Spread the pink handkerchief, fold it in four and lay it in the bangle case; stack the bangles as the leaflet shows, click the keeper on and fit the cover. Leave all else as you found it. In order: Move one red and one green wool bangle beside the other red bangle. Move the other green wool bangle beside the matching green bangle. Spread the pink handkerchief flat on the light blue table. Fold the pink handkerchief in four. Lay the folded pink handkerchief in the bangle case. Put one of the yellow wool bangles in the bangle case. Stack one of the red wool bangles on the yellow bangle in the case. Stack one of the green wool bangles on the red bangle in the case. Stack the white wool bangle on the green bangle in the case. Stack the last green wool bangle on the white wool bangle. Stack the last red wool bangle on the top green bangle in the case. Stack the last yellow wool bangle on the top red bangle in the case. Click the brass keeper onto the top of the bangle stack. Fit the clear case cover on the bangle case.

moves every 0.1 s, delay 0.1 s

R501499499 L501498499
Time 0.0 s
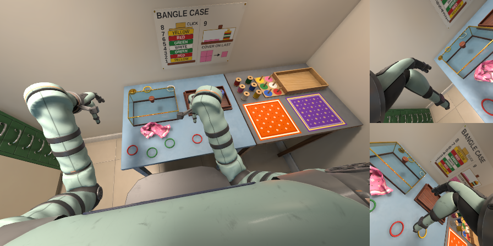C560 R510619334500600500484500599081t513490603i518589604m503590605e547621264 L419610328500600500516500401081t513510603i518411604m503410605e426618254 E491559

B497504501
B489514503
B479526505
B472534506
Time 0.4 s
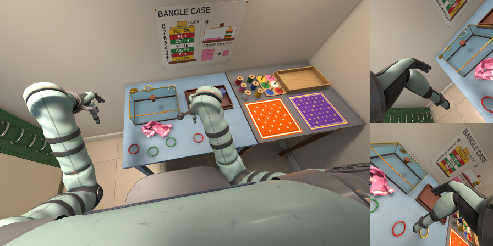C560 R509620333499600499484501599081t513490603i518589604m503590605e544620261 L418610326499600499516499401081t513510603i518411604m503410605e424617250 E491559

R493495492 B471535507
B476529506
B485519504
hold
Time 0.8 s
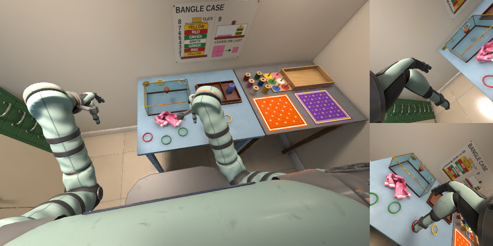C559 R511618336501600501484499599081t513490603i518589604m503590605e551621268 L420610329501600501516501401081t513510603i518411604m503410605e430618258 E491559

hold
L506500507
hold
hold
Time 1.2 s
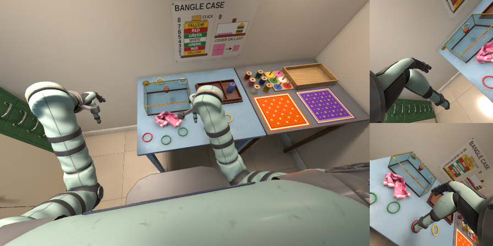C560 R509620334500600499484501599081t513490603i518589604m503590605e546620262 L419610327500600499516499401081t513510603i518411604m503410605e424617252 E491559

hold
hold
hold
hold
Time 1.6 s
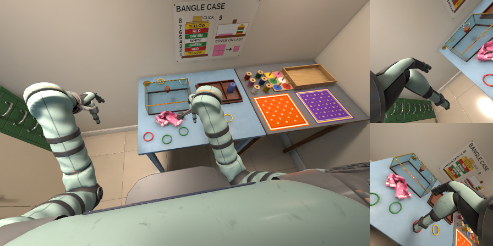C560 R510619335500600500484500599081t513490603i518589604m503590605e548621265 L419610328500600500516500401081t513510603i518411604m503410605e427618254 E491559

hold
R501500499 L501500499
R500504498e511506508 L500504498e501506500
R500511498e518513515 L500511498e503514502
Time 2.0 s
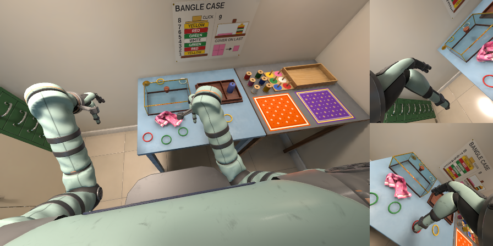C560 R510620334500600500484500599081t513490603i518589604m503590605e550621265 L419611327500600500516500401081t513510603i518411604m503410605e426618253 E491559

R500519499e519519516 L500519499e503521503
R501524500e520521516 L501523500e502524501
R501526500e521521515 L501525500e501525499
R501521499e514520513 L501522500500500500500e502524502
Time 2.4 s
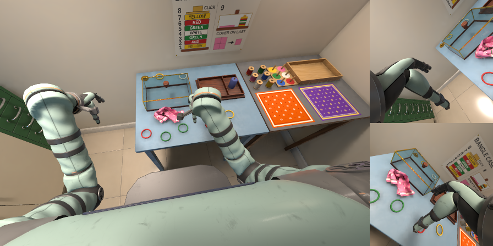C561 R510621332501600500484500599081t513490603i518589604m503590605e560620269 L419612325500600500516500401081t513510603i518411604m503410605e427618250 E491559

R500519498e510519512 L500520499e503523504
R500518499499500500500e509519512 L500518498e503522504
R501517499e508518512 L501517499500500500500e503522505
R500518499e509518512 L501518499e503522505
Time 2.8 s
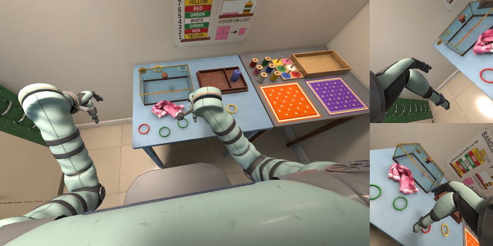C563 R511620328501600499484501599081t513490603i518589604m503590605e565618271 L420611322500600499516499401081t513510603i518411604m503410605e429619248 E491559

R501519500e510518512 L500519499e504523504
R501518500e507520509 L500518499e505522505
R500515499e500522505 L501515499e506522507
R500510498501500500500e492523502 L501509499e509521513
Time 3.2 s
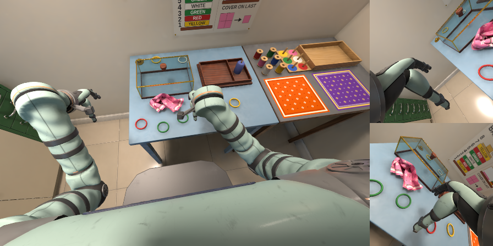C565 R511619324501600499484501599081t513490603i518589604m503590605e567617270 L421610317500600499516499401081t513510603i518411604m503410605e432619246 E491559

Re493514501 Le509512511
hold
hold
hold
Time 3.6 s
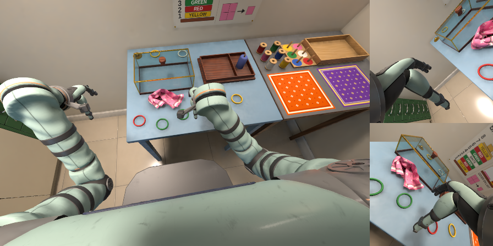C565 R512616322500600500484500599081t513490603i518589604m503590605e566617269 L421607316500600500516500401081t513510603i518411604m503410605e435618247 E491559

hold
R498500501500494500500t500501501i500499501m500498500 L511504500500505500500t500499500i500501500m500502500e493502492
R496502502500487500500t500505501i500495501m500495500 L525510501501511500500t500495501i500505501m500505500e483502485
R494504502500478500500t500504501 L539519502501517500500t500496501e469501477
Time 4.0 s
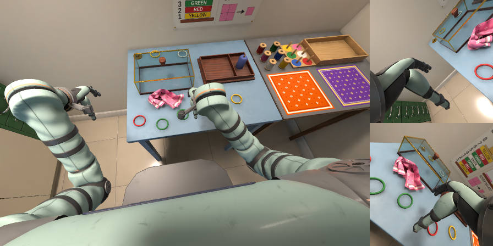C565 R511617323501600500474500597081t513491604i518587605m503588605e570616272 L426609316500600500508500400081t513509604i518413605m503412605e432619244 E491559

R492506503500470501500t500507501i500496500m500495500 L549531502500523500500t500493501i500507501m500505500e473500476
R491508503500467501500i500500499m500495500 L550541501500525499500m500505500
R492509503500466501500i500502499 L545544501500524499500t500487502i500508501
R493510503500465501500i500503498e519486513 L532537501501517499500t500499500i500501500m500502500
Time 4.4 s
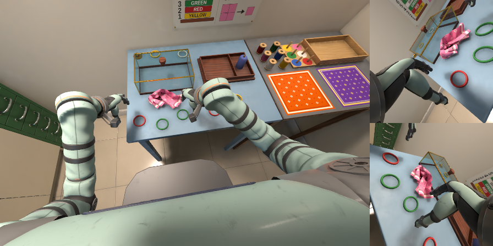C565 R507621324501600500433500574070t513498605i517579607m503582605e583609280 L447626317499600500474499404070t513501605i518420606m504418605e425619235 E491559

R493510503500465501500i500503498e512488512 L519526500501510499500t500490501i500506501m500504500
R493511502499465501500i500503498e507489513 L509514499t501477499i500514500m500509500
R493511502499466501500t500509501i500502500m500497500 Lt500504499i500498499m500501500
R494513502500467500500t500499500i500506498m500499500 Lm500497500
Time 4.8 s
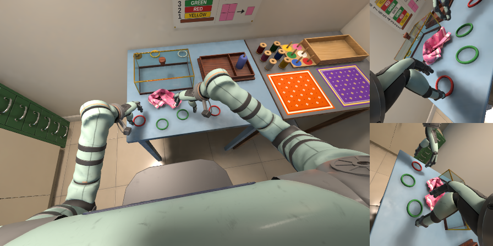C565 R504626325500600500404500529068t513499605i517579607m503581605e586604286 L452633317500600500465500406046t513486606i518430606m504424605e425620232 E491559

R494515501500470500500t500499500i500503498 Lm500495500
R495515501500479501500m500501500
R496512501500488501500t500503500i500499500m500499500
R499507500t500499500i500499500m500501500 Lt500501500
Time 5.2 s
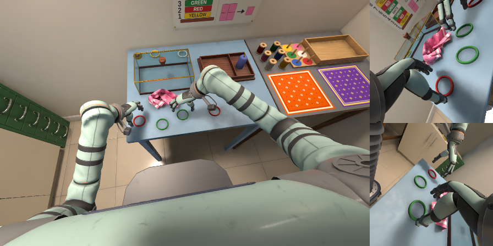C565 R501633326500600499400500496069t513499605i517582605m503580605e584602290 L452633317500600500465500406070t513502604i518420605m504420605e425620232 E491559

R500501499501498500500
hold
R500499499500500500500
hold
hold
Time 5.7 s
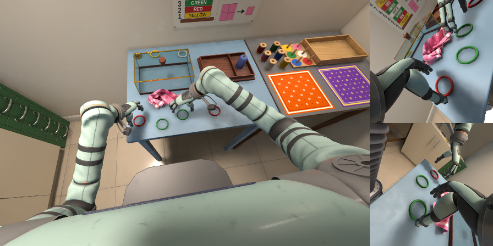C565 R501633326500600500400500495070t513498605i517581605m503581605e584602290 L452633317500600500465500406070t513502605i518420605m504420605e425620232 E491559

R500498498 L500498499500501500500
hold
L500498499
R500498499
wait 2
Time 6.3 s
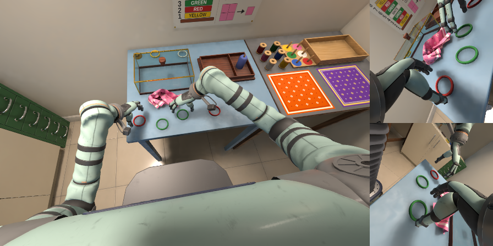C565 R501633326500600500400500495070t513498605i517581605m503581605e584602290 L452633317500600500464500407070t513502605i518420605m504420605e425619232 E491559

R500510500e495506494 L501510500
R500522501500501499500 L501521501
R500523501 L500523500
R500518500 L500518500
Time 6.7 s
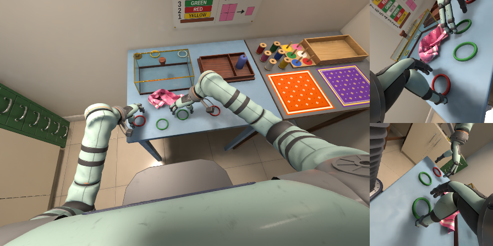C565 R501640327500600499400500496070t513498605i517581605m503581605e582604288 L452640318500600500464500407070t513502605i518420605m504420605e425620231 E491559

R500510499 L500509499
L500502499500499500500
hold
Rt500501500i500498500m500497500 Lt500498500i500504500m500503500
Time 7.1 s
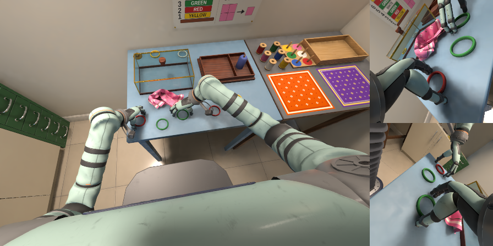C565 R501644327500600500400500496070t513498605i517581605m503581605e581606286 L452644318500600500465500406070t513502605i518420605m504420605e425620229 E491559

Rt500506500i500492500m500491500 Lt500492500i500510500m500508500
Rt500510500i500489500m500488500 Lt500488500i500512500m500512500
Rt500509499i500490500m500490500 Li500506500m500505500
Rt500508499i500496500m500495500 Lt500496500i500504500m500505500
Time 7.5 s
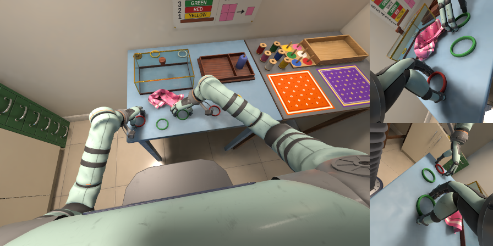C565 R501644327500600500400500496054t513505605i517572605m503572605e581606286 L452644318500600500465500406053t513494605i518429605m504429605e425620229 E491559

Rt500499500m500499500 Lm500501500
Rt500506501i500496500m500498500 Lt500492500i500508500m500503500
Rt500512500i500491499m500495499 Lt501485499i500512499m500504499
Rt501516499i500490499 Lt501483499
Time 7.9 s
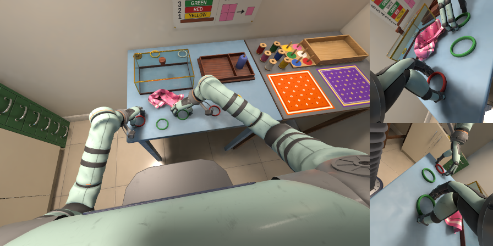C565 R501644327500600500400500496053t513506605i517571605m503571605e581606286 L452644318500600500465500406052t513494605i518430605m504430605e425620229 E491559

Rt501516498i500490499m500493499 Lt501482498i499512499m500506499
Rt501517498i500489499 Li499512499
hold
hold
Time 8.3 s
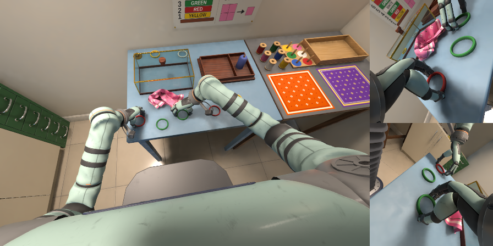C565 R501644327500600500400500496051t513506605i518570605m503570605e581606286 L452644318500600500465500406051t513493605i518430605m503430605e425620229 E491559

R508493504500504500500 L508492499500502500500
R518488510500510500500 L519486499500505500500
R529487517501521500500 L536483499500509500500e507500517
R538489522501530500500e523501483 L550483499500514500500e503498526
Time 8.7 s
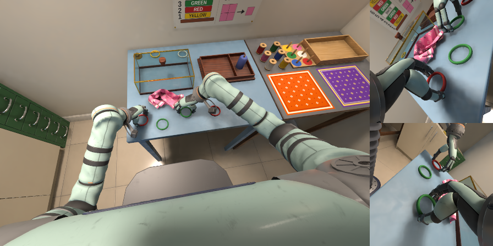C565 R507641330501600500400501507051t513507605i518570605m503570605e585605286 L458640318500600500460500408051t513493604i518430605m503430605e426620231 E491559

R542492524500535500500e520502480 L558488499500517500500e503496531
R543495525500537500500e516503480 L562493499500518499500e502492536
R542498525500537500500e511504481 L563498499500518499500e501489540
R542500524500536500500e506505484 L562501499500518499500e505487542
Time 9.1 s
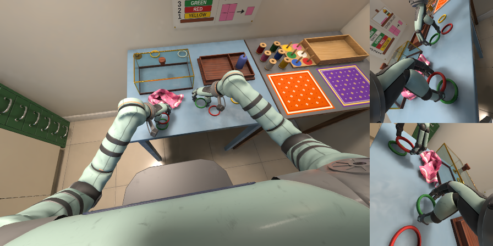C565 R527638343500600499422500563051t513507605i518570605m503570605e594606276 L487636318499600500436500423051t513493604i518430605m503430605e428617248 E491559

R540503522501534499500 L559503499500518499500e506483544
R536505520501531499500 L554505499500516499500e505479545
R528507516500524499500 L544506499500513499500e506479541
R521508512500516499500 L535507499500511499500e508481533
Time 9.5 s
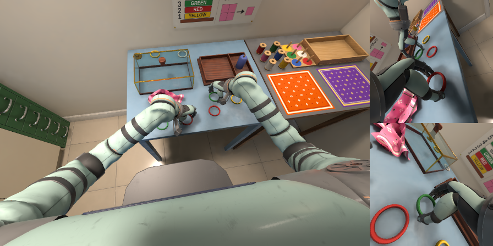C565 R543640352500600499458501591051t513507605i518570605m503570605e594608271 L511639318499600500420499441051t513493604i518430605m503430605e431609266 E491559

R513507507501509499500 L527508499500507499500e511488520
R506505503 L520507499500504499500
R502502501 L512506499500503499500
R500499499500500500500t500512499i499492499m501495499 L506504499t501487499i499510499m500504499
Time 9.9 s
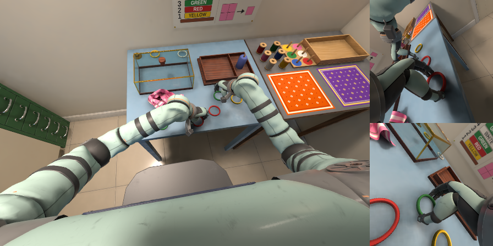C566 R547643354500600500465500594051t513507605i518570605m503570605e594609270 L520642318499600500415500447051t513493604i518430605m503430605e435606272 E491559

R499498499t500504500i500497500m500498500 Lt500496500i500503500m500501500
Rt500499500i500501500m500501500 Lt500501500i500499500m500499500
Rt500499500i500502500m500502500 Lt500501500i500498500m500498500
Rt500499500i500502500m500502500 Lt500501500i500498500m500498500
Rt500498500i500503500m500503500 Lt500502500i500498500m500497500
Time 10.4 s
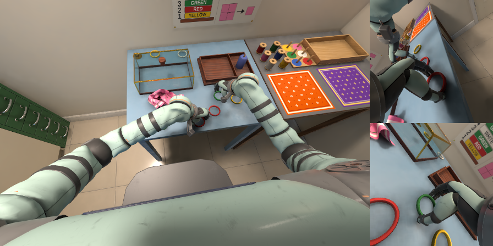C566 R547643354500600500465500594055t513504604i518572605m503572605e594609270 L521643318500600500415500448055t513495604i518428605m503428605e436606272 E491559

Rt500495500i500506500m500506500 Lt500505500i500494500m500494500
Ri500506500m500506500 Lt500506500i500494500m500494500
Rt500497500 Lt500503500i500495500
Lt500501500
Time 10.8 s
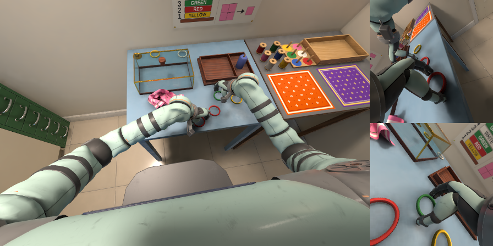C565 R547643354500600500465500594066t513500604i518578605m503578605e594609270 L521643318500600500415500448066t513500604i518422605m503422605e436606272 E491559

hold
hold
hold
R499498499
R498498499
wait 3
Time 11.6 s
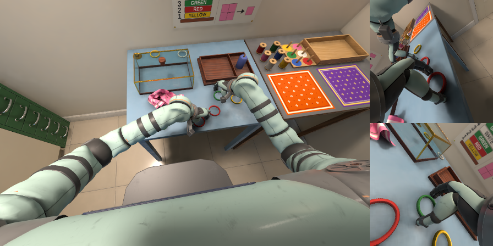C565 R547643354500600500465500594066t513500604i518578605m503578605e593609271 L521643318500600500415500448066t513500604i518422605m503422605e436606272 E491559

R493489495500498500500t500498500i500502500m500502500 L492489500500499500500
R484480490500495500500 L483479501
R470476482500490500500m500502500 L467473503500498500500
R456475474500485500500 L450472506500496500500
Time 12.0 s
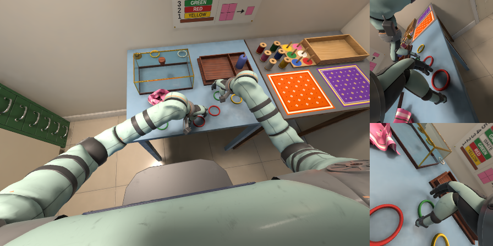C566 R542638351500600500460500592069t512498604i518580605m503580605e593608271 L515637318500600500415500447066t513500604i518422605m503422605e433605272 E491559

R448479470500482500500 L440478508500495500500
R444485467500481500500 L435485509499495500500
R442490466500480500500 L433490509499495500500
R442494466500480500500 L432494509500495500500e456488479
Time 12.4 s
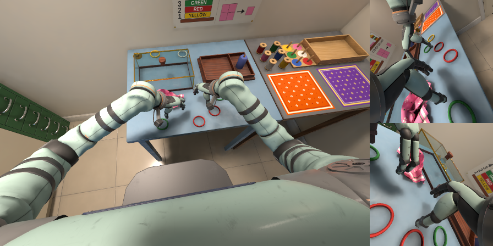C565 R516630336501600500434500575070t512498604i518580605m503580605e586610276 L485629323501600500420500440066t513500604i518422605m503422605e408599268 E491559

R442497466499480500500 L432496509500495501500e460487476
R443499465499480501500 L432498509500494501500
R444502466500480501500 L434498509500494500500
R447505468500481500500e465504506 L437499509500495500500
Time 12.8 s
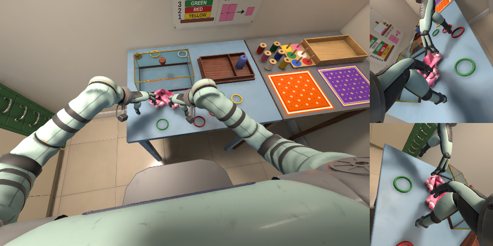C565 R491631322501600500415500552070t512498604i518580605m503580605e573612280 L456628327501600500426501433066t513500604i518422605m503422605e391593257 E491559

R459506475499486500500 L451499507500496501500
R473506484499491501500 L467499504
R488503492500495501500 L485499502500499501500
L497499500
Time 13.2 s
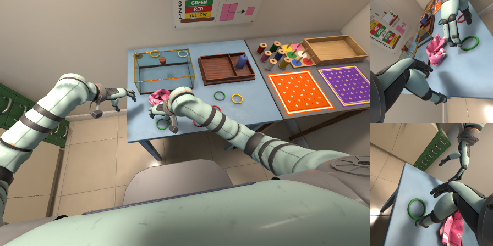C565 R478633314501600500407501538070t512498604i518580605m503580605e564612281 L440628330500600500428500430066t513500604i518422605m503422605e386588252 E491559

hold
hold
hold
hold
L502498500
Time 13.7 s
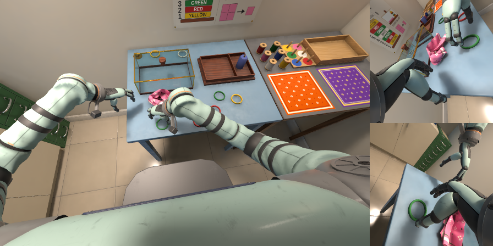C565 R478633314501600500407501538070t512498604i518580605m503580605e564612281 L440628330500600500428500430066t513500604i518422605m503422605e385588252 E491559

R502499500
L502499499
hold
hold
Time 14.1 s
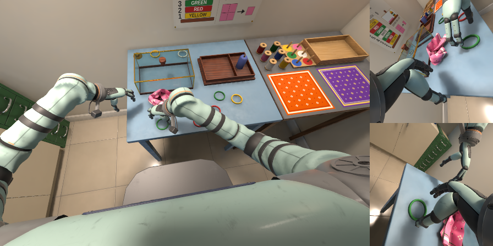C565 R478633314501600500407501538070t512498604i518580605m503580605e564612281 L440628330500600500428500430066t513500604i518422605m503422605e385588252 E491559

hold
R501510498
R501521498500499501500
R501522499
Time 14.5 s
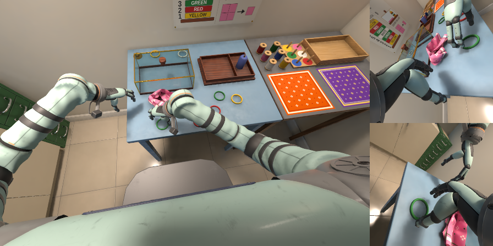C565 R478638314500600500407500537070t512498604i518580605m503580605e565613279 L440628330500600500428500430066t513500604i518422605m503422605e385588252 E491559

R501517499
R501509499
hold
hold
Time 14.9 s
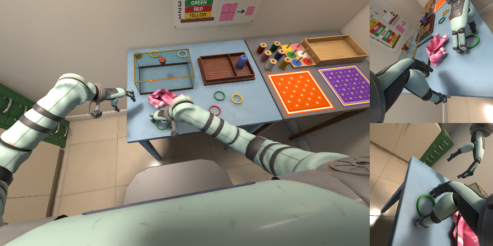C565 R478643314500600500407500537070t512498604i518580605m503580605e566614277 L440628330500600500428500430066t513500604i518422605m503422605e385588252 E491559

Rt500503500i500497500m500497500
Rt500509500i500491500m500491500
Rt500512500i500488500m500488500
Rt500503500i500498500m500499500
Rt500508500i500495500m500498500
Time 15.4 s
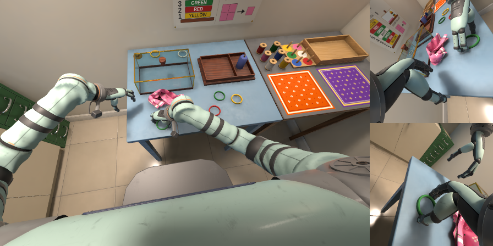C565 R478643314500600500407500537055t513505605i518573605m503573605e566614277 L440628330500600500428500430066t513500604i518422605m503422605e385588252 E491559

Rt501514500i499492500m500497500
Rt501518498i499489499m500494499
Ri499489499
Rt501516498i500488499m500494499
hold
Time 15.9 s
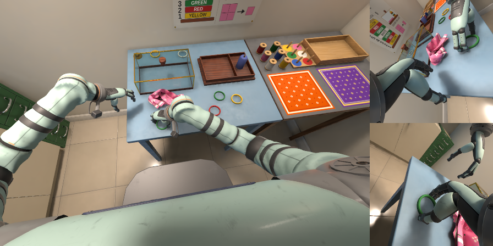C565 R478643314500600500407500537051t513508604i518571605m503572605e566614277 L440628330500600500428500430066t513500604i518422605m503422605e385588252 E491559

hold
R506489504500502500500
R514480510500505500500
R528476520500511500500
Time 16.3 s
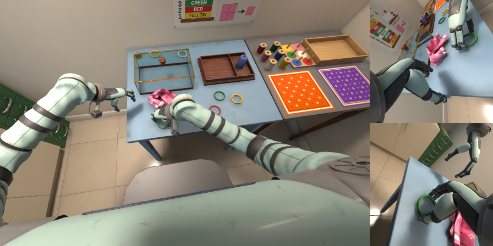C565 R480640315500600500408500539051t513508604i518571605m503572605e566614278 L440628330500600500428500430066t513500604i518422605m503422605e386588252 E491559

R541476530500516500500
R549483537500518500500
R553493539500519500500
R553502539501519499500e522496495
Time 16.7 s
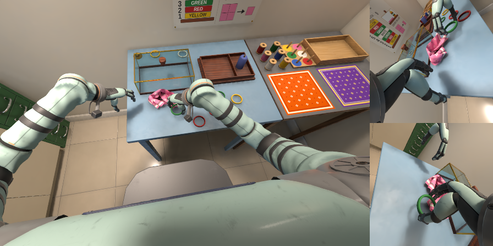C565 R501633332499600499422500563051t513508604i518571605m503572605e578611280 L440628330500600500428500430066t513500604i518422605m503422605e385588252 E491559

R549507537501518499500
R541511531501516500500
R533514524500513500500
R524515517500509499500
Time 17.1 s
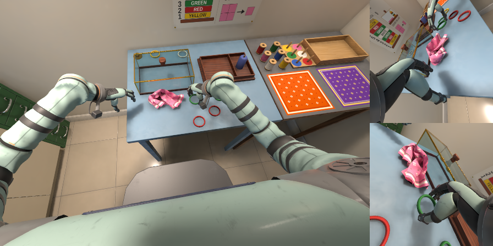C565 R519638346499600500440500580051t513508604i518571605m503572605e585610277 L440629330500600500428500430066t513500604i518422605m503422605e385588252 E491559

R516515511501505499500
R509511506501503500500t499516498
R504507502t499512499i499491500m501496500
Rt500504500i500497500m500498500
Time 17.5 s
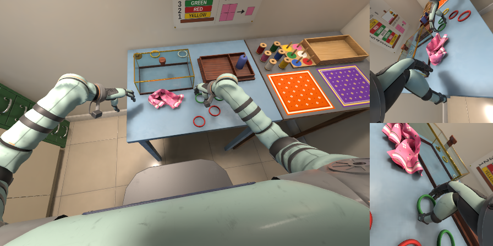C565 R524643349500600500444500583051t512508604i518571605m503572605e586610276 L440629330500600500428500430066t513500604i518422605m503422605e385588252 E491559

Rt501500500i500501500m500501500
Rt501499500i500501500m500501500
Rt501498500i500502500m500502500
Rt500498500i500502500m500503500
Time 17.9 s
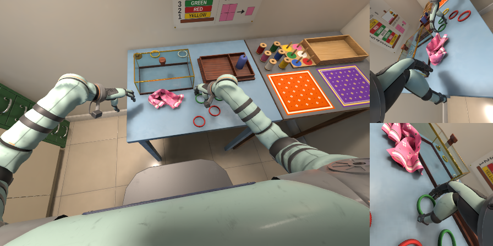C565 R524643349500600500444500583054t513506604i518573605m503573605e586610276 L440629330500600500428500430066t513500604i518422605m503422605e385588252 E491559

Rt500494500i500506500m500506500
Rt500494500m500505500
Ri500504500
Rt500498500
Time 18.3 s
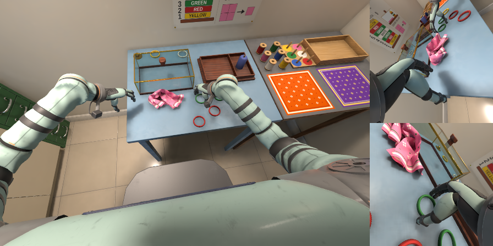C565 R524643349500600500444500583066t513500604i518579605m503579605e586610276 L440629330500600500428500430066t513500604i518422605m503422605e385588252 E491559

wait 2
Lt504498501i500497500m500499500
Lt525484500i501488497m500491500
Lt545462490i502476491m500475497
Lt545441474i504467482m500463491
Lt520431461i503471481m501461483
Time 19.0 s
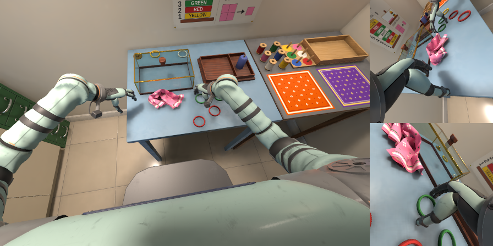C565 R524643349500600500444500583066t513500604i518579605m503579605e586610276 L440629330500600500428500430062t545480603i519406601m503407605e385588252 E491559

Lt494442464i502481485m501477487
Li501491491m501489491
Lt488486492i501497498m500498498
Lt493500504i501505505m500521512
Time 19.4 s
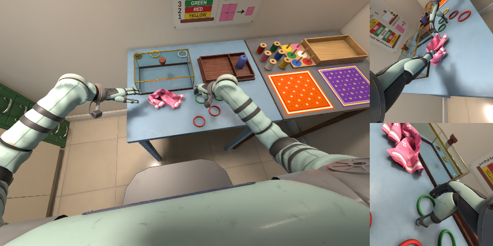C565 R524643349500600500444500583066t513500604i518579605m503579605e586610276 L440629330500600500428500430024t552415563i522382583m504376590e385588252 E491559

Lt493509511i502514512m500567511
Lt486515514i502518514m501588478
Lt479515512i501520513m501569455
Lt481511507
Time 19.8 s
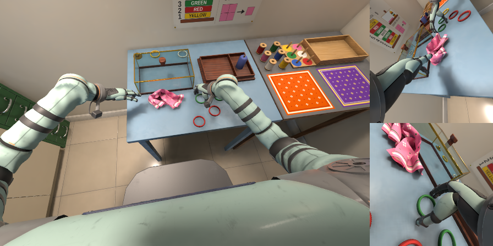C565 R524643349500600500444500583066t513500604i518579605m503579605e586610276 L440629330500600500428500430000t544426576i524395595m504453592e385588252 E491559

Lt488506501
hold
Li500503501m500500495
R501493498499498499500t500498500i499502500m501502500 L507498500498500501500t498510499i500502501m500499496
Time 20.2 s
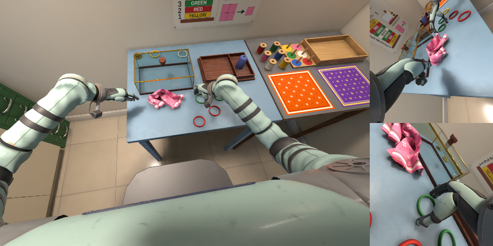C565 R524643349500600500444500583066t513500604i518579605m503579605e586610276 L440629330500600500428500430000t529426579i524406601m505467558e385588252 E491559

R500484495498495498500 L518497503496501505500t499505501m500499496
R500474488496489496500 L532497506492503509500
R500467477493481494500 L547496509488505513500e534494554
R500471472492479493500 L551497509488505514500t500501500
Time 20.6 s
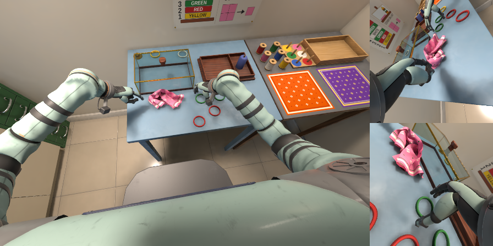C565 R524635346505600496434506575070t513498604i517581605m504580605e590605281 L450628332490599490427486433000t527434580i524408602m505466554e394587268 E491559

R500482473493483494500 L546500508490504512500
R499490480496489496500 L533503505494503508500
R499495490 L518504501497501504500
L508503499
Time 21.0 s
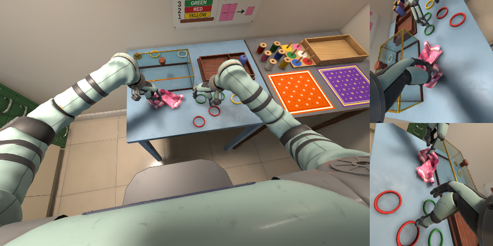C566 R523629336514599491420517558070t513498604i517581605m504581605e592602284 L466629334473594478427466441000t527434579i524408602m505466553e407584281 E491559

R499498499499499500500
L500500499
hold
R500499499
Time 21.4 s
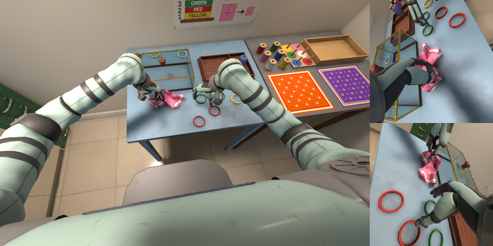C565 R524629336514598490420517557070t513498604i517581605m504581605e592602285 L468630334473594478428465440000t527435579i524408602m505466553e408584282 E491559

hold
hold
R498498498 L498498499
hold
hold
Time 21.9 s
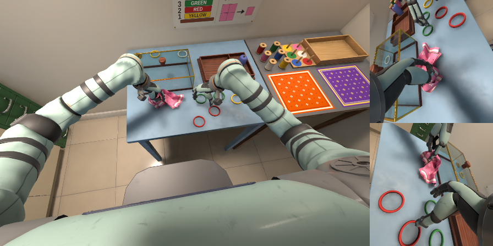C565 R523629335514598490420517557070t513498604i517581605m504581605e592602285 L468630334473594478427466440000t527435579i524408602m505466553e408584282 E491559

hold
Rt504502501i501502499
Rt526517500i501511497m500508500
Rt545540490i503527487m500521499
Rt545561474i504535479m500538489
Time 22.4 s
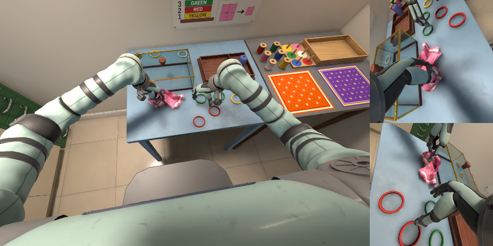C565 R523629335514598490420517557069t526504606i518587604m504584605e592602285 L468630334474594478427466440000t527435579i524408602m505466553e408584282 E491559

Rt520570461i504526482m500536485
Rt493558464
Ri501507493m500509493
Rt488515490i501503498m500501499
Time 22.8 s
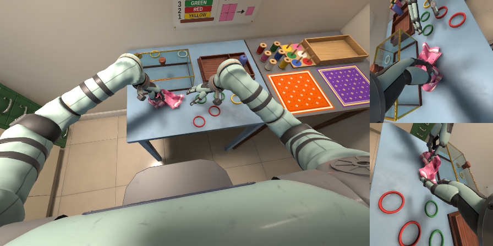C565 R523629335514598490420517557030t558578568i522617585m504623592e592602285 L468630334474594478427466440000t527435579i524408602m505466553e408584282 E491559

Rt493501502i501495505m500479512
Rt493492511i502488511m500433509
Rt487485515i502477517m501413477
Rt481483512i502483512m501432454
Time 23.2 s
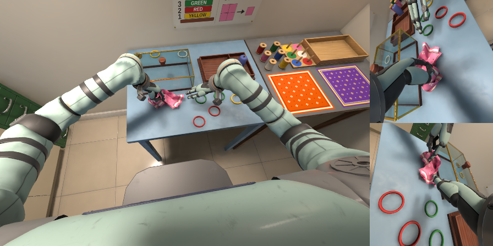C565 R523629335514598490420517557003t545582570i524612590m504583606e592602285 L468630334474594478427466440000t527435579i524408602m505466553e408584282 E491559

Rt483488507i501488507
Rt491494503i499491504
Rt497497501
Rt500498500m500500495
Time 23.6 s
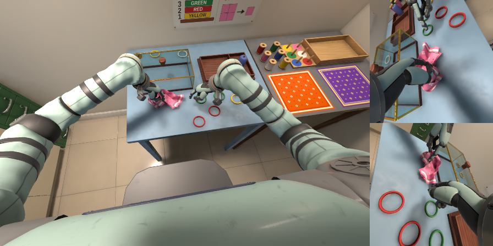C565 R523629335514598490420517557000t528568579i525595601m505533558e592602285 L468630334474594478427466440000t527435579i524408602m505466553e408584282 E491559

Rt500498500 L500501500
L500506500
Rt499499500 L499511500
L499515500
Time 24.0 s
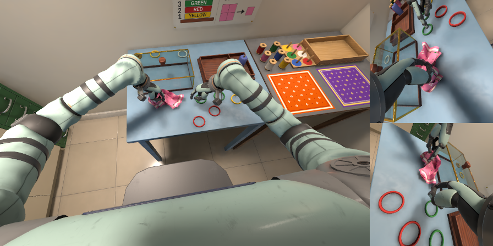C565 R523629335514598490420517557000t528566579i524592602m505533554e592602285 L468633335474594478427466440000t527435579i524408602m505466553e409586281 E491559

L499515499
L499513499
L500510499
L500507499
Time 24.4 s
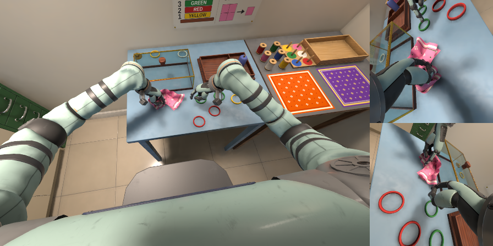C565 R523629335514598490420517557000t527566579i524592602m505533554e592602285 L467639335474594478427465440000t527435579i524408602m505466553e410588280 E491559

L500503496
L499503491
R500499500 L499502484
L499502476i502501500
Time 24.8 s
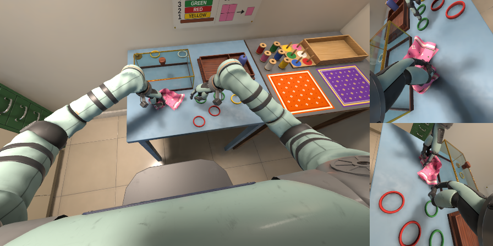C565 R523629336514598490420517557000t527566579i524592602m505533554e592602285 L467640333475594479427467440000t527435579i522406601m505466553e408590278 E491559

L499502471i502503500
L499502469i503504501
L497501470i503505501e490507486
L493501471i502505502
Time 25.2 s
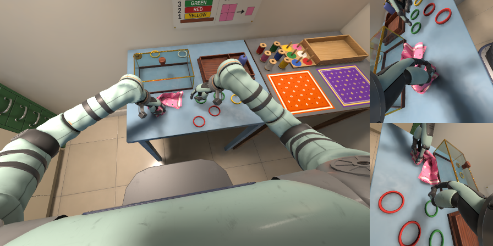C565 R523629336514598490420517557000t527566579i524592602m505533554e592602285 L467640321475595479427467440000t527435579i524406601m505466553e403592271 E491559

L489501472
L486501473
L484501474i500504502
L483501475
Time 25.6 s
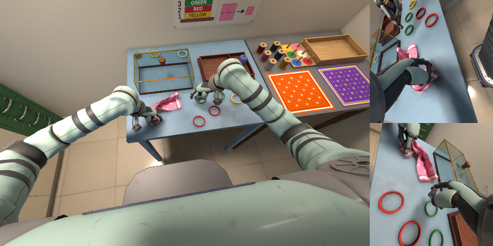C566 R523628336514598490420517557000t527566579i524592602m505533554e592602285 L464640311475595479427467440000t527435579i526406601m505466553e397592265 E491559

L481501477i499505502
L478502481i499505502
L475502483
L474501484i498505502
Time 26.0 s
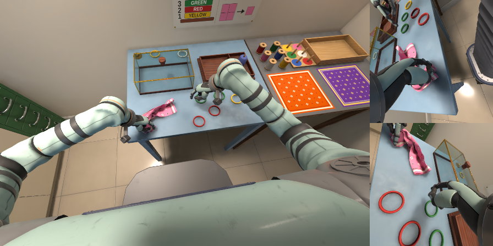C565 R523628336514599490420517557000t527566579i524592602m505533554e592602285 L455640302475595479427468440000t527435579i526407601m505466553e387590254 E491559

L477501486i498506502
L482502490
L489502493
L494501496
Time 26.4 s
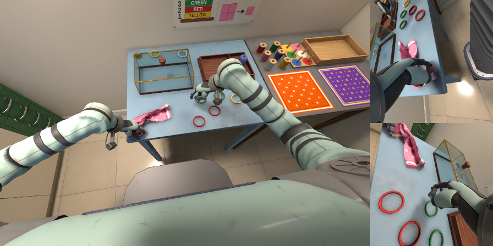C565 R523628336514598490420517557000t527566579i524592602m505533554e592602285 L447640297475595479427468440000t527435579i525408602m505466553e383587249 E491559

hold
hold
hold
R486496497501502501500e488505501
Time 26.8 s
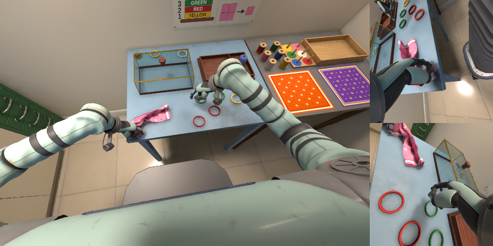C565 R523628336514598490420517557000t527566579i524592602m505533554e592602285 L446640297475594479427467440000t527435579i525408602m505466553e382586248 E491559

R470495494502505503500 Li498504502
R452497491504509504500
R439501489506513506500
R442506490507513506500
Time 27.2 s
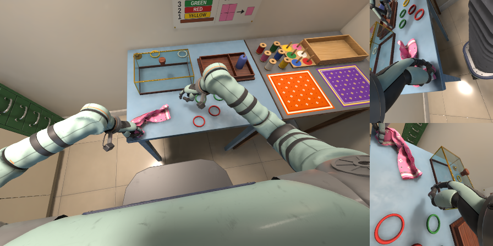C565 R503628333507600494427509568000t527566579i524592602m505533554e578607286 L446640297475594479427467440000t527435579i524408603m505466553e382586248 E491559

R453510492506511506500 L499502499
R469511494504508505500 Li499503501
R485509496503505503500
R495505498
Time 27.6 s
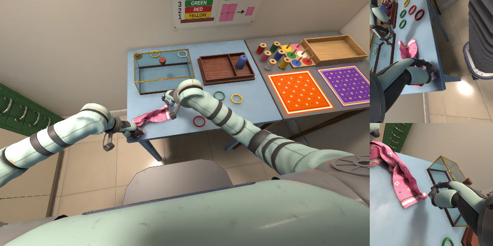C565 R489633331500600500436500577000t527566579i524592602m505533554e567612282 L446640297475595479427467440000t527435579i524409603m505466553e382586248 E491559

R499501499
Li499502500
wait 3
R501499500
Li499502501
R501499500
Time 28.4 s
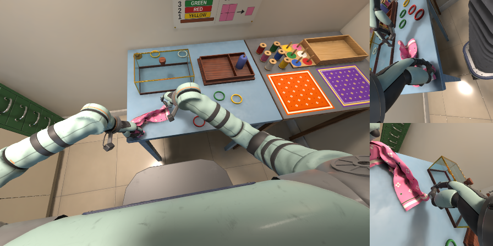C565 R488634331500600500437500577000t527566579i524592602m505533554e567612282 L446640297475594479427467440000t527435579i524408602m505466553e382586248 E491559

Li499501501
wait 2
R501505500
R501512500
R500515499 Li499501500
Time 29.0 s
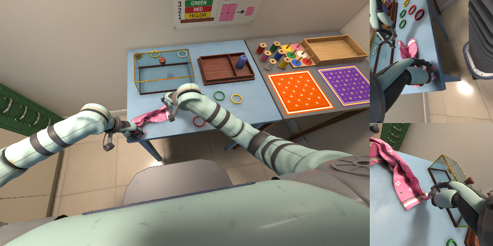C565 R489636331500600500437500577000t527566579i524592602m505533554e567612282 L446640297475595479427467440000t527435579i524408602m505466553e382586248 E491559

R500517499
R500516499
R501513499
R501509499
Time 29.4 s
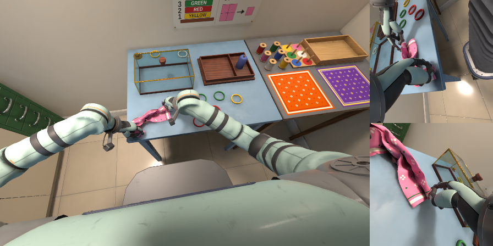C565 R489644330500600500437500577000t527566579i524592602m505533554e568613279 L446640297475594479427467440000t527435579i524408602m505466553e382586248 E491559

R501506501
R504502504 L498502498i499500500
R508501507 L497502498
R513501513i500499501 L496502498i499501501
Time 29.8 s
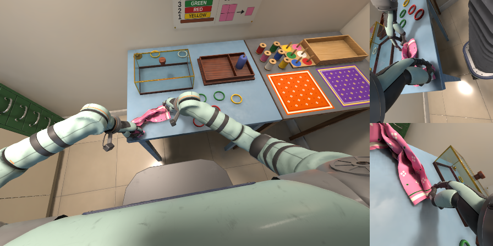C565 R490645332499600501437499577000t527566579i525594601m505533554e570613280 L445640297475594479427467440000t527435579i524406601m505466553e382586248 E491559

R518501517 L495501498
R521500519i499497501 L494501497i499504502
R521500519i498497501 L494501497
R520500519 L494501497i498507502
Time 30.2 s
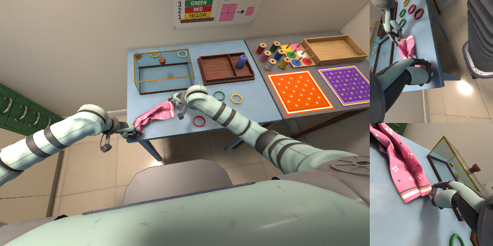C565 R498645340499600501436499577000t527566579i526594601m505533554e575610283 L443640296475594479427467440000t527435579i525404601m505466553e380585246 E491559

R520500519i498496502 L494501497i498507503
R516500515i498495502 Li498507503
R511500510 L497502498i499506502
R506501505 L497502498
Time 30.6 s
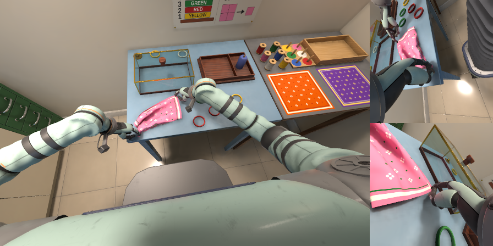C565 R504645347499600501436499577000t527566579i525593602m505533554e579607285 L442640295475595479427467440000t527435579i524406602m505466553e380584245 E491559

R503501501i498496501 Li499507502
Ri497496501
Ri497495502 Li500505502
hold
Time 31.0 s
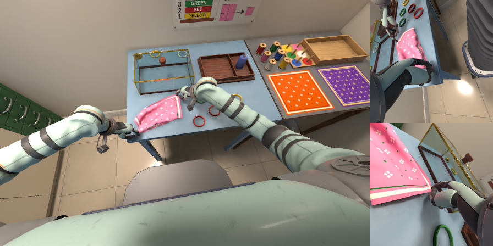C565 R505645347499600501436498577000t527566579i524593602m505533554e579607286 L442640295475595479427467440000t527435579i524408602m505466553e379584245 E491559

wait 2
L500496499
L504489501
L517481509i500500499
Ri499495501 L532477517i501496499e518506535
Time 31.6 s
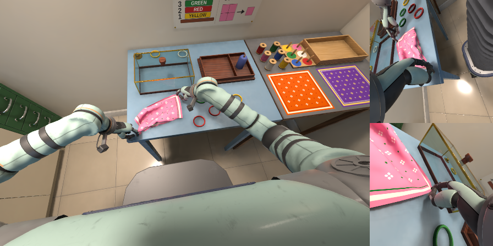C565 R505645347499600501436498577000t527566579i524592602m505533554e580607285 L443638296474594478427466440000t527435579i524412604m505466553e380583247 E491559

L540483521i501495498
L539493521
L529498515
Ri499495502 L517500508
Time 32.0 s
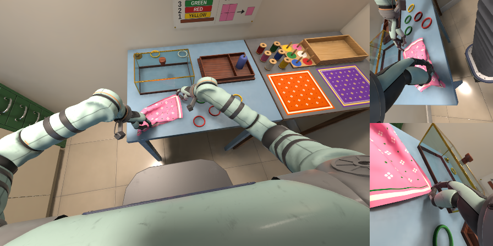C565 R505645347499600501437498577000t527566579i524592602m505533554e579607285 L459632305473594478427465441000t527435579i524408602m505466553e392587265 E491559

L508500503
hold
hold
Ri499496502
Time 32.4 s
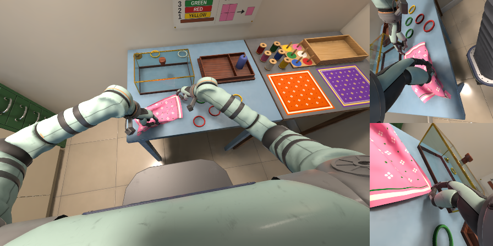C565 R505645347499600501437498577000t527566579i524592602m505533554e580607285 L462633306474594478427466440000t527435579i524408602m505466553e393587266 E491559

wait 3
L500500500
Ri500496501
L501499500
hold
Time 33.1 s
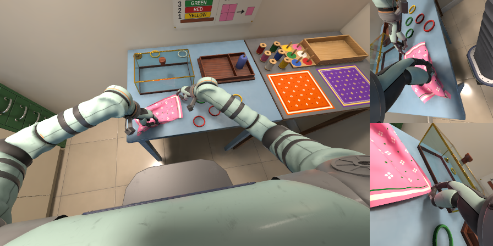C565 R505645347499600501437498577000t527566579i524592602m505533554e580607285 L462633307474594478427466440000t527435579i524408602m505466553e393588266 E491559

hold
L499502500
L499505501
Ri499496501 L499509501
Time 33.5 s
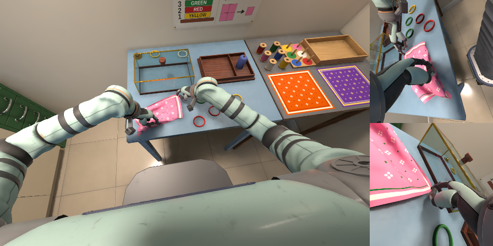C565 R505645347499600501437498577000t527566579i524592602m505533554e580607285 L462634307474594478427466440000t527435579i524408602m505466553e394588266 E491559

L499511501
L499511501
L500510500
Ri499496502 L501508499
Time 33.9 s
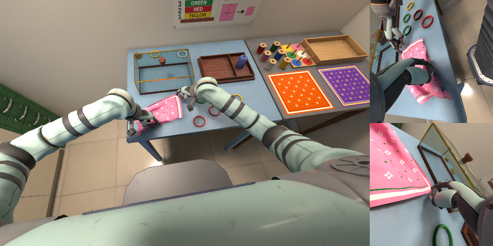C565 R505645347499600501437498577000t527566579i524592602m505533554e580607285 L461639308474594478427466440000t527435579i524408602m505466553e395591264 E491559

L501505498
L500503496
R500501500 L500502492
R500501501 L501502486
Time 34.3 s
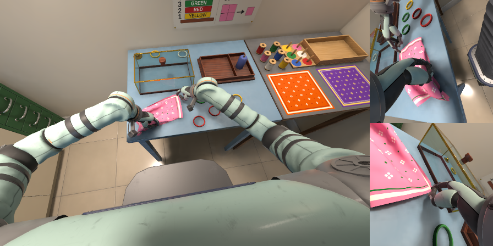C565 R505645347499600501437498577000t527566579i524592602m505533554e579607286 L462640307475594479427467440000t527435579i523407601m505466553e394592263 E491559

R500501501 L501502482
R500502501 L501502480i502503501
R500502502 L501502480i502504502e498505491
Ri499498500 L500502484e499505492
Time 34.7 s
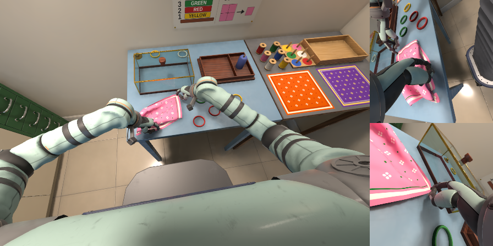C565 R504645348498600501437498577000t527566579i524591603m505533554e579607286 L462640301475595479427467440000t527435579i523405601m505466553e393592260 E491559

R500502501i499499500 L500502490i501505502
L500502494i501506502
Li501506502
hold
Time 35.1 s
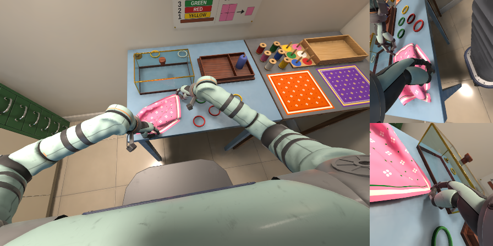C565 R504645348498600501437498577000t527566579i524590602m505533554e579607286 L463640297475595479427467440000t527435579i524406601m505466553e392593257 E491559

Ri499500500 Li501506502
hold
hold
Li500506503
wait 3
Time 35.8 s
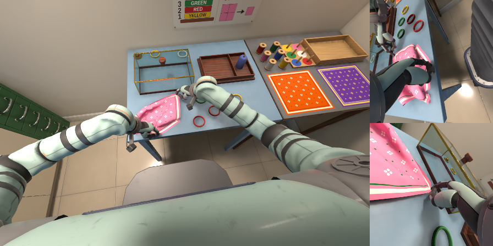C565 R504645348499600501437498577000t527566579i524591602m505533554e579607286 L463640296475595479427468440000t527435579i525408603m505466553e392593257 E491559

Li499505501
Ri499499501 Li499504501
R501498499 L499500498
R501492499i499500501 L498495499i499505501
R501482491498498497500 L493487506500503500500
R502470476495495495500i500501500 L486478517502507497500i500499499
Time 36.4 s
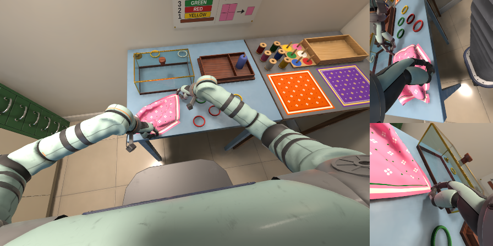C565 R505644348499600501437499577000t527566579i523591603m505533554e579607286 L462640296474594478427467440000t527435579i524411603m505466553e392593257 E491559

R503468460492492492500i501501499 L476479529503512493500i500496499
R504475446489489488500 L467486539504517490500i500495499e486484495
R505483443488488487500 L463493545506520488500e492492496
R504489450489489489500 L463499545506520488500e499497502
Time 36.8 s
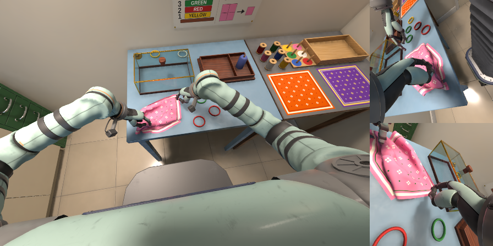C565 R507632328514598489428518567000t527566579i524592602m505533554e582604288 L451632311483598488412479456000t527435579i524408602m505466553e385585257 E491559

R504494462491491491500 L467502541506518489500
R503497475493494494500 L473503534505515491500
R502498485496497497500 L481503524504511494500
L489502514503507496500
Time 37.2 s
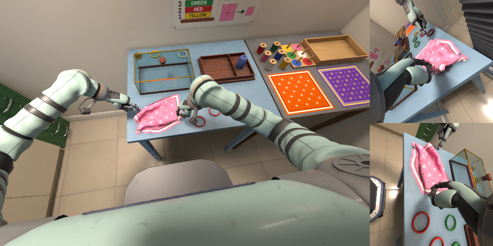C565 R508630314526595481424532556000t527566579i524592602m505533554e582603290 L438633327497600497403496477000t527435579i524407602m505466553e387584260 E491559

L494500506502504498500
L498499502
hold
hold
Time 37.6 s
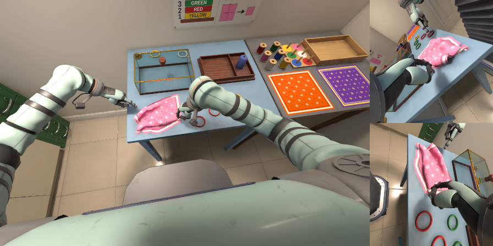C565 R509629313527594480424534555000t527566579i524592602m505533554e582602290 L435634332501600500401501484000t527435579i524407602m505466553e389585262 E491559

R500500499 L502500497500497501500
R501502499 L502500496500493501500
R501503498 L503501494500488500500
R501504498 L504502493500485500500
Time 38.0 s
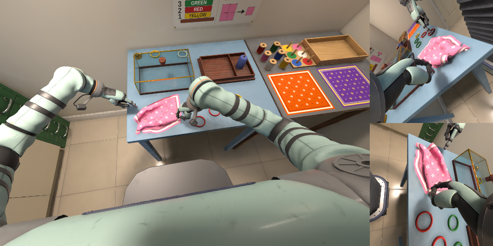C565 R509630313527594480424534555000t527566579i524593602m505533554e582603289 L435635331500600500403500476000t527435579i524407602m505466553e387586259 E491559

R501504498 L505503492500483500500
R501505498 L505503491500482500500
R501505498 L505503492500482500500
R502504499 L504503493500483500500
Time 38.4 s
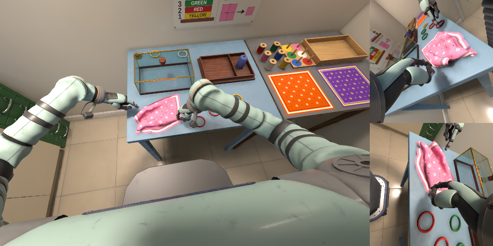C565 R509633312527594480424534555000t527566579i524593602m505533554e583604288 L437636328500600499413500451000t527435579i524407602m505466553e385587252 E491559

R502503499 L504501494501487500500
R501502499 L503500495501492500500
R500502499 L502501497500496500500
R500503499 L501503499
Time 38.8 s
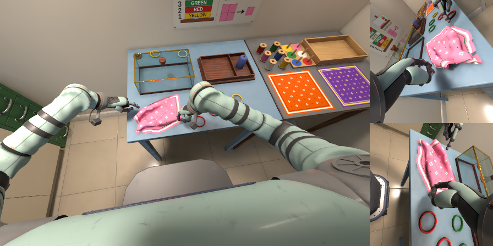C565 R509635312527594480424534555000t527566579i524593602m505533554e583605287 L439638326500600500422500437000t527435579i524407602m505466553e384589249 E491559

R501506499 L501505499
R501509499 L501506498
R501510500 L502507498
R501509500 L502508499
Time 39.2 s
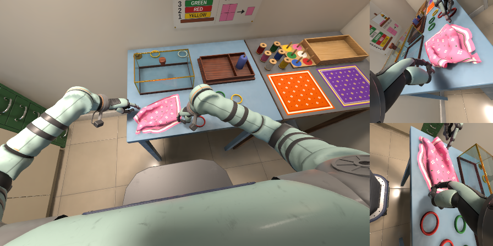C565 R509638312527594480424534555000t527566579i524593602m505533554e583606285 L439641325500600500422500437000t527435579i524407602m505466553e385590248 E491559

R500506499 L501508499
R500503499 L500508499
L500507500
R502502498 L500504501
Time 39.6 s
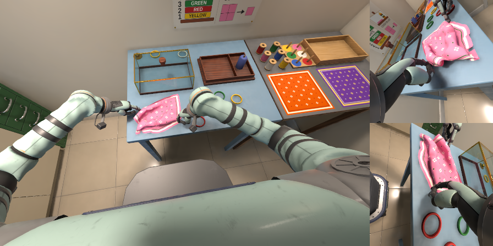C565 R509640313526595481423533555000t527566579i524592602m505533554e583606285 L439645325500600500422500437000t527435579i524407602m505466553e387592248 E491559

R503502494 L500502502
R505502489 L500501505
R508502482 L500501509i500501500
R510502478i501497502 L500501512i499501500
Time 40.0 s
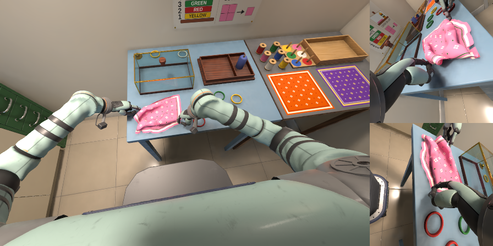C565 R510641311526595481423532556000t527566579i523595601m505533554e584607283 L439645327501600500422501437000t527435579i525406602m505466553e387592249 E491559

R509501478i501495502 L502500514
R508501482i501494503 L504500516i498503501
R505502489i501493502 L508500519i498504501
R503502495i501493502 L510500521
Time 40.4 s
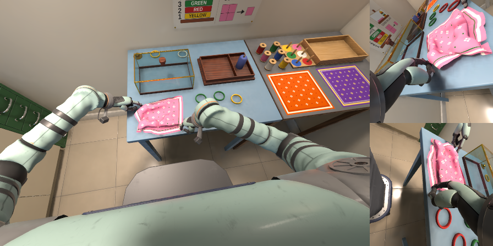C565 R513641302526595481423532556000t527566579i524596601m505533554e589608278 L440645334501600500422501437000t527435579i525406601m505466553e391593257 E491559

L510500518i498503501
Ri500493502 L507501512i498503502
L504501505i498503502
Ri499494502 L502501501
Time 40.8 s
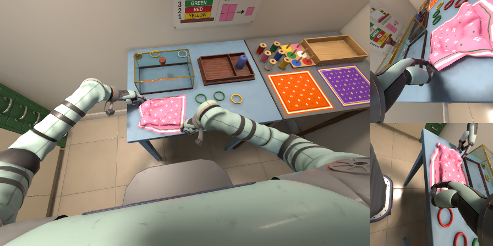C565 R513641301526595481423532556000t527566579i525593601m505533554e589608278 L443645341501600500422501437000t527435579i524407601m505466553e395593261 E491559

hold
Ri499495502 Li499502501
R501501499
R501496499
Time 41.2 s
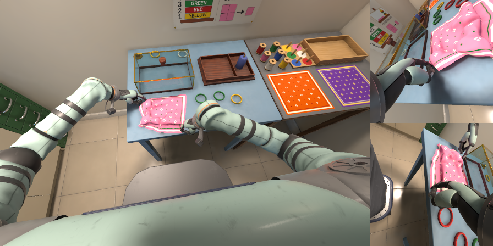C565 R513641301526595481423532555000t527566579i525591602m505533554e589608278 L444645341501600501422501437000t527435579i524408602m505466553e395593262 E491559

R498489500e493500507
R485478501i499501500 Li500501500
R470472502i500504499
R454476505
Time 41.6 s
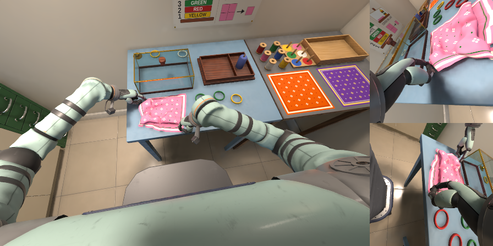C565 R506632302527594480424533555000t527566579i524589603m505533554e581607285 L444645341501600501422501437000t527435579i524408602m505466553e395593262 E491559

R442483506i500503499
R438491506e439494517
R440498505e445490514
R450504504e460483518
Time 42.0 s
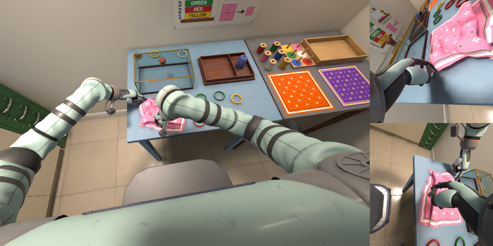C565 R481629304528594480424535555000t527566579i524592602m505533554e556603295 L444645341501600501422501437000t527435579i524407602m505466553e395593262 E491559

R462508503e472481517
R476508503e483488509
R488506502
R496503500
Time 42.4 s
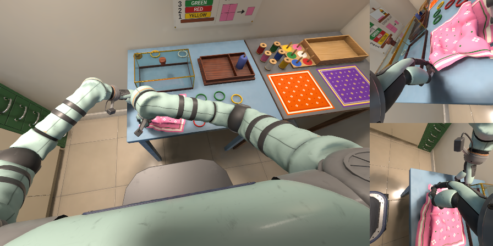C565 R468632305528594480424534555000t527566579i524592602m505533554e547598299 L444645341501600501422501437000t527435579i524407602m505466553e395593262 E491559

Li499503501
hold
R501499500
R501500500
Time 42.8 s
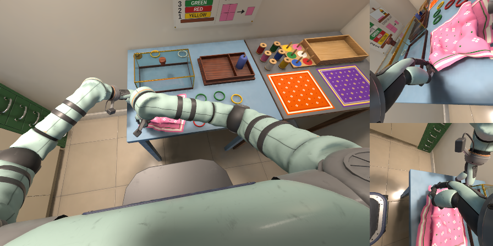C565 R468633305527594480424534555000t527566579i524592602m505533554e547598299 L444645341501600501422501437000t527435579i524407602m505466553e395593262 E491559

R501502501
R501505502
R501509502
R501511501
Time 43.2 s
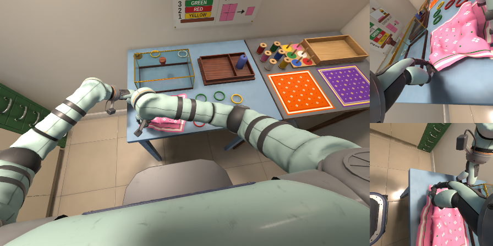C565 R468636306528594480424534555000t527566579i524592602m505533554e547599298 L444645341501600501422501437000t527435579i524407602m505466553e395593262 E491559

R501511500
R501511500
R501508499
R500504498
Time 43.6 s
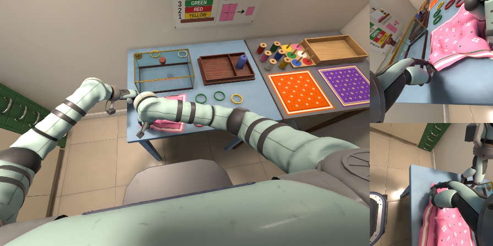C565 R468640306527594480424534555000t527566579i523592602m505533554e547600297 L444645341501600501422501437000t527435579i524407602m505466553e395593262 E491559

R499503495 Li499503502
R498502490 L500501500
R495502484i503500500 L499501500
R493502479 L498501500
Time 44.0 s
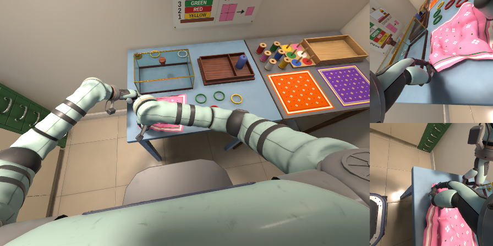C565 R466640303526595481423532556000t527566579i522594602m505533554e546601296 L444645341501600501422501437000t527435579i524408603m505466553e395593262 E491559

R493502476 L498501500i499504501
R493502476 L499501501
R494502480i503497501 L499501501
R496501487 Li498502500
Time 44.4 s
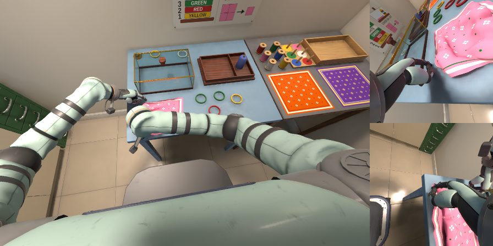C565 R463641295526595481423532556000t527566579i523594601m505533554e543602293 L443645342501600500422501437000t527435579i525408602m505466553e395593262 E491559

R498501492i503496501
Li497503501
hold
Ri501497501
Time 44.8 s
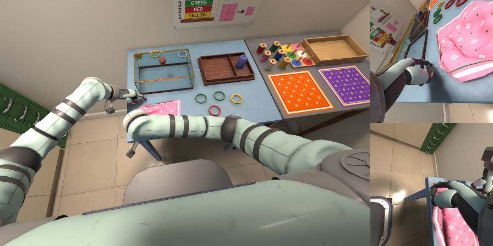C565 R462640292526595481423532556000t527566579i525593601m505533554e542603292 L443645342501600500422501437000t527435579i525407601m505466553e395593262 E491559

Ri500497501
hold
L499500499
Ri499497502 L499495499i497504502
L499489499
Ri499497502 L496481497500506501500i499502501
Ri499497501 L491476495500515500500i502498499
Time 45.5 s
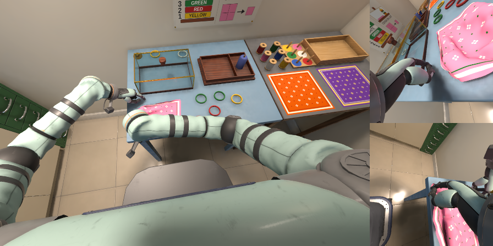C565 R462640292526595481423532555000t527566579i525592602m505533554e542603291 L443643341500600500422500437000t527435579i522410603m505466553e394592262 E491559

L486482493500524500500e496489507
L483490492500532500500e501491511
L483495492499535500500e504491516
L483497492499534500500
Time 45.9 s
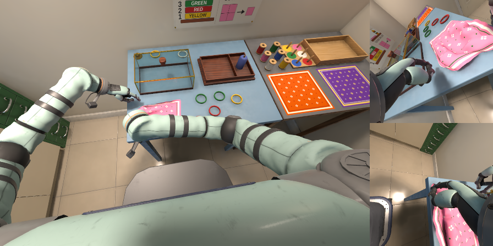C565 R462640292526595481423532555000t527566579i525592602m505533554e542603292 L436636338500600500404500474000t527435579i524408602m505466553e392586266 E491559

Ri499497501 L487498494500527500500
L492498496500518501500
L496498497500509501500
hold
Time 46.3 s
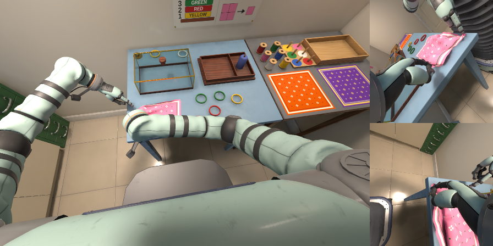C566 R462640292526595481423532555000t527566579i525592602m505533554e542603291 L430636336500600500400500509000t527435579i524408602m505466553e394583270 E491559

hold
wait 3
L502499499
Ri498497500
hold
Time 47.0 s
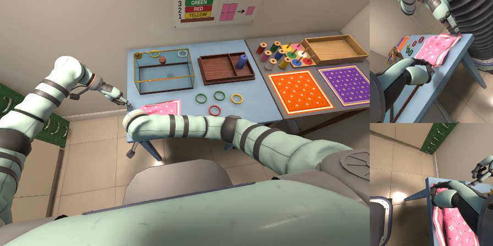C566 R462640292526595481423532555000t527566579i524592602m505533554e542603291 L430636336500600500400500509000t527435579i524408602m505466553e394583270 E491559

hold
Ri499497501
L502500499
Ri499496502 L503504499
Ri499497502 L505509498
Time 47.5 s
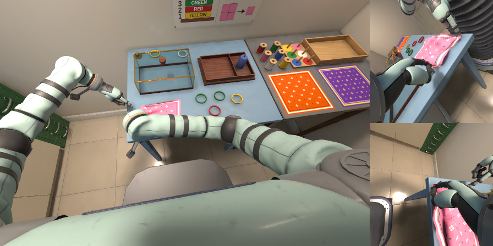C565 R462640292526595481423533555000t527566579i524592601m505533554e542603291 L431637336500600500400500509000t527435579i524408602m505466553e394584270 E491559

L507513497500501500500
L507515497
L505513498
L504509498
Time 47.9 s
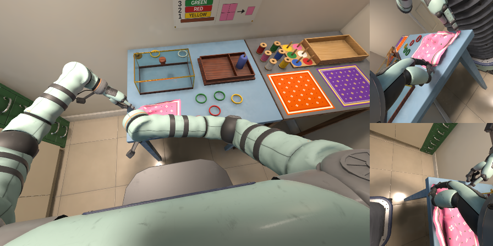C565 R462640292526595481423532555000t527566579i524592602m505533554e542603291 L433643335500600500401500510000t527435579i524408602m505466553e397587270 E491559

Ri500498501 L502505498
L500502500
L499502504
R502502500 L498501510
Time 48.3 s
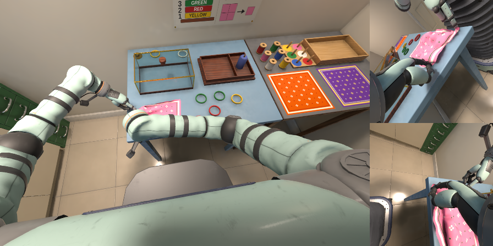C565 R462640292526595481423532555000t527566579i524592602m505533554e542603292 L433645335501600500401501510000t527435579i525406601m505466553e398588271 E491559

L496501516
L494500520
L495500521i498505502
Ri500498500 L497500522
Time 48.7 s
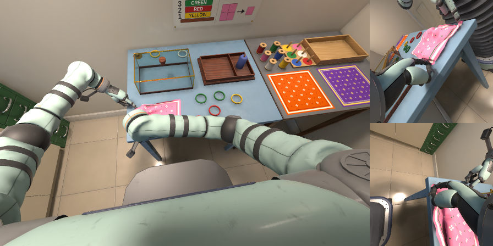C565 R462640292526595481423532555000t527566579i524592602m505533554e542603292 L431645341501600500401501510000t527435579i525405601m505466553e402586277 E491559

L498500522i498506502
L499500518i497506502
L499500513i497507503
L500500508
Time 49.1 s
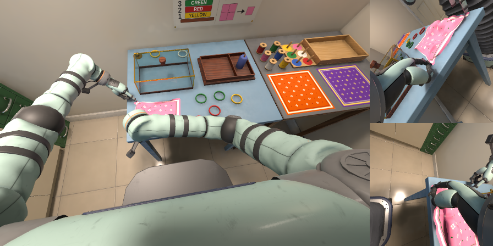C565 R462640292526595481423532555000t527566579i524592602m505533554e542603292 L430645351502600499401502511000t527435579i525406601m505466553e415579289 E491559

hold
L500500500i497506502
Li497506502
Li497506502
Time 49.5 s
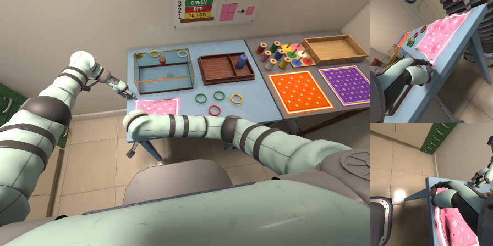C565 R462640292526595481423532555000t527566579i524592602m505533554e542603292 L430645352501600500401501511000t527435579i524407602m505466553e417578291 E491559

Li498506502
R502499500
R503494500i499498501 Li498507502
R510485502
R521476505i500501500
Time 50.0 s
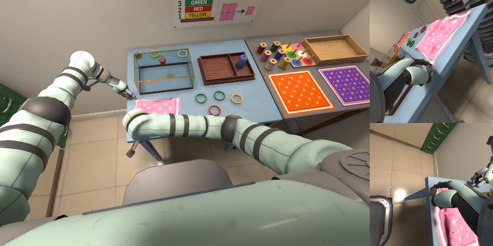C565 R464637292527594481424533555000t527566579i524590602m505533554e543603292 L430645352502600500401502511000t527435579i524407602m505466553e417578290 E491559

R536475509
R551481514i501502500
R558489516
R558495516e555498499
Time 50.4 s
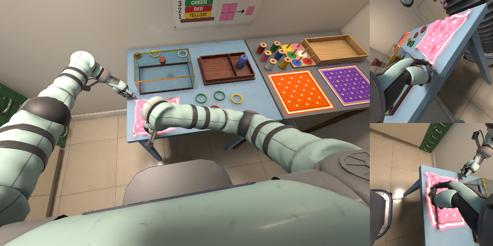C565 R484630298526594481423533555000t527566579i524593602m505533554e561602296 L430645352501600500401502511000t527435579i524408602m505466553e416578290 E491559

R552500515e550498494
R543505512e542498491
R531506508 Li499506503
R519506504
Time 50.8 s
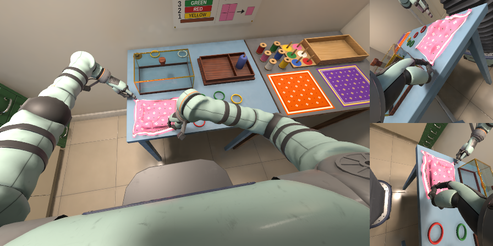C565 R502631303527594480423533555000t527566579i525593602m505533554e580601293 L430645352501600500401501510000t527435579i524408602m505466553e417578291 E491559

R509504502
R503501501 Li499505502
hold
hold
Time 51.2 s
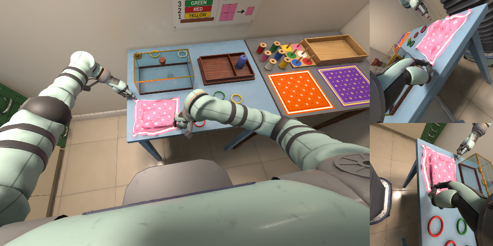C565 R505633304527594480424534555000t527566579i525593602m505533554e582601292 L430645353501600500401501510000t527435579i524408603m505466553e417578291 E491559

Li500504501
hold
Li500505501
hold
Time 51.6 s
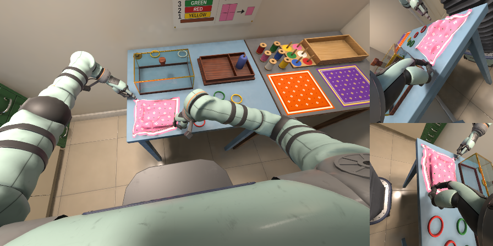C565 R505633304527594480424534555000t527566579i525593602m505533554e582601292 L430645352501600500401501510000t527435579i524408602m505466553e417578291 E491559

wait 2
R500502499
R500506500
R500509500 Li500505501
R500511500
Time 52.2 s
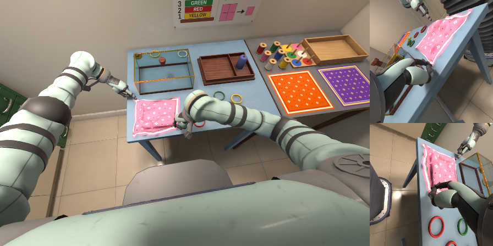C565 R505635304527594480424534555000t527566579i525593602m505533554e582602290 L430645352501600500401501510000t527435579i524408602m505466553e417578291 E491559

R500512500
R500511499
R500507499
R500504499
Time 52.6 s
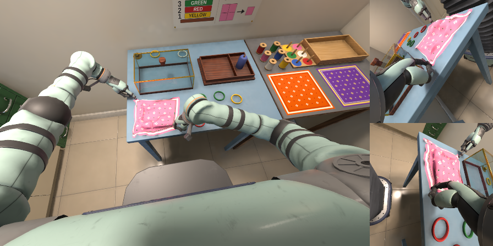C565 R505640304527594480424534555000t527566579i524592602m505533554e582604288 L430645352501600500401501510000t527435579i524408602m505466553e417578290 E491559

R503503497i500500499
R507503495
R512502492
R516501490
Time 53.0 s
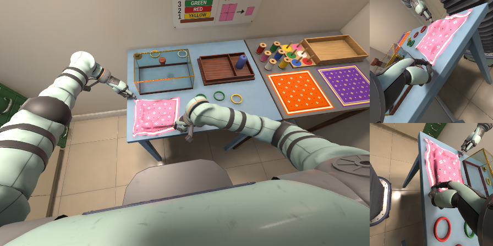C565 R507641303526595481423532555000t527566579i525596600m505533554e586604286 L430645353501600500401501510000t527435579i524408602m505466553e417578291 E491559

R514501490i499495502 Li500505502
R510501493i499494502
R506501496
Ri499493503 Li500506502
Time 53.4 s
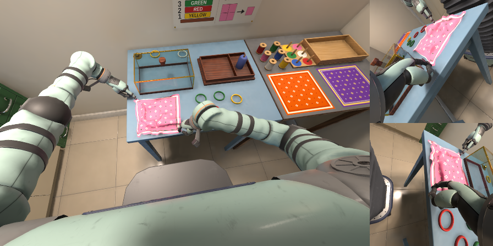C565 R511641300526595481423532555000t527566579i525595600m505533554e589604284 L430645353501600500401501510000t527435579i524408602m505466553e417578291 E491559

Li500505502
Ri499494503
Ri499494503
Ri499494503 Li500505502
Ri499493502
Ri499493502
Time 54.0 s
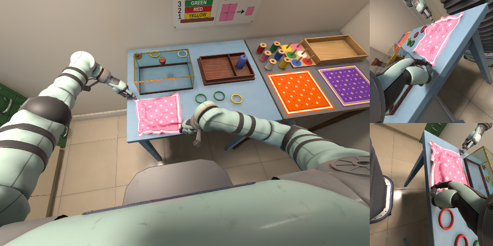C565 R512640300526595481423532555000t527566579i524593602m505533554e590604284 L430645353501600500401501510000t527435579i524408602m505466553e417578291 E491559

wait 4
Ri499496501 Li501504502
hold
Li501504501
Ri499497501
hold
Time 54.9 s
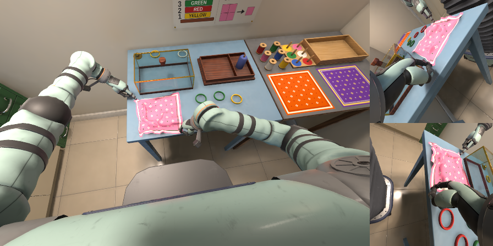C565 R512640300526595481423532555000t527566579i524591602m505533554e590604284 L430645353501600500401501510000t527435579i524408603m505466553e417578291 E491559

hold
hold
Ri499497501 Li500504501
Ri499498501
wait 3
L500495498
L500489495500499502500
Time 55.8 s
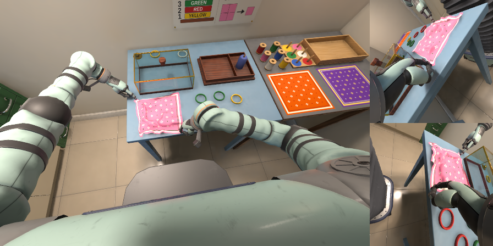C565 R512640300526595481423532555000t527566579i524592602m505533554e590604284 L430645353501600500401501510000t527435579i524409602m505466553e415578290 E491559

Ri499498501 L502482486500498503500i500500501
Ri499499501 L506478475500497504500i500497499
L510478465500496506500
L514482451500493509500i500498499
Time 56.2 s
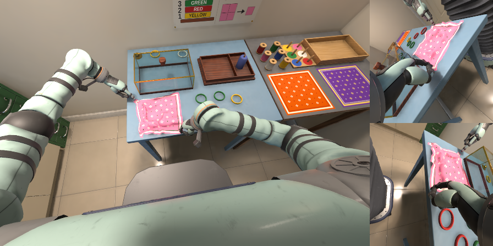C565 R512640300526595481423532555000t527566579i524591603m505533554e590604283 L431639347496600500400496507000t527435579i524410603m505466553e403582280 E491559

R502502499499500498500 L517486439499491511500
Ri500500499 L519489435498491512500
L518493438498491512500
L515497446499492510500
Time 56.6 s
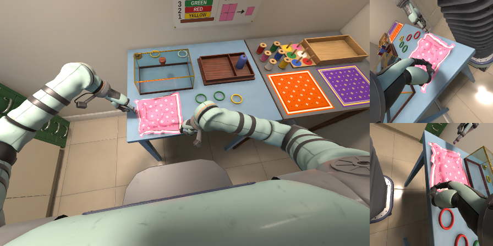C565 R512640300526595481423532555000t527566579i524592602m505533554e590604284 L439632319477597498403477494000t527435579i525408602m505466553e384581260 E491559

R501502500 L513500456499493508500
L509501471499495505500
L505502483499497503500
hold
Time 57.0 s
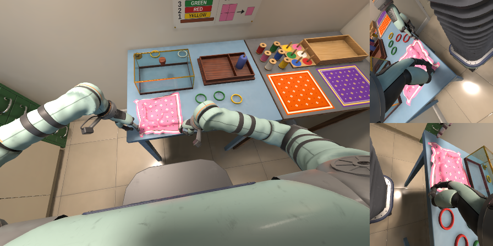C565 R512640300526595481423533555000t527566579i524592602m505533554e590604284 L443632303467594496407467485000t527435579i525408602m505466553e381580255 E491559

hold
Ri499500501
Ri499501501
L500499499
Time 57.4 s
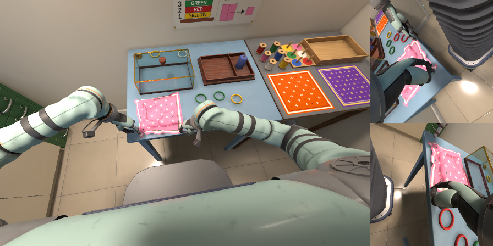C565 R512640300526595481423532555000t527566579i524591602m505533554e590604284 L443633302467594495407466484000t527435579i525408602m505466553e381580255 E491559

hold
Ri500501499 L500499500
Ri500502499
hold
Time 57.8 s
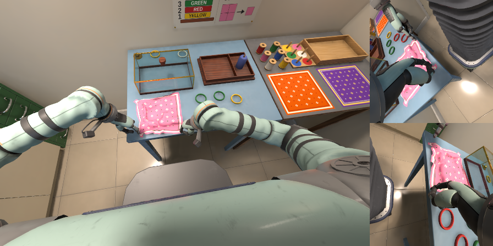C565 R512640300526595481423532555000t527566579i524591603m505533554e590604284 L443633302467594495407466485000t527435579i525408602m505466553e381580255 E491559

Ri500502499
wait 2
Ri499502499 L501502499
L502506499
Ri499503499 L502509499
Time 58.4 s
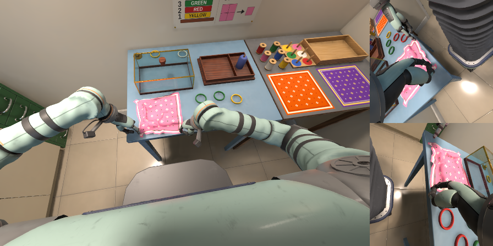C565 R512640300526595481423532555000t527566579i524592602m505533554e590604284 L443634302467594495407466485000t527435579i525408602m505466553e382581255 E491559

L502511498
L501512499
L501511500
L500508500
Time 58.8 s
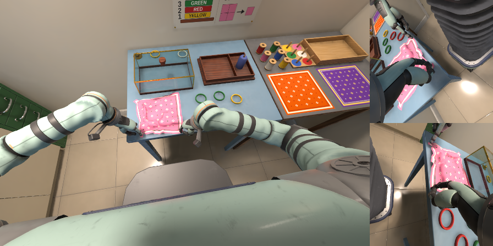C565 R512640300526595481423532555000t527566579i524592602m505533554e590604284 L444639302467594495407466485000t527435579i525408602m505466553e383583254 E491559

L500504499
L496503497
L492503496i500499500
L487502494
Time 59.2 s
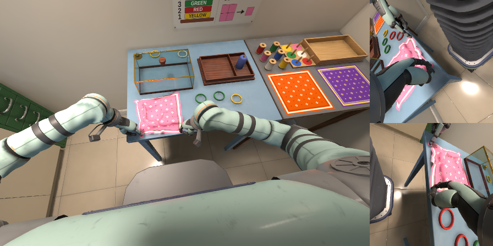C565 R512640300526595481423532555000t527566579i524593602m505533554e590604284 L442641301468595495407468484000t527435579i524405601m505466553e382584252 E491559

L484502493
L485502494i500505502
L489502495i500507502
L493502497i500508503
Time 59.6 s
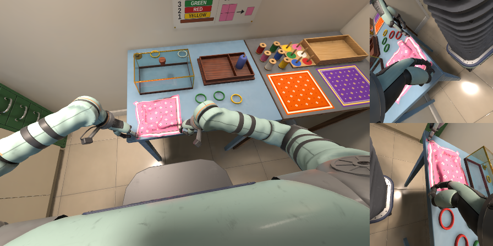C565 R512640300526595481423532555000t527566579i524593602m505533554e590604284 L437641299468595495407468484000t527435579i524404600m505466553e379582248 E491559

Li500508503
Li500508503
hold
Li499508503
Li499508503
L498501499i499508503
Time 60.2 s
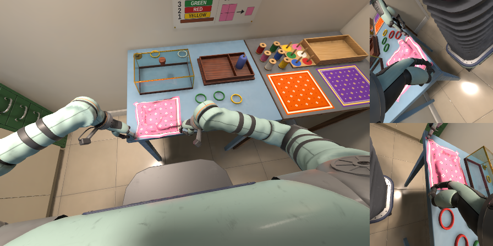C565 R512640300526595481423532555000t527566579i524593602m505533554e590604284 L437641299468595495407468484000t527435579i525406601m505466553e379582248 E491559

L498496500i499508503
Ri500501499 L501490503500499502500
L514481513501495500500i500499500
L528476523502490497500i500495498
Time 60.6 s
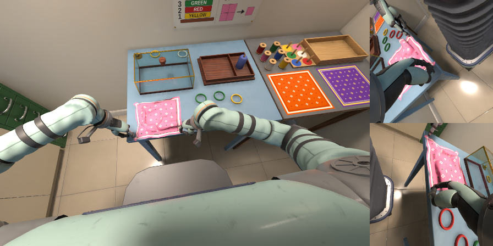C565 R512640300526595481423533555000t527566579i524592602m505533554e590604284 L439636301468595494407468481000t527435579i524414604m505466553e380580252 E491559

L539482534504484494500e521514528
L547490542506478491500i500496498e530522528
Ri499502500 L551496545506476490500e536524528
L551500545506476491500e541524526
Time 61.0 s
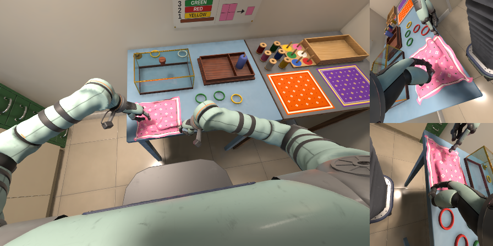C565 R512640300526595481423533555000t527566579i525592601m505533554e590604284 L456631316479598493413478456000t527435579i524408602m505466553e387585261 E491559

L549503542507477491500
L546505539507478491500
L539507533506481492500
L530508527505485494500
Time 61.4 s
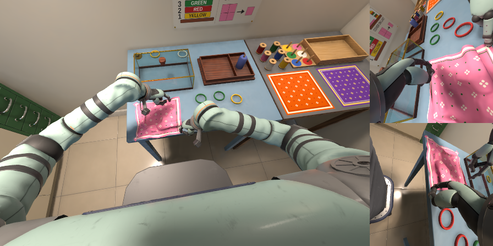C565 R512640300526595481423532555000t527566579i524592602m505533554e590604284 L479634336495600496433494426000t527435579i524408602m505466553e410596273 E491559

L520508518504489496500
L511507509503493497500
L504504503
hold
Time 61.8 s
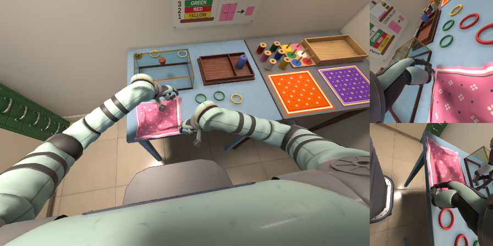C565 R512640300526595481423532555000t527566579i524593602m505533554e590604284 L485637341500600499442499419000t527435579i524408602m505466553e417599274 E491559

L500499500
hold
hold
Ri498501500
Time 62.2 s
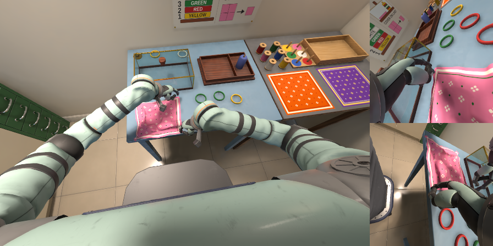C565 R512640300526595481423532555000t527566579i524593602m505533554e590604284 L485637342500600500442500419000t527435579i524408602m505466553e417599274 E491559

hold
hold
L500502500
L500506501
L500509501
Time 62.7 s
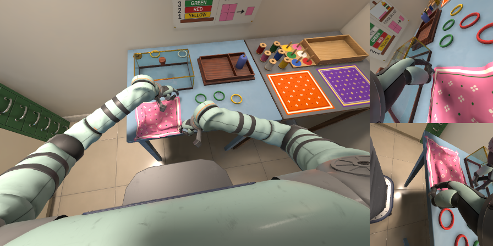C565 R512640300526595481423532555000t527566579i524592602m505533554e590604284 L485639342500600500442500419000t527435579i524408602m505466553e417600274 E491559

L500511500
L500512499
L499511499
L500507499
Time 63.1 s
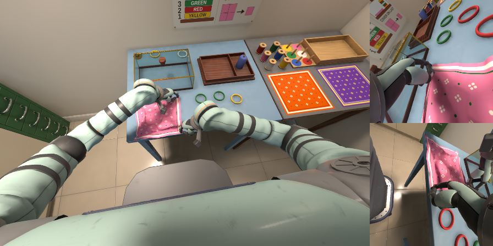C565 R512640300526595481423532555000t527566579i524592602m505533554e590604284 L485644342500600500442500419000t527435579i524408602m505466553e418601273 E491559

L500504500
L499502502
L499502505
L499502510i500502501
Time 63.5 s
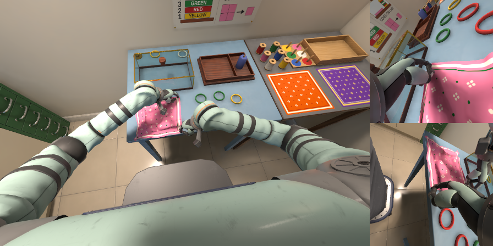C565 R512640300526595481423532555000t527566579i524593602m505533554e590604284 L485645343501600500441501419000t527435579i524407601m505466553e419601273 E491559

L498501512
L498501510
Ri499500499 L498501507
hold
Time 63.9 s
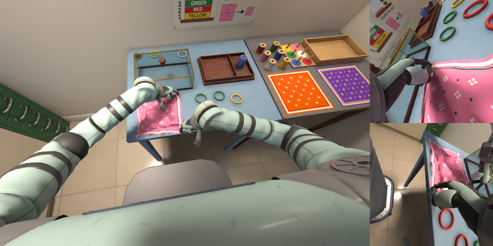C565 R511640300526595481423532555000t527566579i524593602m505533554e590604284 L485645347501600500441501419000t527435579i525407601m505466553e420599275 E491559

Li498503502
hold
hold
Ri499500501 Li498502501
R501498500 L498498500i498501501
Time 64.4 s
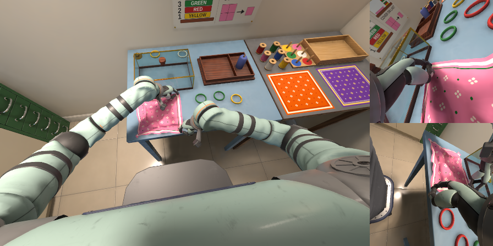C565 R512641300526595481423533555000t527566579i524593601m505533554e590604284 L485645348501600501441501419000t527435579i525407602m505466553e420599275 E491559

R501492501 L497492499
R498483510503503502500e498498505 L491483491500498501500i499502501
R494476524507508507500i501499500e499498503 L479475478500496500500i501499499
R491481533511512511500 L465475465500494500500
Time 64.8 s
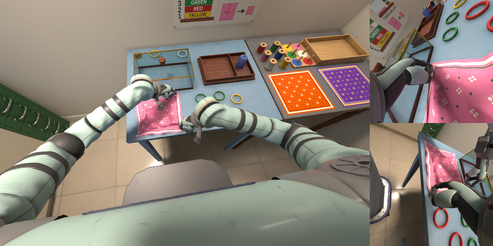C566 R510634305521596483425527561000t527566579i523593602m505533554e589603285 L480639342500600500444500417000t527435579i523408603m505466553e414599271 E491559

R490495538514515514500 L455482455499492500500
R492505534513514513500 L450490450499490500500i500501500
R496508522509509509500 L450496451499490500500i500501500
R498506510506504505500 L455500455499491500500
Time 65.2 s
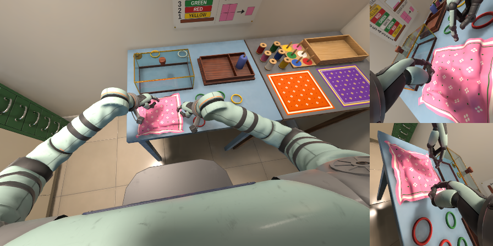C565 R507635319503600497435504576000t527566579i524592602m505533554e590605282 L462634325501600501454501411000t527435579i524407602m505466553e399600258 E491559

R499503503503502502500 L462503462499493501500
R500500500 L472504472499494501500
L483504482500496500500
L491503490
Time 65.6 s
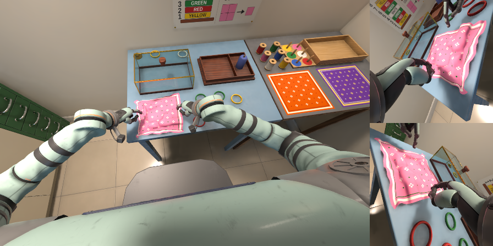C565 R506636321500600500437500577000t527566579i524592602m505533554e590606280 L447635311500600500464500407000t527435579i524408602m505466553e387596238 E491559

hold
hold
hold
R501503499 L499503498
R502508498 L499508497
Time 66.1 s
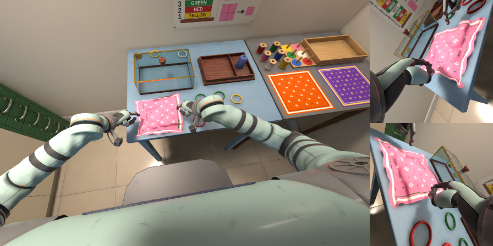C565 R506636321500600500437500577000t527566579i524592602m505533554e590606279 L445636309500600500464500407000t527435579i524408602m505466553e385595234 E491559

R502511498 L499511498
R502513499 L499513499
R501513499 L500513499
R501511499 L501511499
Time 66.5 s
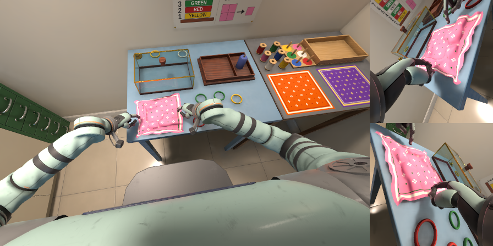C565 R507641321500600500437500577000t527566579i524592602m505533554e591607278 L445641309500600500464500407000t527435579i524408602m505466553e386597233 E491559

R500508499 L500508499
R500505499 L500505499
R501502499 L499502499
R501502500 L497502499
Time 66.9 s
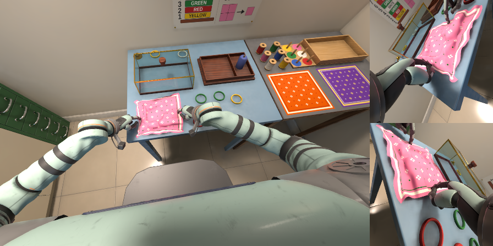C565 R507645321499600501437499577000t527566579i524593601m505533554e591608277 L445645309501600501464501407000t527435579i524407601m505466553e387598232 E491559

Ri500499501 L493502500i500502501
R501501501 L491501500
L492501500i499504502
Ri499498501 L495501500499499501500i498505502
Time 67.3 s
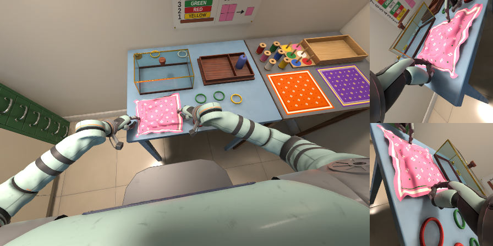C565 R507645322499600501437499577000t527566579i525594601m505533554e591608277 L442645309501600501464501407000t527435579i526404601m505466553e385596231 E491559

L497500499
L498500499
Ri499497501 Li498506502
Li498507502
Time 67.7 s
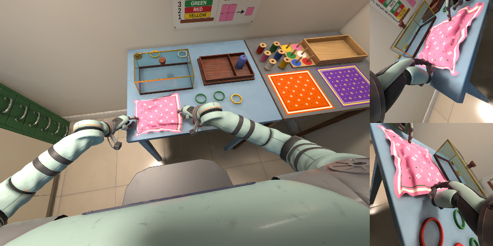C565 R507645322499600501437498577000t527566579i525593602m505533554e591608277 L441645309501600501465501406000t527435579i525405601m505466553e385596231 E491559

hold
Li498507503
hold
Li498507503
Ri498497502
Ri498496502
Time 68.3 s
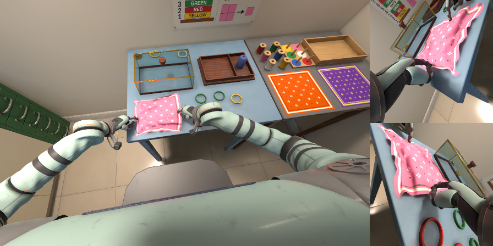C565 R507645322499600501437498577000t527566579i524593602m505533554e591608277 L441645309501600501465502406000t527435579i524407602m505466553e385596231 E491559

Li498507502
Ri499497501
R501499500 L499499500
R500494499 L500494500i499507502
R494485494498499497500i498497501 L504486506499502501500
R485473486496496495500i500499500 L511477517499505501500i501501500
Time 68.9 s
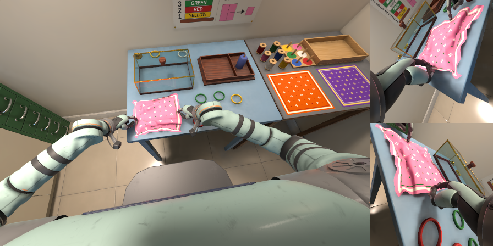C565 R506642320501600500436501577000t527566579i523590603m505533554e590608277 L442642310500600501464501407000t527435579i523414604m505466553e385595232 E491559

R474471477492492492500i501501499 L518476529499508500500i501495499
R463477469489488489500i501502499e453499528 L525483540500511500500i501494498
R461485467488487488500 L527492542500512500500
R465492470489489489500 L523498537500511500500
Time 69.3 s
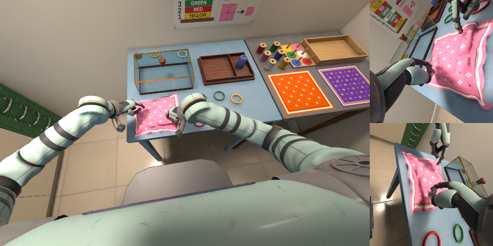C565 R492633308517598487427521564000t527566579i524591602m505533554e572608287 L451636326500600499450499413000t527435579i524409602m505466553e390594252 E491559

R474497476492492491500i500501500 L518501526501509500500
R484500484495494494500 L512502515501506499500
R492501491497497498500 L506502507
hold
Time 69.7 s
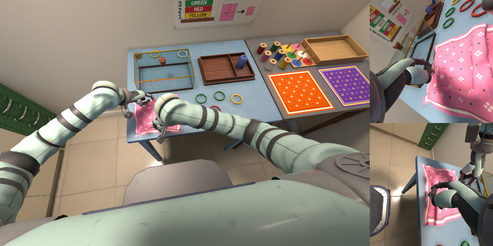C565 R484633300528594480424534555000t527566579i524593602m505533554e560606290 L457637334500600500442500419000t527435579i524408602m505466553e395594260 E491559

hold
R501499500500500500500
hold
R501500499 L501501499
R501504499 L501504498
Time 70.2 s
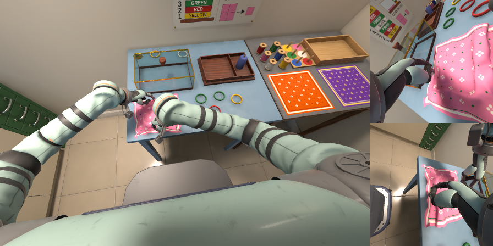C565 R484633300528594480424534555000t527566579i524592602m505533554e560607290 L457637335501600500442500419000t527435579i524408602m505466553e395594260 E491559

R501508499 L501507497
R501510499 L501510498
R501510500 L501511499
R501511500 L500511499e505507497
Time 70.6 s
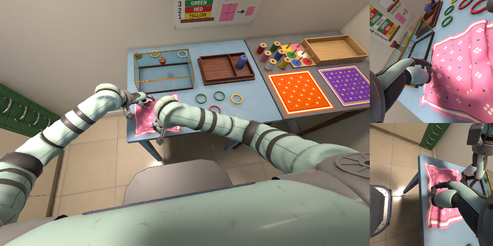C565 R484637300528594480424534555000t527566579i524592602m505533554e561608289 L457642334501600500442500419000t527435579i524408602m505466553e396596259 E491559

R501509499 L500509499e505506498
R500506499 L501505499e503504499
R501503498 L501502499
R502503495 L500502500
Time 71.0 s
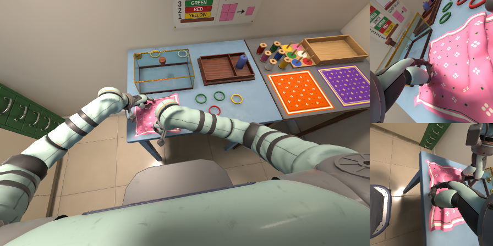C565 R484640301527594481423533555000t527566579i524592602m505533554e562608288 L457645334501600500442501419000t527435579i523407601m505466553e397598258 E491559

R502503493 L500502502i501501501
R502502490i502499500 L500502503
R503502489i502497501 L499501503
R503502491i502496501 L499501503
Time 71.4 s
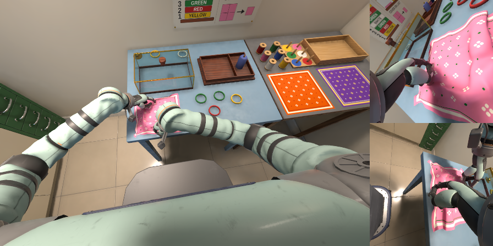C565 R484640298526595481423532556000t527566579i523595601m505533554e562610286 L457645335502600501442502419000t527435579i525407602m505466553e397597259 E491559

R502502494i502495502 L500502502499500502500
Li499502501
Ri502494502
Ri502494502 Li499502501
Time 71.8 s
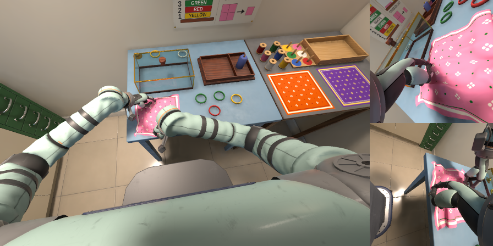C565 R485640296526595481423532556000t527566579i525594601m505533554e563610286 L457645336501600501442502419000t527435579i525407602m505466553e398597260 E491559

Ri501494502
Ri501494502
Li498503501
Ri500494502
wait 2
Ri499494502
hold
Ri499494503
Li498503502
Ri499494502 Li498504502
hold
Ri498495502 L499502500i498503501
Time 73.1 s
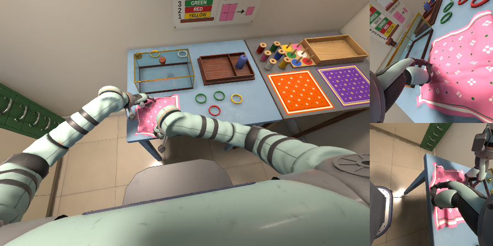C565 R484640296526595481423532555000t527566579i525591603m505533554e562610286 L457645336501600501442502419000t527435579i524407602m505466553e398597260 E491559

hold
Ri498496501
hold
Ri499497501
Ri499497501 Li498504501
hold
R502499500i499498501 L499500500
R502493501 L499495499
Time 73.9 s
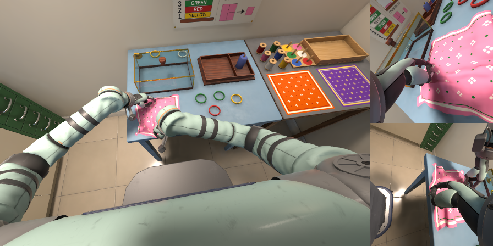C565 R484640296526595481423532555000t527566579i524591603m505533554e562610286 L457645336501600501442501419000t527435579i524407602m505466553e398597260 E491559

R504484508501504500500i499499500 L498487497499497501500
R508474520505512503500i500502499 L497475493500491500500i500501501
R513475534509520506500i501503499 L496472486500484500500i501498500
R517486547513527508500i501503499 L493477479500475501500i501497499
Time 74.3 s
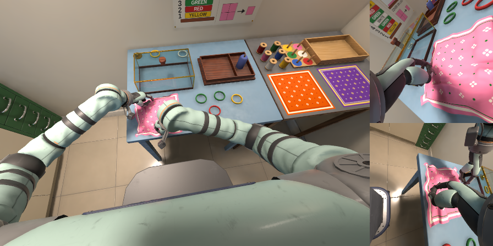C566 R487633302521596482430527566000t527566579i523590603m505533554e565608287 L456638334501600500450501414000t527435579i523410603m505466553e395596257 E491559

R518498551514530509500 L490487475500469500500i501498499
R516507546514528509500 L489497474501468500500
R513511536512523507500 L491504478501473500500
R508510522508515505500 L495506486500481500500
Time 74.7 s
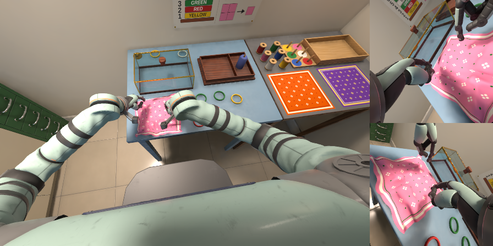C565 R493633323503600496462505592000t527566579i524592602m505533554e570609286 L451634324501600502492502400000t527435579i524408602m505466553e398604246 E491559

R504507511505508503500 L498505492500488501500
R502503504503504501500
hold
R500499499500500500500 L500500499
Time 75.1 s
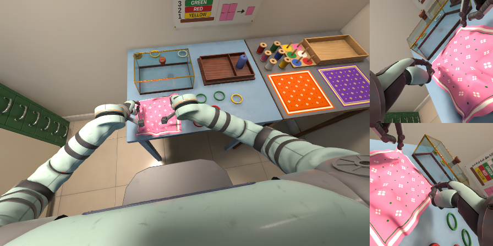C565 R494636328500600502473498596000t527566579i524592602m505533554e571609285 L450636321500600502507502400000t527435579i524408602m505466553e401606244 E491559

hold
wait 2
R501499499
Lt500504505m500501503
Lt498523520i497501501m500502516
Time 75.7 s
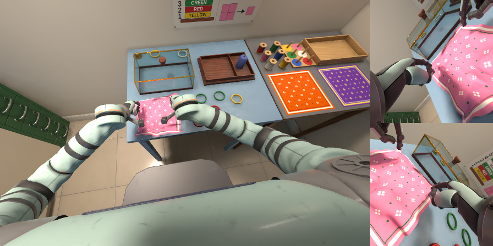C565 R494636328500600502473498596000t527566579i524592602m505533554e571610284 L450636321500600502507502400000t527435580i524408602m505466554e400606244 E491559

Lt492548527i495502502m499481543
Lt489563521i494503502m499454548
Lt487557508m499444536
Lt491538498m499457513
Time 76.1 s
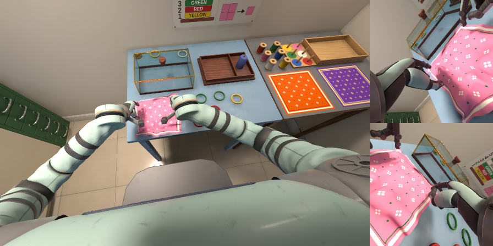C565 R494636328500600502473498596000t527566579i524592602m505533554e571610284 L450636321500600502507502400058t518491607i518410604m504432605e400606244 E491559

Lm500478501
Lm500492499
hold
hold
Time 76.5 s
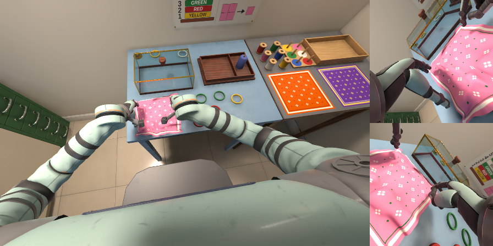C565 R494636328500600502473498596000t527566579i524592602m505533554e571610284 L450636321500600502507502400081t513510604i518411604m504411605e400606244 E491559

hold
Rt500496505i499500500m500500502
Rt498479519i497499501m500499516
Rt492448527i495498502m499519542
Rt490439522i495497502m499545548
Rt487442508m499555535
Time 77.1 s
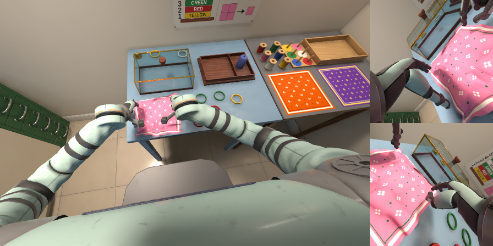C565 R494636328500600502473498596013t524538602i521592603m504536582e571610284 L450636321500600502507502400081t513510603i518411604m504411605e400606244 E491559

Rt491462498i498498501m499543513
Rm500523501
hold
Rt499497499
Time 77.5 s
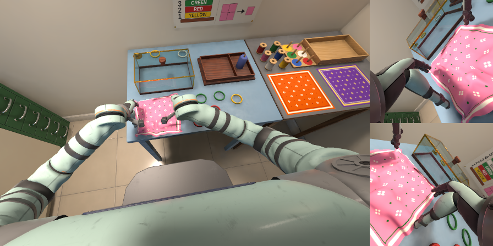C565 R494636328500600502473498596081t514491604i518589604m503588606e571610284 L450636321500600502507502400081t513510603i518411604m504411605e400606244 E491559

R500499499t499506501i500498501m500498500 Lt499499501i500506502m500502500
R499501499t499509501i500493501m500492500 L502501499t499493501i500509501m500508500
R498503500500499500500i500488501m500488500 L503503500500499500500t499488501m500512500
R497505501t500506500i500489500m500489500 L503505500t500488501m500511500
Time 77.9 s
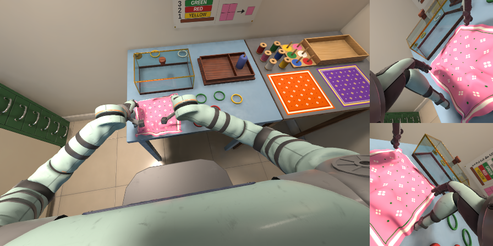C565 R494637328500600502472498596076t513496604i518585605m504585606e571609285 L450637321500600502507502400079t513508604i517418606m504415605e401607244 E491559

R497506501500499500500t500505500i500496500m500496500 L504506500500499500500i500504500m500505500
R497506500t500502500 L504506500t500501499i500505500m500503500
R498504500500499500500t500511501i500495501m500497500 L503504500500499500500t500504498i500504500
R499502500t500504500i500498500m500499500 L502502500t500502499i501500500m500500499
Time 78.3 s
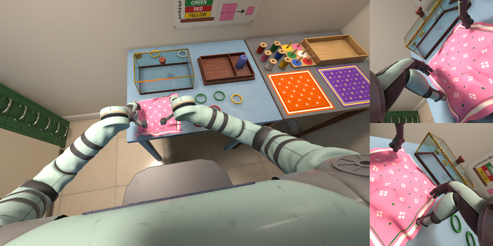C565 R493640329500600502471498596064t513501604i518578606m504578606e570609285 L452640321500600502508502400063t513498605i517423605m504423605e403608244 E491559

Rt501512500i500492500m500496500 Lt500494501i500504501m500503500
R500502499t500497500i500502500m500499500 L501502499t500498500i500501500m500501500
R500505499t500496500i500502500 L500505499t500495500i500504500m500502500
R500507499 L500507499t500487500i500508500m500504500
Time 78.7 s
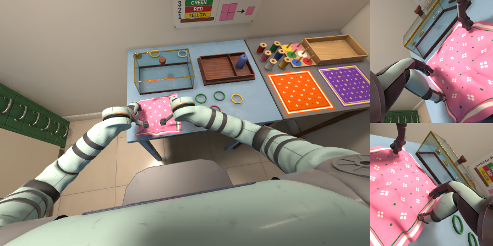C565 R492641329500600502471498596052t513510605i518572606m504575606e570609285 L452641321500600502509502400059t513497605i518426606m504425605e403608244 E491559

R501508499 L501507499t500500499i500499500m499500500
L501504499t500503500i500497500m500499500
Rt500500499m500498500 Lt500501500i500501500m500502500
Rt500505500i500494500m500492500 Lt501495500i500510500m500509500
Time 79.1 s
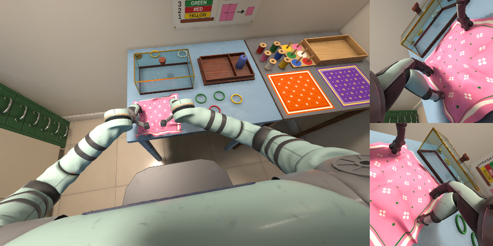C565 R492644330500600501471499596058t513505605i518576606m504575606e570610285 L452643322500600501509501400054t512493604i518426606m503426605e403609244 E491559

R500502500t500511500i500490500m500488500 Lt501489500m500512500
Rt500513500i500490500m500488500 Li500510500m500512500
Ri500490500m500488500 Lt501489500i500508500m500512500
Rt500511500i500488500m500495500 Lt501489500i500507500m500505500
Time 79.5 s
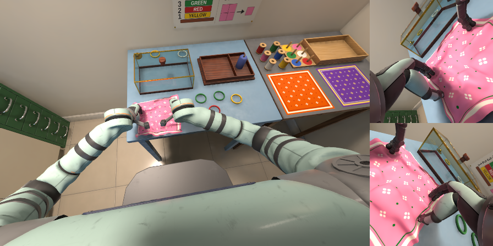C565 R492643330500600501471499596043t512509605i518567606m504564605e570610286 L452643322500600501509501400039t512489605i518437606m503438605e403609244 E491559

Rt500511500i500494500m500495500 L499503501t501502500i500506500m500505500
Rt500510500i500493500m500495500 Lt501492499i500508498m500502499
R501503500t501508499i500493498m500495499 Lt502482496i500513496m500506498
Rt502518496i499486496m500492498 Lt502473493i499516494m500508497
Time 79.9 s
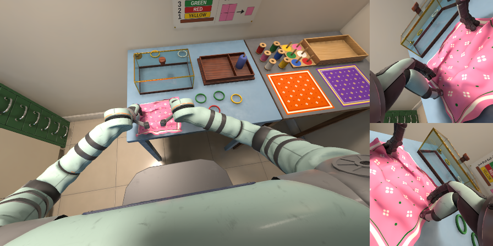C565 R492643330500600501471499596029t512516605i518558606m504557606e570610286 L452643322500600501509501400029t512486605i518446605m503444605e403609244 E491559

Rt503526492i499482494m500490497 Lt502475493i499513495
Rm500491497 Lt502484495i499509497m500507498
Rt502515495i500491497m500493498 Li500507498m500505500
Ri500493497m500495499 Lt501490497i500508498m500504500
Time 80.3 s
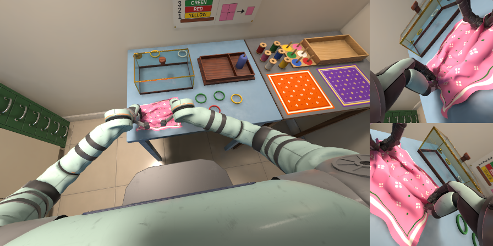C565 R492644329500600501471499596000t514533601i517544602m504547602e570609285 L452644321500600501509501400001t513467601i517456602m503452602e403608243 E491559

Rt501511496i500492498m500496500 Lt502489496i500510497m500504500
Rt501512495i500490497m500496500 Lt502487495i500511496m500504499
Rt501513495i499489497m500497500 Lt502486495i500512496m500504500
Rt501514494i499488495m500496499 Lt502485494i499513495m500504499
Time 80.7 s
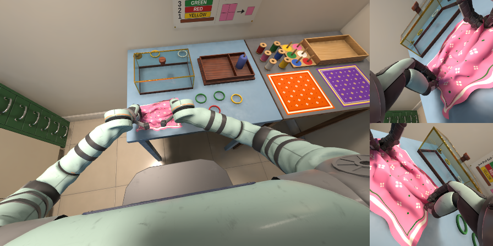C565 R492644329500600502471498596000t514534601i518543603m504543602e571609285 L452644322500600502509502400000t514467602i518456603m503457602e403608243 E491559

Rt501515494m500496499
Rt502516494i499488495 Lt502484493i496512495m501504499
Ri498488495m500496499
Rt502516493i499487495
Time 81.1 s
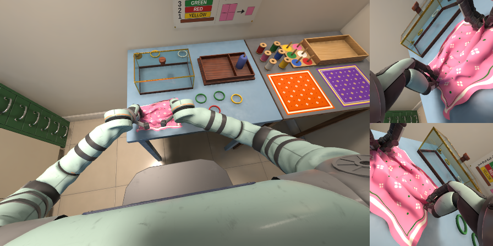C565 R492644329499600502471498596000t513534602i516543604m503541602e571610285 L452644322500600502509502400000t513467602i521459603m504459602e403608243 E491559

R501501500500500500500t503517493i502486495m501496499 Lt502483493i496512495m500504499
Ri502486494
Rt503518492i502486494m501496499 Li497513494m500505498
Rt503519492i501486494m500495498 Lt504481492i499515493
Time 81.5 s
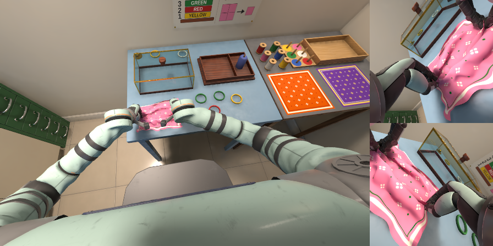C565 R492644330499600502471498596000t513533603i516542604m504540603e570609285 L452644322500600502509502400000t511468602i516459604m504459604e403609243 E491559

hold
Rt501520491i499486493 Lm500506497
Rt501521491i497486493m500496498
hold
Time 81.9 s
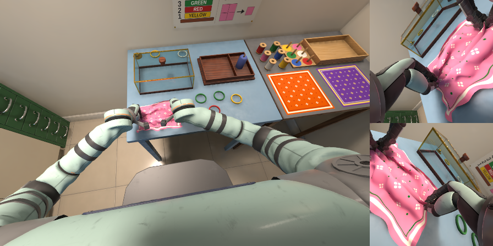C565 R492644330499600502471498596000t514532603i518541605m504537603e571609285 L452644322500600502509502400000t511468603i518459605m504459604e403608243 E491559

Ri498485493
Rt501521490
Rt501522490m501497498
Ri497485492
hold
Rm501496498
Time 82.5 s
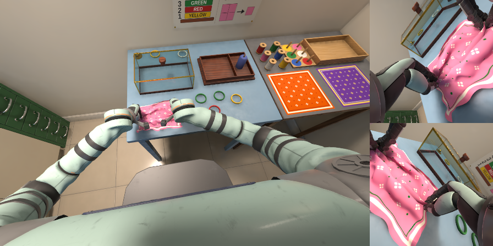C565 R492644330499600502471498596000t515533604i519541605m503537603e571609285 L452644322500600502509502400000t511468603i518459605m503460604e403608243 E491559

hold
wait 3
R500498499e501498503 L501498499
R500493499 L501493499
R501485499i497484492 L500485500i498515493
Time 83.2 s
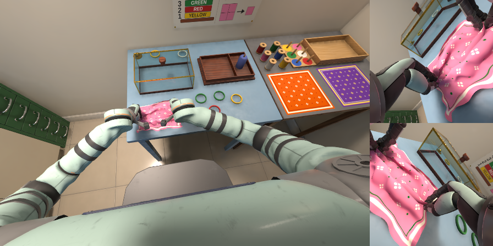C565 R492643329499600502471498596000t515533604i519541605m503536603e571609285 L452643321500600501509501400000t511468603i518459605m503460604e403608243 E491559

R501479498 L500478499
R501473499 L499473498t504480492
R502468499 L499468499m501506497
R502466500e493497505 L499466499
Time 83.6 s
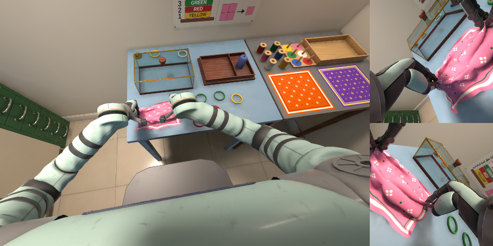C565 R493631329499600502470498596000t514533604i518541605m503536603e569609286 L451631321500600502509502400000t511467603i518460605m503459604e403608245 E491559

R502468500e492496506 L499467499t505479491i498515492m501507497
R502473500e492498505 L500473499
R501479499 L500480499
R501488499 L500488500i498516492
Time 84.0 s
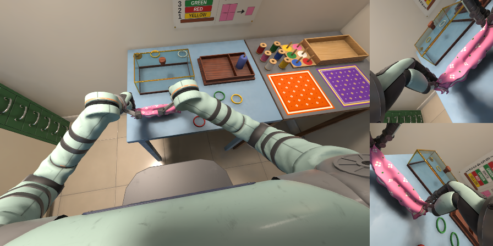C566 R493620329499600502470498595000t514533604i518541605m503536603e565608288 L451620321500600502509502400000t511467603i518459605m505459605e405607249 E491559

R501495499 L500495499
hold
hold
hold
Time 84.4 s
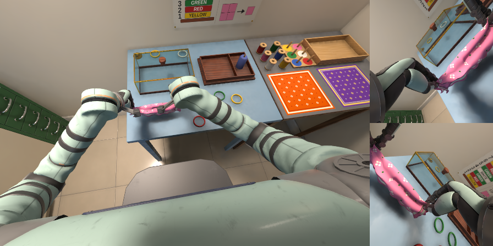C565 R493619329499600502470498596000t514533604i518541605m503536603e565608288 L451619321500600502509502400000t511467603i518460605m505459605e405607250 E491559

hold
hold
hold
hold
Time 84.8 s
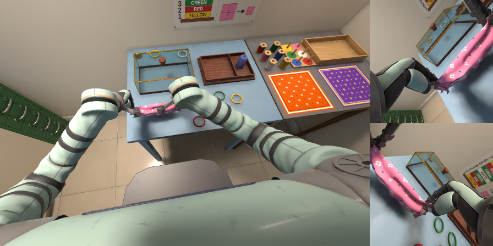C565 R493619329500600502470498596000t514533604i518541605m503536603e565608288 L451619321500600502509502400000t511467603i518460605m505459605e405607250 E491559

hold
R497500494499500500500 L497499494499500500500
R493501487497500500500 L493500488497501499500
R488502479496500499500e486504494 L488502480495501499500
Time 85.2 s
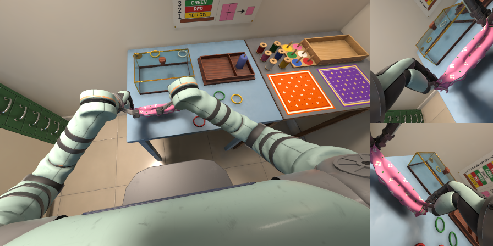C566 R492619326499600499471500596000t514533604i518541605m503536603e563609286 L449619319501600499508499400000t511467603i518460605m505459605e403607247 E491559

R484502473494501499500e485501498 L484503474494502499500e483494480
R483503470493501499500e486498503 L482503472494502499500
R483504470493500498500e487496505 L482504472493502499500
R485505473493500498500e488495507 L483505475492502499500
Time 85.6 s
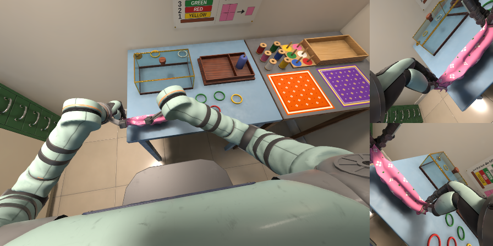C565 R485621316501600491471509595000t514533604i518541605m503536603e558609286 L443621308502600491506491401000t511467603i518459605m505459605e398605240 E491559

R486506479493500499500e490492510 L484507480492501499500m499508496
R489512493491500499500e497488517 L488512495492501499500
R493516509490500499500e502484522 L493516510490501499500
R496517523488500499500e500484520 L495517523488501499500t505479491
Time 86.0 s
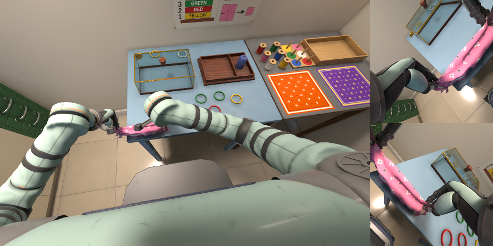C565 R479627311504597478472523593000t514533604i518542605m503536603e555604294 L436627304504597477503477403000t511467603i518459605m502460605e393602236 E491559

R496516531485500498500e497481521 L496516530486501499500i498517491
R496515533484499498500e493478522 L496515532485500498500
R496514533485499498500e488481517 L496514532485500498500
R496516532485499498500 L496516530485501498500
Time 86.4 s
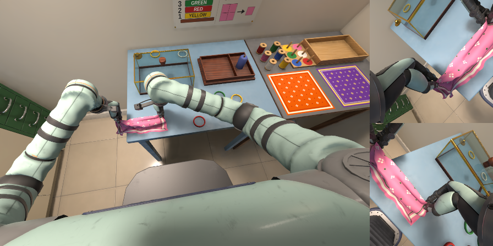C566 R477635323509589456473545585000t514533604i518542605m503536603e551596301 L434635317507589455501454411000t510466603i518459605m502460605e396600252 E491559

R497518529486499498500 L496517528486501498500
R498514521489500499500 L497514521490501499500
R499510513493500500500 L499509513494500499500
R500504506 L500504505497500500500
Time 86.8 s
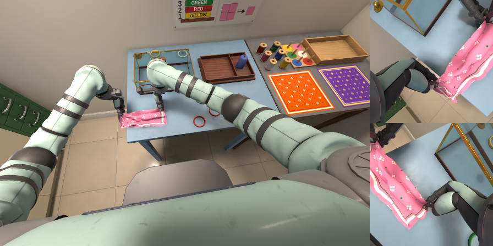C566 R476641332511579440474561575000t514534603i518542605m503536603e542590303 L432641326509579440499440420000t510466603i518459605m502460605e403597264 E491559

hold
L501498499
hold
R501499500
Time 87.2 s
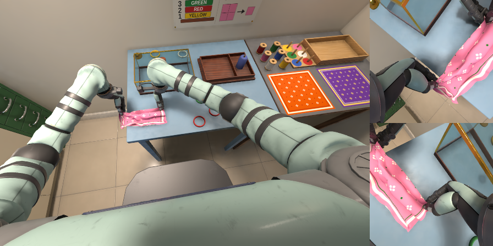C565 R475642333511580440474560575000t514534603i518542605m503536603e542590304 L432642327508579439499439421000t510466603i517459605m502460605e403597265 E491559

hold
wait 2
Rt501518492i498485493m501498499 Lt505482492i498515493m502506497
R501498499t500507497i499497498m500507501 Lt503494497i500503498m502497499
Rt499492500i500510500m500516502 Lt502508501i500489500m501487500
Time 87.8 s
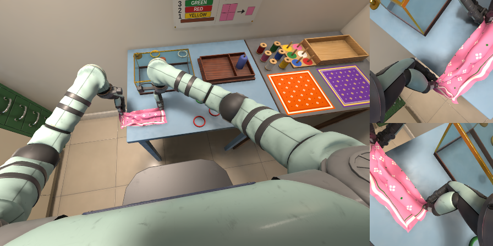C566 R475642333511580441474560575000t514534603i518542605m503537603e541590304 L432642327508579439499439421000t511466603i518459605m502459605e403597265 E491559

Rt498487501i500517501m500520502 Lt502513501i500482501m500485500
Rt499485501i500516499m501518501 Lt503515502i499482499m501484500
Rt499490501i500510500m501509501 Lt501510501i499490500m501492500
Rt500496500i500503499m500506501 Lt500504501i500497500
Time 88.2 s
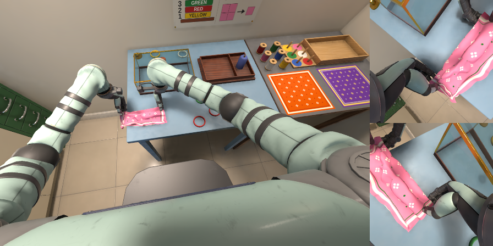C565 R475641333511580441474560575020t513522604i518557605m504554604e541590304 L432642327508579439499439421022t513477604i518443605m503444605e403597265 E491559

Ri500501500m500506502 Li500501500
R501499500499500500500t500501500 L501498500i500501500
Ri500500501m500506502 Lt500499500i500501500
R501498499m500507502 L501497500
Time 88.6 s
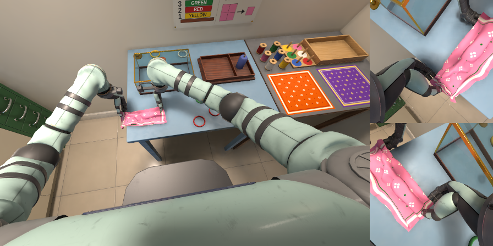C565 R475641334511579440474561575024t513521604i518558605m504555604e541590304 L432642327508579439499439421025t513480605i518442605m504442605e403597265 E491559

Ri500499500
R501498499 L500496499
R501497500501500500500 L500496500
R501495501503500499500 L500493502
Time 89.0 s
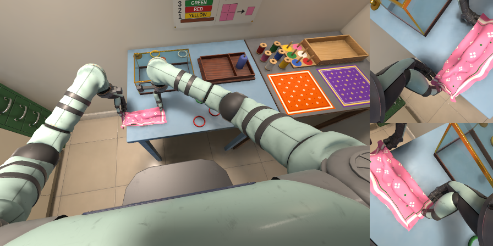C565 R475641334511579440474560575024t513521604i518557605m504559606e541590304 L432641327508579439499439421025t513479605i518442605m504442605e403597266 E491559

R500491502506500498500 L500489505
R500486503508500498500m500498499 L499485507503502500500
R501483503509500499500m500496499 L497483505507507500500
R502483502509499500500 L494482502512512499500t500505500i500494500m500495501
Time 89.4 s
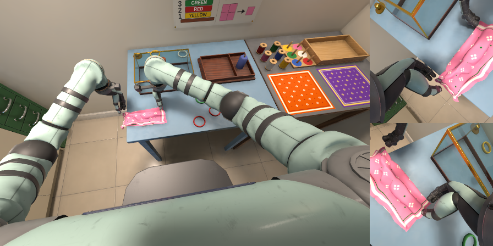C566 R475637335513585448475553581025t513521604i518557605m504561606e543589305 L431636329506581442496442419025t513479605i518442605m504442605e401594266 E491559

R503483502508498501500 L492483499517517499500t500511500i500489500m500489501e492507482
R504482502508497502500 L490485496520521499500t500515500i500485500m500485501
R504482501507497502500 L490486494521522498500m500488500
R506482500506498502500t500493500i500507500m500506500 L490489493520522496500
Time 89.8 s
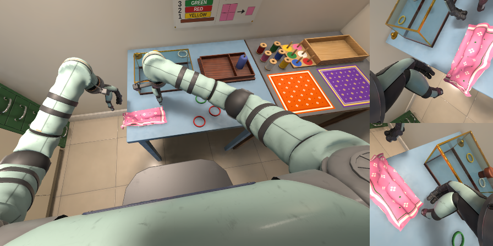C566 R476630337513591460471542586024t513521604i518557605m504558605e547588307 L427630330495594465472465411047t513490605i518431606m504431606e397598256 E491559

R507482500506498502500t500488500i500512500m500512500 L491496490517522492500
R509482499505498502500t500487500i500512500m500512500 L492502487514523488500e499512469
R510481498504498502500 L493506485513524486500
R511480498504497502500t500496500 L494509483512524485500
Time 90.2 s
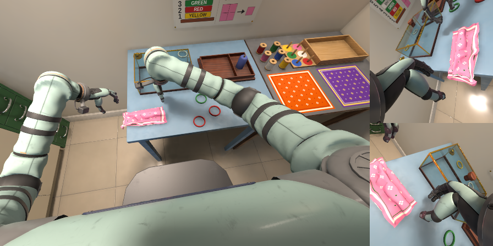C565 R479623337512594468468534588042t512512604i518567605m504567605e551588308 L423629327500599489443491418056t513494605i518427605m504426606e395601245 E491559

R511480498504497501500 L495509484512524485500
R511481498504498501500 L495509484512524484500
R511481498504498501500 L494510484512524484500e506505499
R511480498504498502500 L494510485512524485500e505503505
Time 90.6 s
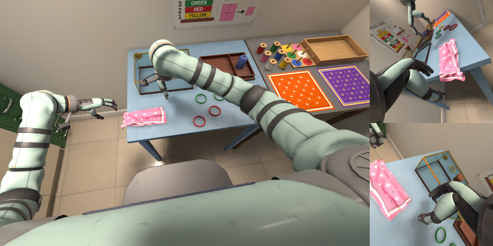C565 R484614337510596475463527589050t512508604i518570605m504571605e558586310 L421634320526596505417525449056t513495605i518427605m504426606e397605236 E491559

R513480498504498502500 L495509486511523485500e502499511
R520481499504497502500 L496507488509519488500
R531482500504496502500 L498504492506513492500
R542482500505495502500 L500501495503507496500
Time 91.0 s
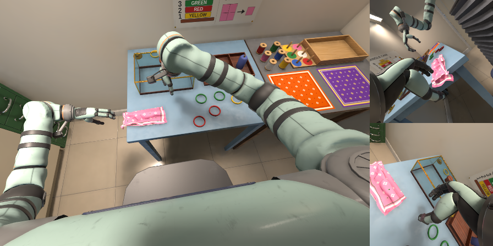C565 R491606337508598482459519589050t512508604i518570605m504571605e568585310 L419638314547588508414548482056t513495605i518427605m504426606e397604240 E491559

R549482501505495503500e545500489
R553482502505495503500e548501484
R554482502505495503500e548499481
R553482502505495503500e547498477
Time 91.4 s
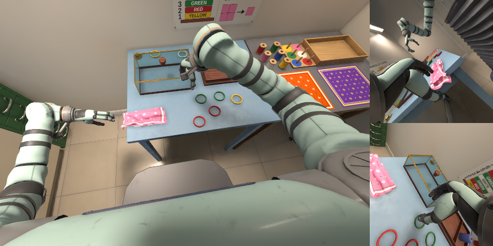C565 R512599338504600491451510587050t512508604i518570605m504571605e589585303 L419639314550586508415550486056t513495605i518427605m504426606e397604241 E491559

R553483502505494502500e544497474
R546485502505495502500
R533489501504497501500
R519493501
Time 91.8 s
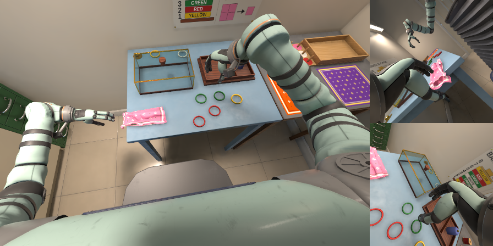C565 R532592340500600499444501583050t512508604i518570605m504571605e605583293 L419639314549587508415550486056t513495605i518427605m504426606e396604241 E491559

R508497500500499500500
hold
hold
hold
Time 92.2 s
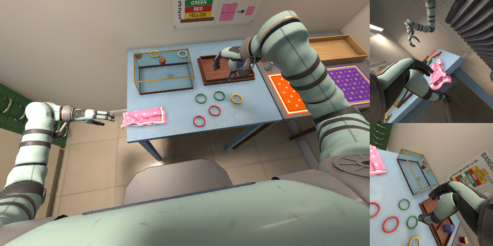C565 R536591340500600500443500582050t512508604i518570605m504571605e607583292 L419639314549587508415550486056t513495605i518427605m504426606e396604241 E491559

hold
hold
L500498498
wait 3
R500498499
R500497499e499502503 L501497499e499503501
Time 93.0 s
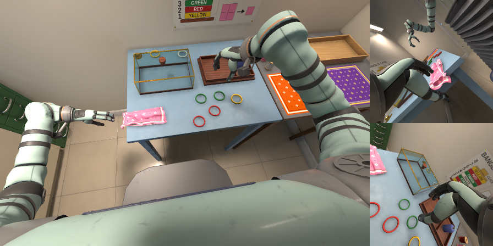C565 R536591340500600500443500582050t512508604i518570605m504571605e607583292 L419638313549587508415550486056t513495605i518427605m504426606e396604241 E491559

Re500503506 Le497506500
Re502503509 Le494510499
Re503502511 Le493512499
R501497499e504502513 L500497500e492514499
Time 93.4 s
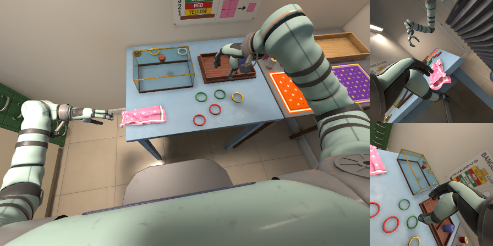C566 R536587338500600500443500582050t512508604i518570605m504571605e608580293 L419634311549587508414550486056t513495605i518427605m504426606e395604238 E491559

Re504502514 Le491515499
Re504502514 Le490516499
Re504501514 Le490516500
Re504501514 L500498499e490516500
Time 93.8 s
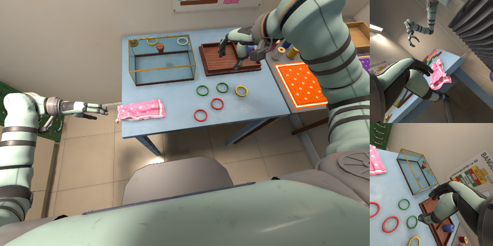C569 R537577333500600500443500582050t512508604i518570605m504571605e611571294 L420624307549587508414550486056t513495605i518427605m504426606e391601232 E491559

R500498499e503501513 Le491515501
Re503501511 Le492513502
R500499499e502501509 L500498499e493511502
Re501502507 L501499499e495509502
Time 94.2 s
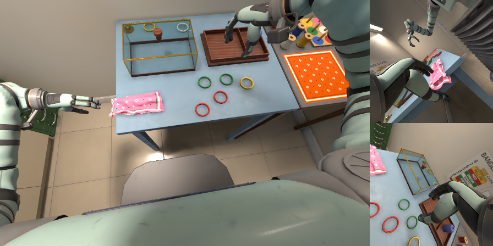C571 R538567328500600500444500583050t512508604i518570605m504571605e613561293 L421614301549587508414550486056t513495605i518427605m504426606e388597226 E491559

R501499499 L501500499e497506502
Le499503502
hold
L500499499
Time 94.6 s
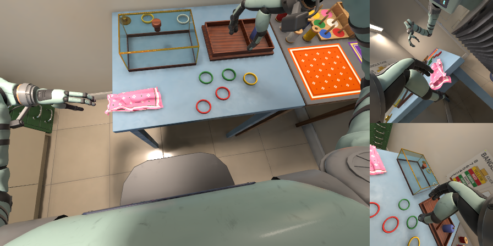C572 R538563326500600500444500583050t512508604i518570605m504571605e614557292 L421611299549587508414550486056t513495605i518427605m504426606e387595225 E491559

hold
hold
L505504501501500497500t500504500i500496500m500497500
L511508502501500494500t500505500i500495500m500496500
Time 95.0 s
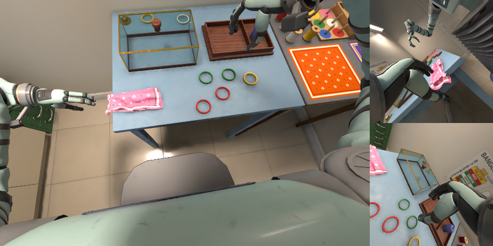C572 R538563326500600500444500583050t512508604i518570605m504571605e614557293 L421611300549587508415550486056t513495605i518427605m504426606e387595225 E491559

L515511504501500492500
L518514505502500491500
L519515505501500491500
L519513504501500492500
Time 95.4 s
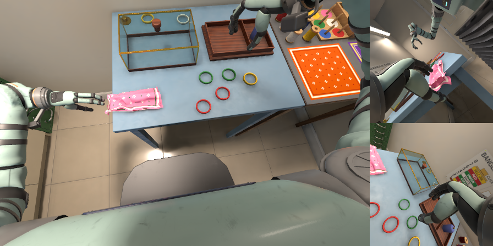C572 R538563326500600500444500583050t512508604i518570605m504571605e614557292 L429617302561579509422561487065t513499605i518422605m504422606e395602227 E491559

L518508503501500494500
L518503503
L518500502
L517499501
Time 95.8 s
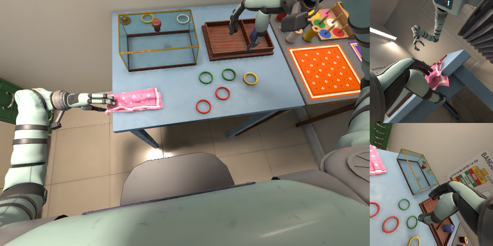C572 R538563326500600500444500583050t512508604i518570605m504571605e614557292 L437620304566574510427567488065t513499605i518422605m504422606e400606228 E491559

L514499501
L510498501t500499500i500502500m500502500
L505497500t500493500i500508500m500505500
L501496499t500490500i500505500
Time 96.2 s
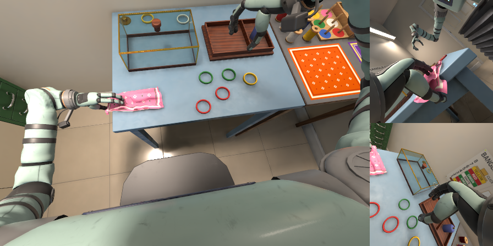C572 R538563326500600500444500583050t512508604i518570605m504571605e614557292 L442620305566575510426567488065t513499605i518422605m504422606e402607228 E491559

L499494499i500504500m500505500
L498492499t500497500i500504500m500505500
L498491499t500502500i500501500m500501500
L498491499t500494500i500505500m500502500
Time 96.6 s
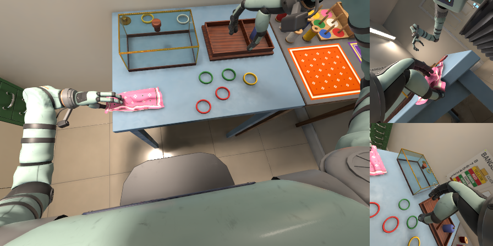C572 R538563326500600500444500583050t512508604i518570605m504571605e614557292 L442618305566575510426567488049t513491605i518429605m504429606e401606229 E491559

L498490499t501486498i500509499m500504499
L498490499t500501500i500501500m500501500
L498493499t500503500i500499500m500502500
L498495499t499502500i500502500m500502500e502501502
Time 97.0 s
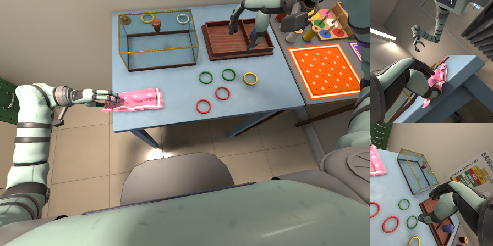C572 R538563326500600500444500583050t512508604i518570605m504571605e614557292 L441614304566575510426567488041t513486605i518434605m504431605e399605229 E491559

L498497499t500501500i500506500m500508500e502502502
L498499499i500505500m500506500
L498500499t500494500i500503500m500502500
L498500498t500498500i500502500m500502500
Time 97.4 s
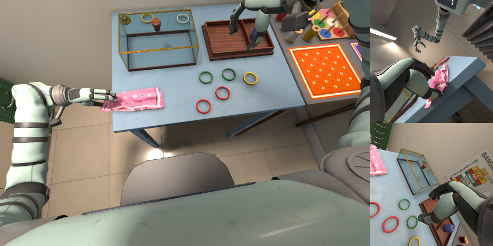C572 R538563326500600500444500583050t512508604i518570605m504571605e614557292 L440613304566574510426567488038t513488605i518438605m504437605e400605229 E491559

L498501498t500495500i500505500m500505500
L498501499t500495500i500505500
L498500499i500505500m500505500
L498500499t500495500i500505500m500505500
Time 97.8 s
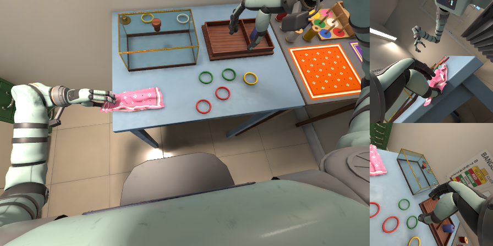C572 R538563326500600500444500583050t512508604i518570605m504571605e614557292 L439614304566574510427567488028t513483605i518442605m504441605e399605228 E491559

L498501499t500495500i500505500m500505500
L498501498t500495500i500505500m500505500
L498501498t500495500i500505500m500505500
L497500499t500495500i500505500m500505500
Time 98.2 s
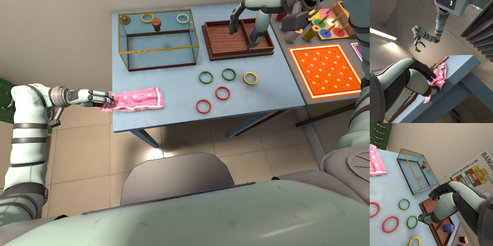C572 R538563326500600500444500583050t512508604i518570605m504571605e614557292 L438615304566574510427567488017t513477605i518448605m504447605e399605228 E491559

L497500499t500494500i500505500m500505500
L498501499t500494500i500506500m500505500
Lt500494500i500506500m500505500
L499499499t500494500i500506500m500505500
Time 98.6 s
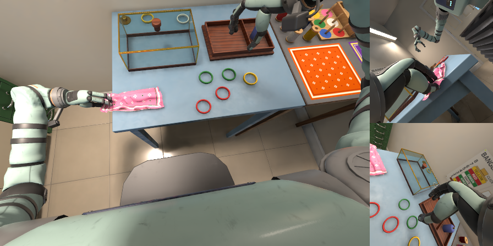C572 R538563326500600500444500583050t512508604i518570605m504571605e614557292 L437616304566574510427567488007t513472605i518453606m504452606e399605228 E491559

Lt500494500i500506499m500506500
L500499499t500494499i500506498m500506499
Lt500492499m500506499
Lt500492498m500502499
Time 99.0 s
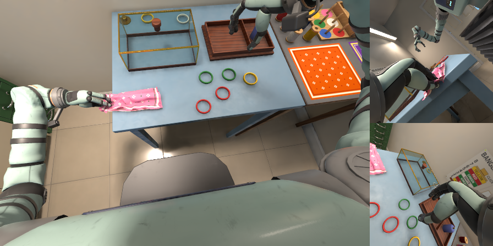C572 R538563326500600500444500583050t512508604i518570605m504571605e614557292 L437616304566574510427567488000t513468606i518457606m504458606e399605228 E491559

Lt501486495i498509496m500503497
Lt502478491i498514494m500506496
Lt502476490i498516493m500508496
hold
hold
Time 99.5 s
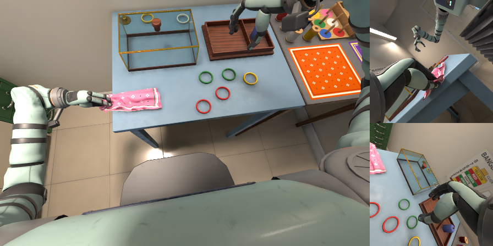C572 R538563326500600500444500583050t512508604i518570605m504571605e614557292 L437616304566574510426567488000t511468606i516457606m503459605e399605228 E491559

hold
Li499516493
hold
hold
hold
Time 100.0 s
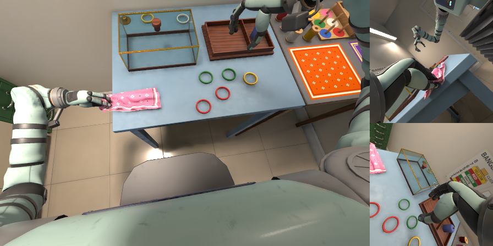C572 R538563326500600500444500583050t512508604i518570605m504571605e614557292 L437616304566574510427567488000t511468606i518458605m502459605e399605228 E491559

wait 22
L501495499
L501490499
L501483499
L502476500500500502500
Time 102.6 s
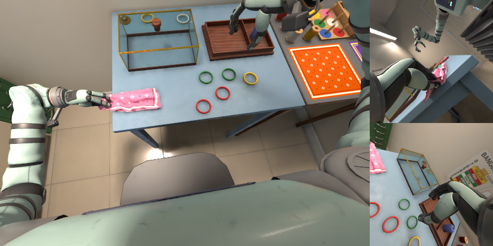C572 R538563326500600500444500583050t512508604i518570605m504571605e614557292 L437613304566575510426567488000t512468606i518459605m502459605e398604228 E491559

L502469502499500508500
L502464504498500513500
L503461505498500516500
L503459505497500518500e477468525
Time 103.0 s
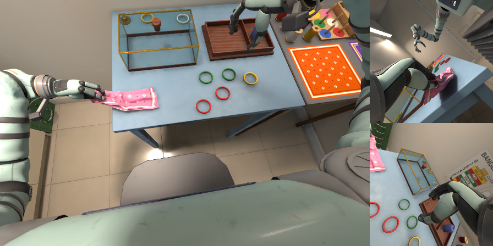C572 R538563326500600500444500583050t512508604i518570605m504571605e614557292 L437600305554584508417555487000t512468606i518459605m502459606e389595233 E491559

L498459505497500519500e477462527
L493460504497500519500
L488462503497500518500
L484464502498500518500
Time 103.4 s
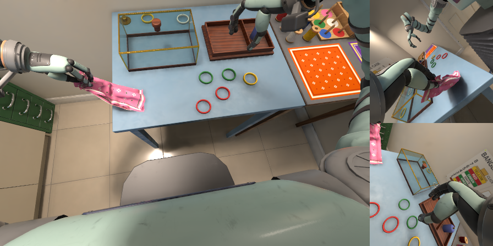C572 R538563326500600500444500583050t512508604i518570605m504571605e614557292 L435583307527596504405527485000t511468605i518459605m502459606e378576244 E491559

L482469502498500518500
L481476501497500518500
L483488499497500516500
L490498498498500514500
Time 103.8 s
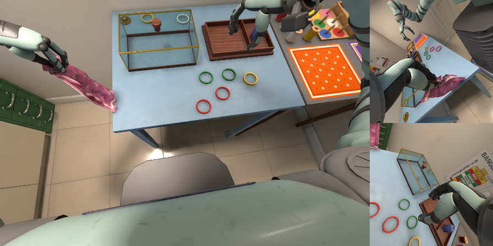C572 R538563326500600500444500583050t512508604i518570605m504571605e614557292 L426572308500600500401500484000t511467605i518458605m502459606e374557248 E491559

L506502500499500511500
L523504502499500508500e510501522
L532505504499500506500e514505527
L534506504500500505500e515505527
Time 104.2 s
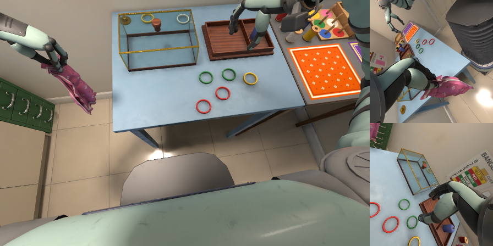C572 R538563326500600500444500583050t512508604i518570605m504571605e614557292 L430574309484599497403484484000t511467605i518458605m502459606e377556256 E491559

L532509504500500503500e515508524
L529511503500500501500e515511520
L527513503e515513517
L526515503e516515516
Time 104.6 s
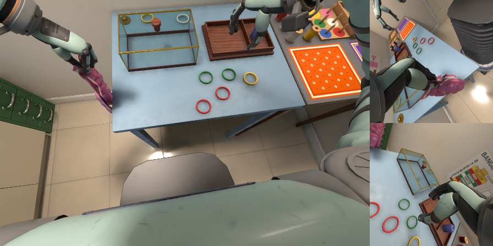C572 R538563326500600500444500583050t512508604i518570605m504571605e614557292 L443578311480598496403479484000t511467605i518458605m502459606e383559265 E491559

L525515502e516516514
L523514502e515516511
L520514502501500498500
L517514502501500497500
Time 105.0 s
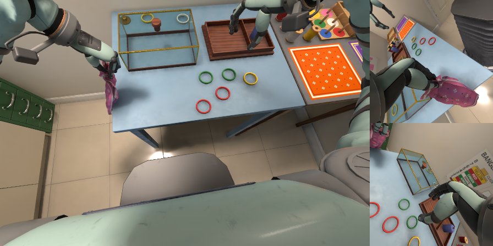C572 R538563326500600500444500583050t512508604i518570605m504571605e614557292 L454586313480598496403480484000t511467605i518458605m502459606e389566270 E491559

L515514501501500496500
L514513501501500496500
L511509501
L507506500501500498500
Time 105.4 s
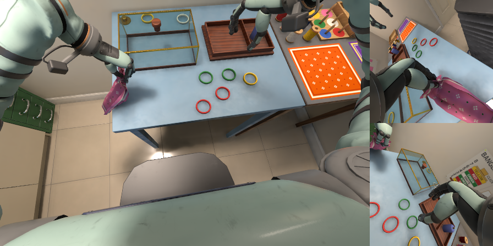C572 R538563326500600500444500583050t512508604i518570605m504571605e614557292 L461592314485599497402485484000t511467605i518458605m502459606e393572271 E491559

L503502499
hold
L500499499
hold
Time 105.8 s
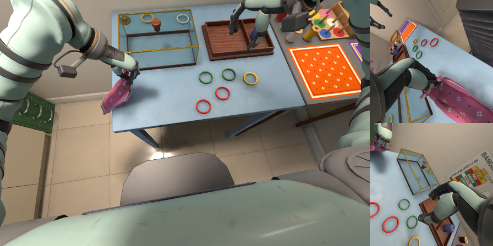C572 R538563326500600500444500583050t512508604i518570605m504571605e614557292 L462594314486599498402486484000t511467605i518458605m502459606e394574270 E491559

hold
hold
hold
L499498499
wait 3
Rt504502501i500503500m500501500
Rt526516499i501513499m500510501
Rt543536489i503534490m500530499
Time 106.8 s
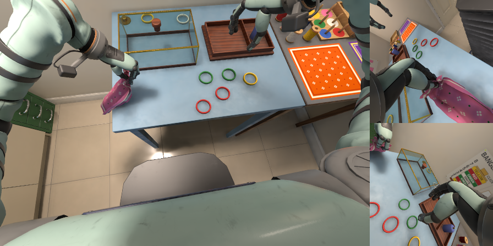C572 R538563326500600500444500583050t518511605i518574605m504572606e614557292 L462594314486599498402486484000t511467605i518458605m502459606e393574270 E491559

Rt543554473i504540483m500543492
Rt519562462i503534480m500542485
Rt494552465i502520485m500527485
Rt485531478i501510491
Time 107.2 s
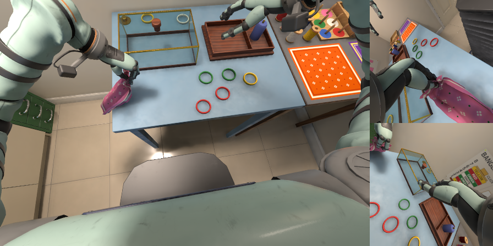C572 R538563326500600500444500583036t563566576i522613589m503616597e614557292 L462594314486599498402486484000t511467605i518458605m502459606e394574270 E491559

Rt489512493i501503497m500503498
Rt495499504i501494505m500479512
Rt494491511i502484513m501433509
Rt487485514i502480515m501413477
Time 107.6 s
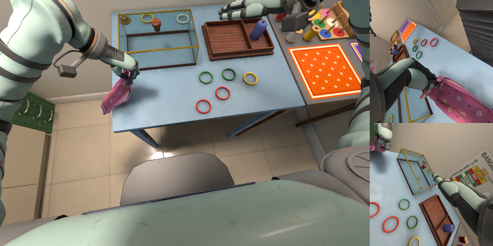C572 R538563326500600500444500583017t549584565i523615586m503613599e614557292 L462594314486599498402486484000t511467605i518458605m502459606e393574270 E491559

Rt480483512i502484511m501432454
Rm500470455
Rt490493503i500493504
Rt497497501i499494503
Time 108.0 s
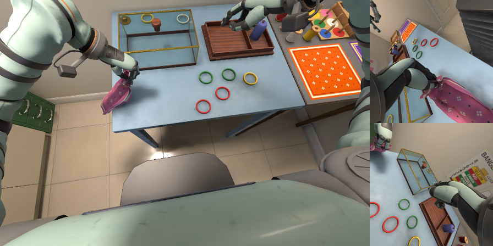C572 R538563326500600500444500583000t529567579i525597600m504533559e614557292 L462594314486599498402486484000t511467605i518458605m502459606e393574270 E491559

Rt499498501m500500495
R497502498500498500500t500499500m500501496 L501500499500500501500
R491509497500493500500t500499500 L504502500
R484519495500486500500 L508504502499500502500
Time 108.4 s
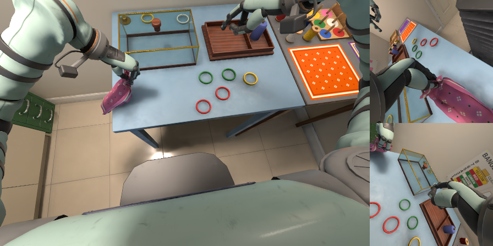C572 R537566325500600500440500580000t528566580i524592602m504534554e612560293 L463594314486599498402485484000t511467605i518458605m502459606e394574271 E491559

R476530493500478500500e477545502 L511506503499500504500
R471537492501473500500e470553499 L512508503500500504500
R469538491501472500500e468550496 L512509502500500503500
R468535488503473500500e468544494 L511509502500500503500
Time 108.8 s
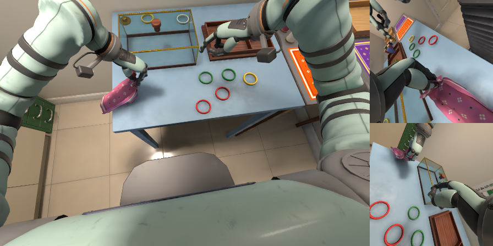C572 R526579323500600500417500556000t528566579i524592602m504534554e604575293 L467598316481598497403480484000t511467605i518458605m502459606e398574274 E491559

R466532485507476499500e468538492 L511509501500500503500
R465527482511479498500e467534491 L509508501500500502500
R463522478515481498500e467531489 L506505501500500502500
R463521476518482498500e468530485 L504502499
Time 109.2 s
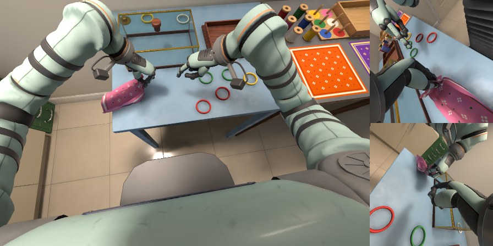C572 R509594315500599516402497520000t528566579i524592602m504534554e587595288 L472602317476597496404476485000t511467605i518458605m502459606e403576277 E491559

R463520476518483498500e469528481 L502500499
R463519476518484498500e470524480
R463517477519486498500
R464513479520491498500
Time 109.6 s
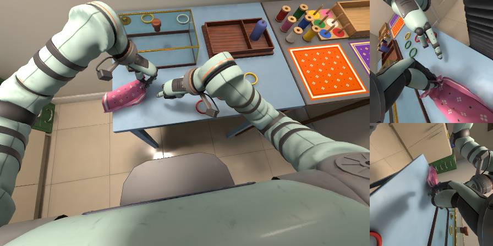C572 R494603307497592540400498497000t528566579i524592602m504534554e577604282 L472603317476597496404476485000t511467605i518458605m502459606e404576277 E491559

R463505482522498499500
R464499485523504501500
R465497487523507502500
R468495494519506502500
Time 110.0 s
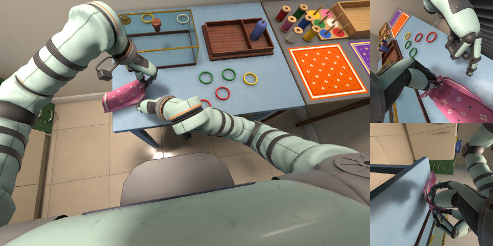C572 R478605301498574568400501496000t528566579i524592602m504534554e564610275 L472603317476597496404476485000t511467605i518458605m502459606e404576277 E491559

R474494503512504501500
R482495508506502501500
R489495509
R495496507
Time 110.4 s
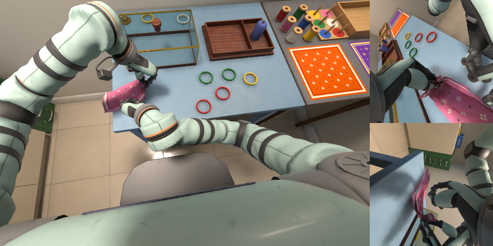C572 R467602303501562579400500502000t528566579i524592602m504534554e552609276 L472603317476597496404476485000t511467605i518458605m502459606e404576277 E491559

hold
hold
hold
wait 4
R497503501499502500500
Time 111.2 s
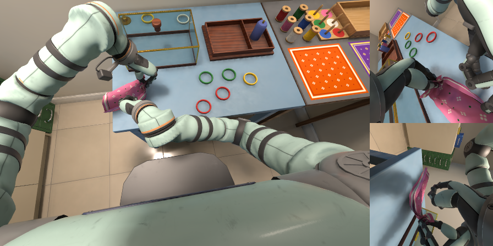C572 R467602304501562579400500501000t528566579i524592602m504534554e552609277 L472603317476597496404476485000t511467605i518458605m502459606e404576277 E491559

R493508504497503500500
R490512506496504500500
R490515506496504500500
R493514503497503500500
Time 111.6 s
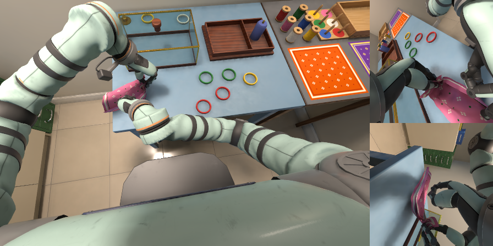C572 R464606306504565576400500506000t528566579i524592602m504534554e549609276 L472603317476597496404476485000t511467605i518458605m502459606e404576278 E491559

R497512501
R500511500
R501511500
R500508500
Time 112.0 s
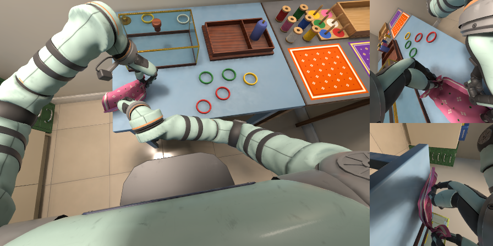C572 R462613307507567574400500509000t528566579i524592602m504534554e550609276 L472603317476597496404476485000t511467605i518458605m502459606e404576277 E491559

R500505500
R500503500 L497497499501499498500
Ri501500500 L492494498501498497500
L486493496501497495500
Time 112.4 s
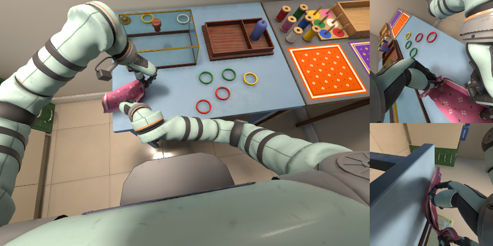C572 R461615307506567574400500508000t528566579i522592602m504534554e550609276 L471602317478597496404478483000t511467605i518458605m502459606e402577276 E491559

L481491495501497492500e484509480
Ri503500500 L478493494502496490500
L477496494502495489500
L477498493503495488500
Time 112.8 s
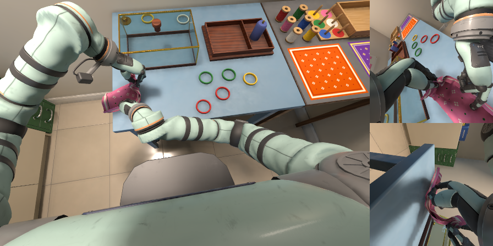C572 R461616307506567574400499508000t528566579i522592602m504534554e550609276 L464600315489599498403489478000t511467605i518458605m502459606e396580268 E491559

Ri504500499 L477499493503495488500
L477502492504496486500
L479504492505496485500
Ri504499500 L484504493504496488500
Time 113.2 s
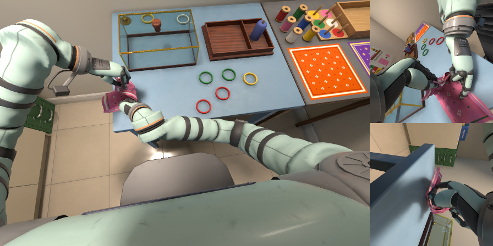C572 R461616307506567574400499508000t528566579i523592601m504534554e551609276 L453601312512599504405513471000t511467605i518459605m502459606e389589248 E491559

Ri504500500 L490503495502497492500e503515480
L496501498501499496500
Ri505500500 L500500499
hold
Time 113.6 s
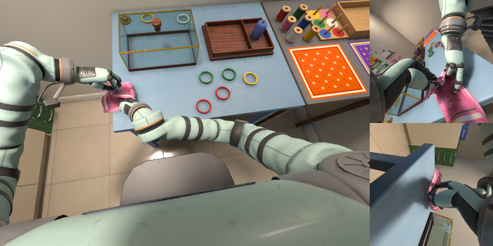C572 R462615307506567574400499509000t528566579i523592601m504534554e550609276 L449602311523597508408524468000t511467605i518459605m502459606e389592242 E491559

R501500499i505499501 L501499499500500500500
Ri504498501
hold
Ri504499500
hold
hold
Ri505499500
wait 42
Ri505500501
hold
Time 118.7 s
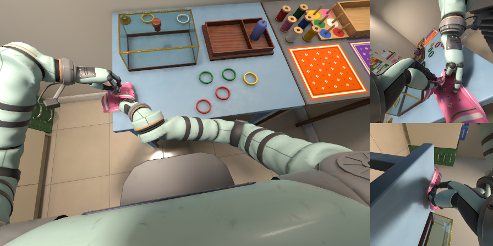C572 R462615307506567574400499509000t528566579i524592602m504534554e550609276 L449602311523597508408524468000t511467605i518459605m502459606e389593242 E491559

hold
hold
Ri504497500
hold
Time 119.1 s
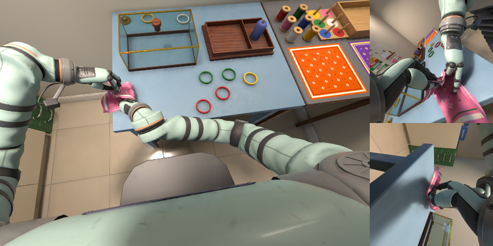C572 R461615307506567574400499509000t528566579i524593603m504534554e550609276 L449602311523597508408524468000t511467605i518459605m502459606e389593242 E491559

Ri504498499
Ri505501498
hold
Ri505500499
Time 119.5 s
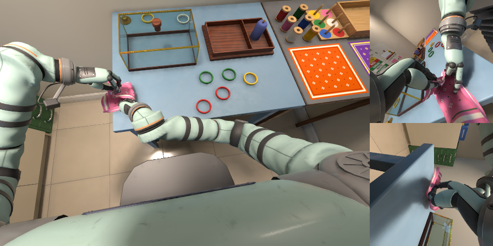C572 R462615307506567574400499509000t528566579i525593601m504534554e551609276 L449602311523597508408524468000t511467605i518459605m502459606e389593242 E491559

Ri504499500
Ri504499500
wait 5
Ri503499501
hold
hold
hold
Ri503499501
hold
hold
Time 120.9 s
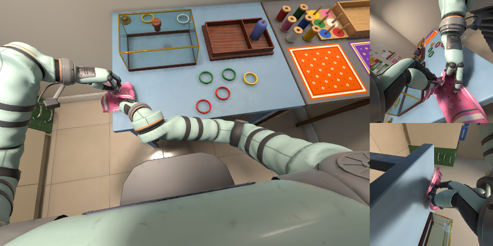C572 R461615307506567574400499508000t528566579i524593602m504534554e550609276 L449602311523597508408524468000t511467605i518459605m502459606e389593242 E491559

Ri503498500
Ri503499500
hold
R501500500500500499500i503498500
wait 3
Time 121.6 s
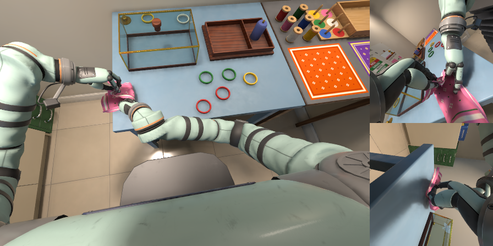C572 R461615307506567574400499508000t528566579i525593602m504534554e551609276 L449602311523597508408524468000t511467605i518459605m502459606e389593242 E491559

L501498499
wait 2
R502498498 L500499499500500499500
R503494497 L499499499
R504489492i502498501 L498500498501499498500
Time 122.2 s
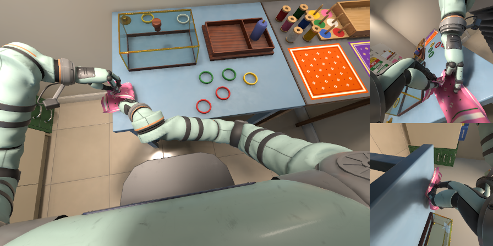C572 R462614307506567574400500508000t528566579i527592602m504534554e550609275 L449602310524597508409525468000t511467605i518459605m502459606e389593241 E491559

R506485487i499500501 L497500498502499497500
R509484483499500500500i498501500e499503492 L497500497502499495500
R514484482498499500500i497501500 L496502496502499494500
R524487489493496499500 L493506494504499490500
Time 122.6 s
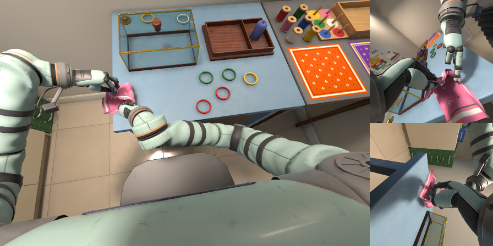C572 R465609301505568573400500508000t528566579i526592602m504534554e550611273 L448603310530595510411531468000t511467605i518459605m502459606e390595238 E491559

R534492499488493499500e527500507 L490510493505499487500
R540494506485491500500e539493520 L489512493505499485500
R545495511482491500500e543490519 L491513493505499485500
R546492515481495500500e540489514 L492514494505498487500
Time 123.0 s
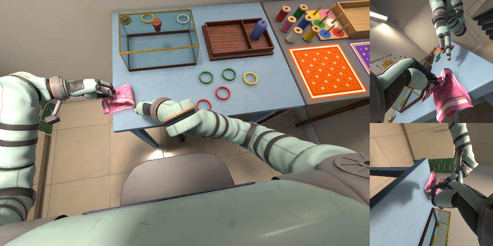C572 R480606301498580559400501496000t528566579i524592602m504534554e561611275 L444607307548586518420551469000t511467605i518459605m502459606e395602228 E491559

R545487518481501501500e535487514 L494514494505498488500
R544480522480509502500 L496511495504499491500
R544476526479516503500 L497507497503500494500
R544474529479520503500 Lt503483493i498508496m501502497
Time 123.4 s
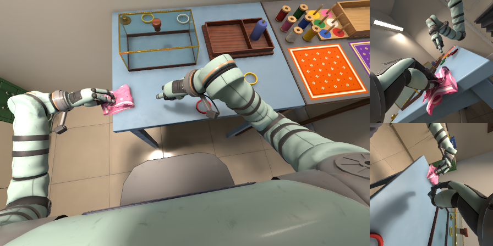C572 R501599310499596530400497506000t528566579i524592602m504534554e580602284 L441613305562575525431567472000t511468605i518459605m502459606e403608220 E491559

R544473529480521502500 L501499500t502497497i499497499m501494499
R542471526483522502500e533467516 L502497500t501506499i500489500m500488500
R540470522486524502500e531468511 L502496500t502509500i500488500m501488501
R536468517492526502500e530467508 L501496500t502510500i500488500
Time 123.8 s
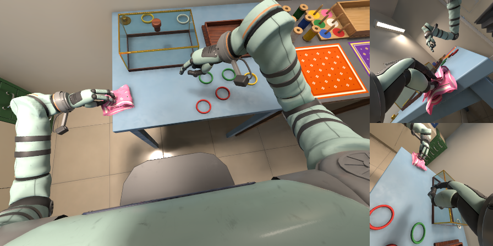C572 R520587321500600503408499540000t528566579i524592602m504534554e595588291 L441613306562574525431567472008t512470604i518451605m503449605e403608220 E491559

R533467514497528501500e529465506 Lt501505500i500495500m501497500
R532466512499528500500e527462505 L499497500
R530467510500527500500e525461503 L498496500t500502500i500499500m500498499
R523474508500522500500e518467501 L496496499t500508500i500493500m500492500
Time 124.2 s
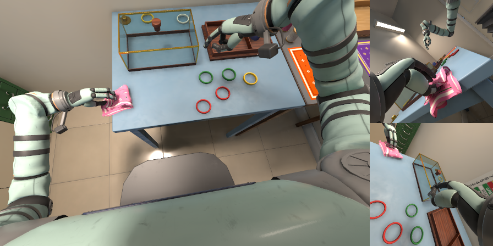C572 R534573326499600500433499574000t528566579i524592602m504534554e608571292 L441612306562574525431567472017t513476604i518446605m504446605e402608220 E491559

R515482505500515499500 L494497498t500513500i500487500m500486500
R507491502500507500500 L493497498t500515500i500485500m500485500
R502497500500502500500 L492497499
L493497499m500495500
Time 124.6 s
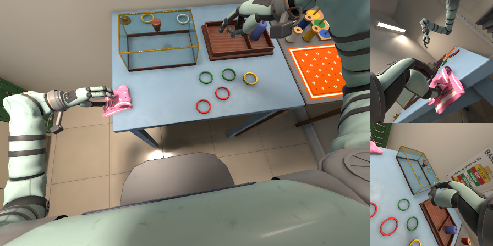C572 R538568328500600500444500583000t528566579i524592602m504534554e611564292 L438611306562574525431567472046t513490604i518431605m503431605e400607220 E491559

L493497498
L493497498
L493496499
L493496499
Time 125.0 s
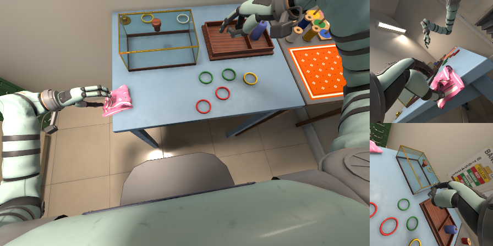C572 R538568328500600500444500583000t528566579i524592602m504534554e611564292 L435610305562574525431567472050t513492604i518429605m503429605e399606220 E491559

L493497499t500502500i500498500m500498500
L495498499500501500500t500508500i500493500m500492500
L497499499500503500500t500513500i500487500m500487500
L499500500500506500500
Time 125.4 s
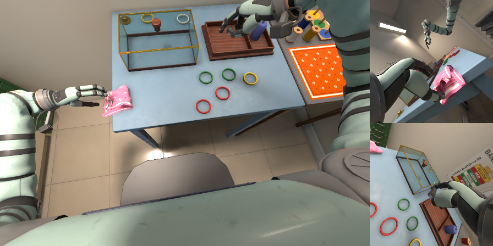C572 R538568328500600500444500583000t528566579i524592602m504534554e611564292 L432610305563574523430567474063t513498604i518423605m503423605e397604221 E491559

L500500500500507500500
L501500501500507500500
L501501501500508500500
L501501500500508500500
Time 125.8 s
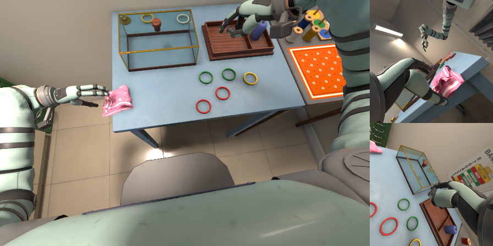C572 R538568328500600500444500583000t528566579i524592602m504534554e611564292 L432611306565574516428567482077t513505604i518416605m503417605e395602226 E491559

L501500500500507500500
L500500500500505500500
L500499500500503501500
L500499500500502501500
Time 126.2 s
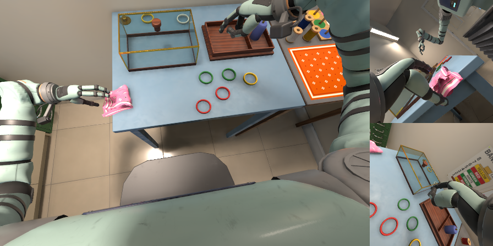C572 R538568328500600500444500583000t528566579i524592602m504534554e611564292 L432611306566574511427567488077t513505604i518416605m503417605e393600230 E491559

hold
hold
L501498499
L501499499500499499500t500502500i500498500m500498500
L501504498501497497500t500504500i500496500m500495500
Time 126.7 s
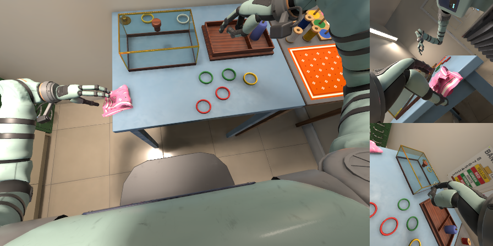C572 R538568328500600500444500583000t528566579i524592602m504534554e611564292 L432611306566574510427567488077t513505604i518416605m503416605e393600230 E491559

L501509498502494494500
L502513498502491491500m500497500
L504515498502490490500
L509511500502492493500
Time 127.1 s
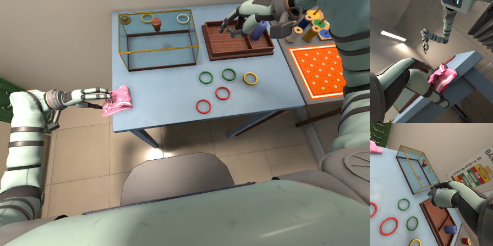C572 R538568328500600500444500583000t528566579i524592602m504534554e611564292 L434617306573565521437576482081t513509604i518412605m503412605e400606224 E491559

L513506501
L515502501
L516500501
L513500501
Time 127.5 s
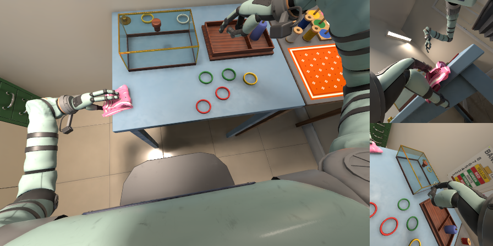C572 R538568328500600500444500583000t528566579i524592602m504534554e611564292 L440619307574563523440577480081t513509604i518412605m503412605e405609224 E491559

L510500501t500494501i500504501m500503500
L505497500t500492501i500509501m500508500
L501495499i500512501m500512500
L499493499t500495500i500506500m500510500
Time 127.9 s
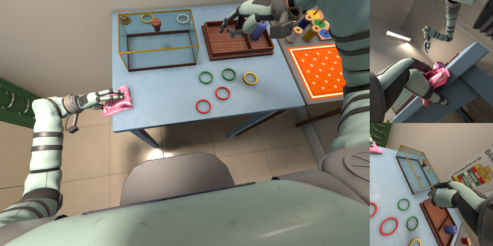C572 R538568328500600500444500583000t528566579i524592602m504534554e611564292 L442619307574563523440577480070t513502605i518421606m503419605e406610224 E491559

L498491499t500496500i500502499m500505500
L498491498t500496500i500502500m500503500
L498491498t500499500i500499500m500501500
L498490499t500495500i500503500m500503500
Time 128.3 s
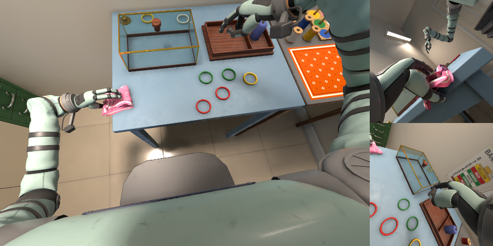C572 R538568328500600500444500583000t528566579i524592602m504534554e611564292 L442616307574564523440577480062t513498605i518424606m503425605e405609223 E491559

L498490499t500499500i500501500m500501500
L498491499500500499500t500497500i500501500m500501500
L499492498t500493500i500504500m500503500
L499494498t500496500m500505500
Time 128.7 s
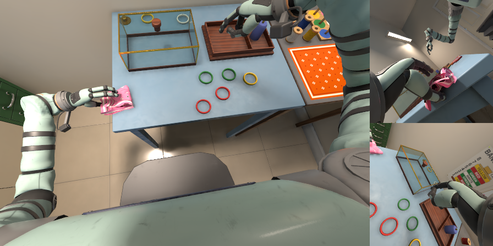C572 R538568328500600500444500583000t528566579i524592602m504534554e611564292 L441612307574563523440578480057t513495605i518425606m503426605e403608223 E491559

L498496499t500492500i500509500m500510500
L498499499t500489500i500511500m500512500
L498500498t499493500i500508500m500504500
L498500498t500496499i500502499m500501499
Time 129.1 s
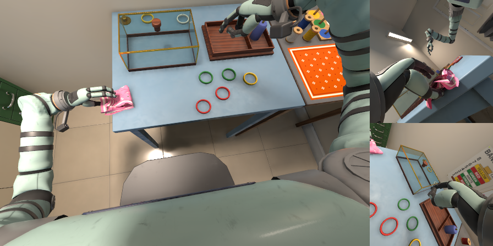C572 R538568328500600500444500583000t528566579i524592602m504534554e611564292 L440612306574563523440578480036t513485605i518436606m504437605e403608223 E491559

L498501498t500501500i500503500m500502500
L498501499t500501500i500501500m500501500
L498501499t500496500i500504500m500502500
L498501498t500498500i500502500m500502500
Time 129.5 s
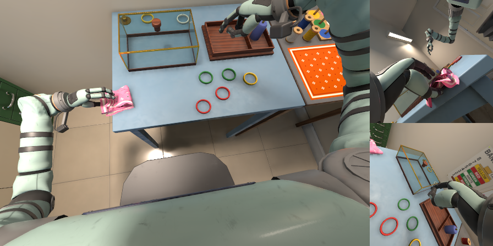C572 R538568328500600500444500583000t528566579i524592602m504534554e611564292 L439613306574563523440578480035t513485605i518438605m504438605e403608223 E491559

L498500498i500502500m500501500
L498500499t500495499i500504499m500503499
L498501499t500495500i500505500m500504500
L498501498i500505500m500505500
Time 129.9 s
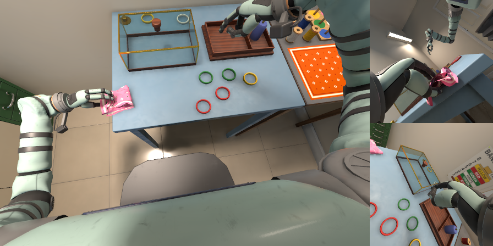C572 R538568328500600500444500583000t528566579i524592602m504534554e611564292 L438614306574563523440578480027t513480604i518442605m504440605e403608223 E491559

L498501498t500497500e504502501
L498502499t500496500i500505500m500504500e504502502
L498502499i500505500m500505500
L498501499t500496500i500505500
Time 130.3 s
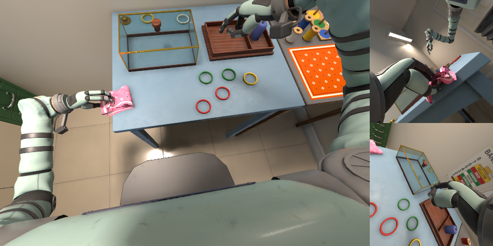C572 R538568328500600500444500583000t528566579i524592602m504534554e611564292 L437615306574563523440578480017t513476604i518447605m504445605e403608223 E491559

L499501498t500496500i500505500m500505500
L499500498t499496500i500505500m500505500
L499500499t499496500i500505500m500505500
Lt500496500i500506500m500505500
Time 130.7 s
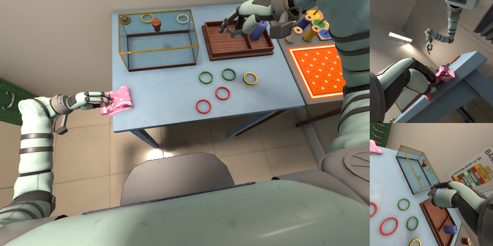C572 R538568328500600500444500583000t528566579i524592602m504534554e611564292 L436616305574563523440578480008t513472604i518453606m504451605e403608223 E491559

Lt500496500i500506500m500505500
Lt500496500i500506499m500505500
Lt500496500i500506498m500505500
Lt500495500m500505500
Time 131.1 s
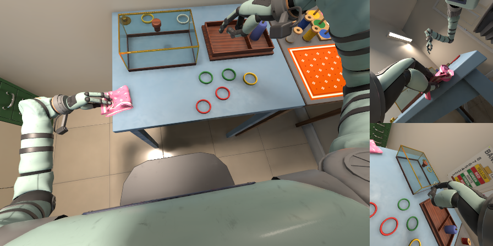C572 R538568328500600500444500583000t528566579i524592602m504534554e611564292 L436616305574563523440578480000t513470605i518458606m504456606e403608223 E491559

Lt500493500m500506500
Lt500494498m500502499
Lt501489496i499507497m500503498
Lt502485495i498511496m500505497
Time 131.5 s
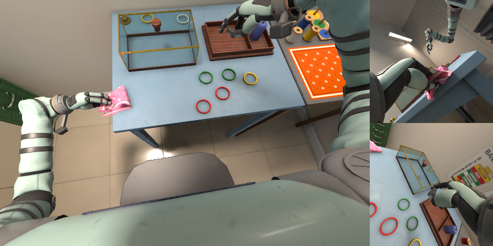C572 R538568328500600500444500583000t528566579i524592602m504534554e611564292 L436616305574563523440578480000t512469605i518458605m503459606e403608223 E491559

Lt502484495
hold
Lm501504498
hold
L500497499
L501494499
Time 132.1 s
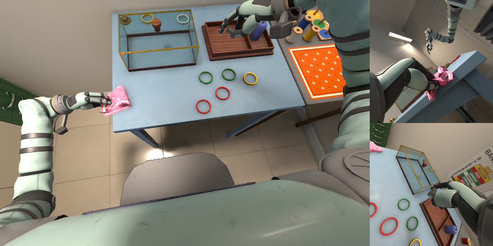C572 R538568328500600500444500583000t528566579i524592602m504534554e611564292 L436616305574563523440578480000t511469606i516458605m503460605e403608223 E491559

L501489499
L501484499
L501483499
L501487499
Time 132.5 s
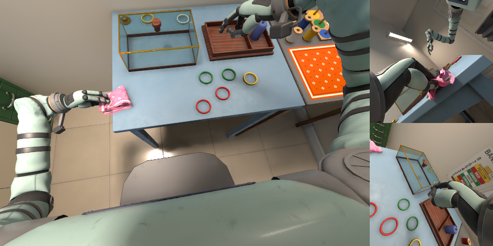C572 R538568328500600500444500583000t528566579i524592602m504534554e611564292 L437611305574563523440578480000t511469606i516458605m503460606e402607222 E491559

L501492500
L501495500
hold
hold
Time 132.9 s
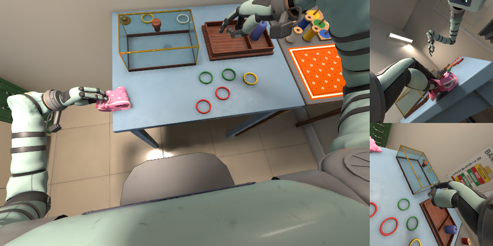C572 R538568328500600500444500583000t528566579i524592602m504534554e611564292 L437608306574563523440578480000t511469606i516458605m503460606e401607223 E491559

L502493499500499502500
L505486499499499504500
L508477499498499506500
L512471499497499508500
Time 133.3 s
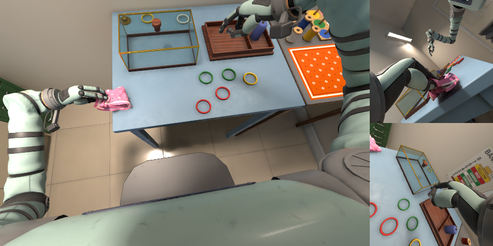C572 R538568328500600500444500583000t528566579i524592602m504534554e611564292 L438606306572565524438576479000t511469606i516458605m503460606e400606222 E491559

L517471500497499509500
L522472500498499508500
L528475501498498507500
L534479502497498507500e498495521
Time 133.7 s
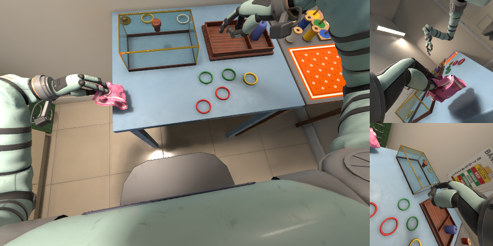C572 R538569328500600500444500583000t528566579i524592602m504534554e611564292 L446593306561576522428565474000t511469606i516458605m503460606e394601227 E491559

L538482502498498507500e501496525
L539484503498497506500e503496528
L540488504498497506500e506497530
L539492504498497506500e510498531
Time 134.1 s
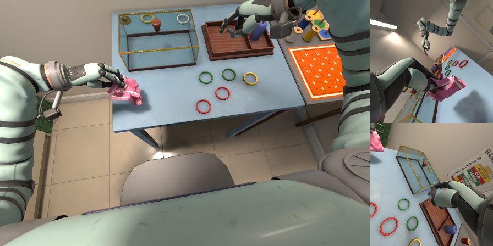C572 R538568328500600500444500583000t528566579i524592602m504534554e611564292 L463586308552583520423555469000t511469606i516458605m503460606e395599239 E491559

L531495503498497504500
L521496502499498502500
L511497501500499501500
hold
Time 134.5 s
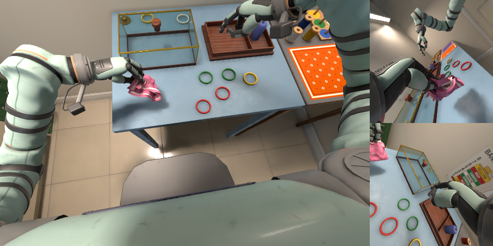C572 R538568328500600500444500583000t528566579i524592602m504534554e611564292 L474585309546587520421550465000t511469606i516458605m503460606e398598247 E491559

hold
hold
hold
E502498
E516482
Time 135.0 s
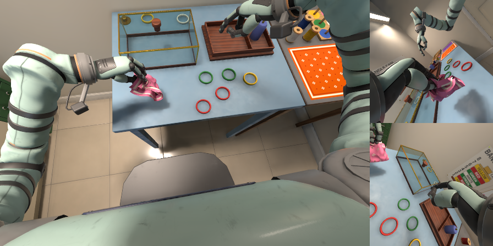C572 R538568328500600500444500583000t528566579i524592602m504534554e611564292 L475585309546587520421550465000t511469606i516458605m503460606e398598247 E491559

E537458
E555438
E557437
E540456
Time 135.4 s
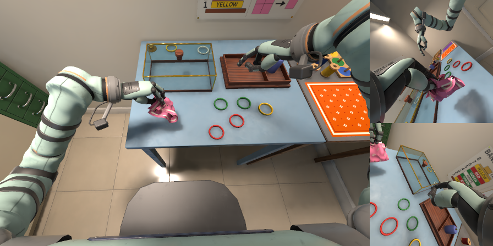C560 R555571316500600500460500592000t528566579i524592602m504534554e620567267 L489587309549587511416550480000t511469606i516458605m503460606e402601262 E502547

hold
hold
hold
hold
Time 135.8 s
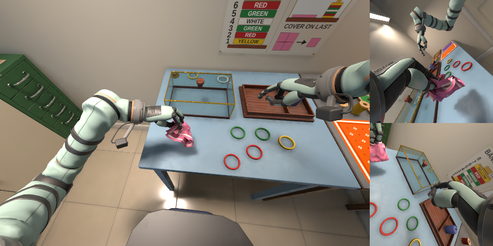C556 R561573310500600500467500594000t528566579i524592602m504534554e622568257 L495589308550587508415550486000t511469606i516458605m503460606e404603267 E506542

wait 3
B501494500
B503483500
B505470500
B508459500
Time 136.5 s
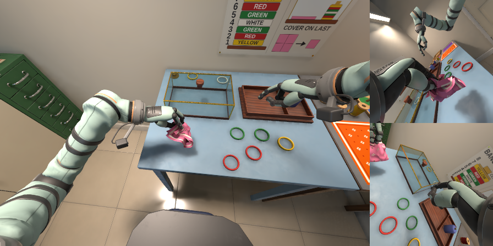C556 R561572311501600500467500594000t528566579i524592602m504534554e627569257 L496589308550586508415551486000t511469606i516458605m503460606e409603268 E506542

B510451500
B510444500
B511440500
B512439500
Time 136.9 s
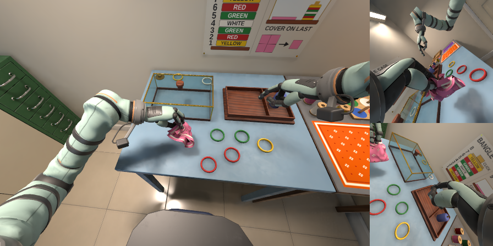C556 R561573310500600500467500594000t528566579i524592602m504534554e626568257 L495589308550586508415550486000t511469606i516458605m503460606e408603268 E506542

B511440500
B510443500
B509449500
B508458499
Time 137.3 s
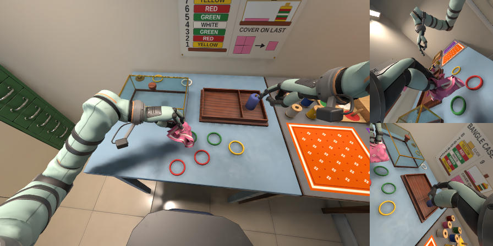C556 R560573310500600500467500594000t528566579i524592602m504534554e622568257 L495589308549587508415550486000t511469606i516458605m503460606e404603267 E506542

B506469499
B504481500
B501492500
hold
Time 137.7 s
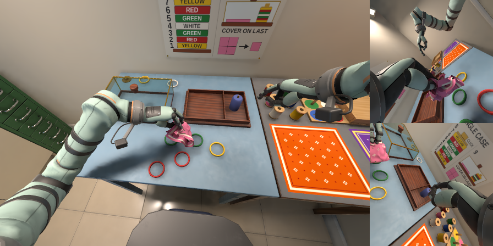C556 R560573310499600500467500594000t528566579i524592602m504534554e621568257 L494589308549587508414550486000t511469606i516458605m503460606e403603267 E506542

hold
hold
hold
hold
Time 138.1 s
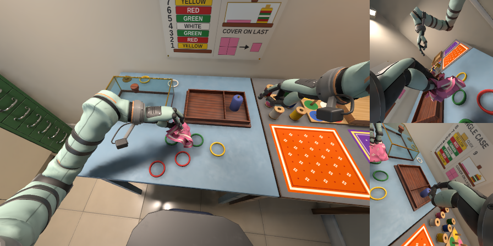C556 R561572311500600500467500594000t528566579i524592602m504534554e623568257 L495589308550586508415550486000t511469606i516458605m503460606e405603268 E506542

hold
hold
hold
hold
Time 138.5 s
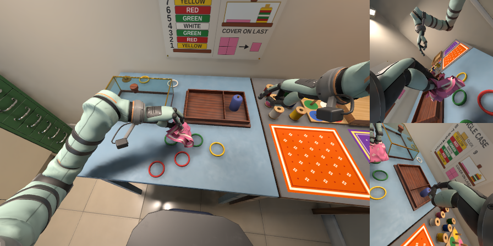C556 R561573310500600500467500594000t528566579i524592602m504534554e623568257 L495589308550587508415550486000t511469606i516458605m503460606e405603267 E506542

hold
hold
Le489489504
Le473471510
Le466459514
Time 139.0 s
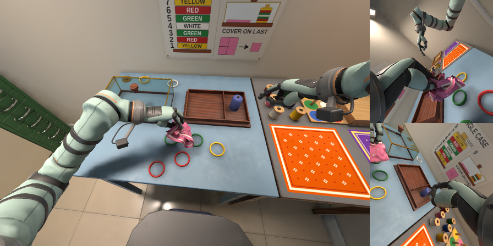C556 R561573311500600500467500594000t528566579i524592602m504534554e622569257 L495589308549587508415550486000t511469606i516458605m503460606e399597270 E506542

Le469453515
Le474451514
Le481451513
Le486452513
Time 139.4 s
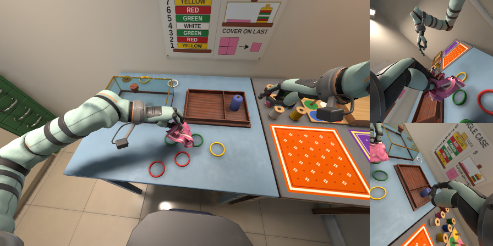C556 R561573310500600500467500594000t528566579i524592602m504534554e623568257 L495589308549587508415550486000t511469606i516458605m503460606e389581274 E506542

Le491454512
Le496456511
Le499464509
hold
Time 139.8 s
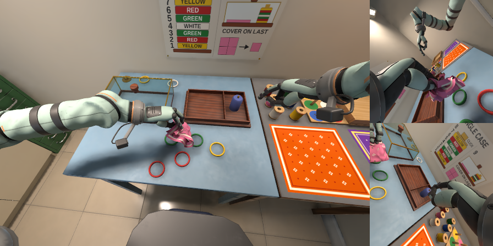C556 R561573311500600500467500594000t528566579i524592602m504534554e623568257 L495589308550586508415550486000t511469606i516458605m503460606e384560279 E506542

hold
hold
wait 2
L506499505500496500500
L512498512500491501500
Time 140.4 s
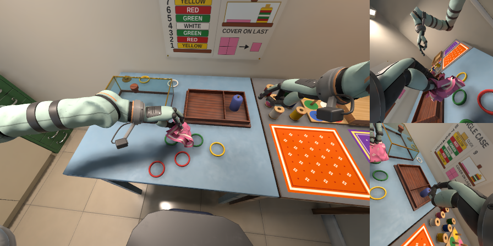C556 R561573310500600500467500594000t528566579i524592602m504534554e623568257 L495589309549587508415550485000t511469606i516458605m503460606e385556281 E506542

L521497522500485501500
L527497531500478501500
L529496536500474501500
L528496537500473501500
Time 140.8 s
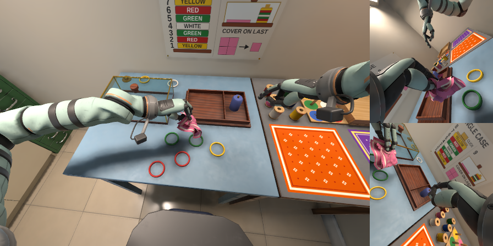C556 R561573310500600500467500594000t528566579i524592602m504534554e623568257 L505589320544588520420548463000t511469606i516458605m503460606e398570289 E506542

L524497538500473501500
L520499538500472501500
L517501538500471501500
L516501539499471501500
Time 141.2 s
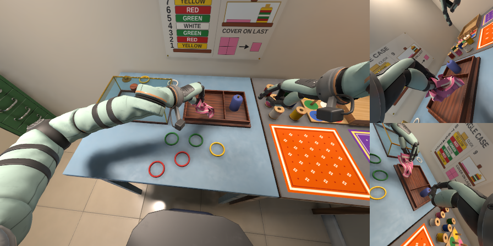C556 R561573310500600500467500594000t528566579i524592602m504534554e622568257 L513588336533588532438547437000t511469606i516458605m503460606e413579294 E506542

L516500540499471501500
L515501538499472502500
L512501528500478502500
L507500517500485501500
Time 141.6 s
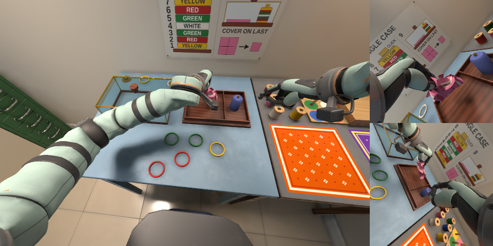C556 R561573310500600500467500594000t528566579i524592602m504534554e622568257 L520589356514590541472544414000t511469606i516458605m503460606e441583298 E506542

L502499508
hold
L499498499501499500500
hold
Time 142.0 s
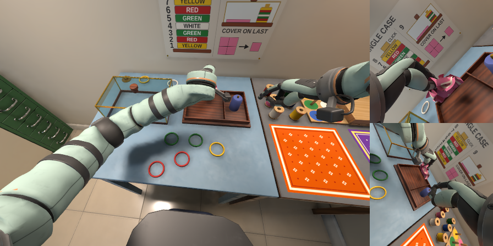C556 R560573310500600500467500594000t528566579i524592602m504534554e622568257 L522590359510590543481544412000t511469606i516458605m503460606e445583299 E506542

hold
R499498499 L499499499
hold
hold
hold
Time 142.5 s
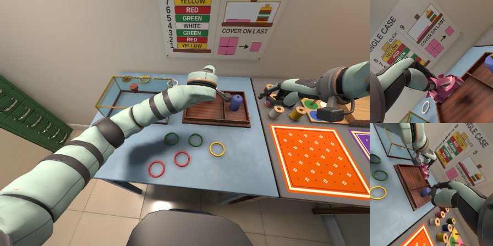C556 R560573310500600500467500594000t528566579i524592602m504534554e622568257 L522590359509590543481544412000t511469606i516458605m503460606e445583298 E506542

L499502500
L499507502e498498501
L499513504
L499517504
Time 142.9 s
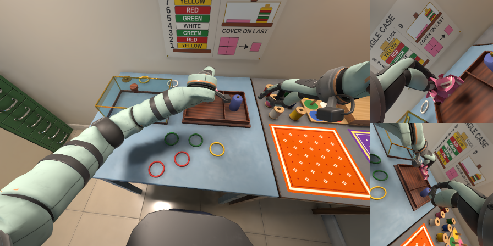C556 R560573310500600500467500594000t528566579i524592602m504534554e622568257 L522594361509590543481544412000t511469606i516458605m503460606e444583298 E506542

L499517500
L499516494
L499513488501501499500
L498512484502500499500
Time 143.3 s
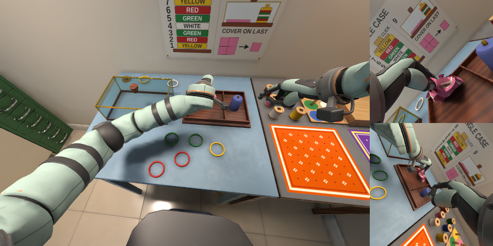C556 R560573310500600500467500594000t528566579i524592602m504534554e622568257 L522601359510590543481545413000t511469606i516458605m503460606e443587296 E506542

L497513482502500500500
L497514483503500500500e493510493
L497515485503500499500
L498515486503500499500
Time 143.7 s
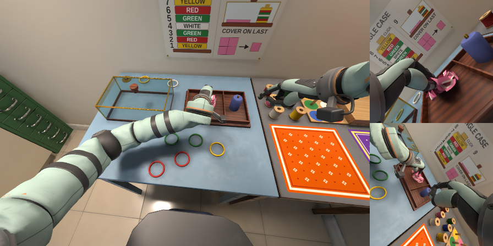C556 R560573310500600500467500594000t528566579i524592602m504534554e622568257 L521607353510588547481548414000t511469606i516458605m503460606e441591293 E506542

L498514489503500499500
L498513491503500499500
L499510494
L499506496502500500500
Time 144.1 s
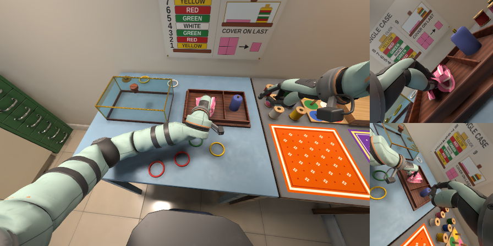C556 R560573310500600500467500594000t528566579i524592602m504534554e622568257 L521614348511586551482552416000t511469606i516458605m503460606e439596289 E506542

Lt502490496i501506497m500500498
Lt502499498i502496500m500492500
L499498499t501505499i501489500m500487500
Lt501507500i500488500m500487501
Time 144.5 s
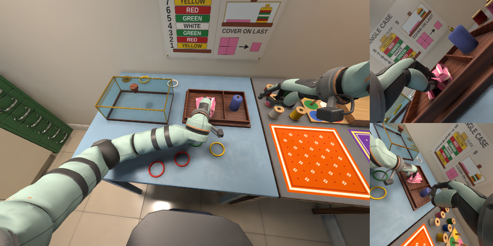C556 R560573310500600500467500594000t528566579i524592602m504534554e622568257 L521615348511585552482553417001t512468604i518455605m503454605e438597288 E506542

Lm500492500
Li500496500
hold
hold
L499497499
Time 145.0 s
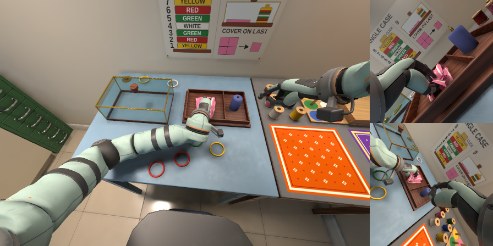C556 R560573310500600500467500594000t528566579i524592602m504534554e622568257 L521615348511585552482553417017t513475605i518446605m503446605e438597288 E506542

hold
L499497499
L499497499
L499496497
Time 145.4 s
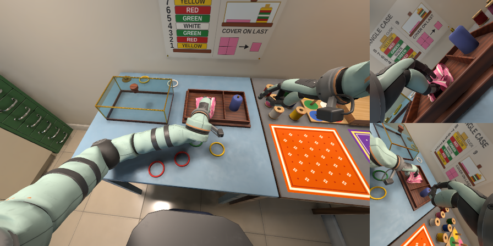C556 R560573310500600500467500594000t528566579i524592602m504534554e622568257 L521614348511585552482553417017t513475605i518446605m503446605e438597288 E506542

L499495495
L498493492
L498491489e498500499
L498488487e499500500
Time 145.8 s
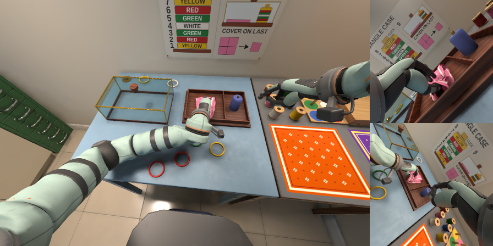C556 R560573310500600500467500594000t528566579i524592602m504534554e622568257 L520612345511585552482553417017t513475605i518446605m503446605e438598288 E506542

L497485487
L494481487497503501500
L491477488494507502500
L486474489491510503500
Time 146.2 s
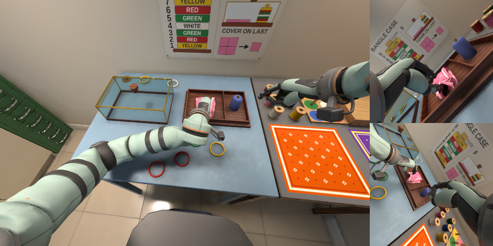C556 R560573310500600500467500594000t528566579i524592602m504534554e622568257 L518604339512587547477549416017t513475605i518446605m503446605e435597288 E506542

L482472490488513504500e479482512
L485477492490512503500e481481512
L490484494493508502500
L494491496496504501500
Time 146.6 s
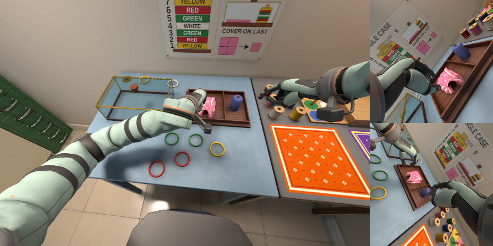C556 R561573310500600500467500594000t528566579i524592602m504534554e622568257 L513596335515593533462536415017t513475605i518446605m503446605e429592291 E506542

hold
hold
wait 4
L499499500
hold
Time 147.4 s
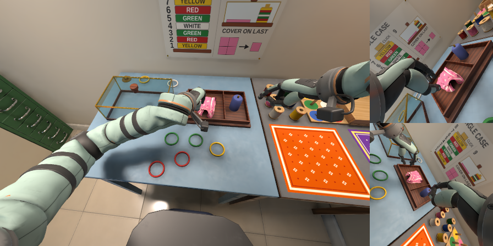C556 R561572310500600500467500594000t528566579i524592602m504534554e622568257 L512595335515594531460534415017t513475605i518446605m503446605e427591292 E506542

L499498499
hold
L500499500t500495500i500503500m500502500
L503504505498499501500t500493500i500505500m500505500
L506510511496497502500
L510515516495496502500t500493499i500505500m500505500
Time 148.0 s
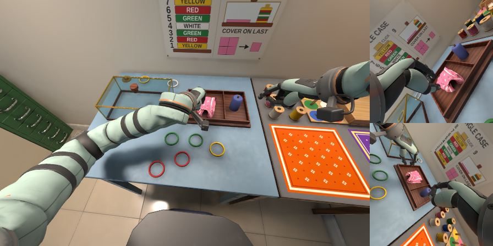C556 R561572310500600500467500594000t528566579i524592602m504534554e622568257 L513597337513595529461532414010t513471605i518449605m503449605e430590293 E506542

L512518519494496503500t500494500i500505500m500505500
L511518518494496503500t500495500i500505500m500505500
L510517515495496502500i500506500m500505500
L505516509t500498499i500502499m500501499
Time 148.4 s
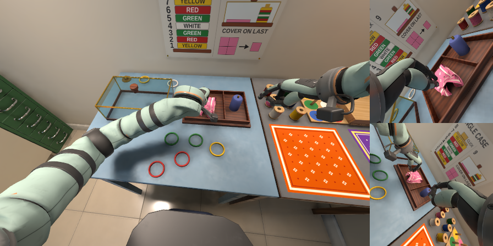C556 R560573310500600500467500594000t528566579i524592602m504534554e622568257 L518605345508598520465522409000t513465605i518454606m503454605e438589294 E506542

L501515504t500493497i500505498m500502499
L499515501t501490497i499507497m500503499
L499514501
L499512501t502488496i499506497e498500500
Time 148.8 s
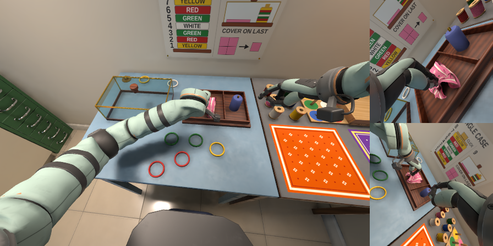C556 R560572310500600500467500594000t528566579i524592602m504534554e622568257 L519613347507598519466521408000t511464605i518458605m503457605e438591293 E506542

L500508500t502486496m501503499
L499499500
L499490500i500506498
L499482499m500504498
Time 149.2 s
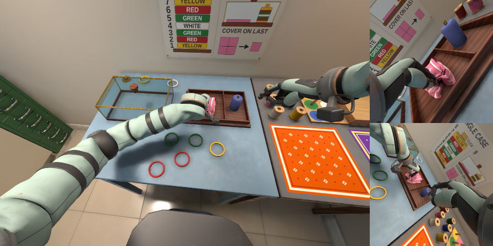C556 R560572310500600500467500594000t528566579i524592602m504534554e622568257 L519615348507598519466521408000t511463605i517459605m504457605e438591293 E506542

L498478497500501500500t503485495i499508497m500505498
L493475492500503500500
L487473486500506500500
L484472481500508500500t502499500i500499500m500501500
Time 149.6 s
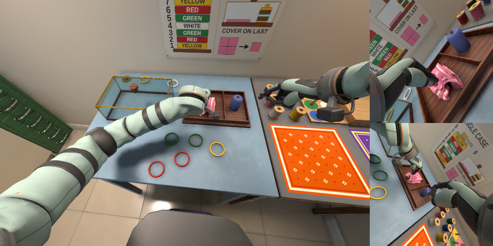C556 R560573310500600500467500594000t528566579i524592602m504534554e622568257 L518607346508598519464521409000t511462605i518459605m503458605e437589295 E506542

L483472480500509500500t502501500i501500500
L485477483500508500500t502500499
L489483487499506500500i500501500e486491502
L494489492t501498499
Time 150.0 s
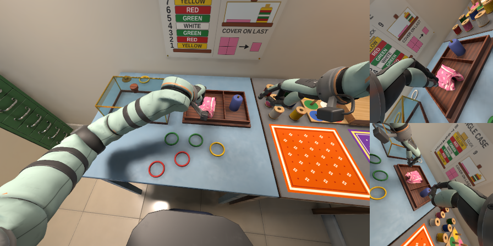C556 R561572310500600500467500594000t528566579i524592602m504534554e622568257 L511596338510598519452521415000t512465605i518458605m503458606e427586295 E506542

L498495497500501500500t501497499
L499499499t501496499i499502499
hold
hold
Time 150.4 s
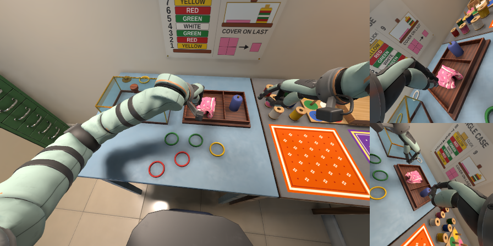C556 R560573310500600500467500594000t528566579i524592602m504534554e622568257 L510594337511598518451521416000t512465605i518458606m503458605e426585295 E506542

Lt501496499m500501499
Li500503499
hold
Lt501496499
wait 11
Li500502500
hold
Lt501497499
Lt501498499m500501500
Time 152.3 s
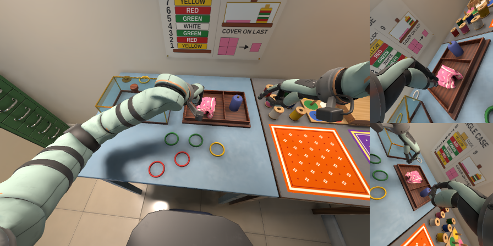C556 R561573310500600500467500594000t528566579i524592602m504534554e622568257 L510594337511598518451521416000t512464605i518457606m503458605e426585295 E506542

Lt501498499i500501500
hold
hold
Lt501497499
Lt501496499i499502499
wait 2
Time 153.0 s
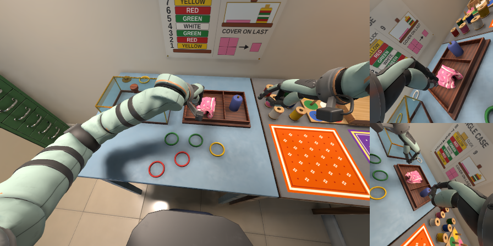C556 R561573310500600500467500594000t528566579i524592602m504534554e622568257 L510594337511598518451521416000t512464605i518457606m503458605e426585295 E506542

Li500503499
hold
Li500503499
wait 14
Li500502499
hold
hold
hold
hold
hold
hold
hold
hold
L500499500500499500500
L502505503498496501500
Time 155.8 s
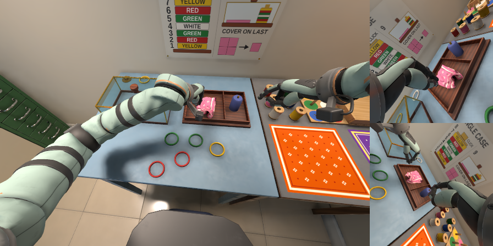C556 R561573310500600500467500594000t528566579i524592602m504534554e622568257 L510594337510598518451521415000t512464605i519457605m503458605e427585295 E506542

L504512507496493502500
L507518512495489502500
L508522514494487503500
L507523513494487503500i499503499
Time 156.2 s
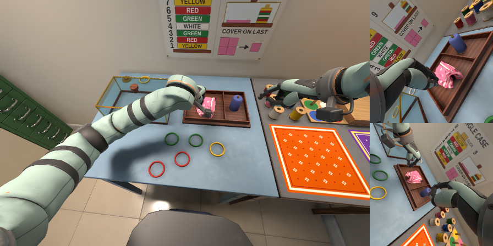C556 R561573310500600500467500594000t528566579i524592602m504534554e622568257 L512601341506599512462513409000t512464605i519457605m503458605e432586296 E506542

L506522511495489502500
L503518507498494501500
L500514502
L499513500
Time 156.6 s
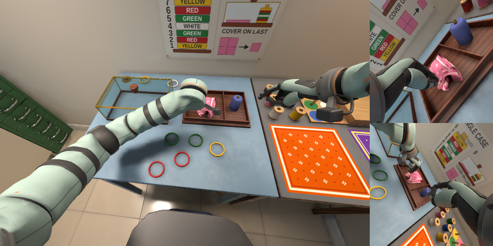C556 R560573310500600500467500594000t528566579i524592602m504534554e622568257 L515612345501600507474507404000t512464605i518457605m503458605e439589295 E506542

L499513500
L499511501
L499508500t501495498i499505498m501502499
L496503499t502488497i499507498m501504499
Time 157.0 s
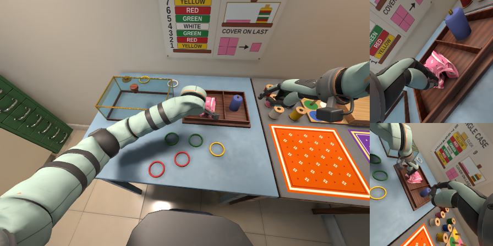C556 R561573310500600500467500594000t528566579i524592602m504534554e622568257 L515617346502600507473507404000t511464605i518457605m503459605e439590294 E506542

L492501500t502484495i499510496m501504498
L489501501t502485496m500504498
L487501500i498510496
L487501500
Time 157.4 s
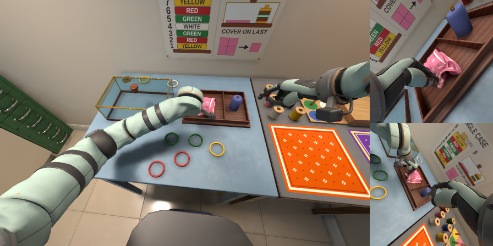C555 R560573311500600500467500594000t528566579i524592602m504534554e622569257 L512617346502600507473507404000t513460604i520458606m504459605e437591294 E506542

L489500500
L493495500e495496503
L496488500
L498480498500501500500
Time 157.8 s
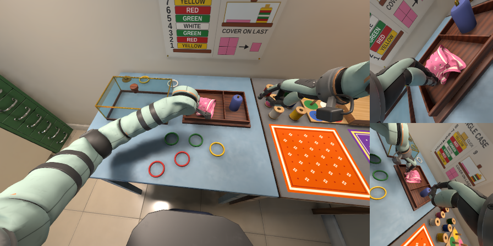C556 R561573310500600500467500594000t528566579i524592602m504534554e622568257 L509616346502600507473507404000t511460605i518457606m503459605e434590293 E506542

L497475495500503500500
L492472489500508500500
L487469483500513500500
L485468480501516499500t501503500i500501500m500499500
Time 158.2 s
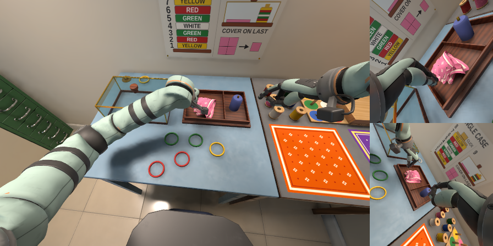C556 R560573310500600500467500594000t528566579i524592602m504534554e622568257 L506605343502600507465507407000t511460605i518457606m503459605e431587295 E506542

L484469479501516499500
L486473482500514500500
L490479486500511500500t501500499i500503499m500501499
L494488492500506500500t501498499m500501500
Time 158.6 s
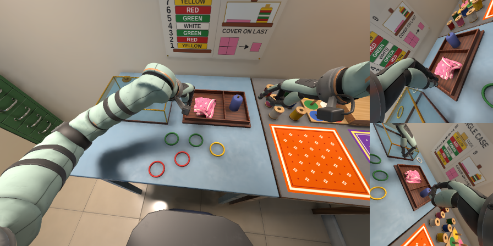C556 R561572310500600500467500594000t528566579i524592602m504534554e623568257 L500592335505600508444509418000t512464605i518457606m503458605e419582295 E506542

L497495497499502500500
Lt501497499
L500499499
hold
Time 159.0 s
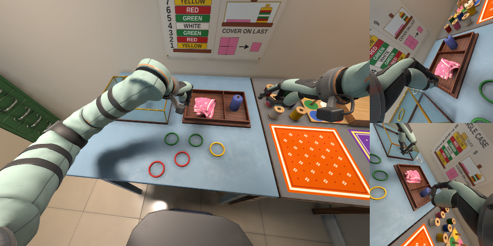C556 R561572310500600500467500594000t528566579i524592602m504534554e622568257 L500592334505600507443509419000t512464604i518458605m503459605e419581295 E506542

hold
Lt501498499
hold
hold
Lt501497499
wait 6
Lt500497499i501500500
hold
Lt500498499
Lt500499499i500499500
hold
Lt500498499i499500500
Lt500497499m500501499
hold
Lt501496499i500501500
Rt499495505i499500500m500499502
Rt497477520i497499501m500498516
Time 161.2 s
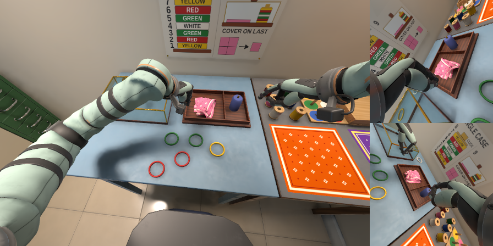C556 R561573310500600500467500594000t528566579i524592602m504534554e622568257 L500592334505600507443509419000t511464604i518458606m503459605e419581295 E506542

Rt492452527i495498502m500519543
Rt489437521i495497502m499546548
Rt487443507m499556535 Lt500497499
Rt491462498
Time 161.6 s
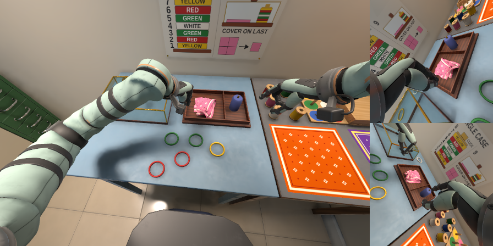C556 R561573310500600500467500594044t520517607i519591604m504557600e622568257 L500592334505600507443509419000t512464604i519458606m503459605e419581295 E506542

Rt495481496m500522501
hold
hold
R490503497500498500500t499505501i500498501m500498500 L486496498500498501500
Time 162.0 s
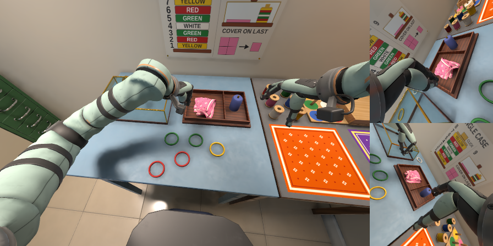C556 R561573310500600500467500594081t513491604i518589604m504589606e622568257 L500592334505600507443509419000t512464604i519458606m503459605e419581295 E506542

R479509494500496500500t499508501i500495501m500495500 L471493497499496501500
R467520492500494500500e483521513 L453487496497493501500
R459531491500491500500t500504500i500494500m500496499e475533513 L439481496497491501500
R458540490500490500500i500496500m500496500e471542507 L433479495497490502500
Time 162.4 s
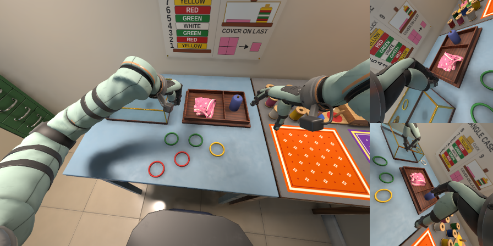C556 R552578308500600500461500592075t512497605i518585605m504585605e618572260 L488589333504600505448506415000t512464604i519458606m503459605e409578293 E506542

R460545490500490500500t500504501m500499500e469547499 L436479494496490503500
R465547491500491500500t500499500m500497500e469549490 L449484495497491502500
R470546492501492500500t500499500m500498500 L465490497498494501500
R479537494501494500500 L482495499
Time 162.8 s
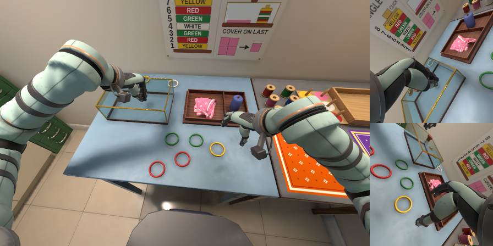C556 R534601305500600500447500585070t513499605i518581605m504582605e603597258 L460581331501600501461501408000t512464604i519458606m503459605e387567280 E506542

R488525496500496500500 L495497499499499501500
R495512498 L500498499
hold
hold
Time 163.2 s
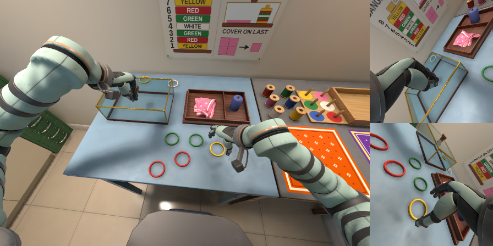C556 R528611303500600500443501582070t513498605i518581605m504581605e600601255 L457580331500600500463500407000t512464604i519458606m503459605e386566280 E506542

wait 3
L501498499
hold
hold
R500510499
R500521498501500501500
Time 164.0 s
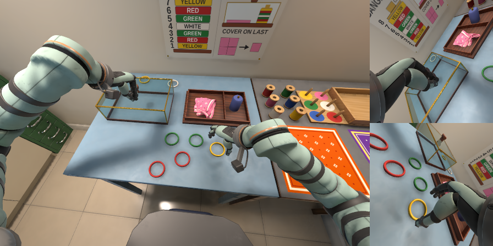C556 R528611303500600500443500582070t513498605i518581605m504581605e600602254 L457580331500600500463500407000t512464604i519458606m503459605e387566280 E506542

R500522498
R500517498e495511487
R500509499
hold
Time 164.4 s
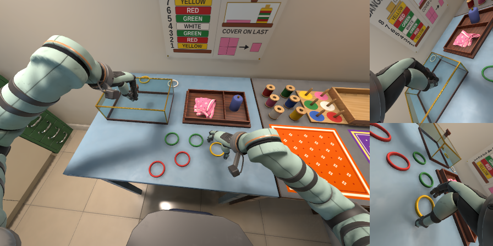C556 R528620303499600500443499582070t513498605i518581605m504581605e598607247 L457580331500600500463500407000t512464604i519458606m503459605e386565280 E506542

hold
Rt500502500i500497500m500497500
Rt500508500i500491500m500491500
Rt500512500i500488500m500488500
Rt500506500i500499500m500497500
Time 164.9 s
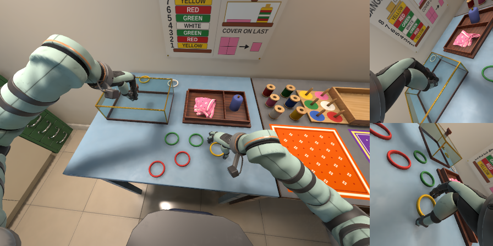C556 R528620303499600501443499582058t513503605i518573605m504573605e599607247 L457580331500600500463500407000t512464604i519458606m503459605e387565280 E506542

Rt500506500i500497500m500499500
Rt500511500i499494500m500498500
Rt501515499i499489499m500495499
hold
Rt501514499i500491500m500495500
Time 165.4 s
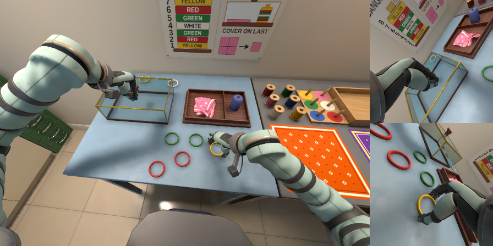C556 R528620303499600500443499582052t513507605i518571605m504571605e598607248 L457580331500600500463500407000t512464604i519458606m503459605e387565280 E506542

Rt501515499i500491500m500495500
hold
R501498501
R504489507500502500500
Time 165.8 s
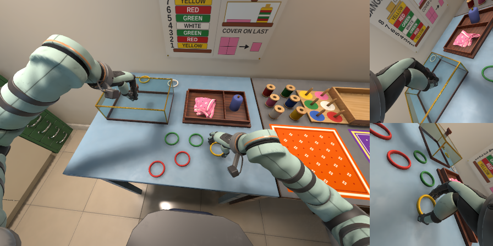C556 R528620303499600500443499582051t513507605i518570606m504571605e599606248 L457580331500600500463500407000t512464604i519458606m503459605e387565280 E506542

R509478517500503500500
R517468532500506500500
R524462546500510500500
R528464554500511500500
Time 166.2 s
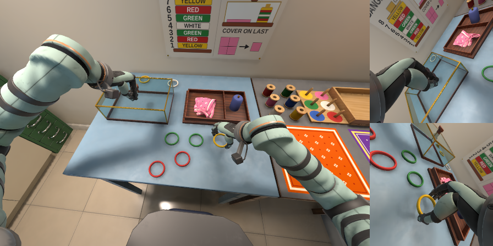C556 R534610314500600500449500586051t513507605i518570606m504571605e601598259 L457580331500600500463500407000t512464604i519458606m503459605e387565280 E506542

R529468558501511500500e496475530
R530473559501511500500e492479527
R530480557501511500500e490480525
R524489545501508499500e490486519
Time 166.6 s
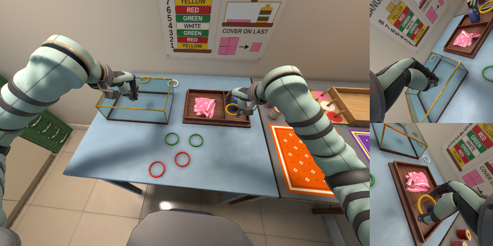C556 R545598337499600499462500593051t513507605i518570606m504571605e599589269 L457580331500600500463500407000t512464604i519458606m503459605e386565280 E506542

R516497531501505499500
R509500515
hold
hold
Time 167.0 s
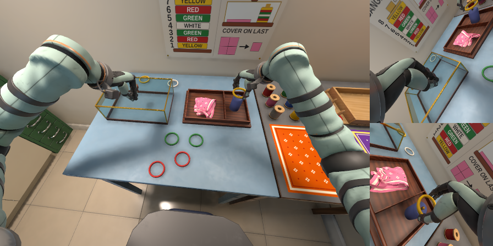C556 R553596352499600499470500595051t513507605i518570606m504571605e596584275 L457580331500600500463500407000t512464604i519458606m503459605e386565279 E506542

R500500498501500500500
hold
Lt501497499
R500499499
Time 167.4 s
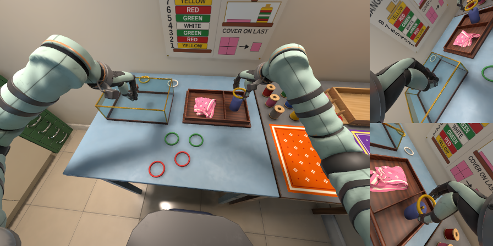C556 R553596352499600500470499595051t513507605i518570606m504571605e597585274 L457580331500600500463500407000t512464604i519458606m503459605e386565280 E506542

R500505499
R500512499
R500517499
R499522499
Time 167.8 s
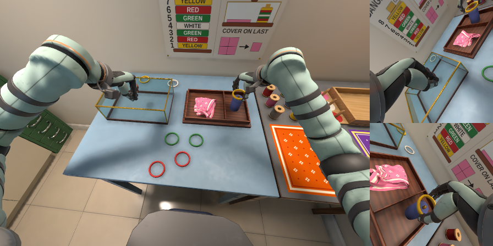C556 R553600352500600500470499595051t513507605i518570606m504571605e596587273 L457580331500600500463500407000t512464604i519457606m503459605e386565280 E506542

R500525499
R501527499t500514499
R500524500
R500519499t499511499i500493499m500497499
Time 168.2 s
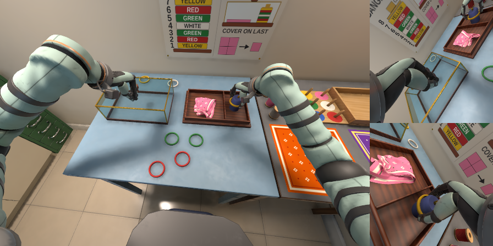C556 R553612352500600500470500595051t513507605i518570606m504570605e595593269 L457580331500600500463500407000t512464604i519457606m503459605e386565280 E506542

R500510499t500504500i500498500m500499500
Rt501500500i500501500m500501500
Rt501499500i500502500m500501500
Rt501498500i500502500m500502500
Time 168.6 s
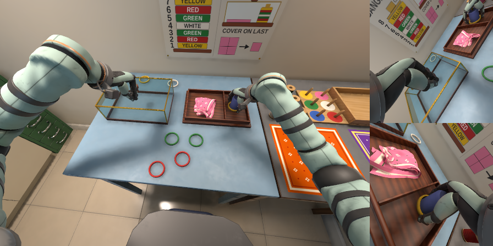C556 R552616352500600500470500595053t513505605i518571606m504571605e595594268 L457580331500600500463500407000t512464604i519457606m503459605e386565280 E506542

Rt500498500i500503500m500503500
Rt500495500i500505500m500506500
Rt500496500
Rt500498500
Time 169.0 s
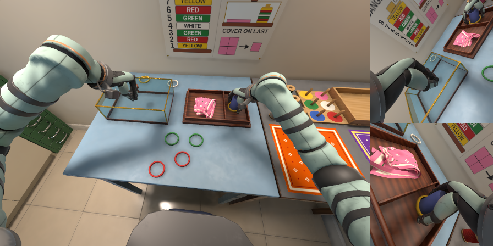C556 R552616352500600500470499595061t513502605i518575606m503575605e595594268 L457580331500600500463500407000t512464604i519457606m503459605e386565280 E506542

hold
hold
hold
R501487499
R500474499
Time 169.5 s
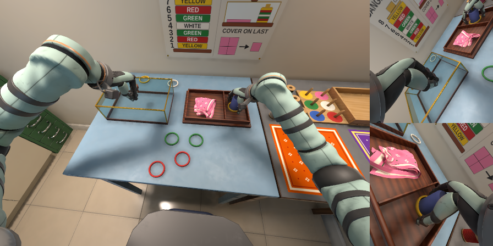C556 R553614352499600501470499595064t513501605i518577606m503578605e595593269 L457580331500600500463500407000t512464604i519457606m503459605e386565280 E506542

R498462496500499500500
R493455491500497500500t500497500i500504500m500503500
R480466479500493500500
R466483465500489500500
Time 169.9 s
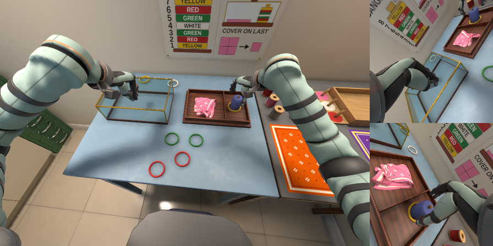C556 R548598348499600501465499594068t513499605i518580606m503580605e597587273 L457580331500600500463500407000t512464604i519457606m503459605e386565280 E506542

R457496456499485500500e493510497
R452503451499483500500e489514496
R451506449499483500500e488514496
R451508449499483500500e485513497
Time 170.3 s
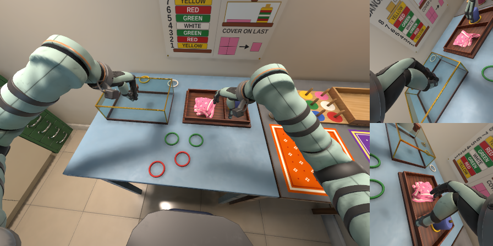C556 R528599327500600501444499583070t513498605i518581606m503580605e593592271 L457580331500600500463500407000t512464604i519457606m503459605e386565280 E506542

R450510449499483500500e482514498 Lt500497499
R450511448499483501500e478515499
R452514449499483501500e475517497
R454516453499484500500e473517496
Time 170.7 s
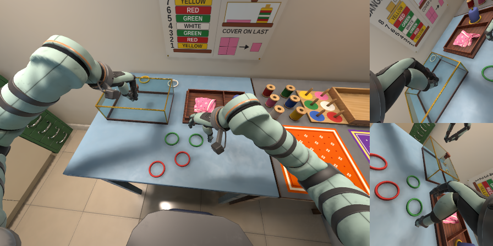C556 R507604305500600501425500566070t513498605i518581606m503580605e584598270 L457580331500600500463500407000t512464604i519457606m503459605e387565280 E506542

R464515463499489500500
R477512475499493501500
R489506486
hold
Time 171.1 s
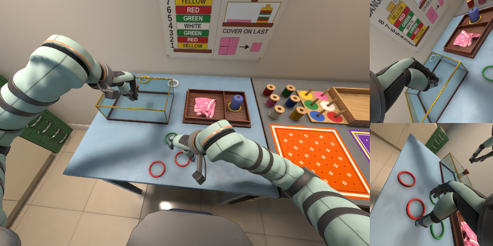C556 R496610294500600500418500557070t513498605i518581606m503580605e577603268 L457580331500600500463500407000t512464604i519457606m503459605e387565280 E506542

hold
hold
hold
R500499499e509487510
Re518473521
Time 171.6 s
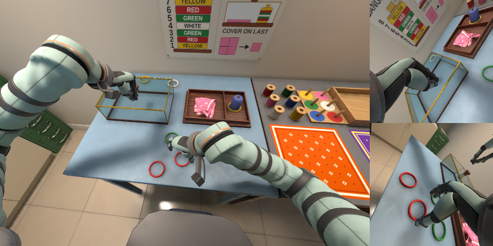C556 R495610294500600500418500557070t513498605i518581606m503580605e579601270 L457580331500600500463500407000t512464604i519457606m503459605e387565280 E506542

Re520466524
Re517466521
Re510478513
hold
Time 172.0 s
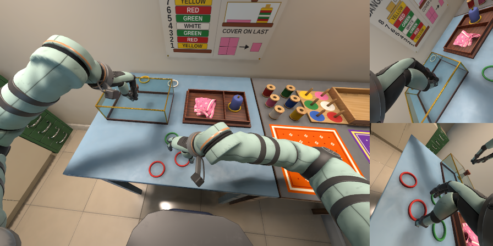C556 R495610294500600500418500557070t513498605i518581606m503580605e585590278 L457580331500600500463500407000t512464604i519457606m503459605e387565280 E506542

hold
L501498499
hold
R501501499
R501511499501500500500
R501520499
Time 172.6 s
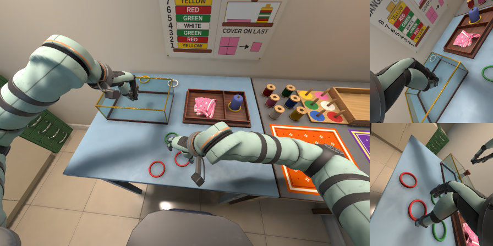C556 R496611294500600500418500557070t513498605i518581606m503580605e586589277 L457580331500600500463500407000t512464604i519457606m503459605e387565280 E506542

R501521499
R501518498
R501509498
hold
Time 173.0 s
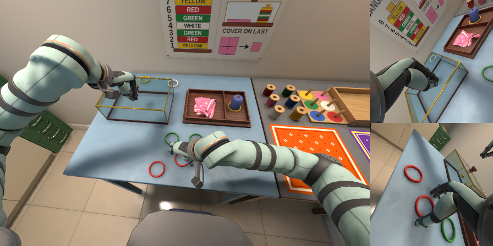C556 R496620294500600500418500557070t513498605i518581606m503580605e586594274 L457580331500600500463500407000t512464604i519457606m503459605e387565280 E506542

hold
R500499500t500503500i499498500m500497500
Rt500509500i499492500m500491500
Rt500512500i500489500m500488500
R501499499t500507500i500494500m500493500
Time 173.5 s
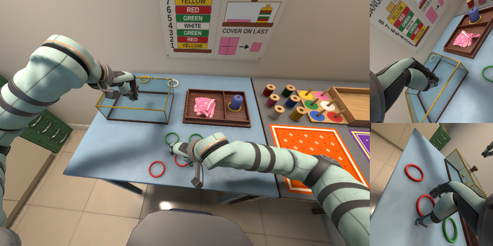C556 R495620294500600500418500557061t513503605i517576606m504577605e586594274 L457580331500600500463500407000t512464604i519457606m503459605e387565280 E506542

Rt500505500m500498500
Rt500510500i500496500m500499500
Rt500514499i500493500m500497500
hold
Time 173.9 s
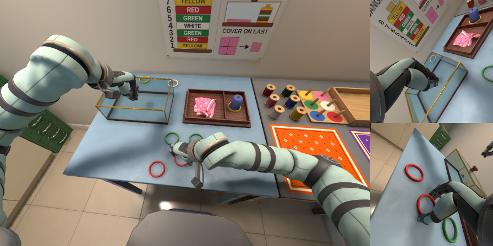C556 R496620294500600500418500557053t513507605i518573606m504572605e586594274 L457580331500600500463500407000t512464604i519457606m503459605e387565280 E506542

Rt501514498i499491499m500494499
Rt501513499i499490499m500493499
hold
hold
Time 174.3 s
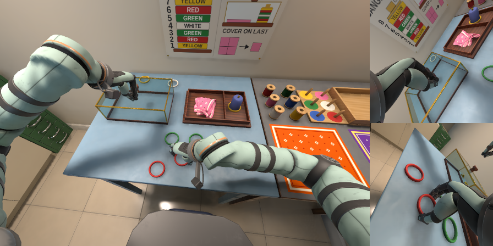C556 R496620294500600500418500557051t513508604i518572605m503572605e586594274 L457580331500600500463500407000t512464604i519457606m503459605e387565280 E506542

R507491505500502500500
R515482513500504500500
R526475526500508500500
R537471536500513500500
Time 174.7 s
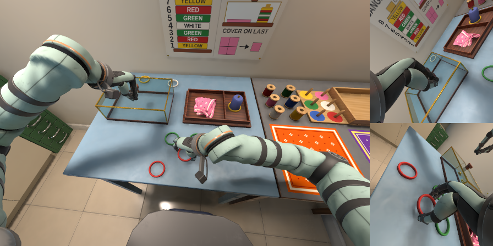C556 R502614301500600500422500562051t513508605i518571605m503571605e591588276 L457580331500600500463500407000t512464604i519457606m503459605e387565280 E506542

R543471541500515500500
R545475544501516500500 Li499502499
R545477545501516500500
R546479545500516500500
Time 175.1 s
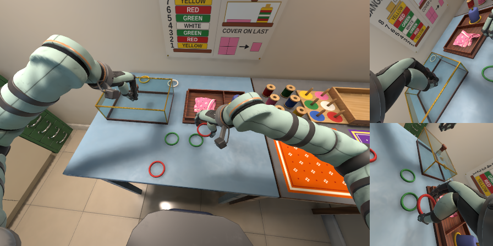C556 R519604318500600500437500577051t513508605i518571605m503571605e600580275 L457580331500600500463500407000t512464604i519458606m503459605e387565280 E506542

R546481546500516500500e512485497 Li500502499
R546484545501516499500e508488499
R546488545501516499500e505490501 Lt501497499
R544491543501514500500
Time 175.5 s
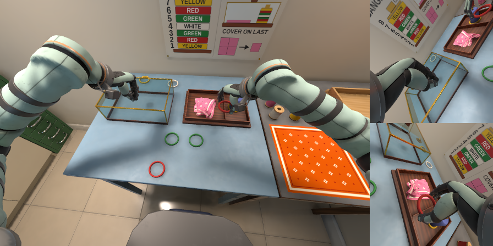C556 R539597338500600500457500590051t513508605i517571605m503571605e607572274 L457580331500600500463500407000t511463604i519457605m503459605e387565280 E506542

R534496534501510500500
R523501522501506499500
R511501510
hold
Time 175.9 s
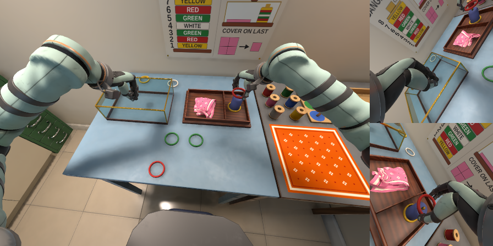C556 R553596352500600500470500595051t513508605i517571605m503571605e607569275 L457580331500600500463500407000t512463604i519457605m503459605e386565279 E506542

hold
hold
R500499499
hold
R500502499
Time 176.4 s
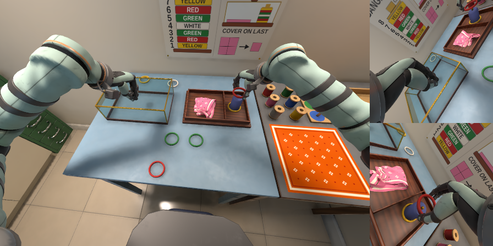C556 R553596352500600501470500595051t513508605i517571605m503571605e607569275 L457580331500600500463500407000t512463604i519457605m503459605e386565280 E506542

R500508499
R500514499
R500519499
R500522499
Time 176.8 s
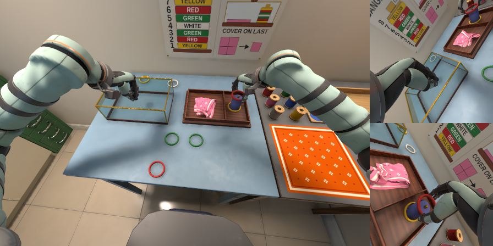C556 R553601352500600501469500595051t513508605i517571605m503571605e607571274 L457580331500600500463500407000t512463604i519457605m503459605e386565280 E506542

R500526498t500515499i500492500m500495500
R500526499
R500521499 Lt500497499
R500513499t500508500i500496500m500498500
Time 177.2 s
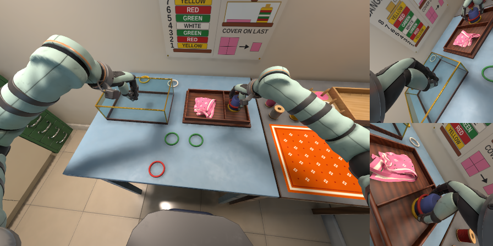C556 R553613352500600500470500595051t513507605i518570605m503570605e606578272 L457580331500600500463500407000t512463604i519457605m503459605e386565280 E506542

Rt501500500i499500500m500500499
Rt500499500i500501500m500501500
Rt500498500i500502500m500502500
Rt500498500i500502500m500502500
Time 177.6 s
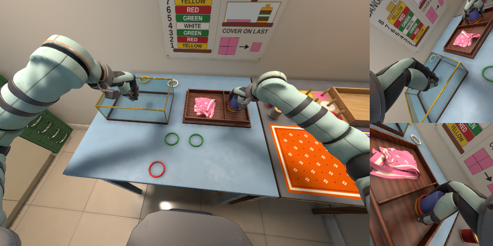C556 R553615352500600501470500595054t513505605i518572605m503572605e605579272 L457580331500600500463500407000t512463604i519457605m503459605e386565280 E506542

Rt500498500i500503500m500503500
Rt500496500i500505500m500505500
hold
Rt499498500
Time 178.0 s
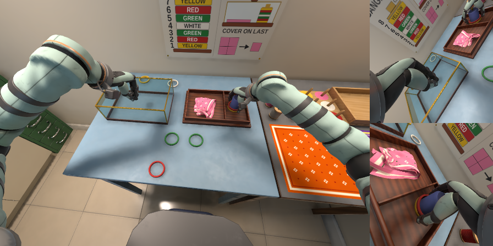C556 R553615352500600501470500595062t513502605i518577606m503576605e605579272 L457580331500600500463500407000t512463604i519457605m503459605e386565280 E506542

hold
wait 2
R500489499
R500478499
R498466497
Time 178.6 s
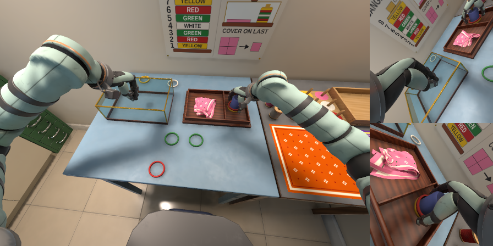C556 R552613352500600501470499595064t513501605i518577605m503577605e606578272 L457580331500600500463500407000t512463604i519457605m503459605e386565280 E506542

R494459493500499500500t500497500i500503500m500503500
R481468482499494500500
R468483471499490500500
R460496463500488500500
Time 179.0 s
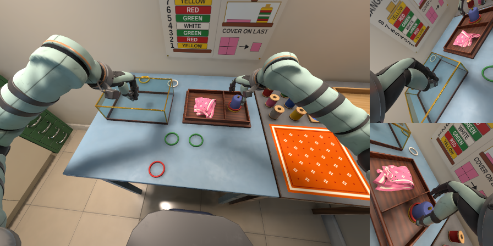C556 R546598347500600500464500593069t513499605i518580606m503580605e607571275 L457580331500600500463500407000t512463604i519457605m503459605e386565280 E506542

R454505458500486500500
R452510456499485500500
R452513456499486501500
R453516458499486501500
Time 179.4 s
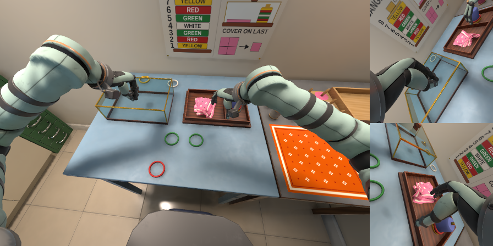C556 R529600331501600501448500585069t513498605i518580606m503580605e604574276 L457580331500600500463500407000t512463604i519457605m503459605e386565280 E506542

R457518461499487500500
R468516470500491500500e481520500
R480513480500495501500
R490507490
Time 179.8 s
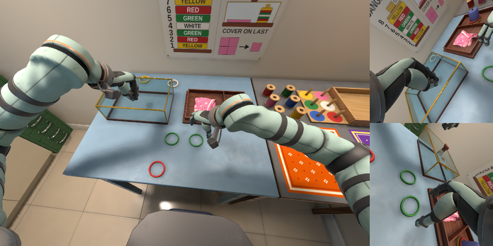C556 R510609314501600501433500574069t513498605i518580606m503580605e595584277 L457580331500600500463500407000t512463604i519457605m503459605e387565280 E506542

hold
hold
R501498499
R501500499
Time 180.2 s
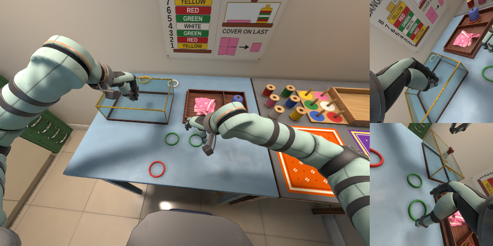C556 R509610313500600500432500574069t513498605i518580606m503580605e594585277 L457580331500600500463500407000t512463604i519457605m503459605e387566280 E506542

R501509498500499500500
R501519498
R502521499
R501517499
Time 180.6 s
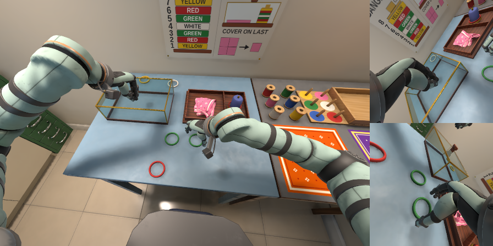C556 R509618313500600500432500573069t513498605i518580606m503580605e594588274 L457580331500600500463500407000t512463604i519457605m503459605e387566280 E506542

R500509499
Li500501500
R501499499
Rt500502500i500498500m500497500
Rt500508500i500492500m500491500 Lt500498499
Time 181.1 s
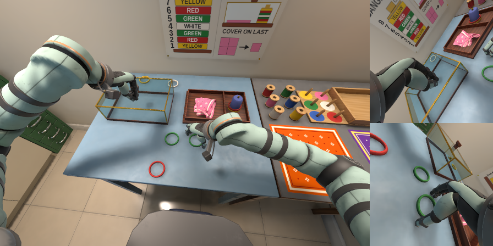C556 R509620313500600500432500573069t513498605i518580606m503580605e594590272 L457580331500600500463500407000t512463603i519457606m503459605e387566280 E506542

Rt500511500i500489500m500488500 Li499502499
Rt500505500i500499500m500497500
Rt500504500i500498500m500499500
Rt500509500i500495500m500498500
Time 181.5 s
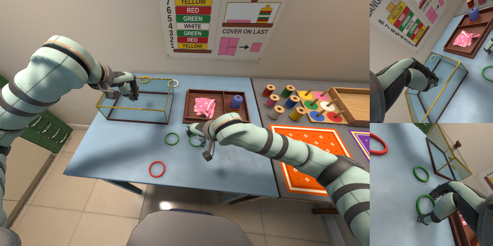C556 R509620313500600500432500573055t513505605i518573606m503572605e594590272 L457580331500600500463500407000t512464603i519457605m503459605e387566280 E506542

Rt501513499i500491499m500495499
hold
Rt501513499i500491500m501493500
Rt501514499i499490500m501493500
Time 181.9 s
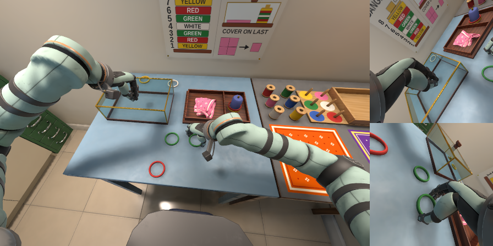C556 R509620313500600500432500573051t513508605i518572605m503572605e594590272 L457580331500600500463500407000t512464603i519457605m503459605e387566280 E506542

Lt500497499
R501498500m500494499
R505491503500501500500
R512482509500503500500
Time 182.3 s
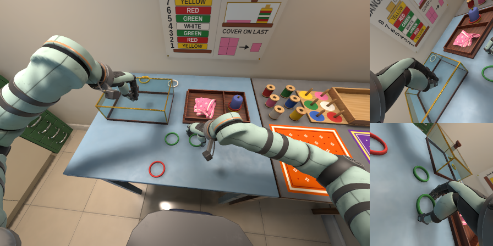C556 R510619313500600500432500573051t513507605i518571606m503571605e595589273 L457580331500600500463500407000t512463603i519457605m503459605e387566280 E506542

R523473519500507500500 Li500502499
R533467528500511500500
R540468534500513500500
R543471537500513500500
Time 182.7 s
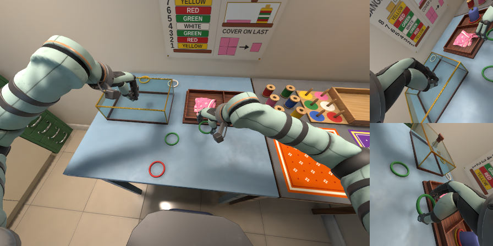C556 R523607325500600500444500583051t513507605i518571606m503571605e602579275 L457580331500600500463500407000t512463603i519457605m503459605e387566280 E506542

R544474538500514500500
R544477539500514500500
R544481538501513500500
R542486536501512500500
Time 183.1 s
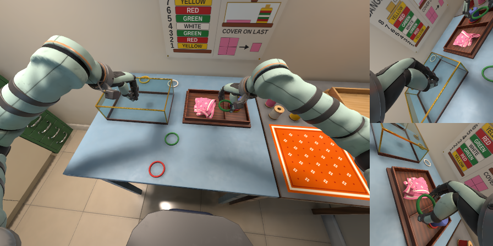C556 R542597343499600499462500592051t513507605i518571606m503571605e607570275 L457580331500600500463500407000t512463603i519457605m503459605e387566280 E506542

R533494528500508499500
R521499518501505499500
R510500508
hold
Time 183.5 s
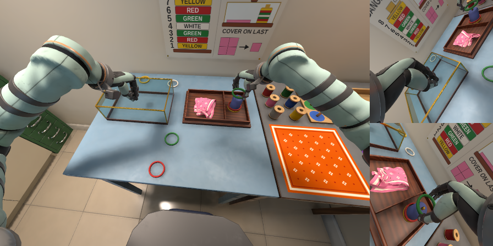C556 R553596352500600500470500595051t513507605i517571606m503571605e607568275 L457580331500600500463500407000t512463603i519457605m503459605e386565280 E506542

hold
hold
R500504499
R500511499
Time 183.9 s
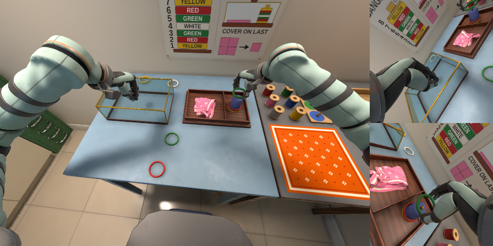C556 R553597352500600500470500595051t513507605i517571606m503571605e608569275 L457580331500600500463500407000t512463603i519457605m503459605e387565280 E506542

R500515499
R500518499
R500522499
R500523498
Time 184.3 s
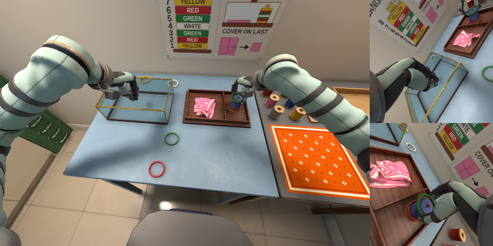C556 R553604352500600500470500595051t513507605i517571606m503571605e607572274 L457580331500600500463500407000t512463603i519457605m503459605e386565280 E506542

R500520499t500515498i500492499
R500515499t500511499i500494499m500496499
R500507499t500504500i500498500m500499500
Rt500499500i500501500m500501500
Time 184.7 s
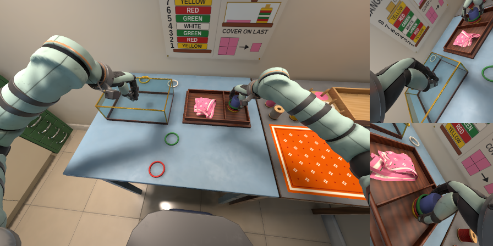C556 R553613352500600500470500595052t513507604i518571605m503571605e606577272 L457580331500600500463500407000t512463603i519457605m503459605e386565280 E506542

Rt500499500i500501500m500501500 Li499503500
Rt500498500i500502500m500502500
Rt500498500i500502500m500503500
Rt500495500i500505500m500505500
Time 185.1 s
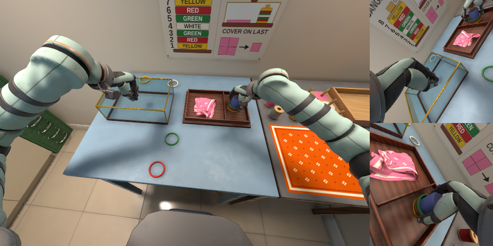C556 R553613352500600500470500595056t513504604i518573605m503573605e606577272 L457580331500600500463500407000t511463603i518457606m503459605e386565280 E506542

Rt500496500
hold
Rt500499500m501502500
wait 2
R500488499 L505498511t500501500i500499500m500497500
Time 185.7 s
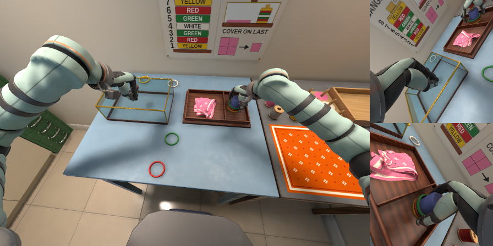C556 R553613352500600500470500595064t513501604i518577605m503578605e606577272 L457580331500600500463500407000t511463603i518458606m503459605e386565280 E506542

R501475498 L510497526500499500500t500517503i501484503m499483503
R506462496 L517495543t500534502i503468502m500468502
R512453492499502500500e510479501 L523493556501499500500t500537500i501463499m501468500e544506535
R527457481499507500500 L526494562501498500500t501527498i499474497e551504535
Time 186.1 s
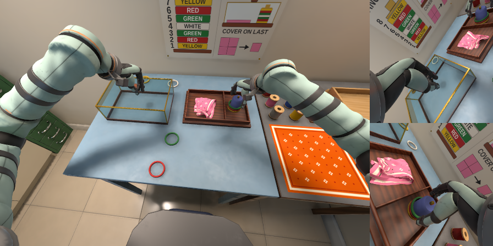C556 R555600351500600500470500596064t513501604i518577605m504578605e609570273 L463579346500600499463499407032t511483606i520438609m502438608e399567291 E506542

R543466471500511501500 L526497563501498500500m501487498e554499532
R552474465500514501500 L526502562502498500500i498496499m500493499
R556479462500516500500 L525509561502498500500t500502500
R557483462499516500500 L523522556502498500500t500500501
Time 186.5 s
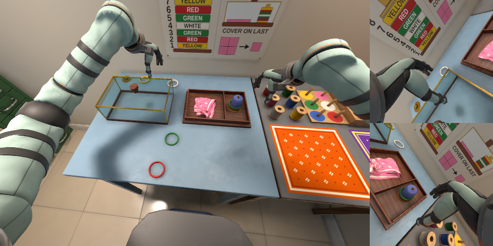C556 R570588340499600500485499599064t513501604i518577605m504578605e621562262 L472579370500600498466498406070t512502604i519419605m504421605e416565301 E506542

R557486462499516500500 L520535550502498500500
R557488461499516500500 L514548538502498500500t501499500
R555490462499516499500 L509555525
R543492470499513499500 L504547513503499500500
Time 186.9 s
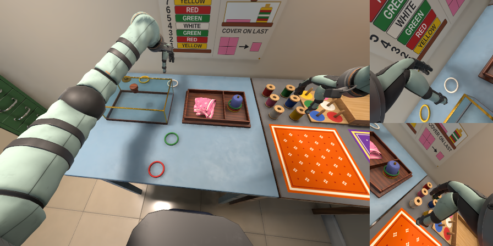C556 R598582322499600501512499599064t513501604i518577605m504578605e634540231 L481598394500600497468498405070t512502605i518419606m503419605e443562306 E506542

R529495479499508500500 L501533505
R514497489 L499518501502499500500
R504498496500501499500 L499505499501499500500
hold
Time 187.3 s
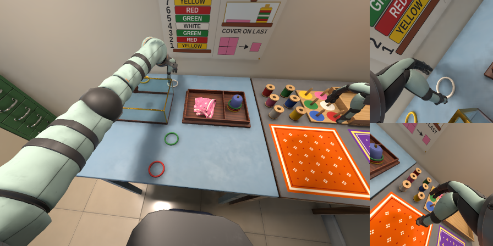C556 R609580316499600500522500598064t513501604i518577605m504578605e633528224 L482610397500600500469500405070t513502604i518419606m503419605e448563306 E506542

hold
hold
hold
R499498497 L497498496
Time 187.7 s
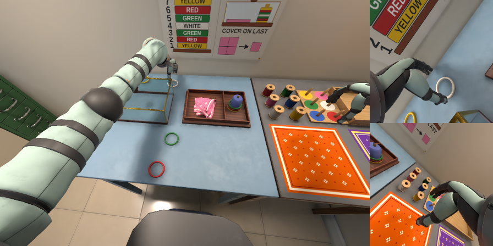C556 R609580315500600500522500597064t513501604i518577605m504578605e633528224 L482610397500600500470500405070t513502604i518419606m503419605e448563306 E506542

R499497496 L497498495
L498498496
hold
hold
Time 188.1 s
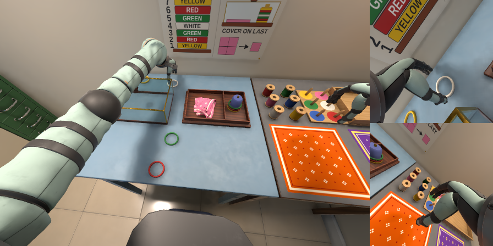C556 R609580315500600500522500597064t513501604i518577605m504578605e632526223 L482610397500600500470500405070t513502604i518419606m503419605e447564306 E506542

L499509497
L499520497
L499521498
R499498498 L498516498
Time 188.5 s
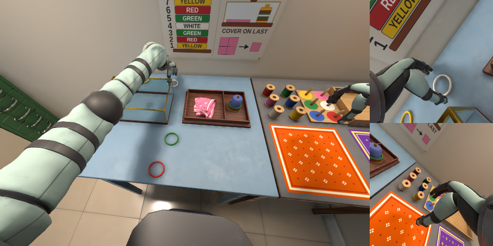C556 R609580315500600500522500597064t513501604i518577605m504578605e632526223 L482616397500600500470500405070t513502604i518419606m503419605e450565305 E506542

L499508497
hold
hold
L498498496t500496500i500501500m500503500
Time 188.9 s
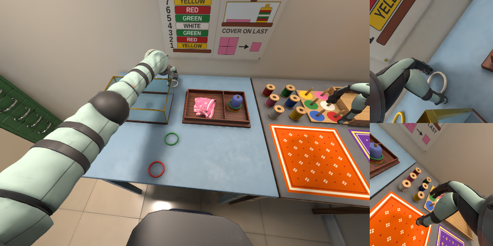C556 R609580315500600500522500597064t513501604i518577605m504578605e632526223 L482620397500600500470500405070t513502604i518419606m503419605e452565305 E506542

Lt500491500i500507500m500509500
Lt500488500i500511500m500512500
Lt500494500i500510499m500507500
Lt500495500i500503499m500505500
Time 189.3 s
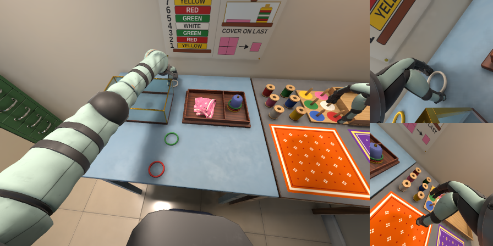C556 R609580315500600500522500597064t513501604i518577605m504578605e632526223 L482620397500600500470500405057t513495604i518425606m503426605e452565305 E506542

Li500499500m500501500
Lt500490500i500501501m500502500
Lt500485499i499506500m500503499
Li499508500m500504499
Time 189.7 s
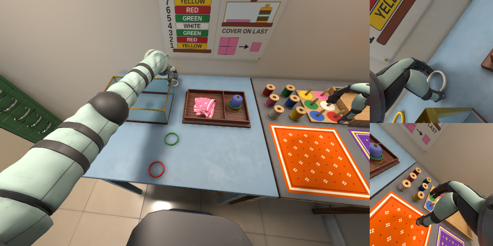C556 R609580315500600500522500597064t513501604i518577605m504578605e632526223 L482620397500600500470500405053t513492604i518426606m503428605e451565305 E506542

Lt500486499i499509500m500507499
Li500509500
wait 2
L505488493500502500500
L514476488500504500500
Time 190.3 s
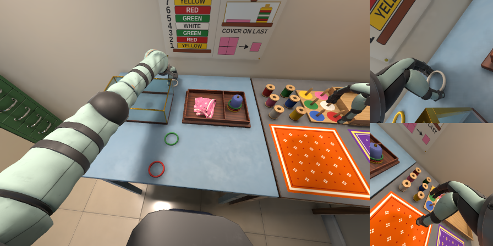C556 R609580315500600500522500597064t513501604i518577605m504578605e632526223 L482620396500600500469500405051t513492605i518427606m503428605e450566305 E506542

L527468479500506499500
L540465470500509499500
L549469465500512500500e504500500
L555475464499513500500e513497500
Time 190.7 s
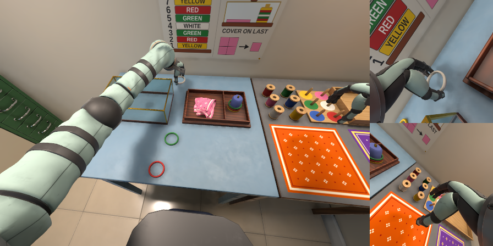C556 R609580315500600500522500597064t513501604i518577605m504578605e632526223 L497606387500600501459500409051t513492605i518427606m503428605e446569304 E506542

L557480463499513500500e521498499
L557483462499512499500e526498498
L558485461499512499500
L558488461500513500500
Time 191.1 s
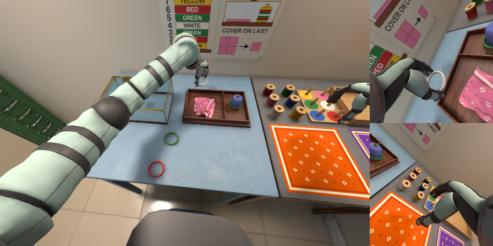C556 R609580315500600500522500597064t513501604i518577605m504578605e632526223 L522599371500600500442500418051t513492605i518427606m503428605e456568303 E506542

L557491462500512500500
L554493464500511499500
L542496471500508499500
L528498480500505500500
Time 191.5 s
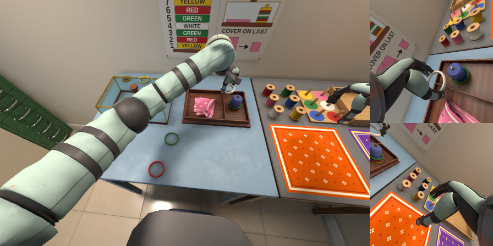C556 R609580315500600500522500597064t513501604i518577605m504578605e632526223 L547596355500600500429500430051t513492605i518427606m503428605e470566300 E506542

L514498489
hold
hold
L498498499500500499500
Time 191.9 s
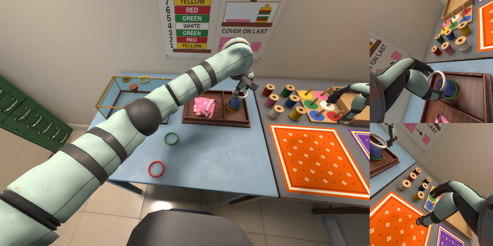C556 R609580315500600500522500597064t513501604i518577605m504578605e632527223 L553596352499600500427500432051t513492605i518427606m503428605e473565299 E506542

hold
L498500499
L498506499
L498513500
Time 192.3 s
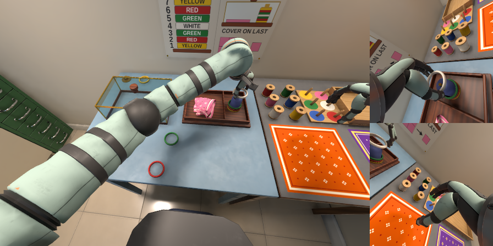C556 R609580315500600500522500597064t513501604i518577605m504578605e632526223 L553596352500600500427500432051t513492605i518427606m503428605e472566299 E506542

L498519500
L498523499
L499522498
L499519499t501489499i499506500m501504500
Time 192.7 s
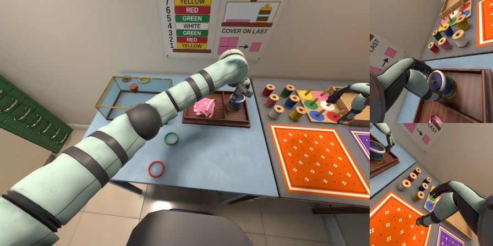C556 R609580315500600500522500597064t513501604i518577605m504578605e632527224 L552606352500600500427500432051t513492605i518428606m503429605e473570298 E506542

L499511499t500496500i500502500m500501500
Lt500501500i500499500m500499500
Lt500501500i500499500m500499500
Lt500502500i500498500m500498500
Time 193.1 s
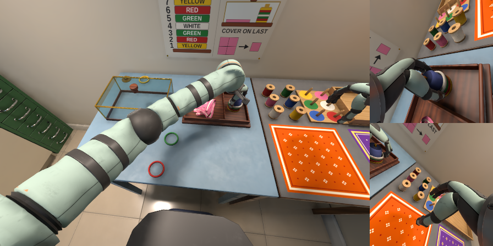C556 R609580315500600500522500597064t513501604i518577605m504578605e632527223 L553610352500600500427500432055t513494605i518427606m503428605e473572297 E506542

Lt500502500i500497500m500497500
Lt500505500i500495500m500495500
Li500497500
Lt500503500
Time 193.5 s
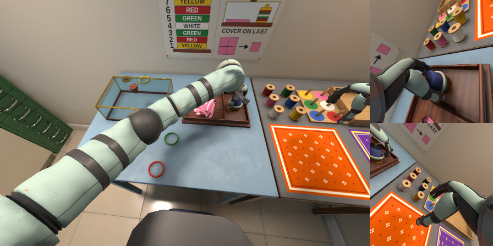C556 R609580315500600500522500597064t513501604i518577605m504578605e632526223 L553610352500600500427500432063t513498605i518423606m503423605e473572297 E506542

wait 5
L498499500
hold
L499498499
hold
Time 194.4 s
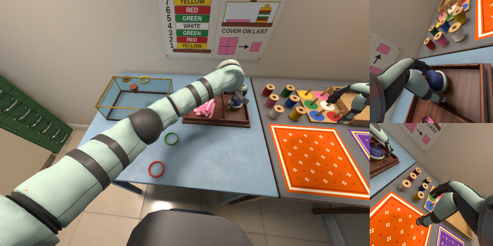C556 R609580315500600500522500597064t513501604i518577605m504578605e632526223 L552610352500600500427500432064t513499605i518423606m503423605e473572297 E506542

hold
L498488499
L497477498
L492466495
L484461490500501500500t500503500i499497500m500497500e482492510
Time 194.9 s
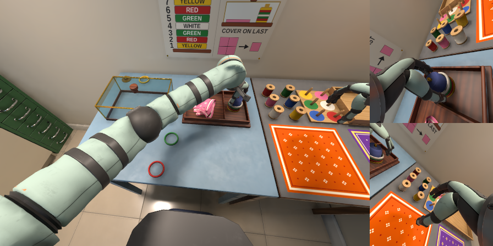C556 R609580315500600500522500597064t513501604i518577605m504578605e632526223 L552604352500600500427500432064t513499605i518423606m503423605e471570298 E506542

L468469482500503500500e463502512
L452483474499505500500e448515510
L444496470499506500500i500499500e442522503
L442503468499506500500
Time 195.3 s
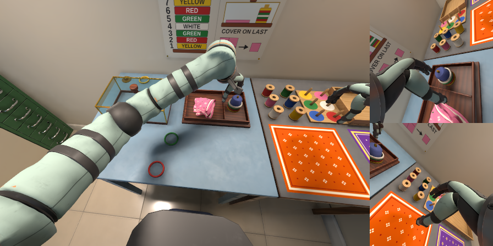C556 R609580315500600500522500597064t513501604i518577605m504578605e632527224 L539594345501600501424501435069t513502605i517420606m503420605e456572302 E506542

L441508467499506501500
L442511467499506501500
L442513468498506501500
L442515468498507501500
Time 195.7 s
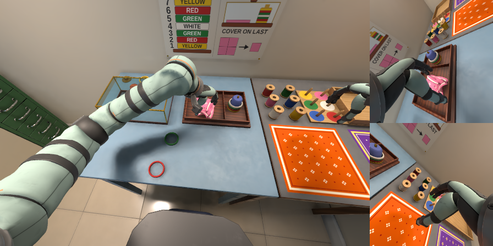C556 R609580315500600500522500597064t513501604i518577605m504578605e632527223 L514597331501600501419502442070t513502605i518419606m503420605e430582298 E506542

L445519469499507501500e447516468
L449523471499506501500
L462521478
L476517486499502500500
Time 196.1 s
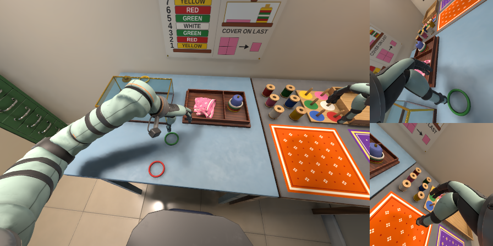C556 R609580315500600500522500597064t513501604i518577605m504578605e633526223 L489606317500600501413501450070t513502605i518419606m503420605e403589281 E506542

L488510493
hold
hold
hold
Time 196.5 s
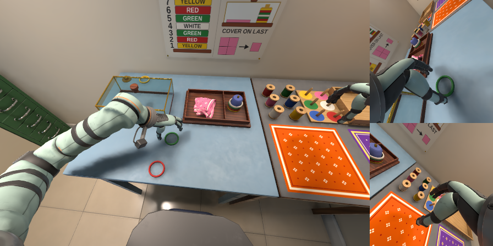C556 R609580315500600500522500597064t513501604i518577605m504578605e633527224 L485610315501600500413501451070t513502605i518419606m503420605e400590278 E506542

hold
hold
L500499500
hold
hold
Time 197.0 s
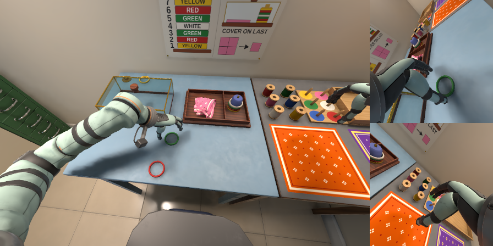C556 R609580315500600500522500597064t513501604i518577605m504578605e633527224 L485610315500600500413500451070t513502605i518419606m503420605e400590278 E506542

hold
L499510498
L500521498
L500522498
L499517499
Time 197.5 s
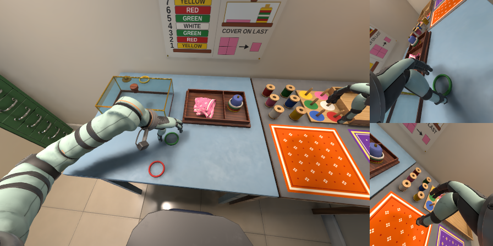C556 R609580315500600500522500597064t513501604i518577605m504578605e633527224 L485616315500600500413500451070t513502605i518419606m503420605e400594274 E506542

L499509499
hold
hold
Lt500498500i500501500m501503500
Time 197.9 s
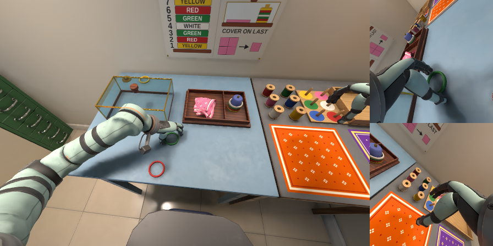C556 R609580315500600500522500597064t513501604i518577605m504578605e633527224 L485620315501600500413500451070t513502605i518419606m503420605e400596273 E506542

Lt500492500i500507500m501509500
Lt500488500i500511500m500512500
Li500510500m500507501
Lt500496500i500503500m500505501
Lt500499500i500499500m500501500
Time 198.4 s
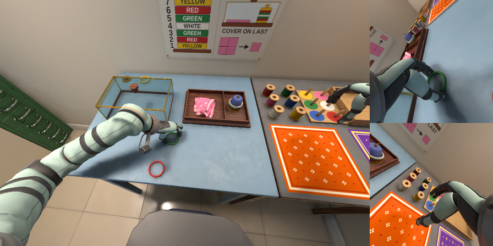C556 R609580315500600500522500597064t513501604i518577605m504578605e633527224 L485620315501600500413500451054t513494605i518428606m503428605e400596273 E506542

Lt500494500i500503500m500503500
Lt500488499i500507499m500504499
Lt500486499i500508499m500505499
Lt501486499i500509499m500507499
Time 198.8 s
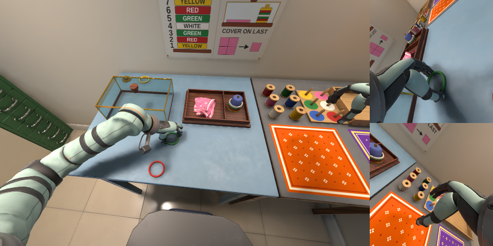C556 R609580315500600500522500597064t513501604i518577605m504578605e633527224 L485620315501600500413501451052t513493605i518428605m503429605e400596273 E506542

Lt501485499i500509500
hold
hold
L506491503e509500508
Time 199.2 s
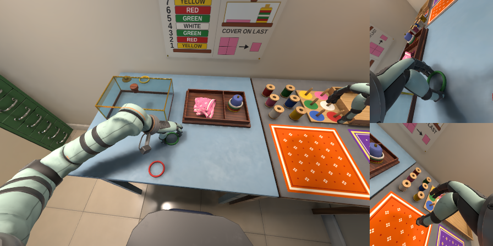C556 R609580315500600500522500597064t513501604i518577605m504578605e633527224 L485620315500600500413500451051t513493605i518429605m503429605e400595273 E506542

L516483508
L530476516
L543471523500499500500
L550471527500498500500
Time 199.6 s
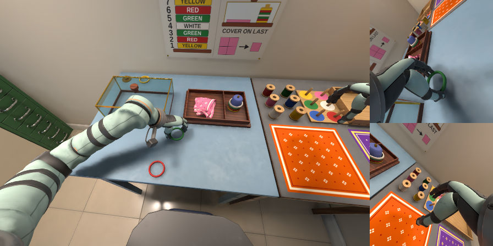C556 R609580315500600500522500597064t513501604i518577605m504578605e633527224 L492614319500600500413500451051t513493605i518429605m503429605e408594281 E506542

L553473528501498500500e555484533
L554476528501498500500e557483526
L554478528e558479521
L554480528501498499500
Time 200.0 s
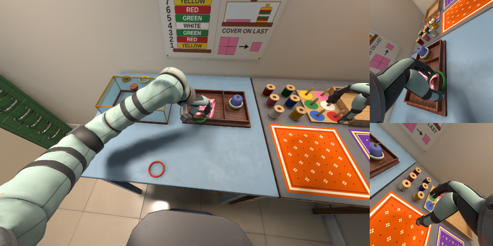C556 R609580315500600500522500597064t513501604i518577605m504578605e632527223 L515603332499600499414499449051t513493605i518429605m503429605e431585296 E506542

L555483529
L555486530501498499500
L552490528
L540496521
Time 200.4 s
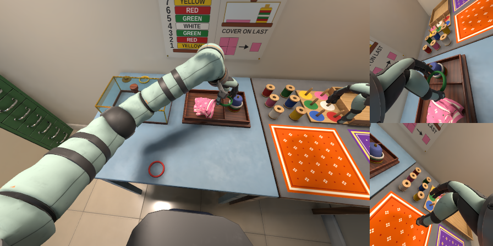C556 R609580315500600500522500597064t513501604i518577605m504578605e632527223 L543596347499600498415498447051t513493605i518429605m503429605e464569301 E506542

R499498498 L525500513502499499500
L511500506
hold
L498499500
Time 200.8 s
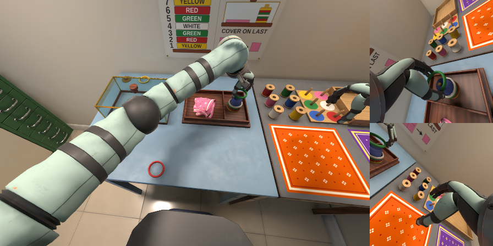C556 R609580315500600500522500597064t513501604i518577605m504578605e632527223 L553596352499600499416499446051t513493605i518429605m503429605e473564300 E506542

hold
L499500499
L499504499
L498510499
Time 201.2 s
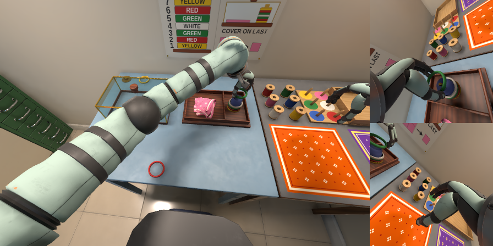C556 R609580315500600500522500597064t513501604i518577605m504578605e632527223 L553597352500600500416500446051t513493605i518429605m503429605e473564299 E506542

L497516499
L498520499
L499518498
L499515498t500489499i499507499m501504499
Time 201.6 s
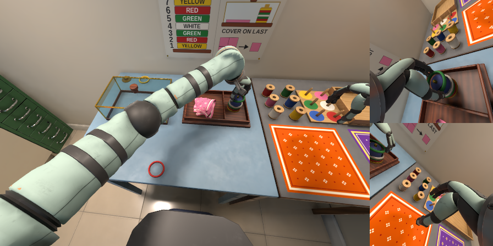C556 R609580315500600500522500597064t513501604i518577605m504578605e632527223 L553605352500600500416500446051t513493605i518429605m503430605e473568298 E506542

L499509499t500496500i500502500m500501500
Lt500501500i500499500m500499500
L498498499t500501500i500498500m500498500
Lt500501500i500497500m500497500
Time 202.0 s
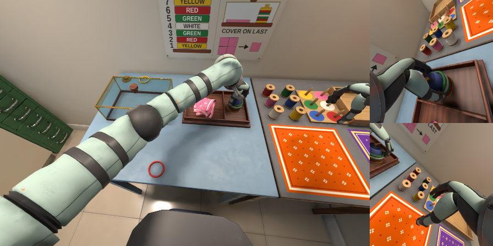C556 R609580315500600500522500597064t513501604i518577605m504578605e632527223 L553608352500600500416500446054t513495604i518428605m503429605e473569298 E506542

Lt500502500i500497500m500497500
Lt500504500i500495500m500495500
Lt499504500
Lt499502500
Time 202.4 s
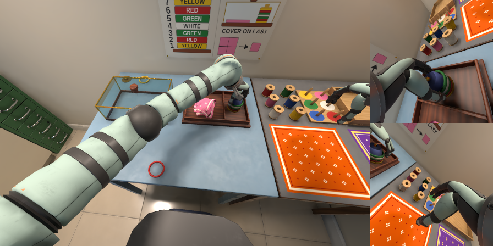C556 R609580315500600500522500597064t513501604i518577605m504578605e632527223 L552608352500600500416500446063t513499605i518423605m503424605e473569298 E506542

Lm500498500
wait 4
L498497498
hold
hold
hold
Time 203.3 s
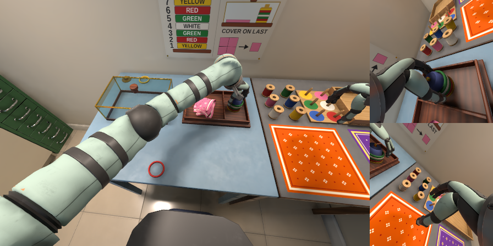C556 R609580315500600500522500597064t513501604i518577605m504578605e632527223 L552608352500600500416500446064t513499605i518422605m503422605e473569298 E506542

R488499496500497500500t500497500i500503500m500503500 L499488498
R474499493500493500500 L496475498
R457500489500488500500t500498500i500503500 L485464497500498499500
R443502486500483500500 L472459495500495499500
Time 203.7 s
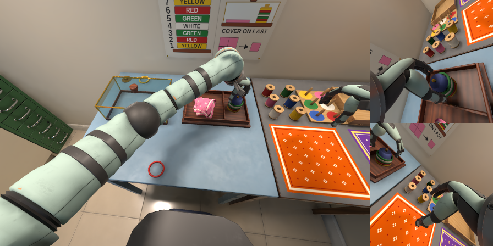C556 R598581313500600500512500599070t512498604i518580605m504580605e633531225 L550599352500600500417500445064t513499605i518422605m503422605e469568300 E506542

R436504485500481500500 L454466493500491500500
R435506485500481501500 L439476492500488500500
R434508485500481501500 L432484491499486500500
R434509485499480500500 L430488490499485501500
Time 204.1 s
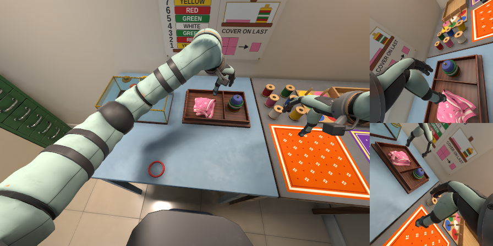C556 R570584306500600500483500599070t512498604i518581605m504581605e633546238 L526588349501600501427501431064t513499605i518422605m503422605e447573303 E506542

R435509485499480500500 L430489490499485501500
R436510485500481501500e475537549 L429490490499485501500
R436511485500481501500e465548549 L429492490499485501500
R436512485500481501500e457547547 L430493490499485500500
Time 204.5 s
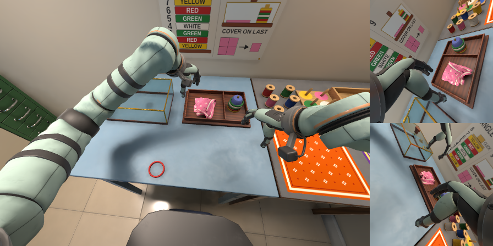C556 R542589300500600500455500589070t512498604i518581605m504581605e622564260 L496584345500600501445501417064t513499605i518422605m503422605e422575300 E506542

R436512485500481501500e453537543 L430494491499485500500
R436513485500480500500e450529537 L429494491499485501500
R437514485500480500500e448526531 L429494490499485501500
R438514485500481501500e447525524 L430495490499485501500
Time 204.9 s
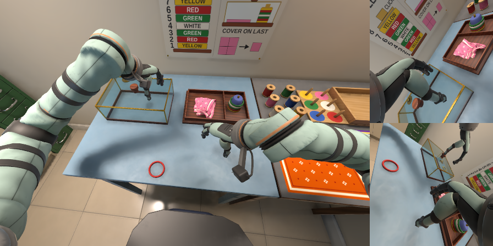C556 R518595294501600500433500574070t512498604i518581605m504581605e606574274 L469582341501600501462501407064t513499605i518422605m503422605e404573292 E506542

R438516485500481501500e447524517 L430496490499485501500
R439517485500481501500e447522511 L430496490500485500500
R441518486500482501500e449521505 L431497490500485500500
R444519487499484501500e453518500 L434497491499486501500
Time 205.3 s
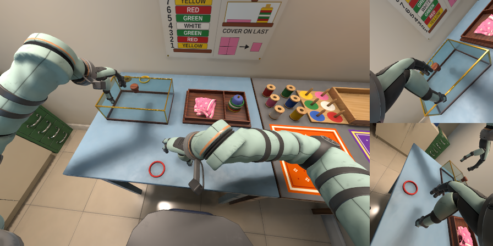C556 R487604287501600500413501549070t512498604i518581605m504581605e576586283 L435580337501600501487501401064t513499605i518422605m503422605e379567269 E506542

R458517490499489501500 L448497493499489501500
R474513493500494502500 L465498494500492501500
R488507497500497502500 L483498497
L495498499
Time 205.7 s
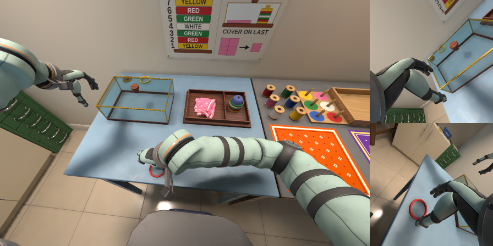C555 R474610284500600500407500538070t512498604i518581605m504581605e565590283 L418580335501600501499501400064t513499605i518422605m503422605e374565258 E506542

L500498499
hold
hold
hold
R502499500 L502499499
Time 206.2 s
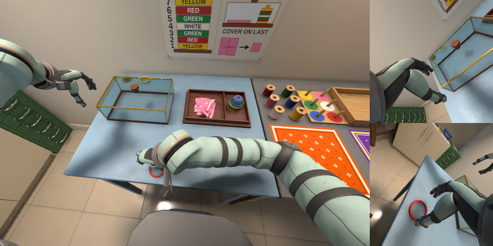C556 R473610284500600500407500538070t512498604i518581605m504581605e565590282 L418580335500600501499501400064t513499605i518422605m503422605e373564258 E506542

R502499501 L503499499
hold
hold
hold
R502510499
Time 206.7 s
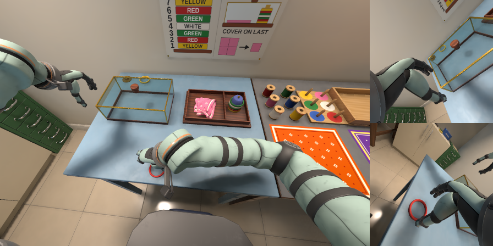C556 R474610285500600500408500538070t512498604i518581605m504581605e565590282 L418580335500600501499501400064t513499605i518422605m503422605e373564258 E506542

R502521499501500500500
R501522499
R501517500
R501509499
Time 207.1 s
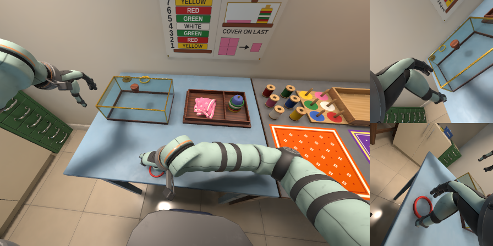C556 R474619285500600500408500538070t512498604i518581605m504581605e567595278 L418580335500600501499501400064t513499605i518422605m503422605e373564258 E506542

hold
hold
Rt500503500i500497500m500497500
Rt500509500i500492500m500491500
Rt500512500i500488500m500488500
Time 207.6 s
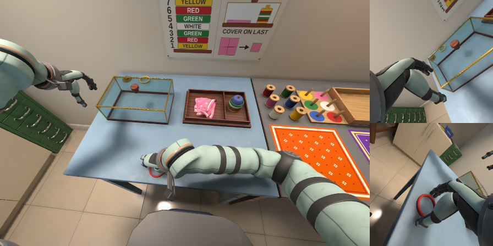C556 R474620285500600500408500538065t513501605i518578605m504579605e567596278 L418580335500600501499501400064t513499605i518422605m503422605e374564258 E506542

Rt500503500i500498500m500499500
Rt500508500i500495500m500497500
Rt501513500i500493500m500498500
Rt501515499i499491500m500495500
Rt501514499i499491500m500495500
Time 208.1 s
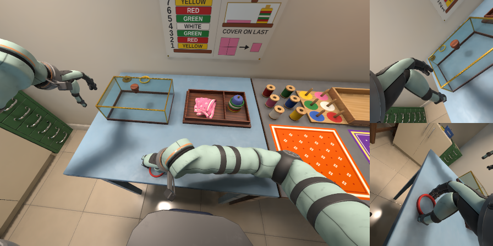C556 R474620285500600500407500538052t512507605i518572605m504572605e567596278 L418580335500600501499501400064t513499605i518422605m503422605e373564258 E506542

Ri499490500
Ri500490499m500495499
hold
R502498500500501500500
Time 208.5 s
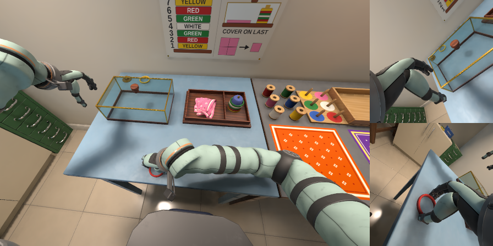C556 R474620285500600500407500538051t513508605i518572606m503572605e567596278 L418580335500600501499501400064t513499605i518422605m503422605e374564258 E506542

R506491504500502500500
R513484510500504500500
R525477520500508500500
R537473529500512500500
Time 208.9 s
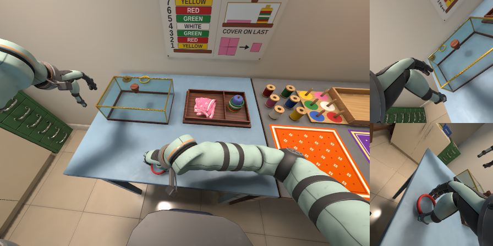C556 R478616289500600500410500543051t513508605i518571605m503571605e572592280 L418580335500600501499501400064t513499605i518422605m503422605e374564258 E506542

R543475534500514500500
R546480537500515500500e534486499
R547483539501516499500e533487496
R548485539501516499500e531486495
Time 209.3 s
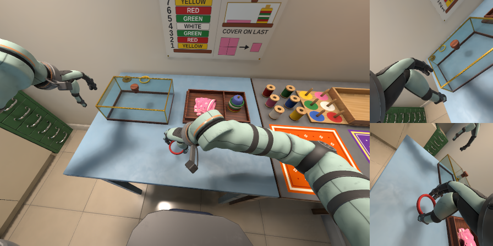C556 R497606305500600500421500561051t513508605i518571605m503571605e587585280 L418580335500600501499501400064t513499605i518422605m503422605e373564258 E506542

R548486539500516500500
R548488539500516500500
R548488539501515499500
R548489539501515499500
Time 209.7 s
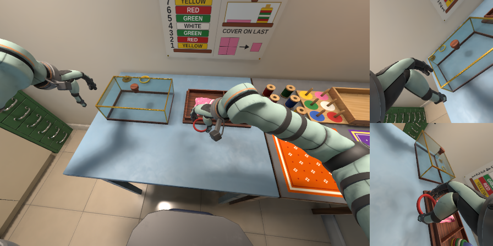C556 R518601323500600500438500579051t513508605i518571605m503571605e599578277 L418580335500600501499501400064t513499605i518422605m503422605e373564258 E506542

R548490539500516500500
R548491539500516500500
R548492539501515499500
R545494537501513499500
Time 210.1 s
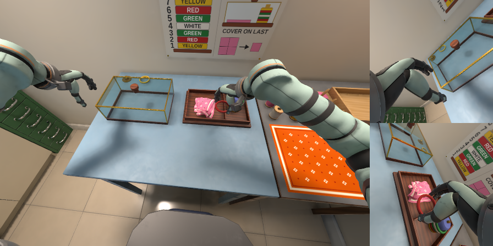C556 R539597341500600499458501591051t513508605i518571605m503571605e606573275 L418580335500600501499501400064t513499605i518422605m503422605e373564258 E506542

R535496528501510500500e500499501
R523498518501506500500
R511499508
R503498502
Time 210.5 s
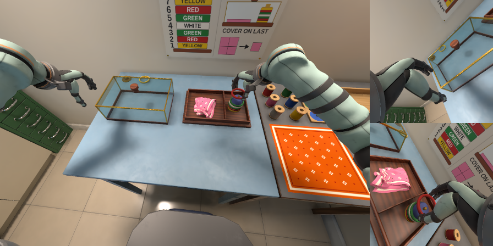C556 R553596352500600500470500595051t513508605i518571605m503571605e606572275 L418580334500600501499501400064t513499605i518422605m503422605e373564258 E506542

hold
hold
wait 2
R500499498
hold
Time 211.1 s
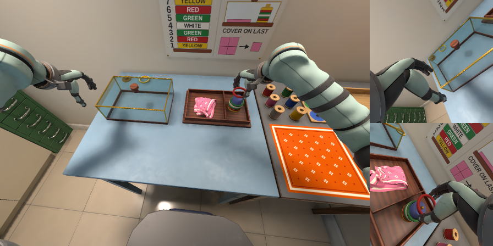C556 R553596352500600500470500595051t513508605i518571605m503571605e606572275 L418580334500600501499501400064t513499605i518422605m503422605e373564258 E506542

R500499499
hold
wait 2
R500503498
R500509498
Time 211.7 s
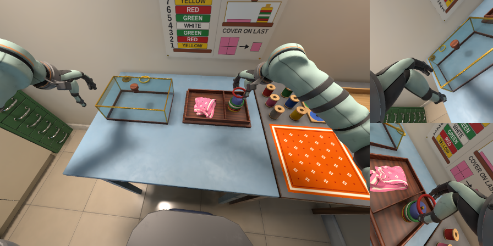C556 R553597352500600500470500595051t513508605i518571605m503571605e606572275 L418580334500600501499501400064t513499605i518422605m503422605e373564258 E506542

R501514499t500514499
R501516499
R501515499
R501512499t500511499i499493500m500497500
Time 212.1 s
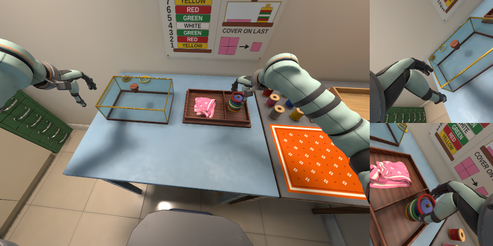C556 R553604352500600500470500595051t512507605i518571605m503571605e606576273 L418580335500600501499501400064t513499605i518422605m503422605e373564258 E506542

R500506499t500504500i500498500m500499500
Rt501500500i500501500m500501500
R500499499t500499500i500502500m500502500
Rt500499500i500502500m500502500
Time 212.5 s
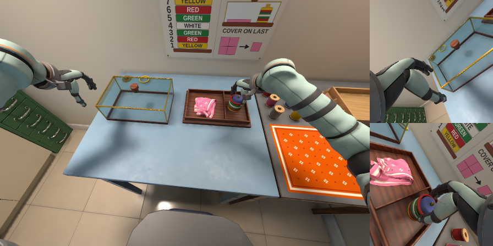C556 R553606352500600500470500595054t513506605i518572605m503572605e605577273 L418580335500600501499501400064t513499605i518422605m503422605e373564258 E506542

Rt500498500i500503500m500503500
Rt500496500i500505500m500504500
Rt500496500m500504500
hold
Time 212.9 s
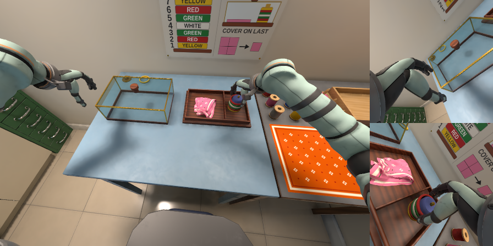C556 R553606352500600500470500595060t512503605i518576605m503576605e605577273 L418580334500600501499501400064t513499605i518422605m503422605e373564258 E506542

hold
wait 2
R501488499 L506497512500499500500t500503500i500497500m500497500
R503477498 L513496528500497500500
R514468494500503500500 L520493546500496500500e528504548
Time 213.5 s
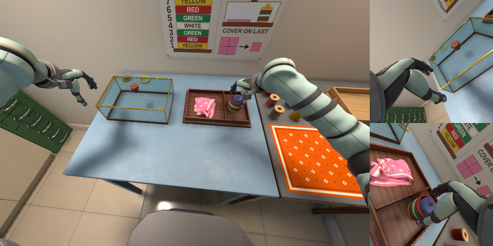C556 R553602352500600500470500595064t512501605i518578605m503577605e606575274 L420580339500600500500500400067t512500605i518421605m503421605e376563265 E506542

R527463488500506500500 L526490560501496500500e542507559
R541465480500509500500 L530489565501495500500e551503560
R553473474499513500500 L530489562501495500500e554498554
R558478471499515500500 L524491549502496501500
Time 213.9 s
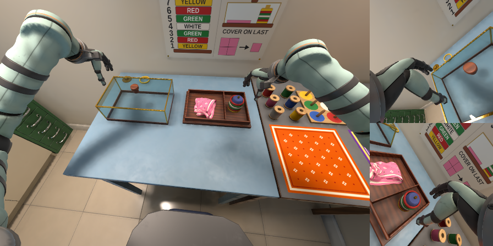C556 R564590347500600501478499598064t512501605i518578605m503577605e614568269 L429578361500600499506499400070t512502604i518420605m503419605e390565284 E506542

R559481470500515500500 L517494534502497501500
R559483470500515500500 L508496517
R560485470499516500500
R560487471499516500500e518476456
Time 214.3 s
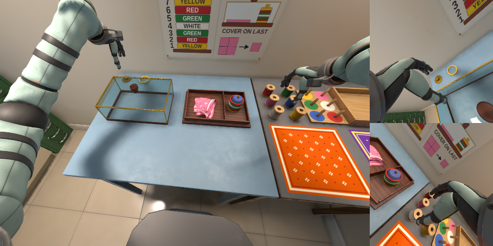C556 R592581333500600501504499600064t512501605i518578605m503577605e631554245 L436575378499600500510500401070t512502604i518419605m503419605e404562296 E506542

R557490472499515500500e513476458
R545494478499512500500
R531496485500508499500
R515497492
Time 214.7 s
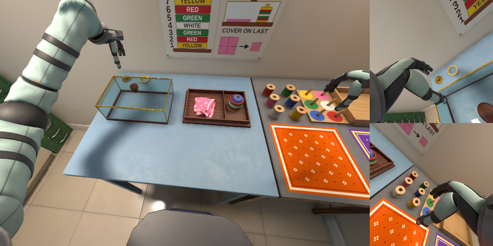C556 R614577323499600500523500597064t512501605i518578605m503577605e635543230 L436575378500600501510501401070t512502604i518419605m503419605e404562296 E506542

hold
R500499498 L500499499
hold
hold
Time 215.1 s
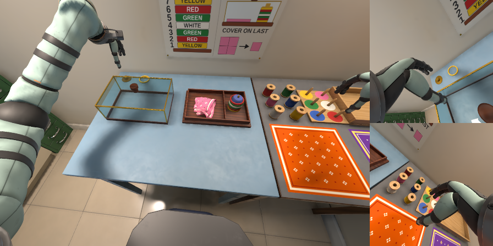C556 R617577322500600500525500597064t512501605i518578605m503577605e635542229 L436575378500600501510501401070t512502604i518419605m503419605e404562296 E506542

hold
hold
L498498499
R499498498
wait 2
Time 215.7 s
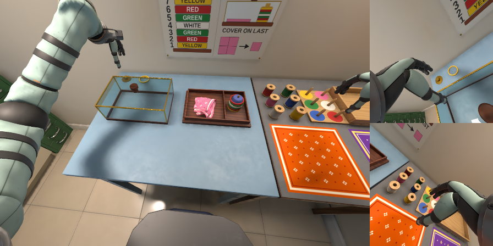C556 R617577322500600500525500597064t512501605i518578605m503577605e635542229 L436575378500600501510501401070t512502604i518419605m503419605e404562296 E506542

hold
R500497498 L499497498
Re500504503 Le501504504
R500497498e500504503 Le500508507
Re499503503 L499498500e500511509
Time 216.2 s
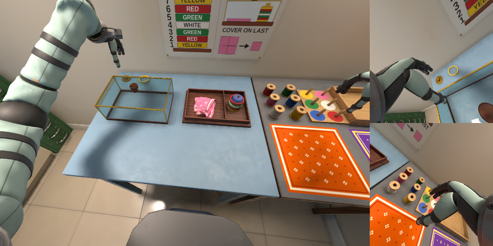C556 R616575321500600500525500597064t512501605i518578605m503577605e635540228 L436573377500600501510501401070t512502604i518419605m503419605e404562296 E506542

Re499501502 Le500511510
Re498503502 Le500511510
R499497497e499510503 L500497498e500511510
R499498497e500517505 L500498498e500510509
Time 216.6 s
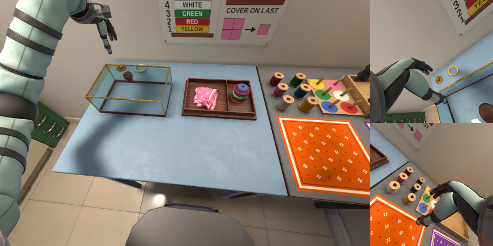C559 R616564315500600500525500597064t512501605i518578605m503577605e634532222 L435562371500600501511501401070t512502604i518419605m503419605e402556293 E506542

R500499498e501516506 Le501508507
R500499498e500508504 L500499499
Re500502501 L499499498
hold
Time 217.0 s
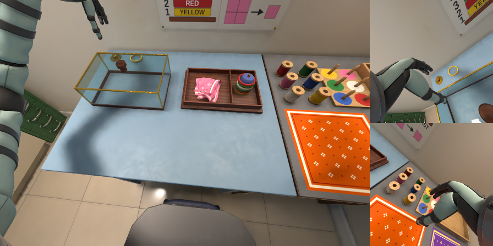C561 R615557311500600500525500597064t512501605i518578605m503577605e634531220 L435555367499600501511501401070t512502604i518419605m503419605e401552291 E506542

hold
hold
hold
R500499498 Le500498500
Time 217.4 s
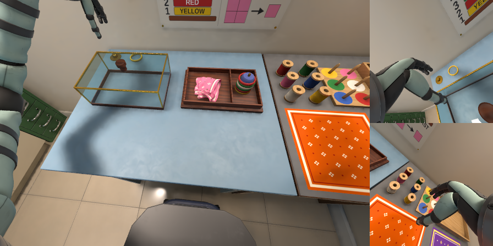C561 R615558311500600500525500597064t512501605i518578605m503577605e634531220 L435555367499600501511501401070t512502604i518419605m503419605e401552292 E506542

L500499499e493487497
Le488477494
Le488473493
Le490472493
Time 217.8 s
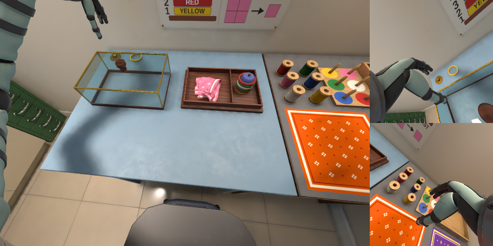C561 R615558311500600500525500597064t512501605i518578605m503577605e634531220 L435555367499600501511501401070t512502604i518419605m503419605e398546290 E506542

Le493473493
Le496475494
Le498475495
Le499482496
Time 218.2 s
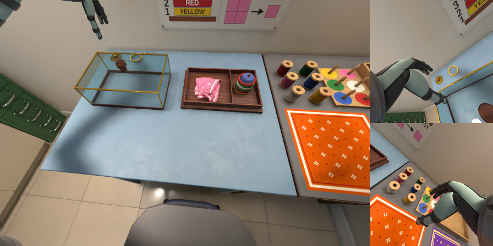C561 R615558312500600500525500597064t512501605i518578605m503577605e634532220 L435556367499600501511501401070t512502604i518419605m503419605e393531285 E506542

hold
hold
hold
hold
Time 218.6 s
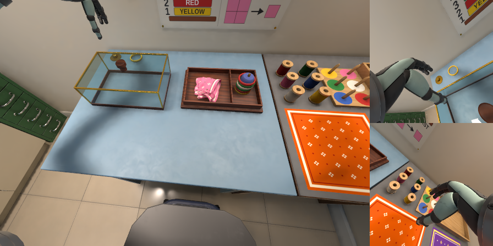C561 R615558312500600500525500597064t512501605i518578605m503577605e634531220 L435556367500600501511501401070t512502604i518419605m503419605e393528284 E506542

L502505510
L505515524
L508531536
L510545543
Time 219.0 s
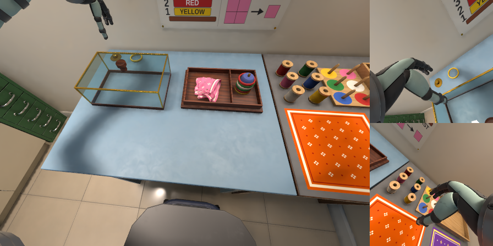C561 R615558312500600500525500597064t512501605i518578605m503577605e634531220 L437563377500600500511500401070t512502604i518419605m503419605e400533291 E506542

L509554542
L508555536501500500500
L505546525
L503533514
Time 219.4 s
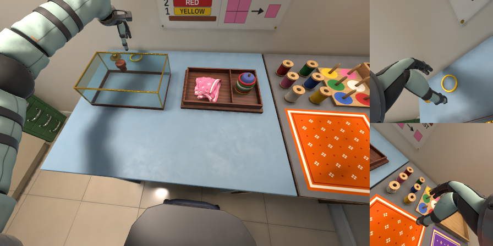C561 R615558311500600500525500597064t512501605i518578605m503577605e634531220 L440586392500600499511499401070t512502604i518419605m503419605e416545299 E506542

L501517505
L500505500
hold
hold
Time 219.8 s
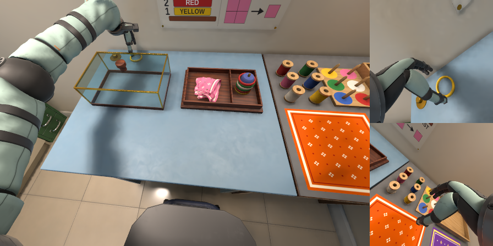C561 R615558311500600500525500597064t512501605i518578605m503577605e634532220 L441590394500600500510500401070t512502604i518419605m503419605e418547300 E506542

L500510499
L500521499
L500522498
L499517498
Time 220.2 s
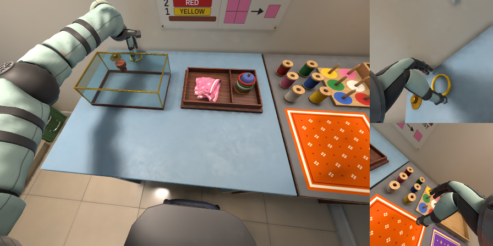C561 R615558311500600500525500597064t512501605i518578605m503577605e634531220 L441597395500600500510500401070t512502604i518419605m503419605e419549300 E506542

L499509498
hold
hold
Lt500497500i500503500m500503500
Lt500492500i500508500m500509500
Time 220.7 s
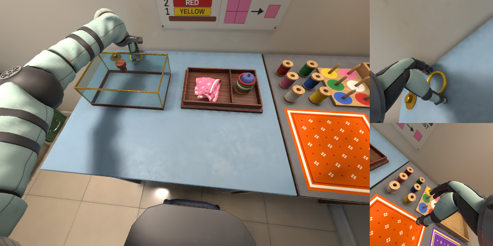C561 R615558311500600500525500597064t512501605i518578605m503577605e634531220 L441601395500600501511501401069t512501605i518420605m503419605e419552300 E506542

Lt500488500i500512500m500512500
Lt500495500i500503500m500502500
Lt501489500i499506500m500503500
Lt501485499i499508500m500503500
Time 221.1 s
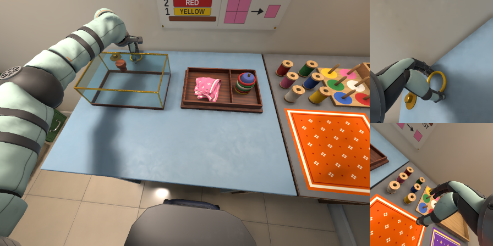C561 R615558311500600500525500597064t512501605i518578605m503577605e634531220 L441600395500600500511501401055t513494605i518427605m503427605e420552300 E506542

hold
Lt501486499i500510500m500505500
Li500511499m500506499
Lt500486499
hold
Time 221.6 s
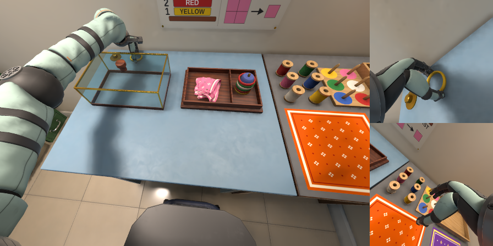C561 R615558311500600500525500597064t512501605i518578605m503577605e634531220 L441600395500600500511501401051t513492605i518428606m503428605e420552300 E506542

L500497498500501500500
L504488496500502500500
L511475493500505499500e496488500
L524463486500509499500e493483499
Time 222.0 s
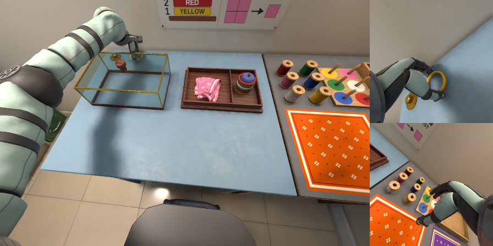C561 R615558311500600500525500597064t512501605i518578605m503577605e634532220 L443597394500600500508500400051t512492605i518429605m503429605e418549300 E506542

L537458479500513500500e495483499
L547461475500516500500e500485501
L554468472500517500500
L558475471500517500500
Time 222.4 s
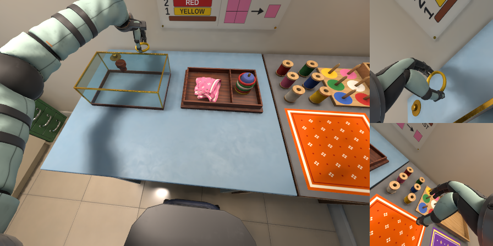C561 R615558311500600500525500597064t512501605i518578605m503577605e634532220 L460581385500600501487501401051t512492605i518429605m503429605e416542300 E506542

L560479470499517499500
L560483469499517499500
L560486469500517499500
L561489469500517499500
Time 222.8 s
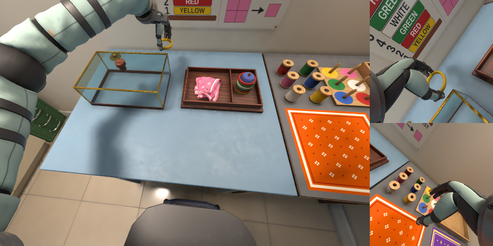C561 R615557311500600500525500597064t512501605i518578605m503577605e634531220 L483574374500600501465501406051t512492605i518429605m503429605e421540301 E506542

L561491469499517500500
L561493469499517500500
L561494469500517499500
L560497469500517499500e540499501
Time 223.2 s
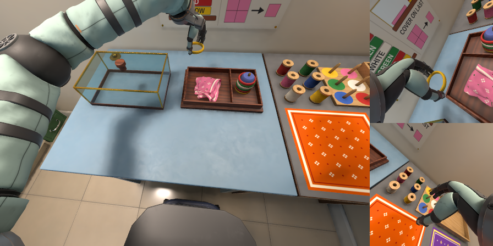C561 R615558311500600500525500597064t512501605i518578605m503577605e634531220 L514570359500600500440500420051t512492605i518429605m503429605e438539304 E506542

L559500469500517499500
L558505469500517499500
L555510471500515499500
L542511478500510500500
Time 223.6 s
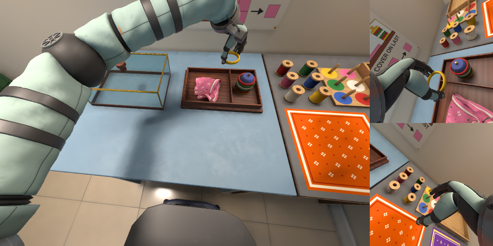C561 R615558311500600500525500597064t512501605i518578605m503577605e634531220 L538571348500600500423500436051t512492605i518429605m503429605e452540304 E506542

L526510486500506500500
L511506493
hold
L498499499501500499500
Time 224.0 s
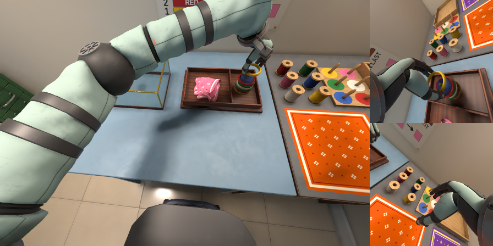C561 R615558311500600500525500597064t512501605i518578605m503577605e633531220 L551576341500600500416499445051t512492605i518429605m503429605e463542301 E506542

hold
hold
L499502499
L498507499
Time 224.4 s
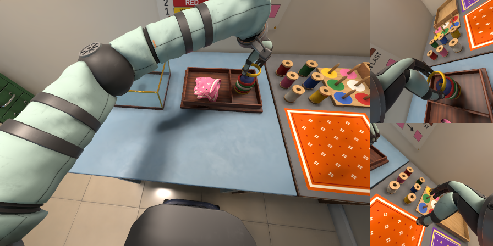C561 R615558311500600500525500597064t512501605i518578605m503577605e633531220 L551577341500600500416500445051t512492605i518429605m503429605e463543302 E506542

L498512499
L498514499
L499510498
L499505498t500489499i500507500m501503500
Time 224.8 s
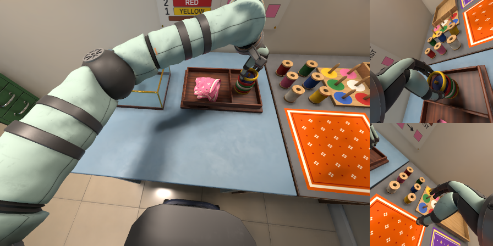C561 R615558311500600500525500597064t512501605i518578605m503577605e633531220 L551582341500600500416500445051t512492605i518429605m503429605e463546301 E506542

Lt500496500i500502500m500501500
Lt500501500i500499500m500499500
Lt500501500i500499500m500499500
Lt500502500i500498500m500498500
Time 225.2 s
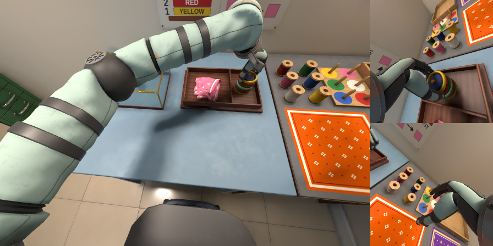C561 R615558311500600500525500597064t512501605i518578605m503577605e633531220 L551584341500600500416500445053t512494605i518428605m503428605e463547302 E506542

Lt500502500i500497500m500497500
Lt500505500i500495500m500495500
hold
hold
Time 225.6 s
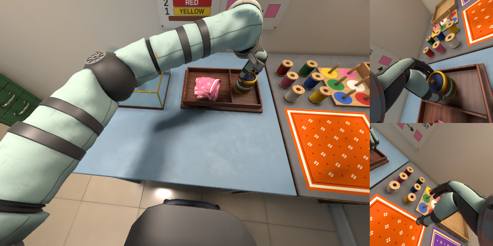C561 R615558311500600500525500597064t512501605i518578605m503577605e633531220 L551584341500600500416500445061t512497605i518424605m503424605e463547302 E506542

Lt501501500
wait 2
L497489500
L492479502500499500500t500498500i499503500m500503500
L477473508500496500500t500492500i499508500m500509500
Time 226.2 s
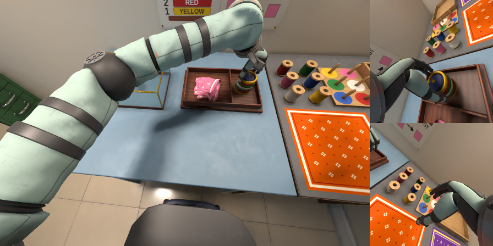C561 R615558311500600500525500597064t512501605i518578605m503577605e633531220 L550581341500600500417500445064t513499605i518422605m503423605e462545302 E506542

L461471514500492500500t500489500i500512500m500512500
L448478520500488500500t500489500i500511500m500511500
L440487523499485500500t500496500i500505500m500505500e456491504
L437492525499484500500t500497500i500504500m500503500
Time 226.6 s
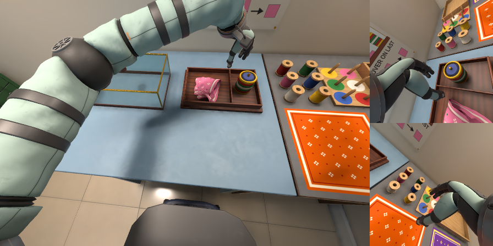C561 R615558311500600500525500597064t512501605i518578605m503577605e633531220 L532571349500600501425501433042t513489605i518434605m503434605e445540305 E506542

L436493525500484500500t500497500i500502500
L437495525500484500500t500500499
L437497525500483501500t500495499i500505499m500503499
L437498525500483501500t500499500i500501500m500501500
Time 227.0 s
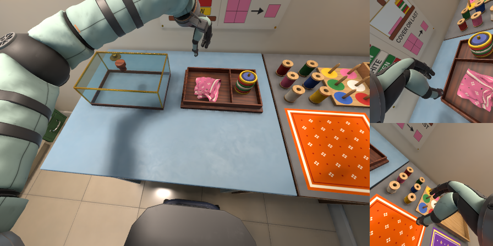C561 R615558311500600500525500597064t512501605i518578605m503577605e634531220 L508569359501600500442501419038t513487605i518436605m503436605e430539303 E506542

L437499525500484500500t500494500i500504500m500502500
L437500525500484500500t500500501i500498500m500499500
L436502525500484501500i500498500m500499500
L437503525500484501500
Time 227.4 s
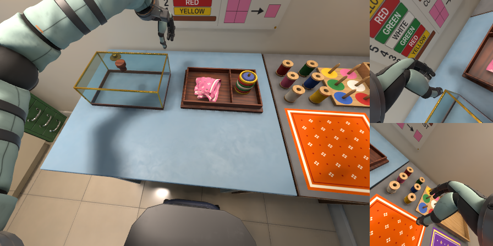C561 R615558311500600500525500597064t512501605i518578605m503577605e634531220 L480569370501600500464500407032t513483604i518439605m503438605e416538300 E506542

L438505524500483500500
L438506524500483500500
L438509524500484500500
L439512524501484501500e501503501
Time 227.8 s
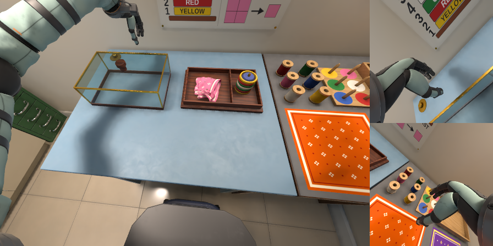C561 R615558311500600500525500597064t512501605i518578605m503577605e634531220 L449573383501600499492499400036t513485605i518437605m503437605e409540296 E506542

L440516524501484501500e507504504
L444522522501484501500
L451528520501486501500
L466528513501490500500
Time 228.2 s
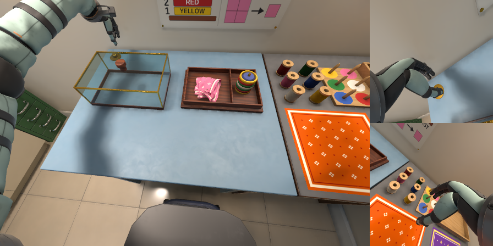C561 R615558311500600500525500597064t512501605i518578605m503577605e634531220 L423582394501600500516500401036t513485605i518437605m503437605e413543298 E506542

L481523506501494501500
L492511502501497501500
L498502499
hold
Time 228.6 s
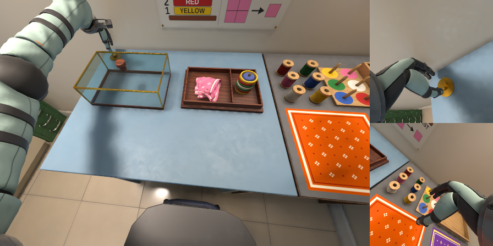C561 R615558311500600500525500597064t512501605i518578605m503577605e634531220 L415590397501600500524500403036t513485605i518437605m503437605e417545300 E506542

hold
hold
hold
L502498497
L502498496
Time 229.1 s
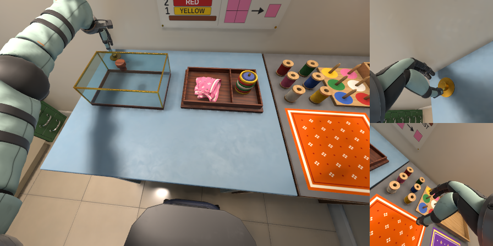C561 R615558311500600500525500597064t512501605i518578605m503577605e634531220 L415590397500600500524500403036t513485605i518437605m503437605e417545300 E506542

hold
hold
hold
L500509497
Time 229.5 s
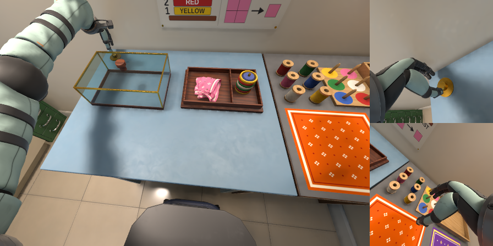C561 R615558311500600500525500597064t512501605i518578605m503577605e634531220 L416590397500600500524500403036t513485605i518437605m503437605e416546300 E506542

L500519497499499500500
L499520497
L500515498
L500508497
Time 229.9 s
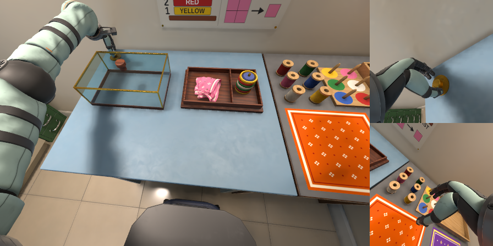C561 R615558311500600500525500597064t512501605i518578605m503577605e634531220 L416597397500600499525499403036t513485605i518437605m503437605e418549300 E506542

hold
hold
Lt500496499i500503500m500502500
Lt500490499i500508500m500508500
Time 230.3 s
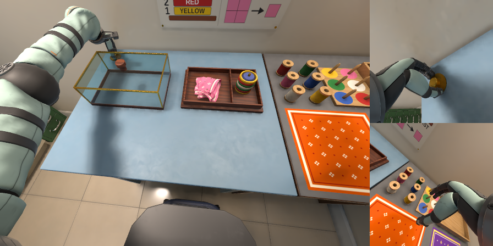C561 R615558311500600500525500597064t512501605i518578605m503577605e634531220 L416599397500600499524499403036t513485605i518437605m503437605e419550300 E506542

Lt500488499i500512500m500511500
Lt500499500i500502500m500501500
Lt500494499i500504499m500501500
Lt501489497i500506498m500501499
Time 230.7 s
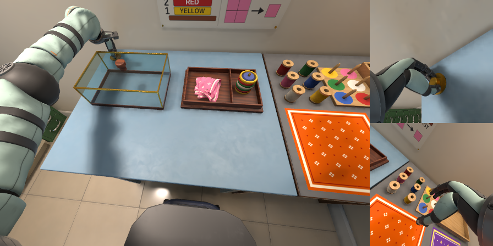C561 R615558311500600500525500597064t512501605i518578605m503577605e634531220 L416599397500600499524499403022t513477604i518444605m503443605e419550300 E506542

Lt501482494i499511496m501506498
Lt501487497i499509498
Lt501489497i499509497
hold
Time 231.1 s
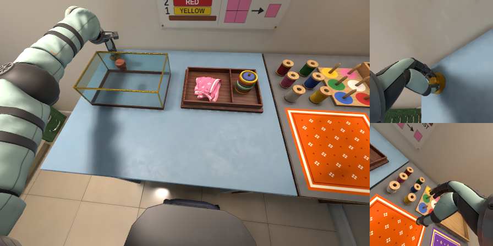C561 R615558311500600500525500597064t512501605i518578605m503577605e634531220 L416599397500600499524499403015t513473604i517446605m504445604e419550300 E506542

Lm500503499
hold
hold
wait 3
L504487495500502500500
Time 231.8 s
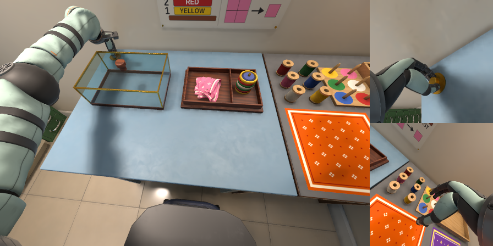C561 R615558311500600500525500597064t512501605i518578605m503577605e634531220 L416599397500600499524499403015t513473604i517446605m504445604e419550300 E506542

L511476492500505500500
L525467486501508500500
L538461481500512500500e482484493
L547463478500514500500t502486495i500510497m500504499e489484495
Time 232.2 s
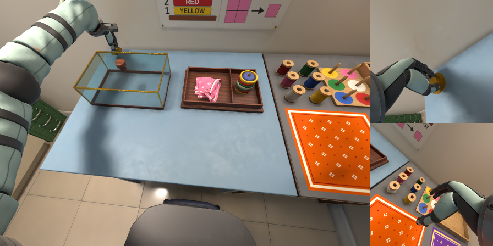C561 R615558311500600500525500597064t512501605i518578605m503577605e634531220 L424589393500600500515500401015t513473604i517446605m504445604e412547298 E506542

L554470476500515499500e496488498
L558476475499516499500t502485495i500511497m500505499
L558480474499516499500
L560483474499516499500
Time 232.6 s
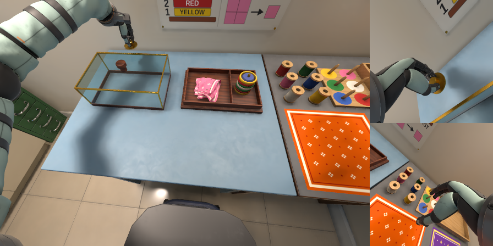C561 R615558312500600500525500597064t512501605i518578605m503577605e634531220 L451577382499600500489500401015t513473604i518446605m503445605e408541296 E506542

L561485474500516499500
L561487473500516499500
L560489473499516499500
L560491474499516500500
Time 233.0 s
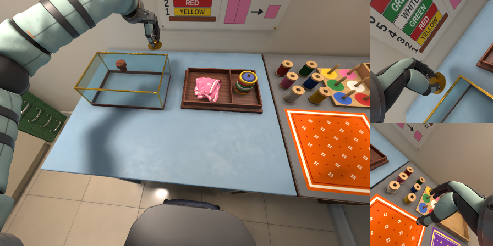C561 R615558312500600500525500597064t512501605i518578605m503577605e634531220 L478572371500600500466500406015t513473604i518446605m503445605e415539299 E506542

L560492474500516500500
L560494473500516499500t501487496i499510497e531497509
L560494473500516499500t501489497i499509498m500503499
L559496474500515499500t501487496i499510497m500504499
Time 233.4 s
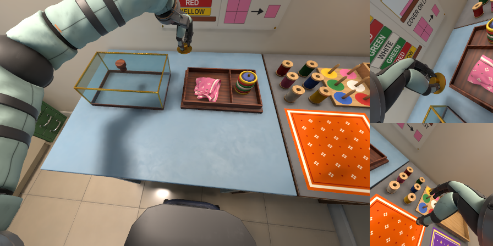C561 R615558311500600500525500597064t512501605i518578605m503577605e634531220 L505569360499600500444500417015t513473604i518446605m503445605e428538303 E506542

L559497474500515499500t501489497i499508498m500503499
L559499473500516500500t502487496i499510497m500504499
L559502474500516500500t501489496i500508497m500503499
L558506474500515499500t501489497
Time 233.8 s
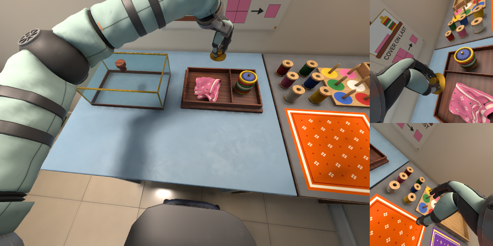C561 R615558311500600500525500597064t512501605i518578605m503577605e634531220 L532570348499600500426499433015t513473604i517446605m503445605e448538304 E506542

L553509476500513499500t501488496i500509497
L540510482500509499500t501486495i499510496m501504498
L525510488501505499500t502485495
L510506493t502484494i499511496m501505498
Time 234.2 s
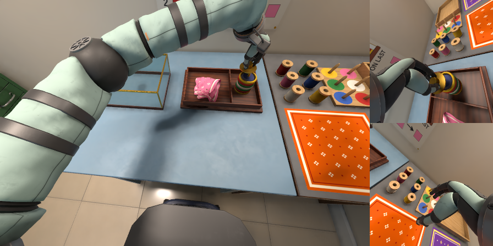C561 R615558311500600500525500597064t512501605i518578605m503577605e633531220 L549574341499600499417499444015t513473604i518447605m503446605e461541302 E506542

L501501497t501489497i500508498m500503499
hold
hold
Li499508498
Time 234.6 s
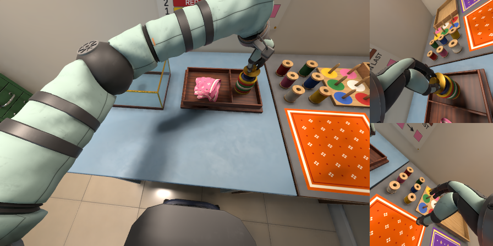C561 R615558311500600500525500597064t512501605i518578605m503577605e633531220 L551575340500600500417500445015t513473604i519447605m503445605e463542302 E506542

hold
L498498500
L497498501
hold
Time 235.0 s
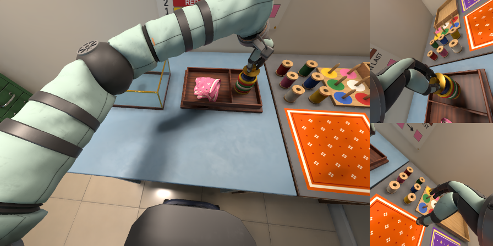C561 R615558311500600500525500597064t512501605i518578605m503577605e633531220 L551575341500600500417500445015t513473604i518447605m503445605e463542302 E506542

hold
L499500498
L499503498
L499506498499501500500
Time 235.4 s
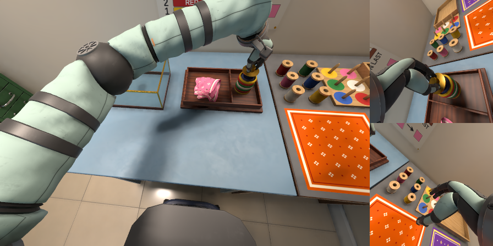C561 R615558311500600500525500597064t512501605i518578605m503577605e633531220 L551576341500600500417500445015t513473604i518447605m503445605e463543302 E506542

L499506498
L499505498500500500500
L499505498
L499503499
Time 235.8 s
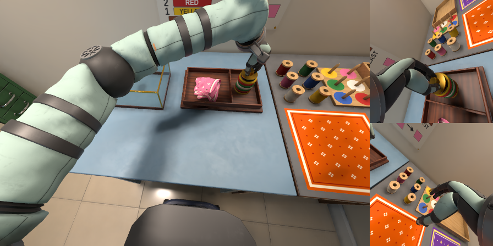C561 R615558311500600500525500597064t512501605i518578605m503577605e633531220 L551580340499600499416499445015t513473604i518447605m503446605e463544302 E506542

hold
hold
L499500499
L499503499
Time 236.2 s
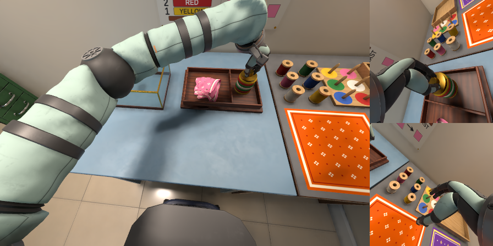C561 R615558311500600500525500597064t512501605i518578605m503577605e633531220 L551580340500600499416499445015t513474604i518447605m503446605e463545302 E506542

L498505499t501488496i499508497
L499508499t501486496i499510497m501504499
L499510500t502485495m501505499
L499511500t502484495i499511497
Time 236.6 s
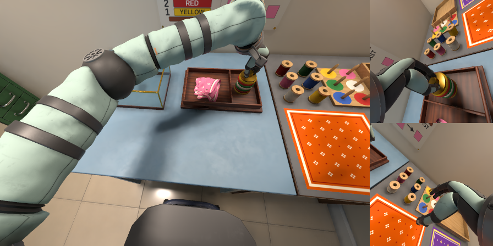C561 R615558312500600500525500597064t512501605i518578605m503577605e634531221 L551581341500600500416500445015t513473604i518447605m503446605e463546302 E506542

hold
Lm500505498
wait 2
L499507500
L499503500
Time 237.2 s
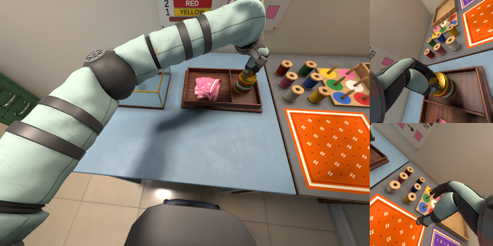C561 R615558312500600500525500597064t512501605i518578605m503577605e634531221 L552581341500600499416500445015t513473604i517447605m503446605e464546303 E506542

L499499499
L498496499
L498495499
hold
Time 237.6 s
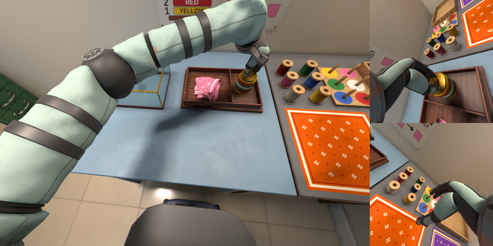C561 R615558311500600500525500597064t512501605i518578605m503577605e633531220 L551580340499600499416499445015t513474604i517447605m503446605e463545301 E506542

L499496498t501483494
Li500511496
Lt501488496i500508497m500504499
Lt501496499i500503499m500501500
Lt500501500i499499500m500499500
Lt500501500i499499500
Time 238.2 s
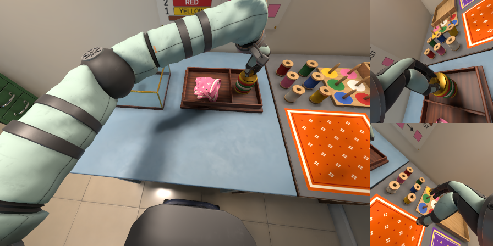C561 R615558311500600500525500597064t512501605i518578605m503577605e633531220 L551580340499600499416499445015t513474604i518447605m503445605e463545301 E506542

Lt500502500i500498500m500498499
Lt500502500i500498500m500498500
Lt500506500i500495500m500495500
Lt500505500
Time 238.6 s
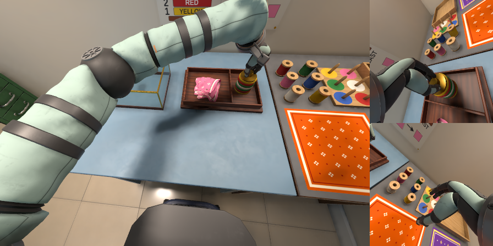C561 R615558311500600500525500597064t512501605i518578605m503577605e633531220 L551579340500600500416499445020t513476604i518444605m503443605e463544302 E506542

Li500497500m500498500
hold
hold
hold
L498493499
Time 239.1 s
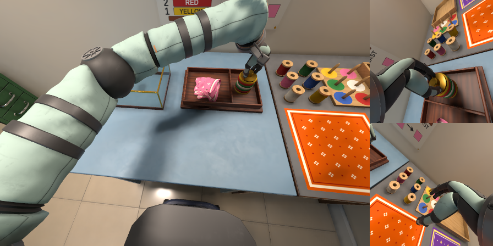C561 R615558311500600500525500597064t512501605i518578605m503577605e633531220 L551579340499600499416499445028t512481604i517440606m503440605e463545302 E506542

L494486499t500503500i500498500m500498500
L480479500t500508500i500492500m500492500
L463476501e467489507
L447479502
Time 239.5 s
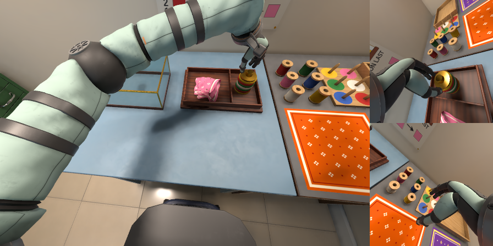C561 R615558311500600500525500597064t512501605i518578605m503577605e633531220 L545573340500600500416500445036t512485604i517436606m503436605e459542303 E506542

L436484503500499500500
L432488503
L432489503
L432490503
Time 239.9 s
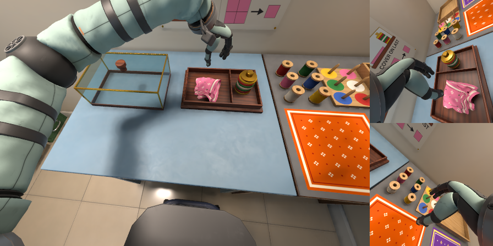C561 R615558312500600500525500597064t512501605i518578605m503577605e634531220 L515567342500600501417501444044t512489604i517432606m503432605e428540303 E506542

L431491503
L430491503
L430492503
L431493503499499500500
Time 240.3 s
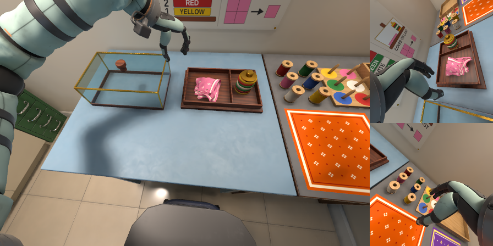C561 R615558312500600500525500597064t512501605i518578605m503577605e634531220 L485563344500600500417500444044t512489604i517432606m503432605e405540294 E506542

L431494503
L431496503
L435498503500500501500
L449500503
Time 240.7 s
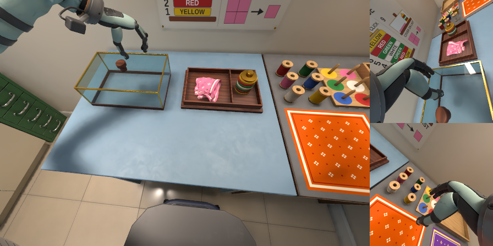C561 R615558312500600500525500597064t512501605i518578605m503577605e634531220 L456562346500600500417501444044t512489604i517432606m503432605e388539282 E506542

L466501502
L483500500
L494499499
L499499499
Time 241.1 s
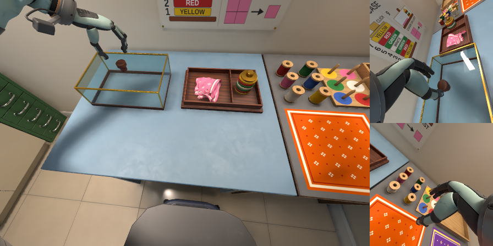C561 R615558312500600500525500597064t512501605i518578605m503577605e634531220 L446563346500600500417500444044t512489604i517432606m503432605e385538278 E506542

hold
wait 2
L501499499
hold
hold
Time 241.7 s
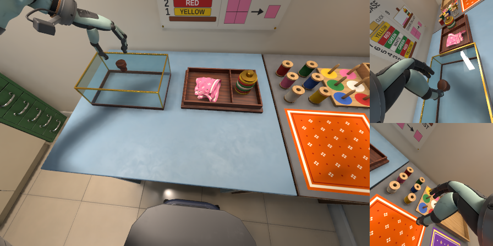C561 R615558312500600500525500597064t512501605i518578605m503577605e634531220 L447563346500600500417500444044t512489604i517432606m503432605e385538278 E506542

hold
L500510499
L500521499
L500521499
L500517499
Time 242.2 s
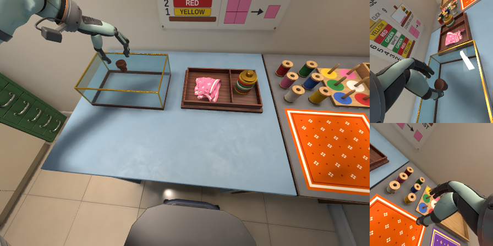C561 R615558312500600500525500597064t512501605i518578605m503577605e634531220 L447569346500600500417500444044t512489604i517432606m503432605e384541277 E506542

L500509499
hold
L499499498
Lt500497500i500503500m501503500
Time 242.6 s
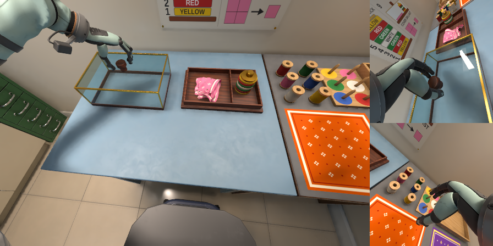C561 R615558312500600500525500597064t512501605i518578605m503577605e634531220 L447573346500600500417500444044t512489604i517432606m503432605e384543277 E506542

Lt500491500i500509500m501508500
Lt500487500i500512500m500512500
Lt500488500i500512500m500512500
Lt500498500i500502500m500501500
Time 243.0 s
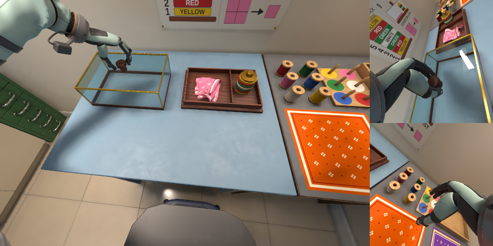C561 R615558312500600500525500597064t512501605i518578605m503577605e634531220 L447573346500600500417500444028t512480605i518441606m503440605e384543277 E506542

Lt501492498i500505498m500501499
Lt502483494i500510496m500503497
Lt502479493i500512496m500505498
Lt501485496i499510498m500506499
hold
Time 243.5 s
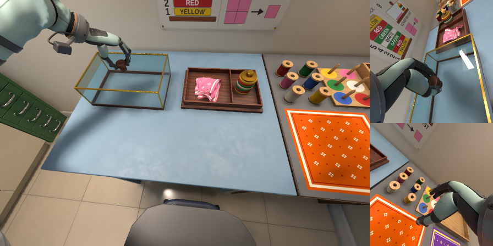C561 R615558312500600500525500597064t512501605i518578605m503577605e634531220 L447573346500600500417500444025t512479604i517442606m503441605e384543277 E506542

hold
Lm501506498
hold
L500497499
L504493499
L510486499t502484496i500511497
L520475498t502482495i500512496m500506498
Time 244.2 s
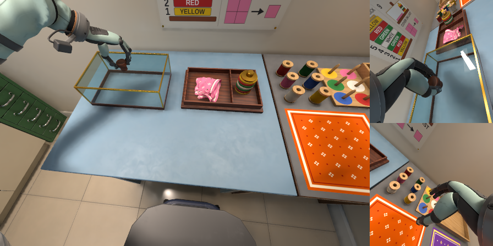C561 R615558312500600500525500597064t512501605i518578605m503577605e634531220 L448572346500600500417500444025t512479604i517443606m504441605e384542277 E506542

L530468496t502480494i500513496m500507498
L539463496t502479493i499514495
L546462496i499513496
L550465496
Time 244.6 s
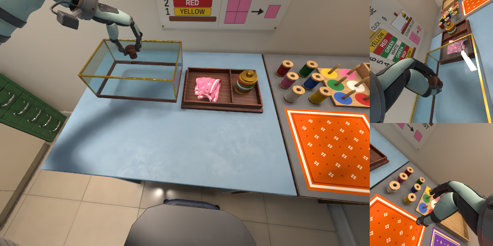C561 R615558312500600500525500597064t512501605i518578605m503577605e634531220 L465556345499600500417499444024t513479604i518443605m503441605e394536287 E506542

L552468496
L553471496
L553474495
L554478495
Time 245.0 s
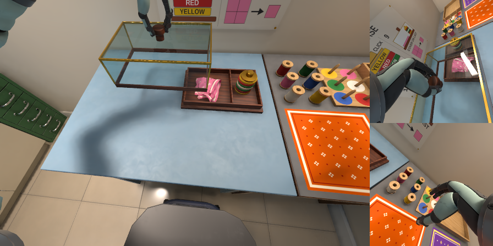C561 R615558311500600500525500597064t512501605i518578605m503577605e634531220 L489545344499600500417499444024t513479604i518443605m503441605e412529297 E506542

L556483495
L556491495m501508497
L555500496
L549513496
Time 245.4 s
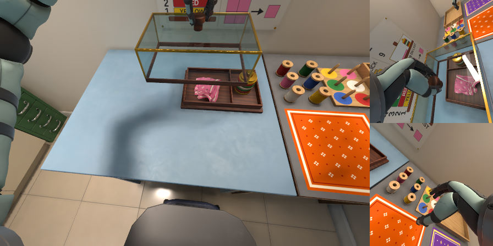C561 R615558311500600500525500597064t512501605i518578605m503577605e634531220 L514541343499600500417499444024t513479604i518443605m504441605e433524302 E506542

L542524496
L530532498
L520535498
L510529498
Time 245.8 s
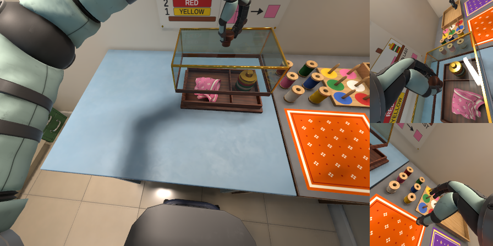C561 R615558311500600500525500597064t512501605i518578605m503577605e633531220 L529555342499600500417499444024t513479604i518443605m504441605e443531304 E506542

L503518499500499499500
L500507499
hold
hold
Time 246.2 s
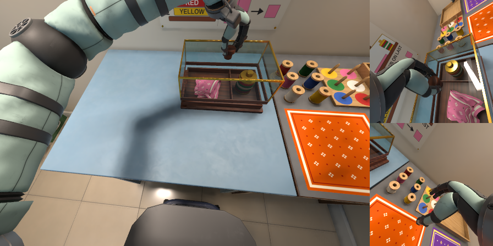C561 R615558311500600500525500597064t512501605i518578605m503577605e634531220 L531561342500600500418500443024t513479604i518443605m504441605e444534304 E506542

hold
L498497499
hold
L497497499
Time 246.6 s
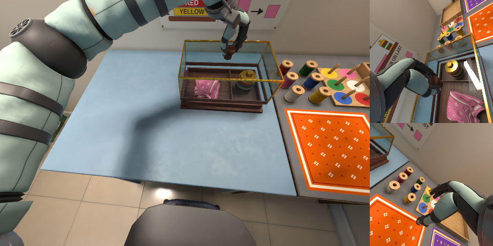C561 R615558311500600500525500597064t512501605i518578605m503577605e634531220 L530561342500600500418500443024t513479604i518443605m504441605e444534304 E506542

hold
hold
hold
L500498498501500500500
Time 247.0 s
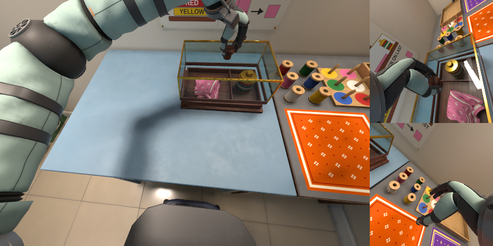C561 R615558311500600500525500597064t512501605i518578605m503577605e634531220 L530561342500600500418500443024t513479604i518443605m504441605e443534304 E506542

L501500498
L502502499502500500500
L502504500502500501500
L501506499
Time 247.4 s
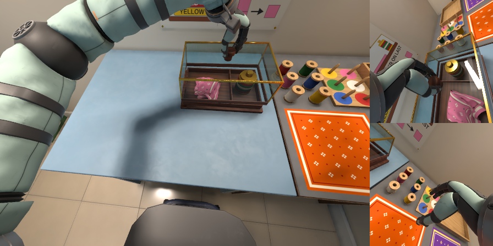C561 R615558311500600500525500597064t512501605i518578605m503577605e634531220 L531563342499600502418500443024t513479604i518443605m504441605e444535304 E506542

L500508498
L499509498
L499508499
L499506498
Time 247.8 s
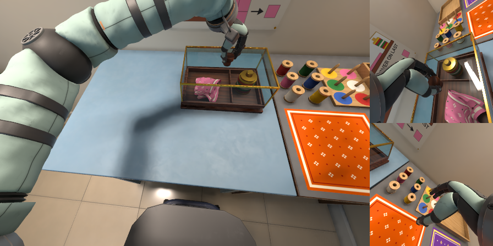C561 R615558311500600500525500597064t512501605i518578605m503577605e634531220 L532568342499600502418500443024t513479604i518443605m504441605e444538304 E506542

L499504498
L499501499
hold
hold
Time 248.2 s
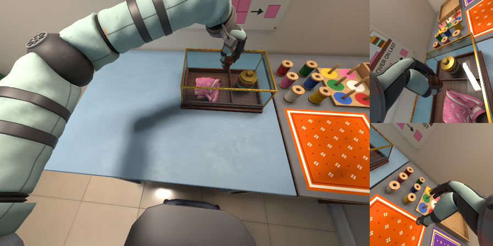C561 R615558311500600500525500597064t512501605i518578605m503577605e634531220 L532570342499600502418500443024t513479604i518443605m504441605e444539305 E506542

hold
L499499499t501489497i499507498m500504498
Lt500499500i500500501m500500501
Lt500501500i500499500m500499500
Lt500501500i500498500m500498500
Lt500502500i500498500m500498500
Lt500502500i500497500m500497500
Lt500506500i500494500m500494500
Lt500505500m500497500
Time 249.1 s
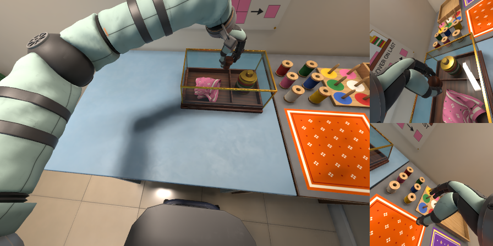C561 R615558312500600500525500597064t512501605i518578605m503577605e634531220 L532570342499600502418500443033t513483604i518439606m504437606e444539305 E506542

Lt500503500
Li499499500
L499495499
L499489499
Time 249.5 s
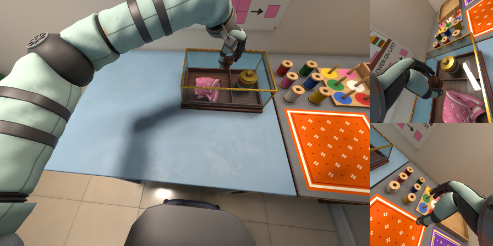C561 R615558312500600500525500597064t512501605i518578605m503577605e634531220 L532569342499600502418500443038t512486604i518435606m504436606e444539305 E506542

L497481498
L494474497
L486469495t500505500i500495500m500495500
L475469493t500510500i500490500m500489500
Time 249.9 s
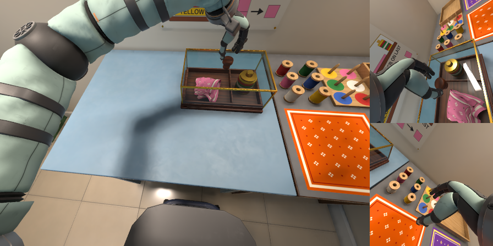C561 R615558312500600500525500597064t512501605i518578605m503577605e633531220 L529559341499600502418500443039t512487604i517435606m504435606e442533304 E506542

L467470491t500510500i500490500
L463470490
L467474490
L475482493500500500500
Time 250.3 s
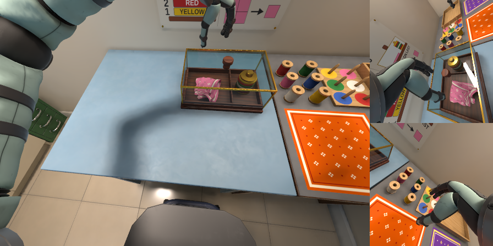C561 R615558312500600500525500597064t512501605i518578605m503577605e634531220 L515548338499600503418501443059t512496604i518425606m504425606e429527302 E506542

L485489496
L493495498
hold
L499498499
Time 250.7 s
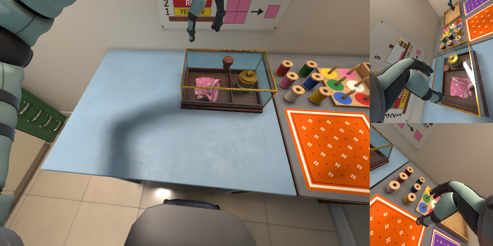C561 R615558312500600500525500597064t512501605i518578605m503577605e634531220 L511545337499600503418501443059t512496604i518425606m504425606e426526301 E506542

hold
hold
hold
L500499499
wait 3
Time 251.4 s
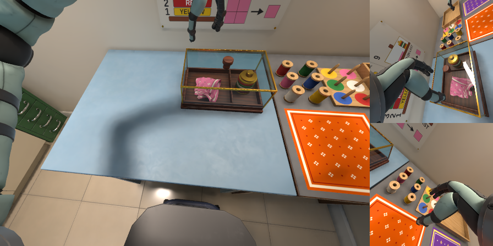C561 R615558312500600500525500597064t512501605i518578605m503577605e634531220 L511545337499600503418501443059t512496604i518425606m504425606e426526301 E506542

hold
hold
hold
hold
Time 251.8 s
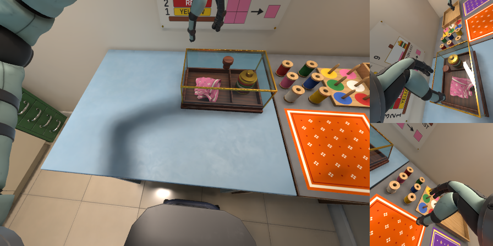C561 R615558312500600500525500597064t512501605i518578605m503577605e634531220 L511545337499600503418501443059t512496604i518425606m504425606e426526301 E506542

hold
hold
hold
hold
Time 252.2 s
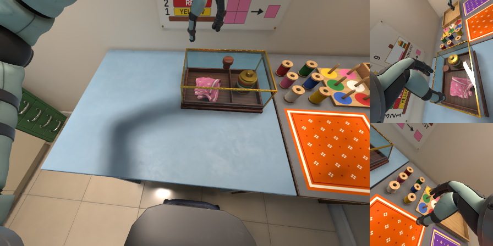C561 R615558312500600500525500597064t512501605i518578605m503577605e634531220 L511545337499600503418501443059t512496604i518425606m504425606e426526301 E506542

done
